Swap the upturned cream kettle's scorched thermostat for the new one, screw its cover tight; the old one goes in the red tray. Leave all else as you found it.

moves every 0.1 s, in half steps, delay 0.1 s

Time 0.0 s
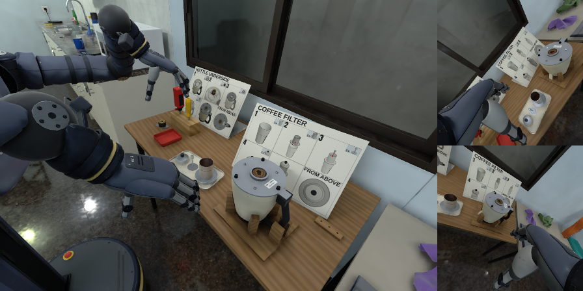C537 R475579310500600500594500534096t515488623i521606624m504606625r487607622l472604602e415505234 L462565401500600500406500466096t515512623i521394624m504394625r487393622l472396602e407561452

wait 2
Li501500500r500511501l500502501
Li502500500m501500500r500542494l502524507
Li502500500m502500500r502564467l506554496
Lr503551448l507561468
Lr502524456l504538454
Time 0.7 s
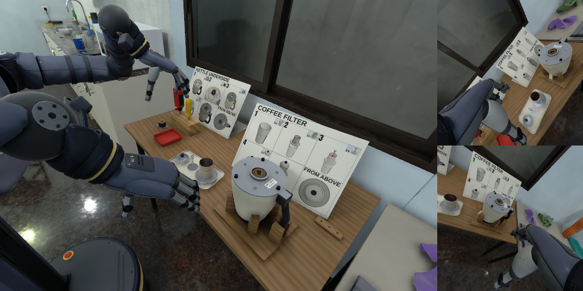C537 R475579310500600500594500534096t515488623i521606624m504606625r487607622l472604602e415505234 L462565401500600500406500466096t515512623i523395624m505394625r488437614l474422609e407561452

Lr501504479l502512463
Ll500500484
Lr500499495l501500494
hold
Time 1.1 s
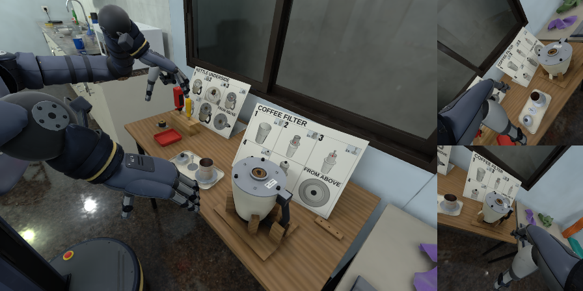C537 R475579310500600500594500534096t515488623i521606624m504606625r487607622l472604602e415505234 L462565401500600500406500466096t515512623i523394624m506394625r490461571l479461562e407561452

Ri501500500r500489501l500498501
Ri502500500m501500500r500458494l502476507
Rm502500500r502437467l506446496
Rr503449447l507439468
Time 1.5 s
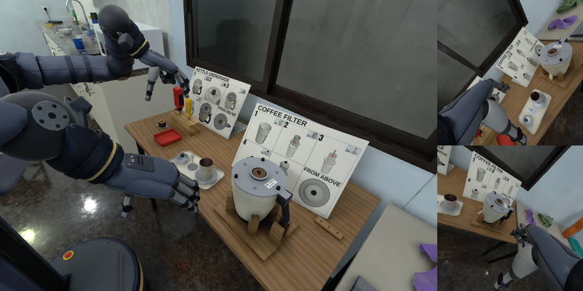C537 R475579310500600500594500534096t515488623i522605624m504606625r487591622l472598605e415505234 L462565401500600500406500466096t515512623i523394624m506394625r490460566l479461559e407561452

Ri501500500r502476456l505461455
Rr501496479l501489465
Rl500501483
Rr500500498
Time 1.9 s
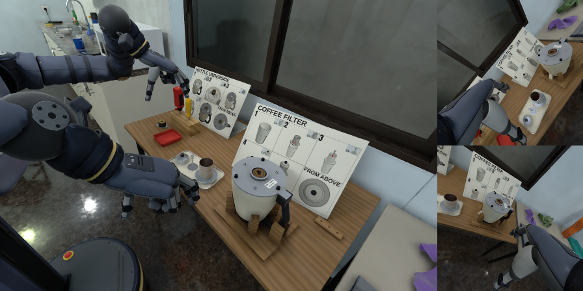C537 R475579310500600500594500534096t515488623i524605624m506606625r490540571l478538566e415505234 L462565401500600500406500466096t515512623i523394624m506394625r490460566l479461559e407561452

R500494500r500501496l501500497 L500494500
R500480500e500482500 L500480500e500482500
R500464500r500500498e500464500 L500464500e500464500
R500452500r500500499e498456500 L498452500e500454500
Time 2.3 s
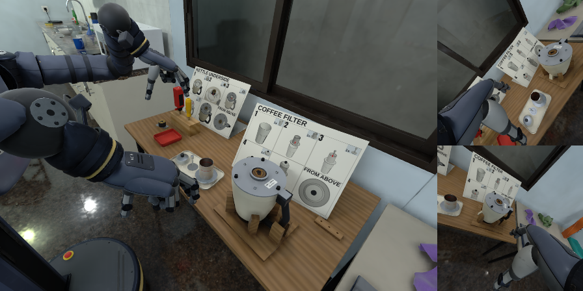C537 R475577310500600500594500534096t515488623i524605624m506606625r490540567l479539560e415504234 L463563402500600500406500466096t515512623i523394624m506394625r490460566l479461559e407559452

R498450500e496458500 L498452500e502454498
R498454500e498458500 L500456500e502458498
R500462500e502458500 L500460500e500460500
R500472500e506460501 L500470500e498464502
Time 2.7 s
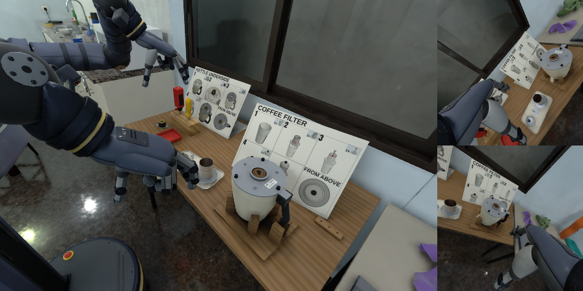C537 R475566310500600500594500534096t515488623i524605624m506606625r490540566l479539560e414494234 L462553401500600500406500466096t515512623i523394624m506394625r490460566l479461559e407549452

R500486500e506476501 L500486500
hold
hold
hold
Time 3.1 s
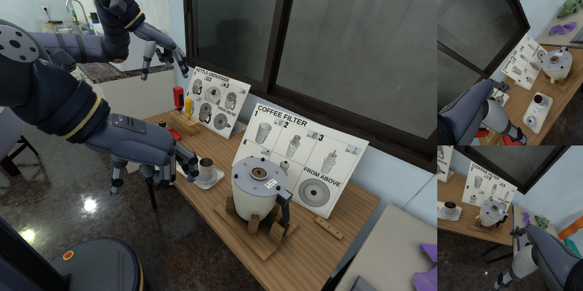C537 R475563310500600500594500534096t515488623i524605624m506606625r490540566l479539560e415489234 L462549401500600500406500466096t515512623i523394624m506394625r490460566l479461559e407545452

hold
hold
R500498498
R503498490500502498500
R506498479500504498500e490526477
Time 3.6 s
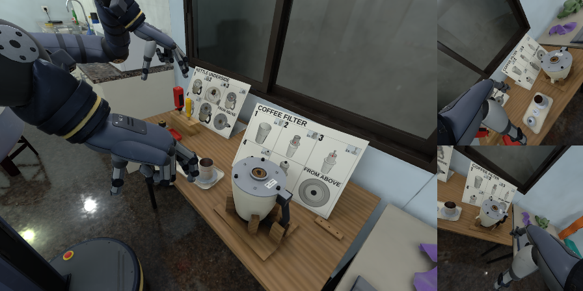C537 R475562309500600500594500534096t515488623i524605624m506606625r490540566l479539560e415489233 L462549401500600500406500466096t515512623i523394624m506394625r490460566l479461559e407544452

R507498469500504498500e487542467
R508500463502504498500e486554460
R506504460502504498500e486568456
R506510462502504498500e490582457
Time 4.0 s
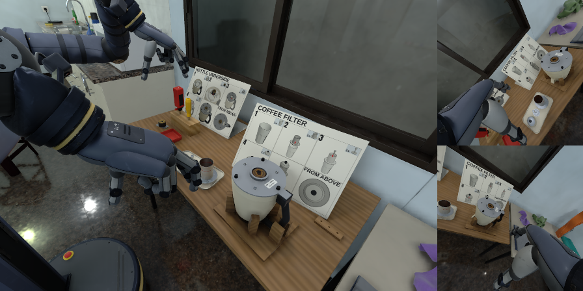C537 R477562303502600501595498531096t515488623i524605624m506606625r490540566l479539560e412497227 L462549401500600500406500466096t515512623i523394624m506394625r490460566l479461559e407544452

R505516468502502500500e496594463
R502520480502498502500e505602472
R501526494502492502500e514608483
R499528508500488502500e525608495
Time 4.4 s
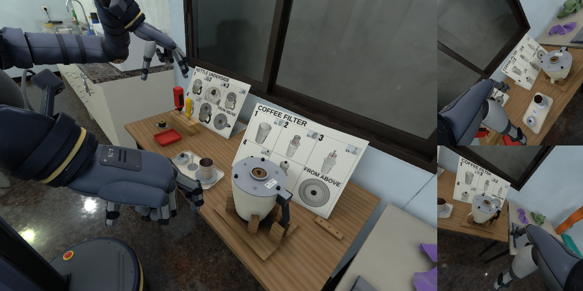C537 R478565297501600503595498530096t515488623i524605624m506606625r490540566l479539560e411518219 L462549401500600500406500466096t515512623i523394624m506394625r490460566l479461559e407545452

R498526522500486502500e533606507
R497522534498482502500e542598520
R495518544498480502500e547586531
R495512548498480500500e547572535
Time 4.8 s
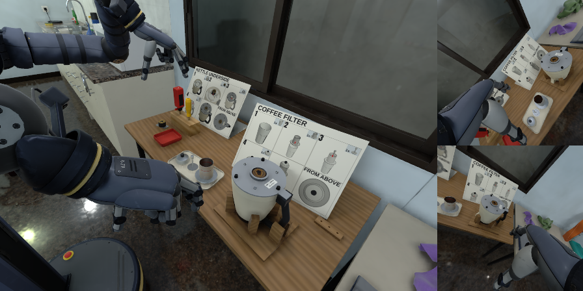C537 R478571301499600503591499541096t515488623i524605624m506606625r490540566l479539560e418540220 L462549401500600500406500466096t515512623i523394624m506394625r490460566l479461559e407544452

R495508546496480500500e544558537
R496504542496482500500
R497502534498486498500
R496500522498490498500
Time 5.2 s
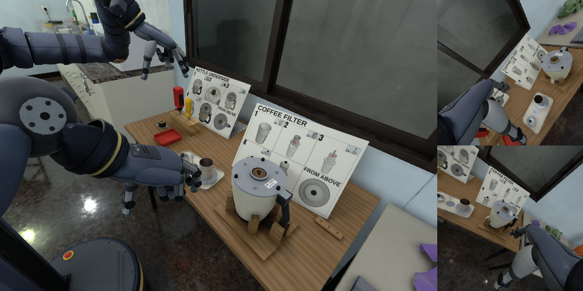C537 R477573311499600501584500554096t515488623i524605624m506606625r490540566l479539560e427553228 L463549401500600500406500466096t515512623i523394624m506394625r490460566l479461559e407544452

R497498512
hold
hold
hold
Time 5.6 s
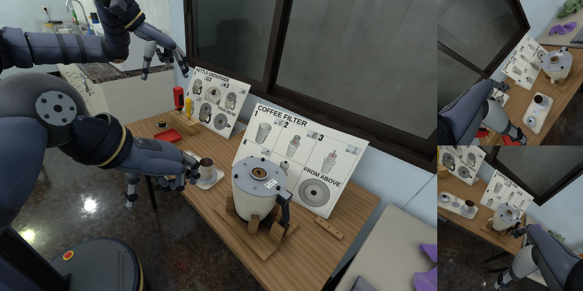C537 R476573314500600500582500557096t515488623i524605624m506606625r490540566l479539560e430556230 L462549401500600500406500466096t515512623i523394624m506394625r490460566l479461559e407544452

B500500503
B500500512
B500500527
L498500504 B500500543
R499500506 B500500555
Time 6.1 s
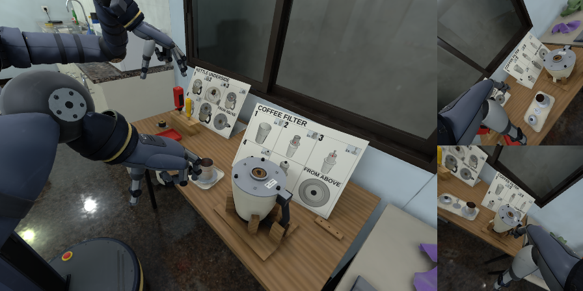C537 R477573318500600500580500560096t515488623i524605624m506606625r490540566l479539560e434556233 L460549405500600500407500462096t515512623i523394624m506394625r490460566l479461559e403544455

L497500506 B500500564
L498500504 B500500570
B500500572
R498498500 B500500571
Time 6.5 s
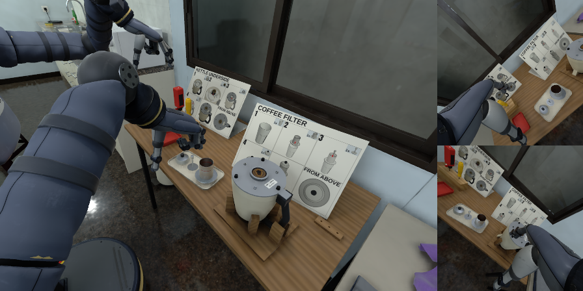C537 R479573344500600500567500574096t515488623i524605624m506606625r490540566l479539560e453556252 L446549426500600500416500446096t515512623i523394624m506394625r490460566l479461559e380544463

B500500567
B500500560
B500500550
B500500537
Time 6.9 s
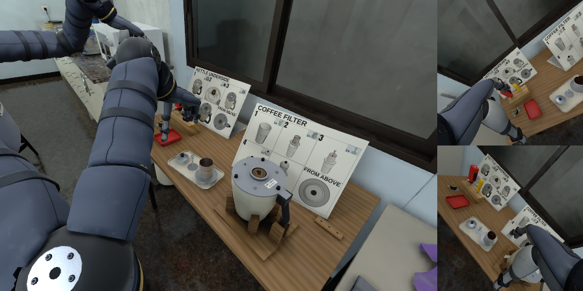C537 R476573371500600500551500586096t515488623i524605624m506606625r490540566l479539560e469556275 L427549445500600500429500430096t515512623i523394624m506394625r490460566l479461559e355545468

R502500496 L502498496 B500500522
B502500507
R503500494 L504500496 B509500500
B522500499
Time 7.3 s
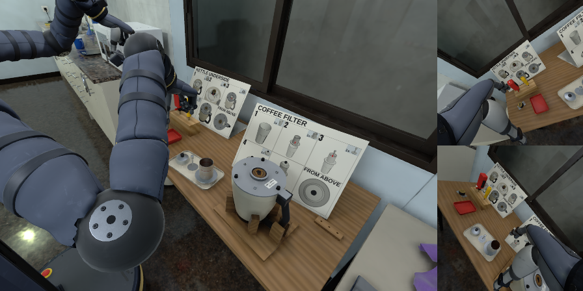C537 R473573380500600500544500590096t515488623i524605624m506606625r490540566l479539560e473556285 L418549450500600500434500425096t515512623i523394624m506394625r490460566l479461559e345544468

B536500500
B547500500
B555500500
B560500501
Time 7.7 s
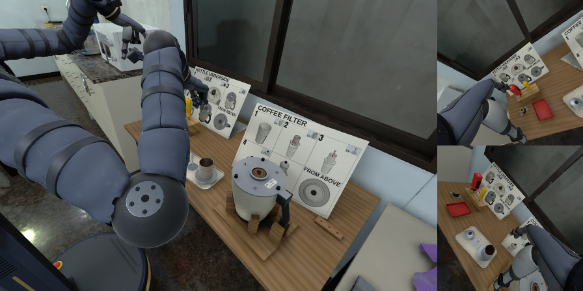C537 R482573390500600500544499590096t515488623i524605624m506606625r490540566l479539560e482556294 L428549460500600500434500425096t515512623i523394624m506394625r490460566l479461559e355544478

R500500500 B561500501
B559500501
B553500500
B543500500
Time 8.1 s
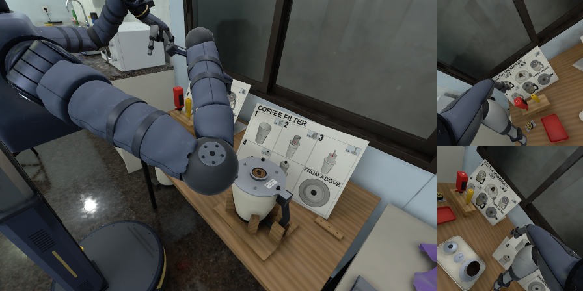C537 R500573410500600500544500590096t515488623i524605624m506606625r490540566l479539560e500556315 L446549480500600500434500425096t515512623i523394624m506394625r490460566l479461559e372544498

B531500500
L493494491 B518500500
B506500498
B500500490
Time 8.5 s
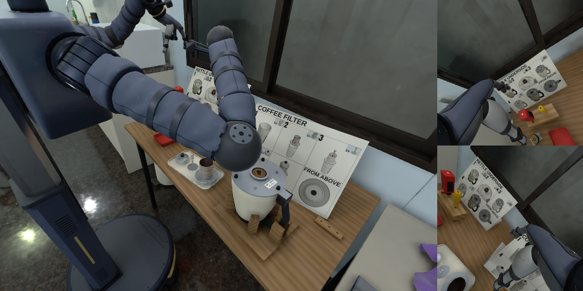C537 R510573422500600500544500590096t515488623i524605624m506606625r490540566l479539560e509556326 L456550492499600500434499425096t515512623i523394624m506394625r490460566l479461559e381544509

B499500477
R500500498 L502500498 B500500464
R506502499 B500500453
B500500444
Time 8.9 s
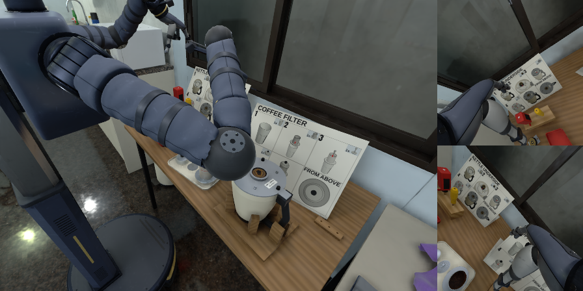C537 R511573413500600500549500587096t515488623i524605624m506606625r490540566l479539560e505556318 L461549487500600500430500429096t515512623i523394624m506394625r490460566l479461559e389544509

R500500496 B500500435
R496498496 L498498496 B500500429
B500500425
B500500424
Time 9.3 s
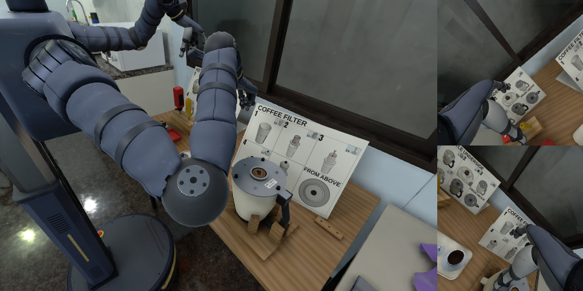C537 R515573388500600500565500576096t515488623i524605624m506606625r490540566l479539560e491556295 L480549470500600500418500443096t515512623i523394624m506394625r490460566l479461559e413544505

B500500424
B500500426
B500500430
B500500437
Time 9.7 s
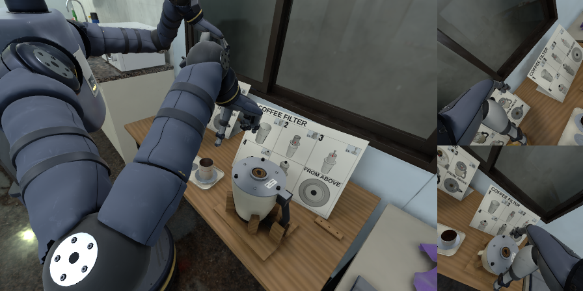C537 R513573358500600500581500559096t515488623i524605624m506606625r490540566l479539560e468556273 L498549445500600500407500463096t515512623i523394624m506394625r490460566l479461559e440544495

B500500446
B500500456
R500500504 L500500504 B500500467
B500500479
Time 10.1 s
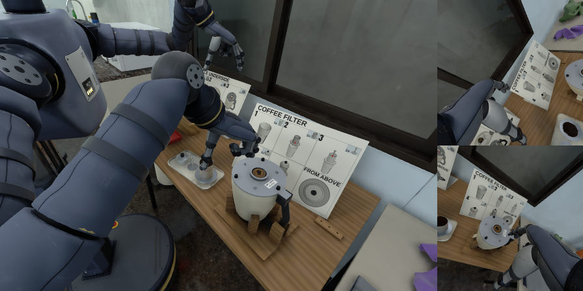C537 R507573336500600500589500545096t515488623i524605624m506606625r490540566l479539560e448556260 L506549425500600500402500480096t515512623i523394624m506394625r490460566l479461559e459544483

L498500504
R500500504 L498500504
L500500504
hold
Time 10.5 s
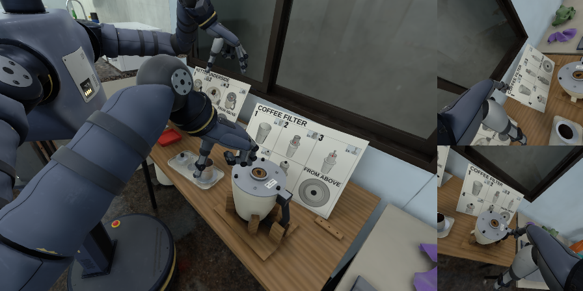C537 R505573332500600500591500541096t515488623i524605624m506606625r490540566l479539560e444556258 L507549420500600500401500483096t515512623i523394624m506394625r490460566l479461559e462544481

hold
hold
L481510526500504500500t500496501i501507501m500504500e476494542
L464522557500510500500t500488501i501515501m500512500e447490583
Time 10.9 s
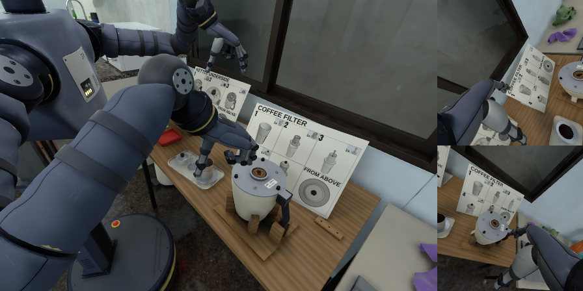C537 R505573332500600500591500542096t515488623i524605624m506606625r490540566l479539560e444556258 L508549421500600500401500483096t515512623i523394624m506394625r490460566l479461559e462544481

L451524581500516500500t500489501i500514501m500512500e418480610
L442524591500520500500t500489500i500504500m500512500e400484610
L440522590498524500500t500495500i500502500m500505500e387500599
L441520588500526502500t500496500i500502500m500501500
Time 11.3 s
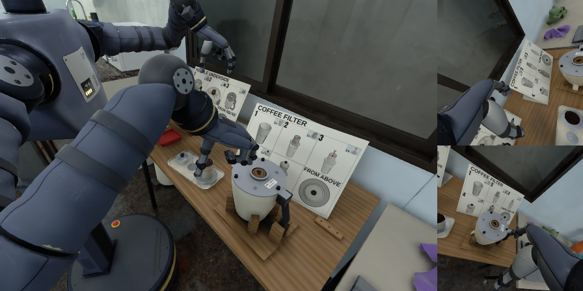C537 R505573332500600500591500542096t515488623i524605624m506606625r490540566l479539560e444556258 L498554436500600501400500494077t515500624i524409626m506407625r490460566l479461559e446541502

L443518589500528502500t500486500i499509500m500506499r500500498l500499499
L443518589500528500500t500496500i500501500m500502500r500500499l500499500e361510562
L442518591500530500500t500502500r500501500
L442520593500532502500r500500501l500500501
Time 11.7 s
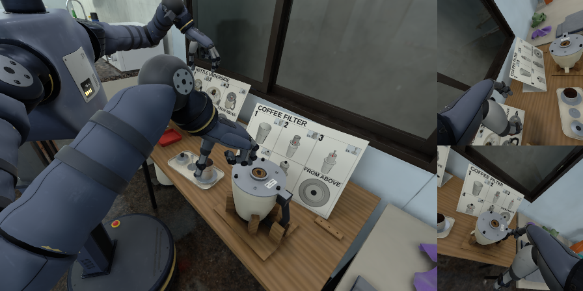C537 R505573332500600500591500542096t515488623i524605624m506606625r490540566l479539560e444556258 L485558455500600500401500515061t515489624i523414626m506412625r490460565l479461559e418544518

L442520591500532502500
L443520589500532500500
L443524589500532500500
L445526589500532500500
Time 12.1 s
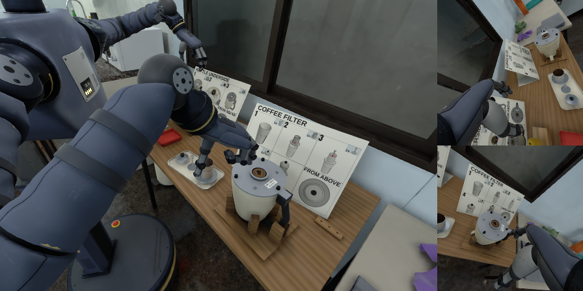C537 R505573332500600500591500542096t515488623i524605624m506606625r490540566l479539560e444556258 L473563475500600500408500538070t515496624i524411626m506411625r490460566l479461560e384534523

L445530589500530500500e414452475
L447538587500528500500
L449548583500528500500
L452558577500528500500
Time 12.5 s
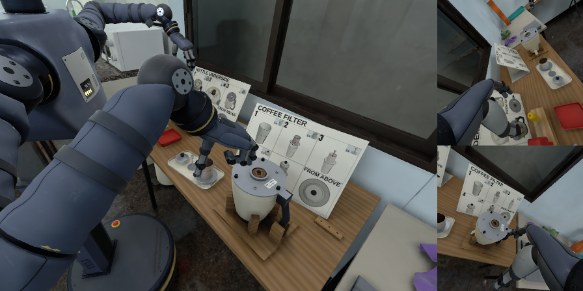C537 R505573332500600500591500542096t515488623i524605624m506606625r490540566l479539560e444556258 L460569494500600500418500558070t515496624i524411626m506411625r490460566l479461560e364523518

L459572564500524500500
L467580551502520500500
L481576530502514500500
L493564513502510500500
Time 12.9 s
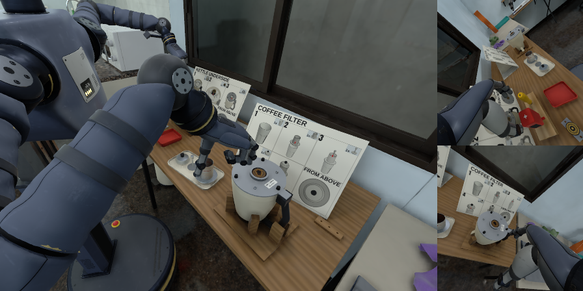C537 R505573332500600500591500542096t515488623i524605624m506606625r490540566l479539560e444556258 L451584508501600500430501571070t515496624i524411626m506411625r490460566l479461560e360522516

L498538504
hold
L500498498500500500500
hold
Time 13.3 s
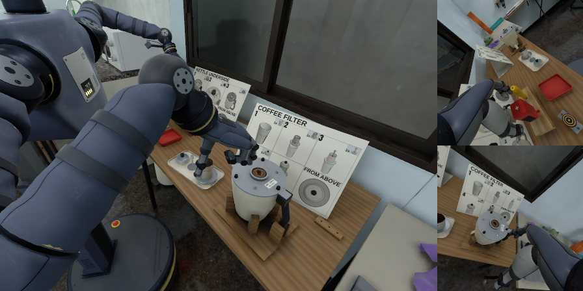C537 R505573332500600500591500542096t515488623i524605624m506606625r490540566l479539560e444556258 L450593510500600500433500574070t515496624i524411626m506411625r490460566l479461560e362523517

L500502500
L502518496
L505534494
L505542494
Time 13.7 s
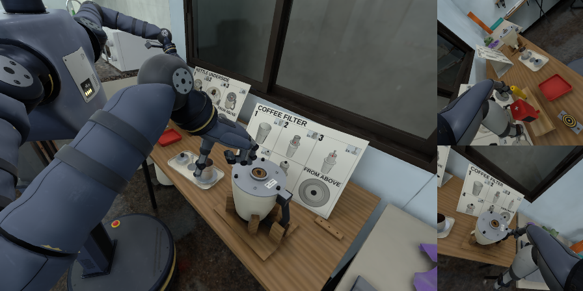C537 R505573332500600500591500542096t515488623i524605624m506606625r490540566l479539560e444556258 L450595510500600500433500574070t515496624i524411626m506411625r490460566l479461560e362523518

L502542498500500502500
L500540500
L500540500
L500540500
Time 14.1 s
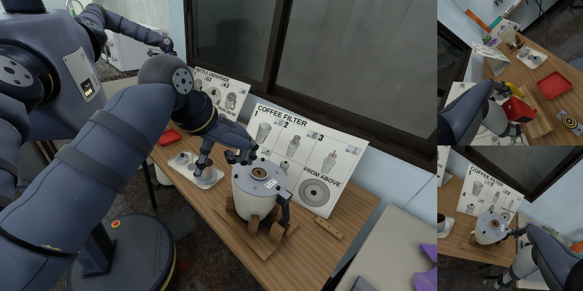C537 R505573332500600500591500542096t515488623i524605624m506606625r490540566l479539560e444556258 L451604509499600500433500574070t515496624i524411626m506411625r490460566l479461560e366526519

L498536500
L500522500
hold
hold
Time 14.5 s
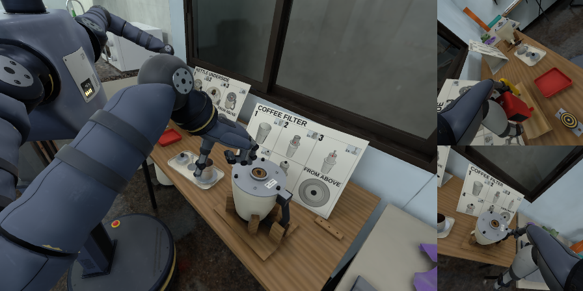C537 R505573332500600500591500542096t515488623i524605624m506606625r490540566l479539560e444556258 L451611509499600500433500574070t515496624i524411626m506411625r490460566l479461560e368527520

hold
hold
Lt500496500i500503500m500504500
Lt500495500i500504500m500505500
Lt500495500i500504500m500505500
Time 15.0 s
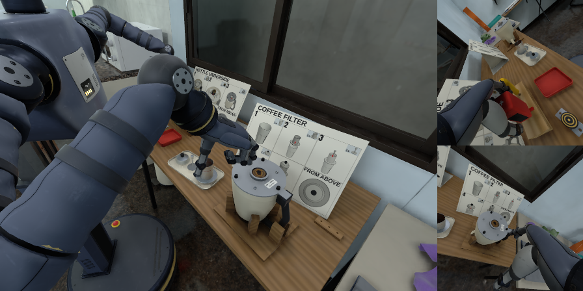C537 R505573332500600500591500542096t515488623i524605624m506606625r490540566l479539560e444556258 L451611509499600500433500574067t515494624i524412626m506413625r490460566l479461560e368527520

Lt500495500i500504500m500505500
Lt500496500i500504500m500505500
Lt500496500i500505500m500505500
Lt500496500i500505500m500505500
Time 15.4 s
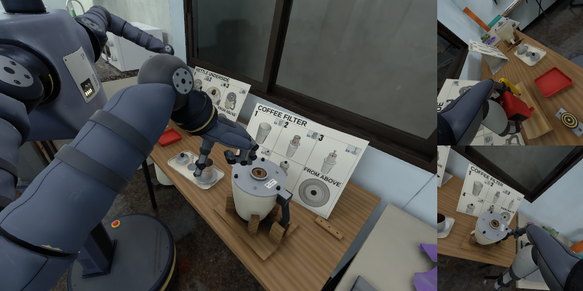C537 R505573332500600500591500542096t515488623i524605624m506606625r490540566l479539560e444556258 L451611509500600500433500574056t515489624i524417626m506419625r490460566l479461560e368527520

Lt500496500i500505500m500505500
Lt500496500i500505500m500505500
Lt500496500i500505500m501505500
Lt500496500i500505500m501505500
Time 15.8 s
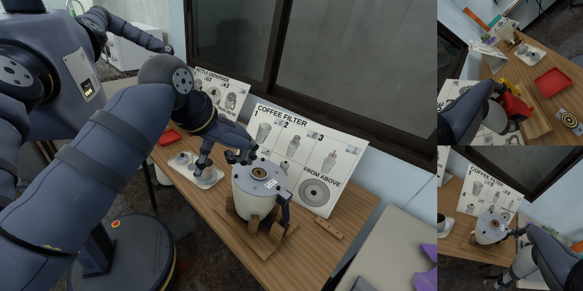C537 R505573332500600500591500542096t515488623i524605624m506606625r490540566l479539560e444556258 L451611509500600500433500574045t515484624i524423626m506425625r490460566l479461560e368527520

Lt500496500i500506500m500505500
Lt499500500i500506500m499500500
Li500506500m500499500
Lt501482496i499508498m500509497r500500499l500500499
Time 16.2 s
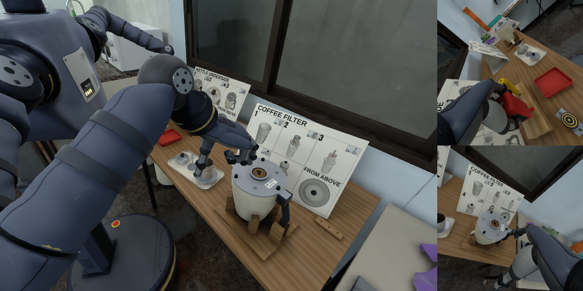C537 R505573332500600500591500542096t515488623i524605624m506606625r490540566l479539560e444556258 L451611509500600500433500574040t515483625i524429626m506428626r490460566l479461560e368527520

Lt503463489i498515495m500518494r500500497l500500497
Lt506451480i497522492m499523490l501500497
Lt506453480r500500497
Lt506453480i497524492m499523490r500500497l501499498
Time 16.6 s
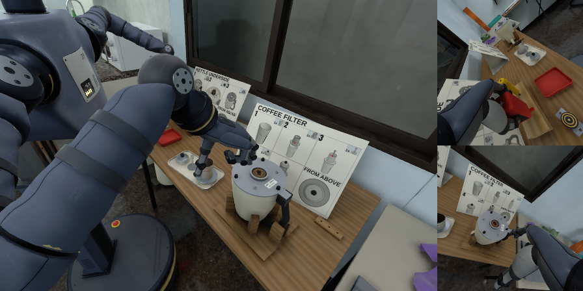C537 R505573332500600500591500542096t515488623i524605624m506606625r490540566l479539560e444556258 L451611509500600500433500574036t515480624i524430625m506430625r490460564l479461557e368527520

Ll501499498
Lm499524490r500500497l500500498
Lr500500497l500500498
L498496500
L498482500r500499497l500499498
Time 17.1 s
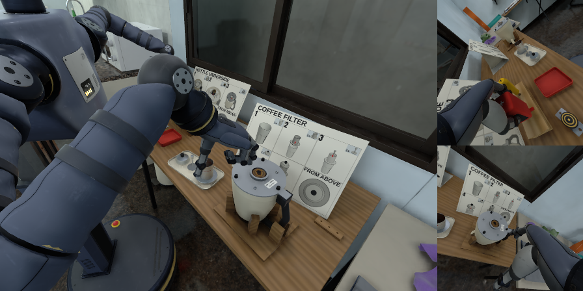C537 R505573332500600500591500542096t515488623i524605624m506606625r490540566l479539560e444556258 L451611509499600500433500574035t515480624i523430625m508430625r490460560l479460554e368527520

L500462500
L500434498500500498500
L498416498r500499499l500499498
L498404498
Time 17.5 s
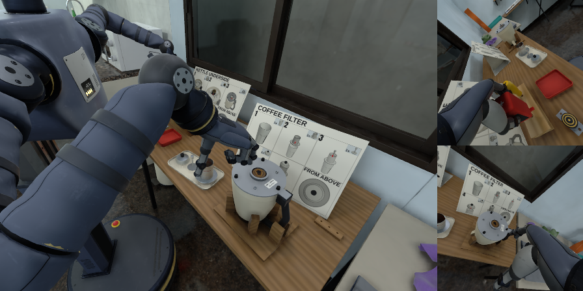C537 R505573332500600500591500542096t515488623i524605624m506606625r490540566l479539560e444556258 L451604509500600500433500574035t515480624i523430625m508430625r490459557l478459552e365525519

L500398498
L500398500r499499499
L500398500
L500398500
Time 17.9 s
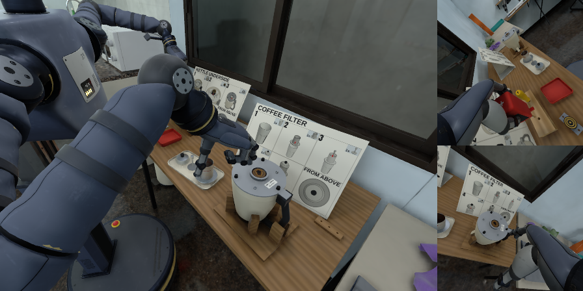C537 R505573332500600500591500542096t515488623i524605624m506606625r490540566l479539560e444556258 L451582509500600500433500574035t516480624i523430625m508430625r490458556l478458551e360522517

L500402500
L500418500
L500438498
L500464498
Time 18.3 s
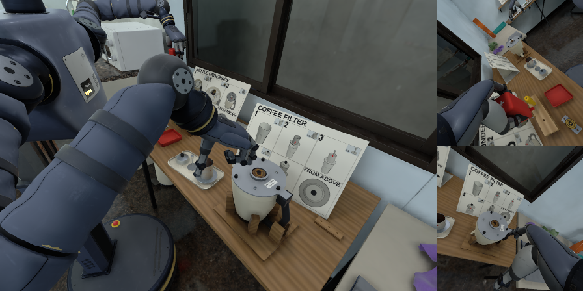C537 R505573332500600500591500542096t515488623i524605624m506606625r490540566l479539560e444556258 L451562509500600500433500574035t516480624i523430625m508430625r490458556l478458551e360522516

hold
L500498500
hold
B501500499
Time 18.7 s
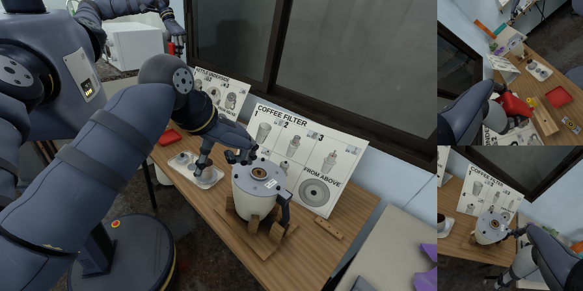C537 R505573332500600500591500542096t515488623i524605624m506606625r490540566l479539560e444556258 L451558509500600500433500574035t516480624i523430625m508430625r490458556l478458551e361522517

B506500490
B517500473
L506500499 B528499455
R511506495 L515500495 B535498443
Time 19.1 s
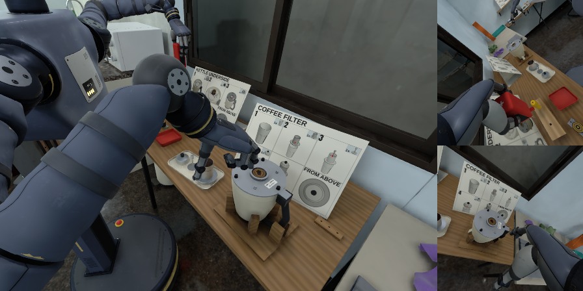C537 R506572327501600500593499537096t515488623i524605624m506606625r490540566l479539560e443556257 L460557506501600500437501577035t516480624i523430625m508430625r490458556l478458551e368522518

B538498439
B537498443
B531499451
B521499466
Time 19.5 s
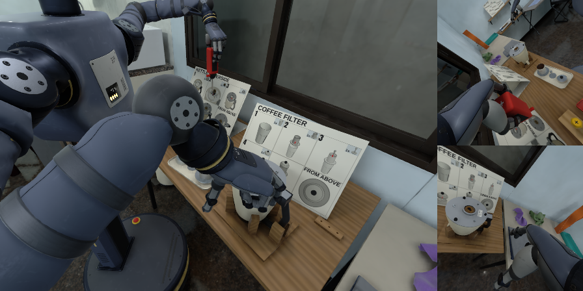C537 R512574306500600500598500520096t515488623i524605624m506606625r490540566l479539560e436556249 L500558491500600500451500587035t516480624i523430625m508430625r490458556l478458551e408522520

R492496503 L492496503 B510500485
R493496505 L489496505 B502500507
B499500527
B499500539
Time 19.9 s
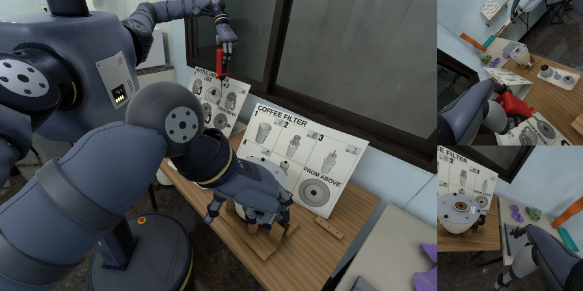C537 R513573303500600500598500517096t515488623i524605624m506606625r490540566l479539560e434556247 L505558488500600500454500589035t516480624i523430625m508430625r490458556l478458551e422522519

R502500502 L500498504 B500500539
L502500500 B500500527
hold
R497500494 L501496494
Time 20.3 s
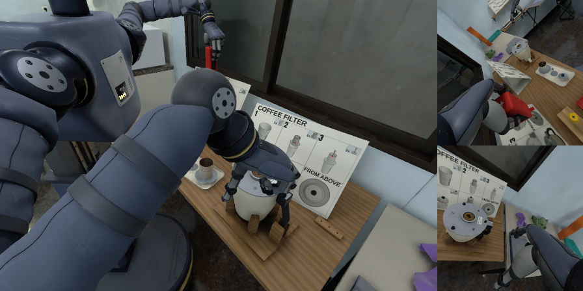C537 R521573315500600500596500527096t515488623i524605624m506606625r490540566l479539560e449556251 L494558498500600500445500584035t516480624i523430625m508430625r490458556l478458551e407522519

hold
R498498498
hold
hold
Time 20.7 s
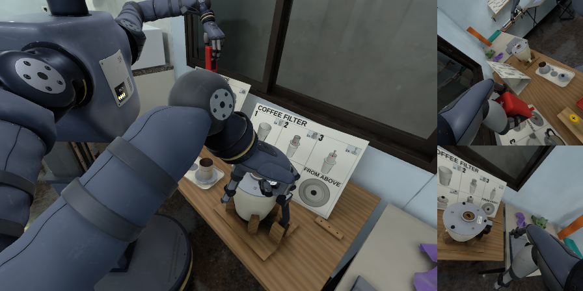C537 R520573314500600500596500526096t515488623i524605624m506606625r490540566l479539560e448556251 L495558497500600500446500584035t516480624i523430625m508430625r490458556l478458551e407522519

hold
hold
R514496503510498503500 L507496467
R529494509519496508500 L519494436
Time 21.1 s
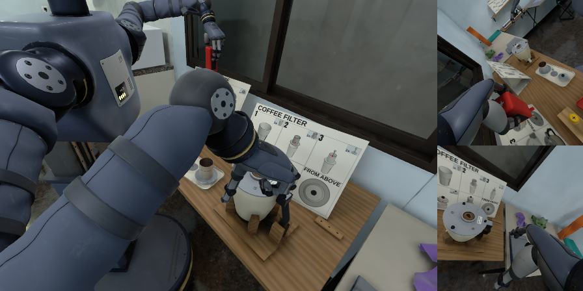C537 R520573314500600501596500527096t515488623i524605624m506606625r490540566l479539560e448556251 L495558497500600500445500584035t516480624i523430625m508430625r490458556l478458551e407522519

R539492510527494513500 L529494415
R539494508529494513500 L534492405
R535494508531494513500 L530492401
R529494509531492513500 L528490400
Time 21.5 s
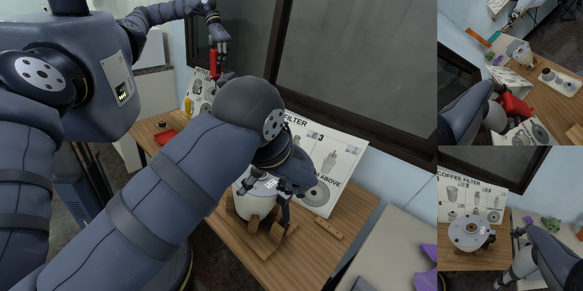C537 R528571317490597520595503531096t515488623i524605624m506606625r490540566l479539560e454560254 L501557478500600500446500584035t516480624i523430625m508430625r490458556l478458551e415526521

R527494509531492513500 L528488402
R527496507531494513500 L530488403
R530498505531494513500 L532490401t506453479i498523492m497524489r500499500
R528498505531494513500 L532490401e614542472
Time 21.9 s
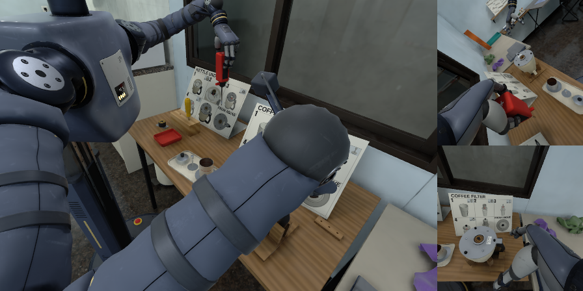C537 R534570320478588541593505537096t515488623i524605624m506606625r490540566l479539560e459565258 L508555457500600500446500584035t516480624i523430625m508430625r490458556l478458551e435537521

R525498507531494513500 L530490401500500502500e613526461
R525498507531494513500 L528488400m500523490e609522455
R525498507531494513500 L528488400
R527498509531492513500 L530490401
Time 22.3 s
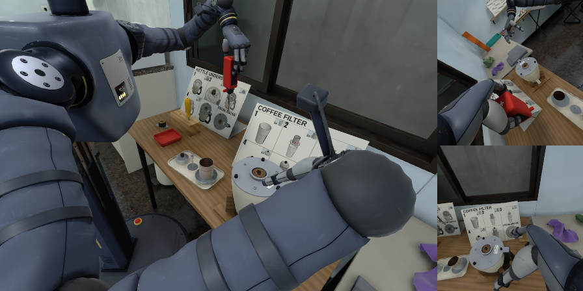C537 R539569322467574559590505543096t515488623i524605624m506606625r490540566l479539560e464569263 L515553435499600500446499584035t517480624i523430625m505430625r490457556l478458551e460544513

R527496509531492513500 L532488403
R527498509531494513500 L530490403
R527498511531494513500 L528490402498500500500
R529498511531494513500 L528490402t503453479
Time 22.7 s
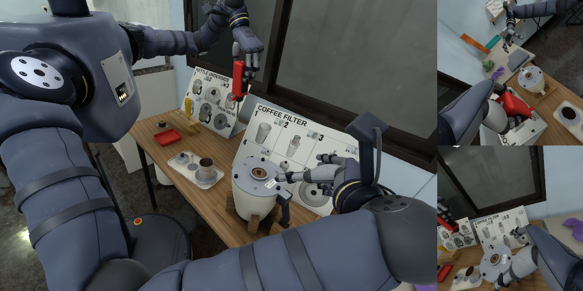C537 R545568325457554572587504549096t515488623i524605624m506606625r490540566l479539560e471573270 L522552414499600500446499584035t517480624i524430625m505430625r490457556l478458551e481545499

R533498511531494515500 L530490403
R535498514529494513500 L530490403
R531496515523494510500 L530492403
R527496513517496508500 L530492403
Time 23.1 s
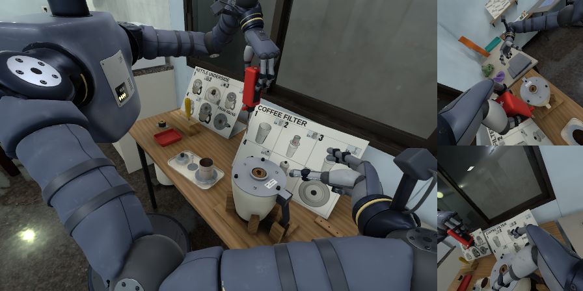C537 R552567328449532580584501554096t515488623i524605624m506606625r490540566l479539560e479574279 L528550392498600500446499584035t516480624i524430625m505430625r490457556l478458551e495542481

R515496508510498505500 L530492403e537474413
L528494400500500500500
L528496402
L530498403
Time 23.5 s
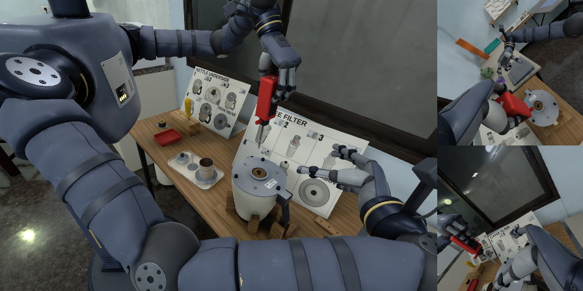C537 R555566329447526581583500555096t515488623i524605624m506606625r490540566l479539560e484574283 L535549371498600501446498584035t516480624i524430625m505430625r490457556l478458551e504538462

R498500500 L532506405
L529512413
L521524436
L512532465t503453479
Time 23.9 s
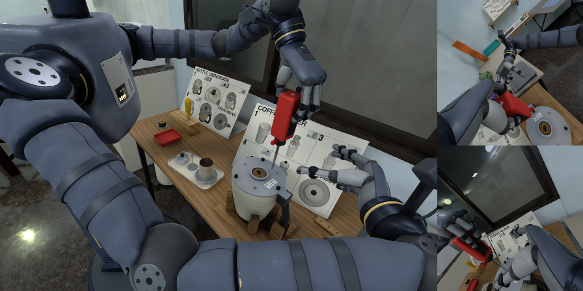C537 R555566329447526581584500555096t515488623i524605624m506606625r490540566l479539560e484574283 L541551350498600501446498584035t516480624i524430625m505430625r490457556l478458551e507535442

L505524488
hold
L500498504498500500500
hold
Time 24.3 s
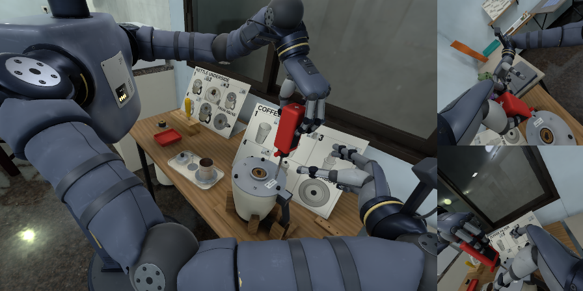C537 R555566329447526581584500555096t515488623i524605624m506606625r490540566l479539560e484574283 L543556348498600500446499584035t515480624i524430625m505430625r490457556l478458551e507537438

hold
hold
R493502507505498492500t500508501i500492501m500492500
R486504517512494483500t500510501m500490500
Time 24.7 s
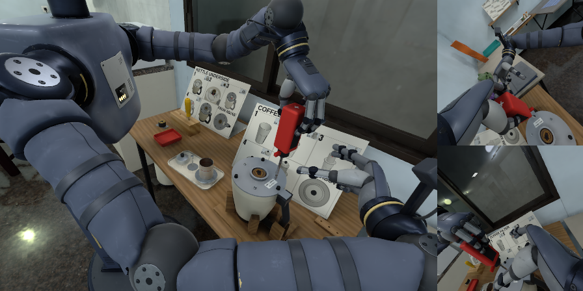C537 R555566329447526581583499555096t515488623i524605624m506606625r490540566l479539560e484574283 L543556348498600500446499584035t515480624i524430625m505430625r490457556l478458551e507538438

R482508522516492478500t500508501i500493501m500495500
R479508524517492476500t500502500i500499500
R475510528517492474500t500507501i500496500m500497500r500500499l500500499
R472510533517492476500t500501500i500499500m500497500 Lt503454479
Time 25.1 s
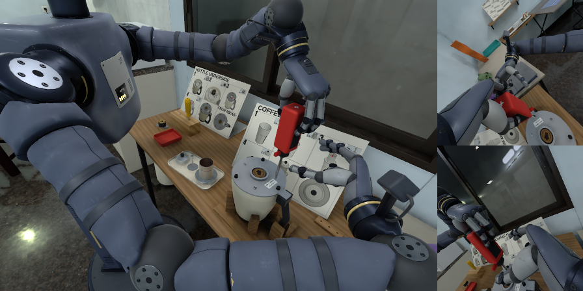C537 R551567334447526581578479558086t515497624i524597626m506599625r490540566l479539560e482579286 L543556348498600500446499584035t515480624i524430625m505430625r490457556l478458551e507538438

R470514541514492481500e480530516
R469514545509496487500e476528514
R469512543505498492500r500500501l500500501 L498498500
R474512536t500499500
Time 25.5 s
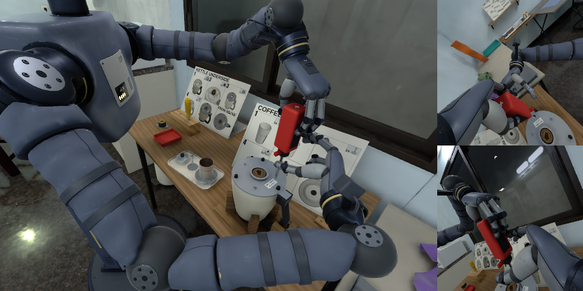C537 R544570343447526581572464559083t515498624i524596626m506596625r490540566l479539559e478586289 L543556348498600500446499584035t514480624i524430625m505430625r490457556l478458551e507537438

R486506521
hold
hold
R498500500
hold
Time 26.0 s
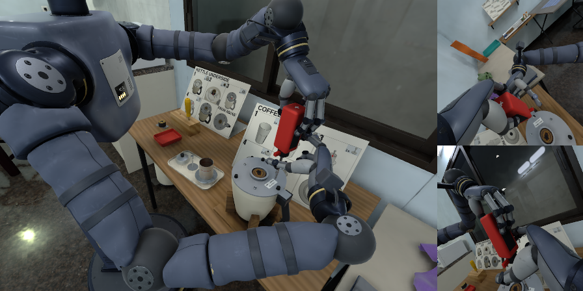C537 R542572346447526581572463559084t515498624i524596626m506596625r490540567l479539560e475589291 L543556347498600500446499584035t514480624i524430625m505430625r490457556l478458551e507537438

Rt500504500i500497500m500496500
Rt500512500i500489500m500488500
Rt500512500i500489500m500488500
Rt500511500i500489500m501488500
Rt500511500i500489500m501488500
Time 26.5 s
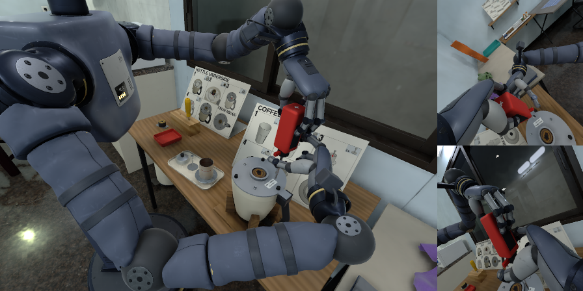C537 R542572346447526581572463559065t515507625i524587626m506586625r490540567l479539560e475590290 L543556347498600500446499584035t514480624i524430625m505430625r490457556l478458551e507537438

Rt500510500i500502500m500489500
Rt500498500m500495500
Rt500502499i500498499m500499499r500500499l500500499
Rt500509499i500493500m500495498r500500497l500500498
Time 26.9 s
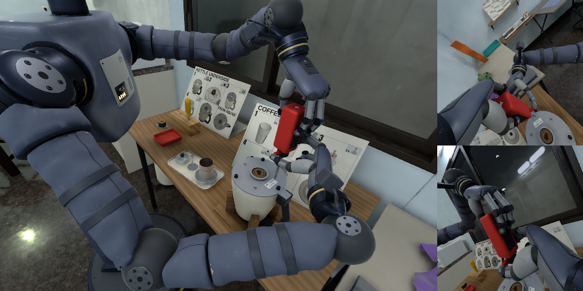C537 R542572346447526581572463559055t515512625i524586626m506577626r490540567l479539560e475589290 L543556347498600500446499584035t514480624i524430625m505430625r490457556l478458551e507537438

Rt501517498i499490500m500493498l501500497
Rt501517498m500492498r500500497
Rt501516498i499489499m500489498r500500497l501501497 Lt505454480
Rt500512498i500488499m500489498r500500497
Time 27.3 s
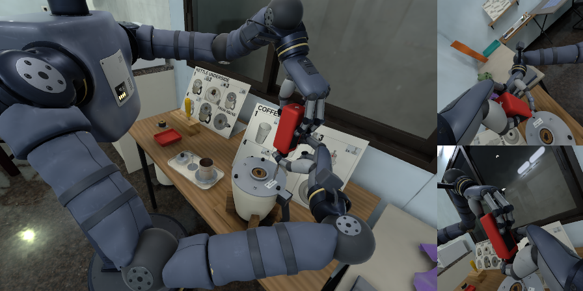C537 R542572346447526581572463559043t516521624i523582626m506575625r490540564l479539557e475590291 L542556347498600499446499584035t515480624i524430625m505430625r490457556l478458551e507537438

Rt500509498i500491499m500492498l500500499
Rt500503499i500498500m500498499r500500501l500499501
Rt500499500i500502500m500502500r500500502
Rt500498500i500504500m500504500
Rt500497500i500504500m500504500
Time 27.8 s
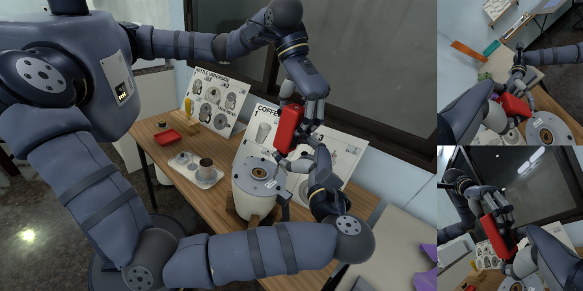C537 R542572346447526581572464559044t516520624i524582626m507575625r490540562l479539556e475589291 L542556347498600499446499584035t515480624i524430625m505430625r490457556l478458551e507537438

Rt500496500i500504500m500504500
Rt499486501i500512500m500515500r500500502l500500502
Rt499482501i500515500m500519500
Rt499484501i500510500m500514500
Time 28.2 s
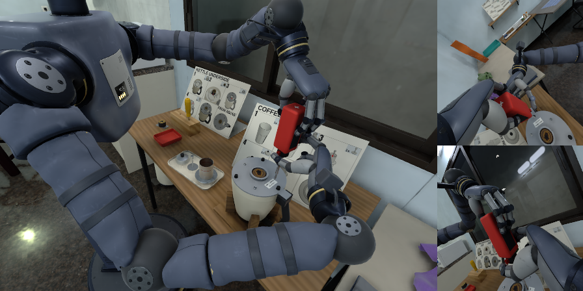C537 R542572346447526581572463559057t516514624i524589626m507582625r490540563l479539557e475590290 L543556348498600500445499584035t515480624i524430625m505430625r490457556l478458551e507537438

Rt500491500i500501500r500501501l500500501
R502498498i500496500
R514492481r500500501l500500501
R526486462498500502500
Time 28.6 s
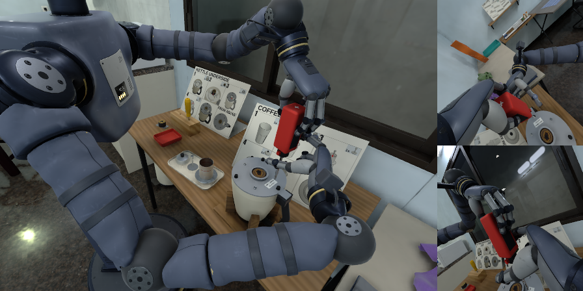C537 R542572346447526581572463559084t515498625i524597626m507596625r490540565l478539559e475589290 L543556348498600500445499584035t515480624i524430625m505430625r490457556l478458551e507537438

R533484451493502509500
R533484451488506517500
R528484459486508523500
R521486470483508524500 L500496504
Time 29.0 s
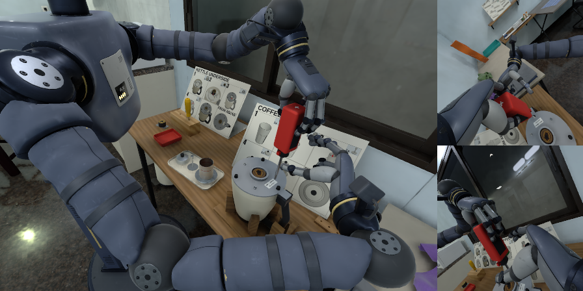C537 R549569337447526581575471559083t515498625i524596626m507596625r490540566l478539559e480582288 L543556348498600500446499584035t515480624i524430625m505430625r490457556l478458551e507537438

R518488478484508522500 L508498523
R516490482484508520500 L519502546500498502500
R514494485486506519500 L527504565
R509496489490504515500 L527504567
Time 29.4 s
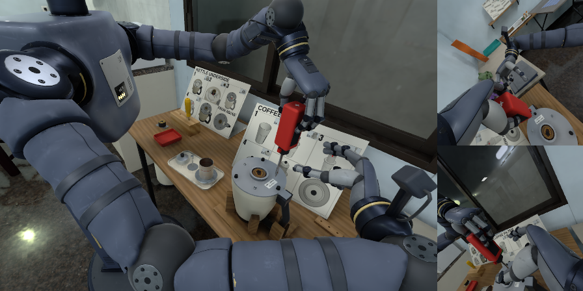C537 R553566331447526581582492557083t515498625i524596626m507596625r490540566l478539559e483575284 L545556352498600500445499584035t515480624i524430625m505430625r490457556l478458551e507538442

R505496494 L519516546
R500498498498502502500 L506528521
L500520504
hold
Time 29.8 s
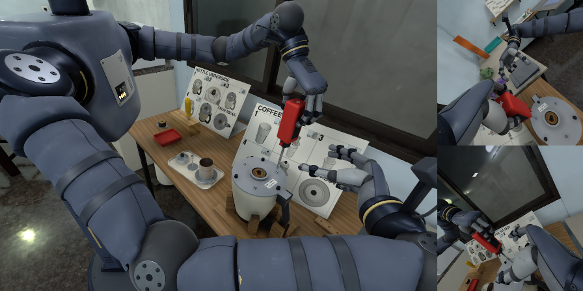C537 R555566329447526581583500555083t515498625i524596626m507596625r490540566l478539559e484573284 L549560362497600499445499583035t515480624i524430625m505430625r490457556l478458551e506542450

L500498500
hold
hold
hold
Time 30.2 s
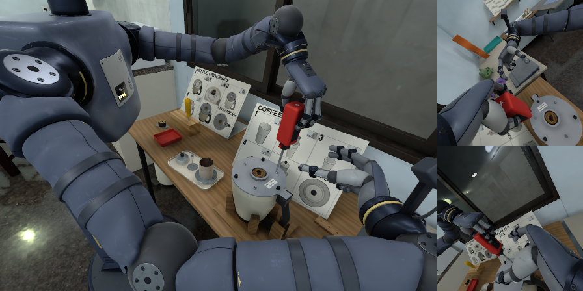C537 R555566329447526581584500555083t515498625i524596626m507596625r490540566l478539559e483573283 L549561362497600500445499583035t515480624i524430625m505430625r490457556l478458551e506543450

hold
R498498500
R498498502
hold
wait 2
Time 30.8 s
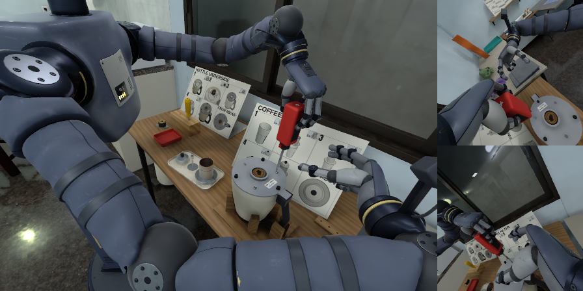C537 R554566329447526581584500555083t515498625i524596626m507596625r490540566l478539559e483573283 L549561362497600500445499583035t515480624i524430625m505430625r490457556l478458551e506543450

R498500500 L498498502500500498500t504454480i497524491
L498502502498500496500
L500504502
L500504502
L498504502
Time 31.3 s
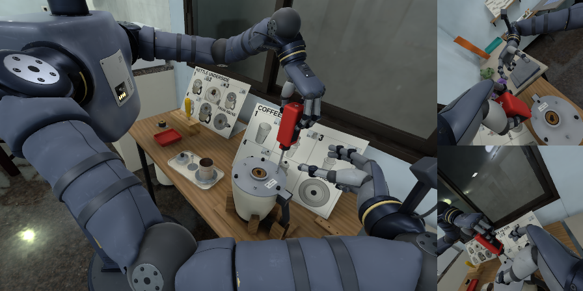C537 R554566329447526581584500555083t515498625i524596626m507596625r490540566l478539559e483573283 L549562362499600499445500583035t515480624i524430625m505430625r490457556l478458551e505544451

L498504500
L498504500
L500506500
L500508500
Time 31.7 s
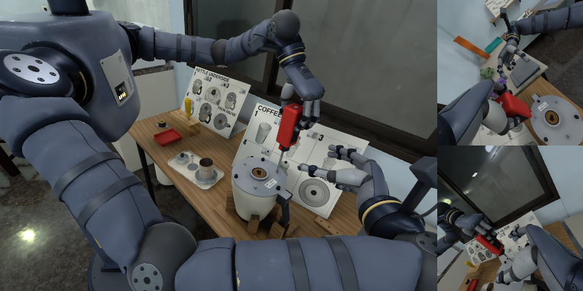C537 R554566329447526581584500555083t515498625i524596626m507596625r490540566l478539559e483573283 L549563363499600499445500583035t515480624i524430625m505430625r490457556l478458551e505544451

L500510500
L500514500
L500516500
hold
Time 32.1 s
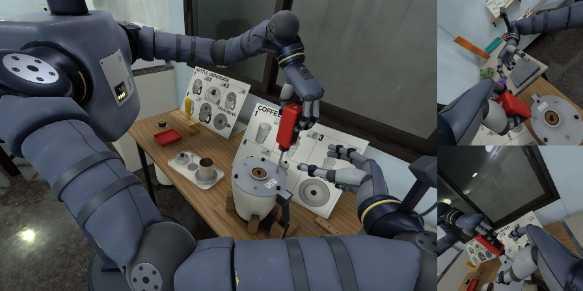C537 R554565329447526581584500555083t515498625i524596626m507596625r490540566l478539559e483573283 L549563362499600499445501583035t515480624i524430625m505430625r490457556l478458551e505544451

hold
hold
hold
hold
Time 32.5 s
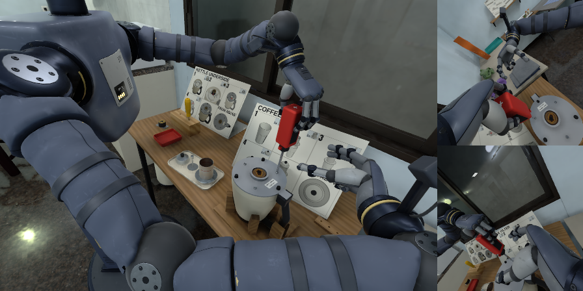C537 R554566329447526581584500555083t515498625i524596626m507596625r490540566l478539559e483573283 L549563362499600499445501583035t514480624i524430625m505430625r490457556l478458551e505545451

hold
hold
hold
hold
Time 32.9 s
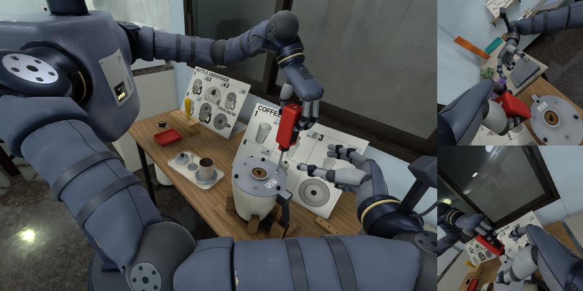C537 R554565329447526581584500555083t515498625i524596626m507596625r490540566l478539559e483573283 L549563362499600499445501583035t514480624i524430625m505430625r490457556l478458551e505545451

hold
L504514500
hold
hold
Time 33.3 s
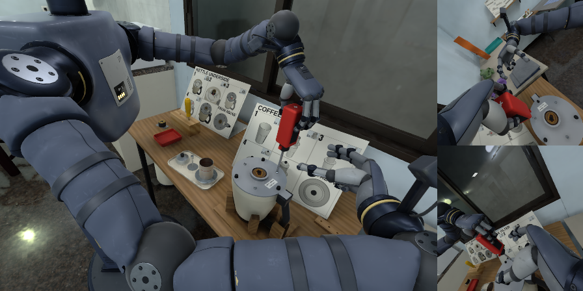C537 R554565329447526581584500555083t515498625i524596626m507596625r490540566l478539559e483573283 L549563362499600499445501583035t514480624i524430625m505430625r490457556l478458551e505544451

L502514502
hold
hold
hold
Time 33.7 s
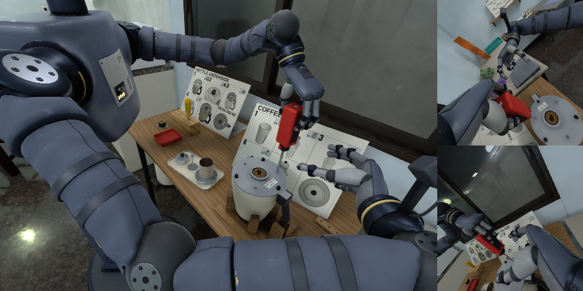C537 R554565329447526581584500555083t515498625i524596626m507596625r490540566l478539559e483573283 L549563362499600499445501583035t514480624i524430625m505430625r490457556l478458551e505544451

hold
Lt506453480i497524492
L502514500
hold
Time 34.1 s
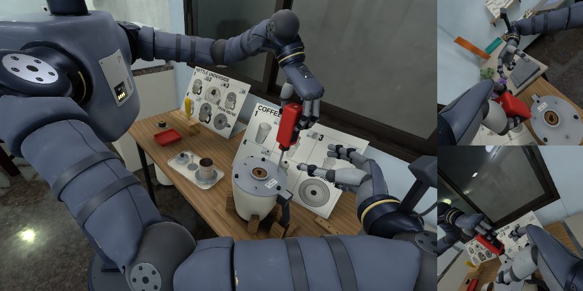C537 R554565329447526581584500555083t515498625i524596626m507596625r490540566l478539559e483573283 L549563362499600498445501583035t514480624i523430625m505430625r490457556l478458551e505544451

hold
hold
hold
hold
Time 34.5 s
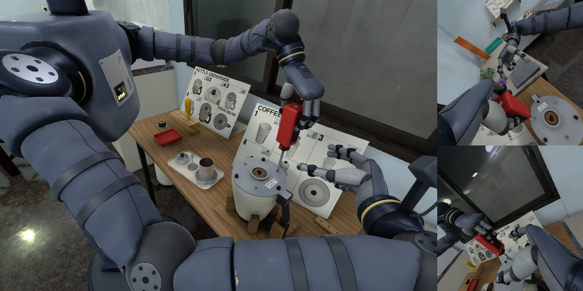C537 R554565329447526581584500555083t515498625i524596626m507596625r490540566l478539559e483573283 L549563362499600498445501583035t514480624i523430625m505430625r490457556l478458551e505544451

L502514502
hold
hold
hold
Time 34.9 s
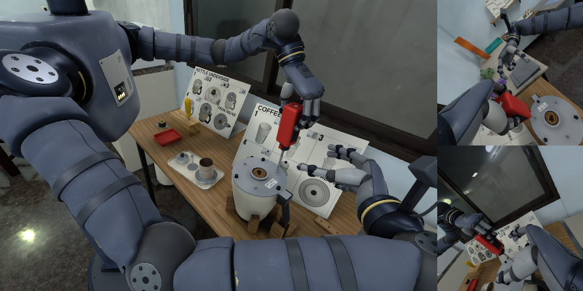C537 R554565329447526581584500555083t515498625i524596626m507596625r490540566l478539559e483573283 L549562362499600498445501583035t514480624i523430625m505430625r490457556l478458551e505544451

hold
hold
hold
hold
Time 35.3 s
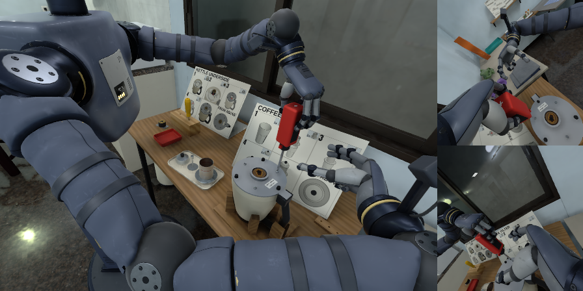C537 R554565329447526581584500555083t515498625i524596626m507596625r490540566l478539559e483573283 L549562362499600498445501583035t514480624i523430625m505430625r490457556l478458551e505544451

hold
hold
L498486502e502484502
L487462507
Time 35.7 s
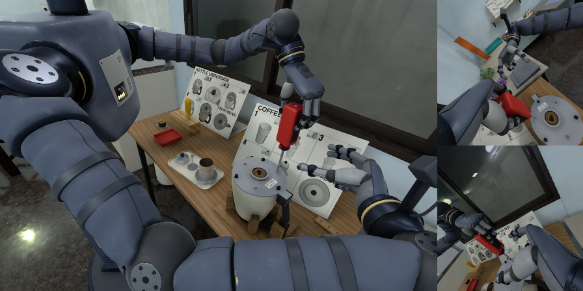C537 R554565329447526581584500555083t515498625i524596626m507596625r490540566l478539559e483573283 L548562363499600499445501583035t514480624i523430625m505430625r490457556l478458551e505544451

L456460518
L423478528
L406492535
L410500535
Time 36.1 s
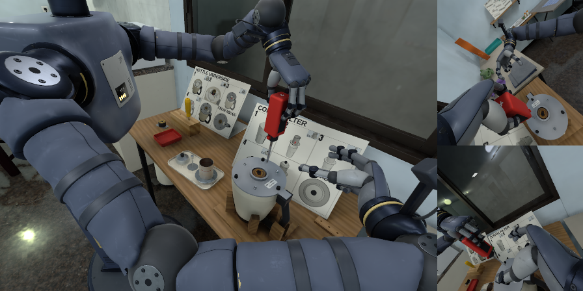C537 R554566329447526581584500555083t515498625i524596626m507596625r490540566l478539559e483574283 L537557367499600499445501583035t514480624i523430625m505430625r490457556l478458551e505542456

L437516524
L467528513
L485520505
hold
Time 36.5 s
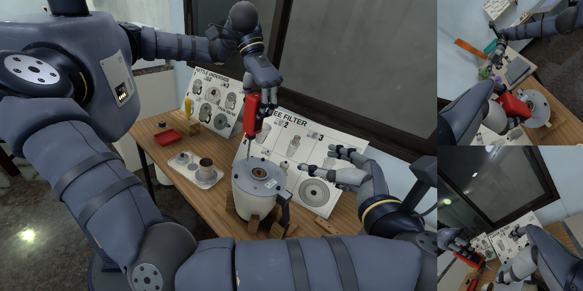C537 R554566329447526581584500555083t515498625i524596626m507596625r490540566l478539559e483574283 L526561371499600499445501583035t515480624i523430625m505430625r490457556l478458551e502545464

L498498500
hold
hold
L500500500500500502500
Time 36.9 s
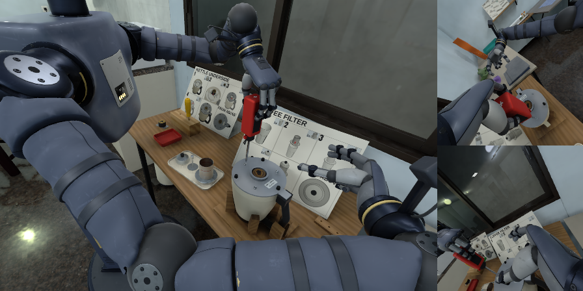C537 R554566329447526581584500555083t515498625i524596626m507596625r490540566l478539559e483574283 L525561371499600499445500583035t515480624i523430625m505430625r490457556l478458551e502546465

L500502500500500504500
L498504500
L498504500
L498504500
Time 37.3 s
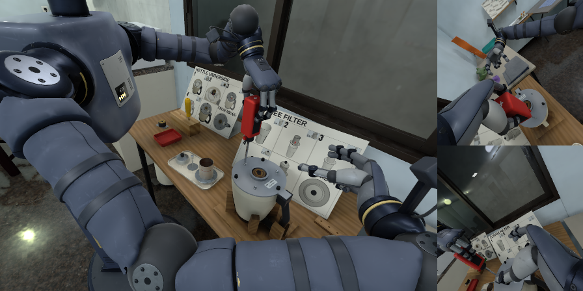C537 R554566329447526581584500555083t515498625i524596626m507596625r490540566l478539559e483574283 L525562371497600499445499583035t515480624i523430625m505430625r490457556l478458551e502547465

L500504500
L500504500
L498504500
L498508502
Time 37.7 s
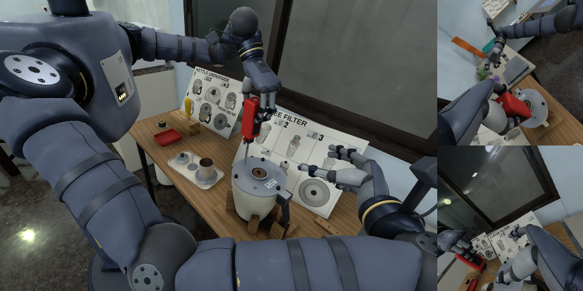C537 R554566329447526581584500555083t515498625i524596626m507596625r490540566l478539559e483574283 L525563371497600499445500583035t514480624i523430625m505430625r490457556l478458551e502547465

L500510502
L500512500
L500516500
hold
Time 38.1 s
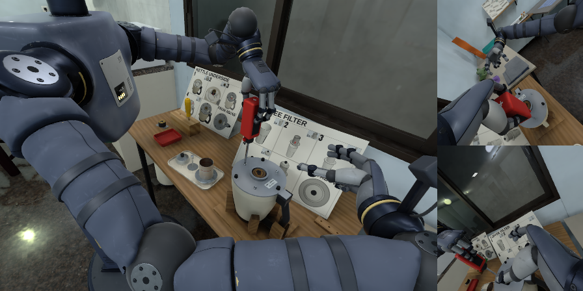C537 R554565329447526581584500555083t515498625i524596626m507596625r490540566l478539559e483574283 L525563371498600498445500583035t514480624i523430625m505430625r490457556l478458551e502548465

L502514502
hold
hold
hold
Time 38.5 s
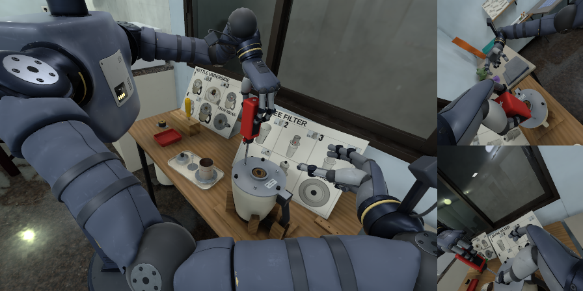C537 R554565329447526581584500555083t515498625i524596626m507596625r490540566l478539559e483574283 L525563371498600498445500583035t514480624i523430625m505430625r490457556l478458551e502548465

hold
hold
hold
hold
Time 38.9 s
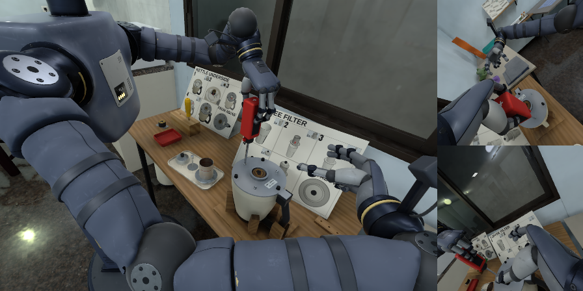C537 R554565329447526581584500555083t515498625i524596626m507596625r490540566l478539559e483574283 L525563371498600498445500583035t514480624i523430625m505430625r490457556l478458551e502548465

hold
L502514500
hold
hold
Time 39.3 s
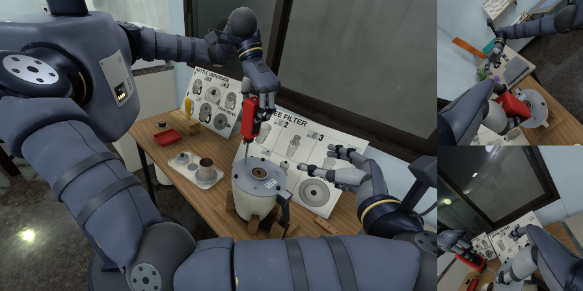C537 R554565329447526581584500555083t515498625i524596626m507596625r490540566l478539559e483574283 L525563371498600498445500583035t514480624i523430625m505430625r490457556l478458551e502548465

hold
hold
hold
hold
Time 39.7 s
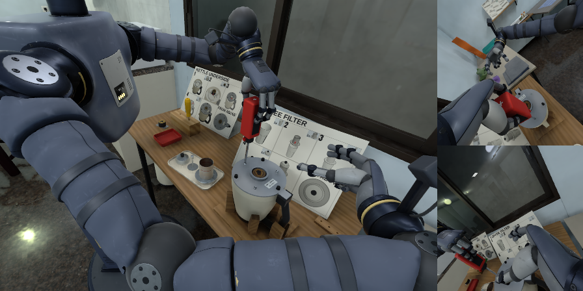C537 R554565329447526581584500555083t515498625i524596626m507596625r490540566l478539559e483574283 L525563371498600498445500583035t514480624i523430625m505430625r490457556l478458551e502547465

L502516502
hold
hold
L500516500
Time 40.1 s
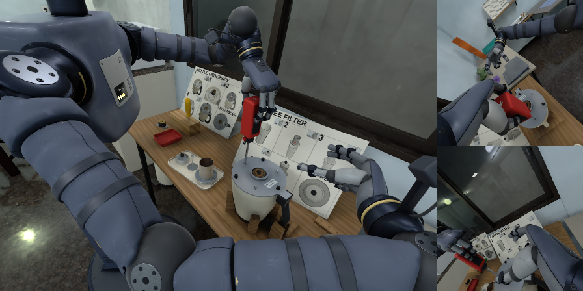C537 R554565329447526581584500555083t515498625i524596626m507596625r490540566l478539559e483574283 L525563371498600498445500583035t514480624i523430625m505430625r490457556l478458551e502547465

hold
L502516502
L502516502
hold
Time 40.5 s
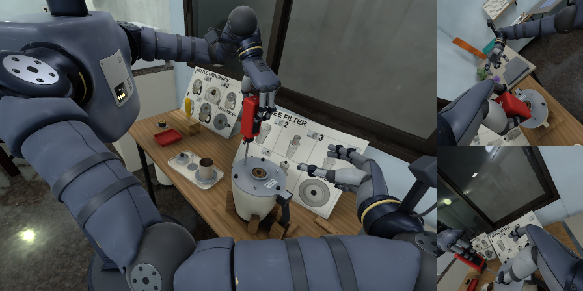C537 R554565329447526581584500555083t515498625i524596626m507596625r490540566l478539559e483574283 L525562371498600498445500583035t514480624i523430625m505430625r490457556l478458551e502547465

hold
hold
L502516500
hold
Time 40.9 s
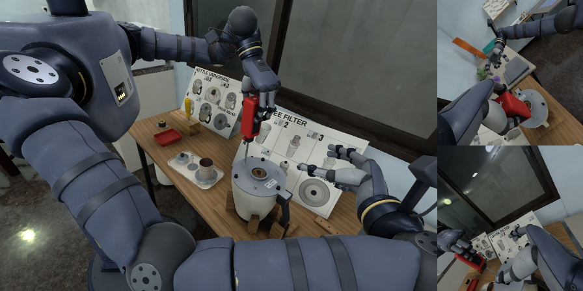C537 R554565329447526581584500555083t515498625i524596626m507596625r490540566l478539559e483574283 L525562371498600498445500583035t514480624i523430625m505430625r490457556l478458551e502547465

hold
L500514502
hold
hold
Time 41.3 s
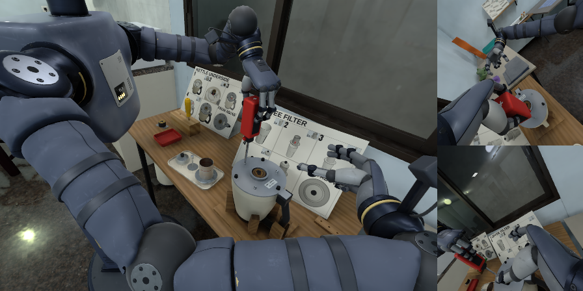C537 R554565329447526581584500555083t515498625i524596626m507596625r490540566l478539559e483574283 L525562371498600498445500583035t514480624i523430625m505430625r490457556l478458551e502547465

hold
hold
hold
hold
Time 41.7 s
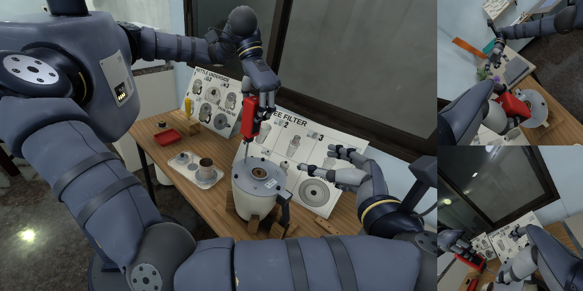C537 R554565329447526581584500555083t515498625i524596626m507596625r490540566l478539559e483574283 L525562371498600498445500583035t514480624i523430625m505430625r490457556l478458551e502547465

hold
L502486496
L504460484
L509460451e517464453
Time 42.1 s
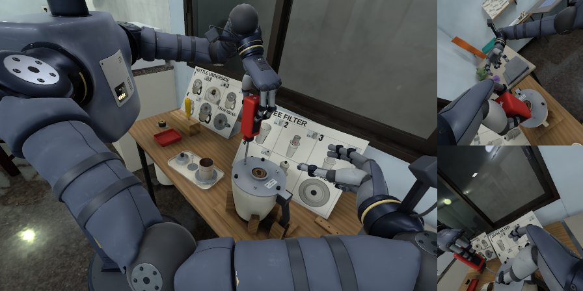C537 R554566329447526581584500555083t515498625i524596626m507596625r490540566l478539559e483574283 L525560370497600499445499583035t514480624i523430625m505430625r490457556l478458551e502546464

L512480421
L514494405
L514500407
L511514435
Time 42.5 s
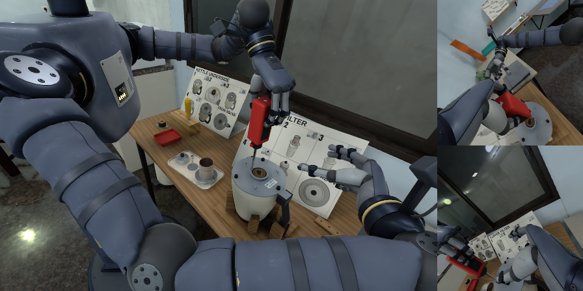C537 R554566329447526581584500555083t515498625i524596626m507596625r490540566l478539559e483574283 L528557354497600499445499583035t514480624i523430625m505430625r490457556l478458551e506541450

L506528464
L503520488
L500504500
L498498502
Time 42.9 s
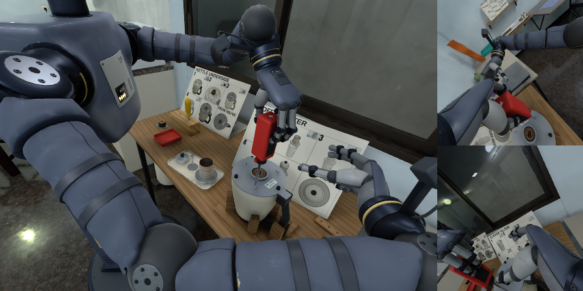C537 R554566329447526581584500555083t515498625i524596626m507596625r490540566l478539559e483574283 L530561346497600499445499583035t514480624i523430625m505430625r490457556l478458551e506542441

hold
hold
hold
L500500500
L500502500
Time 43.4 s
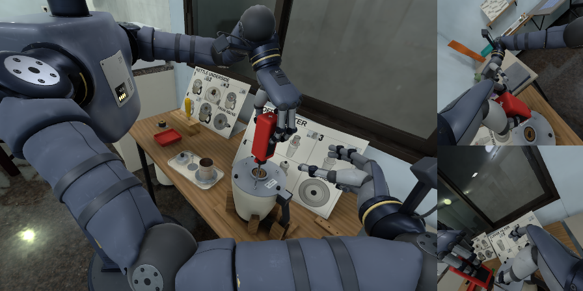C537 R554566329447526581584500555083t515498625i524596626m507596625r490540566l478539559e483574283 L530561346497600499445500583035t514480624i523430625m505430625r490457556l478458551e506542442

L500504498
L500506500
L498506500
L498504502
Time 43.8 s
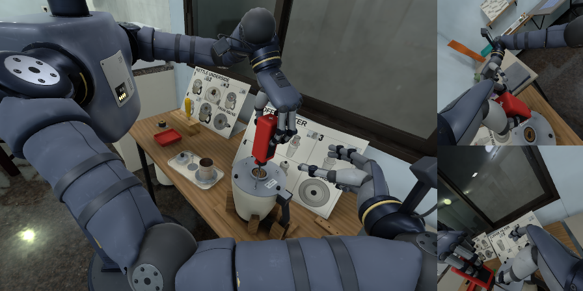C537 R554566329447526581584500555083t515498625i524596626m507596625r490540566l478539559e483574283 L530562346497600499445500583035t514480624i523430625m505430625r490457556l478458551e506543441

L498504502
L500504502
L500508500t504454480m501524489
L500512500
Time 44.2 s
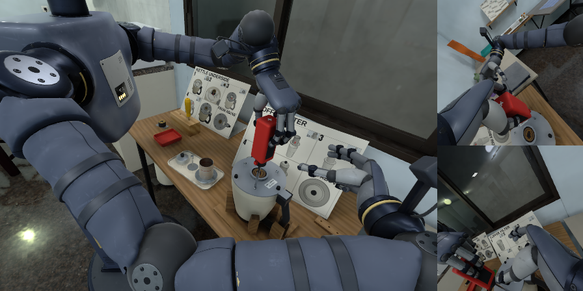C537 R554566329447526581584500555083t515498625i524596626m507596625r490540566l478539559e483574283 L530563346497600498445500583035t514480624i523430625m505430625r490457556l478458551e506543442

L500514500
L502516500m498523490
hold
Lt508454481
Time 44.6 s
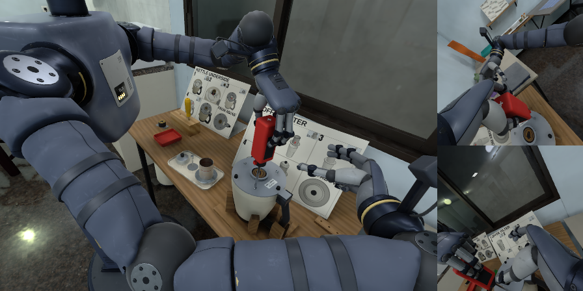C537 R554565329447526581584500555083t515498625i524596626m507596625r490540566l478539559e483574283 L529563346498600498445500583035t512480624i524431625m509430625r490457556l478458551e506543442

hold
Lt509453480
hold
hold
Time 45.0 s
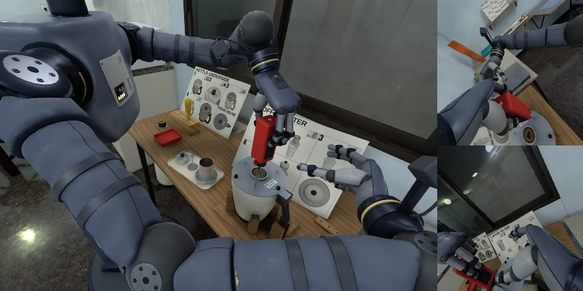C537 R554565329447526581584500555083t515498625i524596626m507596625r490540566l478539559e483574283 L529563346498600498445500583035t512480624i524431625m508429625r490457556l478458551e506543442

hold
hold
Lt510453480
hold
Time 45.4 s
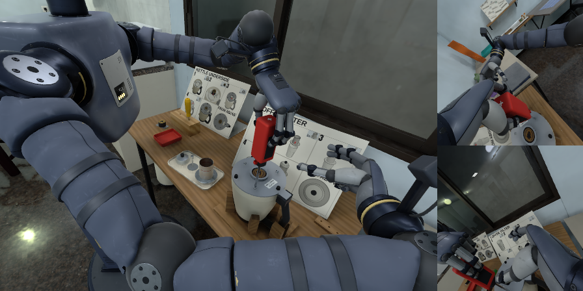C537 R554565329447526581584500555083t515498625i524596626m507596625r490540566l478539559e483574283 L529563346498600498445500583035t513480624i524431625m508430625r490457556l478458551e506543442

L502518502
hold
hold
L502516500
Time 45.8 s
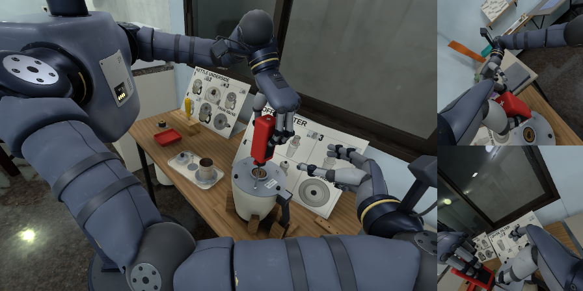C537 R554565329447526581584500555083t515498625i524596626m507596625r490540566l478539559e483574283 L529563346498600498445500583035t516481624i524431625m508430625r490457556l478458551e506543442

hold
hold
hold
hold
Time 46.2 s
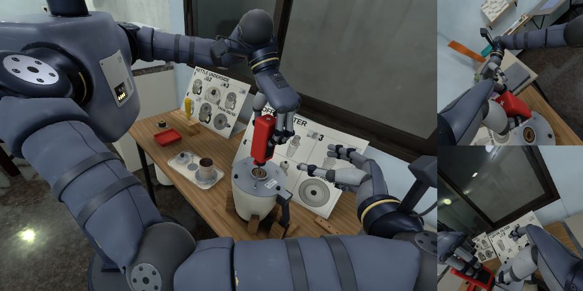C537 R554565329447526581584500555083t515498625i524596626m507596625r490540566l478539559e483574283 L529563346498600498445500583035t517481624i524431625m508431624r490457556l478458551e506543441

L504516502
hold
hold
hold
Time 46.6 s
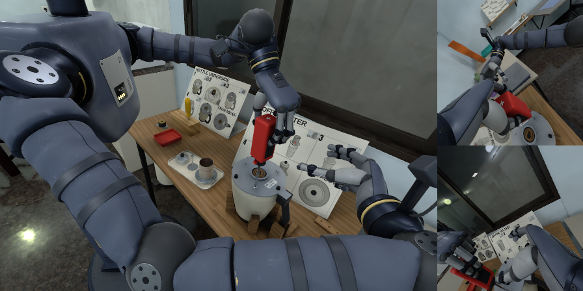C537 R554565329447526581584500555083t515498625i524596626m507596625r490540566l478539559e483574283 L529562346498600498445500583035t517481624i524431625m508431624r490457556l478458551e506543441

hold
hold
L502514500
hold
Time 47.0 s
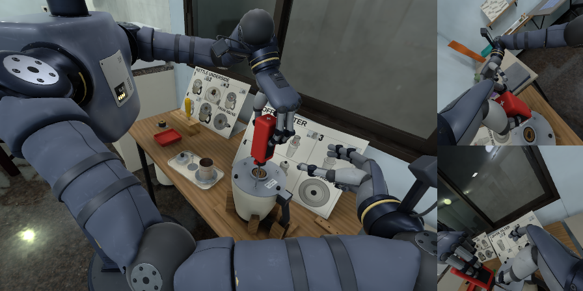C537 R554565329447526581584500555083t515498625i524596626m507596625r490540566l478539559e483574283 L529562346498600498445500583035t517481624i524431625m508431624r490457556l478458551e506543442

hold
hold
hold
Lt504453480
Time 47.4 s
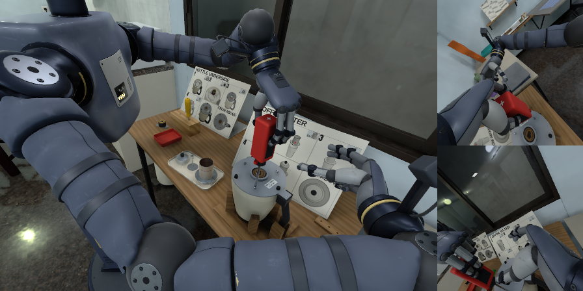C537 R554565329447526581584500555083t515498625i524596626m507596625r490540566l478539559e483574283 L530562346497600498445500583035t517481624i524431625m508431624r490457556l478458551e506543441

hold
hold
hold
hold
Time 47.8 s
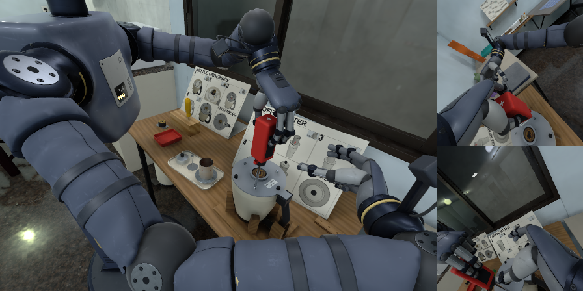C537 R554565329447526581584500555083t515498625i524596626m507596625r490540566l478539559e483574283 L530562346497600498445500583035t516481624i523431625m508431624r490457556l478458551e506543441

hold
hold
hold
hold
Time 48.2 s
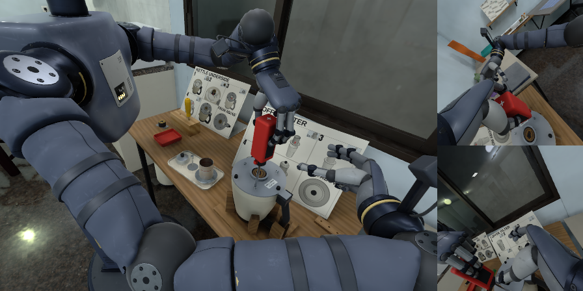C537 R554565329447526581584500555083t515498625i524596626m507596625r490540566l478539559e483574283 L530562346497600498445500583035t516481624i523431625m508431624r490457556l478458551e506543441

hold
L502488500
L506464501
L530458503
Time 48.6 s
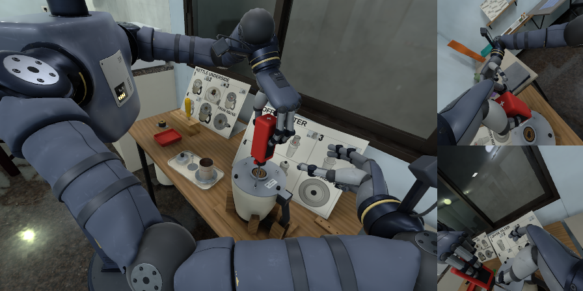C537 R554566329447526581584500555083t515498625i524596626m507596625r490540566l478539559e483574283 L530562346497600499445499583035t516481624i523431625m508431625r490457556l478458551e506542441

L554470508
L557486508
L548494507
L528498505
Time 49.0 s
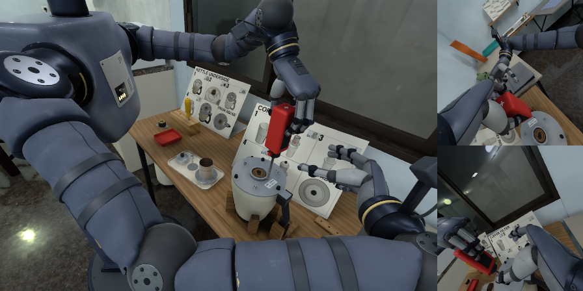C537 R554565329447526581584500555083t515498625i524596626m507596625r490540566l478539559e483574283 L539556347497600499445499583035t516481624i523431625m508430625r490457556l478458551e507539439

hold
L498496500
hold
R498500504
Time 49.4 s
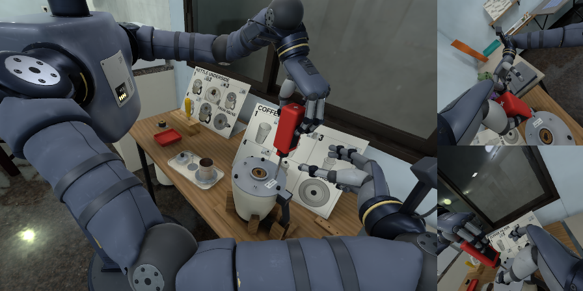C537 R554566329447526581584500555083t515498625i524596626m507596625r490540566l478539559e483574283 L543556348497600499445499583035t516481624i523431625m508430625r490457556l478458551e507538439

R490504515495502508500
R481508530490504515500
R473510543488504519500
R467510551488504519500
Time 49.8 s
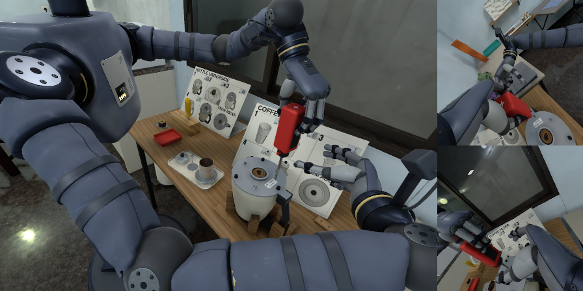C537 R552567332447526581584507553083t515498625i524596626m507596625r490540566l478539559e481575282 L543556348497600499445499583035t516481624i523431625m508430625r490457556l478458551e507538439

R467512551490504515500e475516487
R469514547495502508500
R472512539498500504500
R476510534
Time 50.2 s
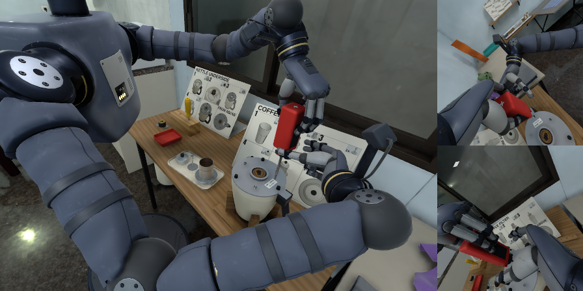C537 R546569343446526580584519550083t515498625i524596626m507596625r490540566l478539559e477579280 L543556348497600499445500583035t516481624i523431625m508430625r490457556l478458551e507538439

R486506521
hold
hold
hold
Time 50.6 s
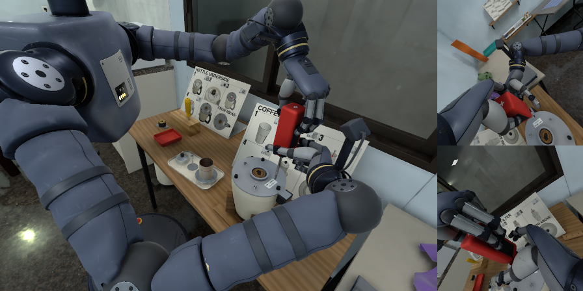C537 R542571348446526580584520551083t515498625i524596626m507596625r490540566l478539559e475582280 L543556348497600499445500583035t516481624i523431625m508430625r490457556l478458551e507538439

hold
Rt500502500i500497500m500496500
Rt500510500i500490500m500488500
Ri500490500
Rt500509500i500490500m500488500
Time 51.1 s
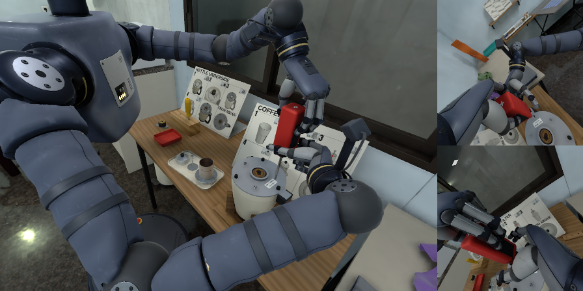C537 R542571348446526580584520551071t515503625i524589626m507589626r490540566l478539559e475581280 L543556348497600499445500583035t516481624i523431625m508430625r490457556l478458551e507538439

Rt500509500i500490500m500488500
Rt500509500i500490500m499500500
Rt500508499i500490499m500503499
Rt500508499m500504499
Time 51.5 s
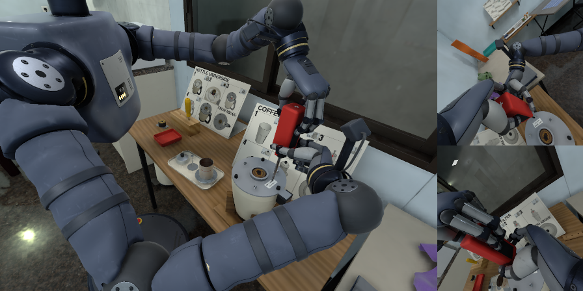C537 R542571348446526580584520551051t515514625i524577626m506582626r490540566l478539559e475581280 L543556348497600499445500583035t516481624i523431625m508430625r490457556l478458551e507538439

Rm500491499r500500499l501500499
Rt501514498i499494499m499484498r500500497l501500497
Rt502523495i499490498m499480496
Rt502523494m500485496r500500497l501500497
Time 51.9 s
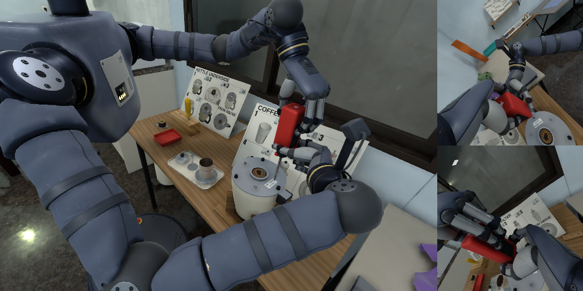C537 R542571348446526580584520551039t515519624i523572625m506576625r490540564l479539558e475582280 L543556348497600499445500583035t516481624i523431625m508430625r490457556l478458551e507538439

Rt503527493i499485497m500486497r500500497l501500498
Rt503526493l500500498
Rt503524494r500500497l500500498
Rt502521495i499489497m499490497r500500497l500500498
Rt502515497i499492498m500493498l500501498
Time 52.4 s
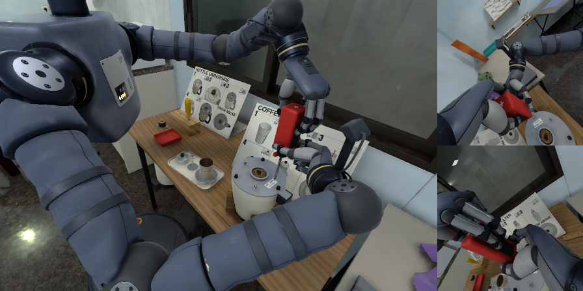C537 R542571348446526580584520551037t515519624i524570625m506573625r491540560l479539555e475582280 L543556348497600499445500583035t516481624i523431625m508430625r490457556l478458551e507538439

Rt501510498i499495499m500496499
Rt500504500i500498500m500498500r500500501l500500501
Rt500499500i500501500m500501500
Rt500499500i500502500m500502500
Rt500498500i500503500m500503500
Rt500497500i500504500m500504500 Lt504453480i498523492m497522491
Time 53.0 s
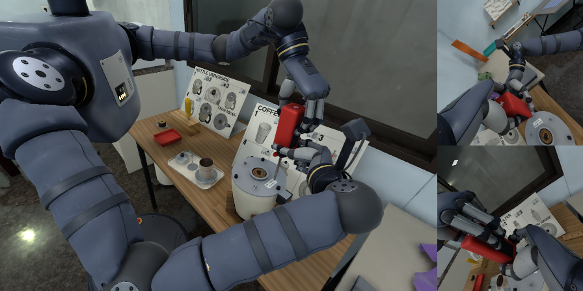C537 R542571348446526580584520551042t515517624i524572625m506576625r491540560l479539554e475581280 L543556348497600499445500583035t516481624i523431625m508430625r490457556l478458551e507538439

Rt500490500i500513500m500511500r500500502l500500502
Rt500483500i500520500m500518500l500500503
Rt500484500i500519500m500516500l500500503
Rr500500502l500500503
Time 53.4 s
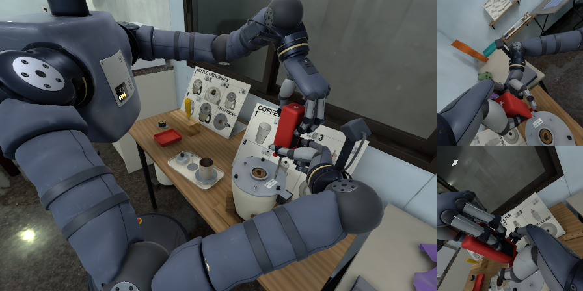C537 R542571348446526580584520551070t515504625i524589626m506590626r491540561l479539556e475581280 L543556348497600499445500583035t515481624i524431625m505430625r490457556l478458551e507538439

hold
Rr500500502l500500502
R502498496r499500502
R517492474500500498500
R533484449502500496500r500500502
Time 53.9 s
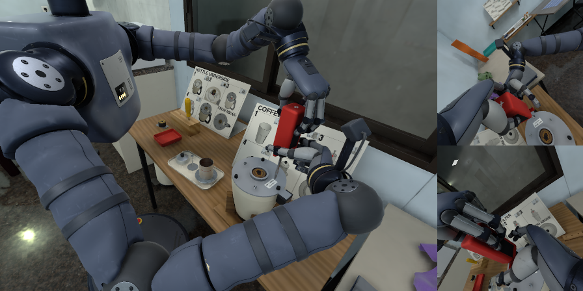C537 R543571347446526580584520551084t515497625i524596625m506596625r491539564l478539559e475581280 L543556348497600499445500583035t515481624i524431625m505430625r490457556l478458551e507538439

R543480434507498489500r500501501
R541480434514494479500r500501501
R532484447514494477500
R522488464512496483500
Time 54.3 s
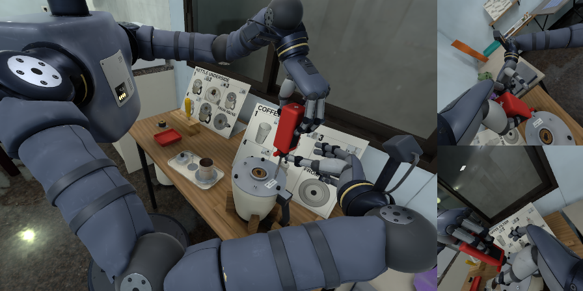C537 R551567334446526580584510553084t515497625i524596625m506596625r490540566l478539559e480576282 L543556348497600499445500583035t515481624i524431625m505430625r490457556l478458551e507538439

R510492481507498491500
hold
hold
hold
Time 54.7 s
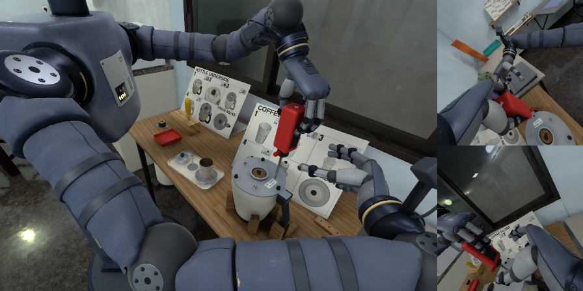C537 R554565329447525581584500555084t515497625i524596625m506596625r490540566l478539559e483574283 L543556348497600499445500583035t515481624i524431625m505430625r490457556l478458551e507538439

L498484500
L498470500
L498466500
L498474500e500480496
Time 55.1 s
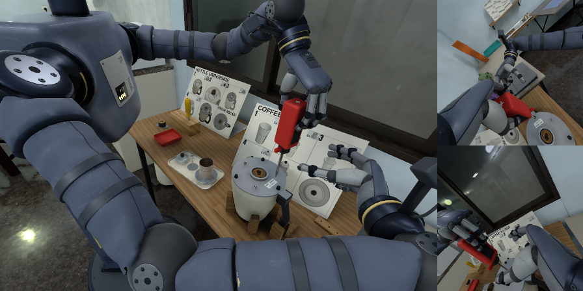C537 R554565329447525581584500555084t515497625i524596625m506596625r490540566l478539559e483574283 L543552348497600499445500583035t515481624i524431625m505430625r490457556l478458551e507537438

Re500498500 L500484502e500484502
hold
L500498502
hold
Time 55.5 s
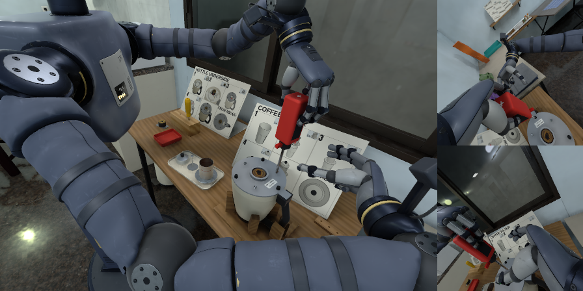C537 R554566329447525581584500555084t515497625i524596625m506596625r490540566l478539559e483573283 L543550348497600499445500583035t515481624i524431625m505430625r490457556l478458551e507534438

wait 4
L498496500
hold
hold
hold
B496500503
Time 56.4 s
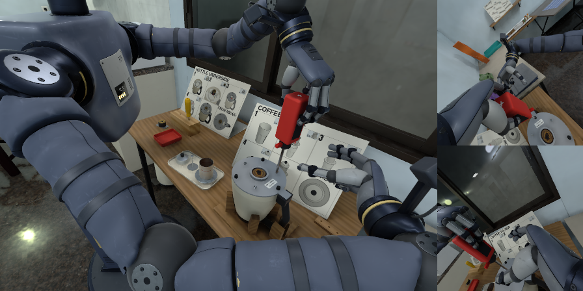C537 R554565329447525581584500555084t515497625i524596625m506596625r490540566l478539559e483573283 L542549348497600499445500583035t515481624i524431625m505430625r490457556l478458551e507534438

B483500513
R496498502 B468499525
R487492505 L485492507 B457499535
R479488508 B454498536
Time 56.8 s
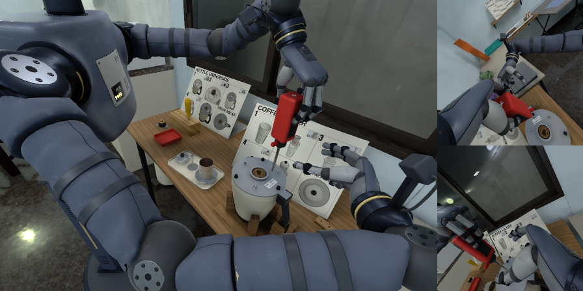C537 R552567334444525579581501558084t515497625i524596625m506596625r490540566l478539559e480573286 L539551352496600499442499581035t515481624i524431625m505430625r490457556l478458551e498534441

B459499532
R494498499500500498500 B471499521
L515506493
R525516495
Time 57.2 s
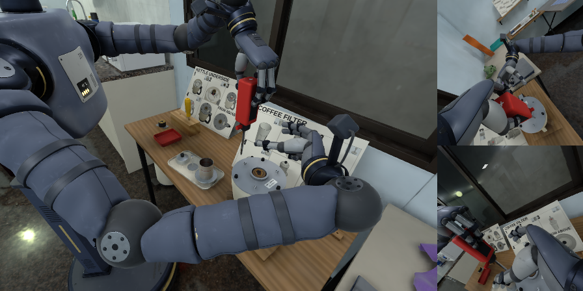C537 R533564348437527573576499565084t515497625i524596625m506596625r490540566l478539559e472573292 L518548365499600498435501576035t515481624i524431625m505430625r490457556l478458551e475534449

hold
hold
hold
hold
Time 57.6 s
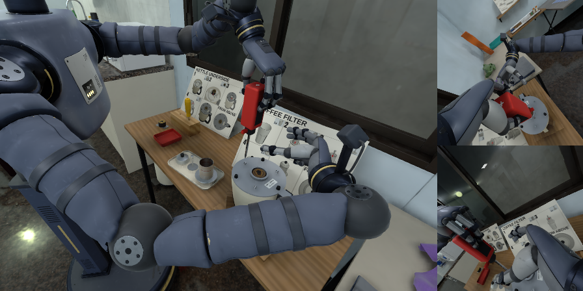C537 R538567347437525573576500565084t515497625i524596625m506596625r490540566l478539559e472573292 L524551364497600498434499575035t515481624i524431625m505430625r490457556l478458551e475534449

R496498502 L496496500
hold
hold
hold
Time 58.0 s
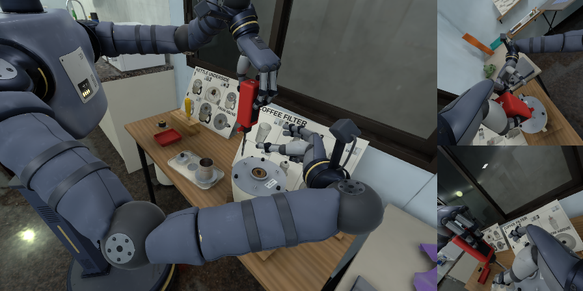C537 R536566347437526573576499565084t515497625i524596625m506596625r490540566l478539559e471573292 L522550364497600498434500575035t515481624i524431625m505430625r490457556l478458551e474534449

L468486521
L441476542
L431474561
L428476571t506453480i496524492
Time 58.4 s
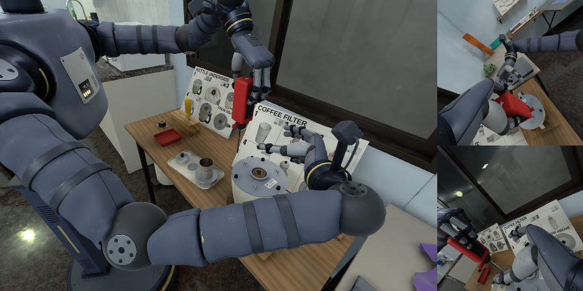C537 R536565347437526573576499565084t515497625i524596625m506596625r490540566l478539559e471573292 L516548368498600498434500575035t515481624i525431625m505430625r490457556l478458551e474534454

L430478577
L429480581
L433482586
L437486588
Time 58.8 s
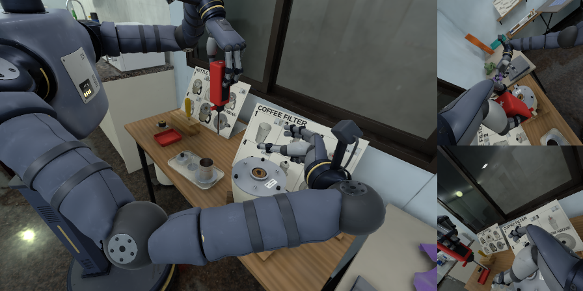C537 R536566347437526573576500565084t515497625i524596625m506596625r490540566l478539559e471573292 L501543384498600498434500575035t516481624i523430625m505430625r490457556l478458551e469536471

L442488593e456504580
L446492595e447502581
L448492595
L448494595
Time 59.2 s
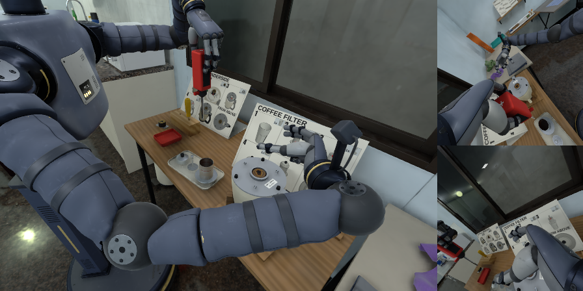C537 R536566347437526573576500565084t515497625i524596625m506596625r490540566l478539559e472574292 L488541403498600498434500575035t516481624i523430625m505431625r490457556l478458551e459537488

L452500598
L456502600502498500500
L457504600t503453480i498525491
L457506600500500502500
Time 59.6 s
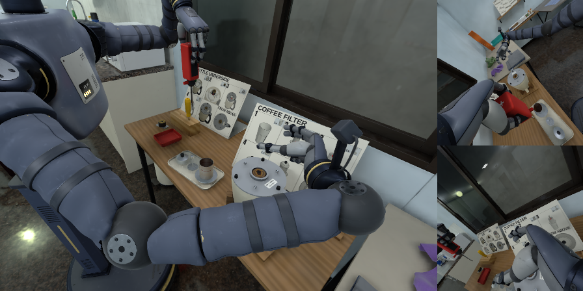C537 R536566347437526573576500565084t515497625i524596625m506596625r490540566l478539559e471574292 L478541424498600498434500575035t516481624i522430625m505431625r490457556l478458551e443540505

L459508600
L461510601
L464514599
L466518599
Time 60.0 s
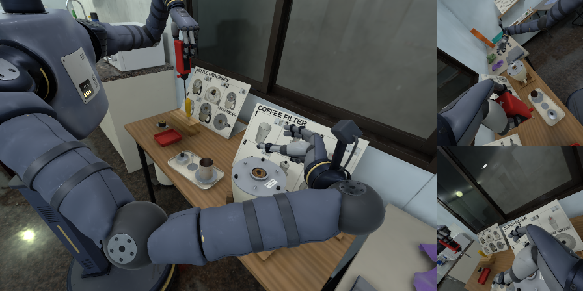C537 R536566348437526573576500565084t515497625i524596625m506596625r490540566l478539559e471574292 L469544446498600498434500575035t515481624i522430625m505430625r490457556l478458551e419543518

L468522599
L468524597
L470528595502498500500e355410487
L470532595e384420474
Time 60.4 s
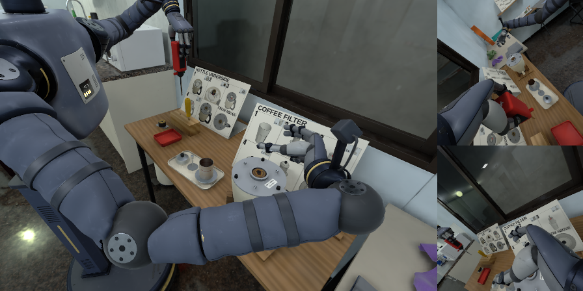C537 R536566348437526573576500565084t515497625i524596625m506596625r490540566l478539559e472574292 L462549467498600498434500575035t515480624i522430625m505430625r490457556l478458551e386533522

L474536596
L476544592500500500500
L479554588
L479560584
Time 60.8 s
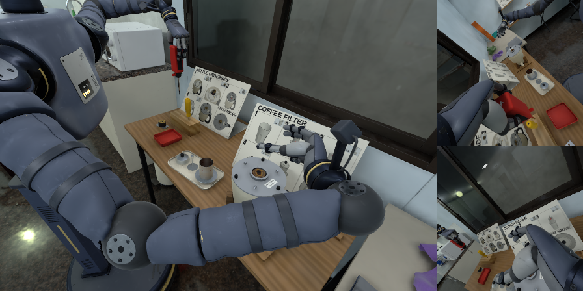C537 R536566347437526573576499565084t515497625i524596625m506596625r490540566l478539559e471573292 L456557488498600498433500574035t515480624i522430625m505430625r490457556l478458551e366519516

L482568575
L485576563
L489586549
L493588533
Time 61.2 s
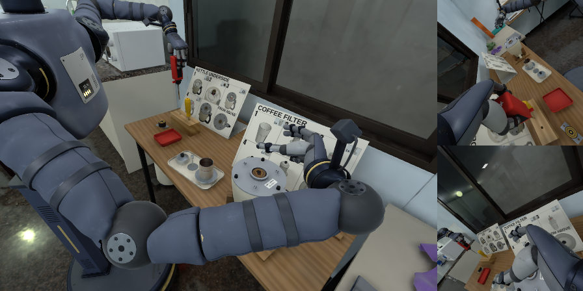C537 R536565348437526573576499565084t515497625i524596625m506596625r490540566l478539559e471573292 L452573504498600498433500574035t515480624i522430625m505430625r490457556l478458551e362518515

L496578518
L497560506
L498530500
L498506498
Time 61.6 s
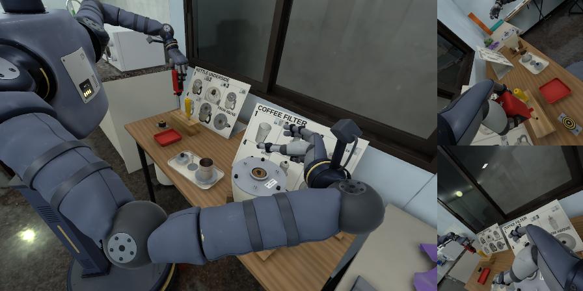C537 R536566348437526573576500565084t515497625i524596625m506596625r490540566l478539559e471573292 L451590510498600498433500574035t515480624i522430625m505430625r490457556l478458551e365520516

hold
hold
Lt503453480
hold
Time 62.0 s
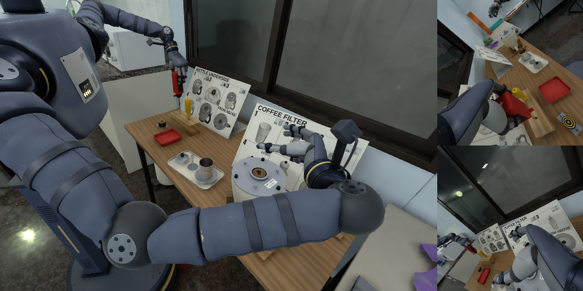C537 R536566348437526573576499565084t515497625i524596625m506596625r490540566l478539559e471573292 L451591509498600498433500574035t515480624i522430625m505430625r490457556l478458551e365520516

L502498498
hold
hold
hold
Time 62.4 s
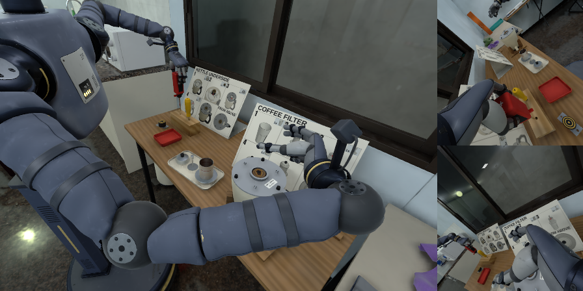C537 R536566348437526573576500565084t515497625i524596625m506596625r490540566l478539559e471573292 L452591509498600498433500574035t513480624i523430625m505430625r490457556l478458551e365521516

L498506498498500500500
L498516496
L498522498498500502500
L498522500
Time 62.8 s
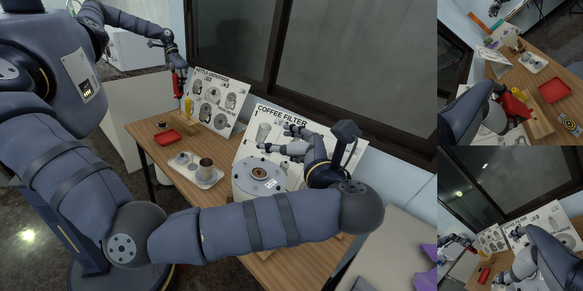C537 R536565348437526573576500565084t515497625i524596625m506596625r490540566l478539559e471573292 L451594509498600497433501574035t513480624i523430625m505430625r490457556l478458551e366521517

L500528500
L500534500
L500540500
L500544498
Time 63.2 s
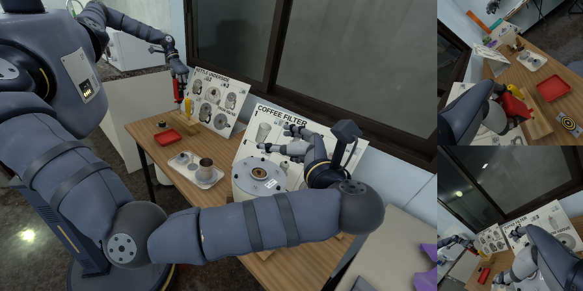C537 R536566348437526573576500565084t515497625i524596625m506596625r490540566l478539559e471573292 L451601509497600496433501574035t513480624i523430625m505430625r490457556l478458551e368523517

L498542498
L500538500
L500522500
hold
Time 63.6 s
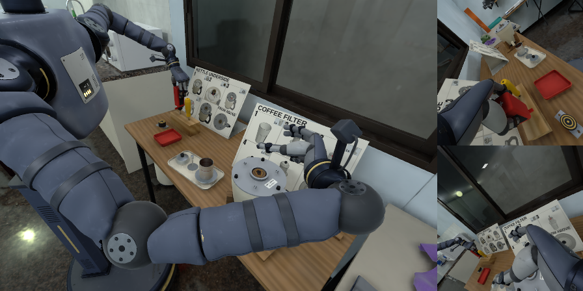C537 R536566348437526573576500565084t515497625i524596625m506596625r490540566l478539559e471573292 L452610509497600496433501574035t513480624i523430625m505430625r490457556l478458551e371525519

hold
Lt506453480
L498500500t504464488i499519494m501518493
L500500500t501487498i500507499m501506499
Lt500501500i500499500m500499500
Lt500502500i499498500m499498500
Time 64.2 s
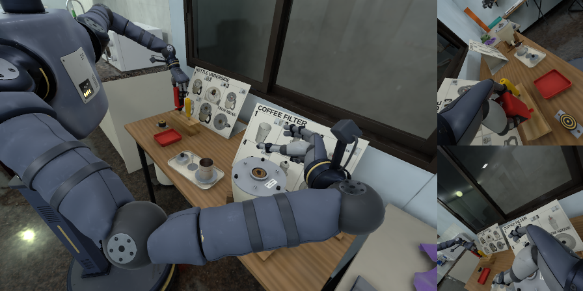C537 R536566348437526573576500565084t515497625i524596625m506596625r490540566l478539559e471573292 L451611509497600497433501574036t513481624i523430625m506430626r490457556l478458551e371525519

Lt500502500i499496500m499497500
Lt500503500i499496500m499496500
Lt501509500i500489500m500489500r500502503l500502504
Lt501514500i501483500m501483500r500501503l500501503
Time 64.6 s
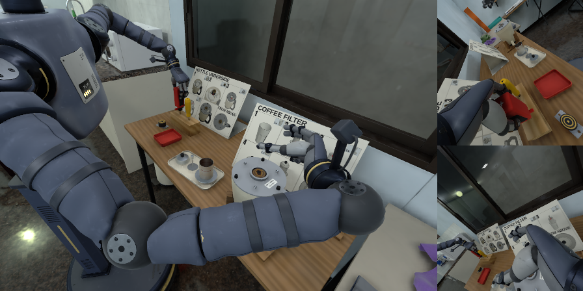C537 R536566347437526573576499565084t515497625i524596625m506596625r490540566l478539559e471573292 L452611509497600497433501574043t513484624i522426626m505426626r490457556l478458551e371525519

Lt501511500i501487500m501487500r500502506l501502506
Lt501505500r500501504l501501503
Ll500500502
Lr500500502l500500502
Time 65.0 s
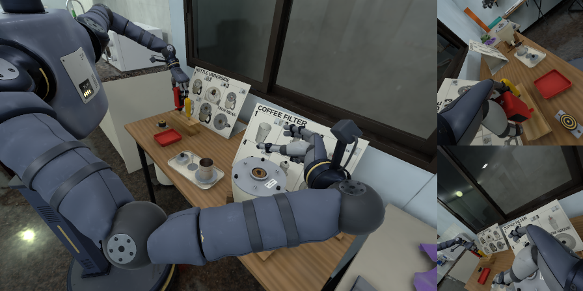C537 R536566348437526573576499565084t515497625i524596625m506596625r490540566l478539559e471573292 L452611509497600497433501574071t514497624i523411626m506411626r490459562l478461556e371525519

L498496500r500500502
L498476500r500500502
L500452498r500500502l501500502
L500428500
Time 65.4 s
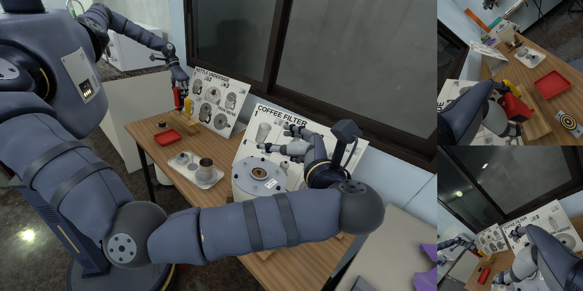C537 R536566348437526573576500565084t515497625i524596625m506596625r490540566l478539559e471573292 L451607509497600497433501574071t515497624i523411626m506410626r490459564l478461558e370525519

L500414500
L498420500r500501501
L500438500
L500466500
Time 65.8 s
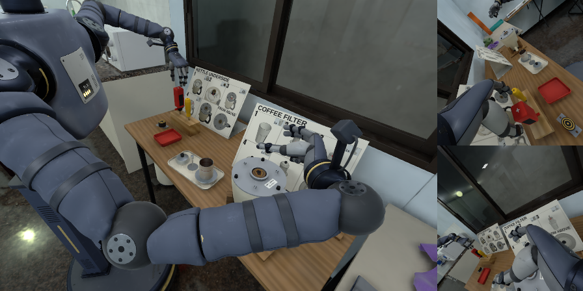C537 R536565347437526573576499565084t515497625i524596625m506596625r490540566l478539559e471573292 L451590509497600497433500574071t515497624i523411626m506410626r490460566l479461559e365521516

L500490500
hold
hold
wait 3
L500502500
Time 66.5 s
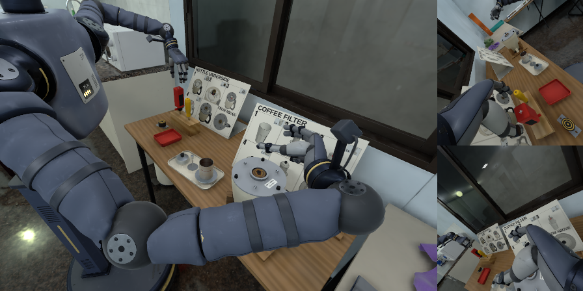C537 R536565347437526573576499565084t515497625i524596625m506596625r490540566l478539559e471573292 L451588509497600497433501574071t515497624i523411626m506410626r490460566l479461559e365520516

hold
hold
hold
B504500497
B517500487
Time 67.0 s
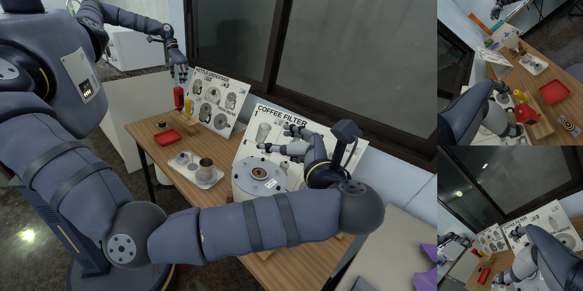C537 R536566348437526573576499565084t515497625i524596625m506596625r490540566l478539559e471573292 L451588509497600497433501574071t515497624i523411626m506410626r490460566l479461559e365520516

B533499478
B544499476
R516510498 L516504498 B546500477
B540500479
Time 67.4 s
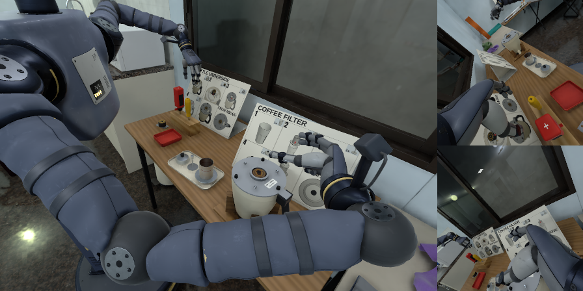C537 R544565337443526578581499559084t515497625i524596625m506596625r490540566l478539559e476573287 L473588504497600497439501579071t515497624i523411626m506410626r490460566l479461559e387520518

B526501486
R484492500 L484494500 B510501497
hold
hold
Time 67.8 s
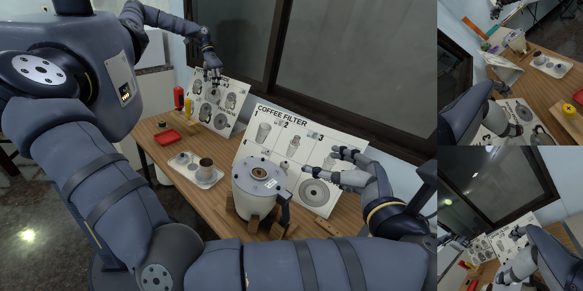C537 R557567330446525580583500556084t515497625i524596625m506596625r490540566l478539559e484573284 L492588501496600497443500582071t515497624i523411626m506410626r490460566l479461559e406520519

hold
hold
hold
hold
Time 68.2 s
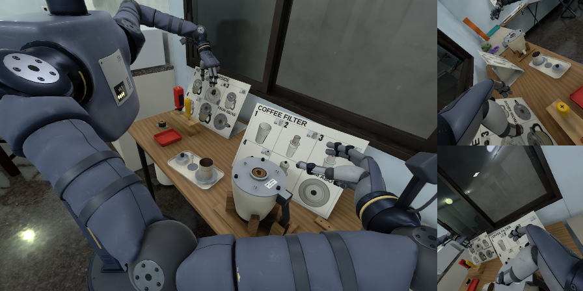C537 R554566331446526580583500556084t515497625i524596625m506596625r490540566l478539559e484574284 L490588501497600497443501582071t515497624i523411626m506410626r490460566l479461559e405520519

hold
hold
hold
R493510513490502495500t500505500i500495500m500495500 L519496468500494500500 B500500500
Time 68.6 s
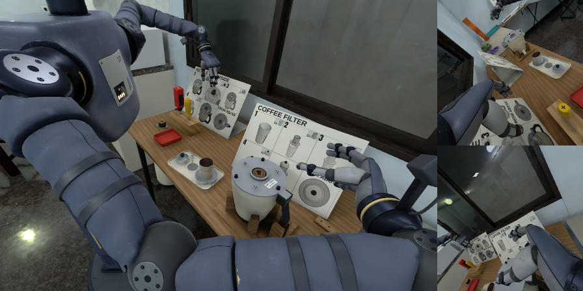C537 R554565330447526580583499556084t515497625i524596625m506596625r490540566l478539559e484574284 L490588501497600497443501582071t515497624i523411626m506410626r490460566l479461559e406520519

R481518528481504490500t500510500 L535492437500488500500
R474518536473506487500t500506500i500495500m500495500 L545488418502482500500
R472514537471508487500t500503500i500495500m500495500 L550486409502478498500
R474510536469508487500t500503500i500498500m500498500 L552486403500474498500
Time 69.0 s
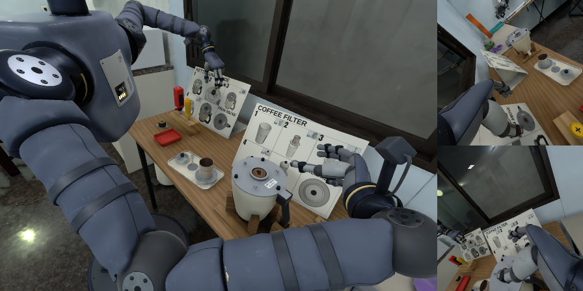C537 R551569335451539578585501553071t515505625i524591625m506591625r490540566l478539559e479576281 L497587490496600497436500577071t515497624i523411626m506410626r490460566l479461559e409521520

R478510534469508485500t501518499i499491500m500491499r500500498l501500499 L552488403500470498500
R481508532469508485500t500503500i500498500m500498500r500500501l501500500 L552488405500468500500
R481508530469508485500t501516499i499490500m500490499r500500498l501500499 L552486405500466500500
R481506530469508485500t500492500i500503500m500502500r500500501l500500501 L552486405502464498500
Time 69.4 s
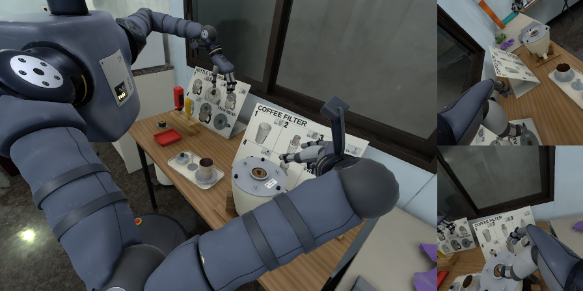C537 R546572342461561569588503547054t515515624i523584625m506584625r490540565l479539559e475576276 L508584469497600498422499562071t515497624i523411626m506410626r490460566l479461559e421529522

R479508530469508485500m500503500 L554488405502464498500
R481510530469506487500 L554486405502464498500e628582465
R481512528467506487500 L554486403502464498500
R481512528467508487500 L554486403502466498500
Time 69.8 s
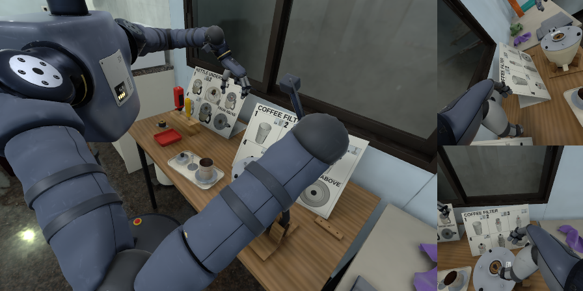C537 R542575349472579554591504542062t515509625i523586626m506586625r490540566l479539560e474574274 L520581448498600498408499540071t515497624i523411626m506410626r490460566l479461559e446548518

R481514528469508485500 L552488405502470498500
R481516530469506485500 L550488405502474498500
R479520530469506485500 L550488407500476498500
R481524530469508485500 L542490422500482500500
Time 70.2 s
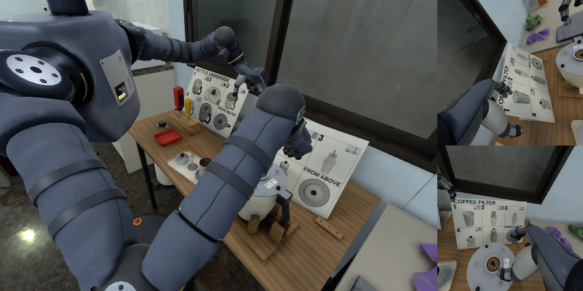C537 R539578354484593534593503536064t515508624i524587625m506587625r490540566l479539560e477572275 L532578428499600499402500518071t515497624i523411626m506410626r490460566l479461559e474558501

R483530528469508487500 L532492441502488500500
R483536524469508487500 L517496470
R486542523471506487500 L505498490
R490544515477504488500
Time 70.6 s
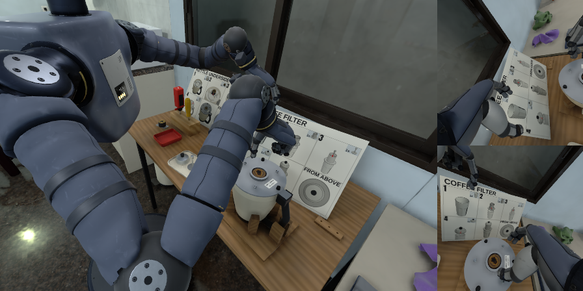C537 R535585359496599513596500529064t515508624i524587625m506587625r490540566l479539560e482572280 L539576414499600500400499508071t515497624i523411626m506410626r490460566l479461559e487559486

R495544508485502492500 L498500502
R498528502
hold
R500502500500500500500
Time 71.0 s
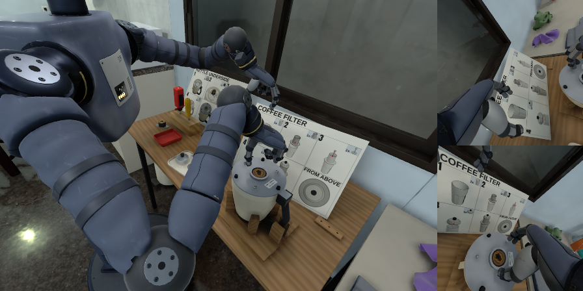C537 R534594361502600501596498527064t515508624i524587625m506587625r490540566l479539560e482575283 L539576415500600500400500508071t515497624i523411626m506410626r490460566l479461559e487559486

hold
hold
hold
hold
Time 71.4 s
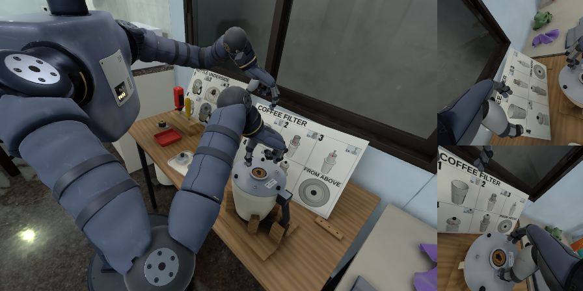C537 R534594361502600501596498527064t515508624i524587625m506587625r490540566l479539560e482575283 L539577415500600500400500508071t515497624i523411626m506410626r490460566l479461559e487559486

R500500498
hold
R500500498
hold
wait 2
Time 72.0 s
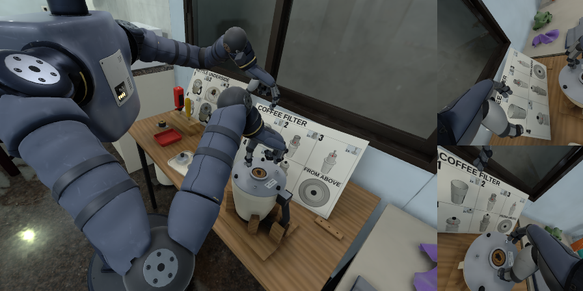C537 R535594360502600501596498527064t515508624i524587625m506587625r490540566l479539560e482575283 L539577414500600500400500508071t515497624i523411626m506410626r490460566l479461559e487559486

R498516502
R498532502
R498538500
R498534500
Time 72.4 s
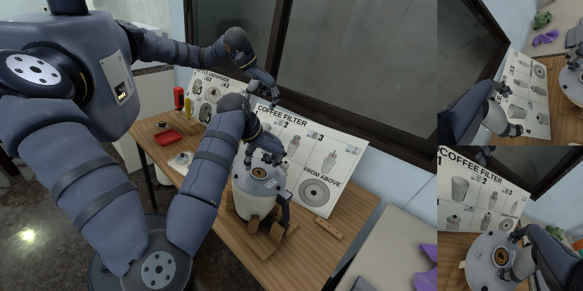C537 R534598361502600501596498528064t515508624i524587625m506587625r490540566l479539560e481577283 L539577414500600500400500508071t515497624i523411626m506410626r490460566l479461559e487559486

R500530500e492506495
R500528500 Le500494504
R500518500
hold
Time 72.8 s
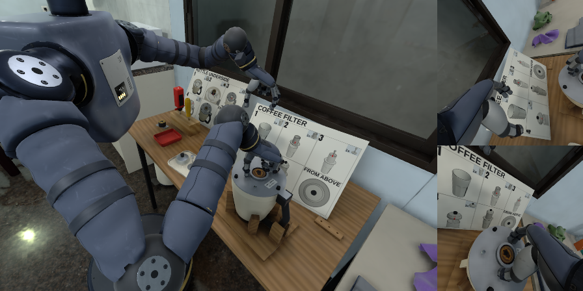C537 R534605361502600501596498528065t515507624i524587625m506587625r490540566l479539560e479578282 L539577414500600500400500508071t515497624i523411626m506410626r490460566l479461559e487558487

hold
hold
Rt500505500i500496500m500496500
Rt500506500m500495500
Ri500496500m500495500
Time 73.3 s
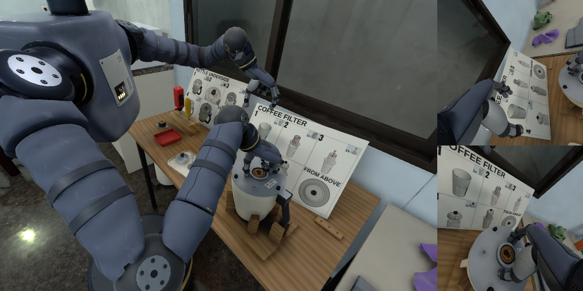C537 R534605361502600501596498528062t515508624i523585626m506585625r490540566l479539560e478578282 L539577414500600500400500508071t515497624i523411626m506410626r490460566l479461559e487558487

Ri500495500m500495500
Rt500505500i500495500m500495500
Ri500495500m500495500
Rt500501500i500499500m500499500
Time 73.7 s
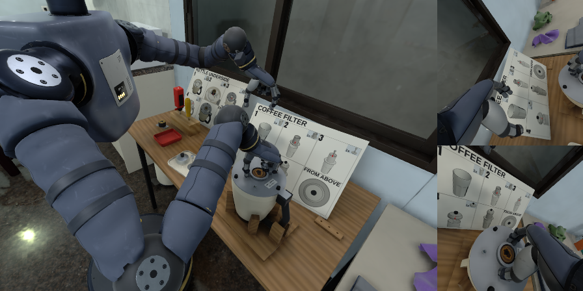C537 R534605361502600501596498528056t515509624i524580626m506580625r490540566l479539560e478578282 L539576414500600500400500508071t515497624i523411626m506410626r490460566l479461559e487558487

Rt501506500i500498500m500498500r500500499l500500499
Rt501510500i500496500m500496499r500500497l500500497
Rt501511500l501500497
Rt501512499i500494499m500494499r500500497
Ri499494499m500494499r500500497l501501498
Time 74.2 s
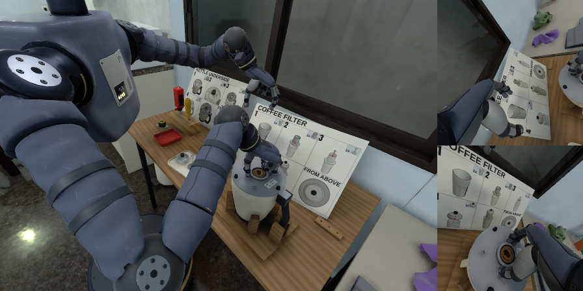C537 R534605361502600501596498528051t515513624i524578626m506578625r490540563l479539557e479578282 L539576414500600500400500508071t515497624i523411626m506410626r490460566l479461559e487558487

Ri499494499m500493499l501500498
Rm500494499r500500497l500500498
Rt500511499r500500497l500500498
R500496500
R500486500r500501497l500501498
R500472500
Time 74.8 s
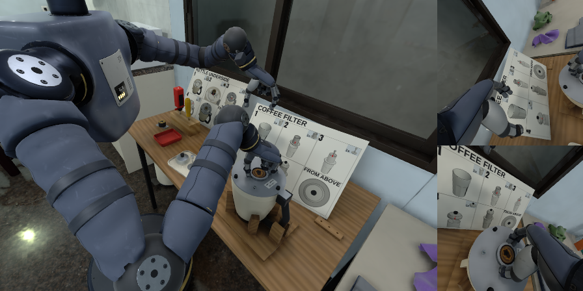C537 R534605361501600500596499528050t515513624i524577625m506578625r490540559l479540554e479578282 L539577414500600500400500508071t515497624i523411626m506410626r490460566l479461559e487558487

R498464500
R498458500r499501499l500501499
R500456500
R500472500
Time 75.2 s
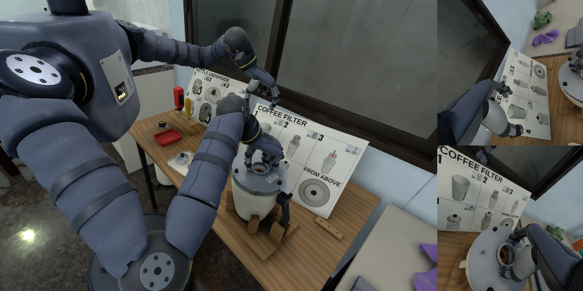C537 R534597360502600501596498527050t515513624i524577625m506578625r490541557l478541552e481576282 L539576414500600500400500508071t515497624i523411626m506410626r490460566l479461559e487558487

Rr500502499l500500499
hold
hold
R501474492 Lt500495500i500503500m501505500
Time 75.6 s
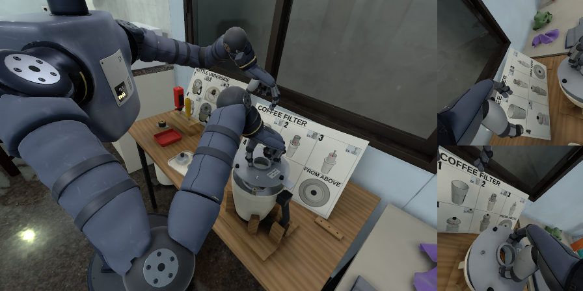C537 R534594360502600501596498527050t515513624i524577625m506578625r490543556l478542551e482575282 L539577414500600500400500508071t515497624i523411626m506410626r490460566l479461559e487558487

R500450480
R503444454 Li501504500
R504452426 L499500494t500496500i500501500m500502499
R503464410500502502500 L496506465t501487500i500506500m500507499r500499498l500500498
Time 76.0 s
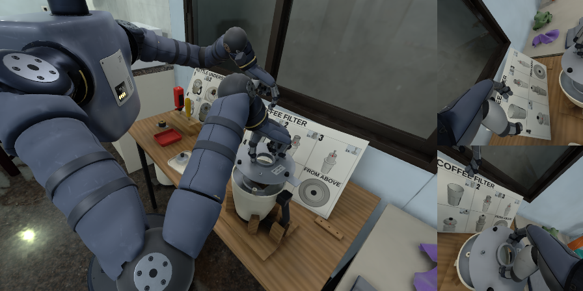C537 R535585353502600501596498527050t515513624i524577625m506578625r490543556l478541551e482571279 L539577415500600500400500508062t515492624i524414626m507415626r490460566l479461559e487558487

R504476404 L493512435t500496500i500501500m500502499r500500499l500501500
R504484402 L493512411t500502500m500499500r500500501
R504488400 L492512399r500500501l500500501
R504490402500500502500 L491510393
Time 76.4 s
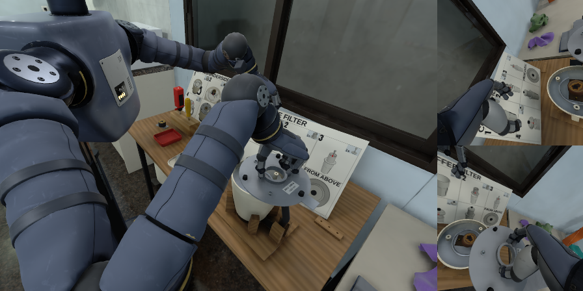C537 R536580333501600500596499527050t515513624i524577625m506578625r490543556l478541551e472565266 L538579400500600500400500508056t515488625i524416626m506417625r490460566l479461559e493560477

R504492402e437462449 L489510394t500502500m500499500e534500409
R504492402 L489514396e527494410
R504492402 L490520398e527474418
R504492404 L490530402e524462428
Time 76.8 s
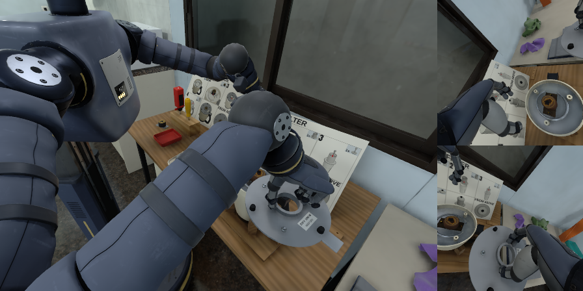C537 R537578311500600500596500527050t515513624i524577625m506578625r490543556l478541551e458557255 L535582376499600500400499508060t515491625i524416626m506416625r490460566l478461559e500560457

R503490408 L493542415e513482433
R504488424 L494552443e501510456
R504488444 L497552474
R501494474498500502500 L498532496
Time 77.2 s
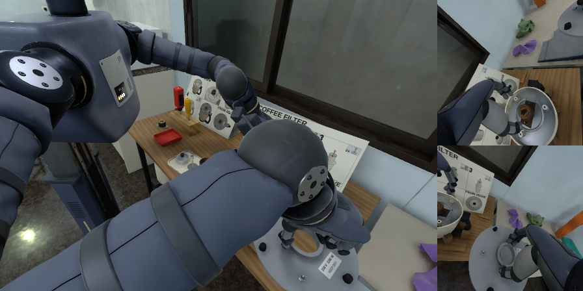C537 R538576292500600501596499527050t515513624i524577625m506578625r490543556l478541551e447550249 L534591360500600501400500508060t515491625i524416626m506416625r490460566l478461559e503556443

L500512504
R500498502
L500500500
L500502498
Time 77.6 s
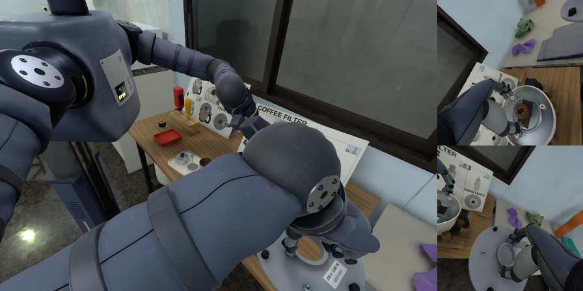C537 R538575291500600500596500527050t515513624i524577625m506578625r490543556l478541551e446549248 L534594361500600500400500508060t515491625i524416626m506416625r490460566l478461559e503559443

L500518500
L500534502
L500540502
Rt502511499 L500538500
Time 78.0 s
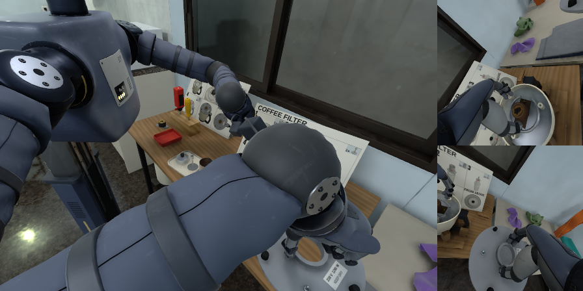C537 R538575290500600500596500527050t515513624i524577625m506578625r490543556l478541551e446549248 L534599360500600500400500508060t515491625i524416626m506416625r490460566l478461559e502561443

L500536500
L500532500
L500520500
hold
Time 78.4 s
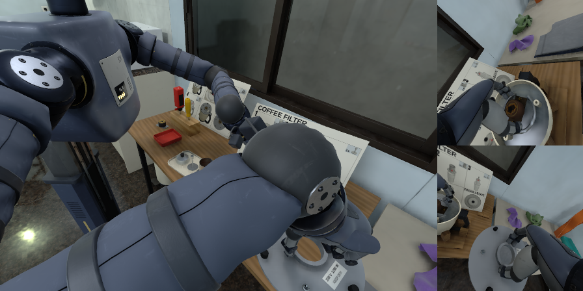C537 R538575290500600500596500527050t516513624i524577625m506577625r490543556l478541551e446549248 L534607360500600500400500508060t515491625i524416626m506416625r490460566l478461559e500565443

hold
hold
Rt500511499
hold
L500498502
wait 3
Lt500492500i500508500m500508500
Lt500488500i500511500m500512500
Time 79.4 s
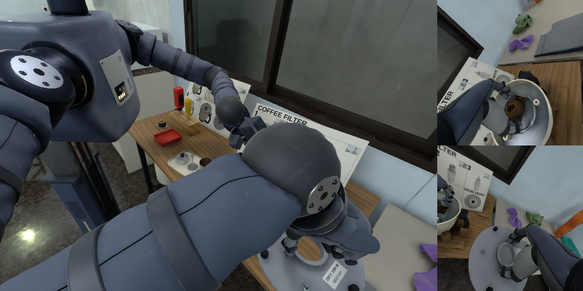C537 R538575290500600500596500527050t516513624i524577625m506577625r490543556l478541551e446549248 L534607360500600500400500508060t515491625i524416626m506416625r490460566l478461559e500565443

Lt500489500i500511500m500512500
Rt499511499 Lt500489500i500508500m500510500
Lt500497500i500506500m500505500
Lt500495499i500504499m500503499
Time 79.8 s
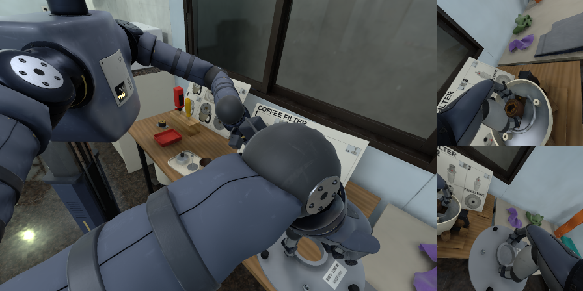C537 R538575290500600500596500527050t515513624i524577625m506577625r490543556l478541551e446549248 L534607360500600500400500508035t515479625i524428626m506429626r490460566l478461559e500565443

Lt502477493i499512497m499511496r500500498l501500498
Lt504461485i498519494m499518493r500500497
Lt504461484i497519494m499518492l501500497
Lt504461484i497522493m499520492r500500497
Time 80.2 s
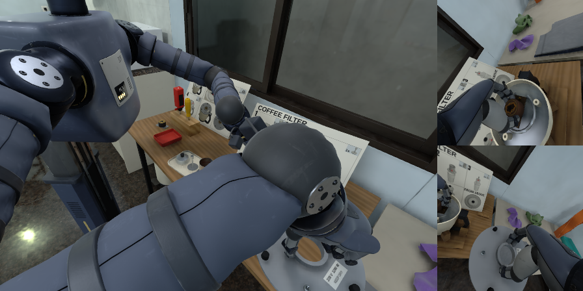C537 R538575290500600500596500527050t514513624i524577625m506577625r490543556l478541551e446549248 L534607360500600500400500508032t515477624i524430625m506430625r490460564l479461558e500565443

L500492500t504464486i497521494m500519493r500500497l501500498
L500478502t504467488i498519494m500518493l500500498
L500456502t503472491i498517496m500515495r500500497l500500498e510474501
L500436500t502476493i498514497m500513496l500500498e512464499
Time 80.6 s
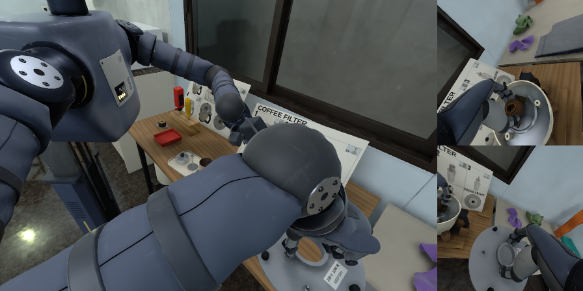C537 R538575290500600500596500527050t514513624i524577625m506577625r490543556l478541551e446549248 L534604361500600500400500508032t515477624i524430625m506430625r490460561l479461555e501564443

L500428500t502480495i498512497m500511497r500499497l500499498e512462497
L498434500500500498500t501483496i498511497m500509497l500499498
L498452500t501486497i499509498m500508498r500499498l500499498
L500478500t501486497i499507498r500499498
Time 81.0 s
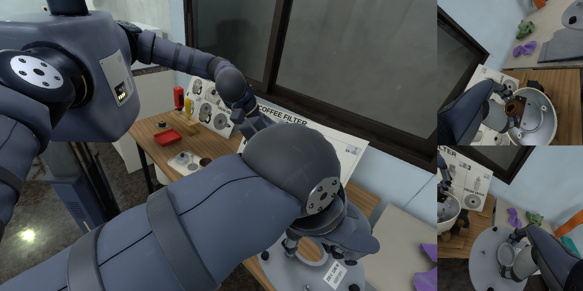C537 R538575290500600500596500527050t514513624i524577625m506577625r490543556l478541551e446549248 L534589360501600500400501508033t515478625i524431626m506430625r490459558l479460552e503557443

Lt502483496i499508498m500508497l500499499
Lt502481495i498510498m500509497r500499499
Rt501511499 Lt502479494i498511497m499510496r499498499
Lt502477494i498512497m499511496
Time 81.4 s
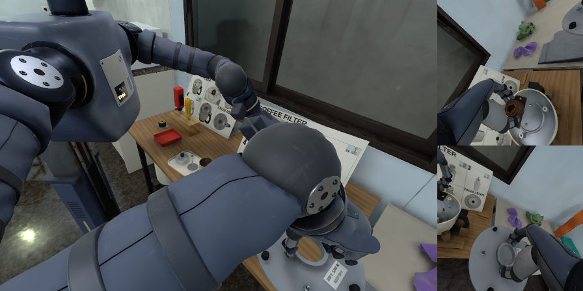C537 R538575290500600500596500527050t514513624i524577625m506577625r490543556l478541551e446549248 L534588360501600500400501508033t515478624i524430626m506431625r490458556l478459551e503555442

Lt502476493i498513497m500512496
Lt502474492i498513496 B498500506
Lm500513495 B494500517
B489500529
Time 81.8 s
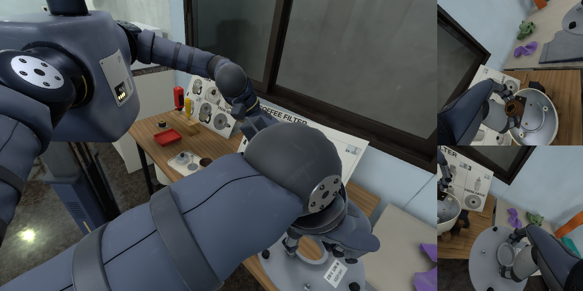C537 R538576292500600500596500528050t515513624i524577625m506577625r490543556l478541551e447549249 L534588362501600500400501507032t515478624i524431625m506431625r490457556l478459551e503556443

R498496504 L497496506 B484499540
R497496506 B481499551
B478499559
R500500502500498500500 L500500502 B475499565
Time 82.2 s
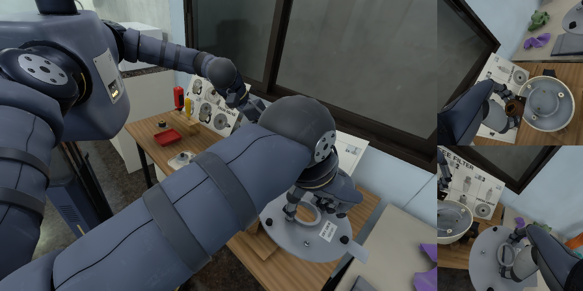C537 R542575310500600500592500540050t515513624i524577625m506577625r490543556l478541551e456549254 L529588379501600500400501494032t515478624i523431625m506431625r490457556l478459551e489555453

R500500500 B472498572
B471498577
L496498502 B470498577
R498498502 B470498576
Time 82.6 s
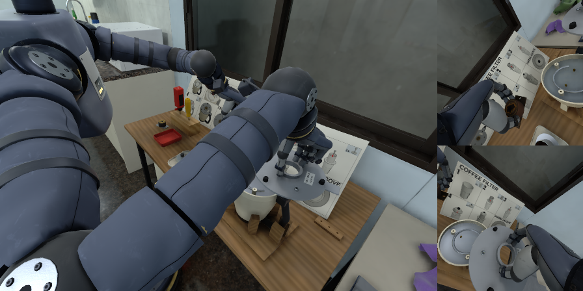C537 R543576340499600500580500560050t515513624i524577625m506577625r490543556l478541551e471549266 L515588404501600500404501472032t515478624i523431625m506431625r490457556l478459551e461556468

L498500500500498500500 B471498576
B473498572
B474498566
B477498559
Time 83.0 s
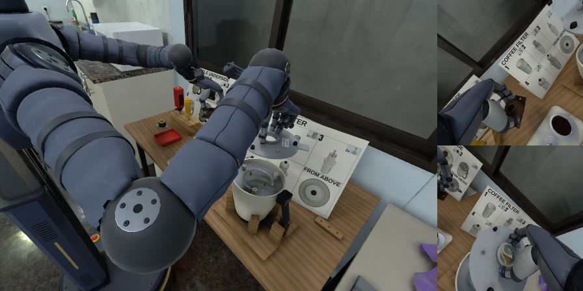C537 R537575370500600500565500576050t515513624i524577625m506577625r490543556l478541551e483549282 L495588426501600500413501450032t515478624i523431625m506431625r490457556l478459551e427556476

R500498498 L500498498 B481499550
B484499539
L504500498 B488499529
R502502496t502511499m499494498 B493499518
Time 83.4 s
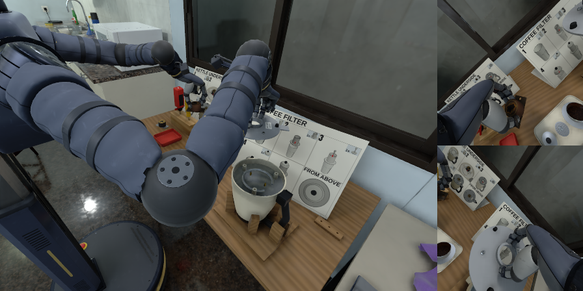C537 R529575388500600500553500585050t515513624i524577625m506577625r490543556l478541551e489549294 L479588437501600500421501439032t515478624i523431625m506431625r490457556l478459551e404556477

L502500498
R502500498 L502502498500502500500
hold
L500500500
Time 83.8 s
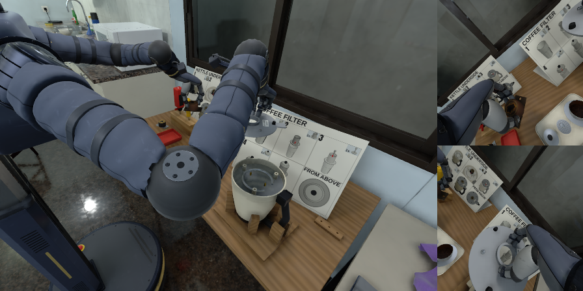C537 R528575390500600500551500586049t516513624i523577625m505577625r490543556l478541551e490549296 L478588438501600500422501438032t515478624i523431625m506431625r490457556l478459551e399556477

hold
R498498500500502500500t499511499i500495500
hold
hold
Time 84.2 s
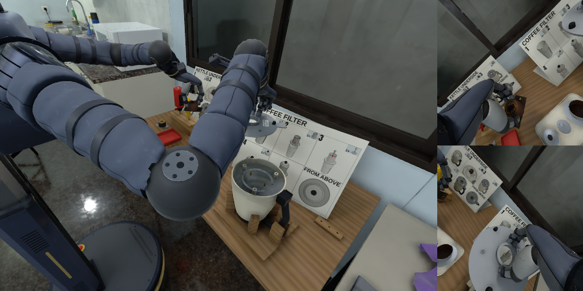C537 R528575389500600500552500585049t516513624i524577626m505577625r490543556l478541551e490549296 L478588438501600500422501438032t515478624i523431625m506431625r490457556l478459551e399556477

L480518516500508500500 B500500500
L460536534500518500500
L445544547500526500500t501474492
L441540550500532500500
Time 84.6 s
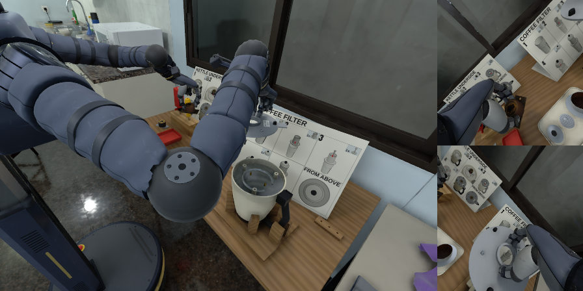C537 R528576389499600500552500585049t515513624i524577626m505577625r490543556l478541551e490549296 L473593443501600501417501445032t515478624i523431625m506431625r490457556l478459551e393558481

L443536546500534500500
L447534543498534500500e409502545
L452532541498534500500
L452530539500534502500
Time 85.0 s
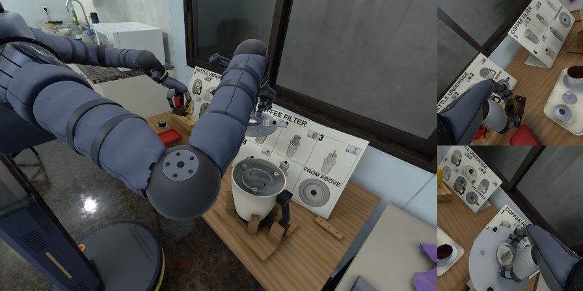C537 R528575390500600500552500585049t515513624i524577626m505577625r490543556l478541551e490549296 L460601453501600500405501468032t514478624i523431625m506431625r490457556l478459551e374561492

L454532539500536500500
L456534538500536500500
L456538538500534500500
L458544536500534500500
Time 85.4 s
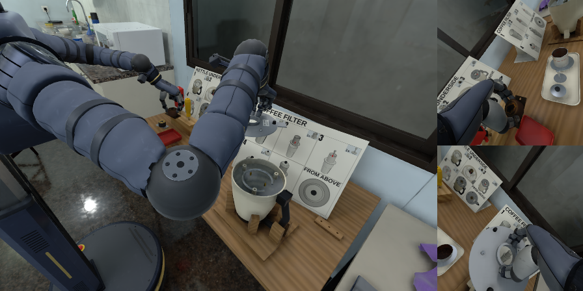C537 R528575390500600500552500585049t515513624i524577626m505577625r490543556l478541551e490549296 L450608461500600501400500494032t514478624i523431625m506431625r490457556l478459551e356561498

L462552534500534500500
L465558531498534500500
L469572525498534502500
L478580520500530500500
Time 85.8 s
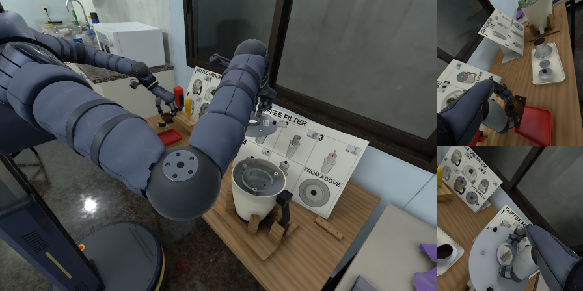C537 R528575389500600500552500585049t515513624i524577626m505577625r490543556l478541551e490549296 L442620468500600500402500520032t514478624i523431625m506431625r490457556l478459551e344560499

L487574513500522500500e500514496
L493558505500514500500
L498532502
Rt499511499m501495499
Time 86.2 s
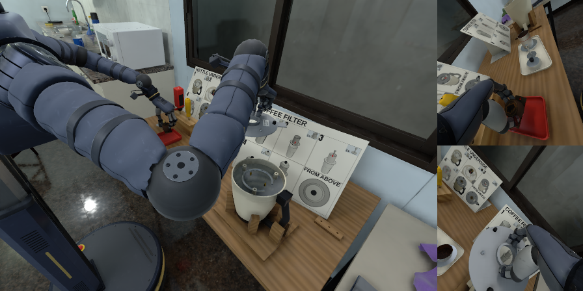C537 R528575390500600500552500585049t515513624i524577626m505577625r490543556l478541551e490549296 L440635471500600499406500534032t514478624i523431625m506431625r490457556l478459551e343564498

hold
hold
L498518500502500500500
L496538500
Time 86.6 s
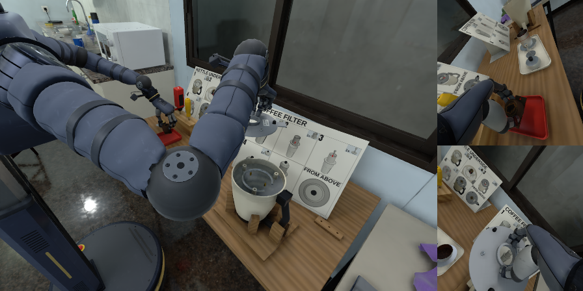C537 R528575390500600500552500585049t514513624i524577626m506578625r490543556l478541551e490549296 L440636471500600500406500534032t514478624i523431625m506431625r490457556l478459551e343564498

L496544500
Rt502511499 L498540500
L498538500
L500536500
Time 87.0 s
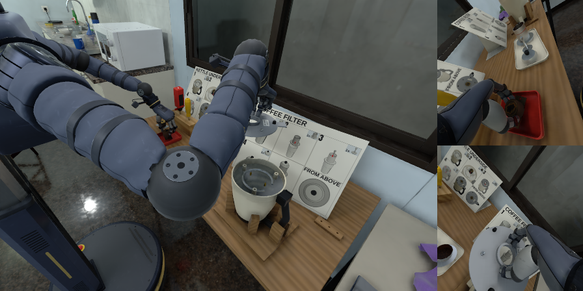C537 R528575390500600500552500585050t514513624i524577626m506577625r490543556l478541551e490549296 L439645471500600500406500534032t514478624i523431625m506431625r490457556l478459551e344568496

L500522500
L500506500
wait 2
Lt501486497i499507499m500507498
Lt500501500i500501500m500501500
Lt500501500i500498500m500499500
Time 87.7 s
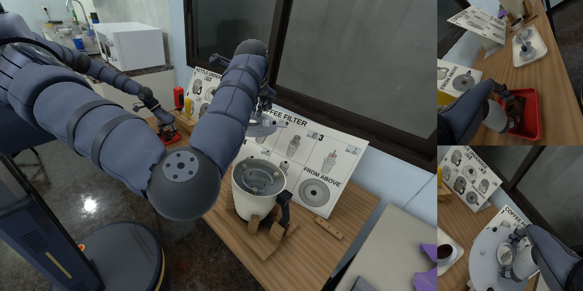C537 R528575389500600500552500585050t515513624i524577626m506577625r490543556l478541551e490549296 L439649471500600500406500534033t514478624i523430625m506431625r490457556l478459551e345570495

Lt500502500i500497500m500497500
Lt500503500i500496500m500496500
Lt500507500i500492500m500491500r500501502l500501502
Lt500508500i500491500m500491500r501503503l501503503
Lt501505500r500501505l501502505
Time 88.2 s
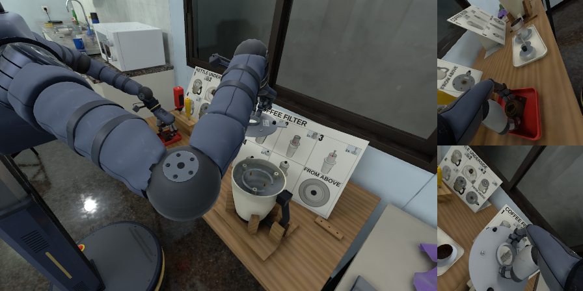C537 R528575390500600500552500585050t515513624i524577626m506577625r490543556l478541551e490549296 L439649471500600500406500534043t514483624i524425625m506426625r490457556l478459551e345570495

Lr500501503
Lr500499505
L500486500r500501505l500500502
L500462500
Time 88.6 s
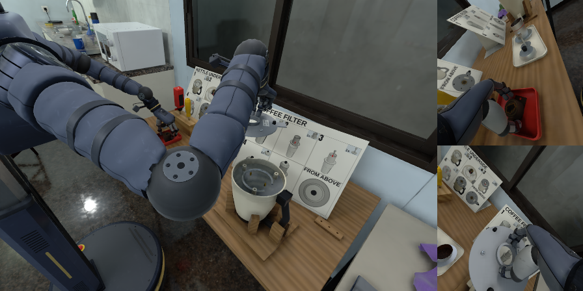C537 R528575390500600500552500585050t515513624i524577626m506577625r490543556l478541551e490549296 L439649471500600500406500534054t515488624i524419625m506419625r490459561l479461556e345570495

L494450503500494500500r500500502l500500502
L483456508500480500500r500500501
L474470513500470500500l501500502
L472484517500466500500
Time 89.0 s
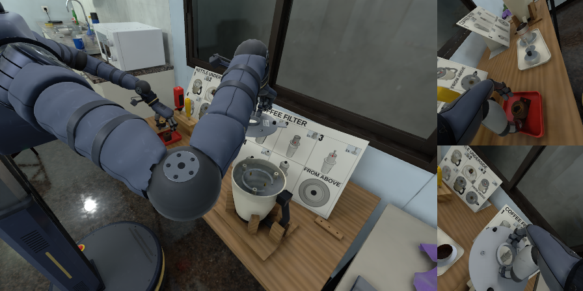C537 R528575389500600500552500585050t515513624i524577626m506577625r490543556l478541551e490549296 L438640471500600501404500527054t515488624i524419625m506419625r490459565l478461558e341567496

L472492517500464500500e464500496
L474496515500462500500
L478498518500462500500
L478500516500464500500
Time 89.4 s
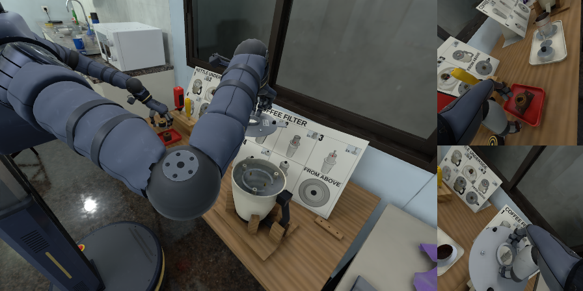C537 R528575390500600500552500585050t515513624i524577626m506577625r490543556l478541551e490549296 L432638475500600501400500501054t515488624i524419625m506419625r490460566l479461560e333567496

L480498518500464500500
L482498518500462500500
L482498518500462500500
L482500516500464500500
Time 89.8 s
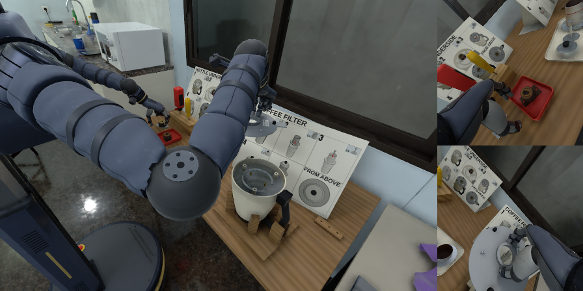C537 R528575390500600500552500585050t515513624i524577626m506577625r490543556l478541551e490549296 L427637479500600500404500473054t515488624i524419625m506419625r490460566l479461560e328571493

L484500516500464500500
L486500519500464500500
L486500519500464500500
L486502519500464502500
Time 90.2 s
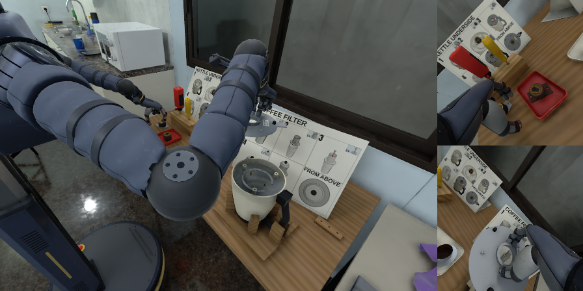C537 R528575389500600500552500585050t515513624i524577626m506577625r490543556l478541551e490549296 L424637483501600500415501447054t515488624i524419625m506419625r490460566l479461560e325574491

L490500521502464502500e510510497
L490502521502464500500e512510497
L492500523500464500500
L494500523500462500500
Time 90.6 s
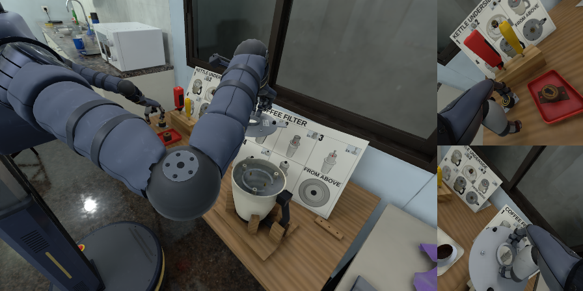C537 R528575389500600500552500585050t515513624i524577626m506577625r490543556l478541551e490549296 L421637487500600501433501426054t515488624i524419625m506419625r490460566l479461560e327576490

L497500526500462500500
Rt502511499 L497502526500464500500
L501500528500464500500
L505500527500464502500
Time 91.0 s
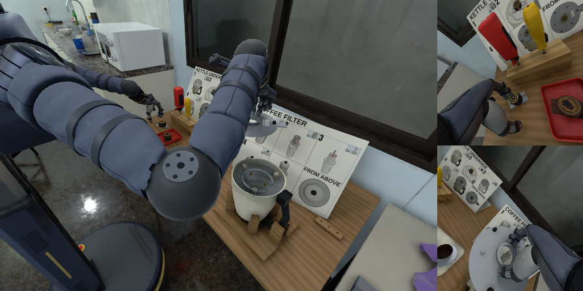C537 R528575390500600500552500585050t515513624i524577626m506577625r490543556l478541551e490549296 L420637493501600500456500410054t515488624i524419625m506419625r490460566l479461560e330580489

L509498529500464502500
L513498531502464500500
L515498530502468500500e541508496
L517498526500474500500e538504498
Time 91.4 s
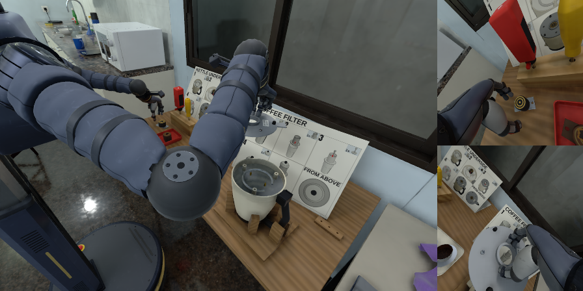C537 R528575390500600500552500585050t516513624i524577626m506577625r490543556l478541551e490549296 L422637499500600500482500402054t515488624i524419625m506419625r490460566l479461560e337583487

L514498520500482500500e528502499
hold
hold
hold
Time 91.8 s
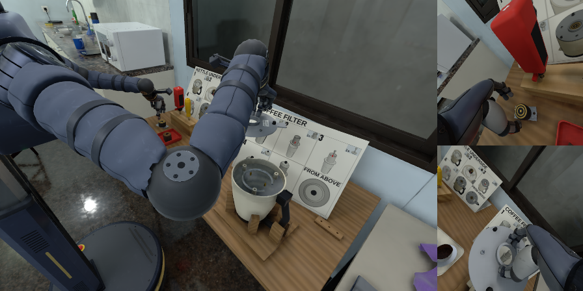C537 R528575390500600500552500585050t516513624i524577626m506577625r490543556l478541551e490549296 L425637504500600500496500400054t515488624i524419625m506419625r490460566l479461560e343584487

hold
L498520502t500503500i500497500m500497500
Rt500511499 L498538502
L498542502m500497500
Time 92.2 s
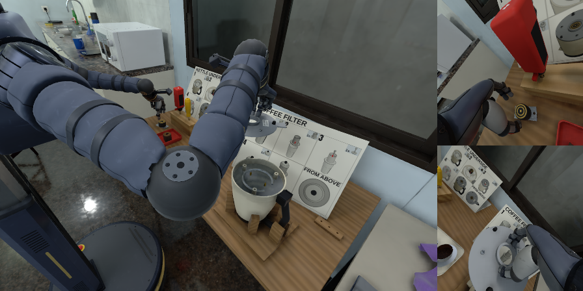C537 R528575389500600500552500585050t516513624i524577626m506577625r490543556l478541551e490549296 L425639504500600500496500400055t515488624i524418625m506418625r490460566l479461560e343584487

L500538500
L500536498
L500532500
L500520500
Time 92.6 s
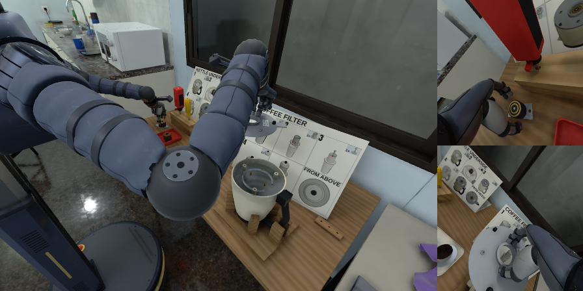C537 R528575390500600500552500585050t516513624i524577626m506577625r490543556l478541551e490549296 L425647504500600500496500400060t515491624i524416625m506416625r490460566l479461560e343587484

L498508500
hold
hold
Lt500495500i500504500m500504500
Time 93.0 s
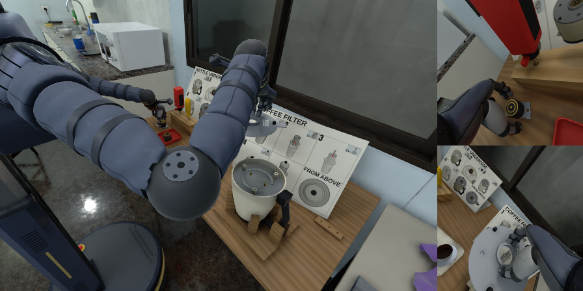C537 R528575390500600500552500585050t516513624i524577626m506577625r490543556l478541551e490549296 L424650504500600500496500400060t515491624i524416625m506416625r490460566l479461560e343588484

Lt500487500i500512500m500512500
Li500512500m500512500
Lt500489500i500512500m500512500
Lt500497499i500503499m500502499
Lt501482496i499509498m500508497r500500498l500500498
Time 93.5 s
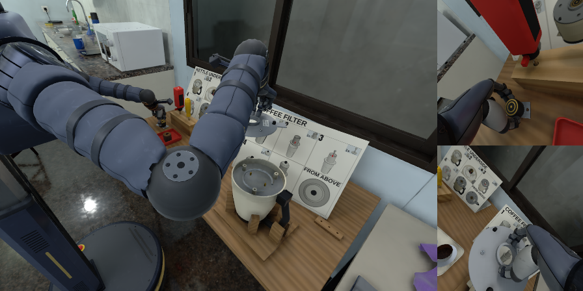C537 R528575390500600500552500585050t516513624i524577626m506577625r490543556l478541551e490549296 L424650504500600500496500400036t515479625i524428626m506428625r490460566l479461560e343588484

Lt503465487i498517495m500515494r500500497
Rt499511499i499494499 Lt505457481i497522493m499520492l501500497
Li497523493r500500497l501499497
Lt506458481i497526492m499522491r500500497
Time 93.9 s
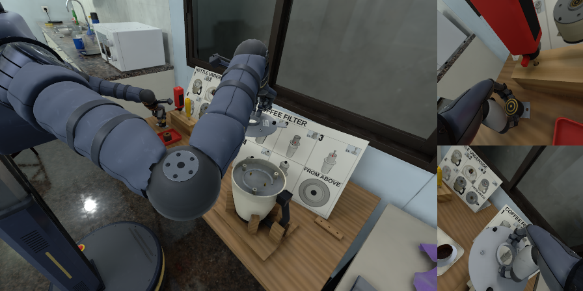C537 R528575390500600500552500585050t515513624i524577626m506577625r490543556l478541551e490549296 L424650504500600500496500400032t515475624i524429625m506430624r490460563l479461557e343588484

L500498500t505460482i498525492m500521492r500500497l500500498
L500486500t505463485i497524493m501520493r500500497l500500498
L500468500t504467487i497519494m501516494l500500498
L500448500t503473491i497516496m501513496r500499497l500499498
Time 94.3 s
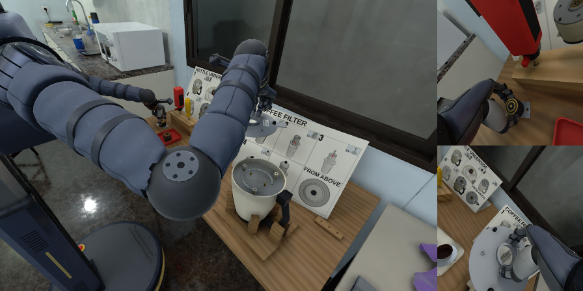C537 R528575390500600500552500585049t514513624i524577626m506577625r490543556l478541551e490549296 L425649504500600500496500400031t515475624i525429625m505430625r490460560l479460554e343588484

L500430500t502478494i498514497m500510497l500499498e498474520
L500414500t502482495i498512497m500509497e500468524
L500404500t501484496i498511498m500507498r500499498l500499499e502468522
L500400500t502484496l500499499e506468521
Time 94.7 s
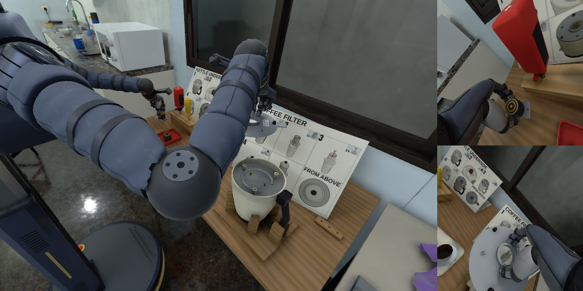C537 R528575390500600500552500585049t514513624i524577626m506577625r490543556l478541551e490549296 L425634504500600501496501400032t515476624i525429626m506430625r490459557l479459552e343583488

Rt502511499i499495499 L500400500t502479494i498513497m500509497r499499499e510468521
L500400500t503474492i498515496m500511496r499498499e512468519
L500400500t503472491i497517495m500513495e516468518
L500400500t503471490e520464518
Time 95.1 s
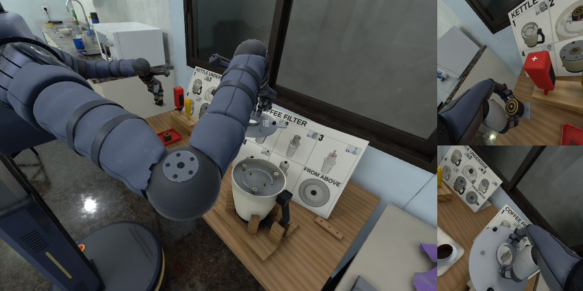C537 R528575389500600500552500585050t515513624i523577625m506577625r490543556l478541551e490549296 L425613504500600501496501400032t515477624i525429626m506430625r490458556l478458551e344576492

L498400500i497517495e522462518
L500400500e519438526
L500406500e510406535
L500420500e505406531
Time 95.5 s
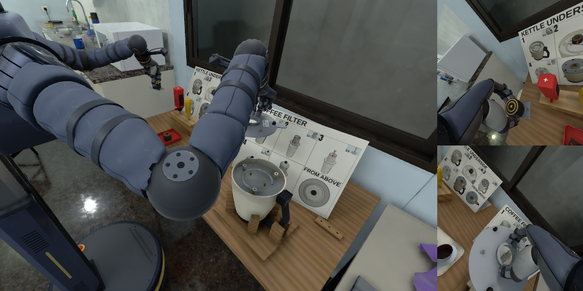C537 R528575390500600500552500585050t515513624i523577625m506577625r490543556l478541551e490549296 L425591504500600500496500400032t515476624i524429625m506431625r490457556l478458551e348566497

L498440500t503473491i498516495m500512496e504428519
L498466500t503474492i498516496m500511497e501464508
L500488500t503475493i498515496e502488502
Lm500510497
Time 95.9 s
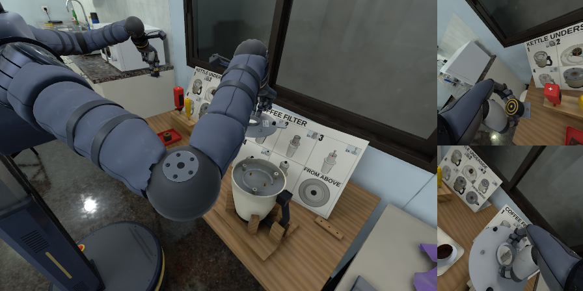C537 R528575389500600500552500585050t515513624i523577625m506577625r490543556l478541551e490549296 L424577504500600501496501400032t515476624i525429625m506431625r490457556l478458551e349551501

Lt502476493
Lt502477494i497514497m500509497
Lt502478494
B501500497
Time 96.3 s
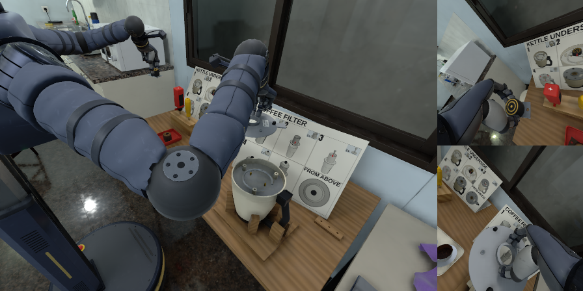C537 R528575390500600500552500585050t515513624i523577625m506577625r490543556l478541551e490549296 L425577504500600500496500400032t515477624i525429625m506431625r490457556l478458551e349551501

B504500489
B508500478
Rt500511499 B513500466
R504502496 B517499455
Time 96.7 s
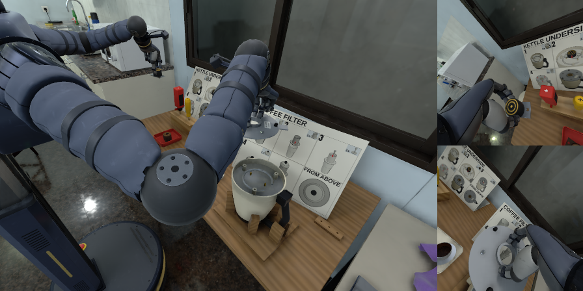C537 R529575386500600500555500584050t515513624i523577625m506577625r490543556l478541551e489549294 L430577503500600500492500400032t515477624i524429626m506431625r490457556l478458551e354551503

L506500499 B520499445
B523499438
B526498432
B528498426
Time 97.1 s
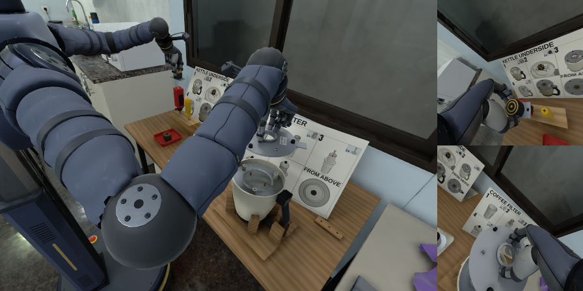C537 R537575365500600500567500574050t515513624i523577625m506577625r490543556l478541551e482549281 L457577497500600500477500403032t515477624i524429626m506431625r490457556l478458551e383551509

R500500498 L502500498 B528498424
B529498424
B529498423
B528498426
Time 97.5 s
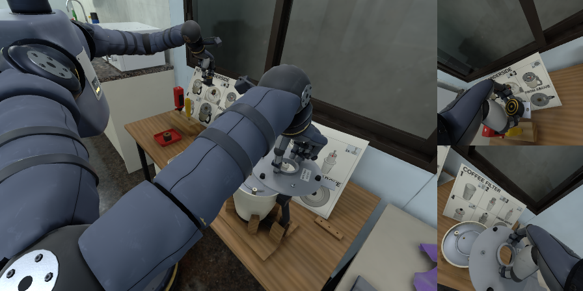C537 R542575334499600500582501557050t515513624i523577625m506577625r490543556l478541551e469548265 L495578481500600500455500411032t515477624i524429626m506431625r490457556l478458551e425551509

B526498430
B524498436
B521499444
B518499454
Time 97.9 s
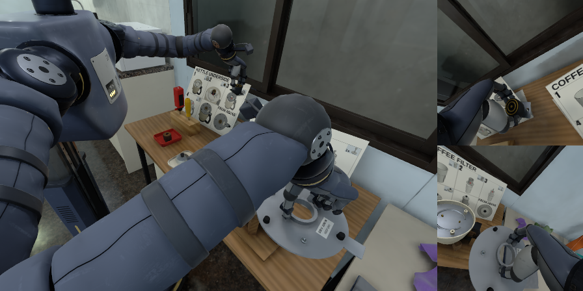C537 R540575305499600500593501538050t515513624i523577625m506577625r490543556l478541551e453548253 L525578458500600500437500422032t515477624i524429626m506431625r490457556l478458551e463551501

R498498502 L496500504 B514499463
R500498504 B510499473
B505499485
R500498504 L498498504
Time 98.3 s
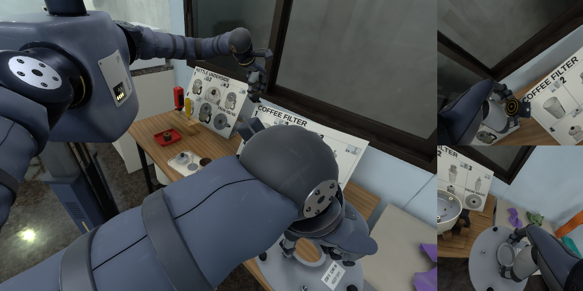C537 R537576289499600500596500527050t515513624i523577625m506577625r490543556l478541551e445549248 L540578444500600500428500430032t515477624i524429626m506431625r490457556l478458551e483551494

hold
R498496502
hold
hold
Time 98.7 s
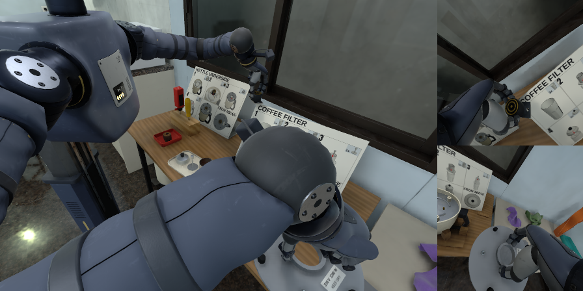C537 R536575289500600500597500526050t515513624i523577625m506577625r490543556l478541551e444549248 L540577443500600500428500431032t515477624i524429626m506431625r490457556l478458551e484551493

L498502478500512500500e504490498
L496506457500524500500e508478497
L495504447500530500500e511476495
L495504447500534500500e508476497
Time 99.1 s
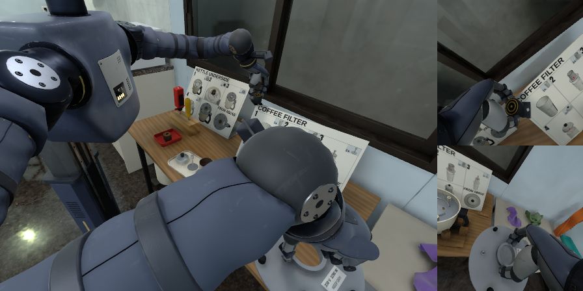C537 R536575289499600500597500526050t515513624i523577625m506577625r490543556l478541551e444549248 L540578438500600500422500437032t515477624i524429626m506431625r490457556l478458551e485548493

L495504449500538500500
L497502453500538500500
L496502457498536500500
L496502459498536500500
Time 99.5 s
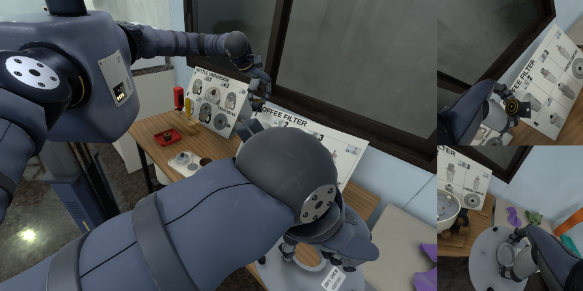C537 R536575289499600500597500526050t515513624i523577625m506577625r490543556l478541551e444549248 L539579427500600501408500461032t515477624i524429626m506431625r490457556l478458551e487546491

L496502461500536500500
L496500461500536500500
L496500461498538500500
L498500464498538500500
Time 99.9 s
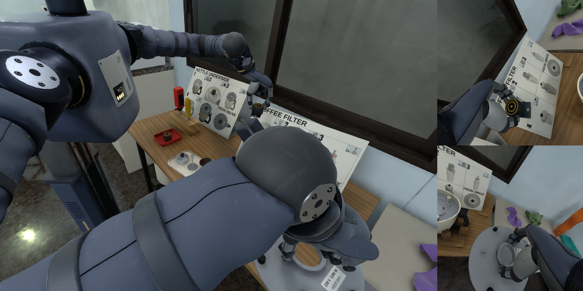C537 R536575289500600500597500526050t515513624i523577625m506577625r490543556l478541551e444549248 L539580419500600501401500487032t515477624i524429626m506431625r490457556l478458551e487546491

L498500466500536500500
L498500466500536500500i498515495
L498500466498536500500
L497502468498536500500
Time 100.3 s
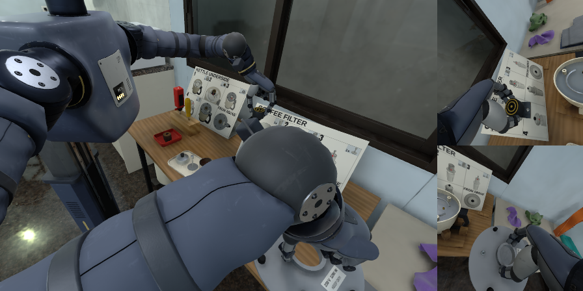C537 R536575289500600500597500526050t515513624i523577625m506577625r490543556l478541551e444549248 L538580411500600501401500515032t515477624i524429626m506431625r490457556l478458551e488547490

L497502468500536500500t502475492i498515496
L497500468500536500500t502472491i497517495m501510496
L497500468498536500500m500511496
L497502468498538500500t502471490i497518495
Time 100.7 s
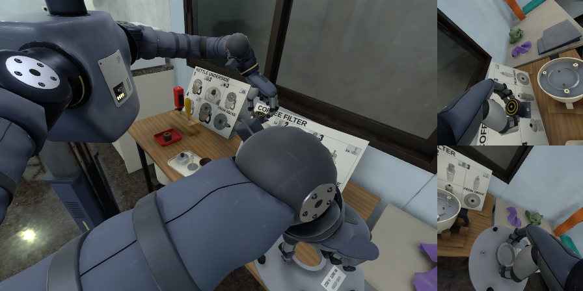C537 R536575289500600500597500526050t515513624i523577625m506577625r490543556l478541551e444549248 L538580403500600500409500542032t515477624i524429625m506431625r490457556l478458551e489548488

L497502468500538500500
L497500468500536500500
L497500468498536500500t503472491
L497502468498536500500
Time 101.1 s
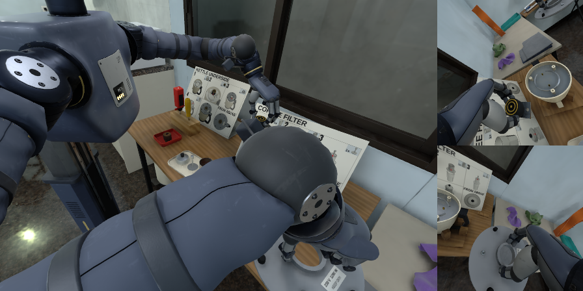C537 R536575289500600500597500526050t515513624i523577625m506577625r490543556l478541551e444549248 L537580396500600500424500565032t515476624i524429625m505431625r490457556l478458551e490549486

L495502467500536500500
L496502465500536500500t503474492i498516496m501510497
L498502466500536498500t503475493
L498502466498536500500
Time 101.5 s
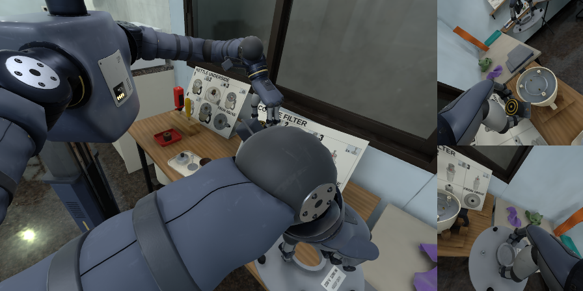C537 R536575289500600500597500526050t515513624i523577625m506577625r490543556l478541551e444549248 L536581389500600500445500584032t515477624i524429625m506431625r490457556l478458551e493550481

L498504466498536500500t502476493m500509497
L498504466500536500500t502477493i498515496
L496506463500536500500m500508497e518500462
L496506461500536500500e518500458
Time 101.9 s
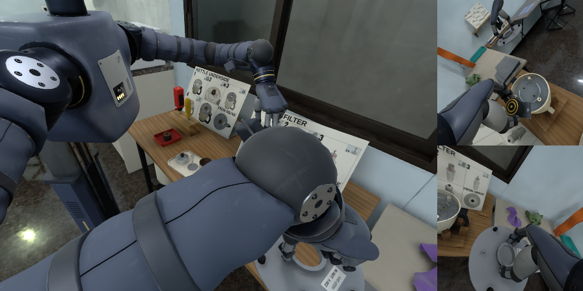C537 R536575289500600500597500526050t515513624i523577625m506577625r490543556l478541551e444549248 L536582381500600500470500595032t515477624i524429625m506431625r490457556l478458551e497551474

L498508460500538500500t503476493i497516496m500509497e517506453
L496510459500538500500e517504450
L496514457498536500500t503474492m500510497
L496518457500536500500
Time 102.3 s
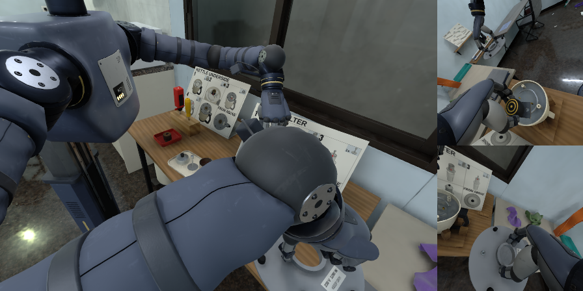C537 R536575289500600500597500526050t515513624i523577625m506577625r490543556l478541551e444549248 L535584372500600500498500600032t515477624i524429625m506431625r490457556l478458551e501551464

Rt499511499i500495500m500495500 L496528457500536500500t503475492
L496536461500534500500e510506445
L496544476500526498500e504508464
L499544490500516498500e500514478
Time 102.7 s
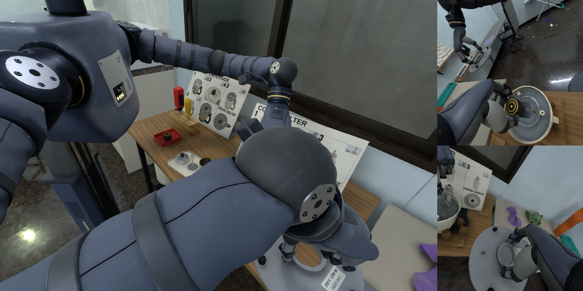C537 R536575289500600500597500526050t514513624i524577626m506578626r490543556l478541551e444549248 L535590363499600500525500597032t515477624i524429625m506431625r490457556l478458551e503553452

L500530498500508500500e499512488
hold
hold
Rt502511499
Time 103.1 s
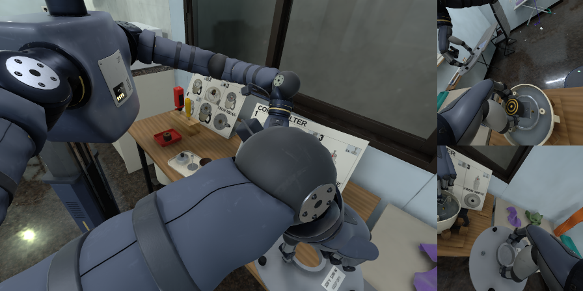C537 R536575289499600500597500526050t513513624i524577626m506578626r490543556l478541551e444549248 L535596361500600500532500595032t515477624i524429626m506431625r490457556l478458551e503555448

L498502500
L498522498498500498500t502476493
L499542494496502498500
L498542496
L500532498
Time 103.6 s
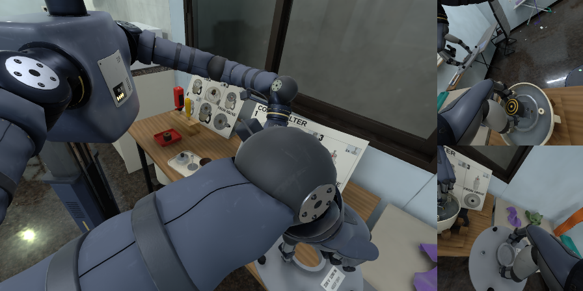C537 R536575289500600500597500526050t515513624i524577626m506578626r490543556l478541551e444549248 L535601361501600499533501595032t515477624i524429626m506431625r490457556l478458551e502558448

L500526500
L500522500
L498514500
hold
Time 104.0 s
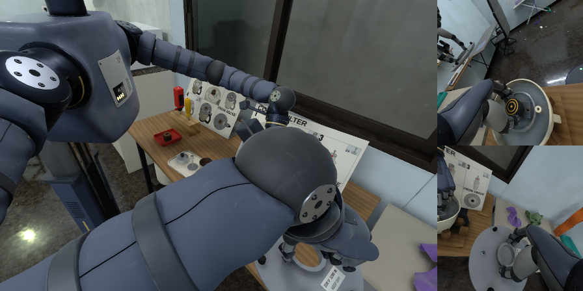C537 R536575289500600500597500526050t515513624i524577626m506578626r490543556l478541551e444549248 L535607360501600499533501594032t515477624i524429626m506431625r490457556l478458551e501562448

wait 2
Lt501488497i499508498m500505498
Lt500499500i500500501m500501500
Lt500501500i500498500m500498500
Lt500502500i500497500m500497500
Lt500503500i500496499m500496500
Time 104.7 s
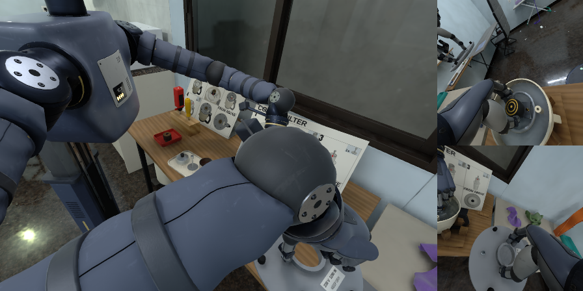C537 R536575289500600500597500526050t515513624i524577626m506578626r490543556l478541551e444549248 L535607360501600498533501594035t515479624i524428626m506430625r490457556l478458551e501562448

Lt500507500i500493500m500492500r500501502l500501501
Lt500511500i500491500m500489500r501504503l501503503
Rt502511499i499495499m500494498 Lt500508500r500501505l500501504
Lr500501504l500501503
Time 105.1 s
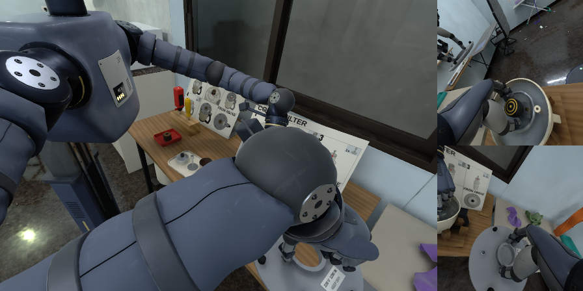C537 R536575289500600500597500526050t515513624i524577626m506578626r490543556l478541551e444549248 L534608360501600499533501594049t515485624i524421626m506422625r490458557l478460552e501562448

Lr500500506l500499504
L500486500m501500500r500501505l501501504
L500462500l501501504
L502444504500492500500r500500502
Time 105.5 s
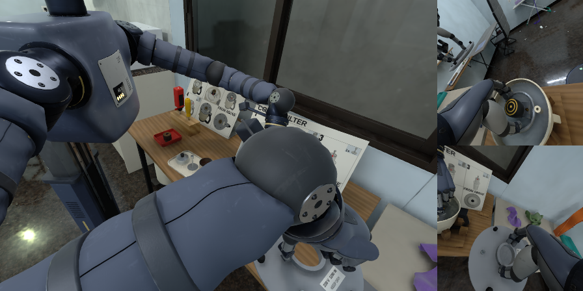C537 R536575289500600500597500526050t516513624i524577625m506577625r490543556l478541551e444549248 L534607360501600499533501594058t515490624i524417626m506417625r490460564l478460557e501561448

L501438510500480500500e505466531
L500442520500472500500
L501454528500466502500
L502466534500464502500
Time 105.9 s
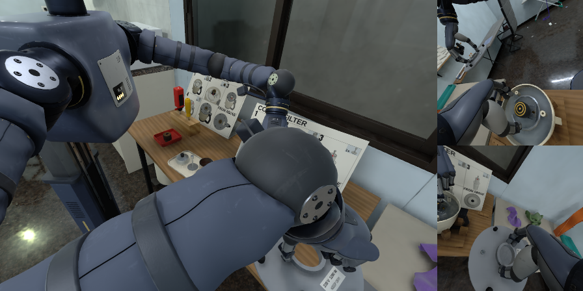C537 R536575289500600500597500526050t516513624i524577625m506577625r490543556l478541551e444549248 L535594362501600499521501598058t515490624i524417626m507417625r490460566l479461559e502555453

L502472534500464500500
L502478534500464500500
L502484536500464500500
Rt499511499m500495499 L502486536500464500500
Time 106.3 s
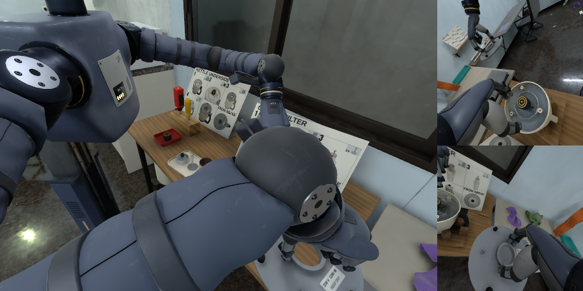C537 R536575289499600500597500526050t516513624i524577625m506577625r490543556l478541551e444549248 L535588370501600499493501600058t515490624i524417626m507417625r490460566l479461559e500552464

L502488534500464502500
L502490534500464502500
L503490532500466500500e489482533
R500502518 L503490532500466500500
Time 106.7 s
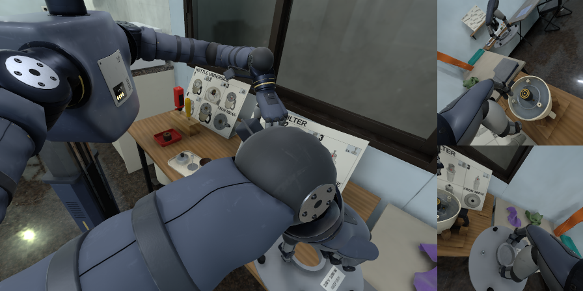C537 R536575289500600500597500526049t515513624i524577625m506577625r490543556l478541551e444549248 L536585377501600499466501594058t515490624i524417626m507417625r490460566l479461559e497550473

R499508548 L502492534500464500500
R498512576 L502494534500464500500
R498510594 L502494534502464502500
R497508602 L502492534502464502500
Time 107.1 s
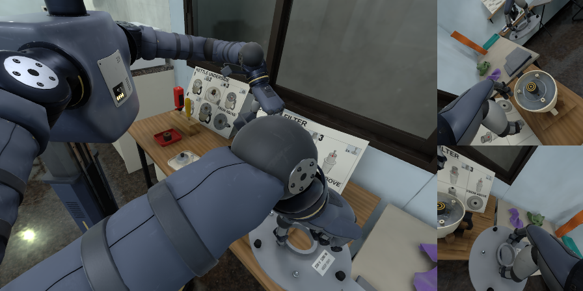C537 R536577298500600500597500526049t515513624i524577625m506577625r490543556l478541551e449552250 L537583384501600499443502582058t515490624i524417626m507417625r490460566l479461559e494547479

R497508602500498498500 L502492534500464500500
R495508602 L502494534500464500500
R495508602 L502494534500464500500
R497510602 L502492536500464500500
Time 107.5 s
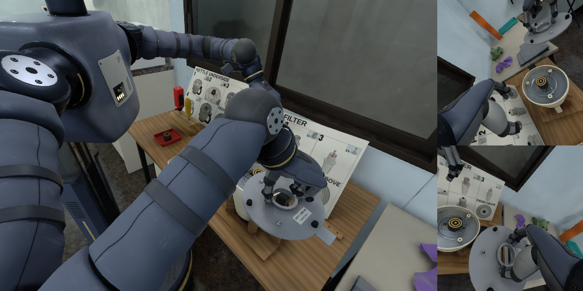C537 R535579320500600500596500526049t515513624i524577625m506577625r490543556l478541551e461560258 L537582392501600499422501563058t515490624i524417626m507417625r490460566l479461559e492546484

R497512602498498498500 L504492539500464500500
R497516602 L504494539502464502500
R498520600 L502492540502466502500
R497532592 L504490543500466500500e490484517
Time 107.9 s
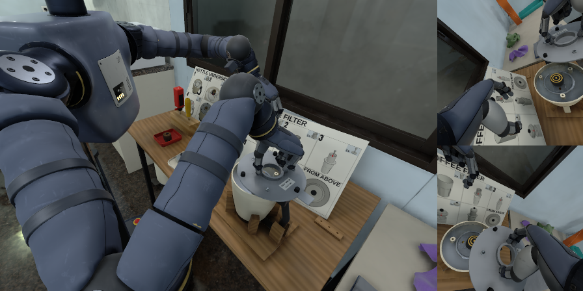C537 R535582342501600499596499527049t515513624i524577625m506577625r490543556l478541551e476567271 L538580400500600499408501540058t515490624i524417626m507417625r490460566l479461559e490546487

R496544578 L503488547500464500500e490484515
R496550556 L501486546502468500500
R497550528 L502486542502474500500
R499538510 L503490528500484500500
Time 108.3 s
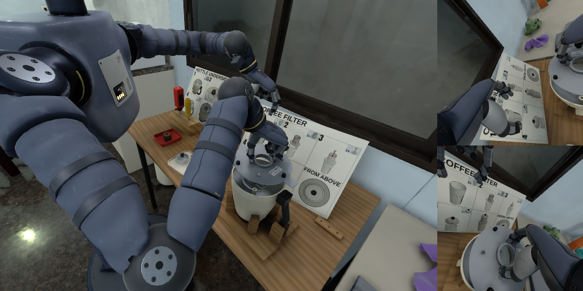C537 R534590359501600499596499527049t515513624i524577625m506577625r490543556l478541551e482573283 L539578410500600499401501515058t515490624i524417626m507417625r490460566l479461559e488543490

R500518502
L500498502502498500500
hold
hold
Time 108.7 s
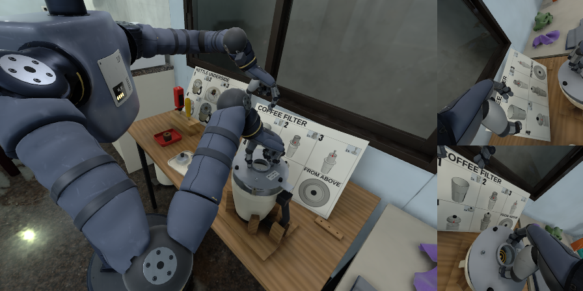C537 R534596361501600499596499527049t515513624i524577625m506577625r490543556l478541551e481576284 L539576414500600500400500507058t515490624i524417626m507417625r490460566l479461559e487542492

R498512500496500498500
R498524500494500497500
R500528500e496504498
R500522500t502511499
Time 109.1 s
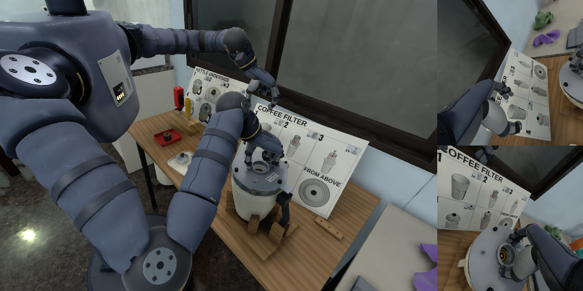C537 R534598360502600497596498527049t515513624i524577625m506577625r490543556l478541551e481577284 L539576414500600500400500507058t515490624i524417626m507417625r490460566l479461559e487542491

R500512500
hold
hold
hold
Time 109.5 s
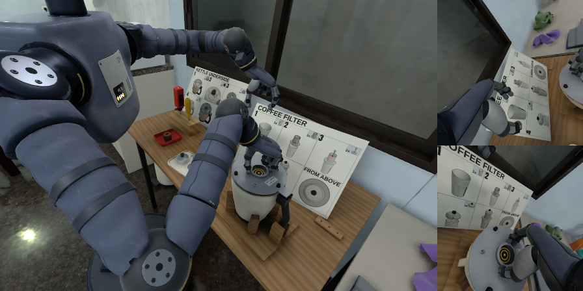C537 R534602361502600497596498527050t516513624i524577625m506577625r490543556l478541551e480577283 L539576414500600500400500507058t515490624i524417626m507417625r490460566l479461559e487542491

R500502500498498500500
R500504500498496500500
R500504500t499511499
R500504500500498502500
hold
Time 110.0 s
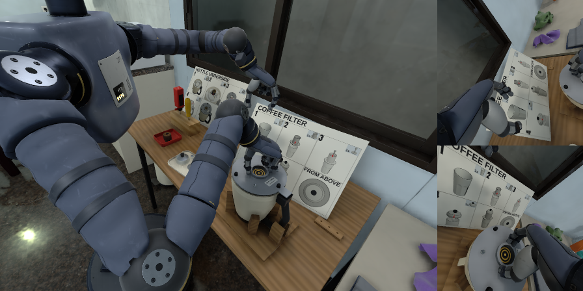C537 R534602361503600496596499529050t516513624i524577625m506577625r490543556l478541551e480577283 L539576414500600500400500507058t515490624i524417626m507417625r490460566l479461559e487542491

R500500500
R500502500
hold
R500502500
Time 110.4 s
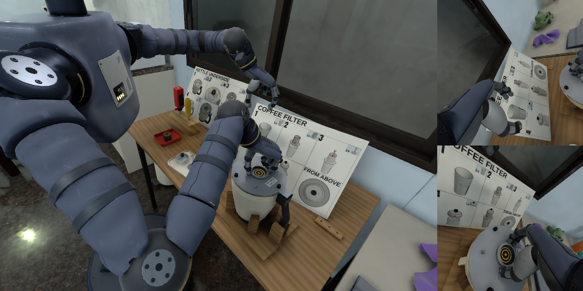C537 R534603361502600496595500530049t515513624i524577625m506577625r490543556l478541551e480578283 L539576414500600500400500507058t515490624i524417626m507417625r490460566l479461559e487542491

hold
hold
R500500500
R500502500
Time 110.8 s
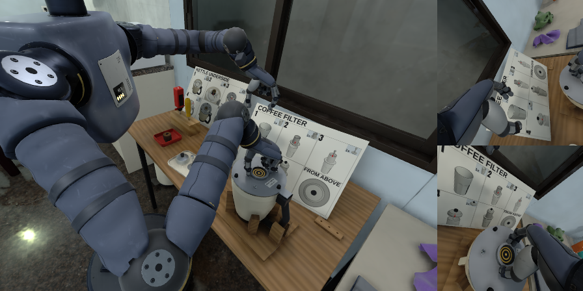C537 R534603361502600496596500530049t515513624i524577625m506577625r490543556l478541551e480578283 L539576414500600500400500507058t515490624i524417626m507417625r490460566l479461559e487542491

R500504500
R500506500
R500506500
hold
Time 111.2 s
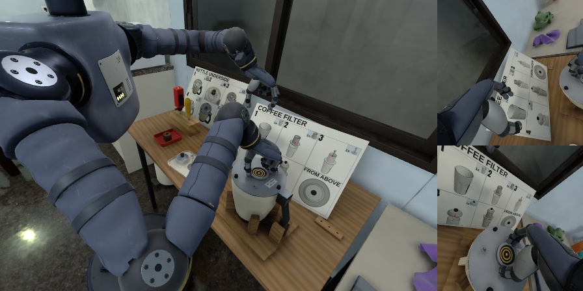C537 R534604361502600496596500530049t515513624i524577625m506577625r490543556l478541551e479578283 L539576414500600500400500507058t515490624i524417626m507417625r490460566l479461559e487542491

R500498500
hold
hold
hold
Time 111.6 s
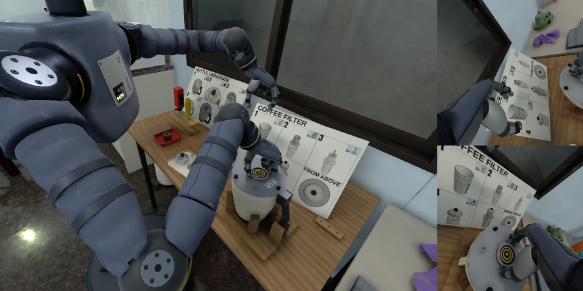C537 R534604361502600496596500530049t515513624i524577625m506577625r490543556l478541551e479578283 L539576414500600500400500507058t515490624i524417626m507417625r490460566l479461559e487542491

hold
Rt501506500i500498500m500497499
Rt501500500i500499500m500499500
Rt500499500i500502500m500502500
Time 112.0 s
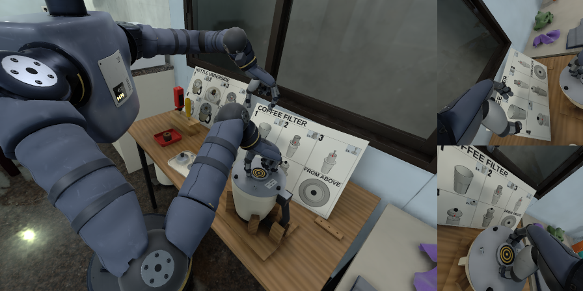C537 R534604361502600496596500530050t515512624i524577625m506577625r490543556l478541551e479578283 L539576414500600500400500507058t515490624i524417626m507417625r490460566l479461559e487542491

Rt500498500i500503500m500503500
Rt499497500i500504500m500504500
Rt500493500i500509500m500509500r500499502l500499501
Rt500492500i500511500m500511500r500497504l501497503
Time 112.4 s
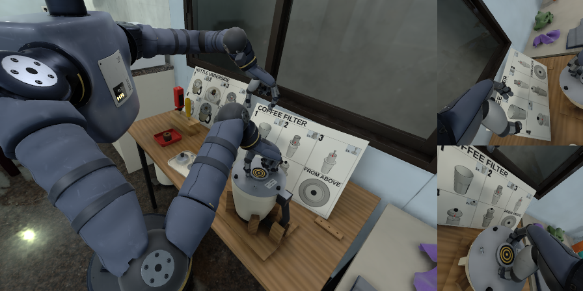C537 R534604361502600496596499530055t515510624i524580626m506580625r490543556l478541551e479578283 L539576414500600500400500507058t515490624i524417626m507417625r490460566l479461559e487542491

Rt500495500r500499505l501498505
Rr500499503
Rr500501504
R500490500l500501503
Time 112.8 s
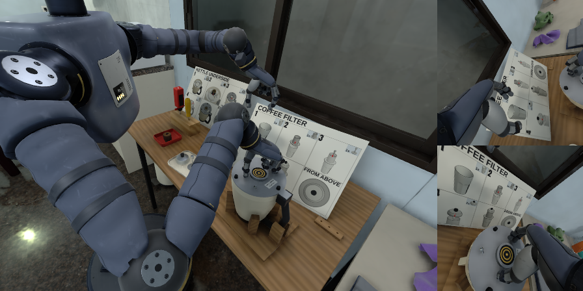C537 R534604361502600496596499530073t515503624i524590626m506591626r490541561l478539555e479578283 L539576414500600500400500507058t515490624i524417626m507417625r490460566l479461559e487542491

R500474500r500501503
R506462497r500500502l500500502
R517462490l500500501
R539470476502502500500r500499501
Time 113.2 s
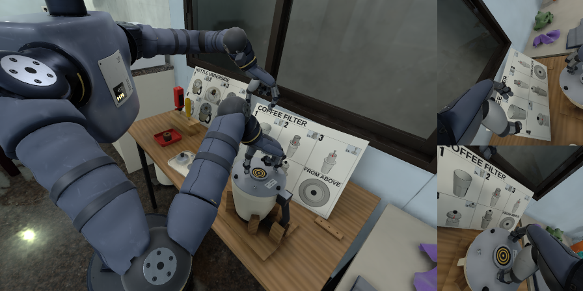C537 R535600360502600496595499530073t515503624i524591626m506591625r490542564l478540558e481576284 L539576414500600500400500507058t515490624i524417626m507417625r490460566l479461559e487542491

R560484462504504498500r500499501l501500501
R573494455504504498500
R575498453504502500500r500499501
R564498460504502500500
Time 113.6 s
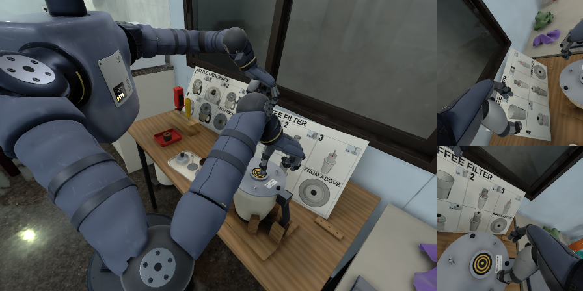C537 R547595353502600498596498528073t515503624i524591626m506591625r490541565l479539559e482573282 L539576414501600500400500507058t515490624i524417626m507417625r490460566l479461559e487542491

R551498469504502498500
R532498481502502498500
R513498491
hold
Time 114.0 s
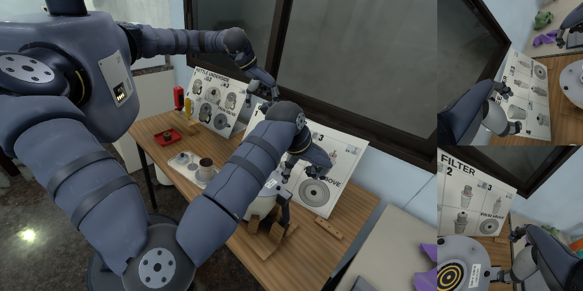C537 R558595347502600501596498526073t515503624i524591626m506591625r490540566l479539559e483571282 L539576414500600500400500507058t515490624i524417626m507417625r490460566l479461559e487542491

R500500500
hold
R485502509t500501500m500499500
R462502522t501513500i500494500m500494499r500500499l500500499e493502493
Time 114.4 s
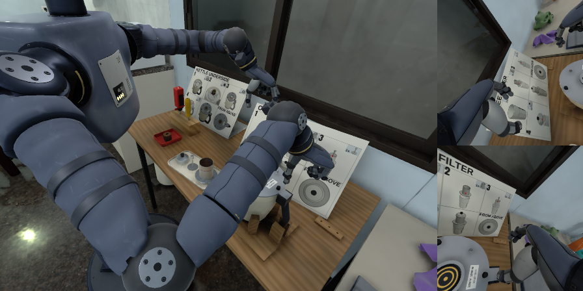C537 R558595346502600501596498526073t515503624i524591626m506591625r490540566l479539559e483571282 L539576414500600500400500507058t515490624i524417626m507417625r490460566l479461559e487542491

R438504536t500503500i500497500m500497500r500500501l500499500
R423504544t500512500i500494500m500494500r500500499
R419506546t500497500i500499500m500499500r500500501l500500501
R423508542t500497500
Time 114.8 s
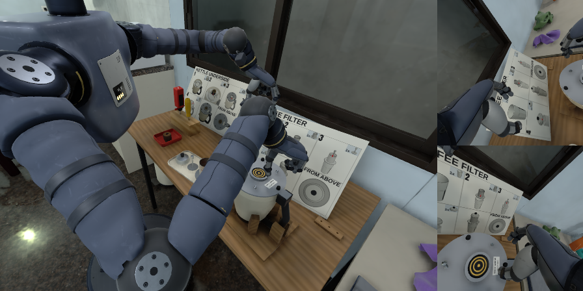C537 R544596354503600501596497526059t515512625i524586626m506586625r490540566l479539559e481573281 L539576414500600500400500507058t515490624i524417626m507417625r490460566l479461559e487542491

R442518532i500501500m500502500
R470530517i500501500m500501500
R491534507
R498536502
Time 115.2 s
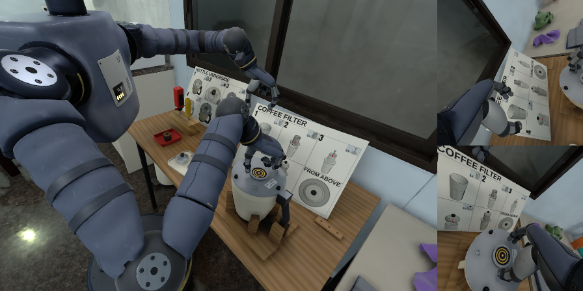C537 R534601360502600501597498526064t515507625i524586626m506586625r490540566l479539560e479577282 L539576414500600500400500507058t515490624i524417626m507417625r490460566l479461559e487542491

R500526500
R500512498
hold
hold
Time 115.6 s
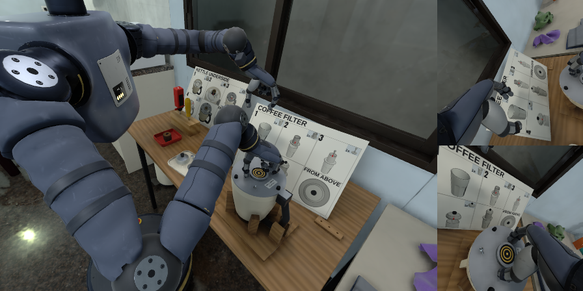C537 R534605360502600501596498526065t515507624i524586626m506586625r490540566l479539560e477579282 L539576414501600500400501507058t515490624i524417626m507417625r490460566l479461559e487542491

hold
hold
hold
Rt500505500i500496500m500495500
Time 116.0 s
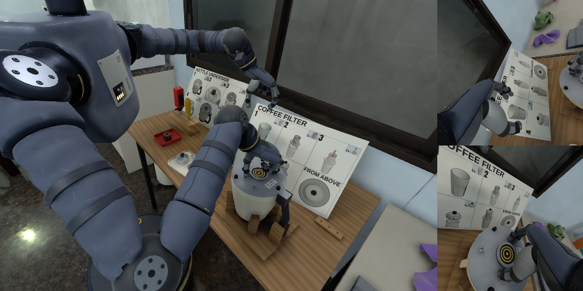C537 R534605360502600501596498526065t515507624i524586626m506586625r490540566l479539560e477579282 L539576414500600500400500507058t515490624i524417626m507417625r490460566l479461559e487542491

hold
Ri500496500m500495500
Rt500505500i500495500m500495500
Rt500505500i500495500m500495500
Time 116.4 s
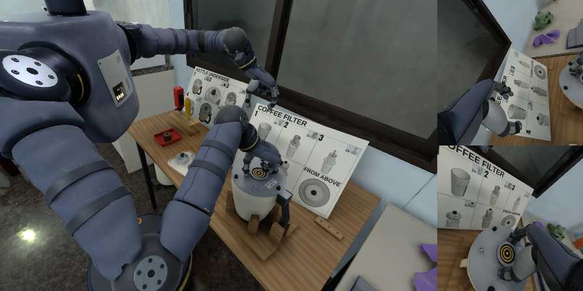C537 R534605360502600501596498526058t515508624i524582626m506581625r490540566l479539560e477579282 L539576414501600500400501507058t515490624i524417626m507417625r490460566l479461559e487542491

Ri500495500m500499500
Rt500505500i500500499m500501500
Rt500505500i500501500
Rt500505500
Rt500502500i500499500m500499500
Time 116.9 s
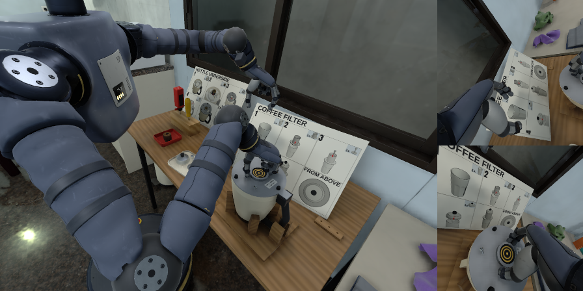C537 R534605360502600501596498526055t515510624i524580625m506581625r490540566l479539560e477579282 L539576414501600500400500507058t515490624i524417626m507417625r490460566l479461559e487542491

Rt500506500i499497500m500497500r500500499l500500499
Rt501510499i499494499m500495499r500500497l501500497
Rt501511499m500495499
R500502500t501510499i500494499m500494499r500500497
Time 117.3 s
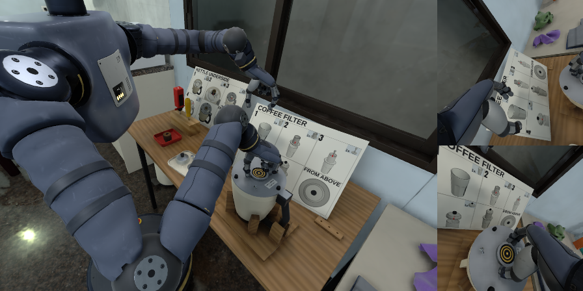C537 R534605360502600501596498526052t515513624i523579625m506579625r490540565l479539559e477579282 L539576414501600500400500507058t515490624i524417626m507417625r490460566l479461559e487542491

R500500500t500510499r500500497l501500497
Ri500494500r500500497
Rr500500497
Rr500500497l500500498
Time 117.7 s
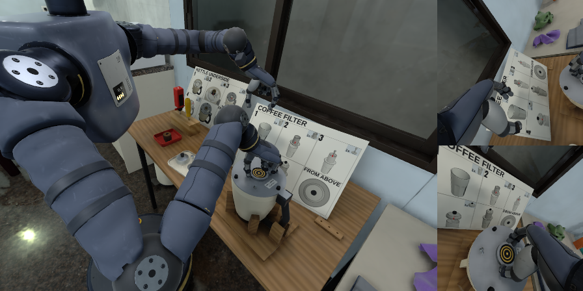C537 R534605360502600500596498526050t515514624i524578625m506578625r490540561l479539555e477579282 L539576414500600500400500507058t515490624i524417626m507417625r490460566l479461559e487542491

hold
Rt501510499r500501497l500500498
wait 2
Rr499501499l500501499
hold
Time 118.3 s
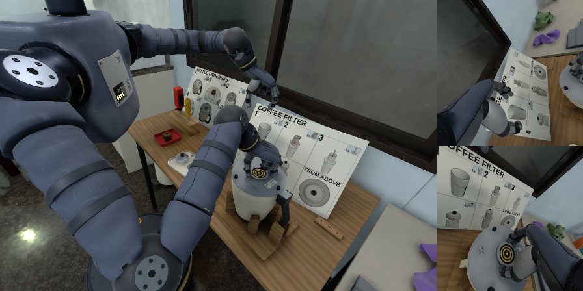C537 R534605360502600501596498526050t515514624i524578626m506578625r491541557l479539552e477579282 L539576414500600500400500507058t515490624i524417626m507417625r490460566l479461559e487542491

R498498502
R498498504r500501499l500501499
R500498504
hold
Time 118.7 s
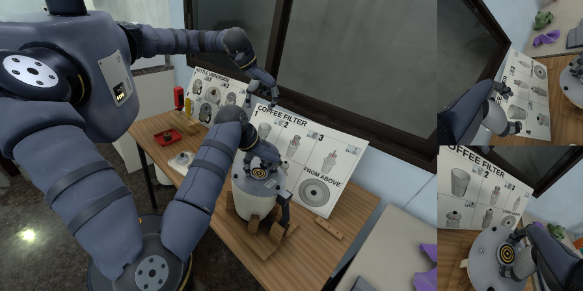C537 R534604361502600500596498526050t515514624i524578626m506578625r490541557l479541551e478580283 L539576414500600500400500507058t515490624i524417626m507417625r490460566l479461559e487542491

hold
hold
R500496500
hold
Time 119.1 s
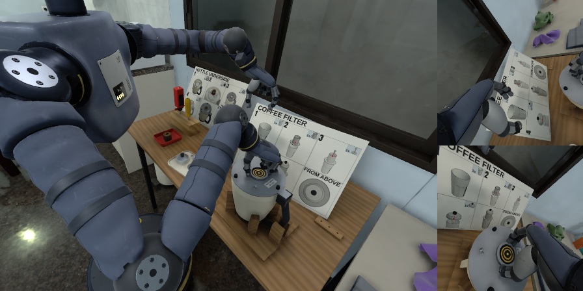C537 R534604361502600501597498526049t515514624i524578626m506578625r490542556l478541551e478580283 L539576414500600500400500507058t515490624i524417626m507417625r490460566l479461559e487542491

R500496498
R498496496
hold
R500500496
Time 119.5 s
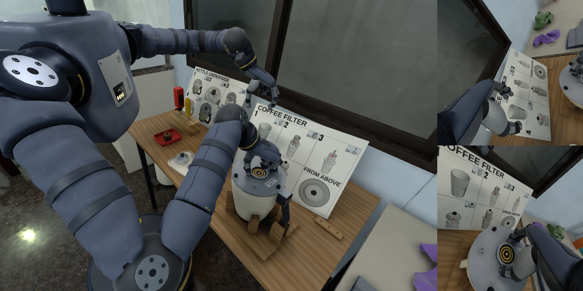C537 R534604360502600501596498526049t515514624i524578626m506578625r490542556l478541551e478579282 L539576414500600500400500507058t515490624i524417626m507417625r490460566l479461559e487542491

hold
hold
hold
hold
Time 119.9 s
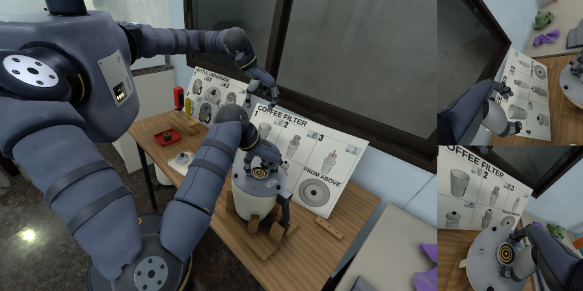C537 R534604360502600501596498526049t515514624i524578626m506578625r490542556l478541551e477579282 L539576414500600500400500507058t515490624i524417626m507417625r490460566l479461559e487542491

R500500502
hold
R500502502
R498504500
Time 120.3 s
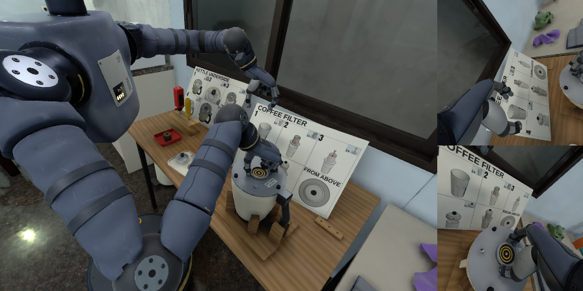C537 R534604360502600501596498526049t515514624i524578626m506578625r490542556l478541551e478579282 L539576414500600500400500507058t515490624i524417626m507417625r490460566l479461559e487542491

R498506500
hold
R500498500
hold
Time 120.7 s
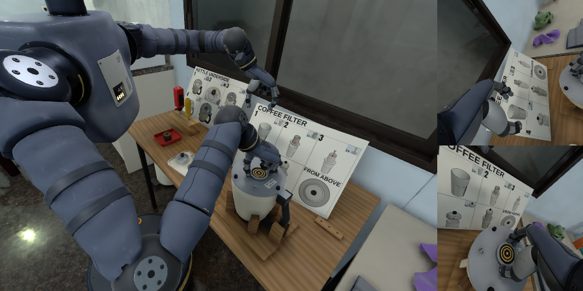C537 R534605360502600501596498526049t515514624i524578626m506578625r490542556l478541551e477580282 L539576414500600500400500507058t515490624i524417626m507417625r490460566l479461559e487542491

hold
hold
hold
hold
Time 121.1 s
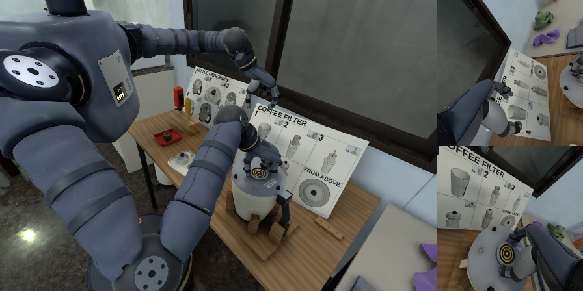C537 R534604360502600501596498526049t515514624i524578626m506578625r490542556l478541551e477580282 L539576414500600500400500507058t515490624i524417626m507417625r490460566l479461559e487542491

hold
hold
hold
hold
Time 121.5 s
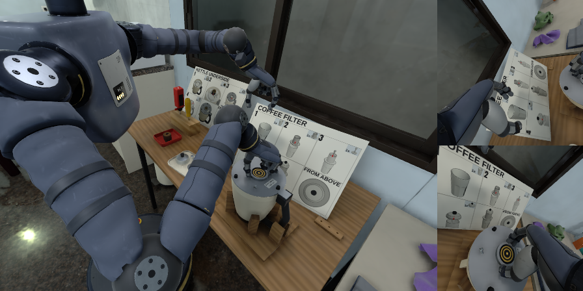C537 R534604360502600501596498526049t515514624i524578626m506578625r490542556l478541551e477580282 L539576414500600500400500507058t515490624i524417626m507417625r490460566l479461559e487542491

hold
hold
hold
hold
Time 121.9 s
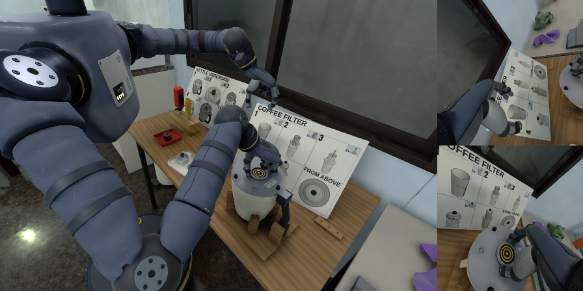C537 R534604360502600501596498526049t515514624i524578626m506578625r490542556l478541551e477580282 L539576414500600500400500507058t515490624i524417626m507417625r490460566l479461559e487542491

hold
hold
hold
hold
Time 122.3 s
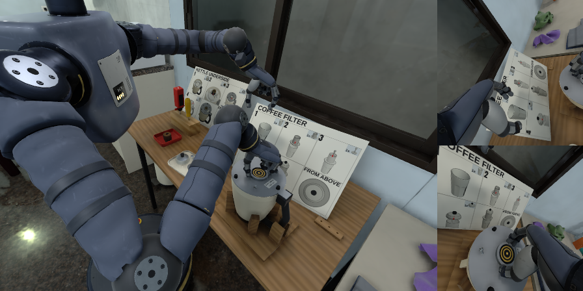C537 R534604360502600501596498526049t515514624i524578626m506578625r490542556l478541551e477580282 L539576414500600500400500507058t515490624i524417626m507417625r490460566l479461559e487542491

hold
hold
Ri498494499r500501500l500501500
hold
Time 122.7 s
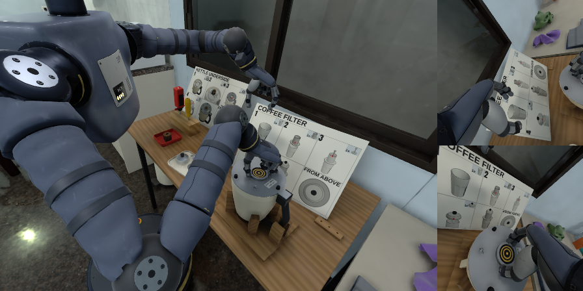C537 R534604360502600501596498526049t515514624i524578626m506578625r490542556l478541551e477580282 L539576414500600500400500507058t515490624i524417626m507417625r490460566l479461559e487542491

hold
hold
hold
hold
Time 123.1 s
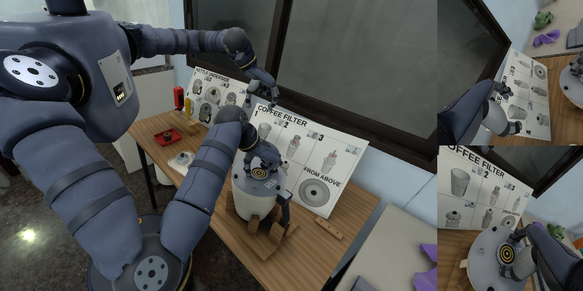C537 R534604360502600501596498526049t515514624i523578625m506578625r490543556l478542551e477580282 L539576414500600500400500507058t515490624i524417626m507417625r490460566l479461559e487542491

hold
hold
R500498502
hold
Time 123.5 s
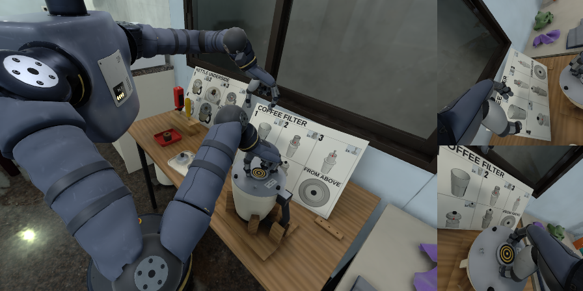C537 R534604360502600501596498526049t515514624i523578625m506578625r490543556l478542551e477580282 L539576414500600500400500507058t515490624i524417626m507417625r490460566l479461559e487542491

R500498502500498500500
hold
R500498500
R500496500
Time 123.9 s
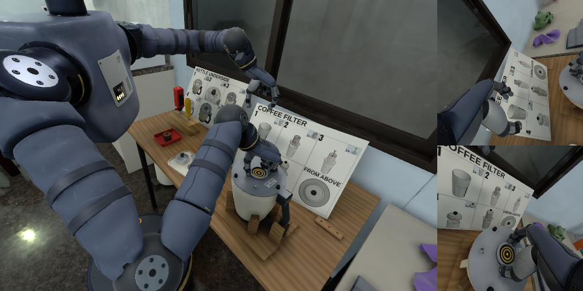C537 R534604361502600501596498527049t515514624i523578625m506578625r490543556l478542551e478579283 L539576414500600500400500507058t515490624i524417626m507417625r490460566l479461559e487542491

hold
hold
R500498500
hold
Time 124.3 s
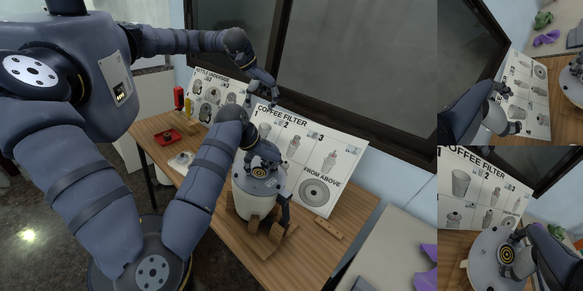C537 R534604361502600501596498527049t515514624i523578625m506578625r490543556l478542551e478579283 L539576414500600500400500507058t515490624i524417626m507417625r490460566l479461559e487542491

hold
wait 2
R498500500
R498502500
hold
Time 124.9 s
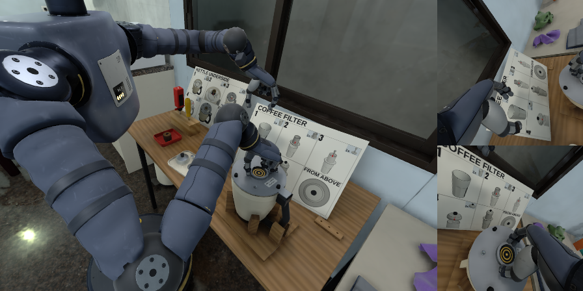C537 R534604361502600501596498527049t515514624i523578625m506578625r490543556l478542551e478579283 L539576414500600500400500507058t515490624i524417626m507417625r490460566l479461559e487542491

R500504498498498502500
R500506498
R500502500500500500500
R500498500
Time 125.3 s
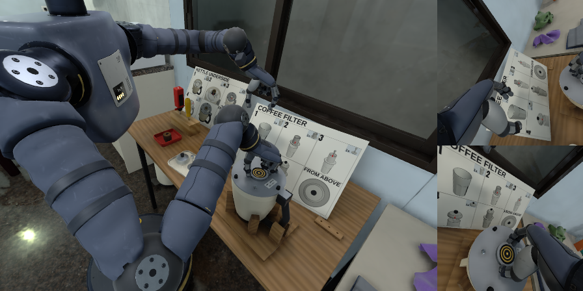C537 R534605360501600500596499528049t515514624i523578625m506578625r490543556l478542551e478579283 L539576414500600500400500507058t515490624i524417626m507417625r490460566l479461559e487542491

Rt499510499i500495499
R500498500
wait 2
Rt500505500i500497500m500498500
Rt501500500i500500501m500499500
Rt500499500i500502500m500502500
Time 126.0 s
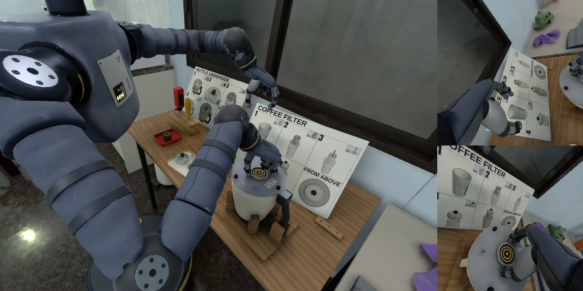C537 R534604360502600500596499528050t515513624i523578625m506578625r490543556l478542551e478579283 L539576414500600500400500507058t515490624i524417626m507417625r490460566l479461559e487542491

Rt500497500i500503500m500503500
Rt500497500i500504500m500504500
Rt500493500i500508500m500508500r500499502l500499501
Rt500492500i500509500m500510500r500497503l501498505
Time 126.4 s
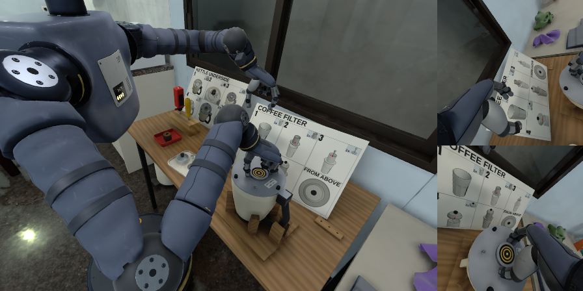C537 R534604360502600500596498528056t515511624i524581625m506581625r490543556l478542551e478579283 L539576414500600500400500507058t515490624i524417626m507417625r490460566l479461559e487542491

Rr500498506l500499503
Rl501498506
Rr500500503
R498490500i500501500r500500502
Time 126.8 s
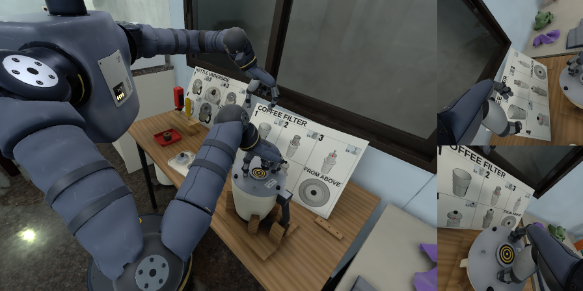C537 R534604360502600500596498528072t515503624i524590625m506591625r490540561l478540555e478579283 L539576414500600500400500507058t515490624i524417626m507417625r490460566l479461559e487542491

R498474500r500500502l500500502
R506462497r500500502
R519460488r500500502e517474496
R541470476r500500502e513472491
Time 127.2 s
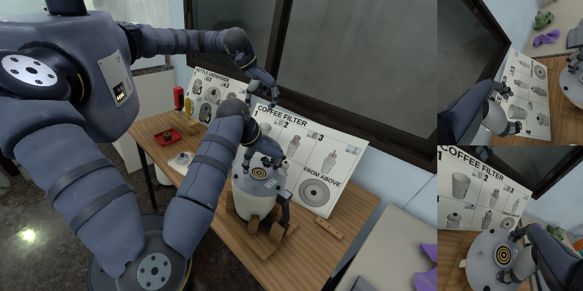C537 R534600360502600500596498528073t515503624i524591625m506591625r490540564l479539559e479578283 L539576414500600500400500507058t515490624i524417626m507417625r490460566l479461559e487542491

R562486464500502500500
R573494457
R575496455
R566498461502502498500
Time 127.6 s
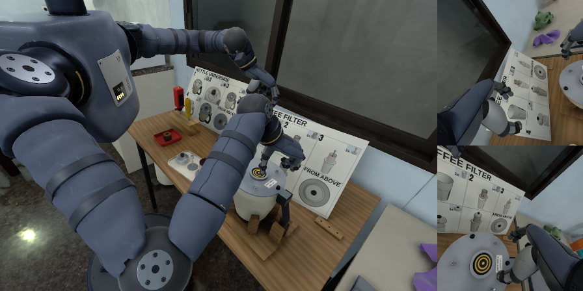C537 R546595353501600500596499527073t515503624i524591625m506591625r490540566l478539559e482573281 L539576414501600500400501507058t515490624i524417626m507417625r490460566l479461559e487542491

R551498471
R532498481
R513500491
R502500498
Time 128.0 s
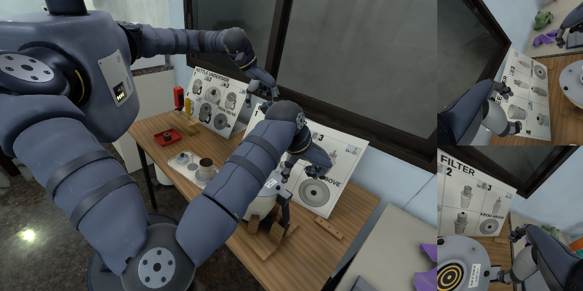C537 R558595347502600501597498526073t515503624i524591625m506591625r490540566l478539559e483571281 L539576414500600500400500507058t515490624i524417626m507417625r490460566l479461559e487542491

hold
hold
B496500504
B484500514
B468499524
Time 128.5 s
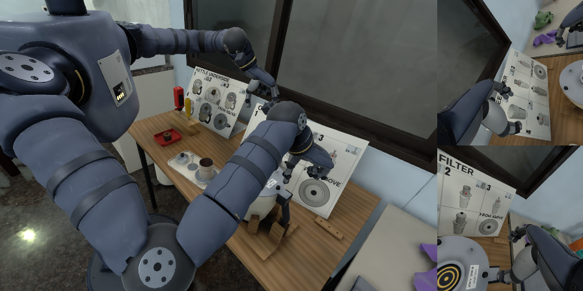C537 R559595347502600501596498527073t515503624i524591625m506591625r490540566l478539559e483571282 L539577415500600500400500506058t515490624i524417626m507417625r490460566l479461559e485542492

R487492507 L487496507498500500500 B457500526
L479492504 B456500525
B462500522
B475501512
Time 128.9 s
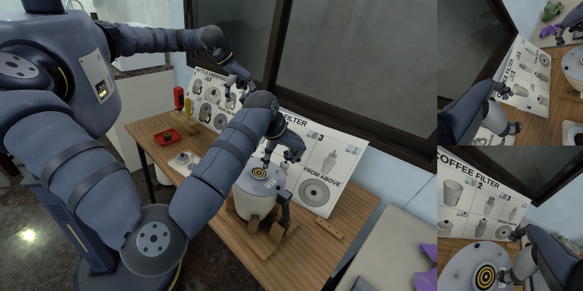C537 R544595364502600501593498537073t515503624i524591625m506591625r490540566l478539559e477571290 L517577429500600499400500496058t515490624i524417626m507417625r490460566l479461559e457542499

L519510496
hold
R512508497
hold
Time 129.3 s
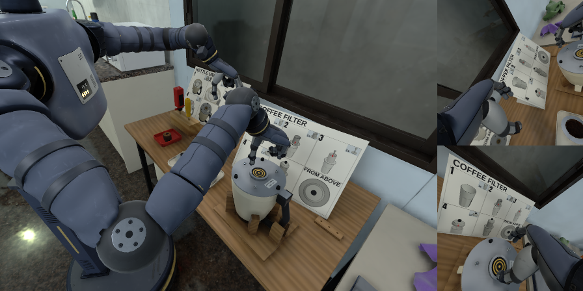C537 R539595364502600501592498538073t515503624i524591625m506591625r490540566l479539559e472571290 L511577429500600500400500494058t515490624i524417626m507417625r490460566l479461559e449543499

hold
hold
L502500500
hold
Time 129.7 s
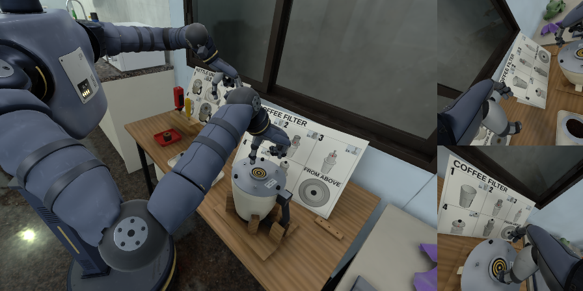C537 R538594365502600501592497539073t515503624i524591625m506591625r490540566l479539559e473571290 L510576430500600500400500494058t515490624i524417626m507417625r490460566l479461559e448542499

hold
hold
L477502526500504500500t500506500i500493500m500493500 B500500500
L458506554500510500500
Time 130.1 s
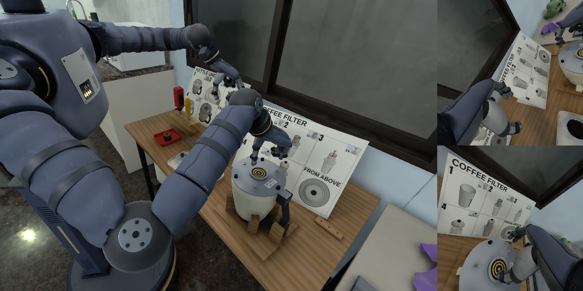C537 R539595365502600501592498539073t515503624i524591625m506591625r490540566l479539559e473571291 L511577430500600500400500494058t515490624i524417626m507417625r490460566l479461559e448542499

L446508573500516500500
L439506582500520500500
L435502584500524500500
L435500582500526500500
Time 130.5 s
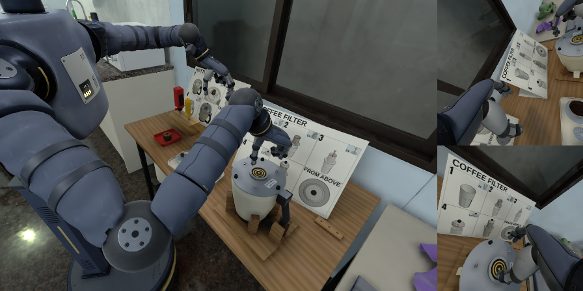C537 R539595365502600501592498539073t515503624i524591625m506591625r490540566l479539559e473571291 L500578444500600500400500504070t515495624i524410626m507410625r490460566l479461559e430543512

L437500582500528500500
L437500584500530500500
L437502584500532502500
L437502584500532502500
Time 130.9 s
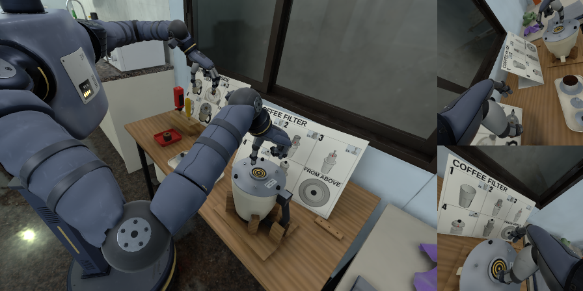C537 R539595365502600501592498539073t515503624i524591625m506591625r490540566l479539559e473571291 L486578462500600500403500525070t515496624i524410626m507410625r490460566l479461559e401538521

L439502584500532500500
L439502584500532500500
L437506582500532500500e417480483
L437510582500530500500e432488481
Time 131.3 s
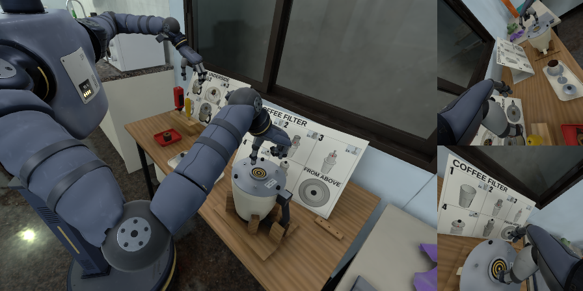C537 R539595365502600501592498539073t515503624i524591625m506591625r490540566l479539559e473571291 L472579481500600500412500547070t515496624i524410626m507410625r490460566l479461559e377531520

L437514582500528500500e440494482
L437520582500528502500e455492483
L444530579500526500500e467496489
L449544569502522502500
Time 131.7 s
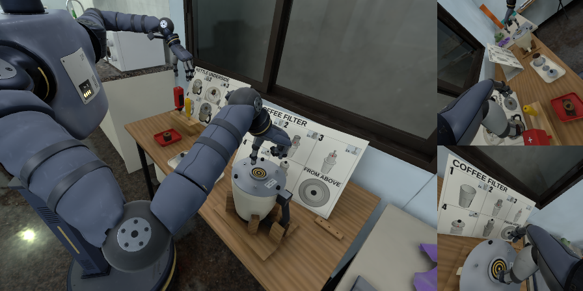C537 R539595365502600501592498539073t515503624i524591625m506591625r490540566l479539559e473571291 L458582498501600500424501565070t515496624i524410626m507410625r490460566l479461559e363529516

L465550547502514500500
L482552522502508502500
L495530508500504500500
L500510502500502500500
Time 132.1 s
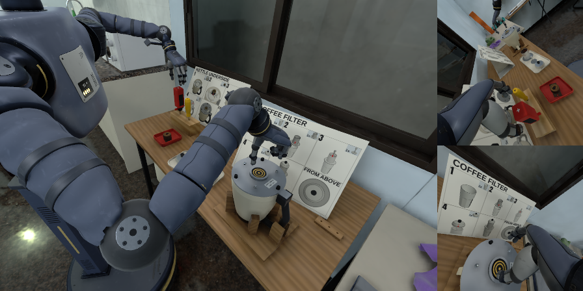C537 R539595365502600501592498539073t515503624i524591625m506591625r490540566l479539559e473570291 L450592509500600500432500573070t515496624i524410626m507410625r490460566l479461559e360529515

hold
hold
L504518496
L507538495
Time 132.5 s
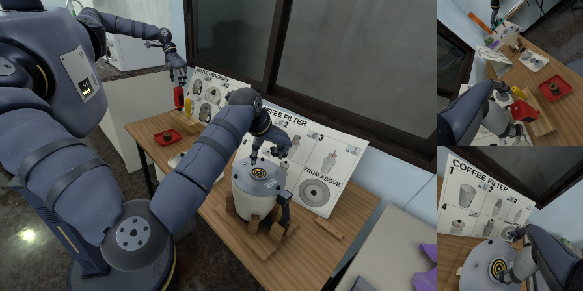C537 R539595365502600501592498539073t515503624i524591625m506591625r490540566l479539559e473570291 L450593509500600500433500574070t515496624i524410626m507410625r490460566l479461559e361529515

L506544497
L502542500
L500540500
L498540500
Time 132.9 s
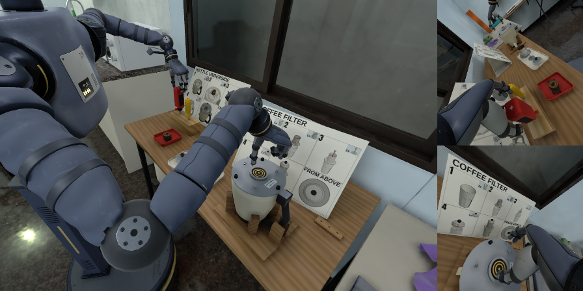C537 R539595365502600501592498539073t515503624i524591625m506591625r490540566l479539559e473570291 L451602509500600500433500574070t515496624i524410626m507410625r490460566l479461559e364530516

L500540500
L500536500
L500522500
hold
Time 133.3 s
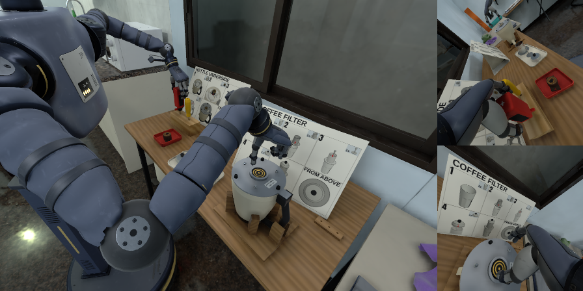C537 R539595365502600501592498539073t515503624i524591625m506591625r490540566l479539559e473570291 L451610509500600500433500574070t515496624i524410626m507410625r490460566l479461559e367530517

hold
hold
hold
Lt500494500i500504500m500504500
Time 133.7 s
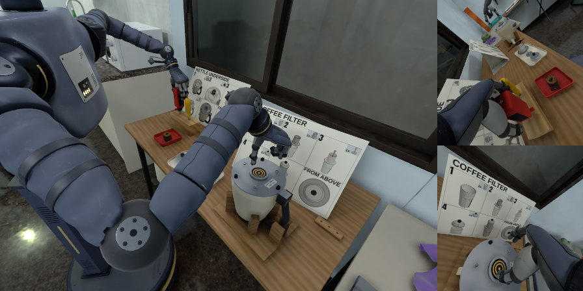C537 R539595365502600501592498539073t515503624i524591625m506591625r490540566l479539559e473570291 L451611509500600500433500574070t515496624i524410626m507410625r490460566l479461559e367530517

Lm500505500
Lt500494500i500504500m500505500
Lt500495500i500505500m500505500
Lt500496500m500505500
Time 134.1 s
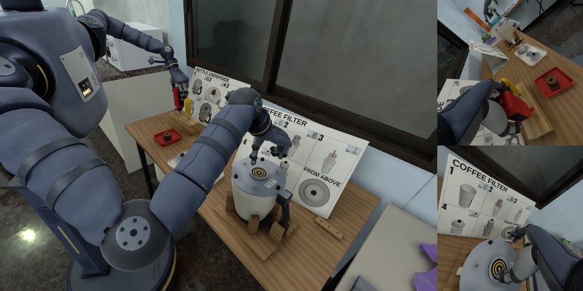C537 R539595365502600501592498539073t515503624i524591625m506591625r490540566l479539559e473570291 L451611509500600500433500574060t515490624i524414626m507415625r490460566l479461559e367530517

Lt500496500i500505500m500505500
Lt500496500i500505500m500505500
Lt500496500i500505500m500505500
Lt500496500i500505500m500505500
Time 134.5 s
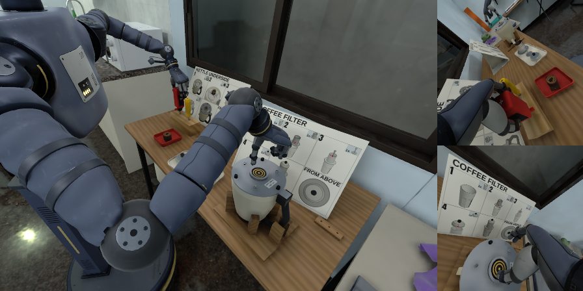C537 R539595365502600501592498539073t515503624i524591625m506591625r490540566l479539559e473570291 L451611509500600500433500574049t515485624i524421626m507421625r490460566l479461559e367530517

Lt500496500i500505500m500505500
Lt500496500i500505500m500505500
Lt500496500i500506500m500505500
Lt500501500i500506500m500499500
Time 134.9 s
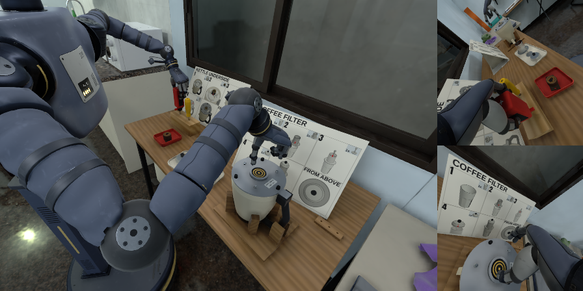C537 R539595365502600501592498539073t515503624i524591625m506591625r490540566l479539559e473570291 L451611509500600500433500574040t515481624i524427626m507426625r490460566l479461559e367530517

Lt501493499i499504499m500504499
Lt502473493i498511497m499512496r500500498l500499498
Lt504457484i497519494m499520492r500500497l501500497
Lt505454480i498523492m499522491l501500497
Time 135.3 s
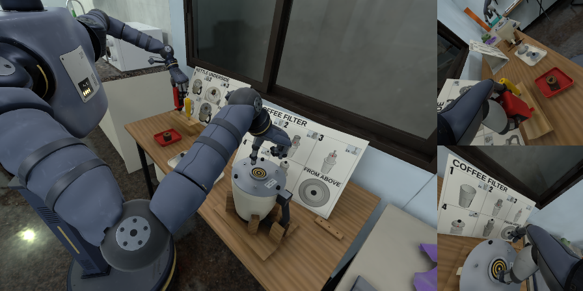C537 R539595365502600501592498539073t515503624i524591625m506591625r490540566l479539559e473570291 L451611509500600500433500574037t515480624i523429625m506428625r490460565l479461558e367530517

Lt505454480i498524492m499523491r500500497l501499497
L500496498i498525492r500500497l501500498
L500484498l500500498
L500464500i497524492r500500497l500500498
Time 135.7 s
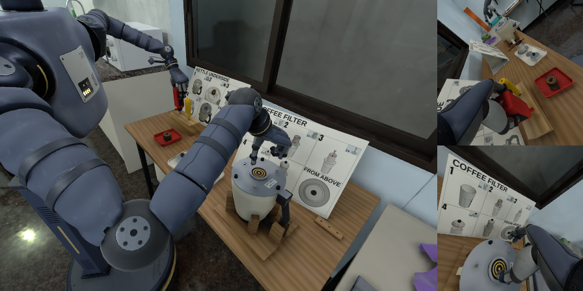C537 R539595365502600501592498539073t515503624i524591625m506591625r490540566l479539559e473570291 L451611509500600500433500574036t515479624i525429625m507428625r490460561l479461555e367530517

L500442500
L500424498r500499497l500499498
L500412498
L500410498
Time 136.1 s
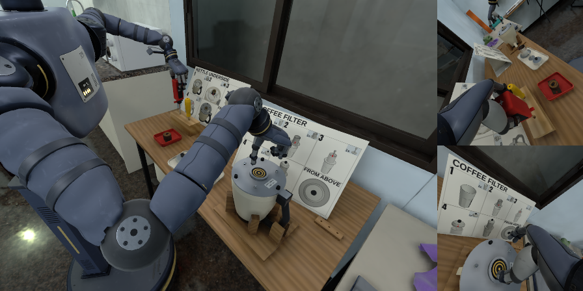C537 R539595365502600501592498539073t515503624i524591625m506591625r490540566l479539559e473570291 L451598509500600500433500574035t515479624i524429625m507428625r490459558l479460553e363529516

L500424500r499499498l500499499
L500444500
L500468500
Lr500498499l500499499e498506500
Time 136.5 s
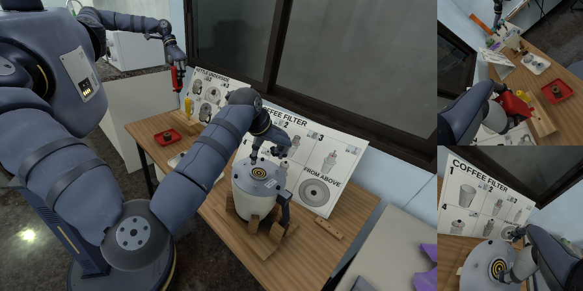C537 R539595365502600501592498539073t515503624i524591625m506591625r490540566l479539559e473570291 L451583509500600500433500574035t515479624i524429625m507428625r490458556l478459551e360528515

hold
hold
B501500500
B509500500
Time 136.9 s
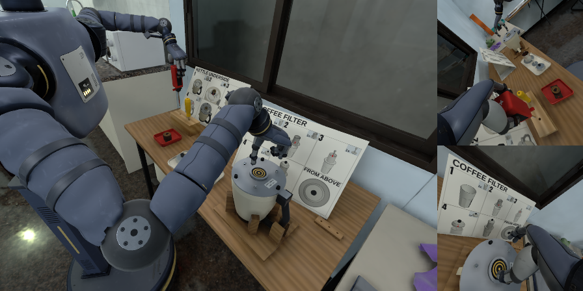C537 R539595365502600501592498539073t515503624i524591625m506591625r490540566l479539559e473570291 L451583509500600500432500574035t515479624i524429625m507428625r490457556l478458551e360529515

B524500500
B539500500
B546500500
B545500500
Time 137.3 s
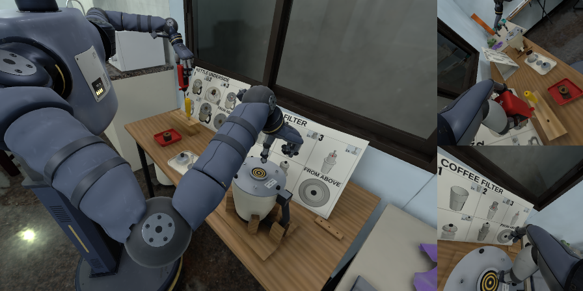C537 R550594367503600501592497539073t515503624i524591625m506591625r490540566l479539559e482570292 L462583510501600500432501574035t515479624i524429625m507428625r490457556l478458551e370529516

B536500500
L488494497502500500500 B520500500
B505500494
B499500481
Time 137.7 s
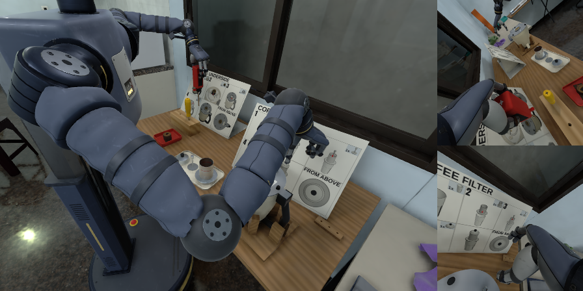C537 R565596369501600501592499539073t515503624i524591625m506591625r490540566l479539559e497570294 L477584512499600500433499574035t515479624i524429625m507428625r490457556l478458551e385529518

B499500469
R505502494 L506498497 B500500469
L512500497 B500500481
R504502502 L504498500
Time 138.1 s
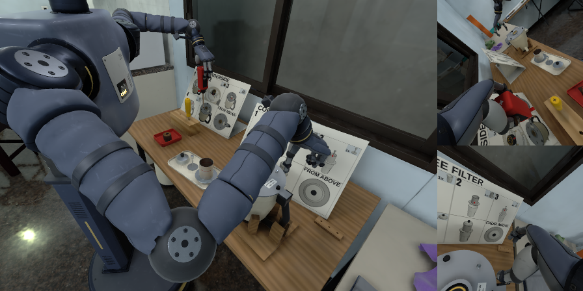C537 R561595356502600501595498531073t515503624i524591625m506591625r490540566l479539559e490570288 L486583506500600501439499579035t515479624i524429625m507428625r490457556l478458551e394529519

R493496505
hold
hold
hold
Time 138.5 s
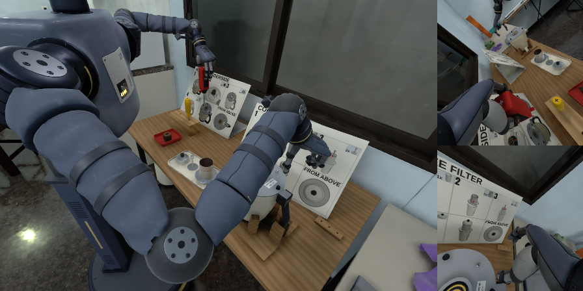C537 R561594356502600501595498531073t515503624i524591625m506591625r490540566l479539559e489570287 L485583506500600500439500579035t515479624i524429625m507428625r490457556l478458551e396529520

hold
hold
L496498502
hold
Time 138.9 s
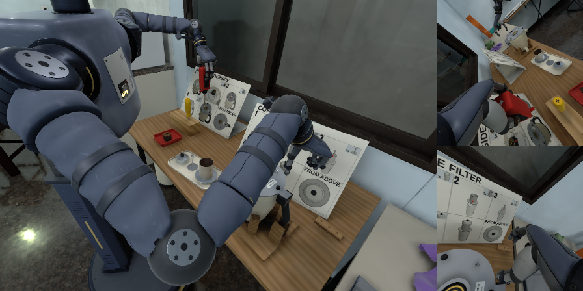C537 R561595356502600501595498531073t515503624i524591625m506591625r490540566l479539559e489570287 L486583506500600501439499579035t515479624i524429625m507428625r490457556l478458551e396529520

L500496498
R499490488508498505500 L510482477
R496478478517496510500 L519464454
R495472469523494512500 L527452434
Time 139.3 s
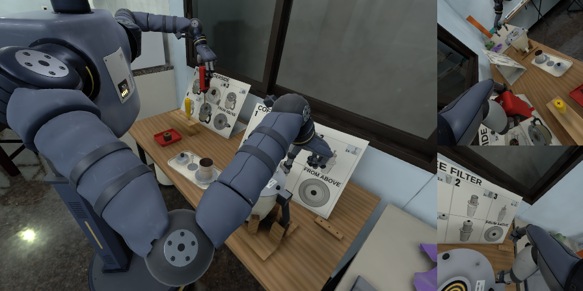C537 R561593355500600505595499532073t515503624i524591625m506591625r490540566l479539559e489570286 L487581503500600500439500579035t515479624i524429625m507428625r490457556l478458551e396529520

R495472467529494513500 L532446423
R497472470531494515500 L535446417
R499476474530492517500 L537450415
R498478476530492517500 L537452415
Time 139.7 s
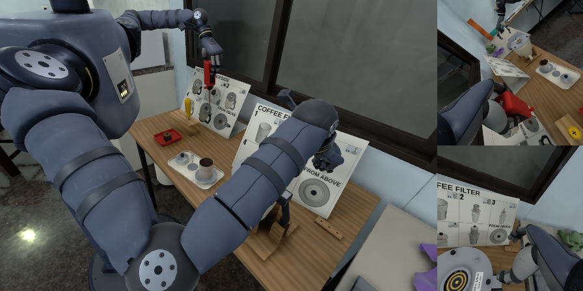C537 R560587349488596525593502537073t515503624i524591625m506591625r490540566l479539559e485569280 L494570487500600501439499579035t515479624i524429625m507428625r490457556l478458551e404530522

R498480476531492515500 L537454413498502500500
R498480476529494515500 L537458411
R498480476529494515500 L537460411
R498480478531492515500 L539462410
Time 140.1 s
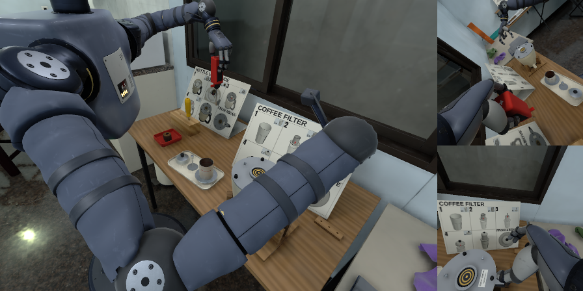C537 R559582345475586544591504542073t515503624i524591625m506591625r490540566l479539559e483569278 L502561468500600500440499580035t515479624i524429625m506428625r490457556l478458551e420532524

R498482480531492515500 L539464410e604502487
R498482480530492517500e500500502 L539466410498500500500e603496478
R496482478530494517500e503508506 L537466409e604492470
R496482478531492515500e505510511 L537468409t507454480i496525492e602490462
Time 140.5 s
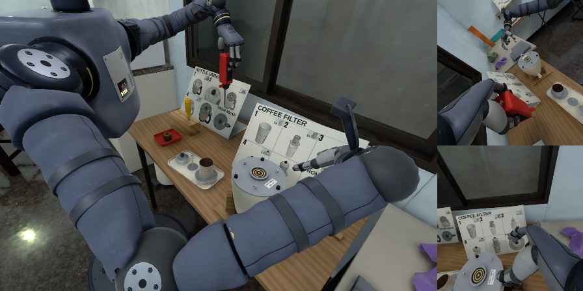C537 R558578341463570561587504549073t515503624i524591625m506591625r490540566l479539559e483569279 L511554448499600500440500580035t515479624i524429625m506428625r490457556l478458551e443533521

R498480478531492515500 L540470408e601486454
R498480478528492517500 L540474408e596482448
R496480478528492517500 L540476408498502500500e588484445
R495478475529494515500 L540478408e583482438
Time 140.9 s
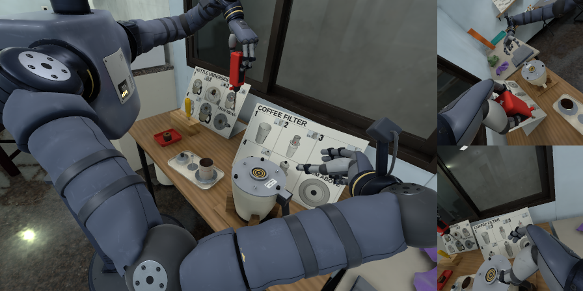C537 R557573337452550572584503554073t515503624i524591625m506591625r490540566l479539559e484571281 L520548428499600500440500580035t517479624i522429625m506429625r490457556l478458551e465530512

R495478475529494515500 L538482407e577478432
R495476475525494513500 L538482405t503454480e569478431
R494476479519494510500 L540484406
R495486487511496507500 L540488406
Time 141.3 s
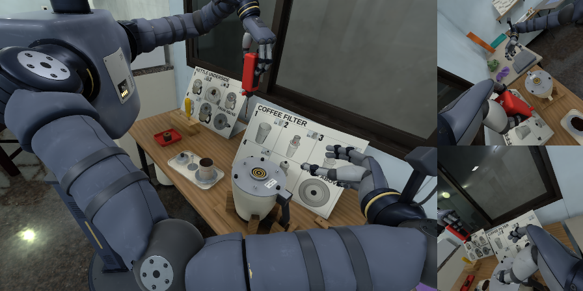C537 R556567331445530578581500558073t515503624i524591625m506591625r490540566l479539559e486571283 L529544408499600499440500580035t517479624i522429625m506429625r490457556l478458551e482526497

L540492406
L540498406498500500500
L540502408
L540510408e535492415
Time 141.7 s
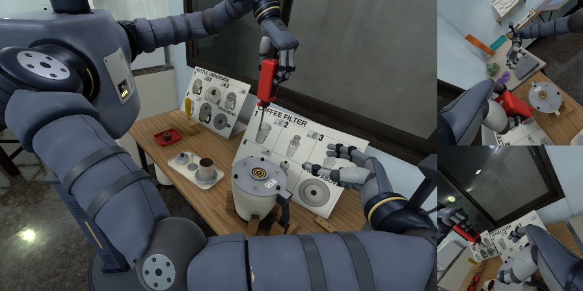C537 R556566331443526578581500559073t515503624i524591625m506591625r490540566l479539559e487570284 L538543387498600499440500580035t516479624i522429625m506429625r490457556l478458551e494523479

L539518410e529494417
L537536417e524506422
L529552429t502454480
L519560456498502498500
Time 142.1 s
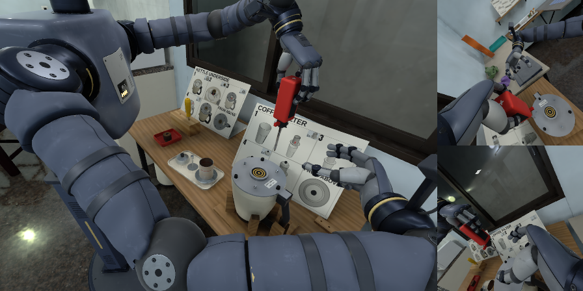C537 R556566330443526578581500559073t515503624i524591625m506591625r490540566l479539559e487570284 L546550368498600499440500580035t516479624i522429625m506429625r490457556l478458551e501522460

L510556483
L504536498
L500512502
R498498500 L498500502
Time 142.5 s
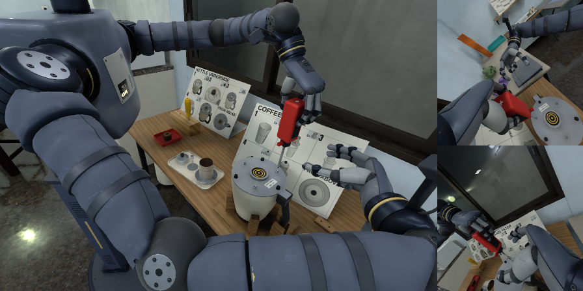C537 R556566331443526578581500559073t515503624i524591625m506591625r490540566l479539559e487570284 L549560363499600498441501581035t514479624i522429625m506429625r490457556l478458551e503528455

hold
hold
hold
hold
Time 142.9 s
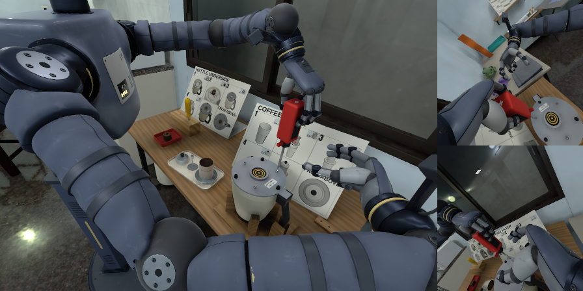C537 R556566330443526578581500559073t515503624i524591625m506591625r490540566l479539559e487570284 L549560363499600498441501581035t513479624i522429625m506429625r490457556l478458551e503529455

hold
L498496502
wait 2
L500502500500500502500
L500506498
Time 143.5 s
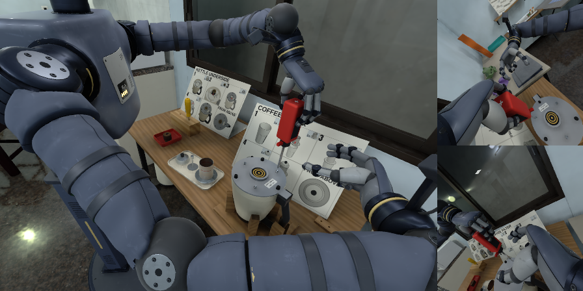C537 R556566330443526578581500559073t515503624i524591625m506591625r490540566l479539559e487570284 L549560363499600498441501581035t513479624i522429625m506429625r490457556l478458551e503529456

L500508498
L498506498
L498504500
L498504500
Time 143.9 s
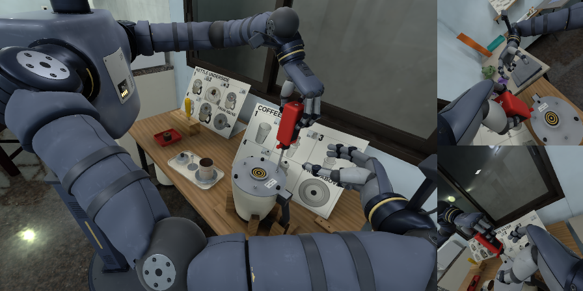C537 R556566330443526578581500559073t515503624i524591625m506591625r490540566l479539559e487570284 L549562363498600498441500581035t513479624i522429625m506429625r490457556l478458551e503530455

L500504502
L500504502
L500508502
L500512500500500502500
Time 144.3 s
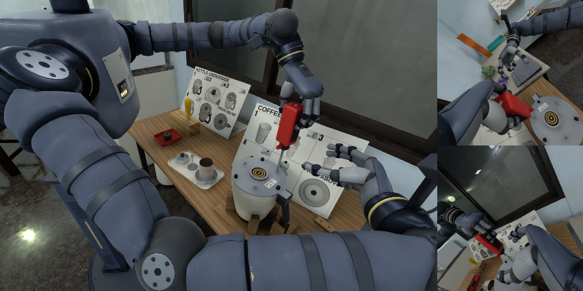C537 R555566330443526578581500559073t515503624i524591625m506591625r490540566l479539559e487570284 L549562363498600498441501581035t513479624i522429625m506429625r490457556l478458551e503530455

L500514500
L500516500
Lt506454480i499524492
hold
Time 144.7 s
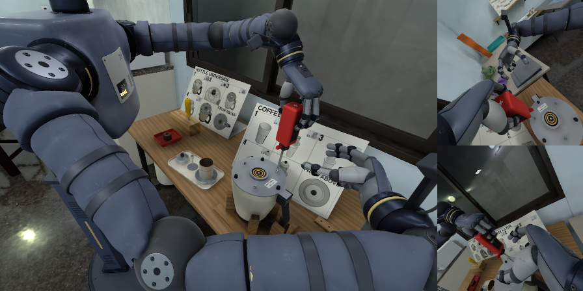C537 R555566331443526578581500559073t515503624i524591625m506591625r490540566l479539559e487570284 L548562363498600497441501581035t513479624i522429625m506429625r490457556l478458551e503531455

L502516502
hold
hold
hold
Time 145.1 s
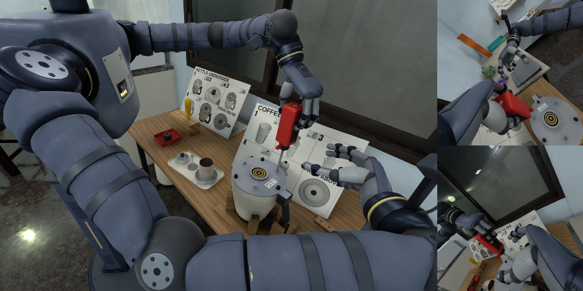C537 R555566331443526578581500559073t515503624i524591625m506591625r490540566l479539559e487570284 L548562363498600497441501581035t513479624i524430625m506428625r490457556l478458551e503531455

hold
hold
hold
hold
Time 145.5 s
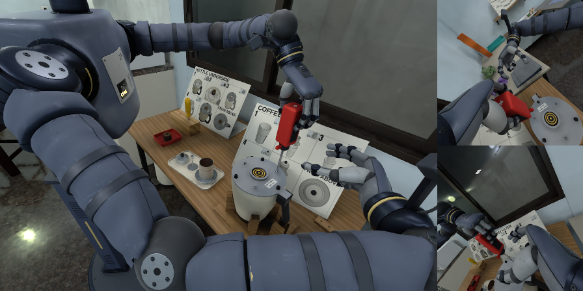C537 R555566331443526578581500559073t515503624i524591625m506591625r490540566l479539559e487570284 L548563363498600497441501581035t513479624i524430625m506428625r490457556l478458551e503531455

L502516500
hold
hold
hold
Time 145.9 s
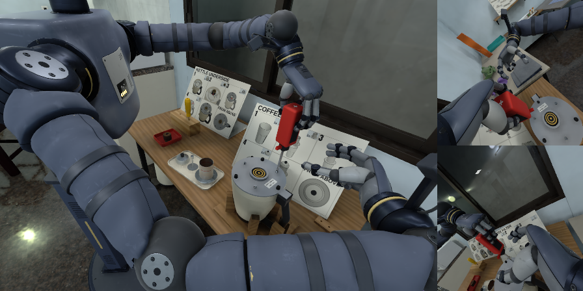C537 R555566331443526578581500559073t515503624i524591625m506591625r490540566l479539559e487570284 L549563363498600497441501581035t513479624i524430625m507428625r490457556l478458551e503531455

hold
hold
L500514500t507454480i497523492m499523490
hold
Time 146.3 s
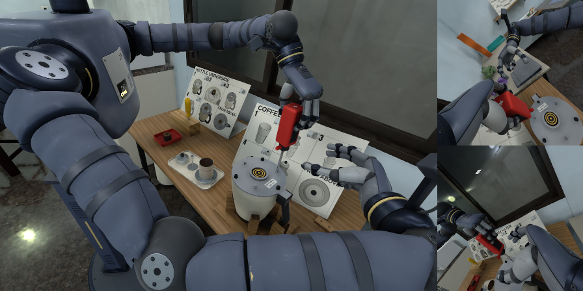C537 R555566330443526578581500559073t515503624i524591625m506591625r490540566l479539559e487570284 L549563363498600497441501581035t513479624i524430625m507428625r490457556l478458551e503531455

hold
L500514502
hold
L502514500
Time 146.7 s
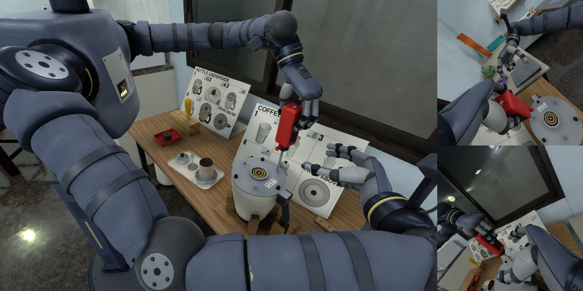C537 R555566330443526578581500559073t515503624i524591625m506591625r490540566l479539559e487570284 L548563363498600497441501581035t514479624i524430625m507429625r490457556l478458551e503531455

L502514500
hold
hold
hold
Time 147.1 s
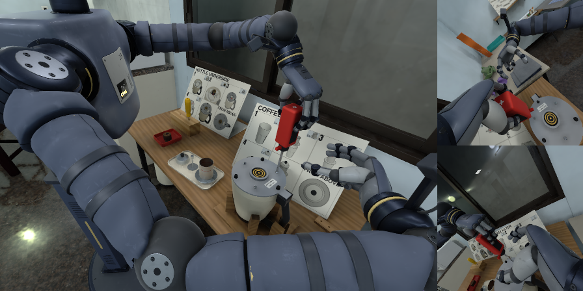C537 R555566330443526578581500559073t515503624i524591625m506591625r490540566l479539559e487570284 L548563363498600497441501581035t514479624i524430625m507429625r490457556l478458551e503531455

hold
L502514500
hold
hold
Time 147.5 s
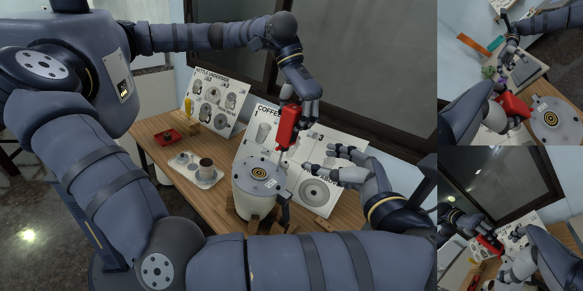C537 R555566331443526578581500559073t515503624i524591625m506591625r490540566l479539559e487570284 L548563363498600497441501581035t514479624i524430625m507429625r490457556l478458551e503531455

L500514502t507454479
hold
hold
L502514500
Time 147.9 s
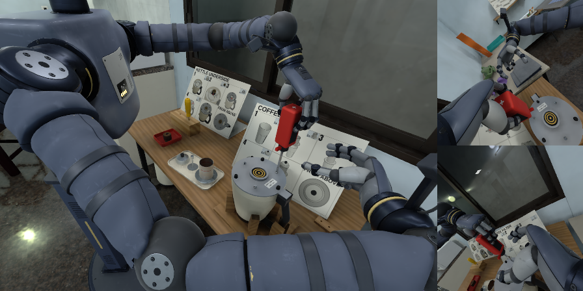C537 R555566330443526578581500559073t515503624i524591625m506591625r490540566l479539559e487570284 L548564363498600497441501581035t516479624i524430625m507429625r490457556l478458551e503531455

hold
Lt499454480i497525492m499519493
hold
L496514496t486453480m500512495
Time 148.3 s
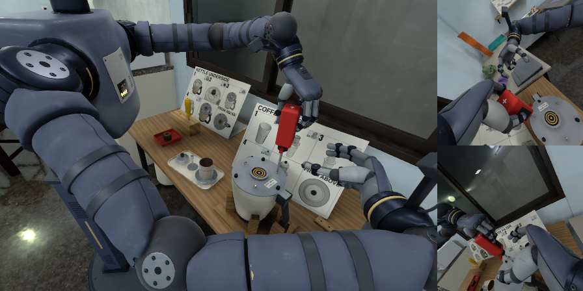C537 R555566331443526578581500559073t515503624i524591625m506591625r490540566l479539559e487570284 L549564364498600497440501580032t533479623i521429625m506436623r490457556l478458551e503531456

Lt483454479
L494514495502504502500t482454479
Lt481453479
hold
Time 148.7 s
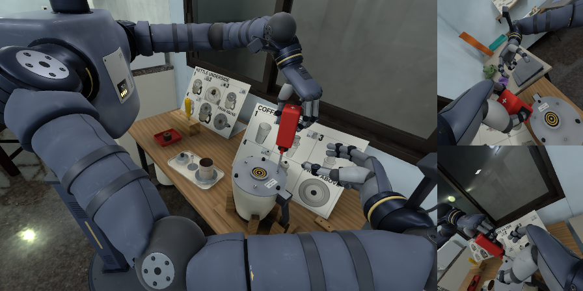C537 R555566331443526578581500559073t515503624i524591625m506591625r490540566l479539559e487570284 L549564363499600497439502579032t531479624i520429625m505435623r490457556l478458551e503532456

hold
L496506498502498502500
L496500498502490502500
L498496498502480502500t482454479i501526492e498482500
L498494498502470502500
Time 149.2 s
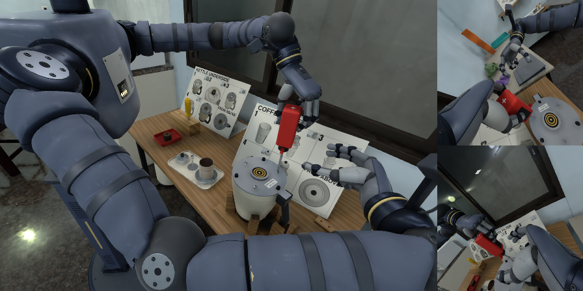C537 R555566330443526578581500559073t515503624i524591625m506591625r490540566l479539559e487570284 L549564363499600497434501575033t528479624i520428625m505434624r490457556l478458551e503531456

L498492500500466500500
L496492500500466500500t487454479i499525492m500517494
L498492500500466500500
L500492502502466500500t492455479i499524492m499520492
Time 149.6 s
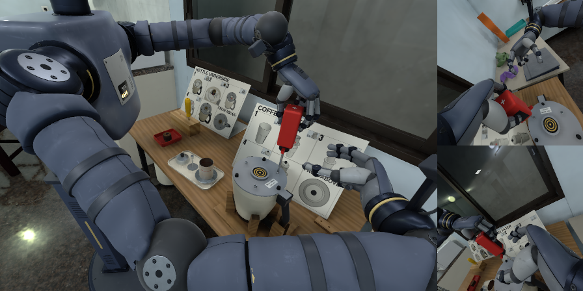C537 R556566330443526578581500559073t515503624i524591625m506591625r490540566l479539559e487571283 L549563363499600497417501555035t518479624i523428626m507430625r490457556l478458551e503527454

L500492504502466500500
L498490502500466502500t496456480i498523493m499523491
L498490502500466502500
L498488504502466500500t502456481i496519494e501480472
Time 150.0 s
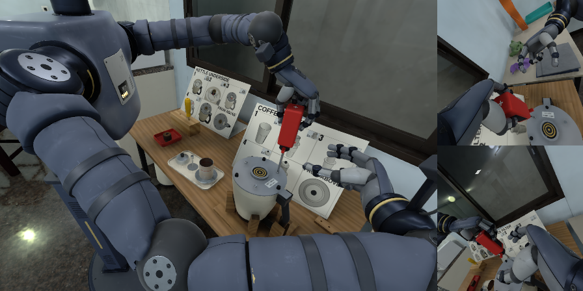C537 R556566330443526578581500559073t515503624i524591625m506591625r490540566l479539559e487571283 L549563363500600496405501530035t508479624i526430625m508428625r490456556l478458551e503524450

L498486504502470498500e500480476
L496492502502478500500t510456482e500486478
L498496500502488500500t517457484m496525490e499494486
Lt518457483
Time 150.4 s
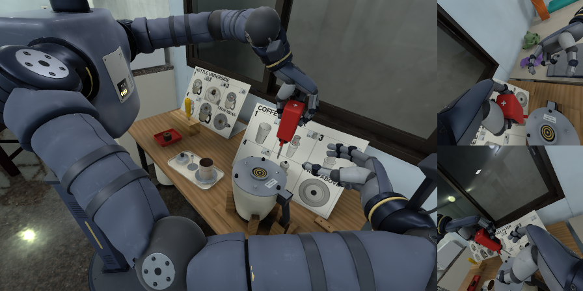C537 R555566330443526578581500559073t515503624i524591625m506591625r490540566l479539559e487570284 L548561364500600496400501508031t497477621i525434625m510427625r490456555l478458550e503521446

Lt519457483
Lt519456482i496517494
hold
Lt517455481m496525489
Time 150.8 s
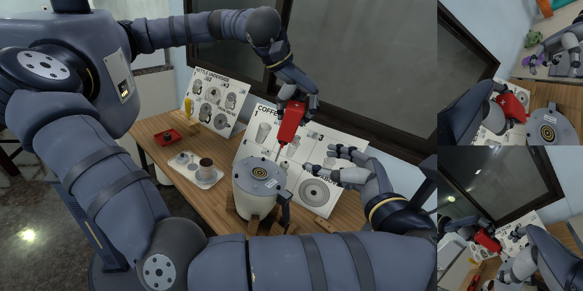C537 R556566330443526578581500559073t515503624i524591625m506591625r490540566l479539559e487570284 L549561363501600497400501506034t504478623i526432625m509427625r490456556l478458550e503521445

hold
L498498498t515454480i497521493
hold
Lm499522490
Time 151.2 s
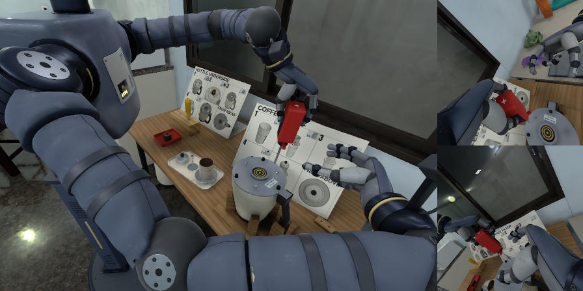C537 R556566330443526578581500559073t515503624i524591625m506591625r490540566l479539559e487570284 L548561363501600497400501506035t512480624i525430625m506429625r490456556l478458550e503521445

hold
hold
L492482503500508500500
L483470506500516500500
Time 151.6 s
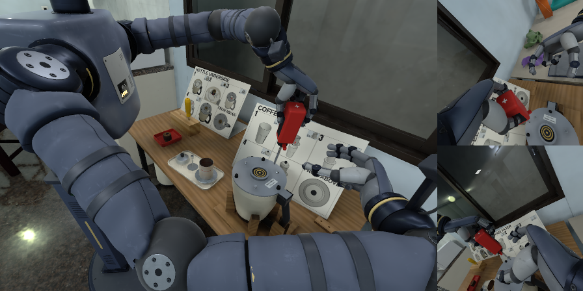C537 R556566330443526578581500559073t515503624i524591625m506591625r490540566l479539559e487570284 L548561363501600497400501506035t515480624i525430625m505430625r490456556l478458550e503521445

L475474509500524500500
L471490511500530500500
L469498513498532500500e496504542
L469500513500534502500e493502544
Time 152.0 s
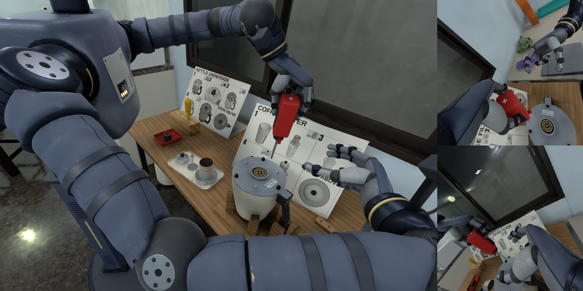C537 R555566330443526578581500559073t515503624i524591625m506591625r490540566l479539559e487570284 L544557365500600497403501523035t515480624i525430625m505430625r490456556l478458550e502520451

L469498511500534502500
L467496511500532500500
L467496511500532500500i496523492m500521491
L469496511500534500500
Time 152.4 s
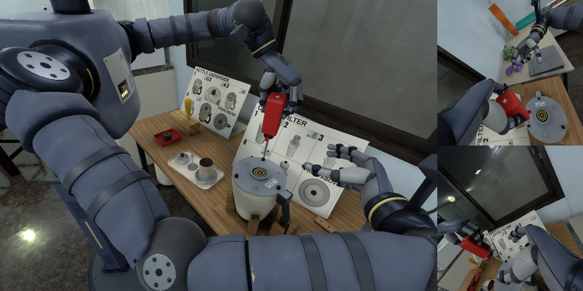C537 R556566330443526578581500559073t515503624i524591625m506591625r490540566l479539559e487570284 L537557367499600497412501547035t516480624i525430625m505430625r490456556l478458550e501521459

L469498511500534502500
L469498511500532502500
L469498511500532500500
L469500509500532500500
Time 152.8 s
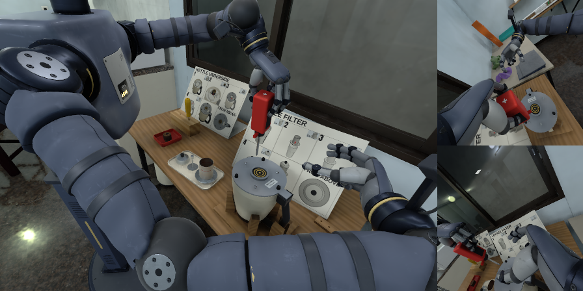C537 R556566330443526578581500559073t515503624i524591625m506591625r490540566l479539559e487570284 L530557369498600497426500567036t516480624i524430625m506430625r490456556l478458550e500524466

L475510507500526500500
L483520506500516500500
L492516503500508502500
hold
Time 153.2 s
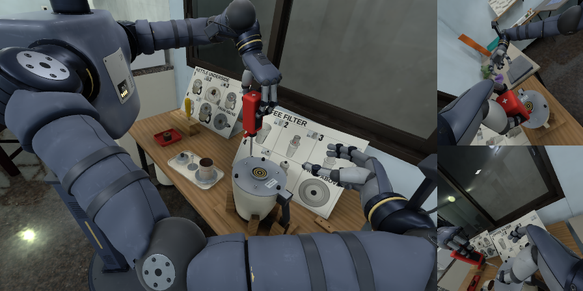C537 R556566330443526578581500559073t515503624i524591625m506591625r490540566l479539559e487570284 L525560371498600498440501580036t516480624i524430625m506430625r490456556l478458550e499528470

hold
Lt505453479m500520492
L498496502498500500500
L502496502493500505500
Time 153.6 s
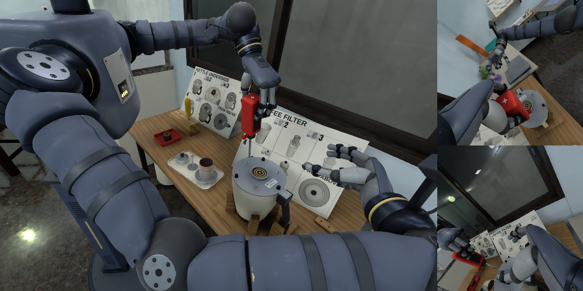C537 R556566330443526578581500559073t515503624i524591625m506591625r490540566l479539559e487570284 L525560371497600498441500581036t516480624i524430625m506430625r490456556l478458550e499529470

L508498505489500511500
L509498507486498515500
L507498507486498515500e494518516
L504498502491500509500e497510508
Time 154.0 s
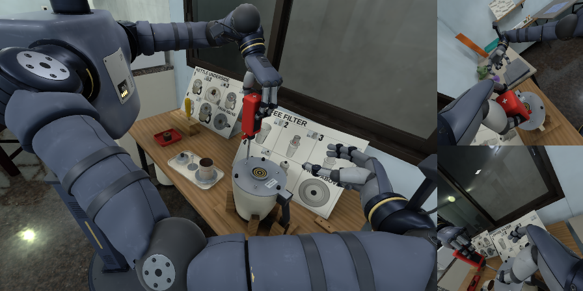C537 R556566330443526578581500559073t515503624i524591625m506591625r490540566l479539559e487570284 L526560372491599491441502580035t515480624i525430625m507430625r490456556l478458550e498532472

L500500500
L500502500
L500504500
L500504500
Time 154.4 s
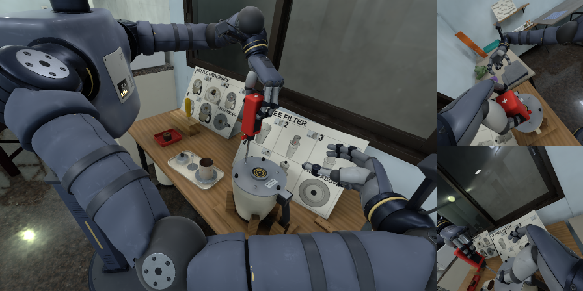C537 R556566330443526578581500559073t515503624i524591625m506591625r490540566l479539559e487570284 L526561372487598487440503580035t515480624i525430625m507430625r490456556l478458550e498534473

L498504500
L498504500
L498504500
L500508502
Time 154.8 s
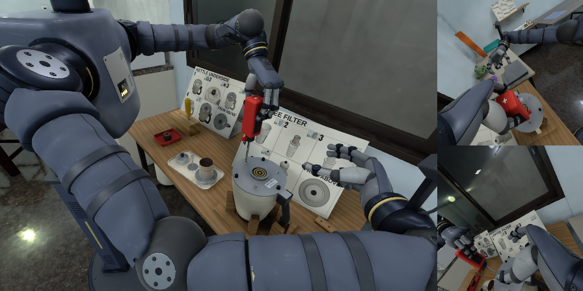C537 R556566331443526578581500559073t515503624i524591625m506591625r490540566l479539559e487570284 L526562372487598487440503580035t515480624i525430625m507430625r490456556l478458550e498535473

L500510502
L500512502
L500514500
L500516500
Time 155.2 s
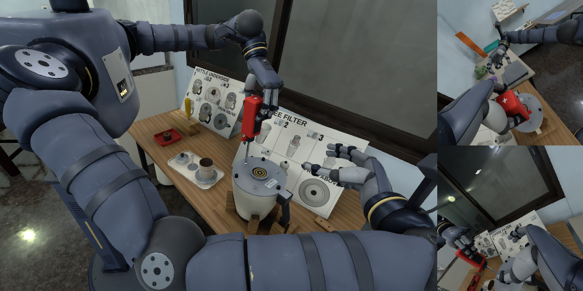C537 R555566330443526578581500559073t515503624i524591625m506591625r490540566l479539559e487570284 L526562372487598486440503580035t515480624i525430625m507429625r490456556l478458550e498535473

hold
hold
hold
hold
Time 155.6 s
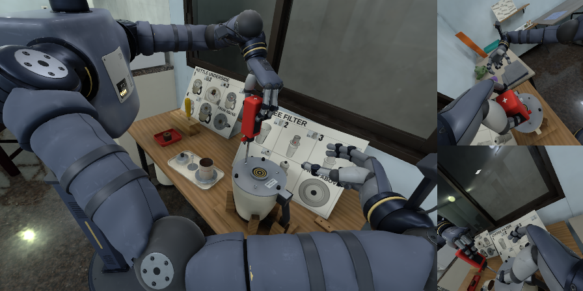C537 R555566330443526578581500559073t515503624i524591625m506591625r490540566l479539559e487570284 L526562372487598486440503580035t516480624i525429625m507429625r490456556l478458550e498535473

hold
hold
hold
hold
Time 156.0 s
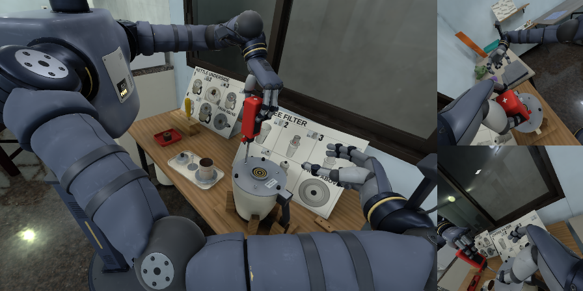C537 R555566330443526578581500559073t515503624i524591625m506591625r490540566l479539559e487570284 L526563372487598486440503580035t516480624i525429625m507429625r490456556l478458550e498535473

hold
hold
L502514502
hold
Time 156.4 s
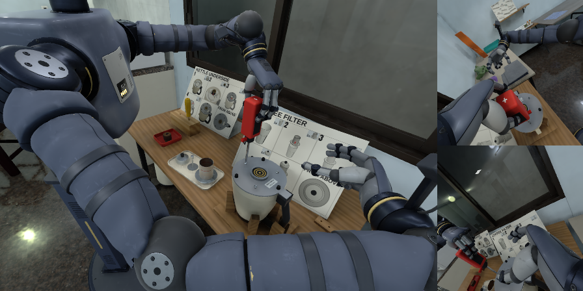C537 R555566330443526578581500559073t515503624i524591625m506591625r490540566l479539559e487570284 L526563372487598486440503580035t516480624i525429625m507429625r490456556l478458550e498535473

hold
L500514500
hold
hold
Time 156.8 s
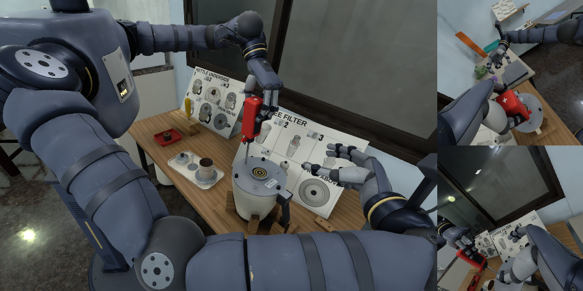C537 R555566331443526578581500559073t515503624i524591625m506591625r490540566l479539559e487570284 L526563372487598486440503580035t516480624i525429625m507429625r490456556l478458550e498535473

L500514502
hold
hold
hold
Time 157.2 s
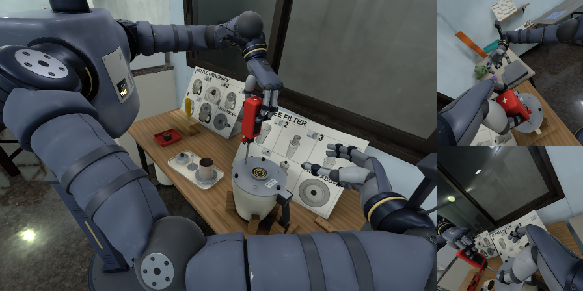C537 R555566330443526578581500559073t515503624i524591625m506591625r490540566l479539559e487570284 L526563372487598486440503580035t516480624i525429625m507429625r490456556l478458550e498535474

L502516500
hold
hold
hold
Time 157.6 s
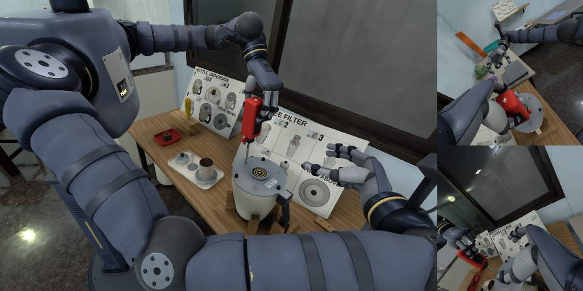C537 R555566330443526578581500559073t515503624i524591625m506591625r490540566l479539559e487570284 L526563372487598486440503580035t516480624i525429625m507429625r490456556l478458550e498536473

hold
hold
hold
L500514502
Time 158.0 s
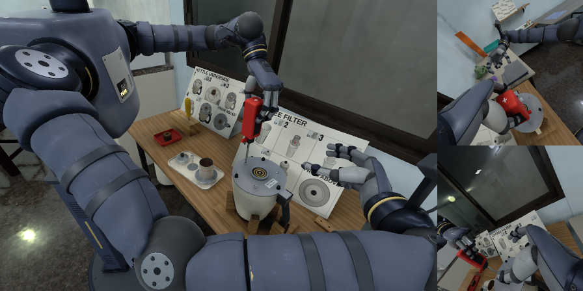C537 R555566330443526578581500559073t515503624i524591625m506591625r490540566l479539559e487570284 L526563372487598486440503580035t516480624i525429625m507429625r490456556l478458550e498536473

hold
L500514502
L500516500
hold
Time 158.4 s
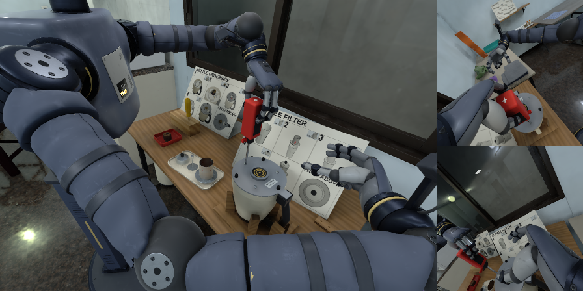C537 R555566330443526578581500559073t515503624i524591625m506591625r490540566l479539559e487570284 L526563372487598486440503580035t516480624i525429625m507429625r490456556l478458550e498536474

hold
Lt499453480i497525492m500518493
hold
Lt493453479m500514495
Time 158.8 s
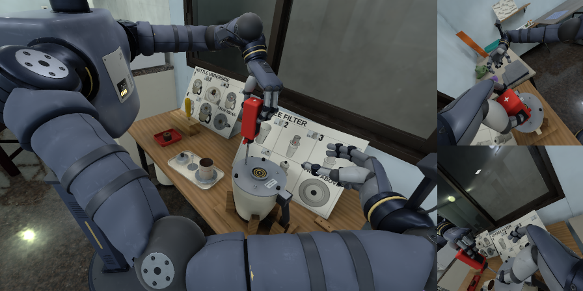C537 R555566331443526578581500559073t515503624i524591625m506591625r490540566l479539559e487570284 L526564372487598486440504580034t525481624i523429625m506433624r490456556l478458550e498536474

Lt490452479m499513495
L498514498t487452479m500511496
hold
L498516500t486452479
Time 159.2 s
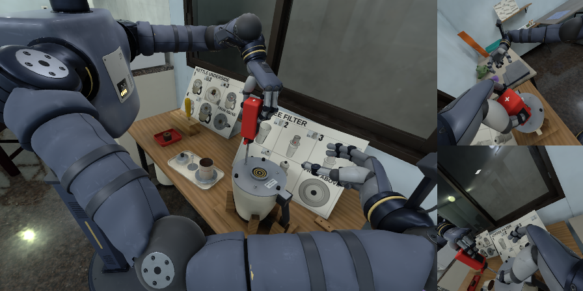C537 R555566331443526578581500559073t515503624i524591625m506591625r490540566l479539559e487570284 L527564372488598485439505579034t528481624i523429625m506435623r490456556l478458550e497536474

Lt485452479
Lt484452478i499524492
hold
L498510500504502502500
L498502500502494502500
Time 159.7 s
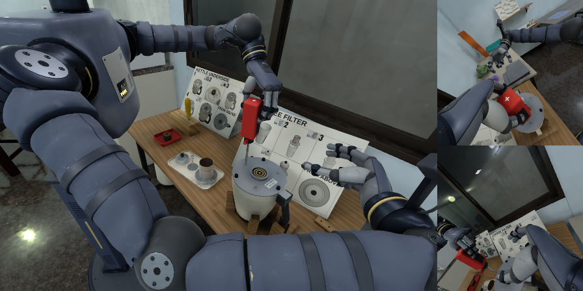C537 R555566330443526578581500559073t515503624i524591625m506591625r490540566l479539559e487570284 L527564372488598485438504578034t527481624i524429625m507434623r490456556l478458550e497536474

L496496500502486502500
L496494502502476502500t486452479i498523493e500478500
L496492502502470500500
L498492502500468500500t490453479m499516494
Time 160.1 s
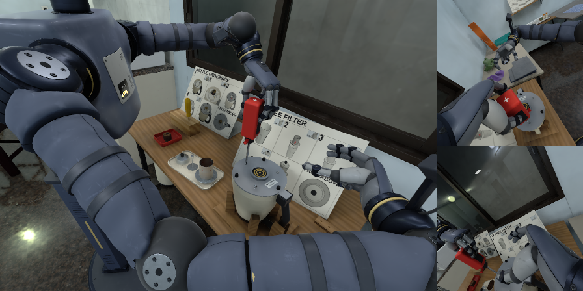C537 R556566330443526578581500559073t515503624i524591625m506591625r490540566l479539559e487570284 L526563372489598484425503566036t519480624i525429625m507431625r490456556l478458550e497533474

L498492502500468500500
L498492504500468500500
L498492504500466500500t496455480m499521492
L498492504500466500500
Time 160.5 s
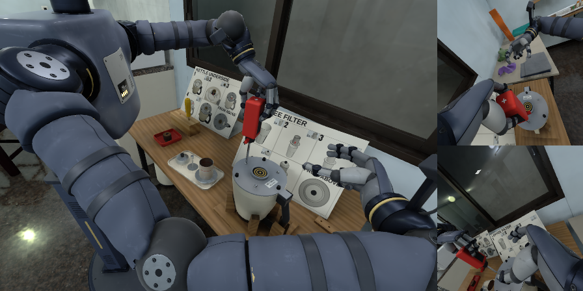C537 R556566330443526578581500559073t515503624i524591625m506591625r490540566l479539559e487570284 L526563372494598482410503543035t508478623i526430625m508428626r490456556l478458550e498530472

L496492502500466498500t503456481m498523491
L496490504500464498500t507457482i496520493
L496488504500468500500
L498490504502474500500t513457483
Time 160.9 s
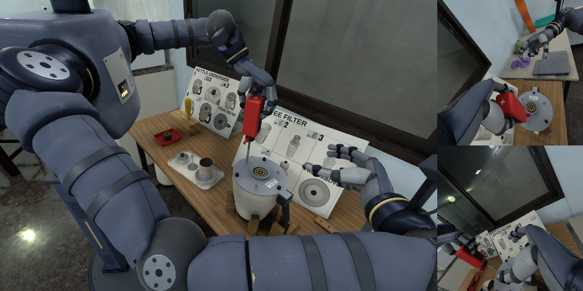C537 R556566330443526578581500559073t515503624i524591625m506591625r490540566l479539559e487570284 L526562372500598480401503517032t500477622i526433625m511427626r490456555l478458550e500528467

L498494500502484500500t518458484m495524490
Lt520458483
hold
L498498502t519456482i495519493m496525489
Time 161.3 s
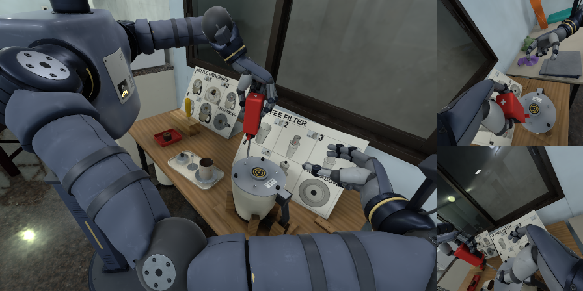C537 R556566330443526578581500559073t515503624i524591625m506591625r490540566l479539559e487570284 L526561372501598481400503507033t502477622i526432625m509427626r490456556l478458550e501526464

hold
L500490498500502500500t518455481i496521493e498486496
L501474488500510500500
L502472478500520500500
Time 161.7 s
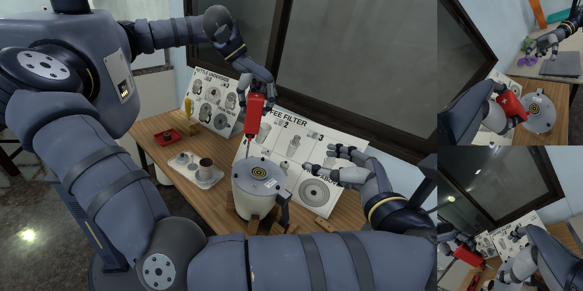C537 R556566331443526578581500559073t515503624i524591625m506591625r490540566l479539559e487570284 L526560372501598481400503508035t512479624i524429625m506429625r490456556l478458550e500525464

L505484472500528498500i497524492m499522491
L507494469500530500500
L507498469500532500500
L505498466500534500500
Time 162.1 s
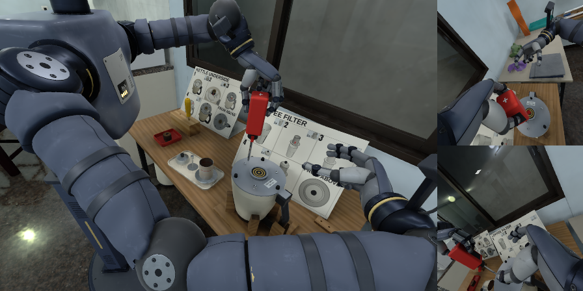C537 R556566330443526578581500559073t515503624i524591625m506591625r490540566l479539559e487570284 L527557366497598482404503529035t515480624i523429625m505430625r490456556l478458550e501524462

L505498466498534500500
L505498466498532500500
L505498468498532500500
L505498466500534500500
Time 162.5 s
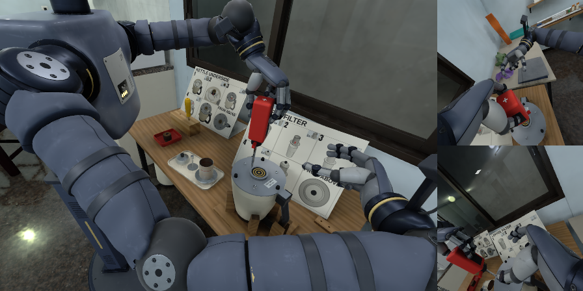C537 R556566330443526578581500559073t515503624i524591625m506591625r490540566l479539559e487570284 L528557358493598483414503552035t516480624i523429625m505430625r490456556l478458550e502527459

L507498467500532500500e504502478
L505496466498532500500
L505496466498532498500
L505504470500528500500t505453479
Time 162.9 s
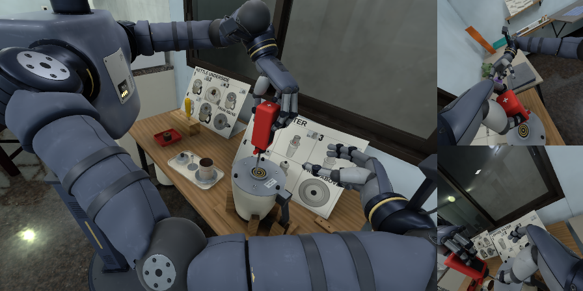C537 R556566330443526578581500559073t515503624i524591625m506591625r490540566l479539559e487570284 L530557351488598485430503571035t516480624i523429625m505430625r490456556l478458550e503528454

L504516480500522500500
L501520488500512500500
hold
hold
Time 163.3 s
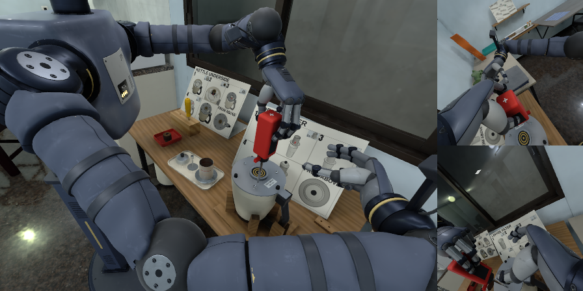C537 R556566330443526578581500559073t515503624i524591625m506591625r490540566l479539559e487570284 L531560347486598487440502580035t515480624i523429625m505430625r490456556l478458550e504532449

L498496502498500500500
hold
hold
L498500502498500502500
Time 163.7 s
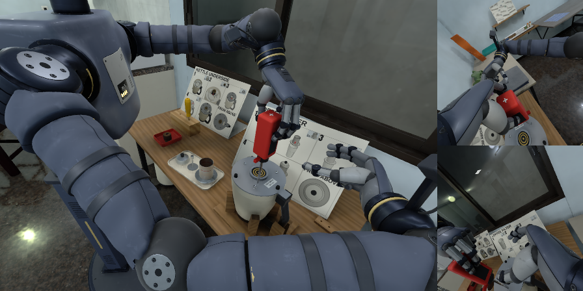C537 R556566330443526578581500559073t515503624i524591625m506591625r490540566l479539559e487570284 L530560347486598486440503580035t515480624i523429625m505430625r490456556l478458550e504532449

L496500502493500505500
L496500502
L498500502
L500502500
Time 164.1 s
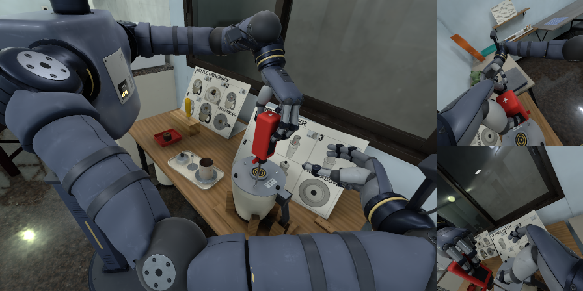C537 R556566330443526578581500559073t515503624i524591625m506591625r490540566l479539559e487570284 L530561347484597483440504580035t515480624i523429625m505430625r490456556l478458550e504534450

L500504500
L498504500
L498504502
L500504502t505453480
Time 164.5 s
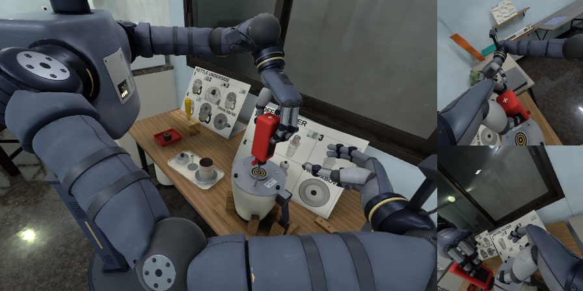C537 R556566330443526578581500559073t515503624i524591625m506591625r490540566l479539559e487570284 L530562347484597484440504580035t515480624i523429625m505430625r490456556l478458550e504535450

L500504502
L500508500
L500510500
L500514500
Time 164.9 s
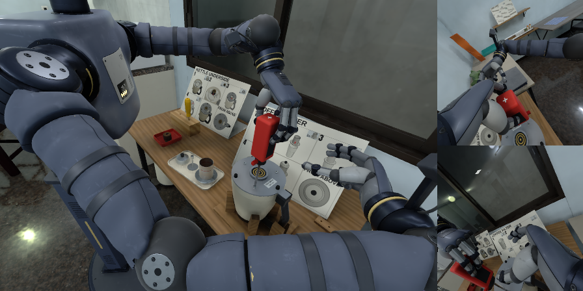C537 R555566331443526578581500559073t515503624i524591625m506591625r490540566l479539559e487570284 L530562347484597483440504580035t515480624i523429625m505430625r490456556l478458550e504535451

L500516500
hold
hold
hold
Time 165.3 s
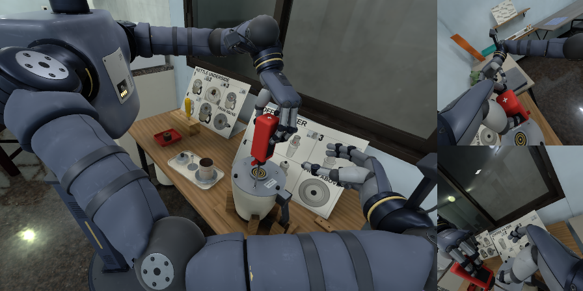C537 R555566331443526578581500559073t515503624i524591625m506591625r490540566l479539559e487570284 L530562347485597483440505580035t515480624i523429625m505430625r490456556l478458550e504535451

hold
hold
hold
hold
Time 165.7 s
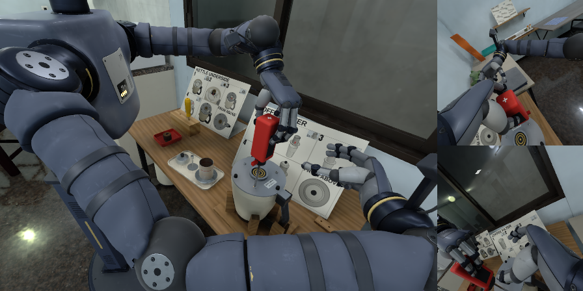C537 R555566331443526578581500559073t515503624i524591625m506591625r490540566l479539559e487570284 L530562347484597483440504580035t515480624i523429625m505430625r490456556l478458550e504535451

L502516500
hold
Lt504454480m501521492
hold
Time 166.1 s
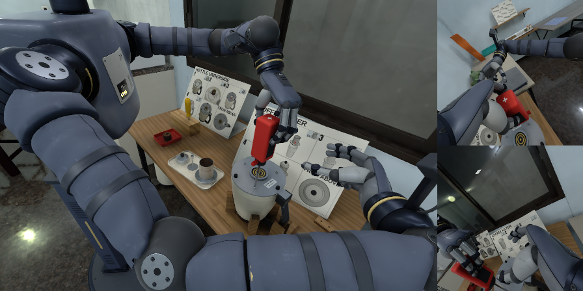C537 R555566331443526578581500559073t515503624i524591625m506591625r490540566l479539559e487570284 L530563347484597483440504580035t515480624i523429625m505430625r490456556l478458550e504536451

hold
hold
hold
L500514500
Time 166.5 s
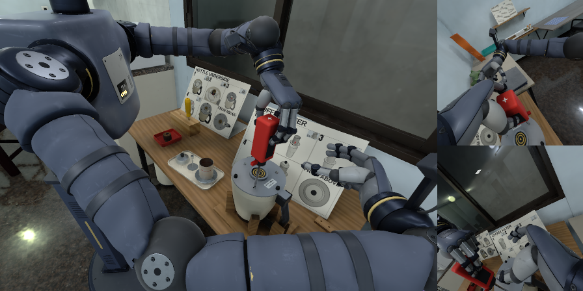C537 R555566331443526578581500559073t515503624i524591625m506591625r490540566l479539559e487570284 L530563347484597483440504580035t513479624i524429625m509429625r490456556l478458550e504536451

hold
L500514500
Lt507454480m497521491
hold
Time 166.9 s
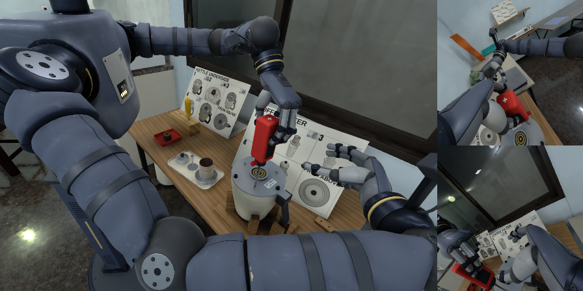C537 R555566331443526578581500559073t515503624i524591625m506591625r490540566l479539559e487570284 L530563347484597483440504580035t513479624i524429625m509429625r490456556l478458550e504536451

L500516500
hold
hold
hold
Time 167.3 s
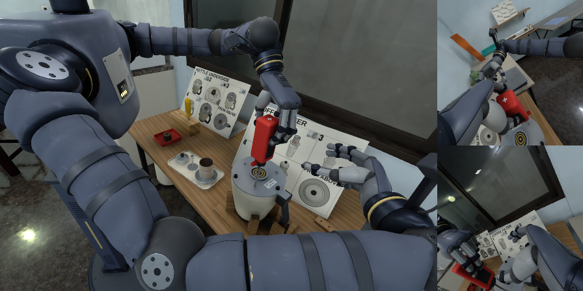C537 R555566331443526578581500559073t515503624i524591625m506591625r490540566l479539559e487570284 L530563347485597483440504580035t514479624i524429625m507429625r490456556l478458550e504536451

hold
hold
hold
Lt508454480m499522491
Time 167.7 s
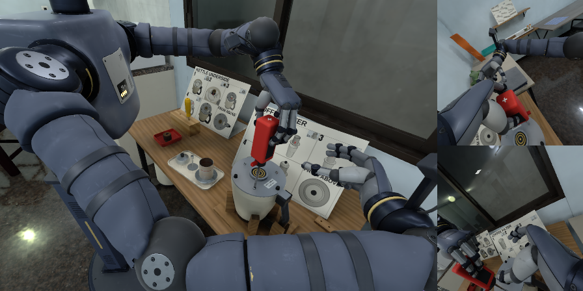C537 R555566331443526578581500559073t515503624i524591625m506591625r490540566l479539559e487570284 L530563347484597483440504580035t514479624i524429625m507429625r490456556l478458550e504536451

hold
L502514500
L502514500
Lm498520492
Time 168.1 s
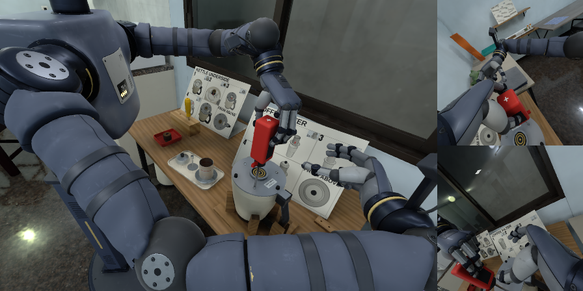C537 R555566331443526578581500559073t515503624i524591625m506591625r490540566l479539559e487570284 L530563347484597483440504580035t519480624i524429625m508430625r490456556l478458550e504536451

hold
hold
Lt498453479m499517493
L498512500502502502500
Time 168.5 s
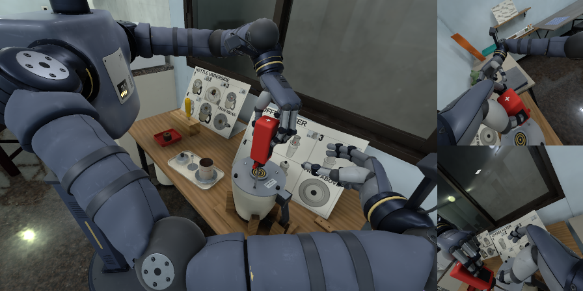C537 R555566331443526578581500559073t515503624i524591625m506591625r490540566l479539559e487570284 L530564347485597483440505580035t525481624i523429625m507433624r490456556l478458550e504536451

Lt492453480m499514495
L498512500
L496514500t488452479
hold
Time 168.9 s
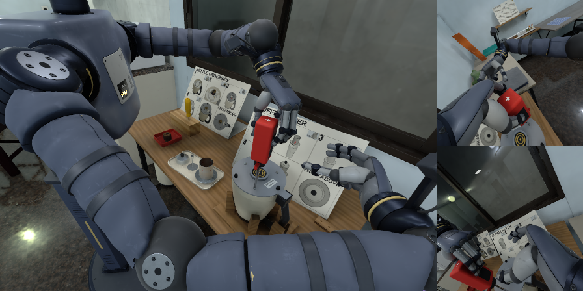C537 R555566331443526578581500559073t515503624i524591625m506591625r490540566l479539559e487570284 L530564347485597482439505579034t527481624i522429625m506434623r490456556l478458550e504536451

Lt487452479m500513495
hold
Lt485452478
hold
L496506500504498502500
L496498500504490502500
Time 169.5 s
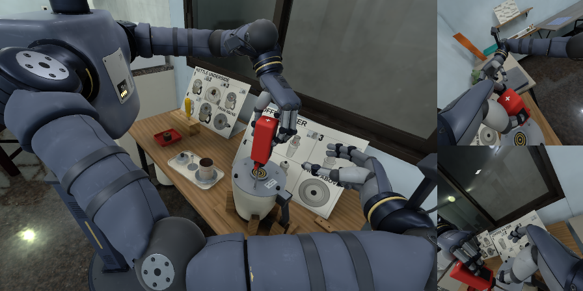C537 R555566330443526578581500559073t515503624i524591625m506591625r490540566l479539559e487570284 L530564347485597482438505578034t526481624i522429625m506434623r490456556l478458550e504536451

L498494502502480502500
L496492502502472502500t488452479m500514495
L496492502502468500500
L494492501500466500500t492453479i499524492m500517493e501478494
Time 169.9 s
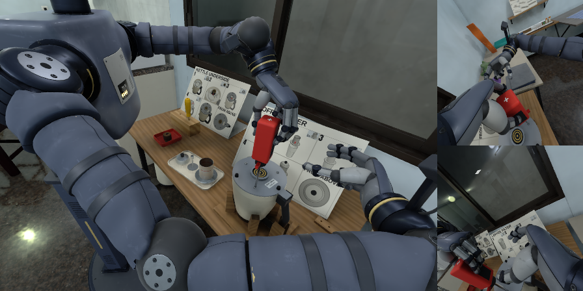C537 R556566330443526578581500559073t515503624i524591625m506591625r490540566l479539559e487570284 L530563347488597480423503563036t517480624i522429625m507431625r490456556l478458550e504534451

L496492502500466500500e501478490
Re500502500 L498492502500466500500t496455480m499520492e501480486
L498492502500466500500e500480482
L498492502500466498500i498522493m497522491
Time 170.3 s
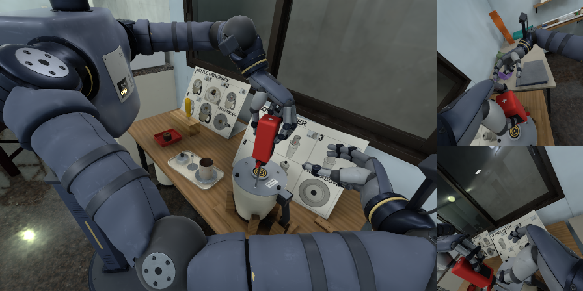C537 R556566330443526578581500559073t515503624i524591625m506591625r490540566l479539559e487570284 L530563347494597477408503539035t506478623i524430625m509428626r490456556l478458550e504530449

L498492502500466498500t505457482m497523491
L496490504500466500500t509458483m497524490
L496488504500470498500t512458483i496519494
L498490504502478498500t515458483
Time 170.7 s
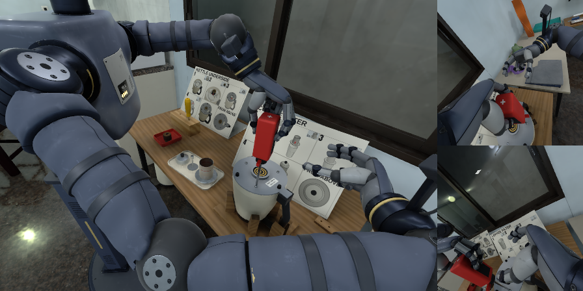C537 R556566330443526578581500559073t515503624i524591625m506591625r490540566l479539559e487571284 L530561347500597476401503513032t498477622i526433625m509427626r490456556l478458550e504527444

L498496500502490500500t519458484m497525490
L500498500t520458483i497518493
Lt520457483i497519493m497525489
Lt520456482
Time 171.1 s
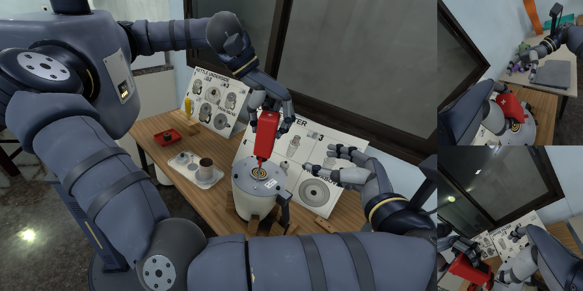C537 R556566330443526578581500559073t515503624i524591625m506591625r490540566l479539559e487571284 L530561347502597477400504506033t501477622i525432625m509427626r490456556l478458550e504525441

L498496502t520456481
L498484500
L498472500t516455480i496522492
L498468500
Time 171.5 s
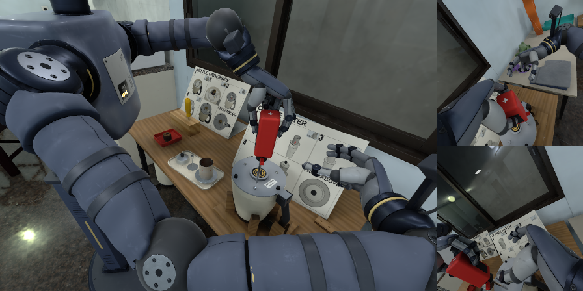C537 R556566330443526578581500559073t515503624i524591625m506591625r490540566l479539559e487571284 L530559347502597477400504506035t511479624i525430625m509428625r490456556l478458550e504525441

L500472502
L500482502t510454480m497522491
hold
hold
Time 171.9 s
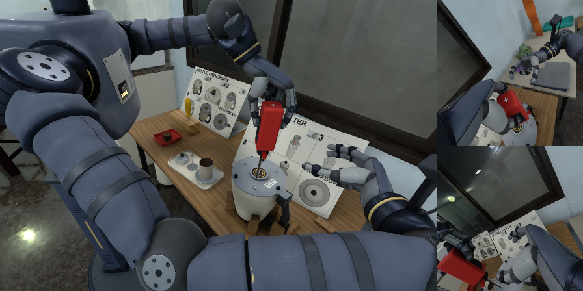C537 R556566330443526578581500559073t515503624i524591625m506591625r490540566l479539559e487571284 L530554348502597477400504506036t516480624i524429625m508430625r490456556l478458550e503522441

hold
B496500503
L498498500 B484500512
B468499523
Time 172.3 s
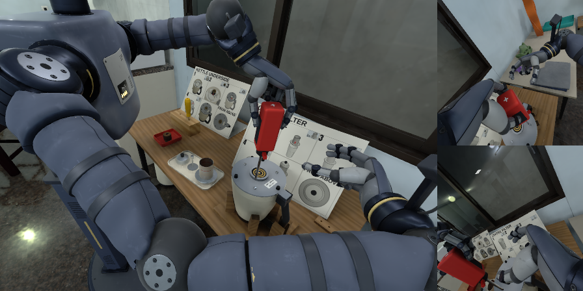C537 R555566331442526578580500560073t515503624i524591625m506591625r490540566l479539559e486571284 L529555348502597477400503506036t518480624i524429625m507430625r490456556l478458550e503522441

R487492505 B457499531
L479490506 B454499532
B459499529
L498498500500498500500t504453479m498520491 B471499521
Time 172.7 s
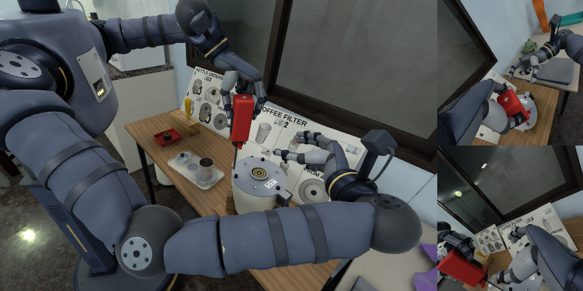C537 R540565343436526572575500566073t515503624i524591625m506591625r490540566l479539559e478571289 L512554358504597477400504497036t518480624i524429625m507430625r490456556l478458550e481522447

R514510497 L516506498
L522508498500500502500
hold
hold
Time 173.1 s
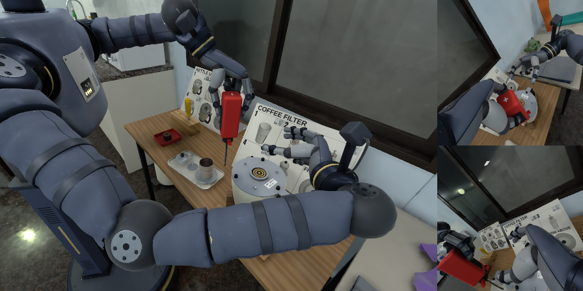C537 R538566346434526571573500568073t515503624i524591625m506591625r490540566l479539559e474571291 L510555360505597477400503494036t516480624i524429625m506430625r490456556l478458550e472522449

hold
hold
hold
hold
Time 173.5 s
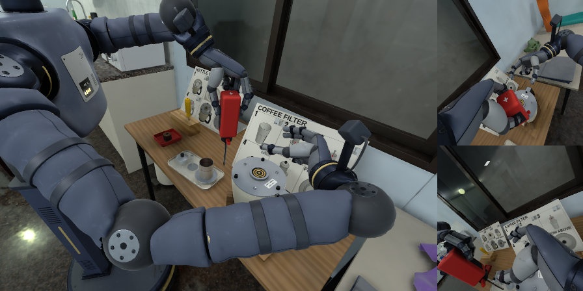C537 R536565346434526571573500568073t515503624i524591625m506591625r490540566l479539559e474571291 L508554360505597477400504494036t516480624i524429625m506430625r490456556l478458550e472522449

hold
R498498500 Lt504453480i497525492
L494490501
L496470504
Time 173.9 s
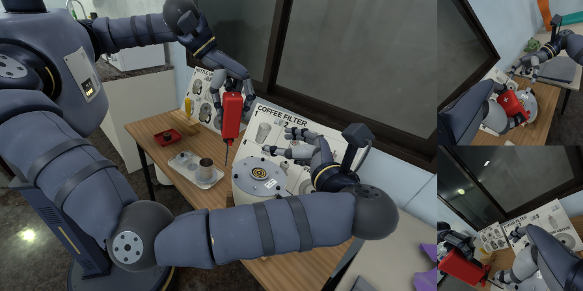C537 R537566346434526571573500568073t515503624i524591625m506591625r490540566l479539559e474571291 L509555360505597477400504494036t515480624i523429625m506430625r490456556l478458550e472522449

L495454512
L486454541500504500500
L473466572500508500500
L464478597500508500500e478500596
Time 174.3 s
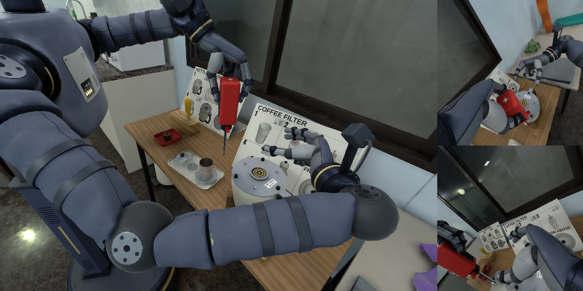C537 R537566345434526571573500568073t515503624i524591625m506591625r490540566l479539559e474571291 L507547365505597477400504496035t515480624i523429625m506430625r490456556l478458550e471519452

L459488606500510500500e469506605
L459494606500512500500e461514609
L461500603500512502500e453520606
L461502601500512502500e443522605
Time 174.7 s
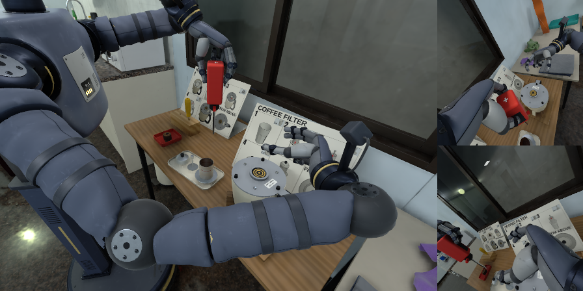C537 R537566346434526571573500568073t515503624i524591625m506591625r490540566l479539559e474571291 L498544388503597477400504504035t515480624i523429625m505430625r490456556l478458550e464521474

L459504600500514500500
L459504604502516500500
L459504604502516502500
L461506603500516502500
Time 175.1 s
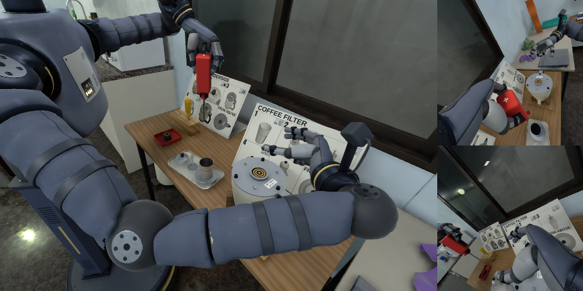C537 R537566346434526571573500568073t515503624i524591625m506591625r490540566l479539559e474571291 L490546410501597477401504514035t515480624i523429625m505430625r490456556l478458550e450527497

L461508601500516500500
L461510601500516500500
L461510601500516500500e373518561
L461512603500518502500t504454480e370508549
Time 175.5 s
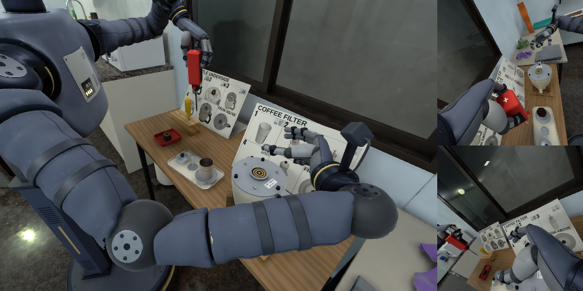C537 R537566346434526571573500568073t515503624i524591625m506591625r490540566l479539559e474571291 L481548432498597477404504526035t515480624i523429625m505430625r490456556l478458550e427533514

R498500500 L461512603500518502500
L461514601500516500500
L462516599502516500500
L462518599502518500500
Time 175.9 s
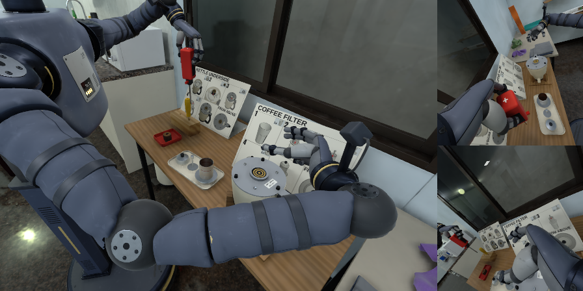C537 R537566346434526571573500568073t515503624i524591625m506591625r490540566l479539559e474571291 L473552454495597477407504538035t513479624i523429625m505429625r490456556l478458550e398535522

L462518599500518500500
L463520601500516500500
L463522601502516500500
L462526599502516500500
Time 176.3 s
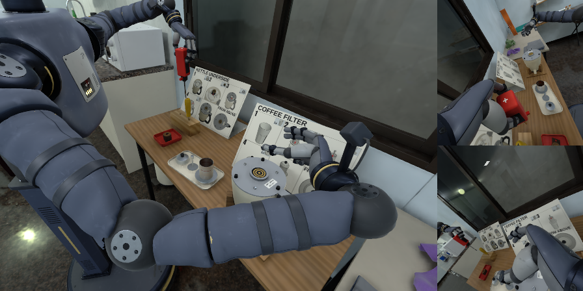C537 R537566346434526571573500568073t515503624i524591625m506591625r490540566l479539559e474571291 L464556476492597478413504549035t512479624i523429625m505429625r490456556l478458550e376531521

L462530597500514500500e455496489
L464536595500514500500e469498491
L466540593502514500500t508454480m500522491
L467554585502512502500
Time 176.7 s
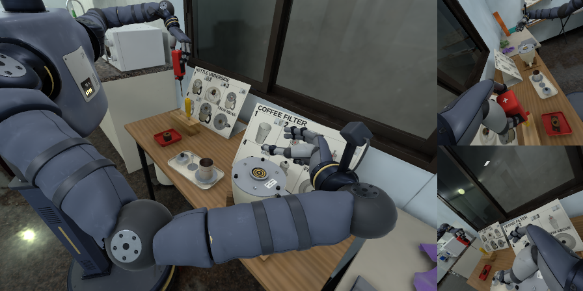C537 R537566346434526571573500568073t515503624i524591625m506591625r490540566l479539559e474571291 L456564497490597479419505558035t512479624i523429625m505429625r490456556l478458550e366529518

L473568570500512500500
L484584541502510500500
L494592516502508500500
L500582502502506500500
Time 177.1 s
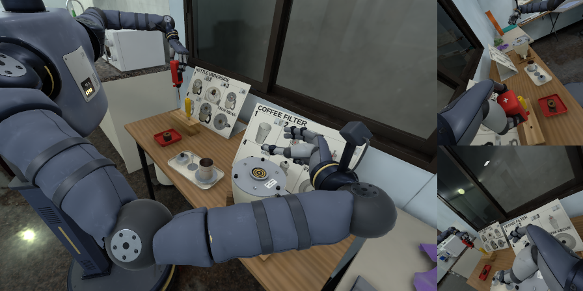C537 R537566346434526571573500568073t515503624i524591625m506591625r490540566l479539559e474571291 L451580510488597480423504564035t513479624i524429625m506429625r490456556l478458550e364529518

L500560498502504500500
L500528498
L498506498500500500500
hold
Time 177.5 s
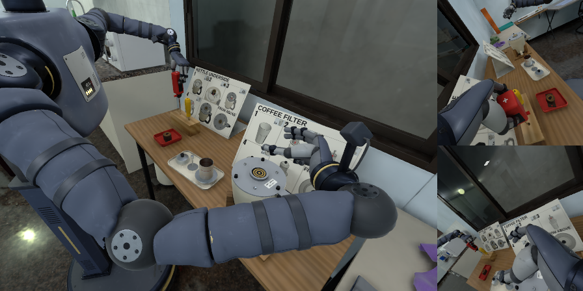C537 R537566346434526571573500568073t515503624i524591625m506591625r490540566l479539559e474571291 L451591510488597481425504566035t513479624i524429625m506429625r490456556l478458550e367529519

hold
Lt508454480
hold
L502496500
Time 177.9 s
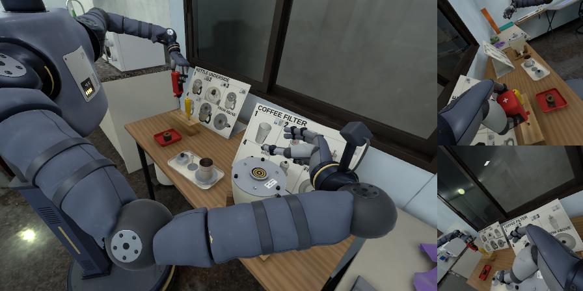C537 R537566346434526571573500568073t515503624i524591625m506591625r490540566l479539559e474571291 L451591510488597480425504566035t514480624i524429625m506429625r490456556l478458550e367529519

L502496498
hold
hold
L500500500
L500508500498498502500
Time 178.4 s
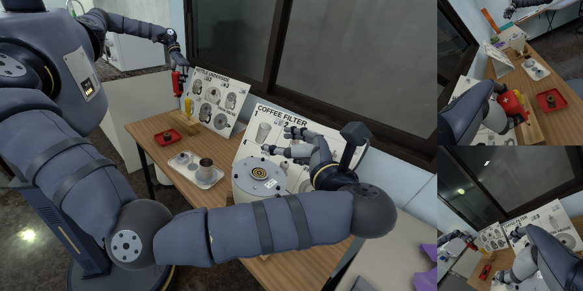C537 R537566346434526571573500568073t515503624i524591625m506591625r490540566l479539559e474571291 L451591510488597480425504566035t514480624i524429625m506429625r490456556l478458550e367529519

L500516500496496504500
L500520502
L498522502
L498528500
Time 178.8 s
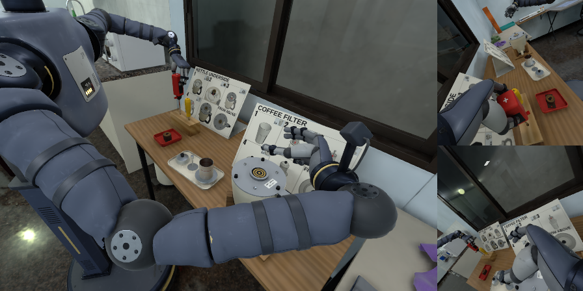C537 R537566346434526571573500568073t515503624i524591625m506591625r490540566l479539559e474571291 L452594510487597478424504564035t514480624i524429625m506429625r490456556l478458550e368530519

L498534498t508454480
L500540498
L500542500
L500544500
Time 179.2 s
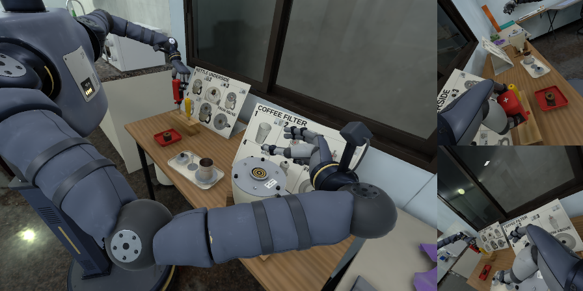C537 R537566346434526571573500568073t515503624i524591625m506591625r490540566l479539559e474571291 L451602510487597478424504565036t515480624i524429626m506429625r490456556l478458550e370531520

L500538500
L500522498
hold
hold
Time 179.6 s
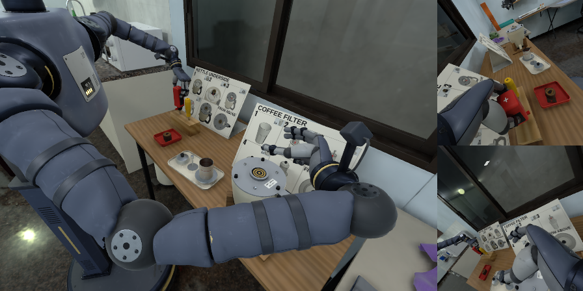C537 R537566346434526571573500568073t515503624i524591625m506591625r490540566l479539559e474571291 L452610510487597478424504565036t515480624i524429626m506430625r490456556l478458550e373532520

L498496500
hold
hold
L500500500t503475493i499513497m500511496
Lt499500500i500501500m500501500
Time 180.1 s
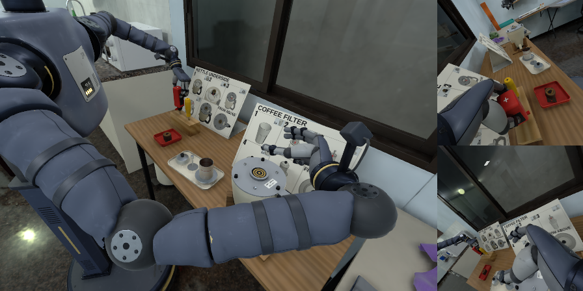C537 R537566346434526571573500568073t515503624i524591625m506591625r490540566l479539559e474571291 L451610510487597478424504565036t515480624i524429626m506430625r490456556l478458550e373532520

Lt500501500i500499500m500499500
Lt500502500i500497500m500497500
Lt501502500i500496500m500496500
Lt501507499i500492500m500492500r500501502l500501501
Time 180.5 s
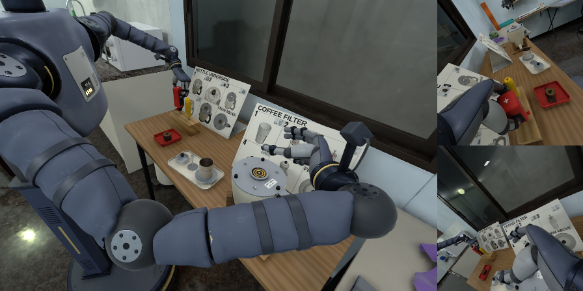C537 R537566346434526571573500568073t515503624i524591625m506591625r490540566l479539559e474571291 L451611510487597478424504565041t515483625i524427626m507428625r490456556l478458550e373532520

Lt500513500i500486500m500485500r500502506l501502505
Lt500513500i500485500m500485500r500501504l500502504
Lt500508500i500491500m500491500r500503504l501502506
Lr500502504
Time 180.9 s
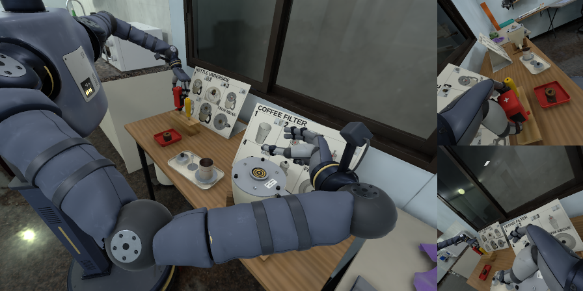C537 R537566346434526571573500568073t515503624i524591625m506591625r490540566l479539559e474571291 L451610510487597478424504565066t515494624i524413626m507413626r490458560l478460554e373532520

Lt500499500r500501505l501500504
Lt500499500l500500502
L500486500r500500502
L500464500r500500501l500500501
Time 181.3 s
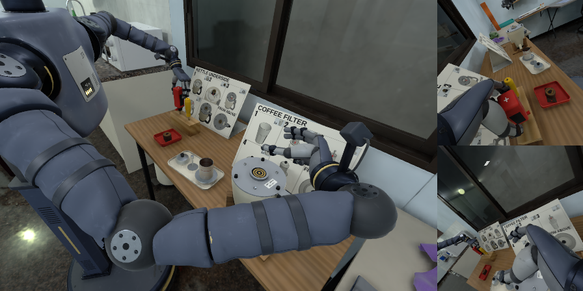C537 R537566346434526571573500568073t515503624i524591625m506591625r490540566l479539559e474571291 L451610510487597478424504565071t515496624i524410626m507410626r490460565l479461559e373532520

L498438500
L498420498
L486414497
L461424492e448486483
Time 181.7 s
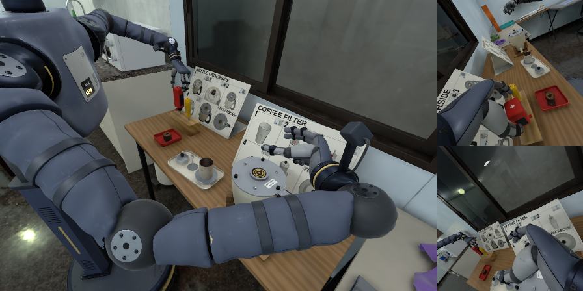C537 R537566346434526571573500568073t515503624i524591625m506591625r490540566l479539559e474571291 L451598510487597479424504564071t515496624i524410626m507410626r490460566l478461560e369530519

L445442490
L445460490
L460478494
L482492496
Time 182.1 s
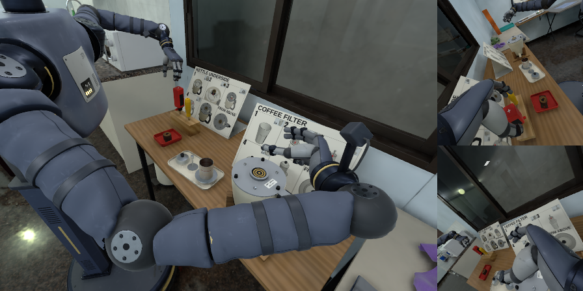C537 R537566346434526571573500568073t515503624i524591625m506591625r490540566l479539559e474571291 L441585508487597479424504564071t515496624i524410626m507410626r490460566l478461560e357526515

hold
hold
hold
hold
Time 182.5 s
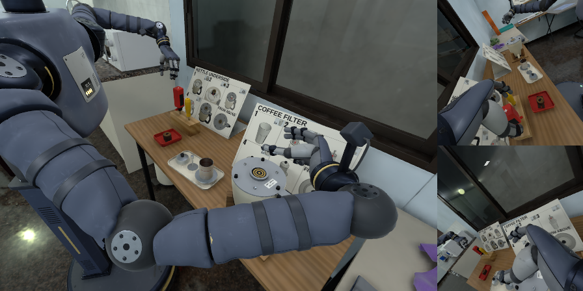C537 R537566346434526571573500568073t515503624i524591625m506591625r490540566l479539559e474571291 L439584507487597478424504565071t515496624i524410626m507410626r490460566l478461560e355525514

hold
L498500502
hold
hold
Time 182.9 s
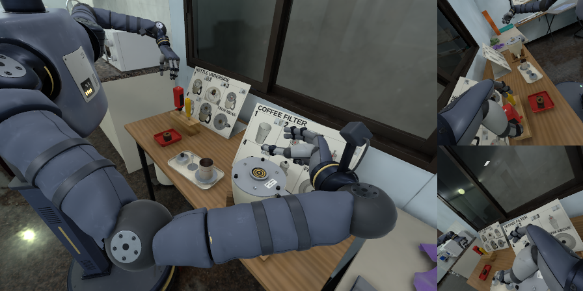C537 R537566346434526571573500568073t515503624i524591625m506591625r490540566l479539559e474571291 L439584507487597478424504565071t515496624i524410626m507410626r490460566l478461560e355525514

hold
hold
hold
hold
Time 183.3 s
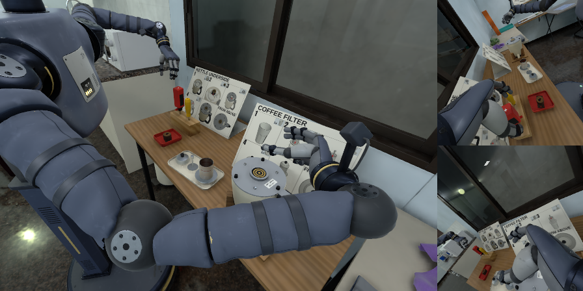C537 R537566346434526571573500568073t515503624i524591625m506591625r490540566l479539559e474571291 L439584508487597478424504565071t515496624i524410626m507410626r490460566l478461560e355525514

hold
hold
hold
hold
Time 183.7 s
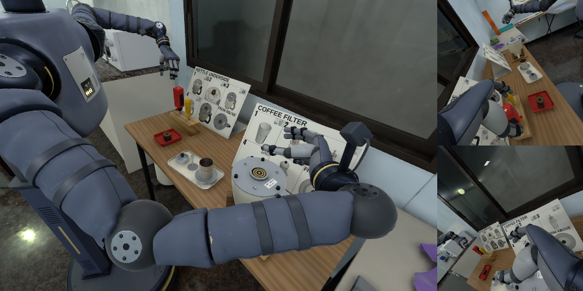C537 R537566346434526571573500568073t515503624i524591625m506591625r490540566l479539559e474571291 L439584508487597478424504565071t515496624i524410626m507410626r490460566l478461560e355525514

done
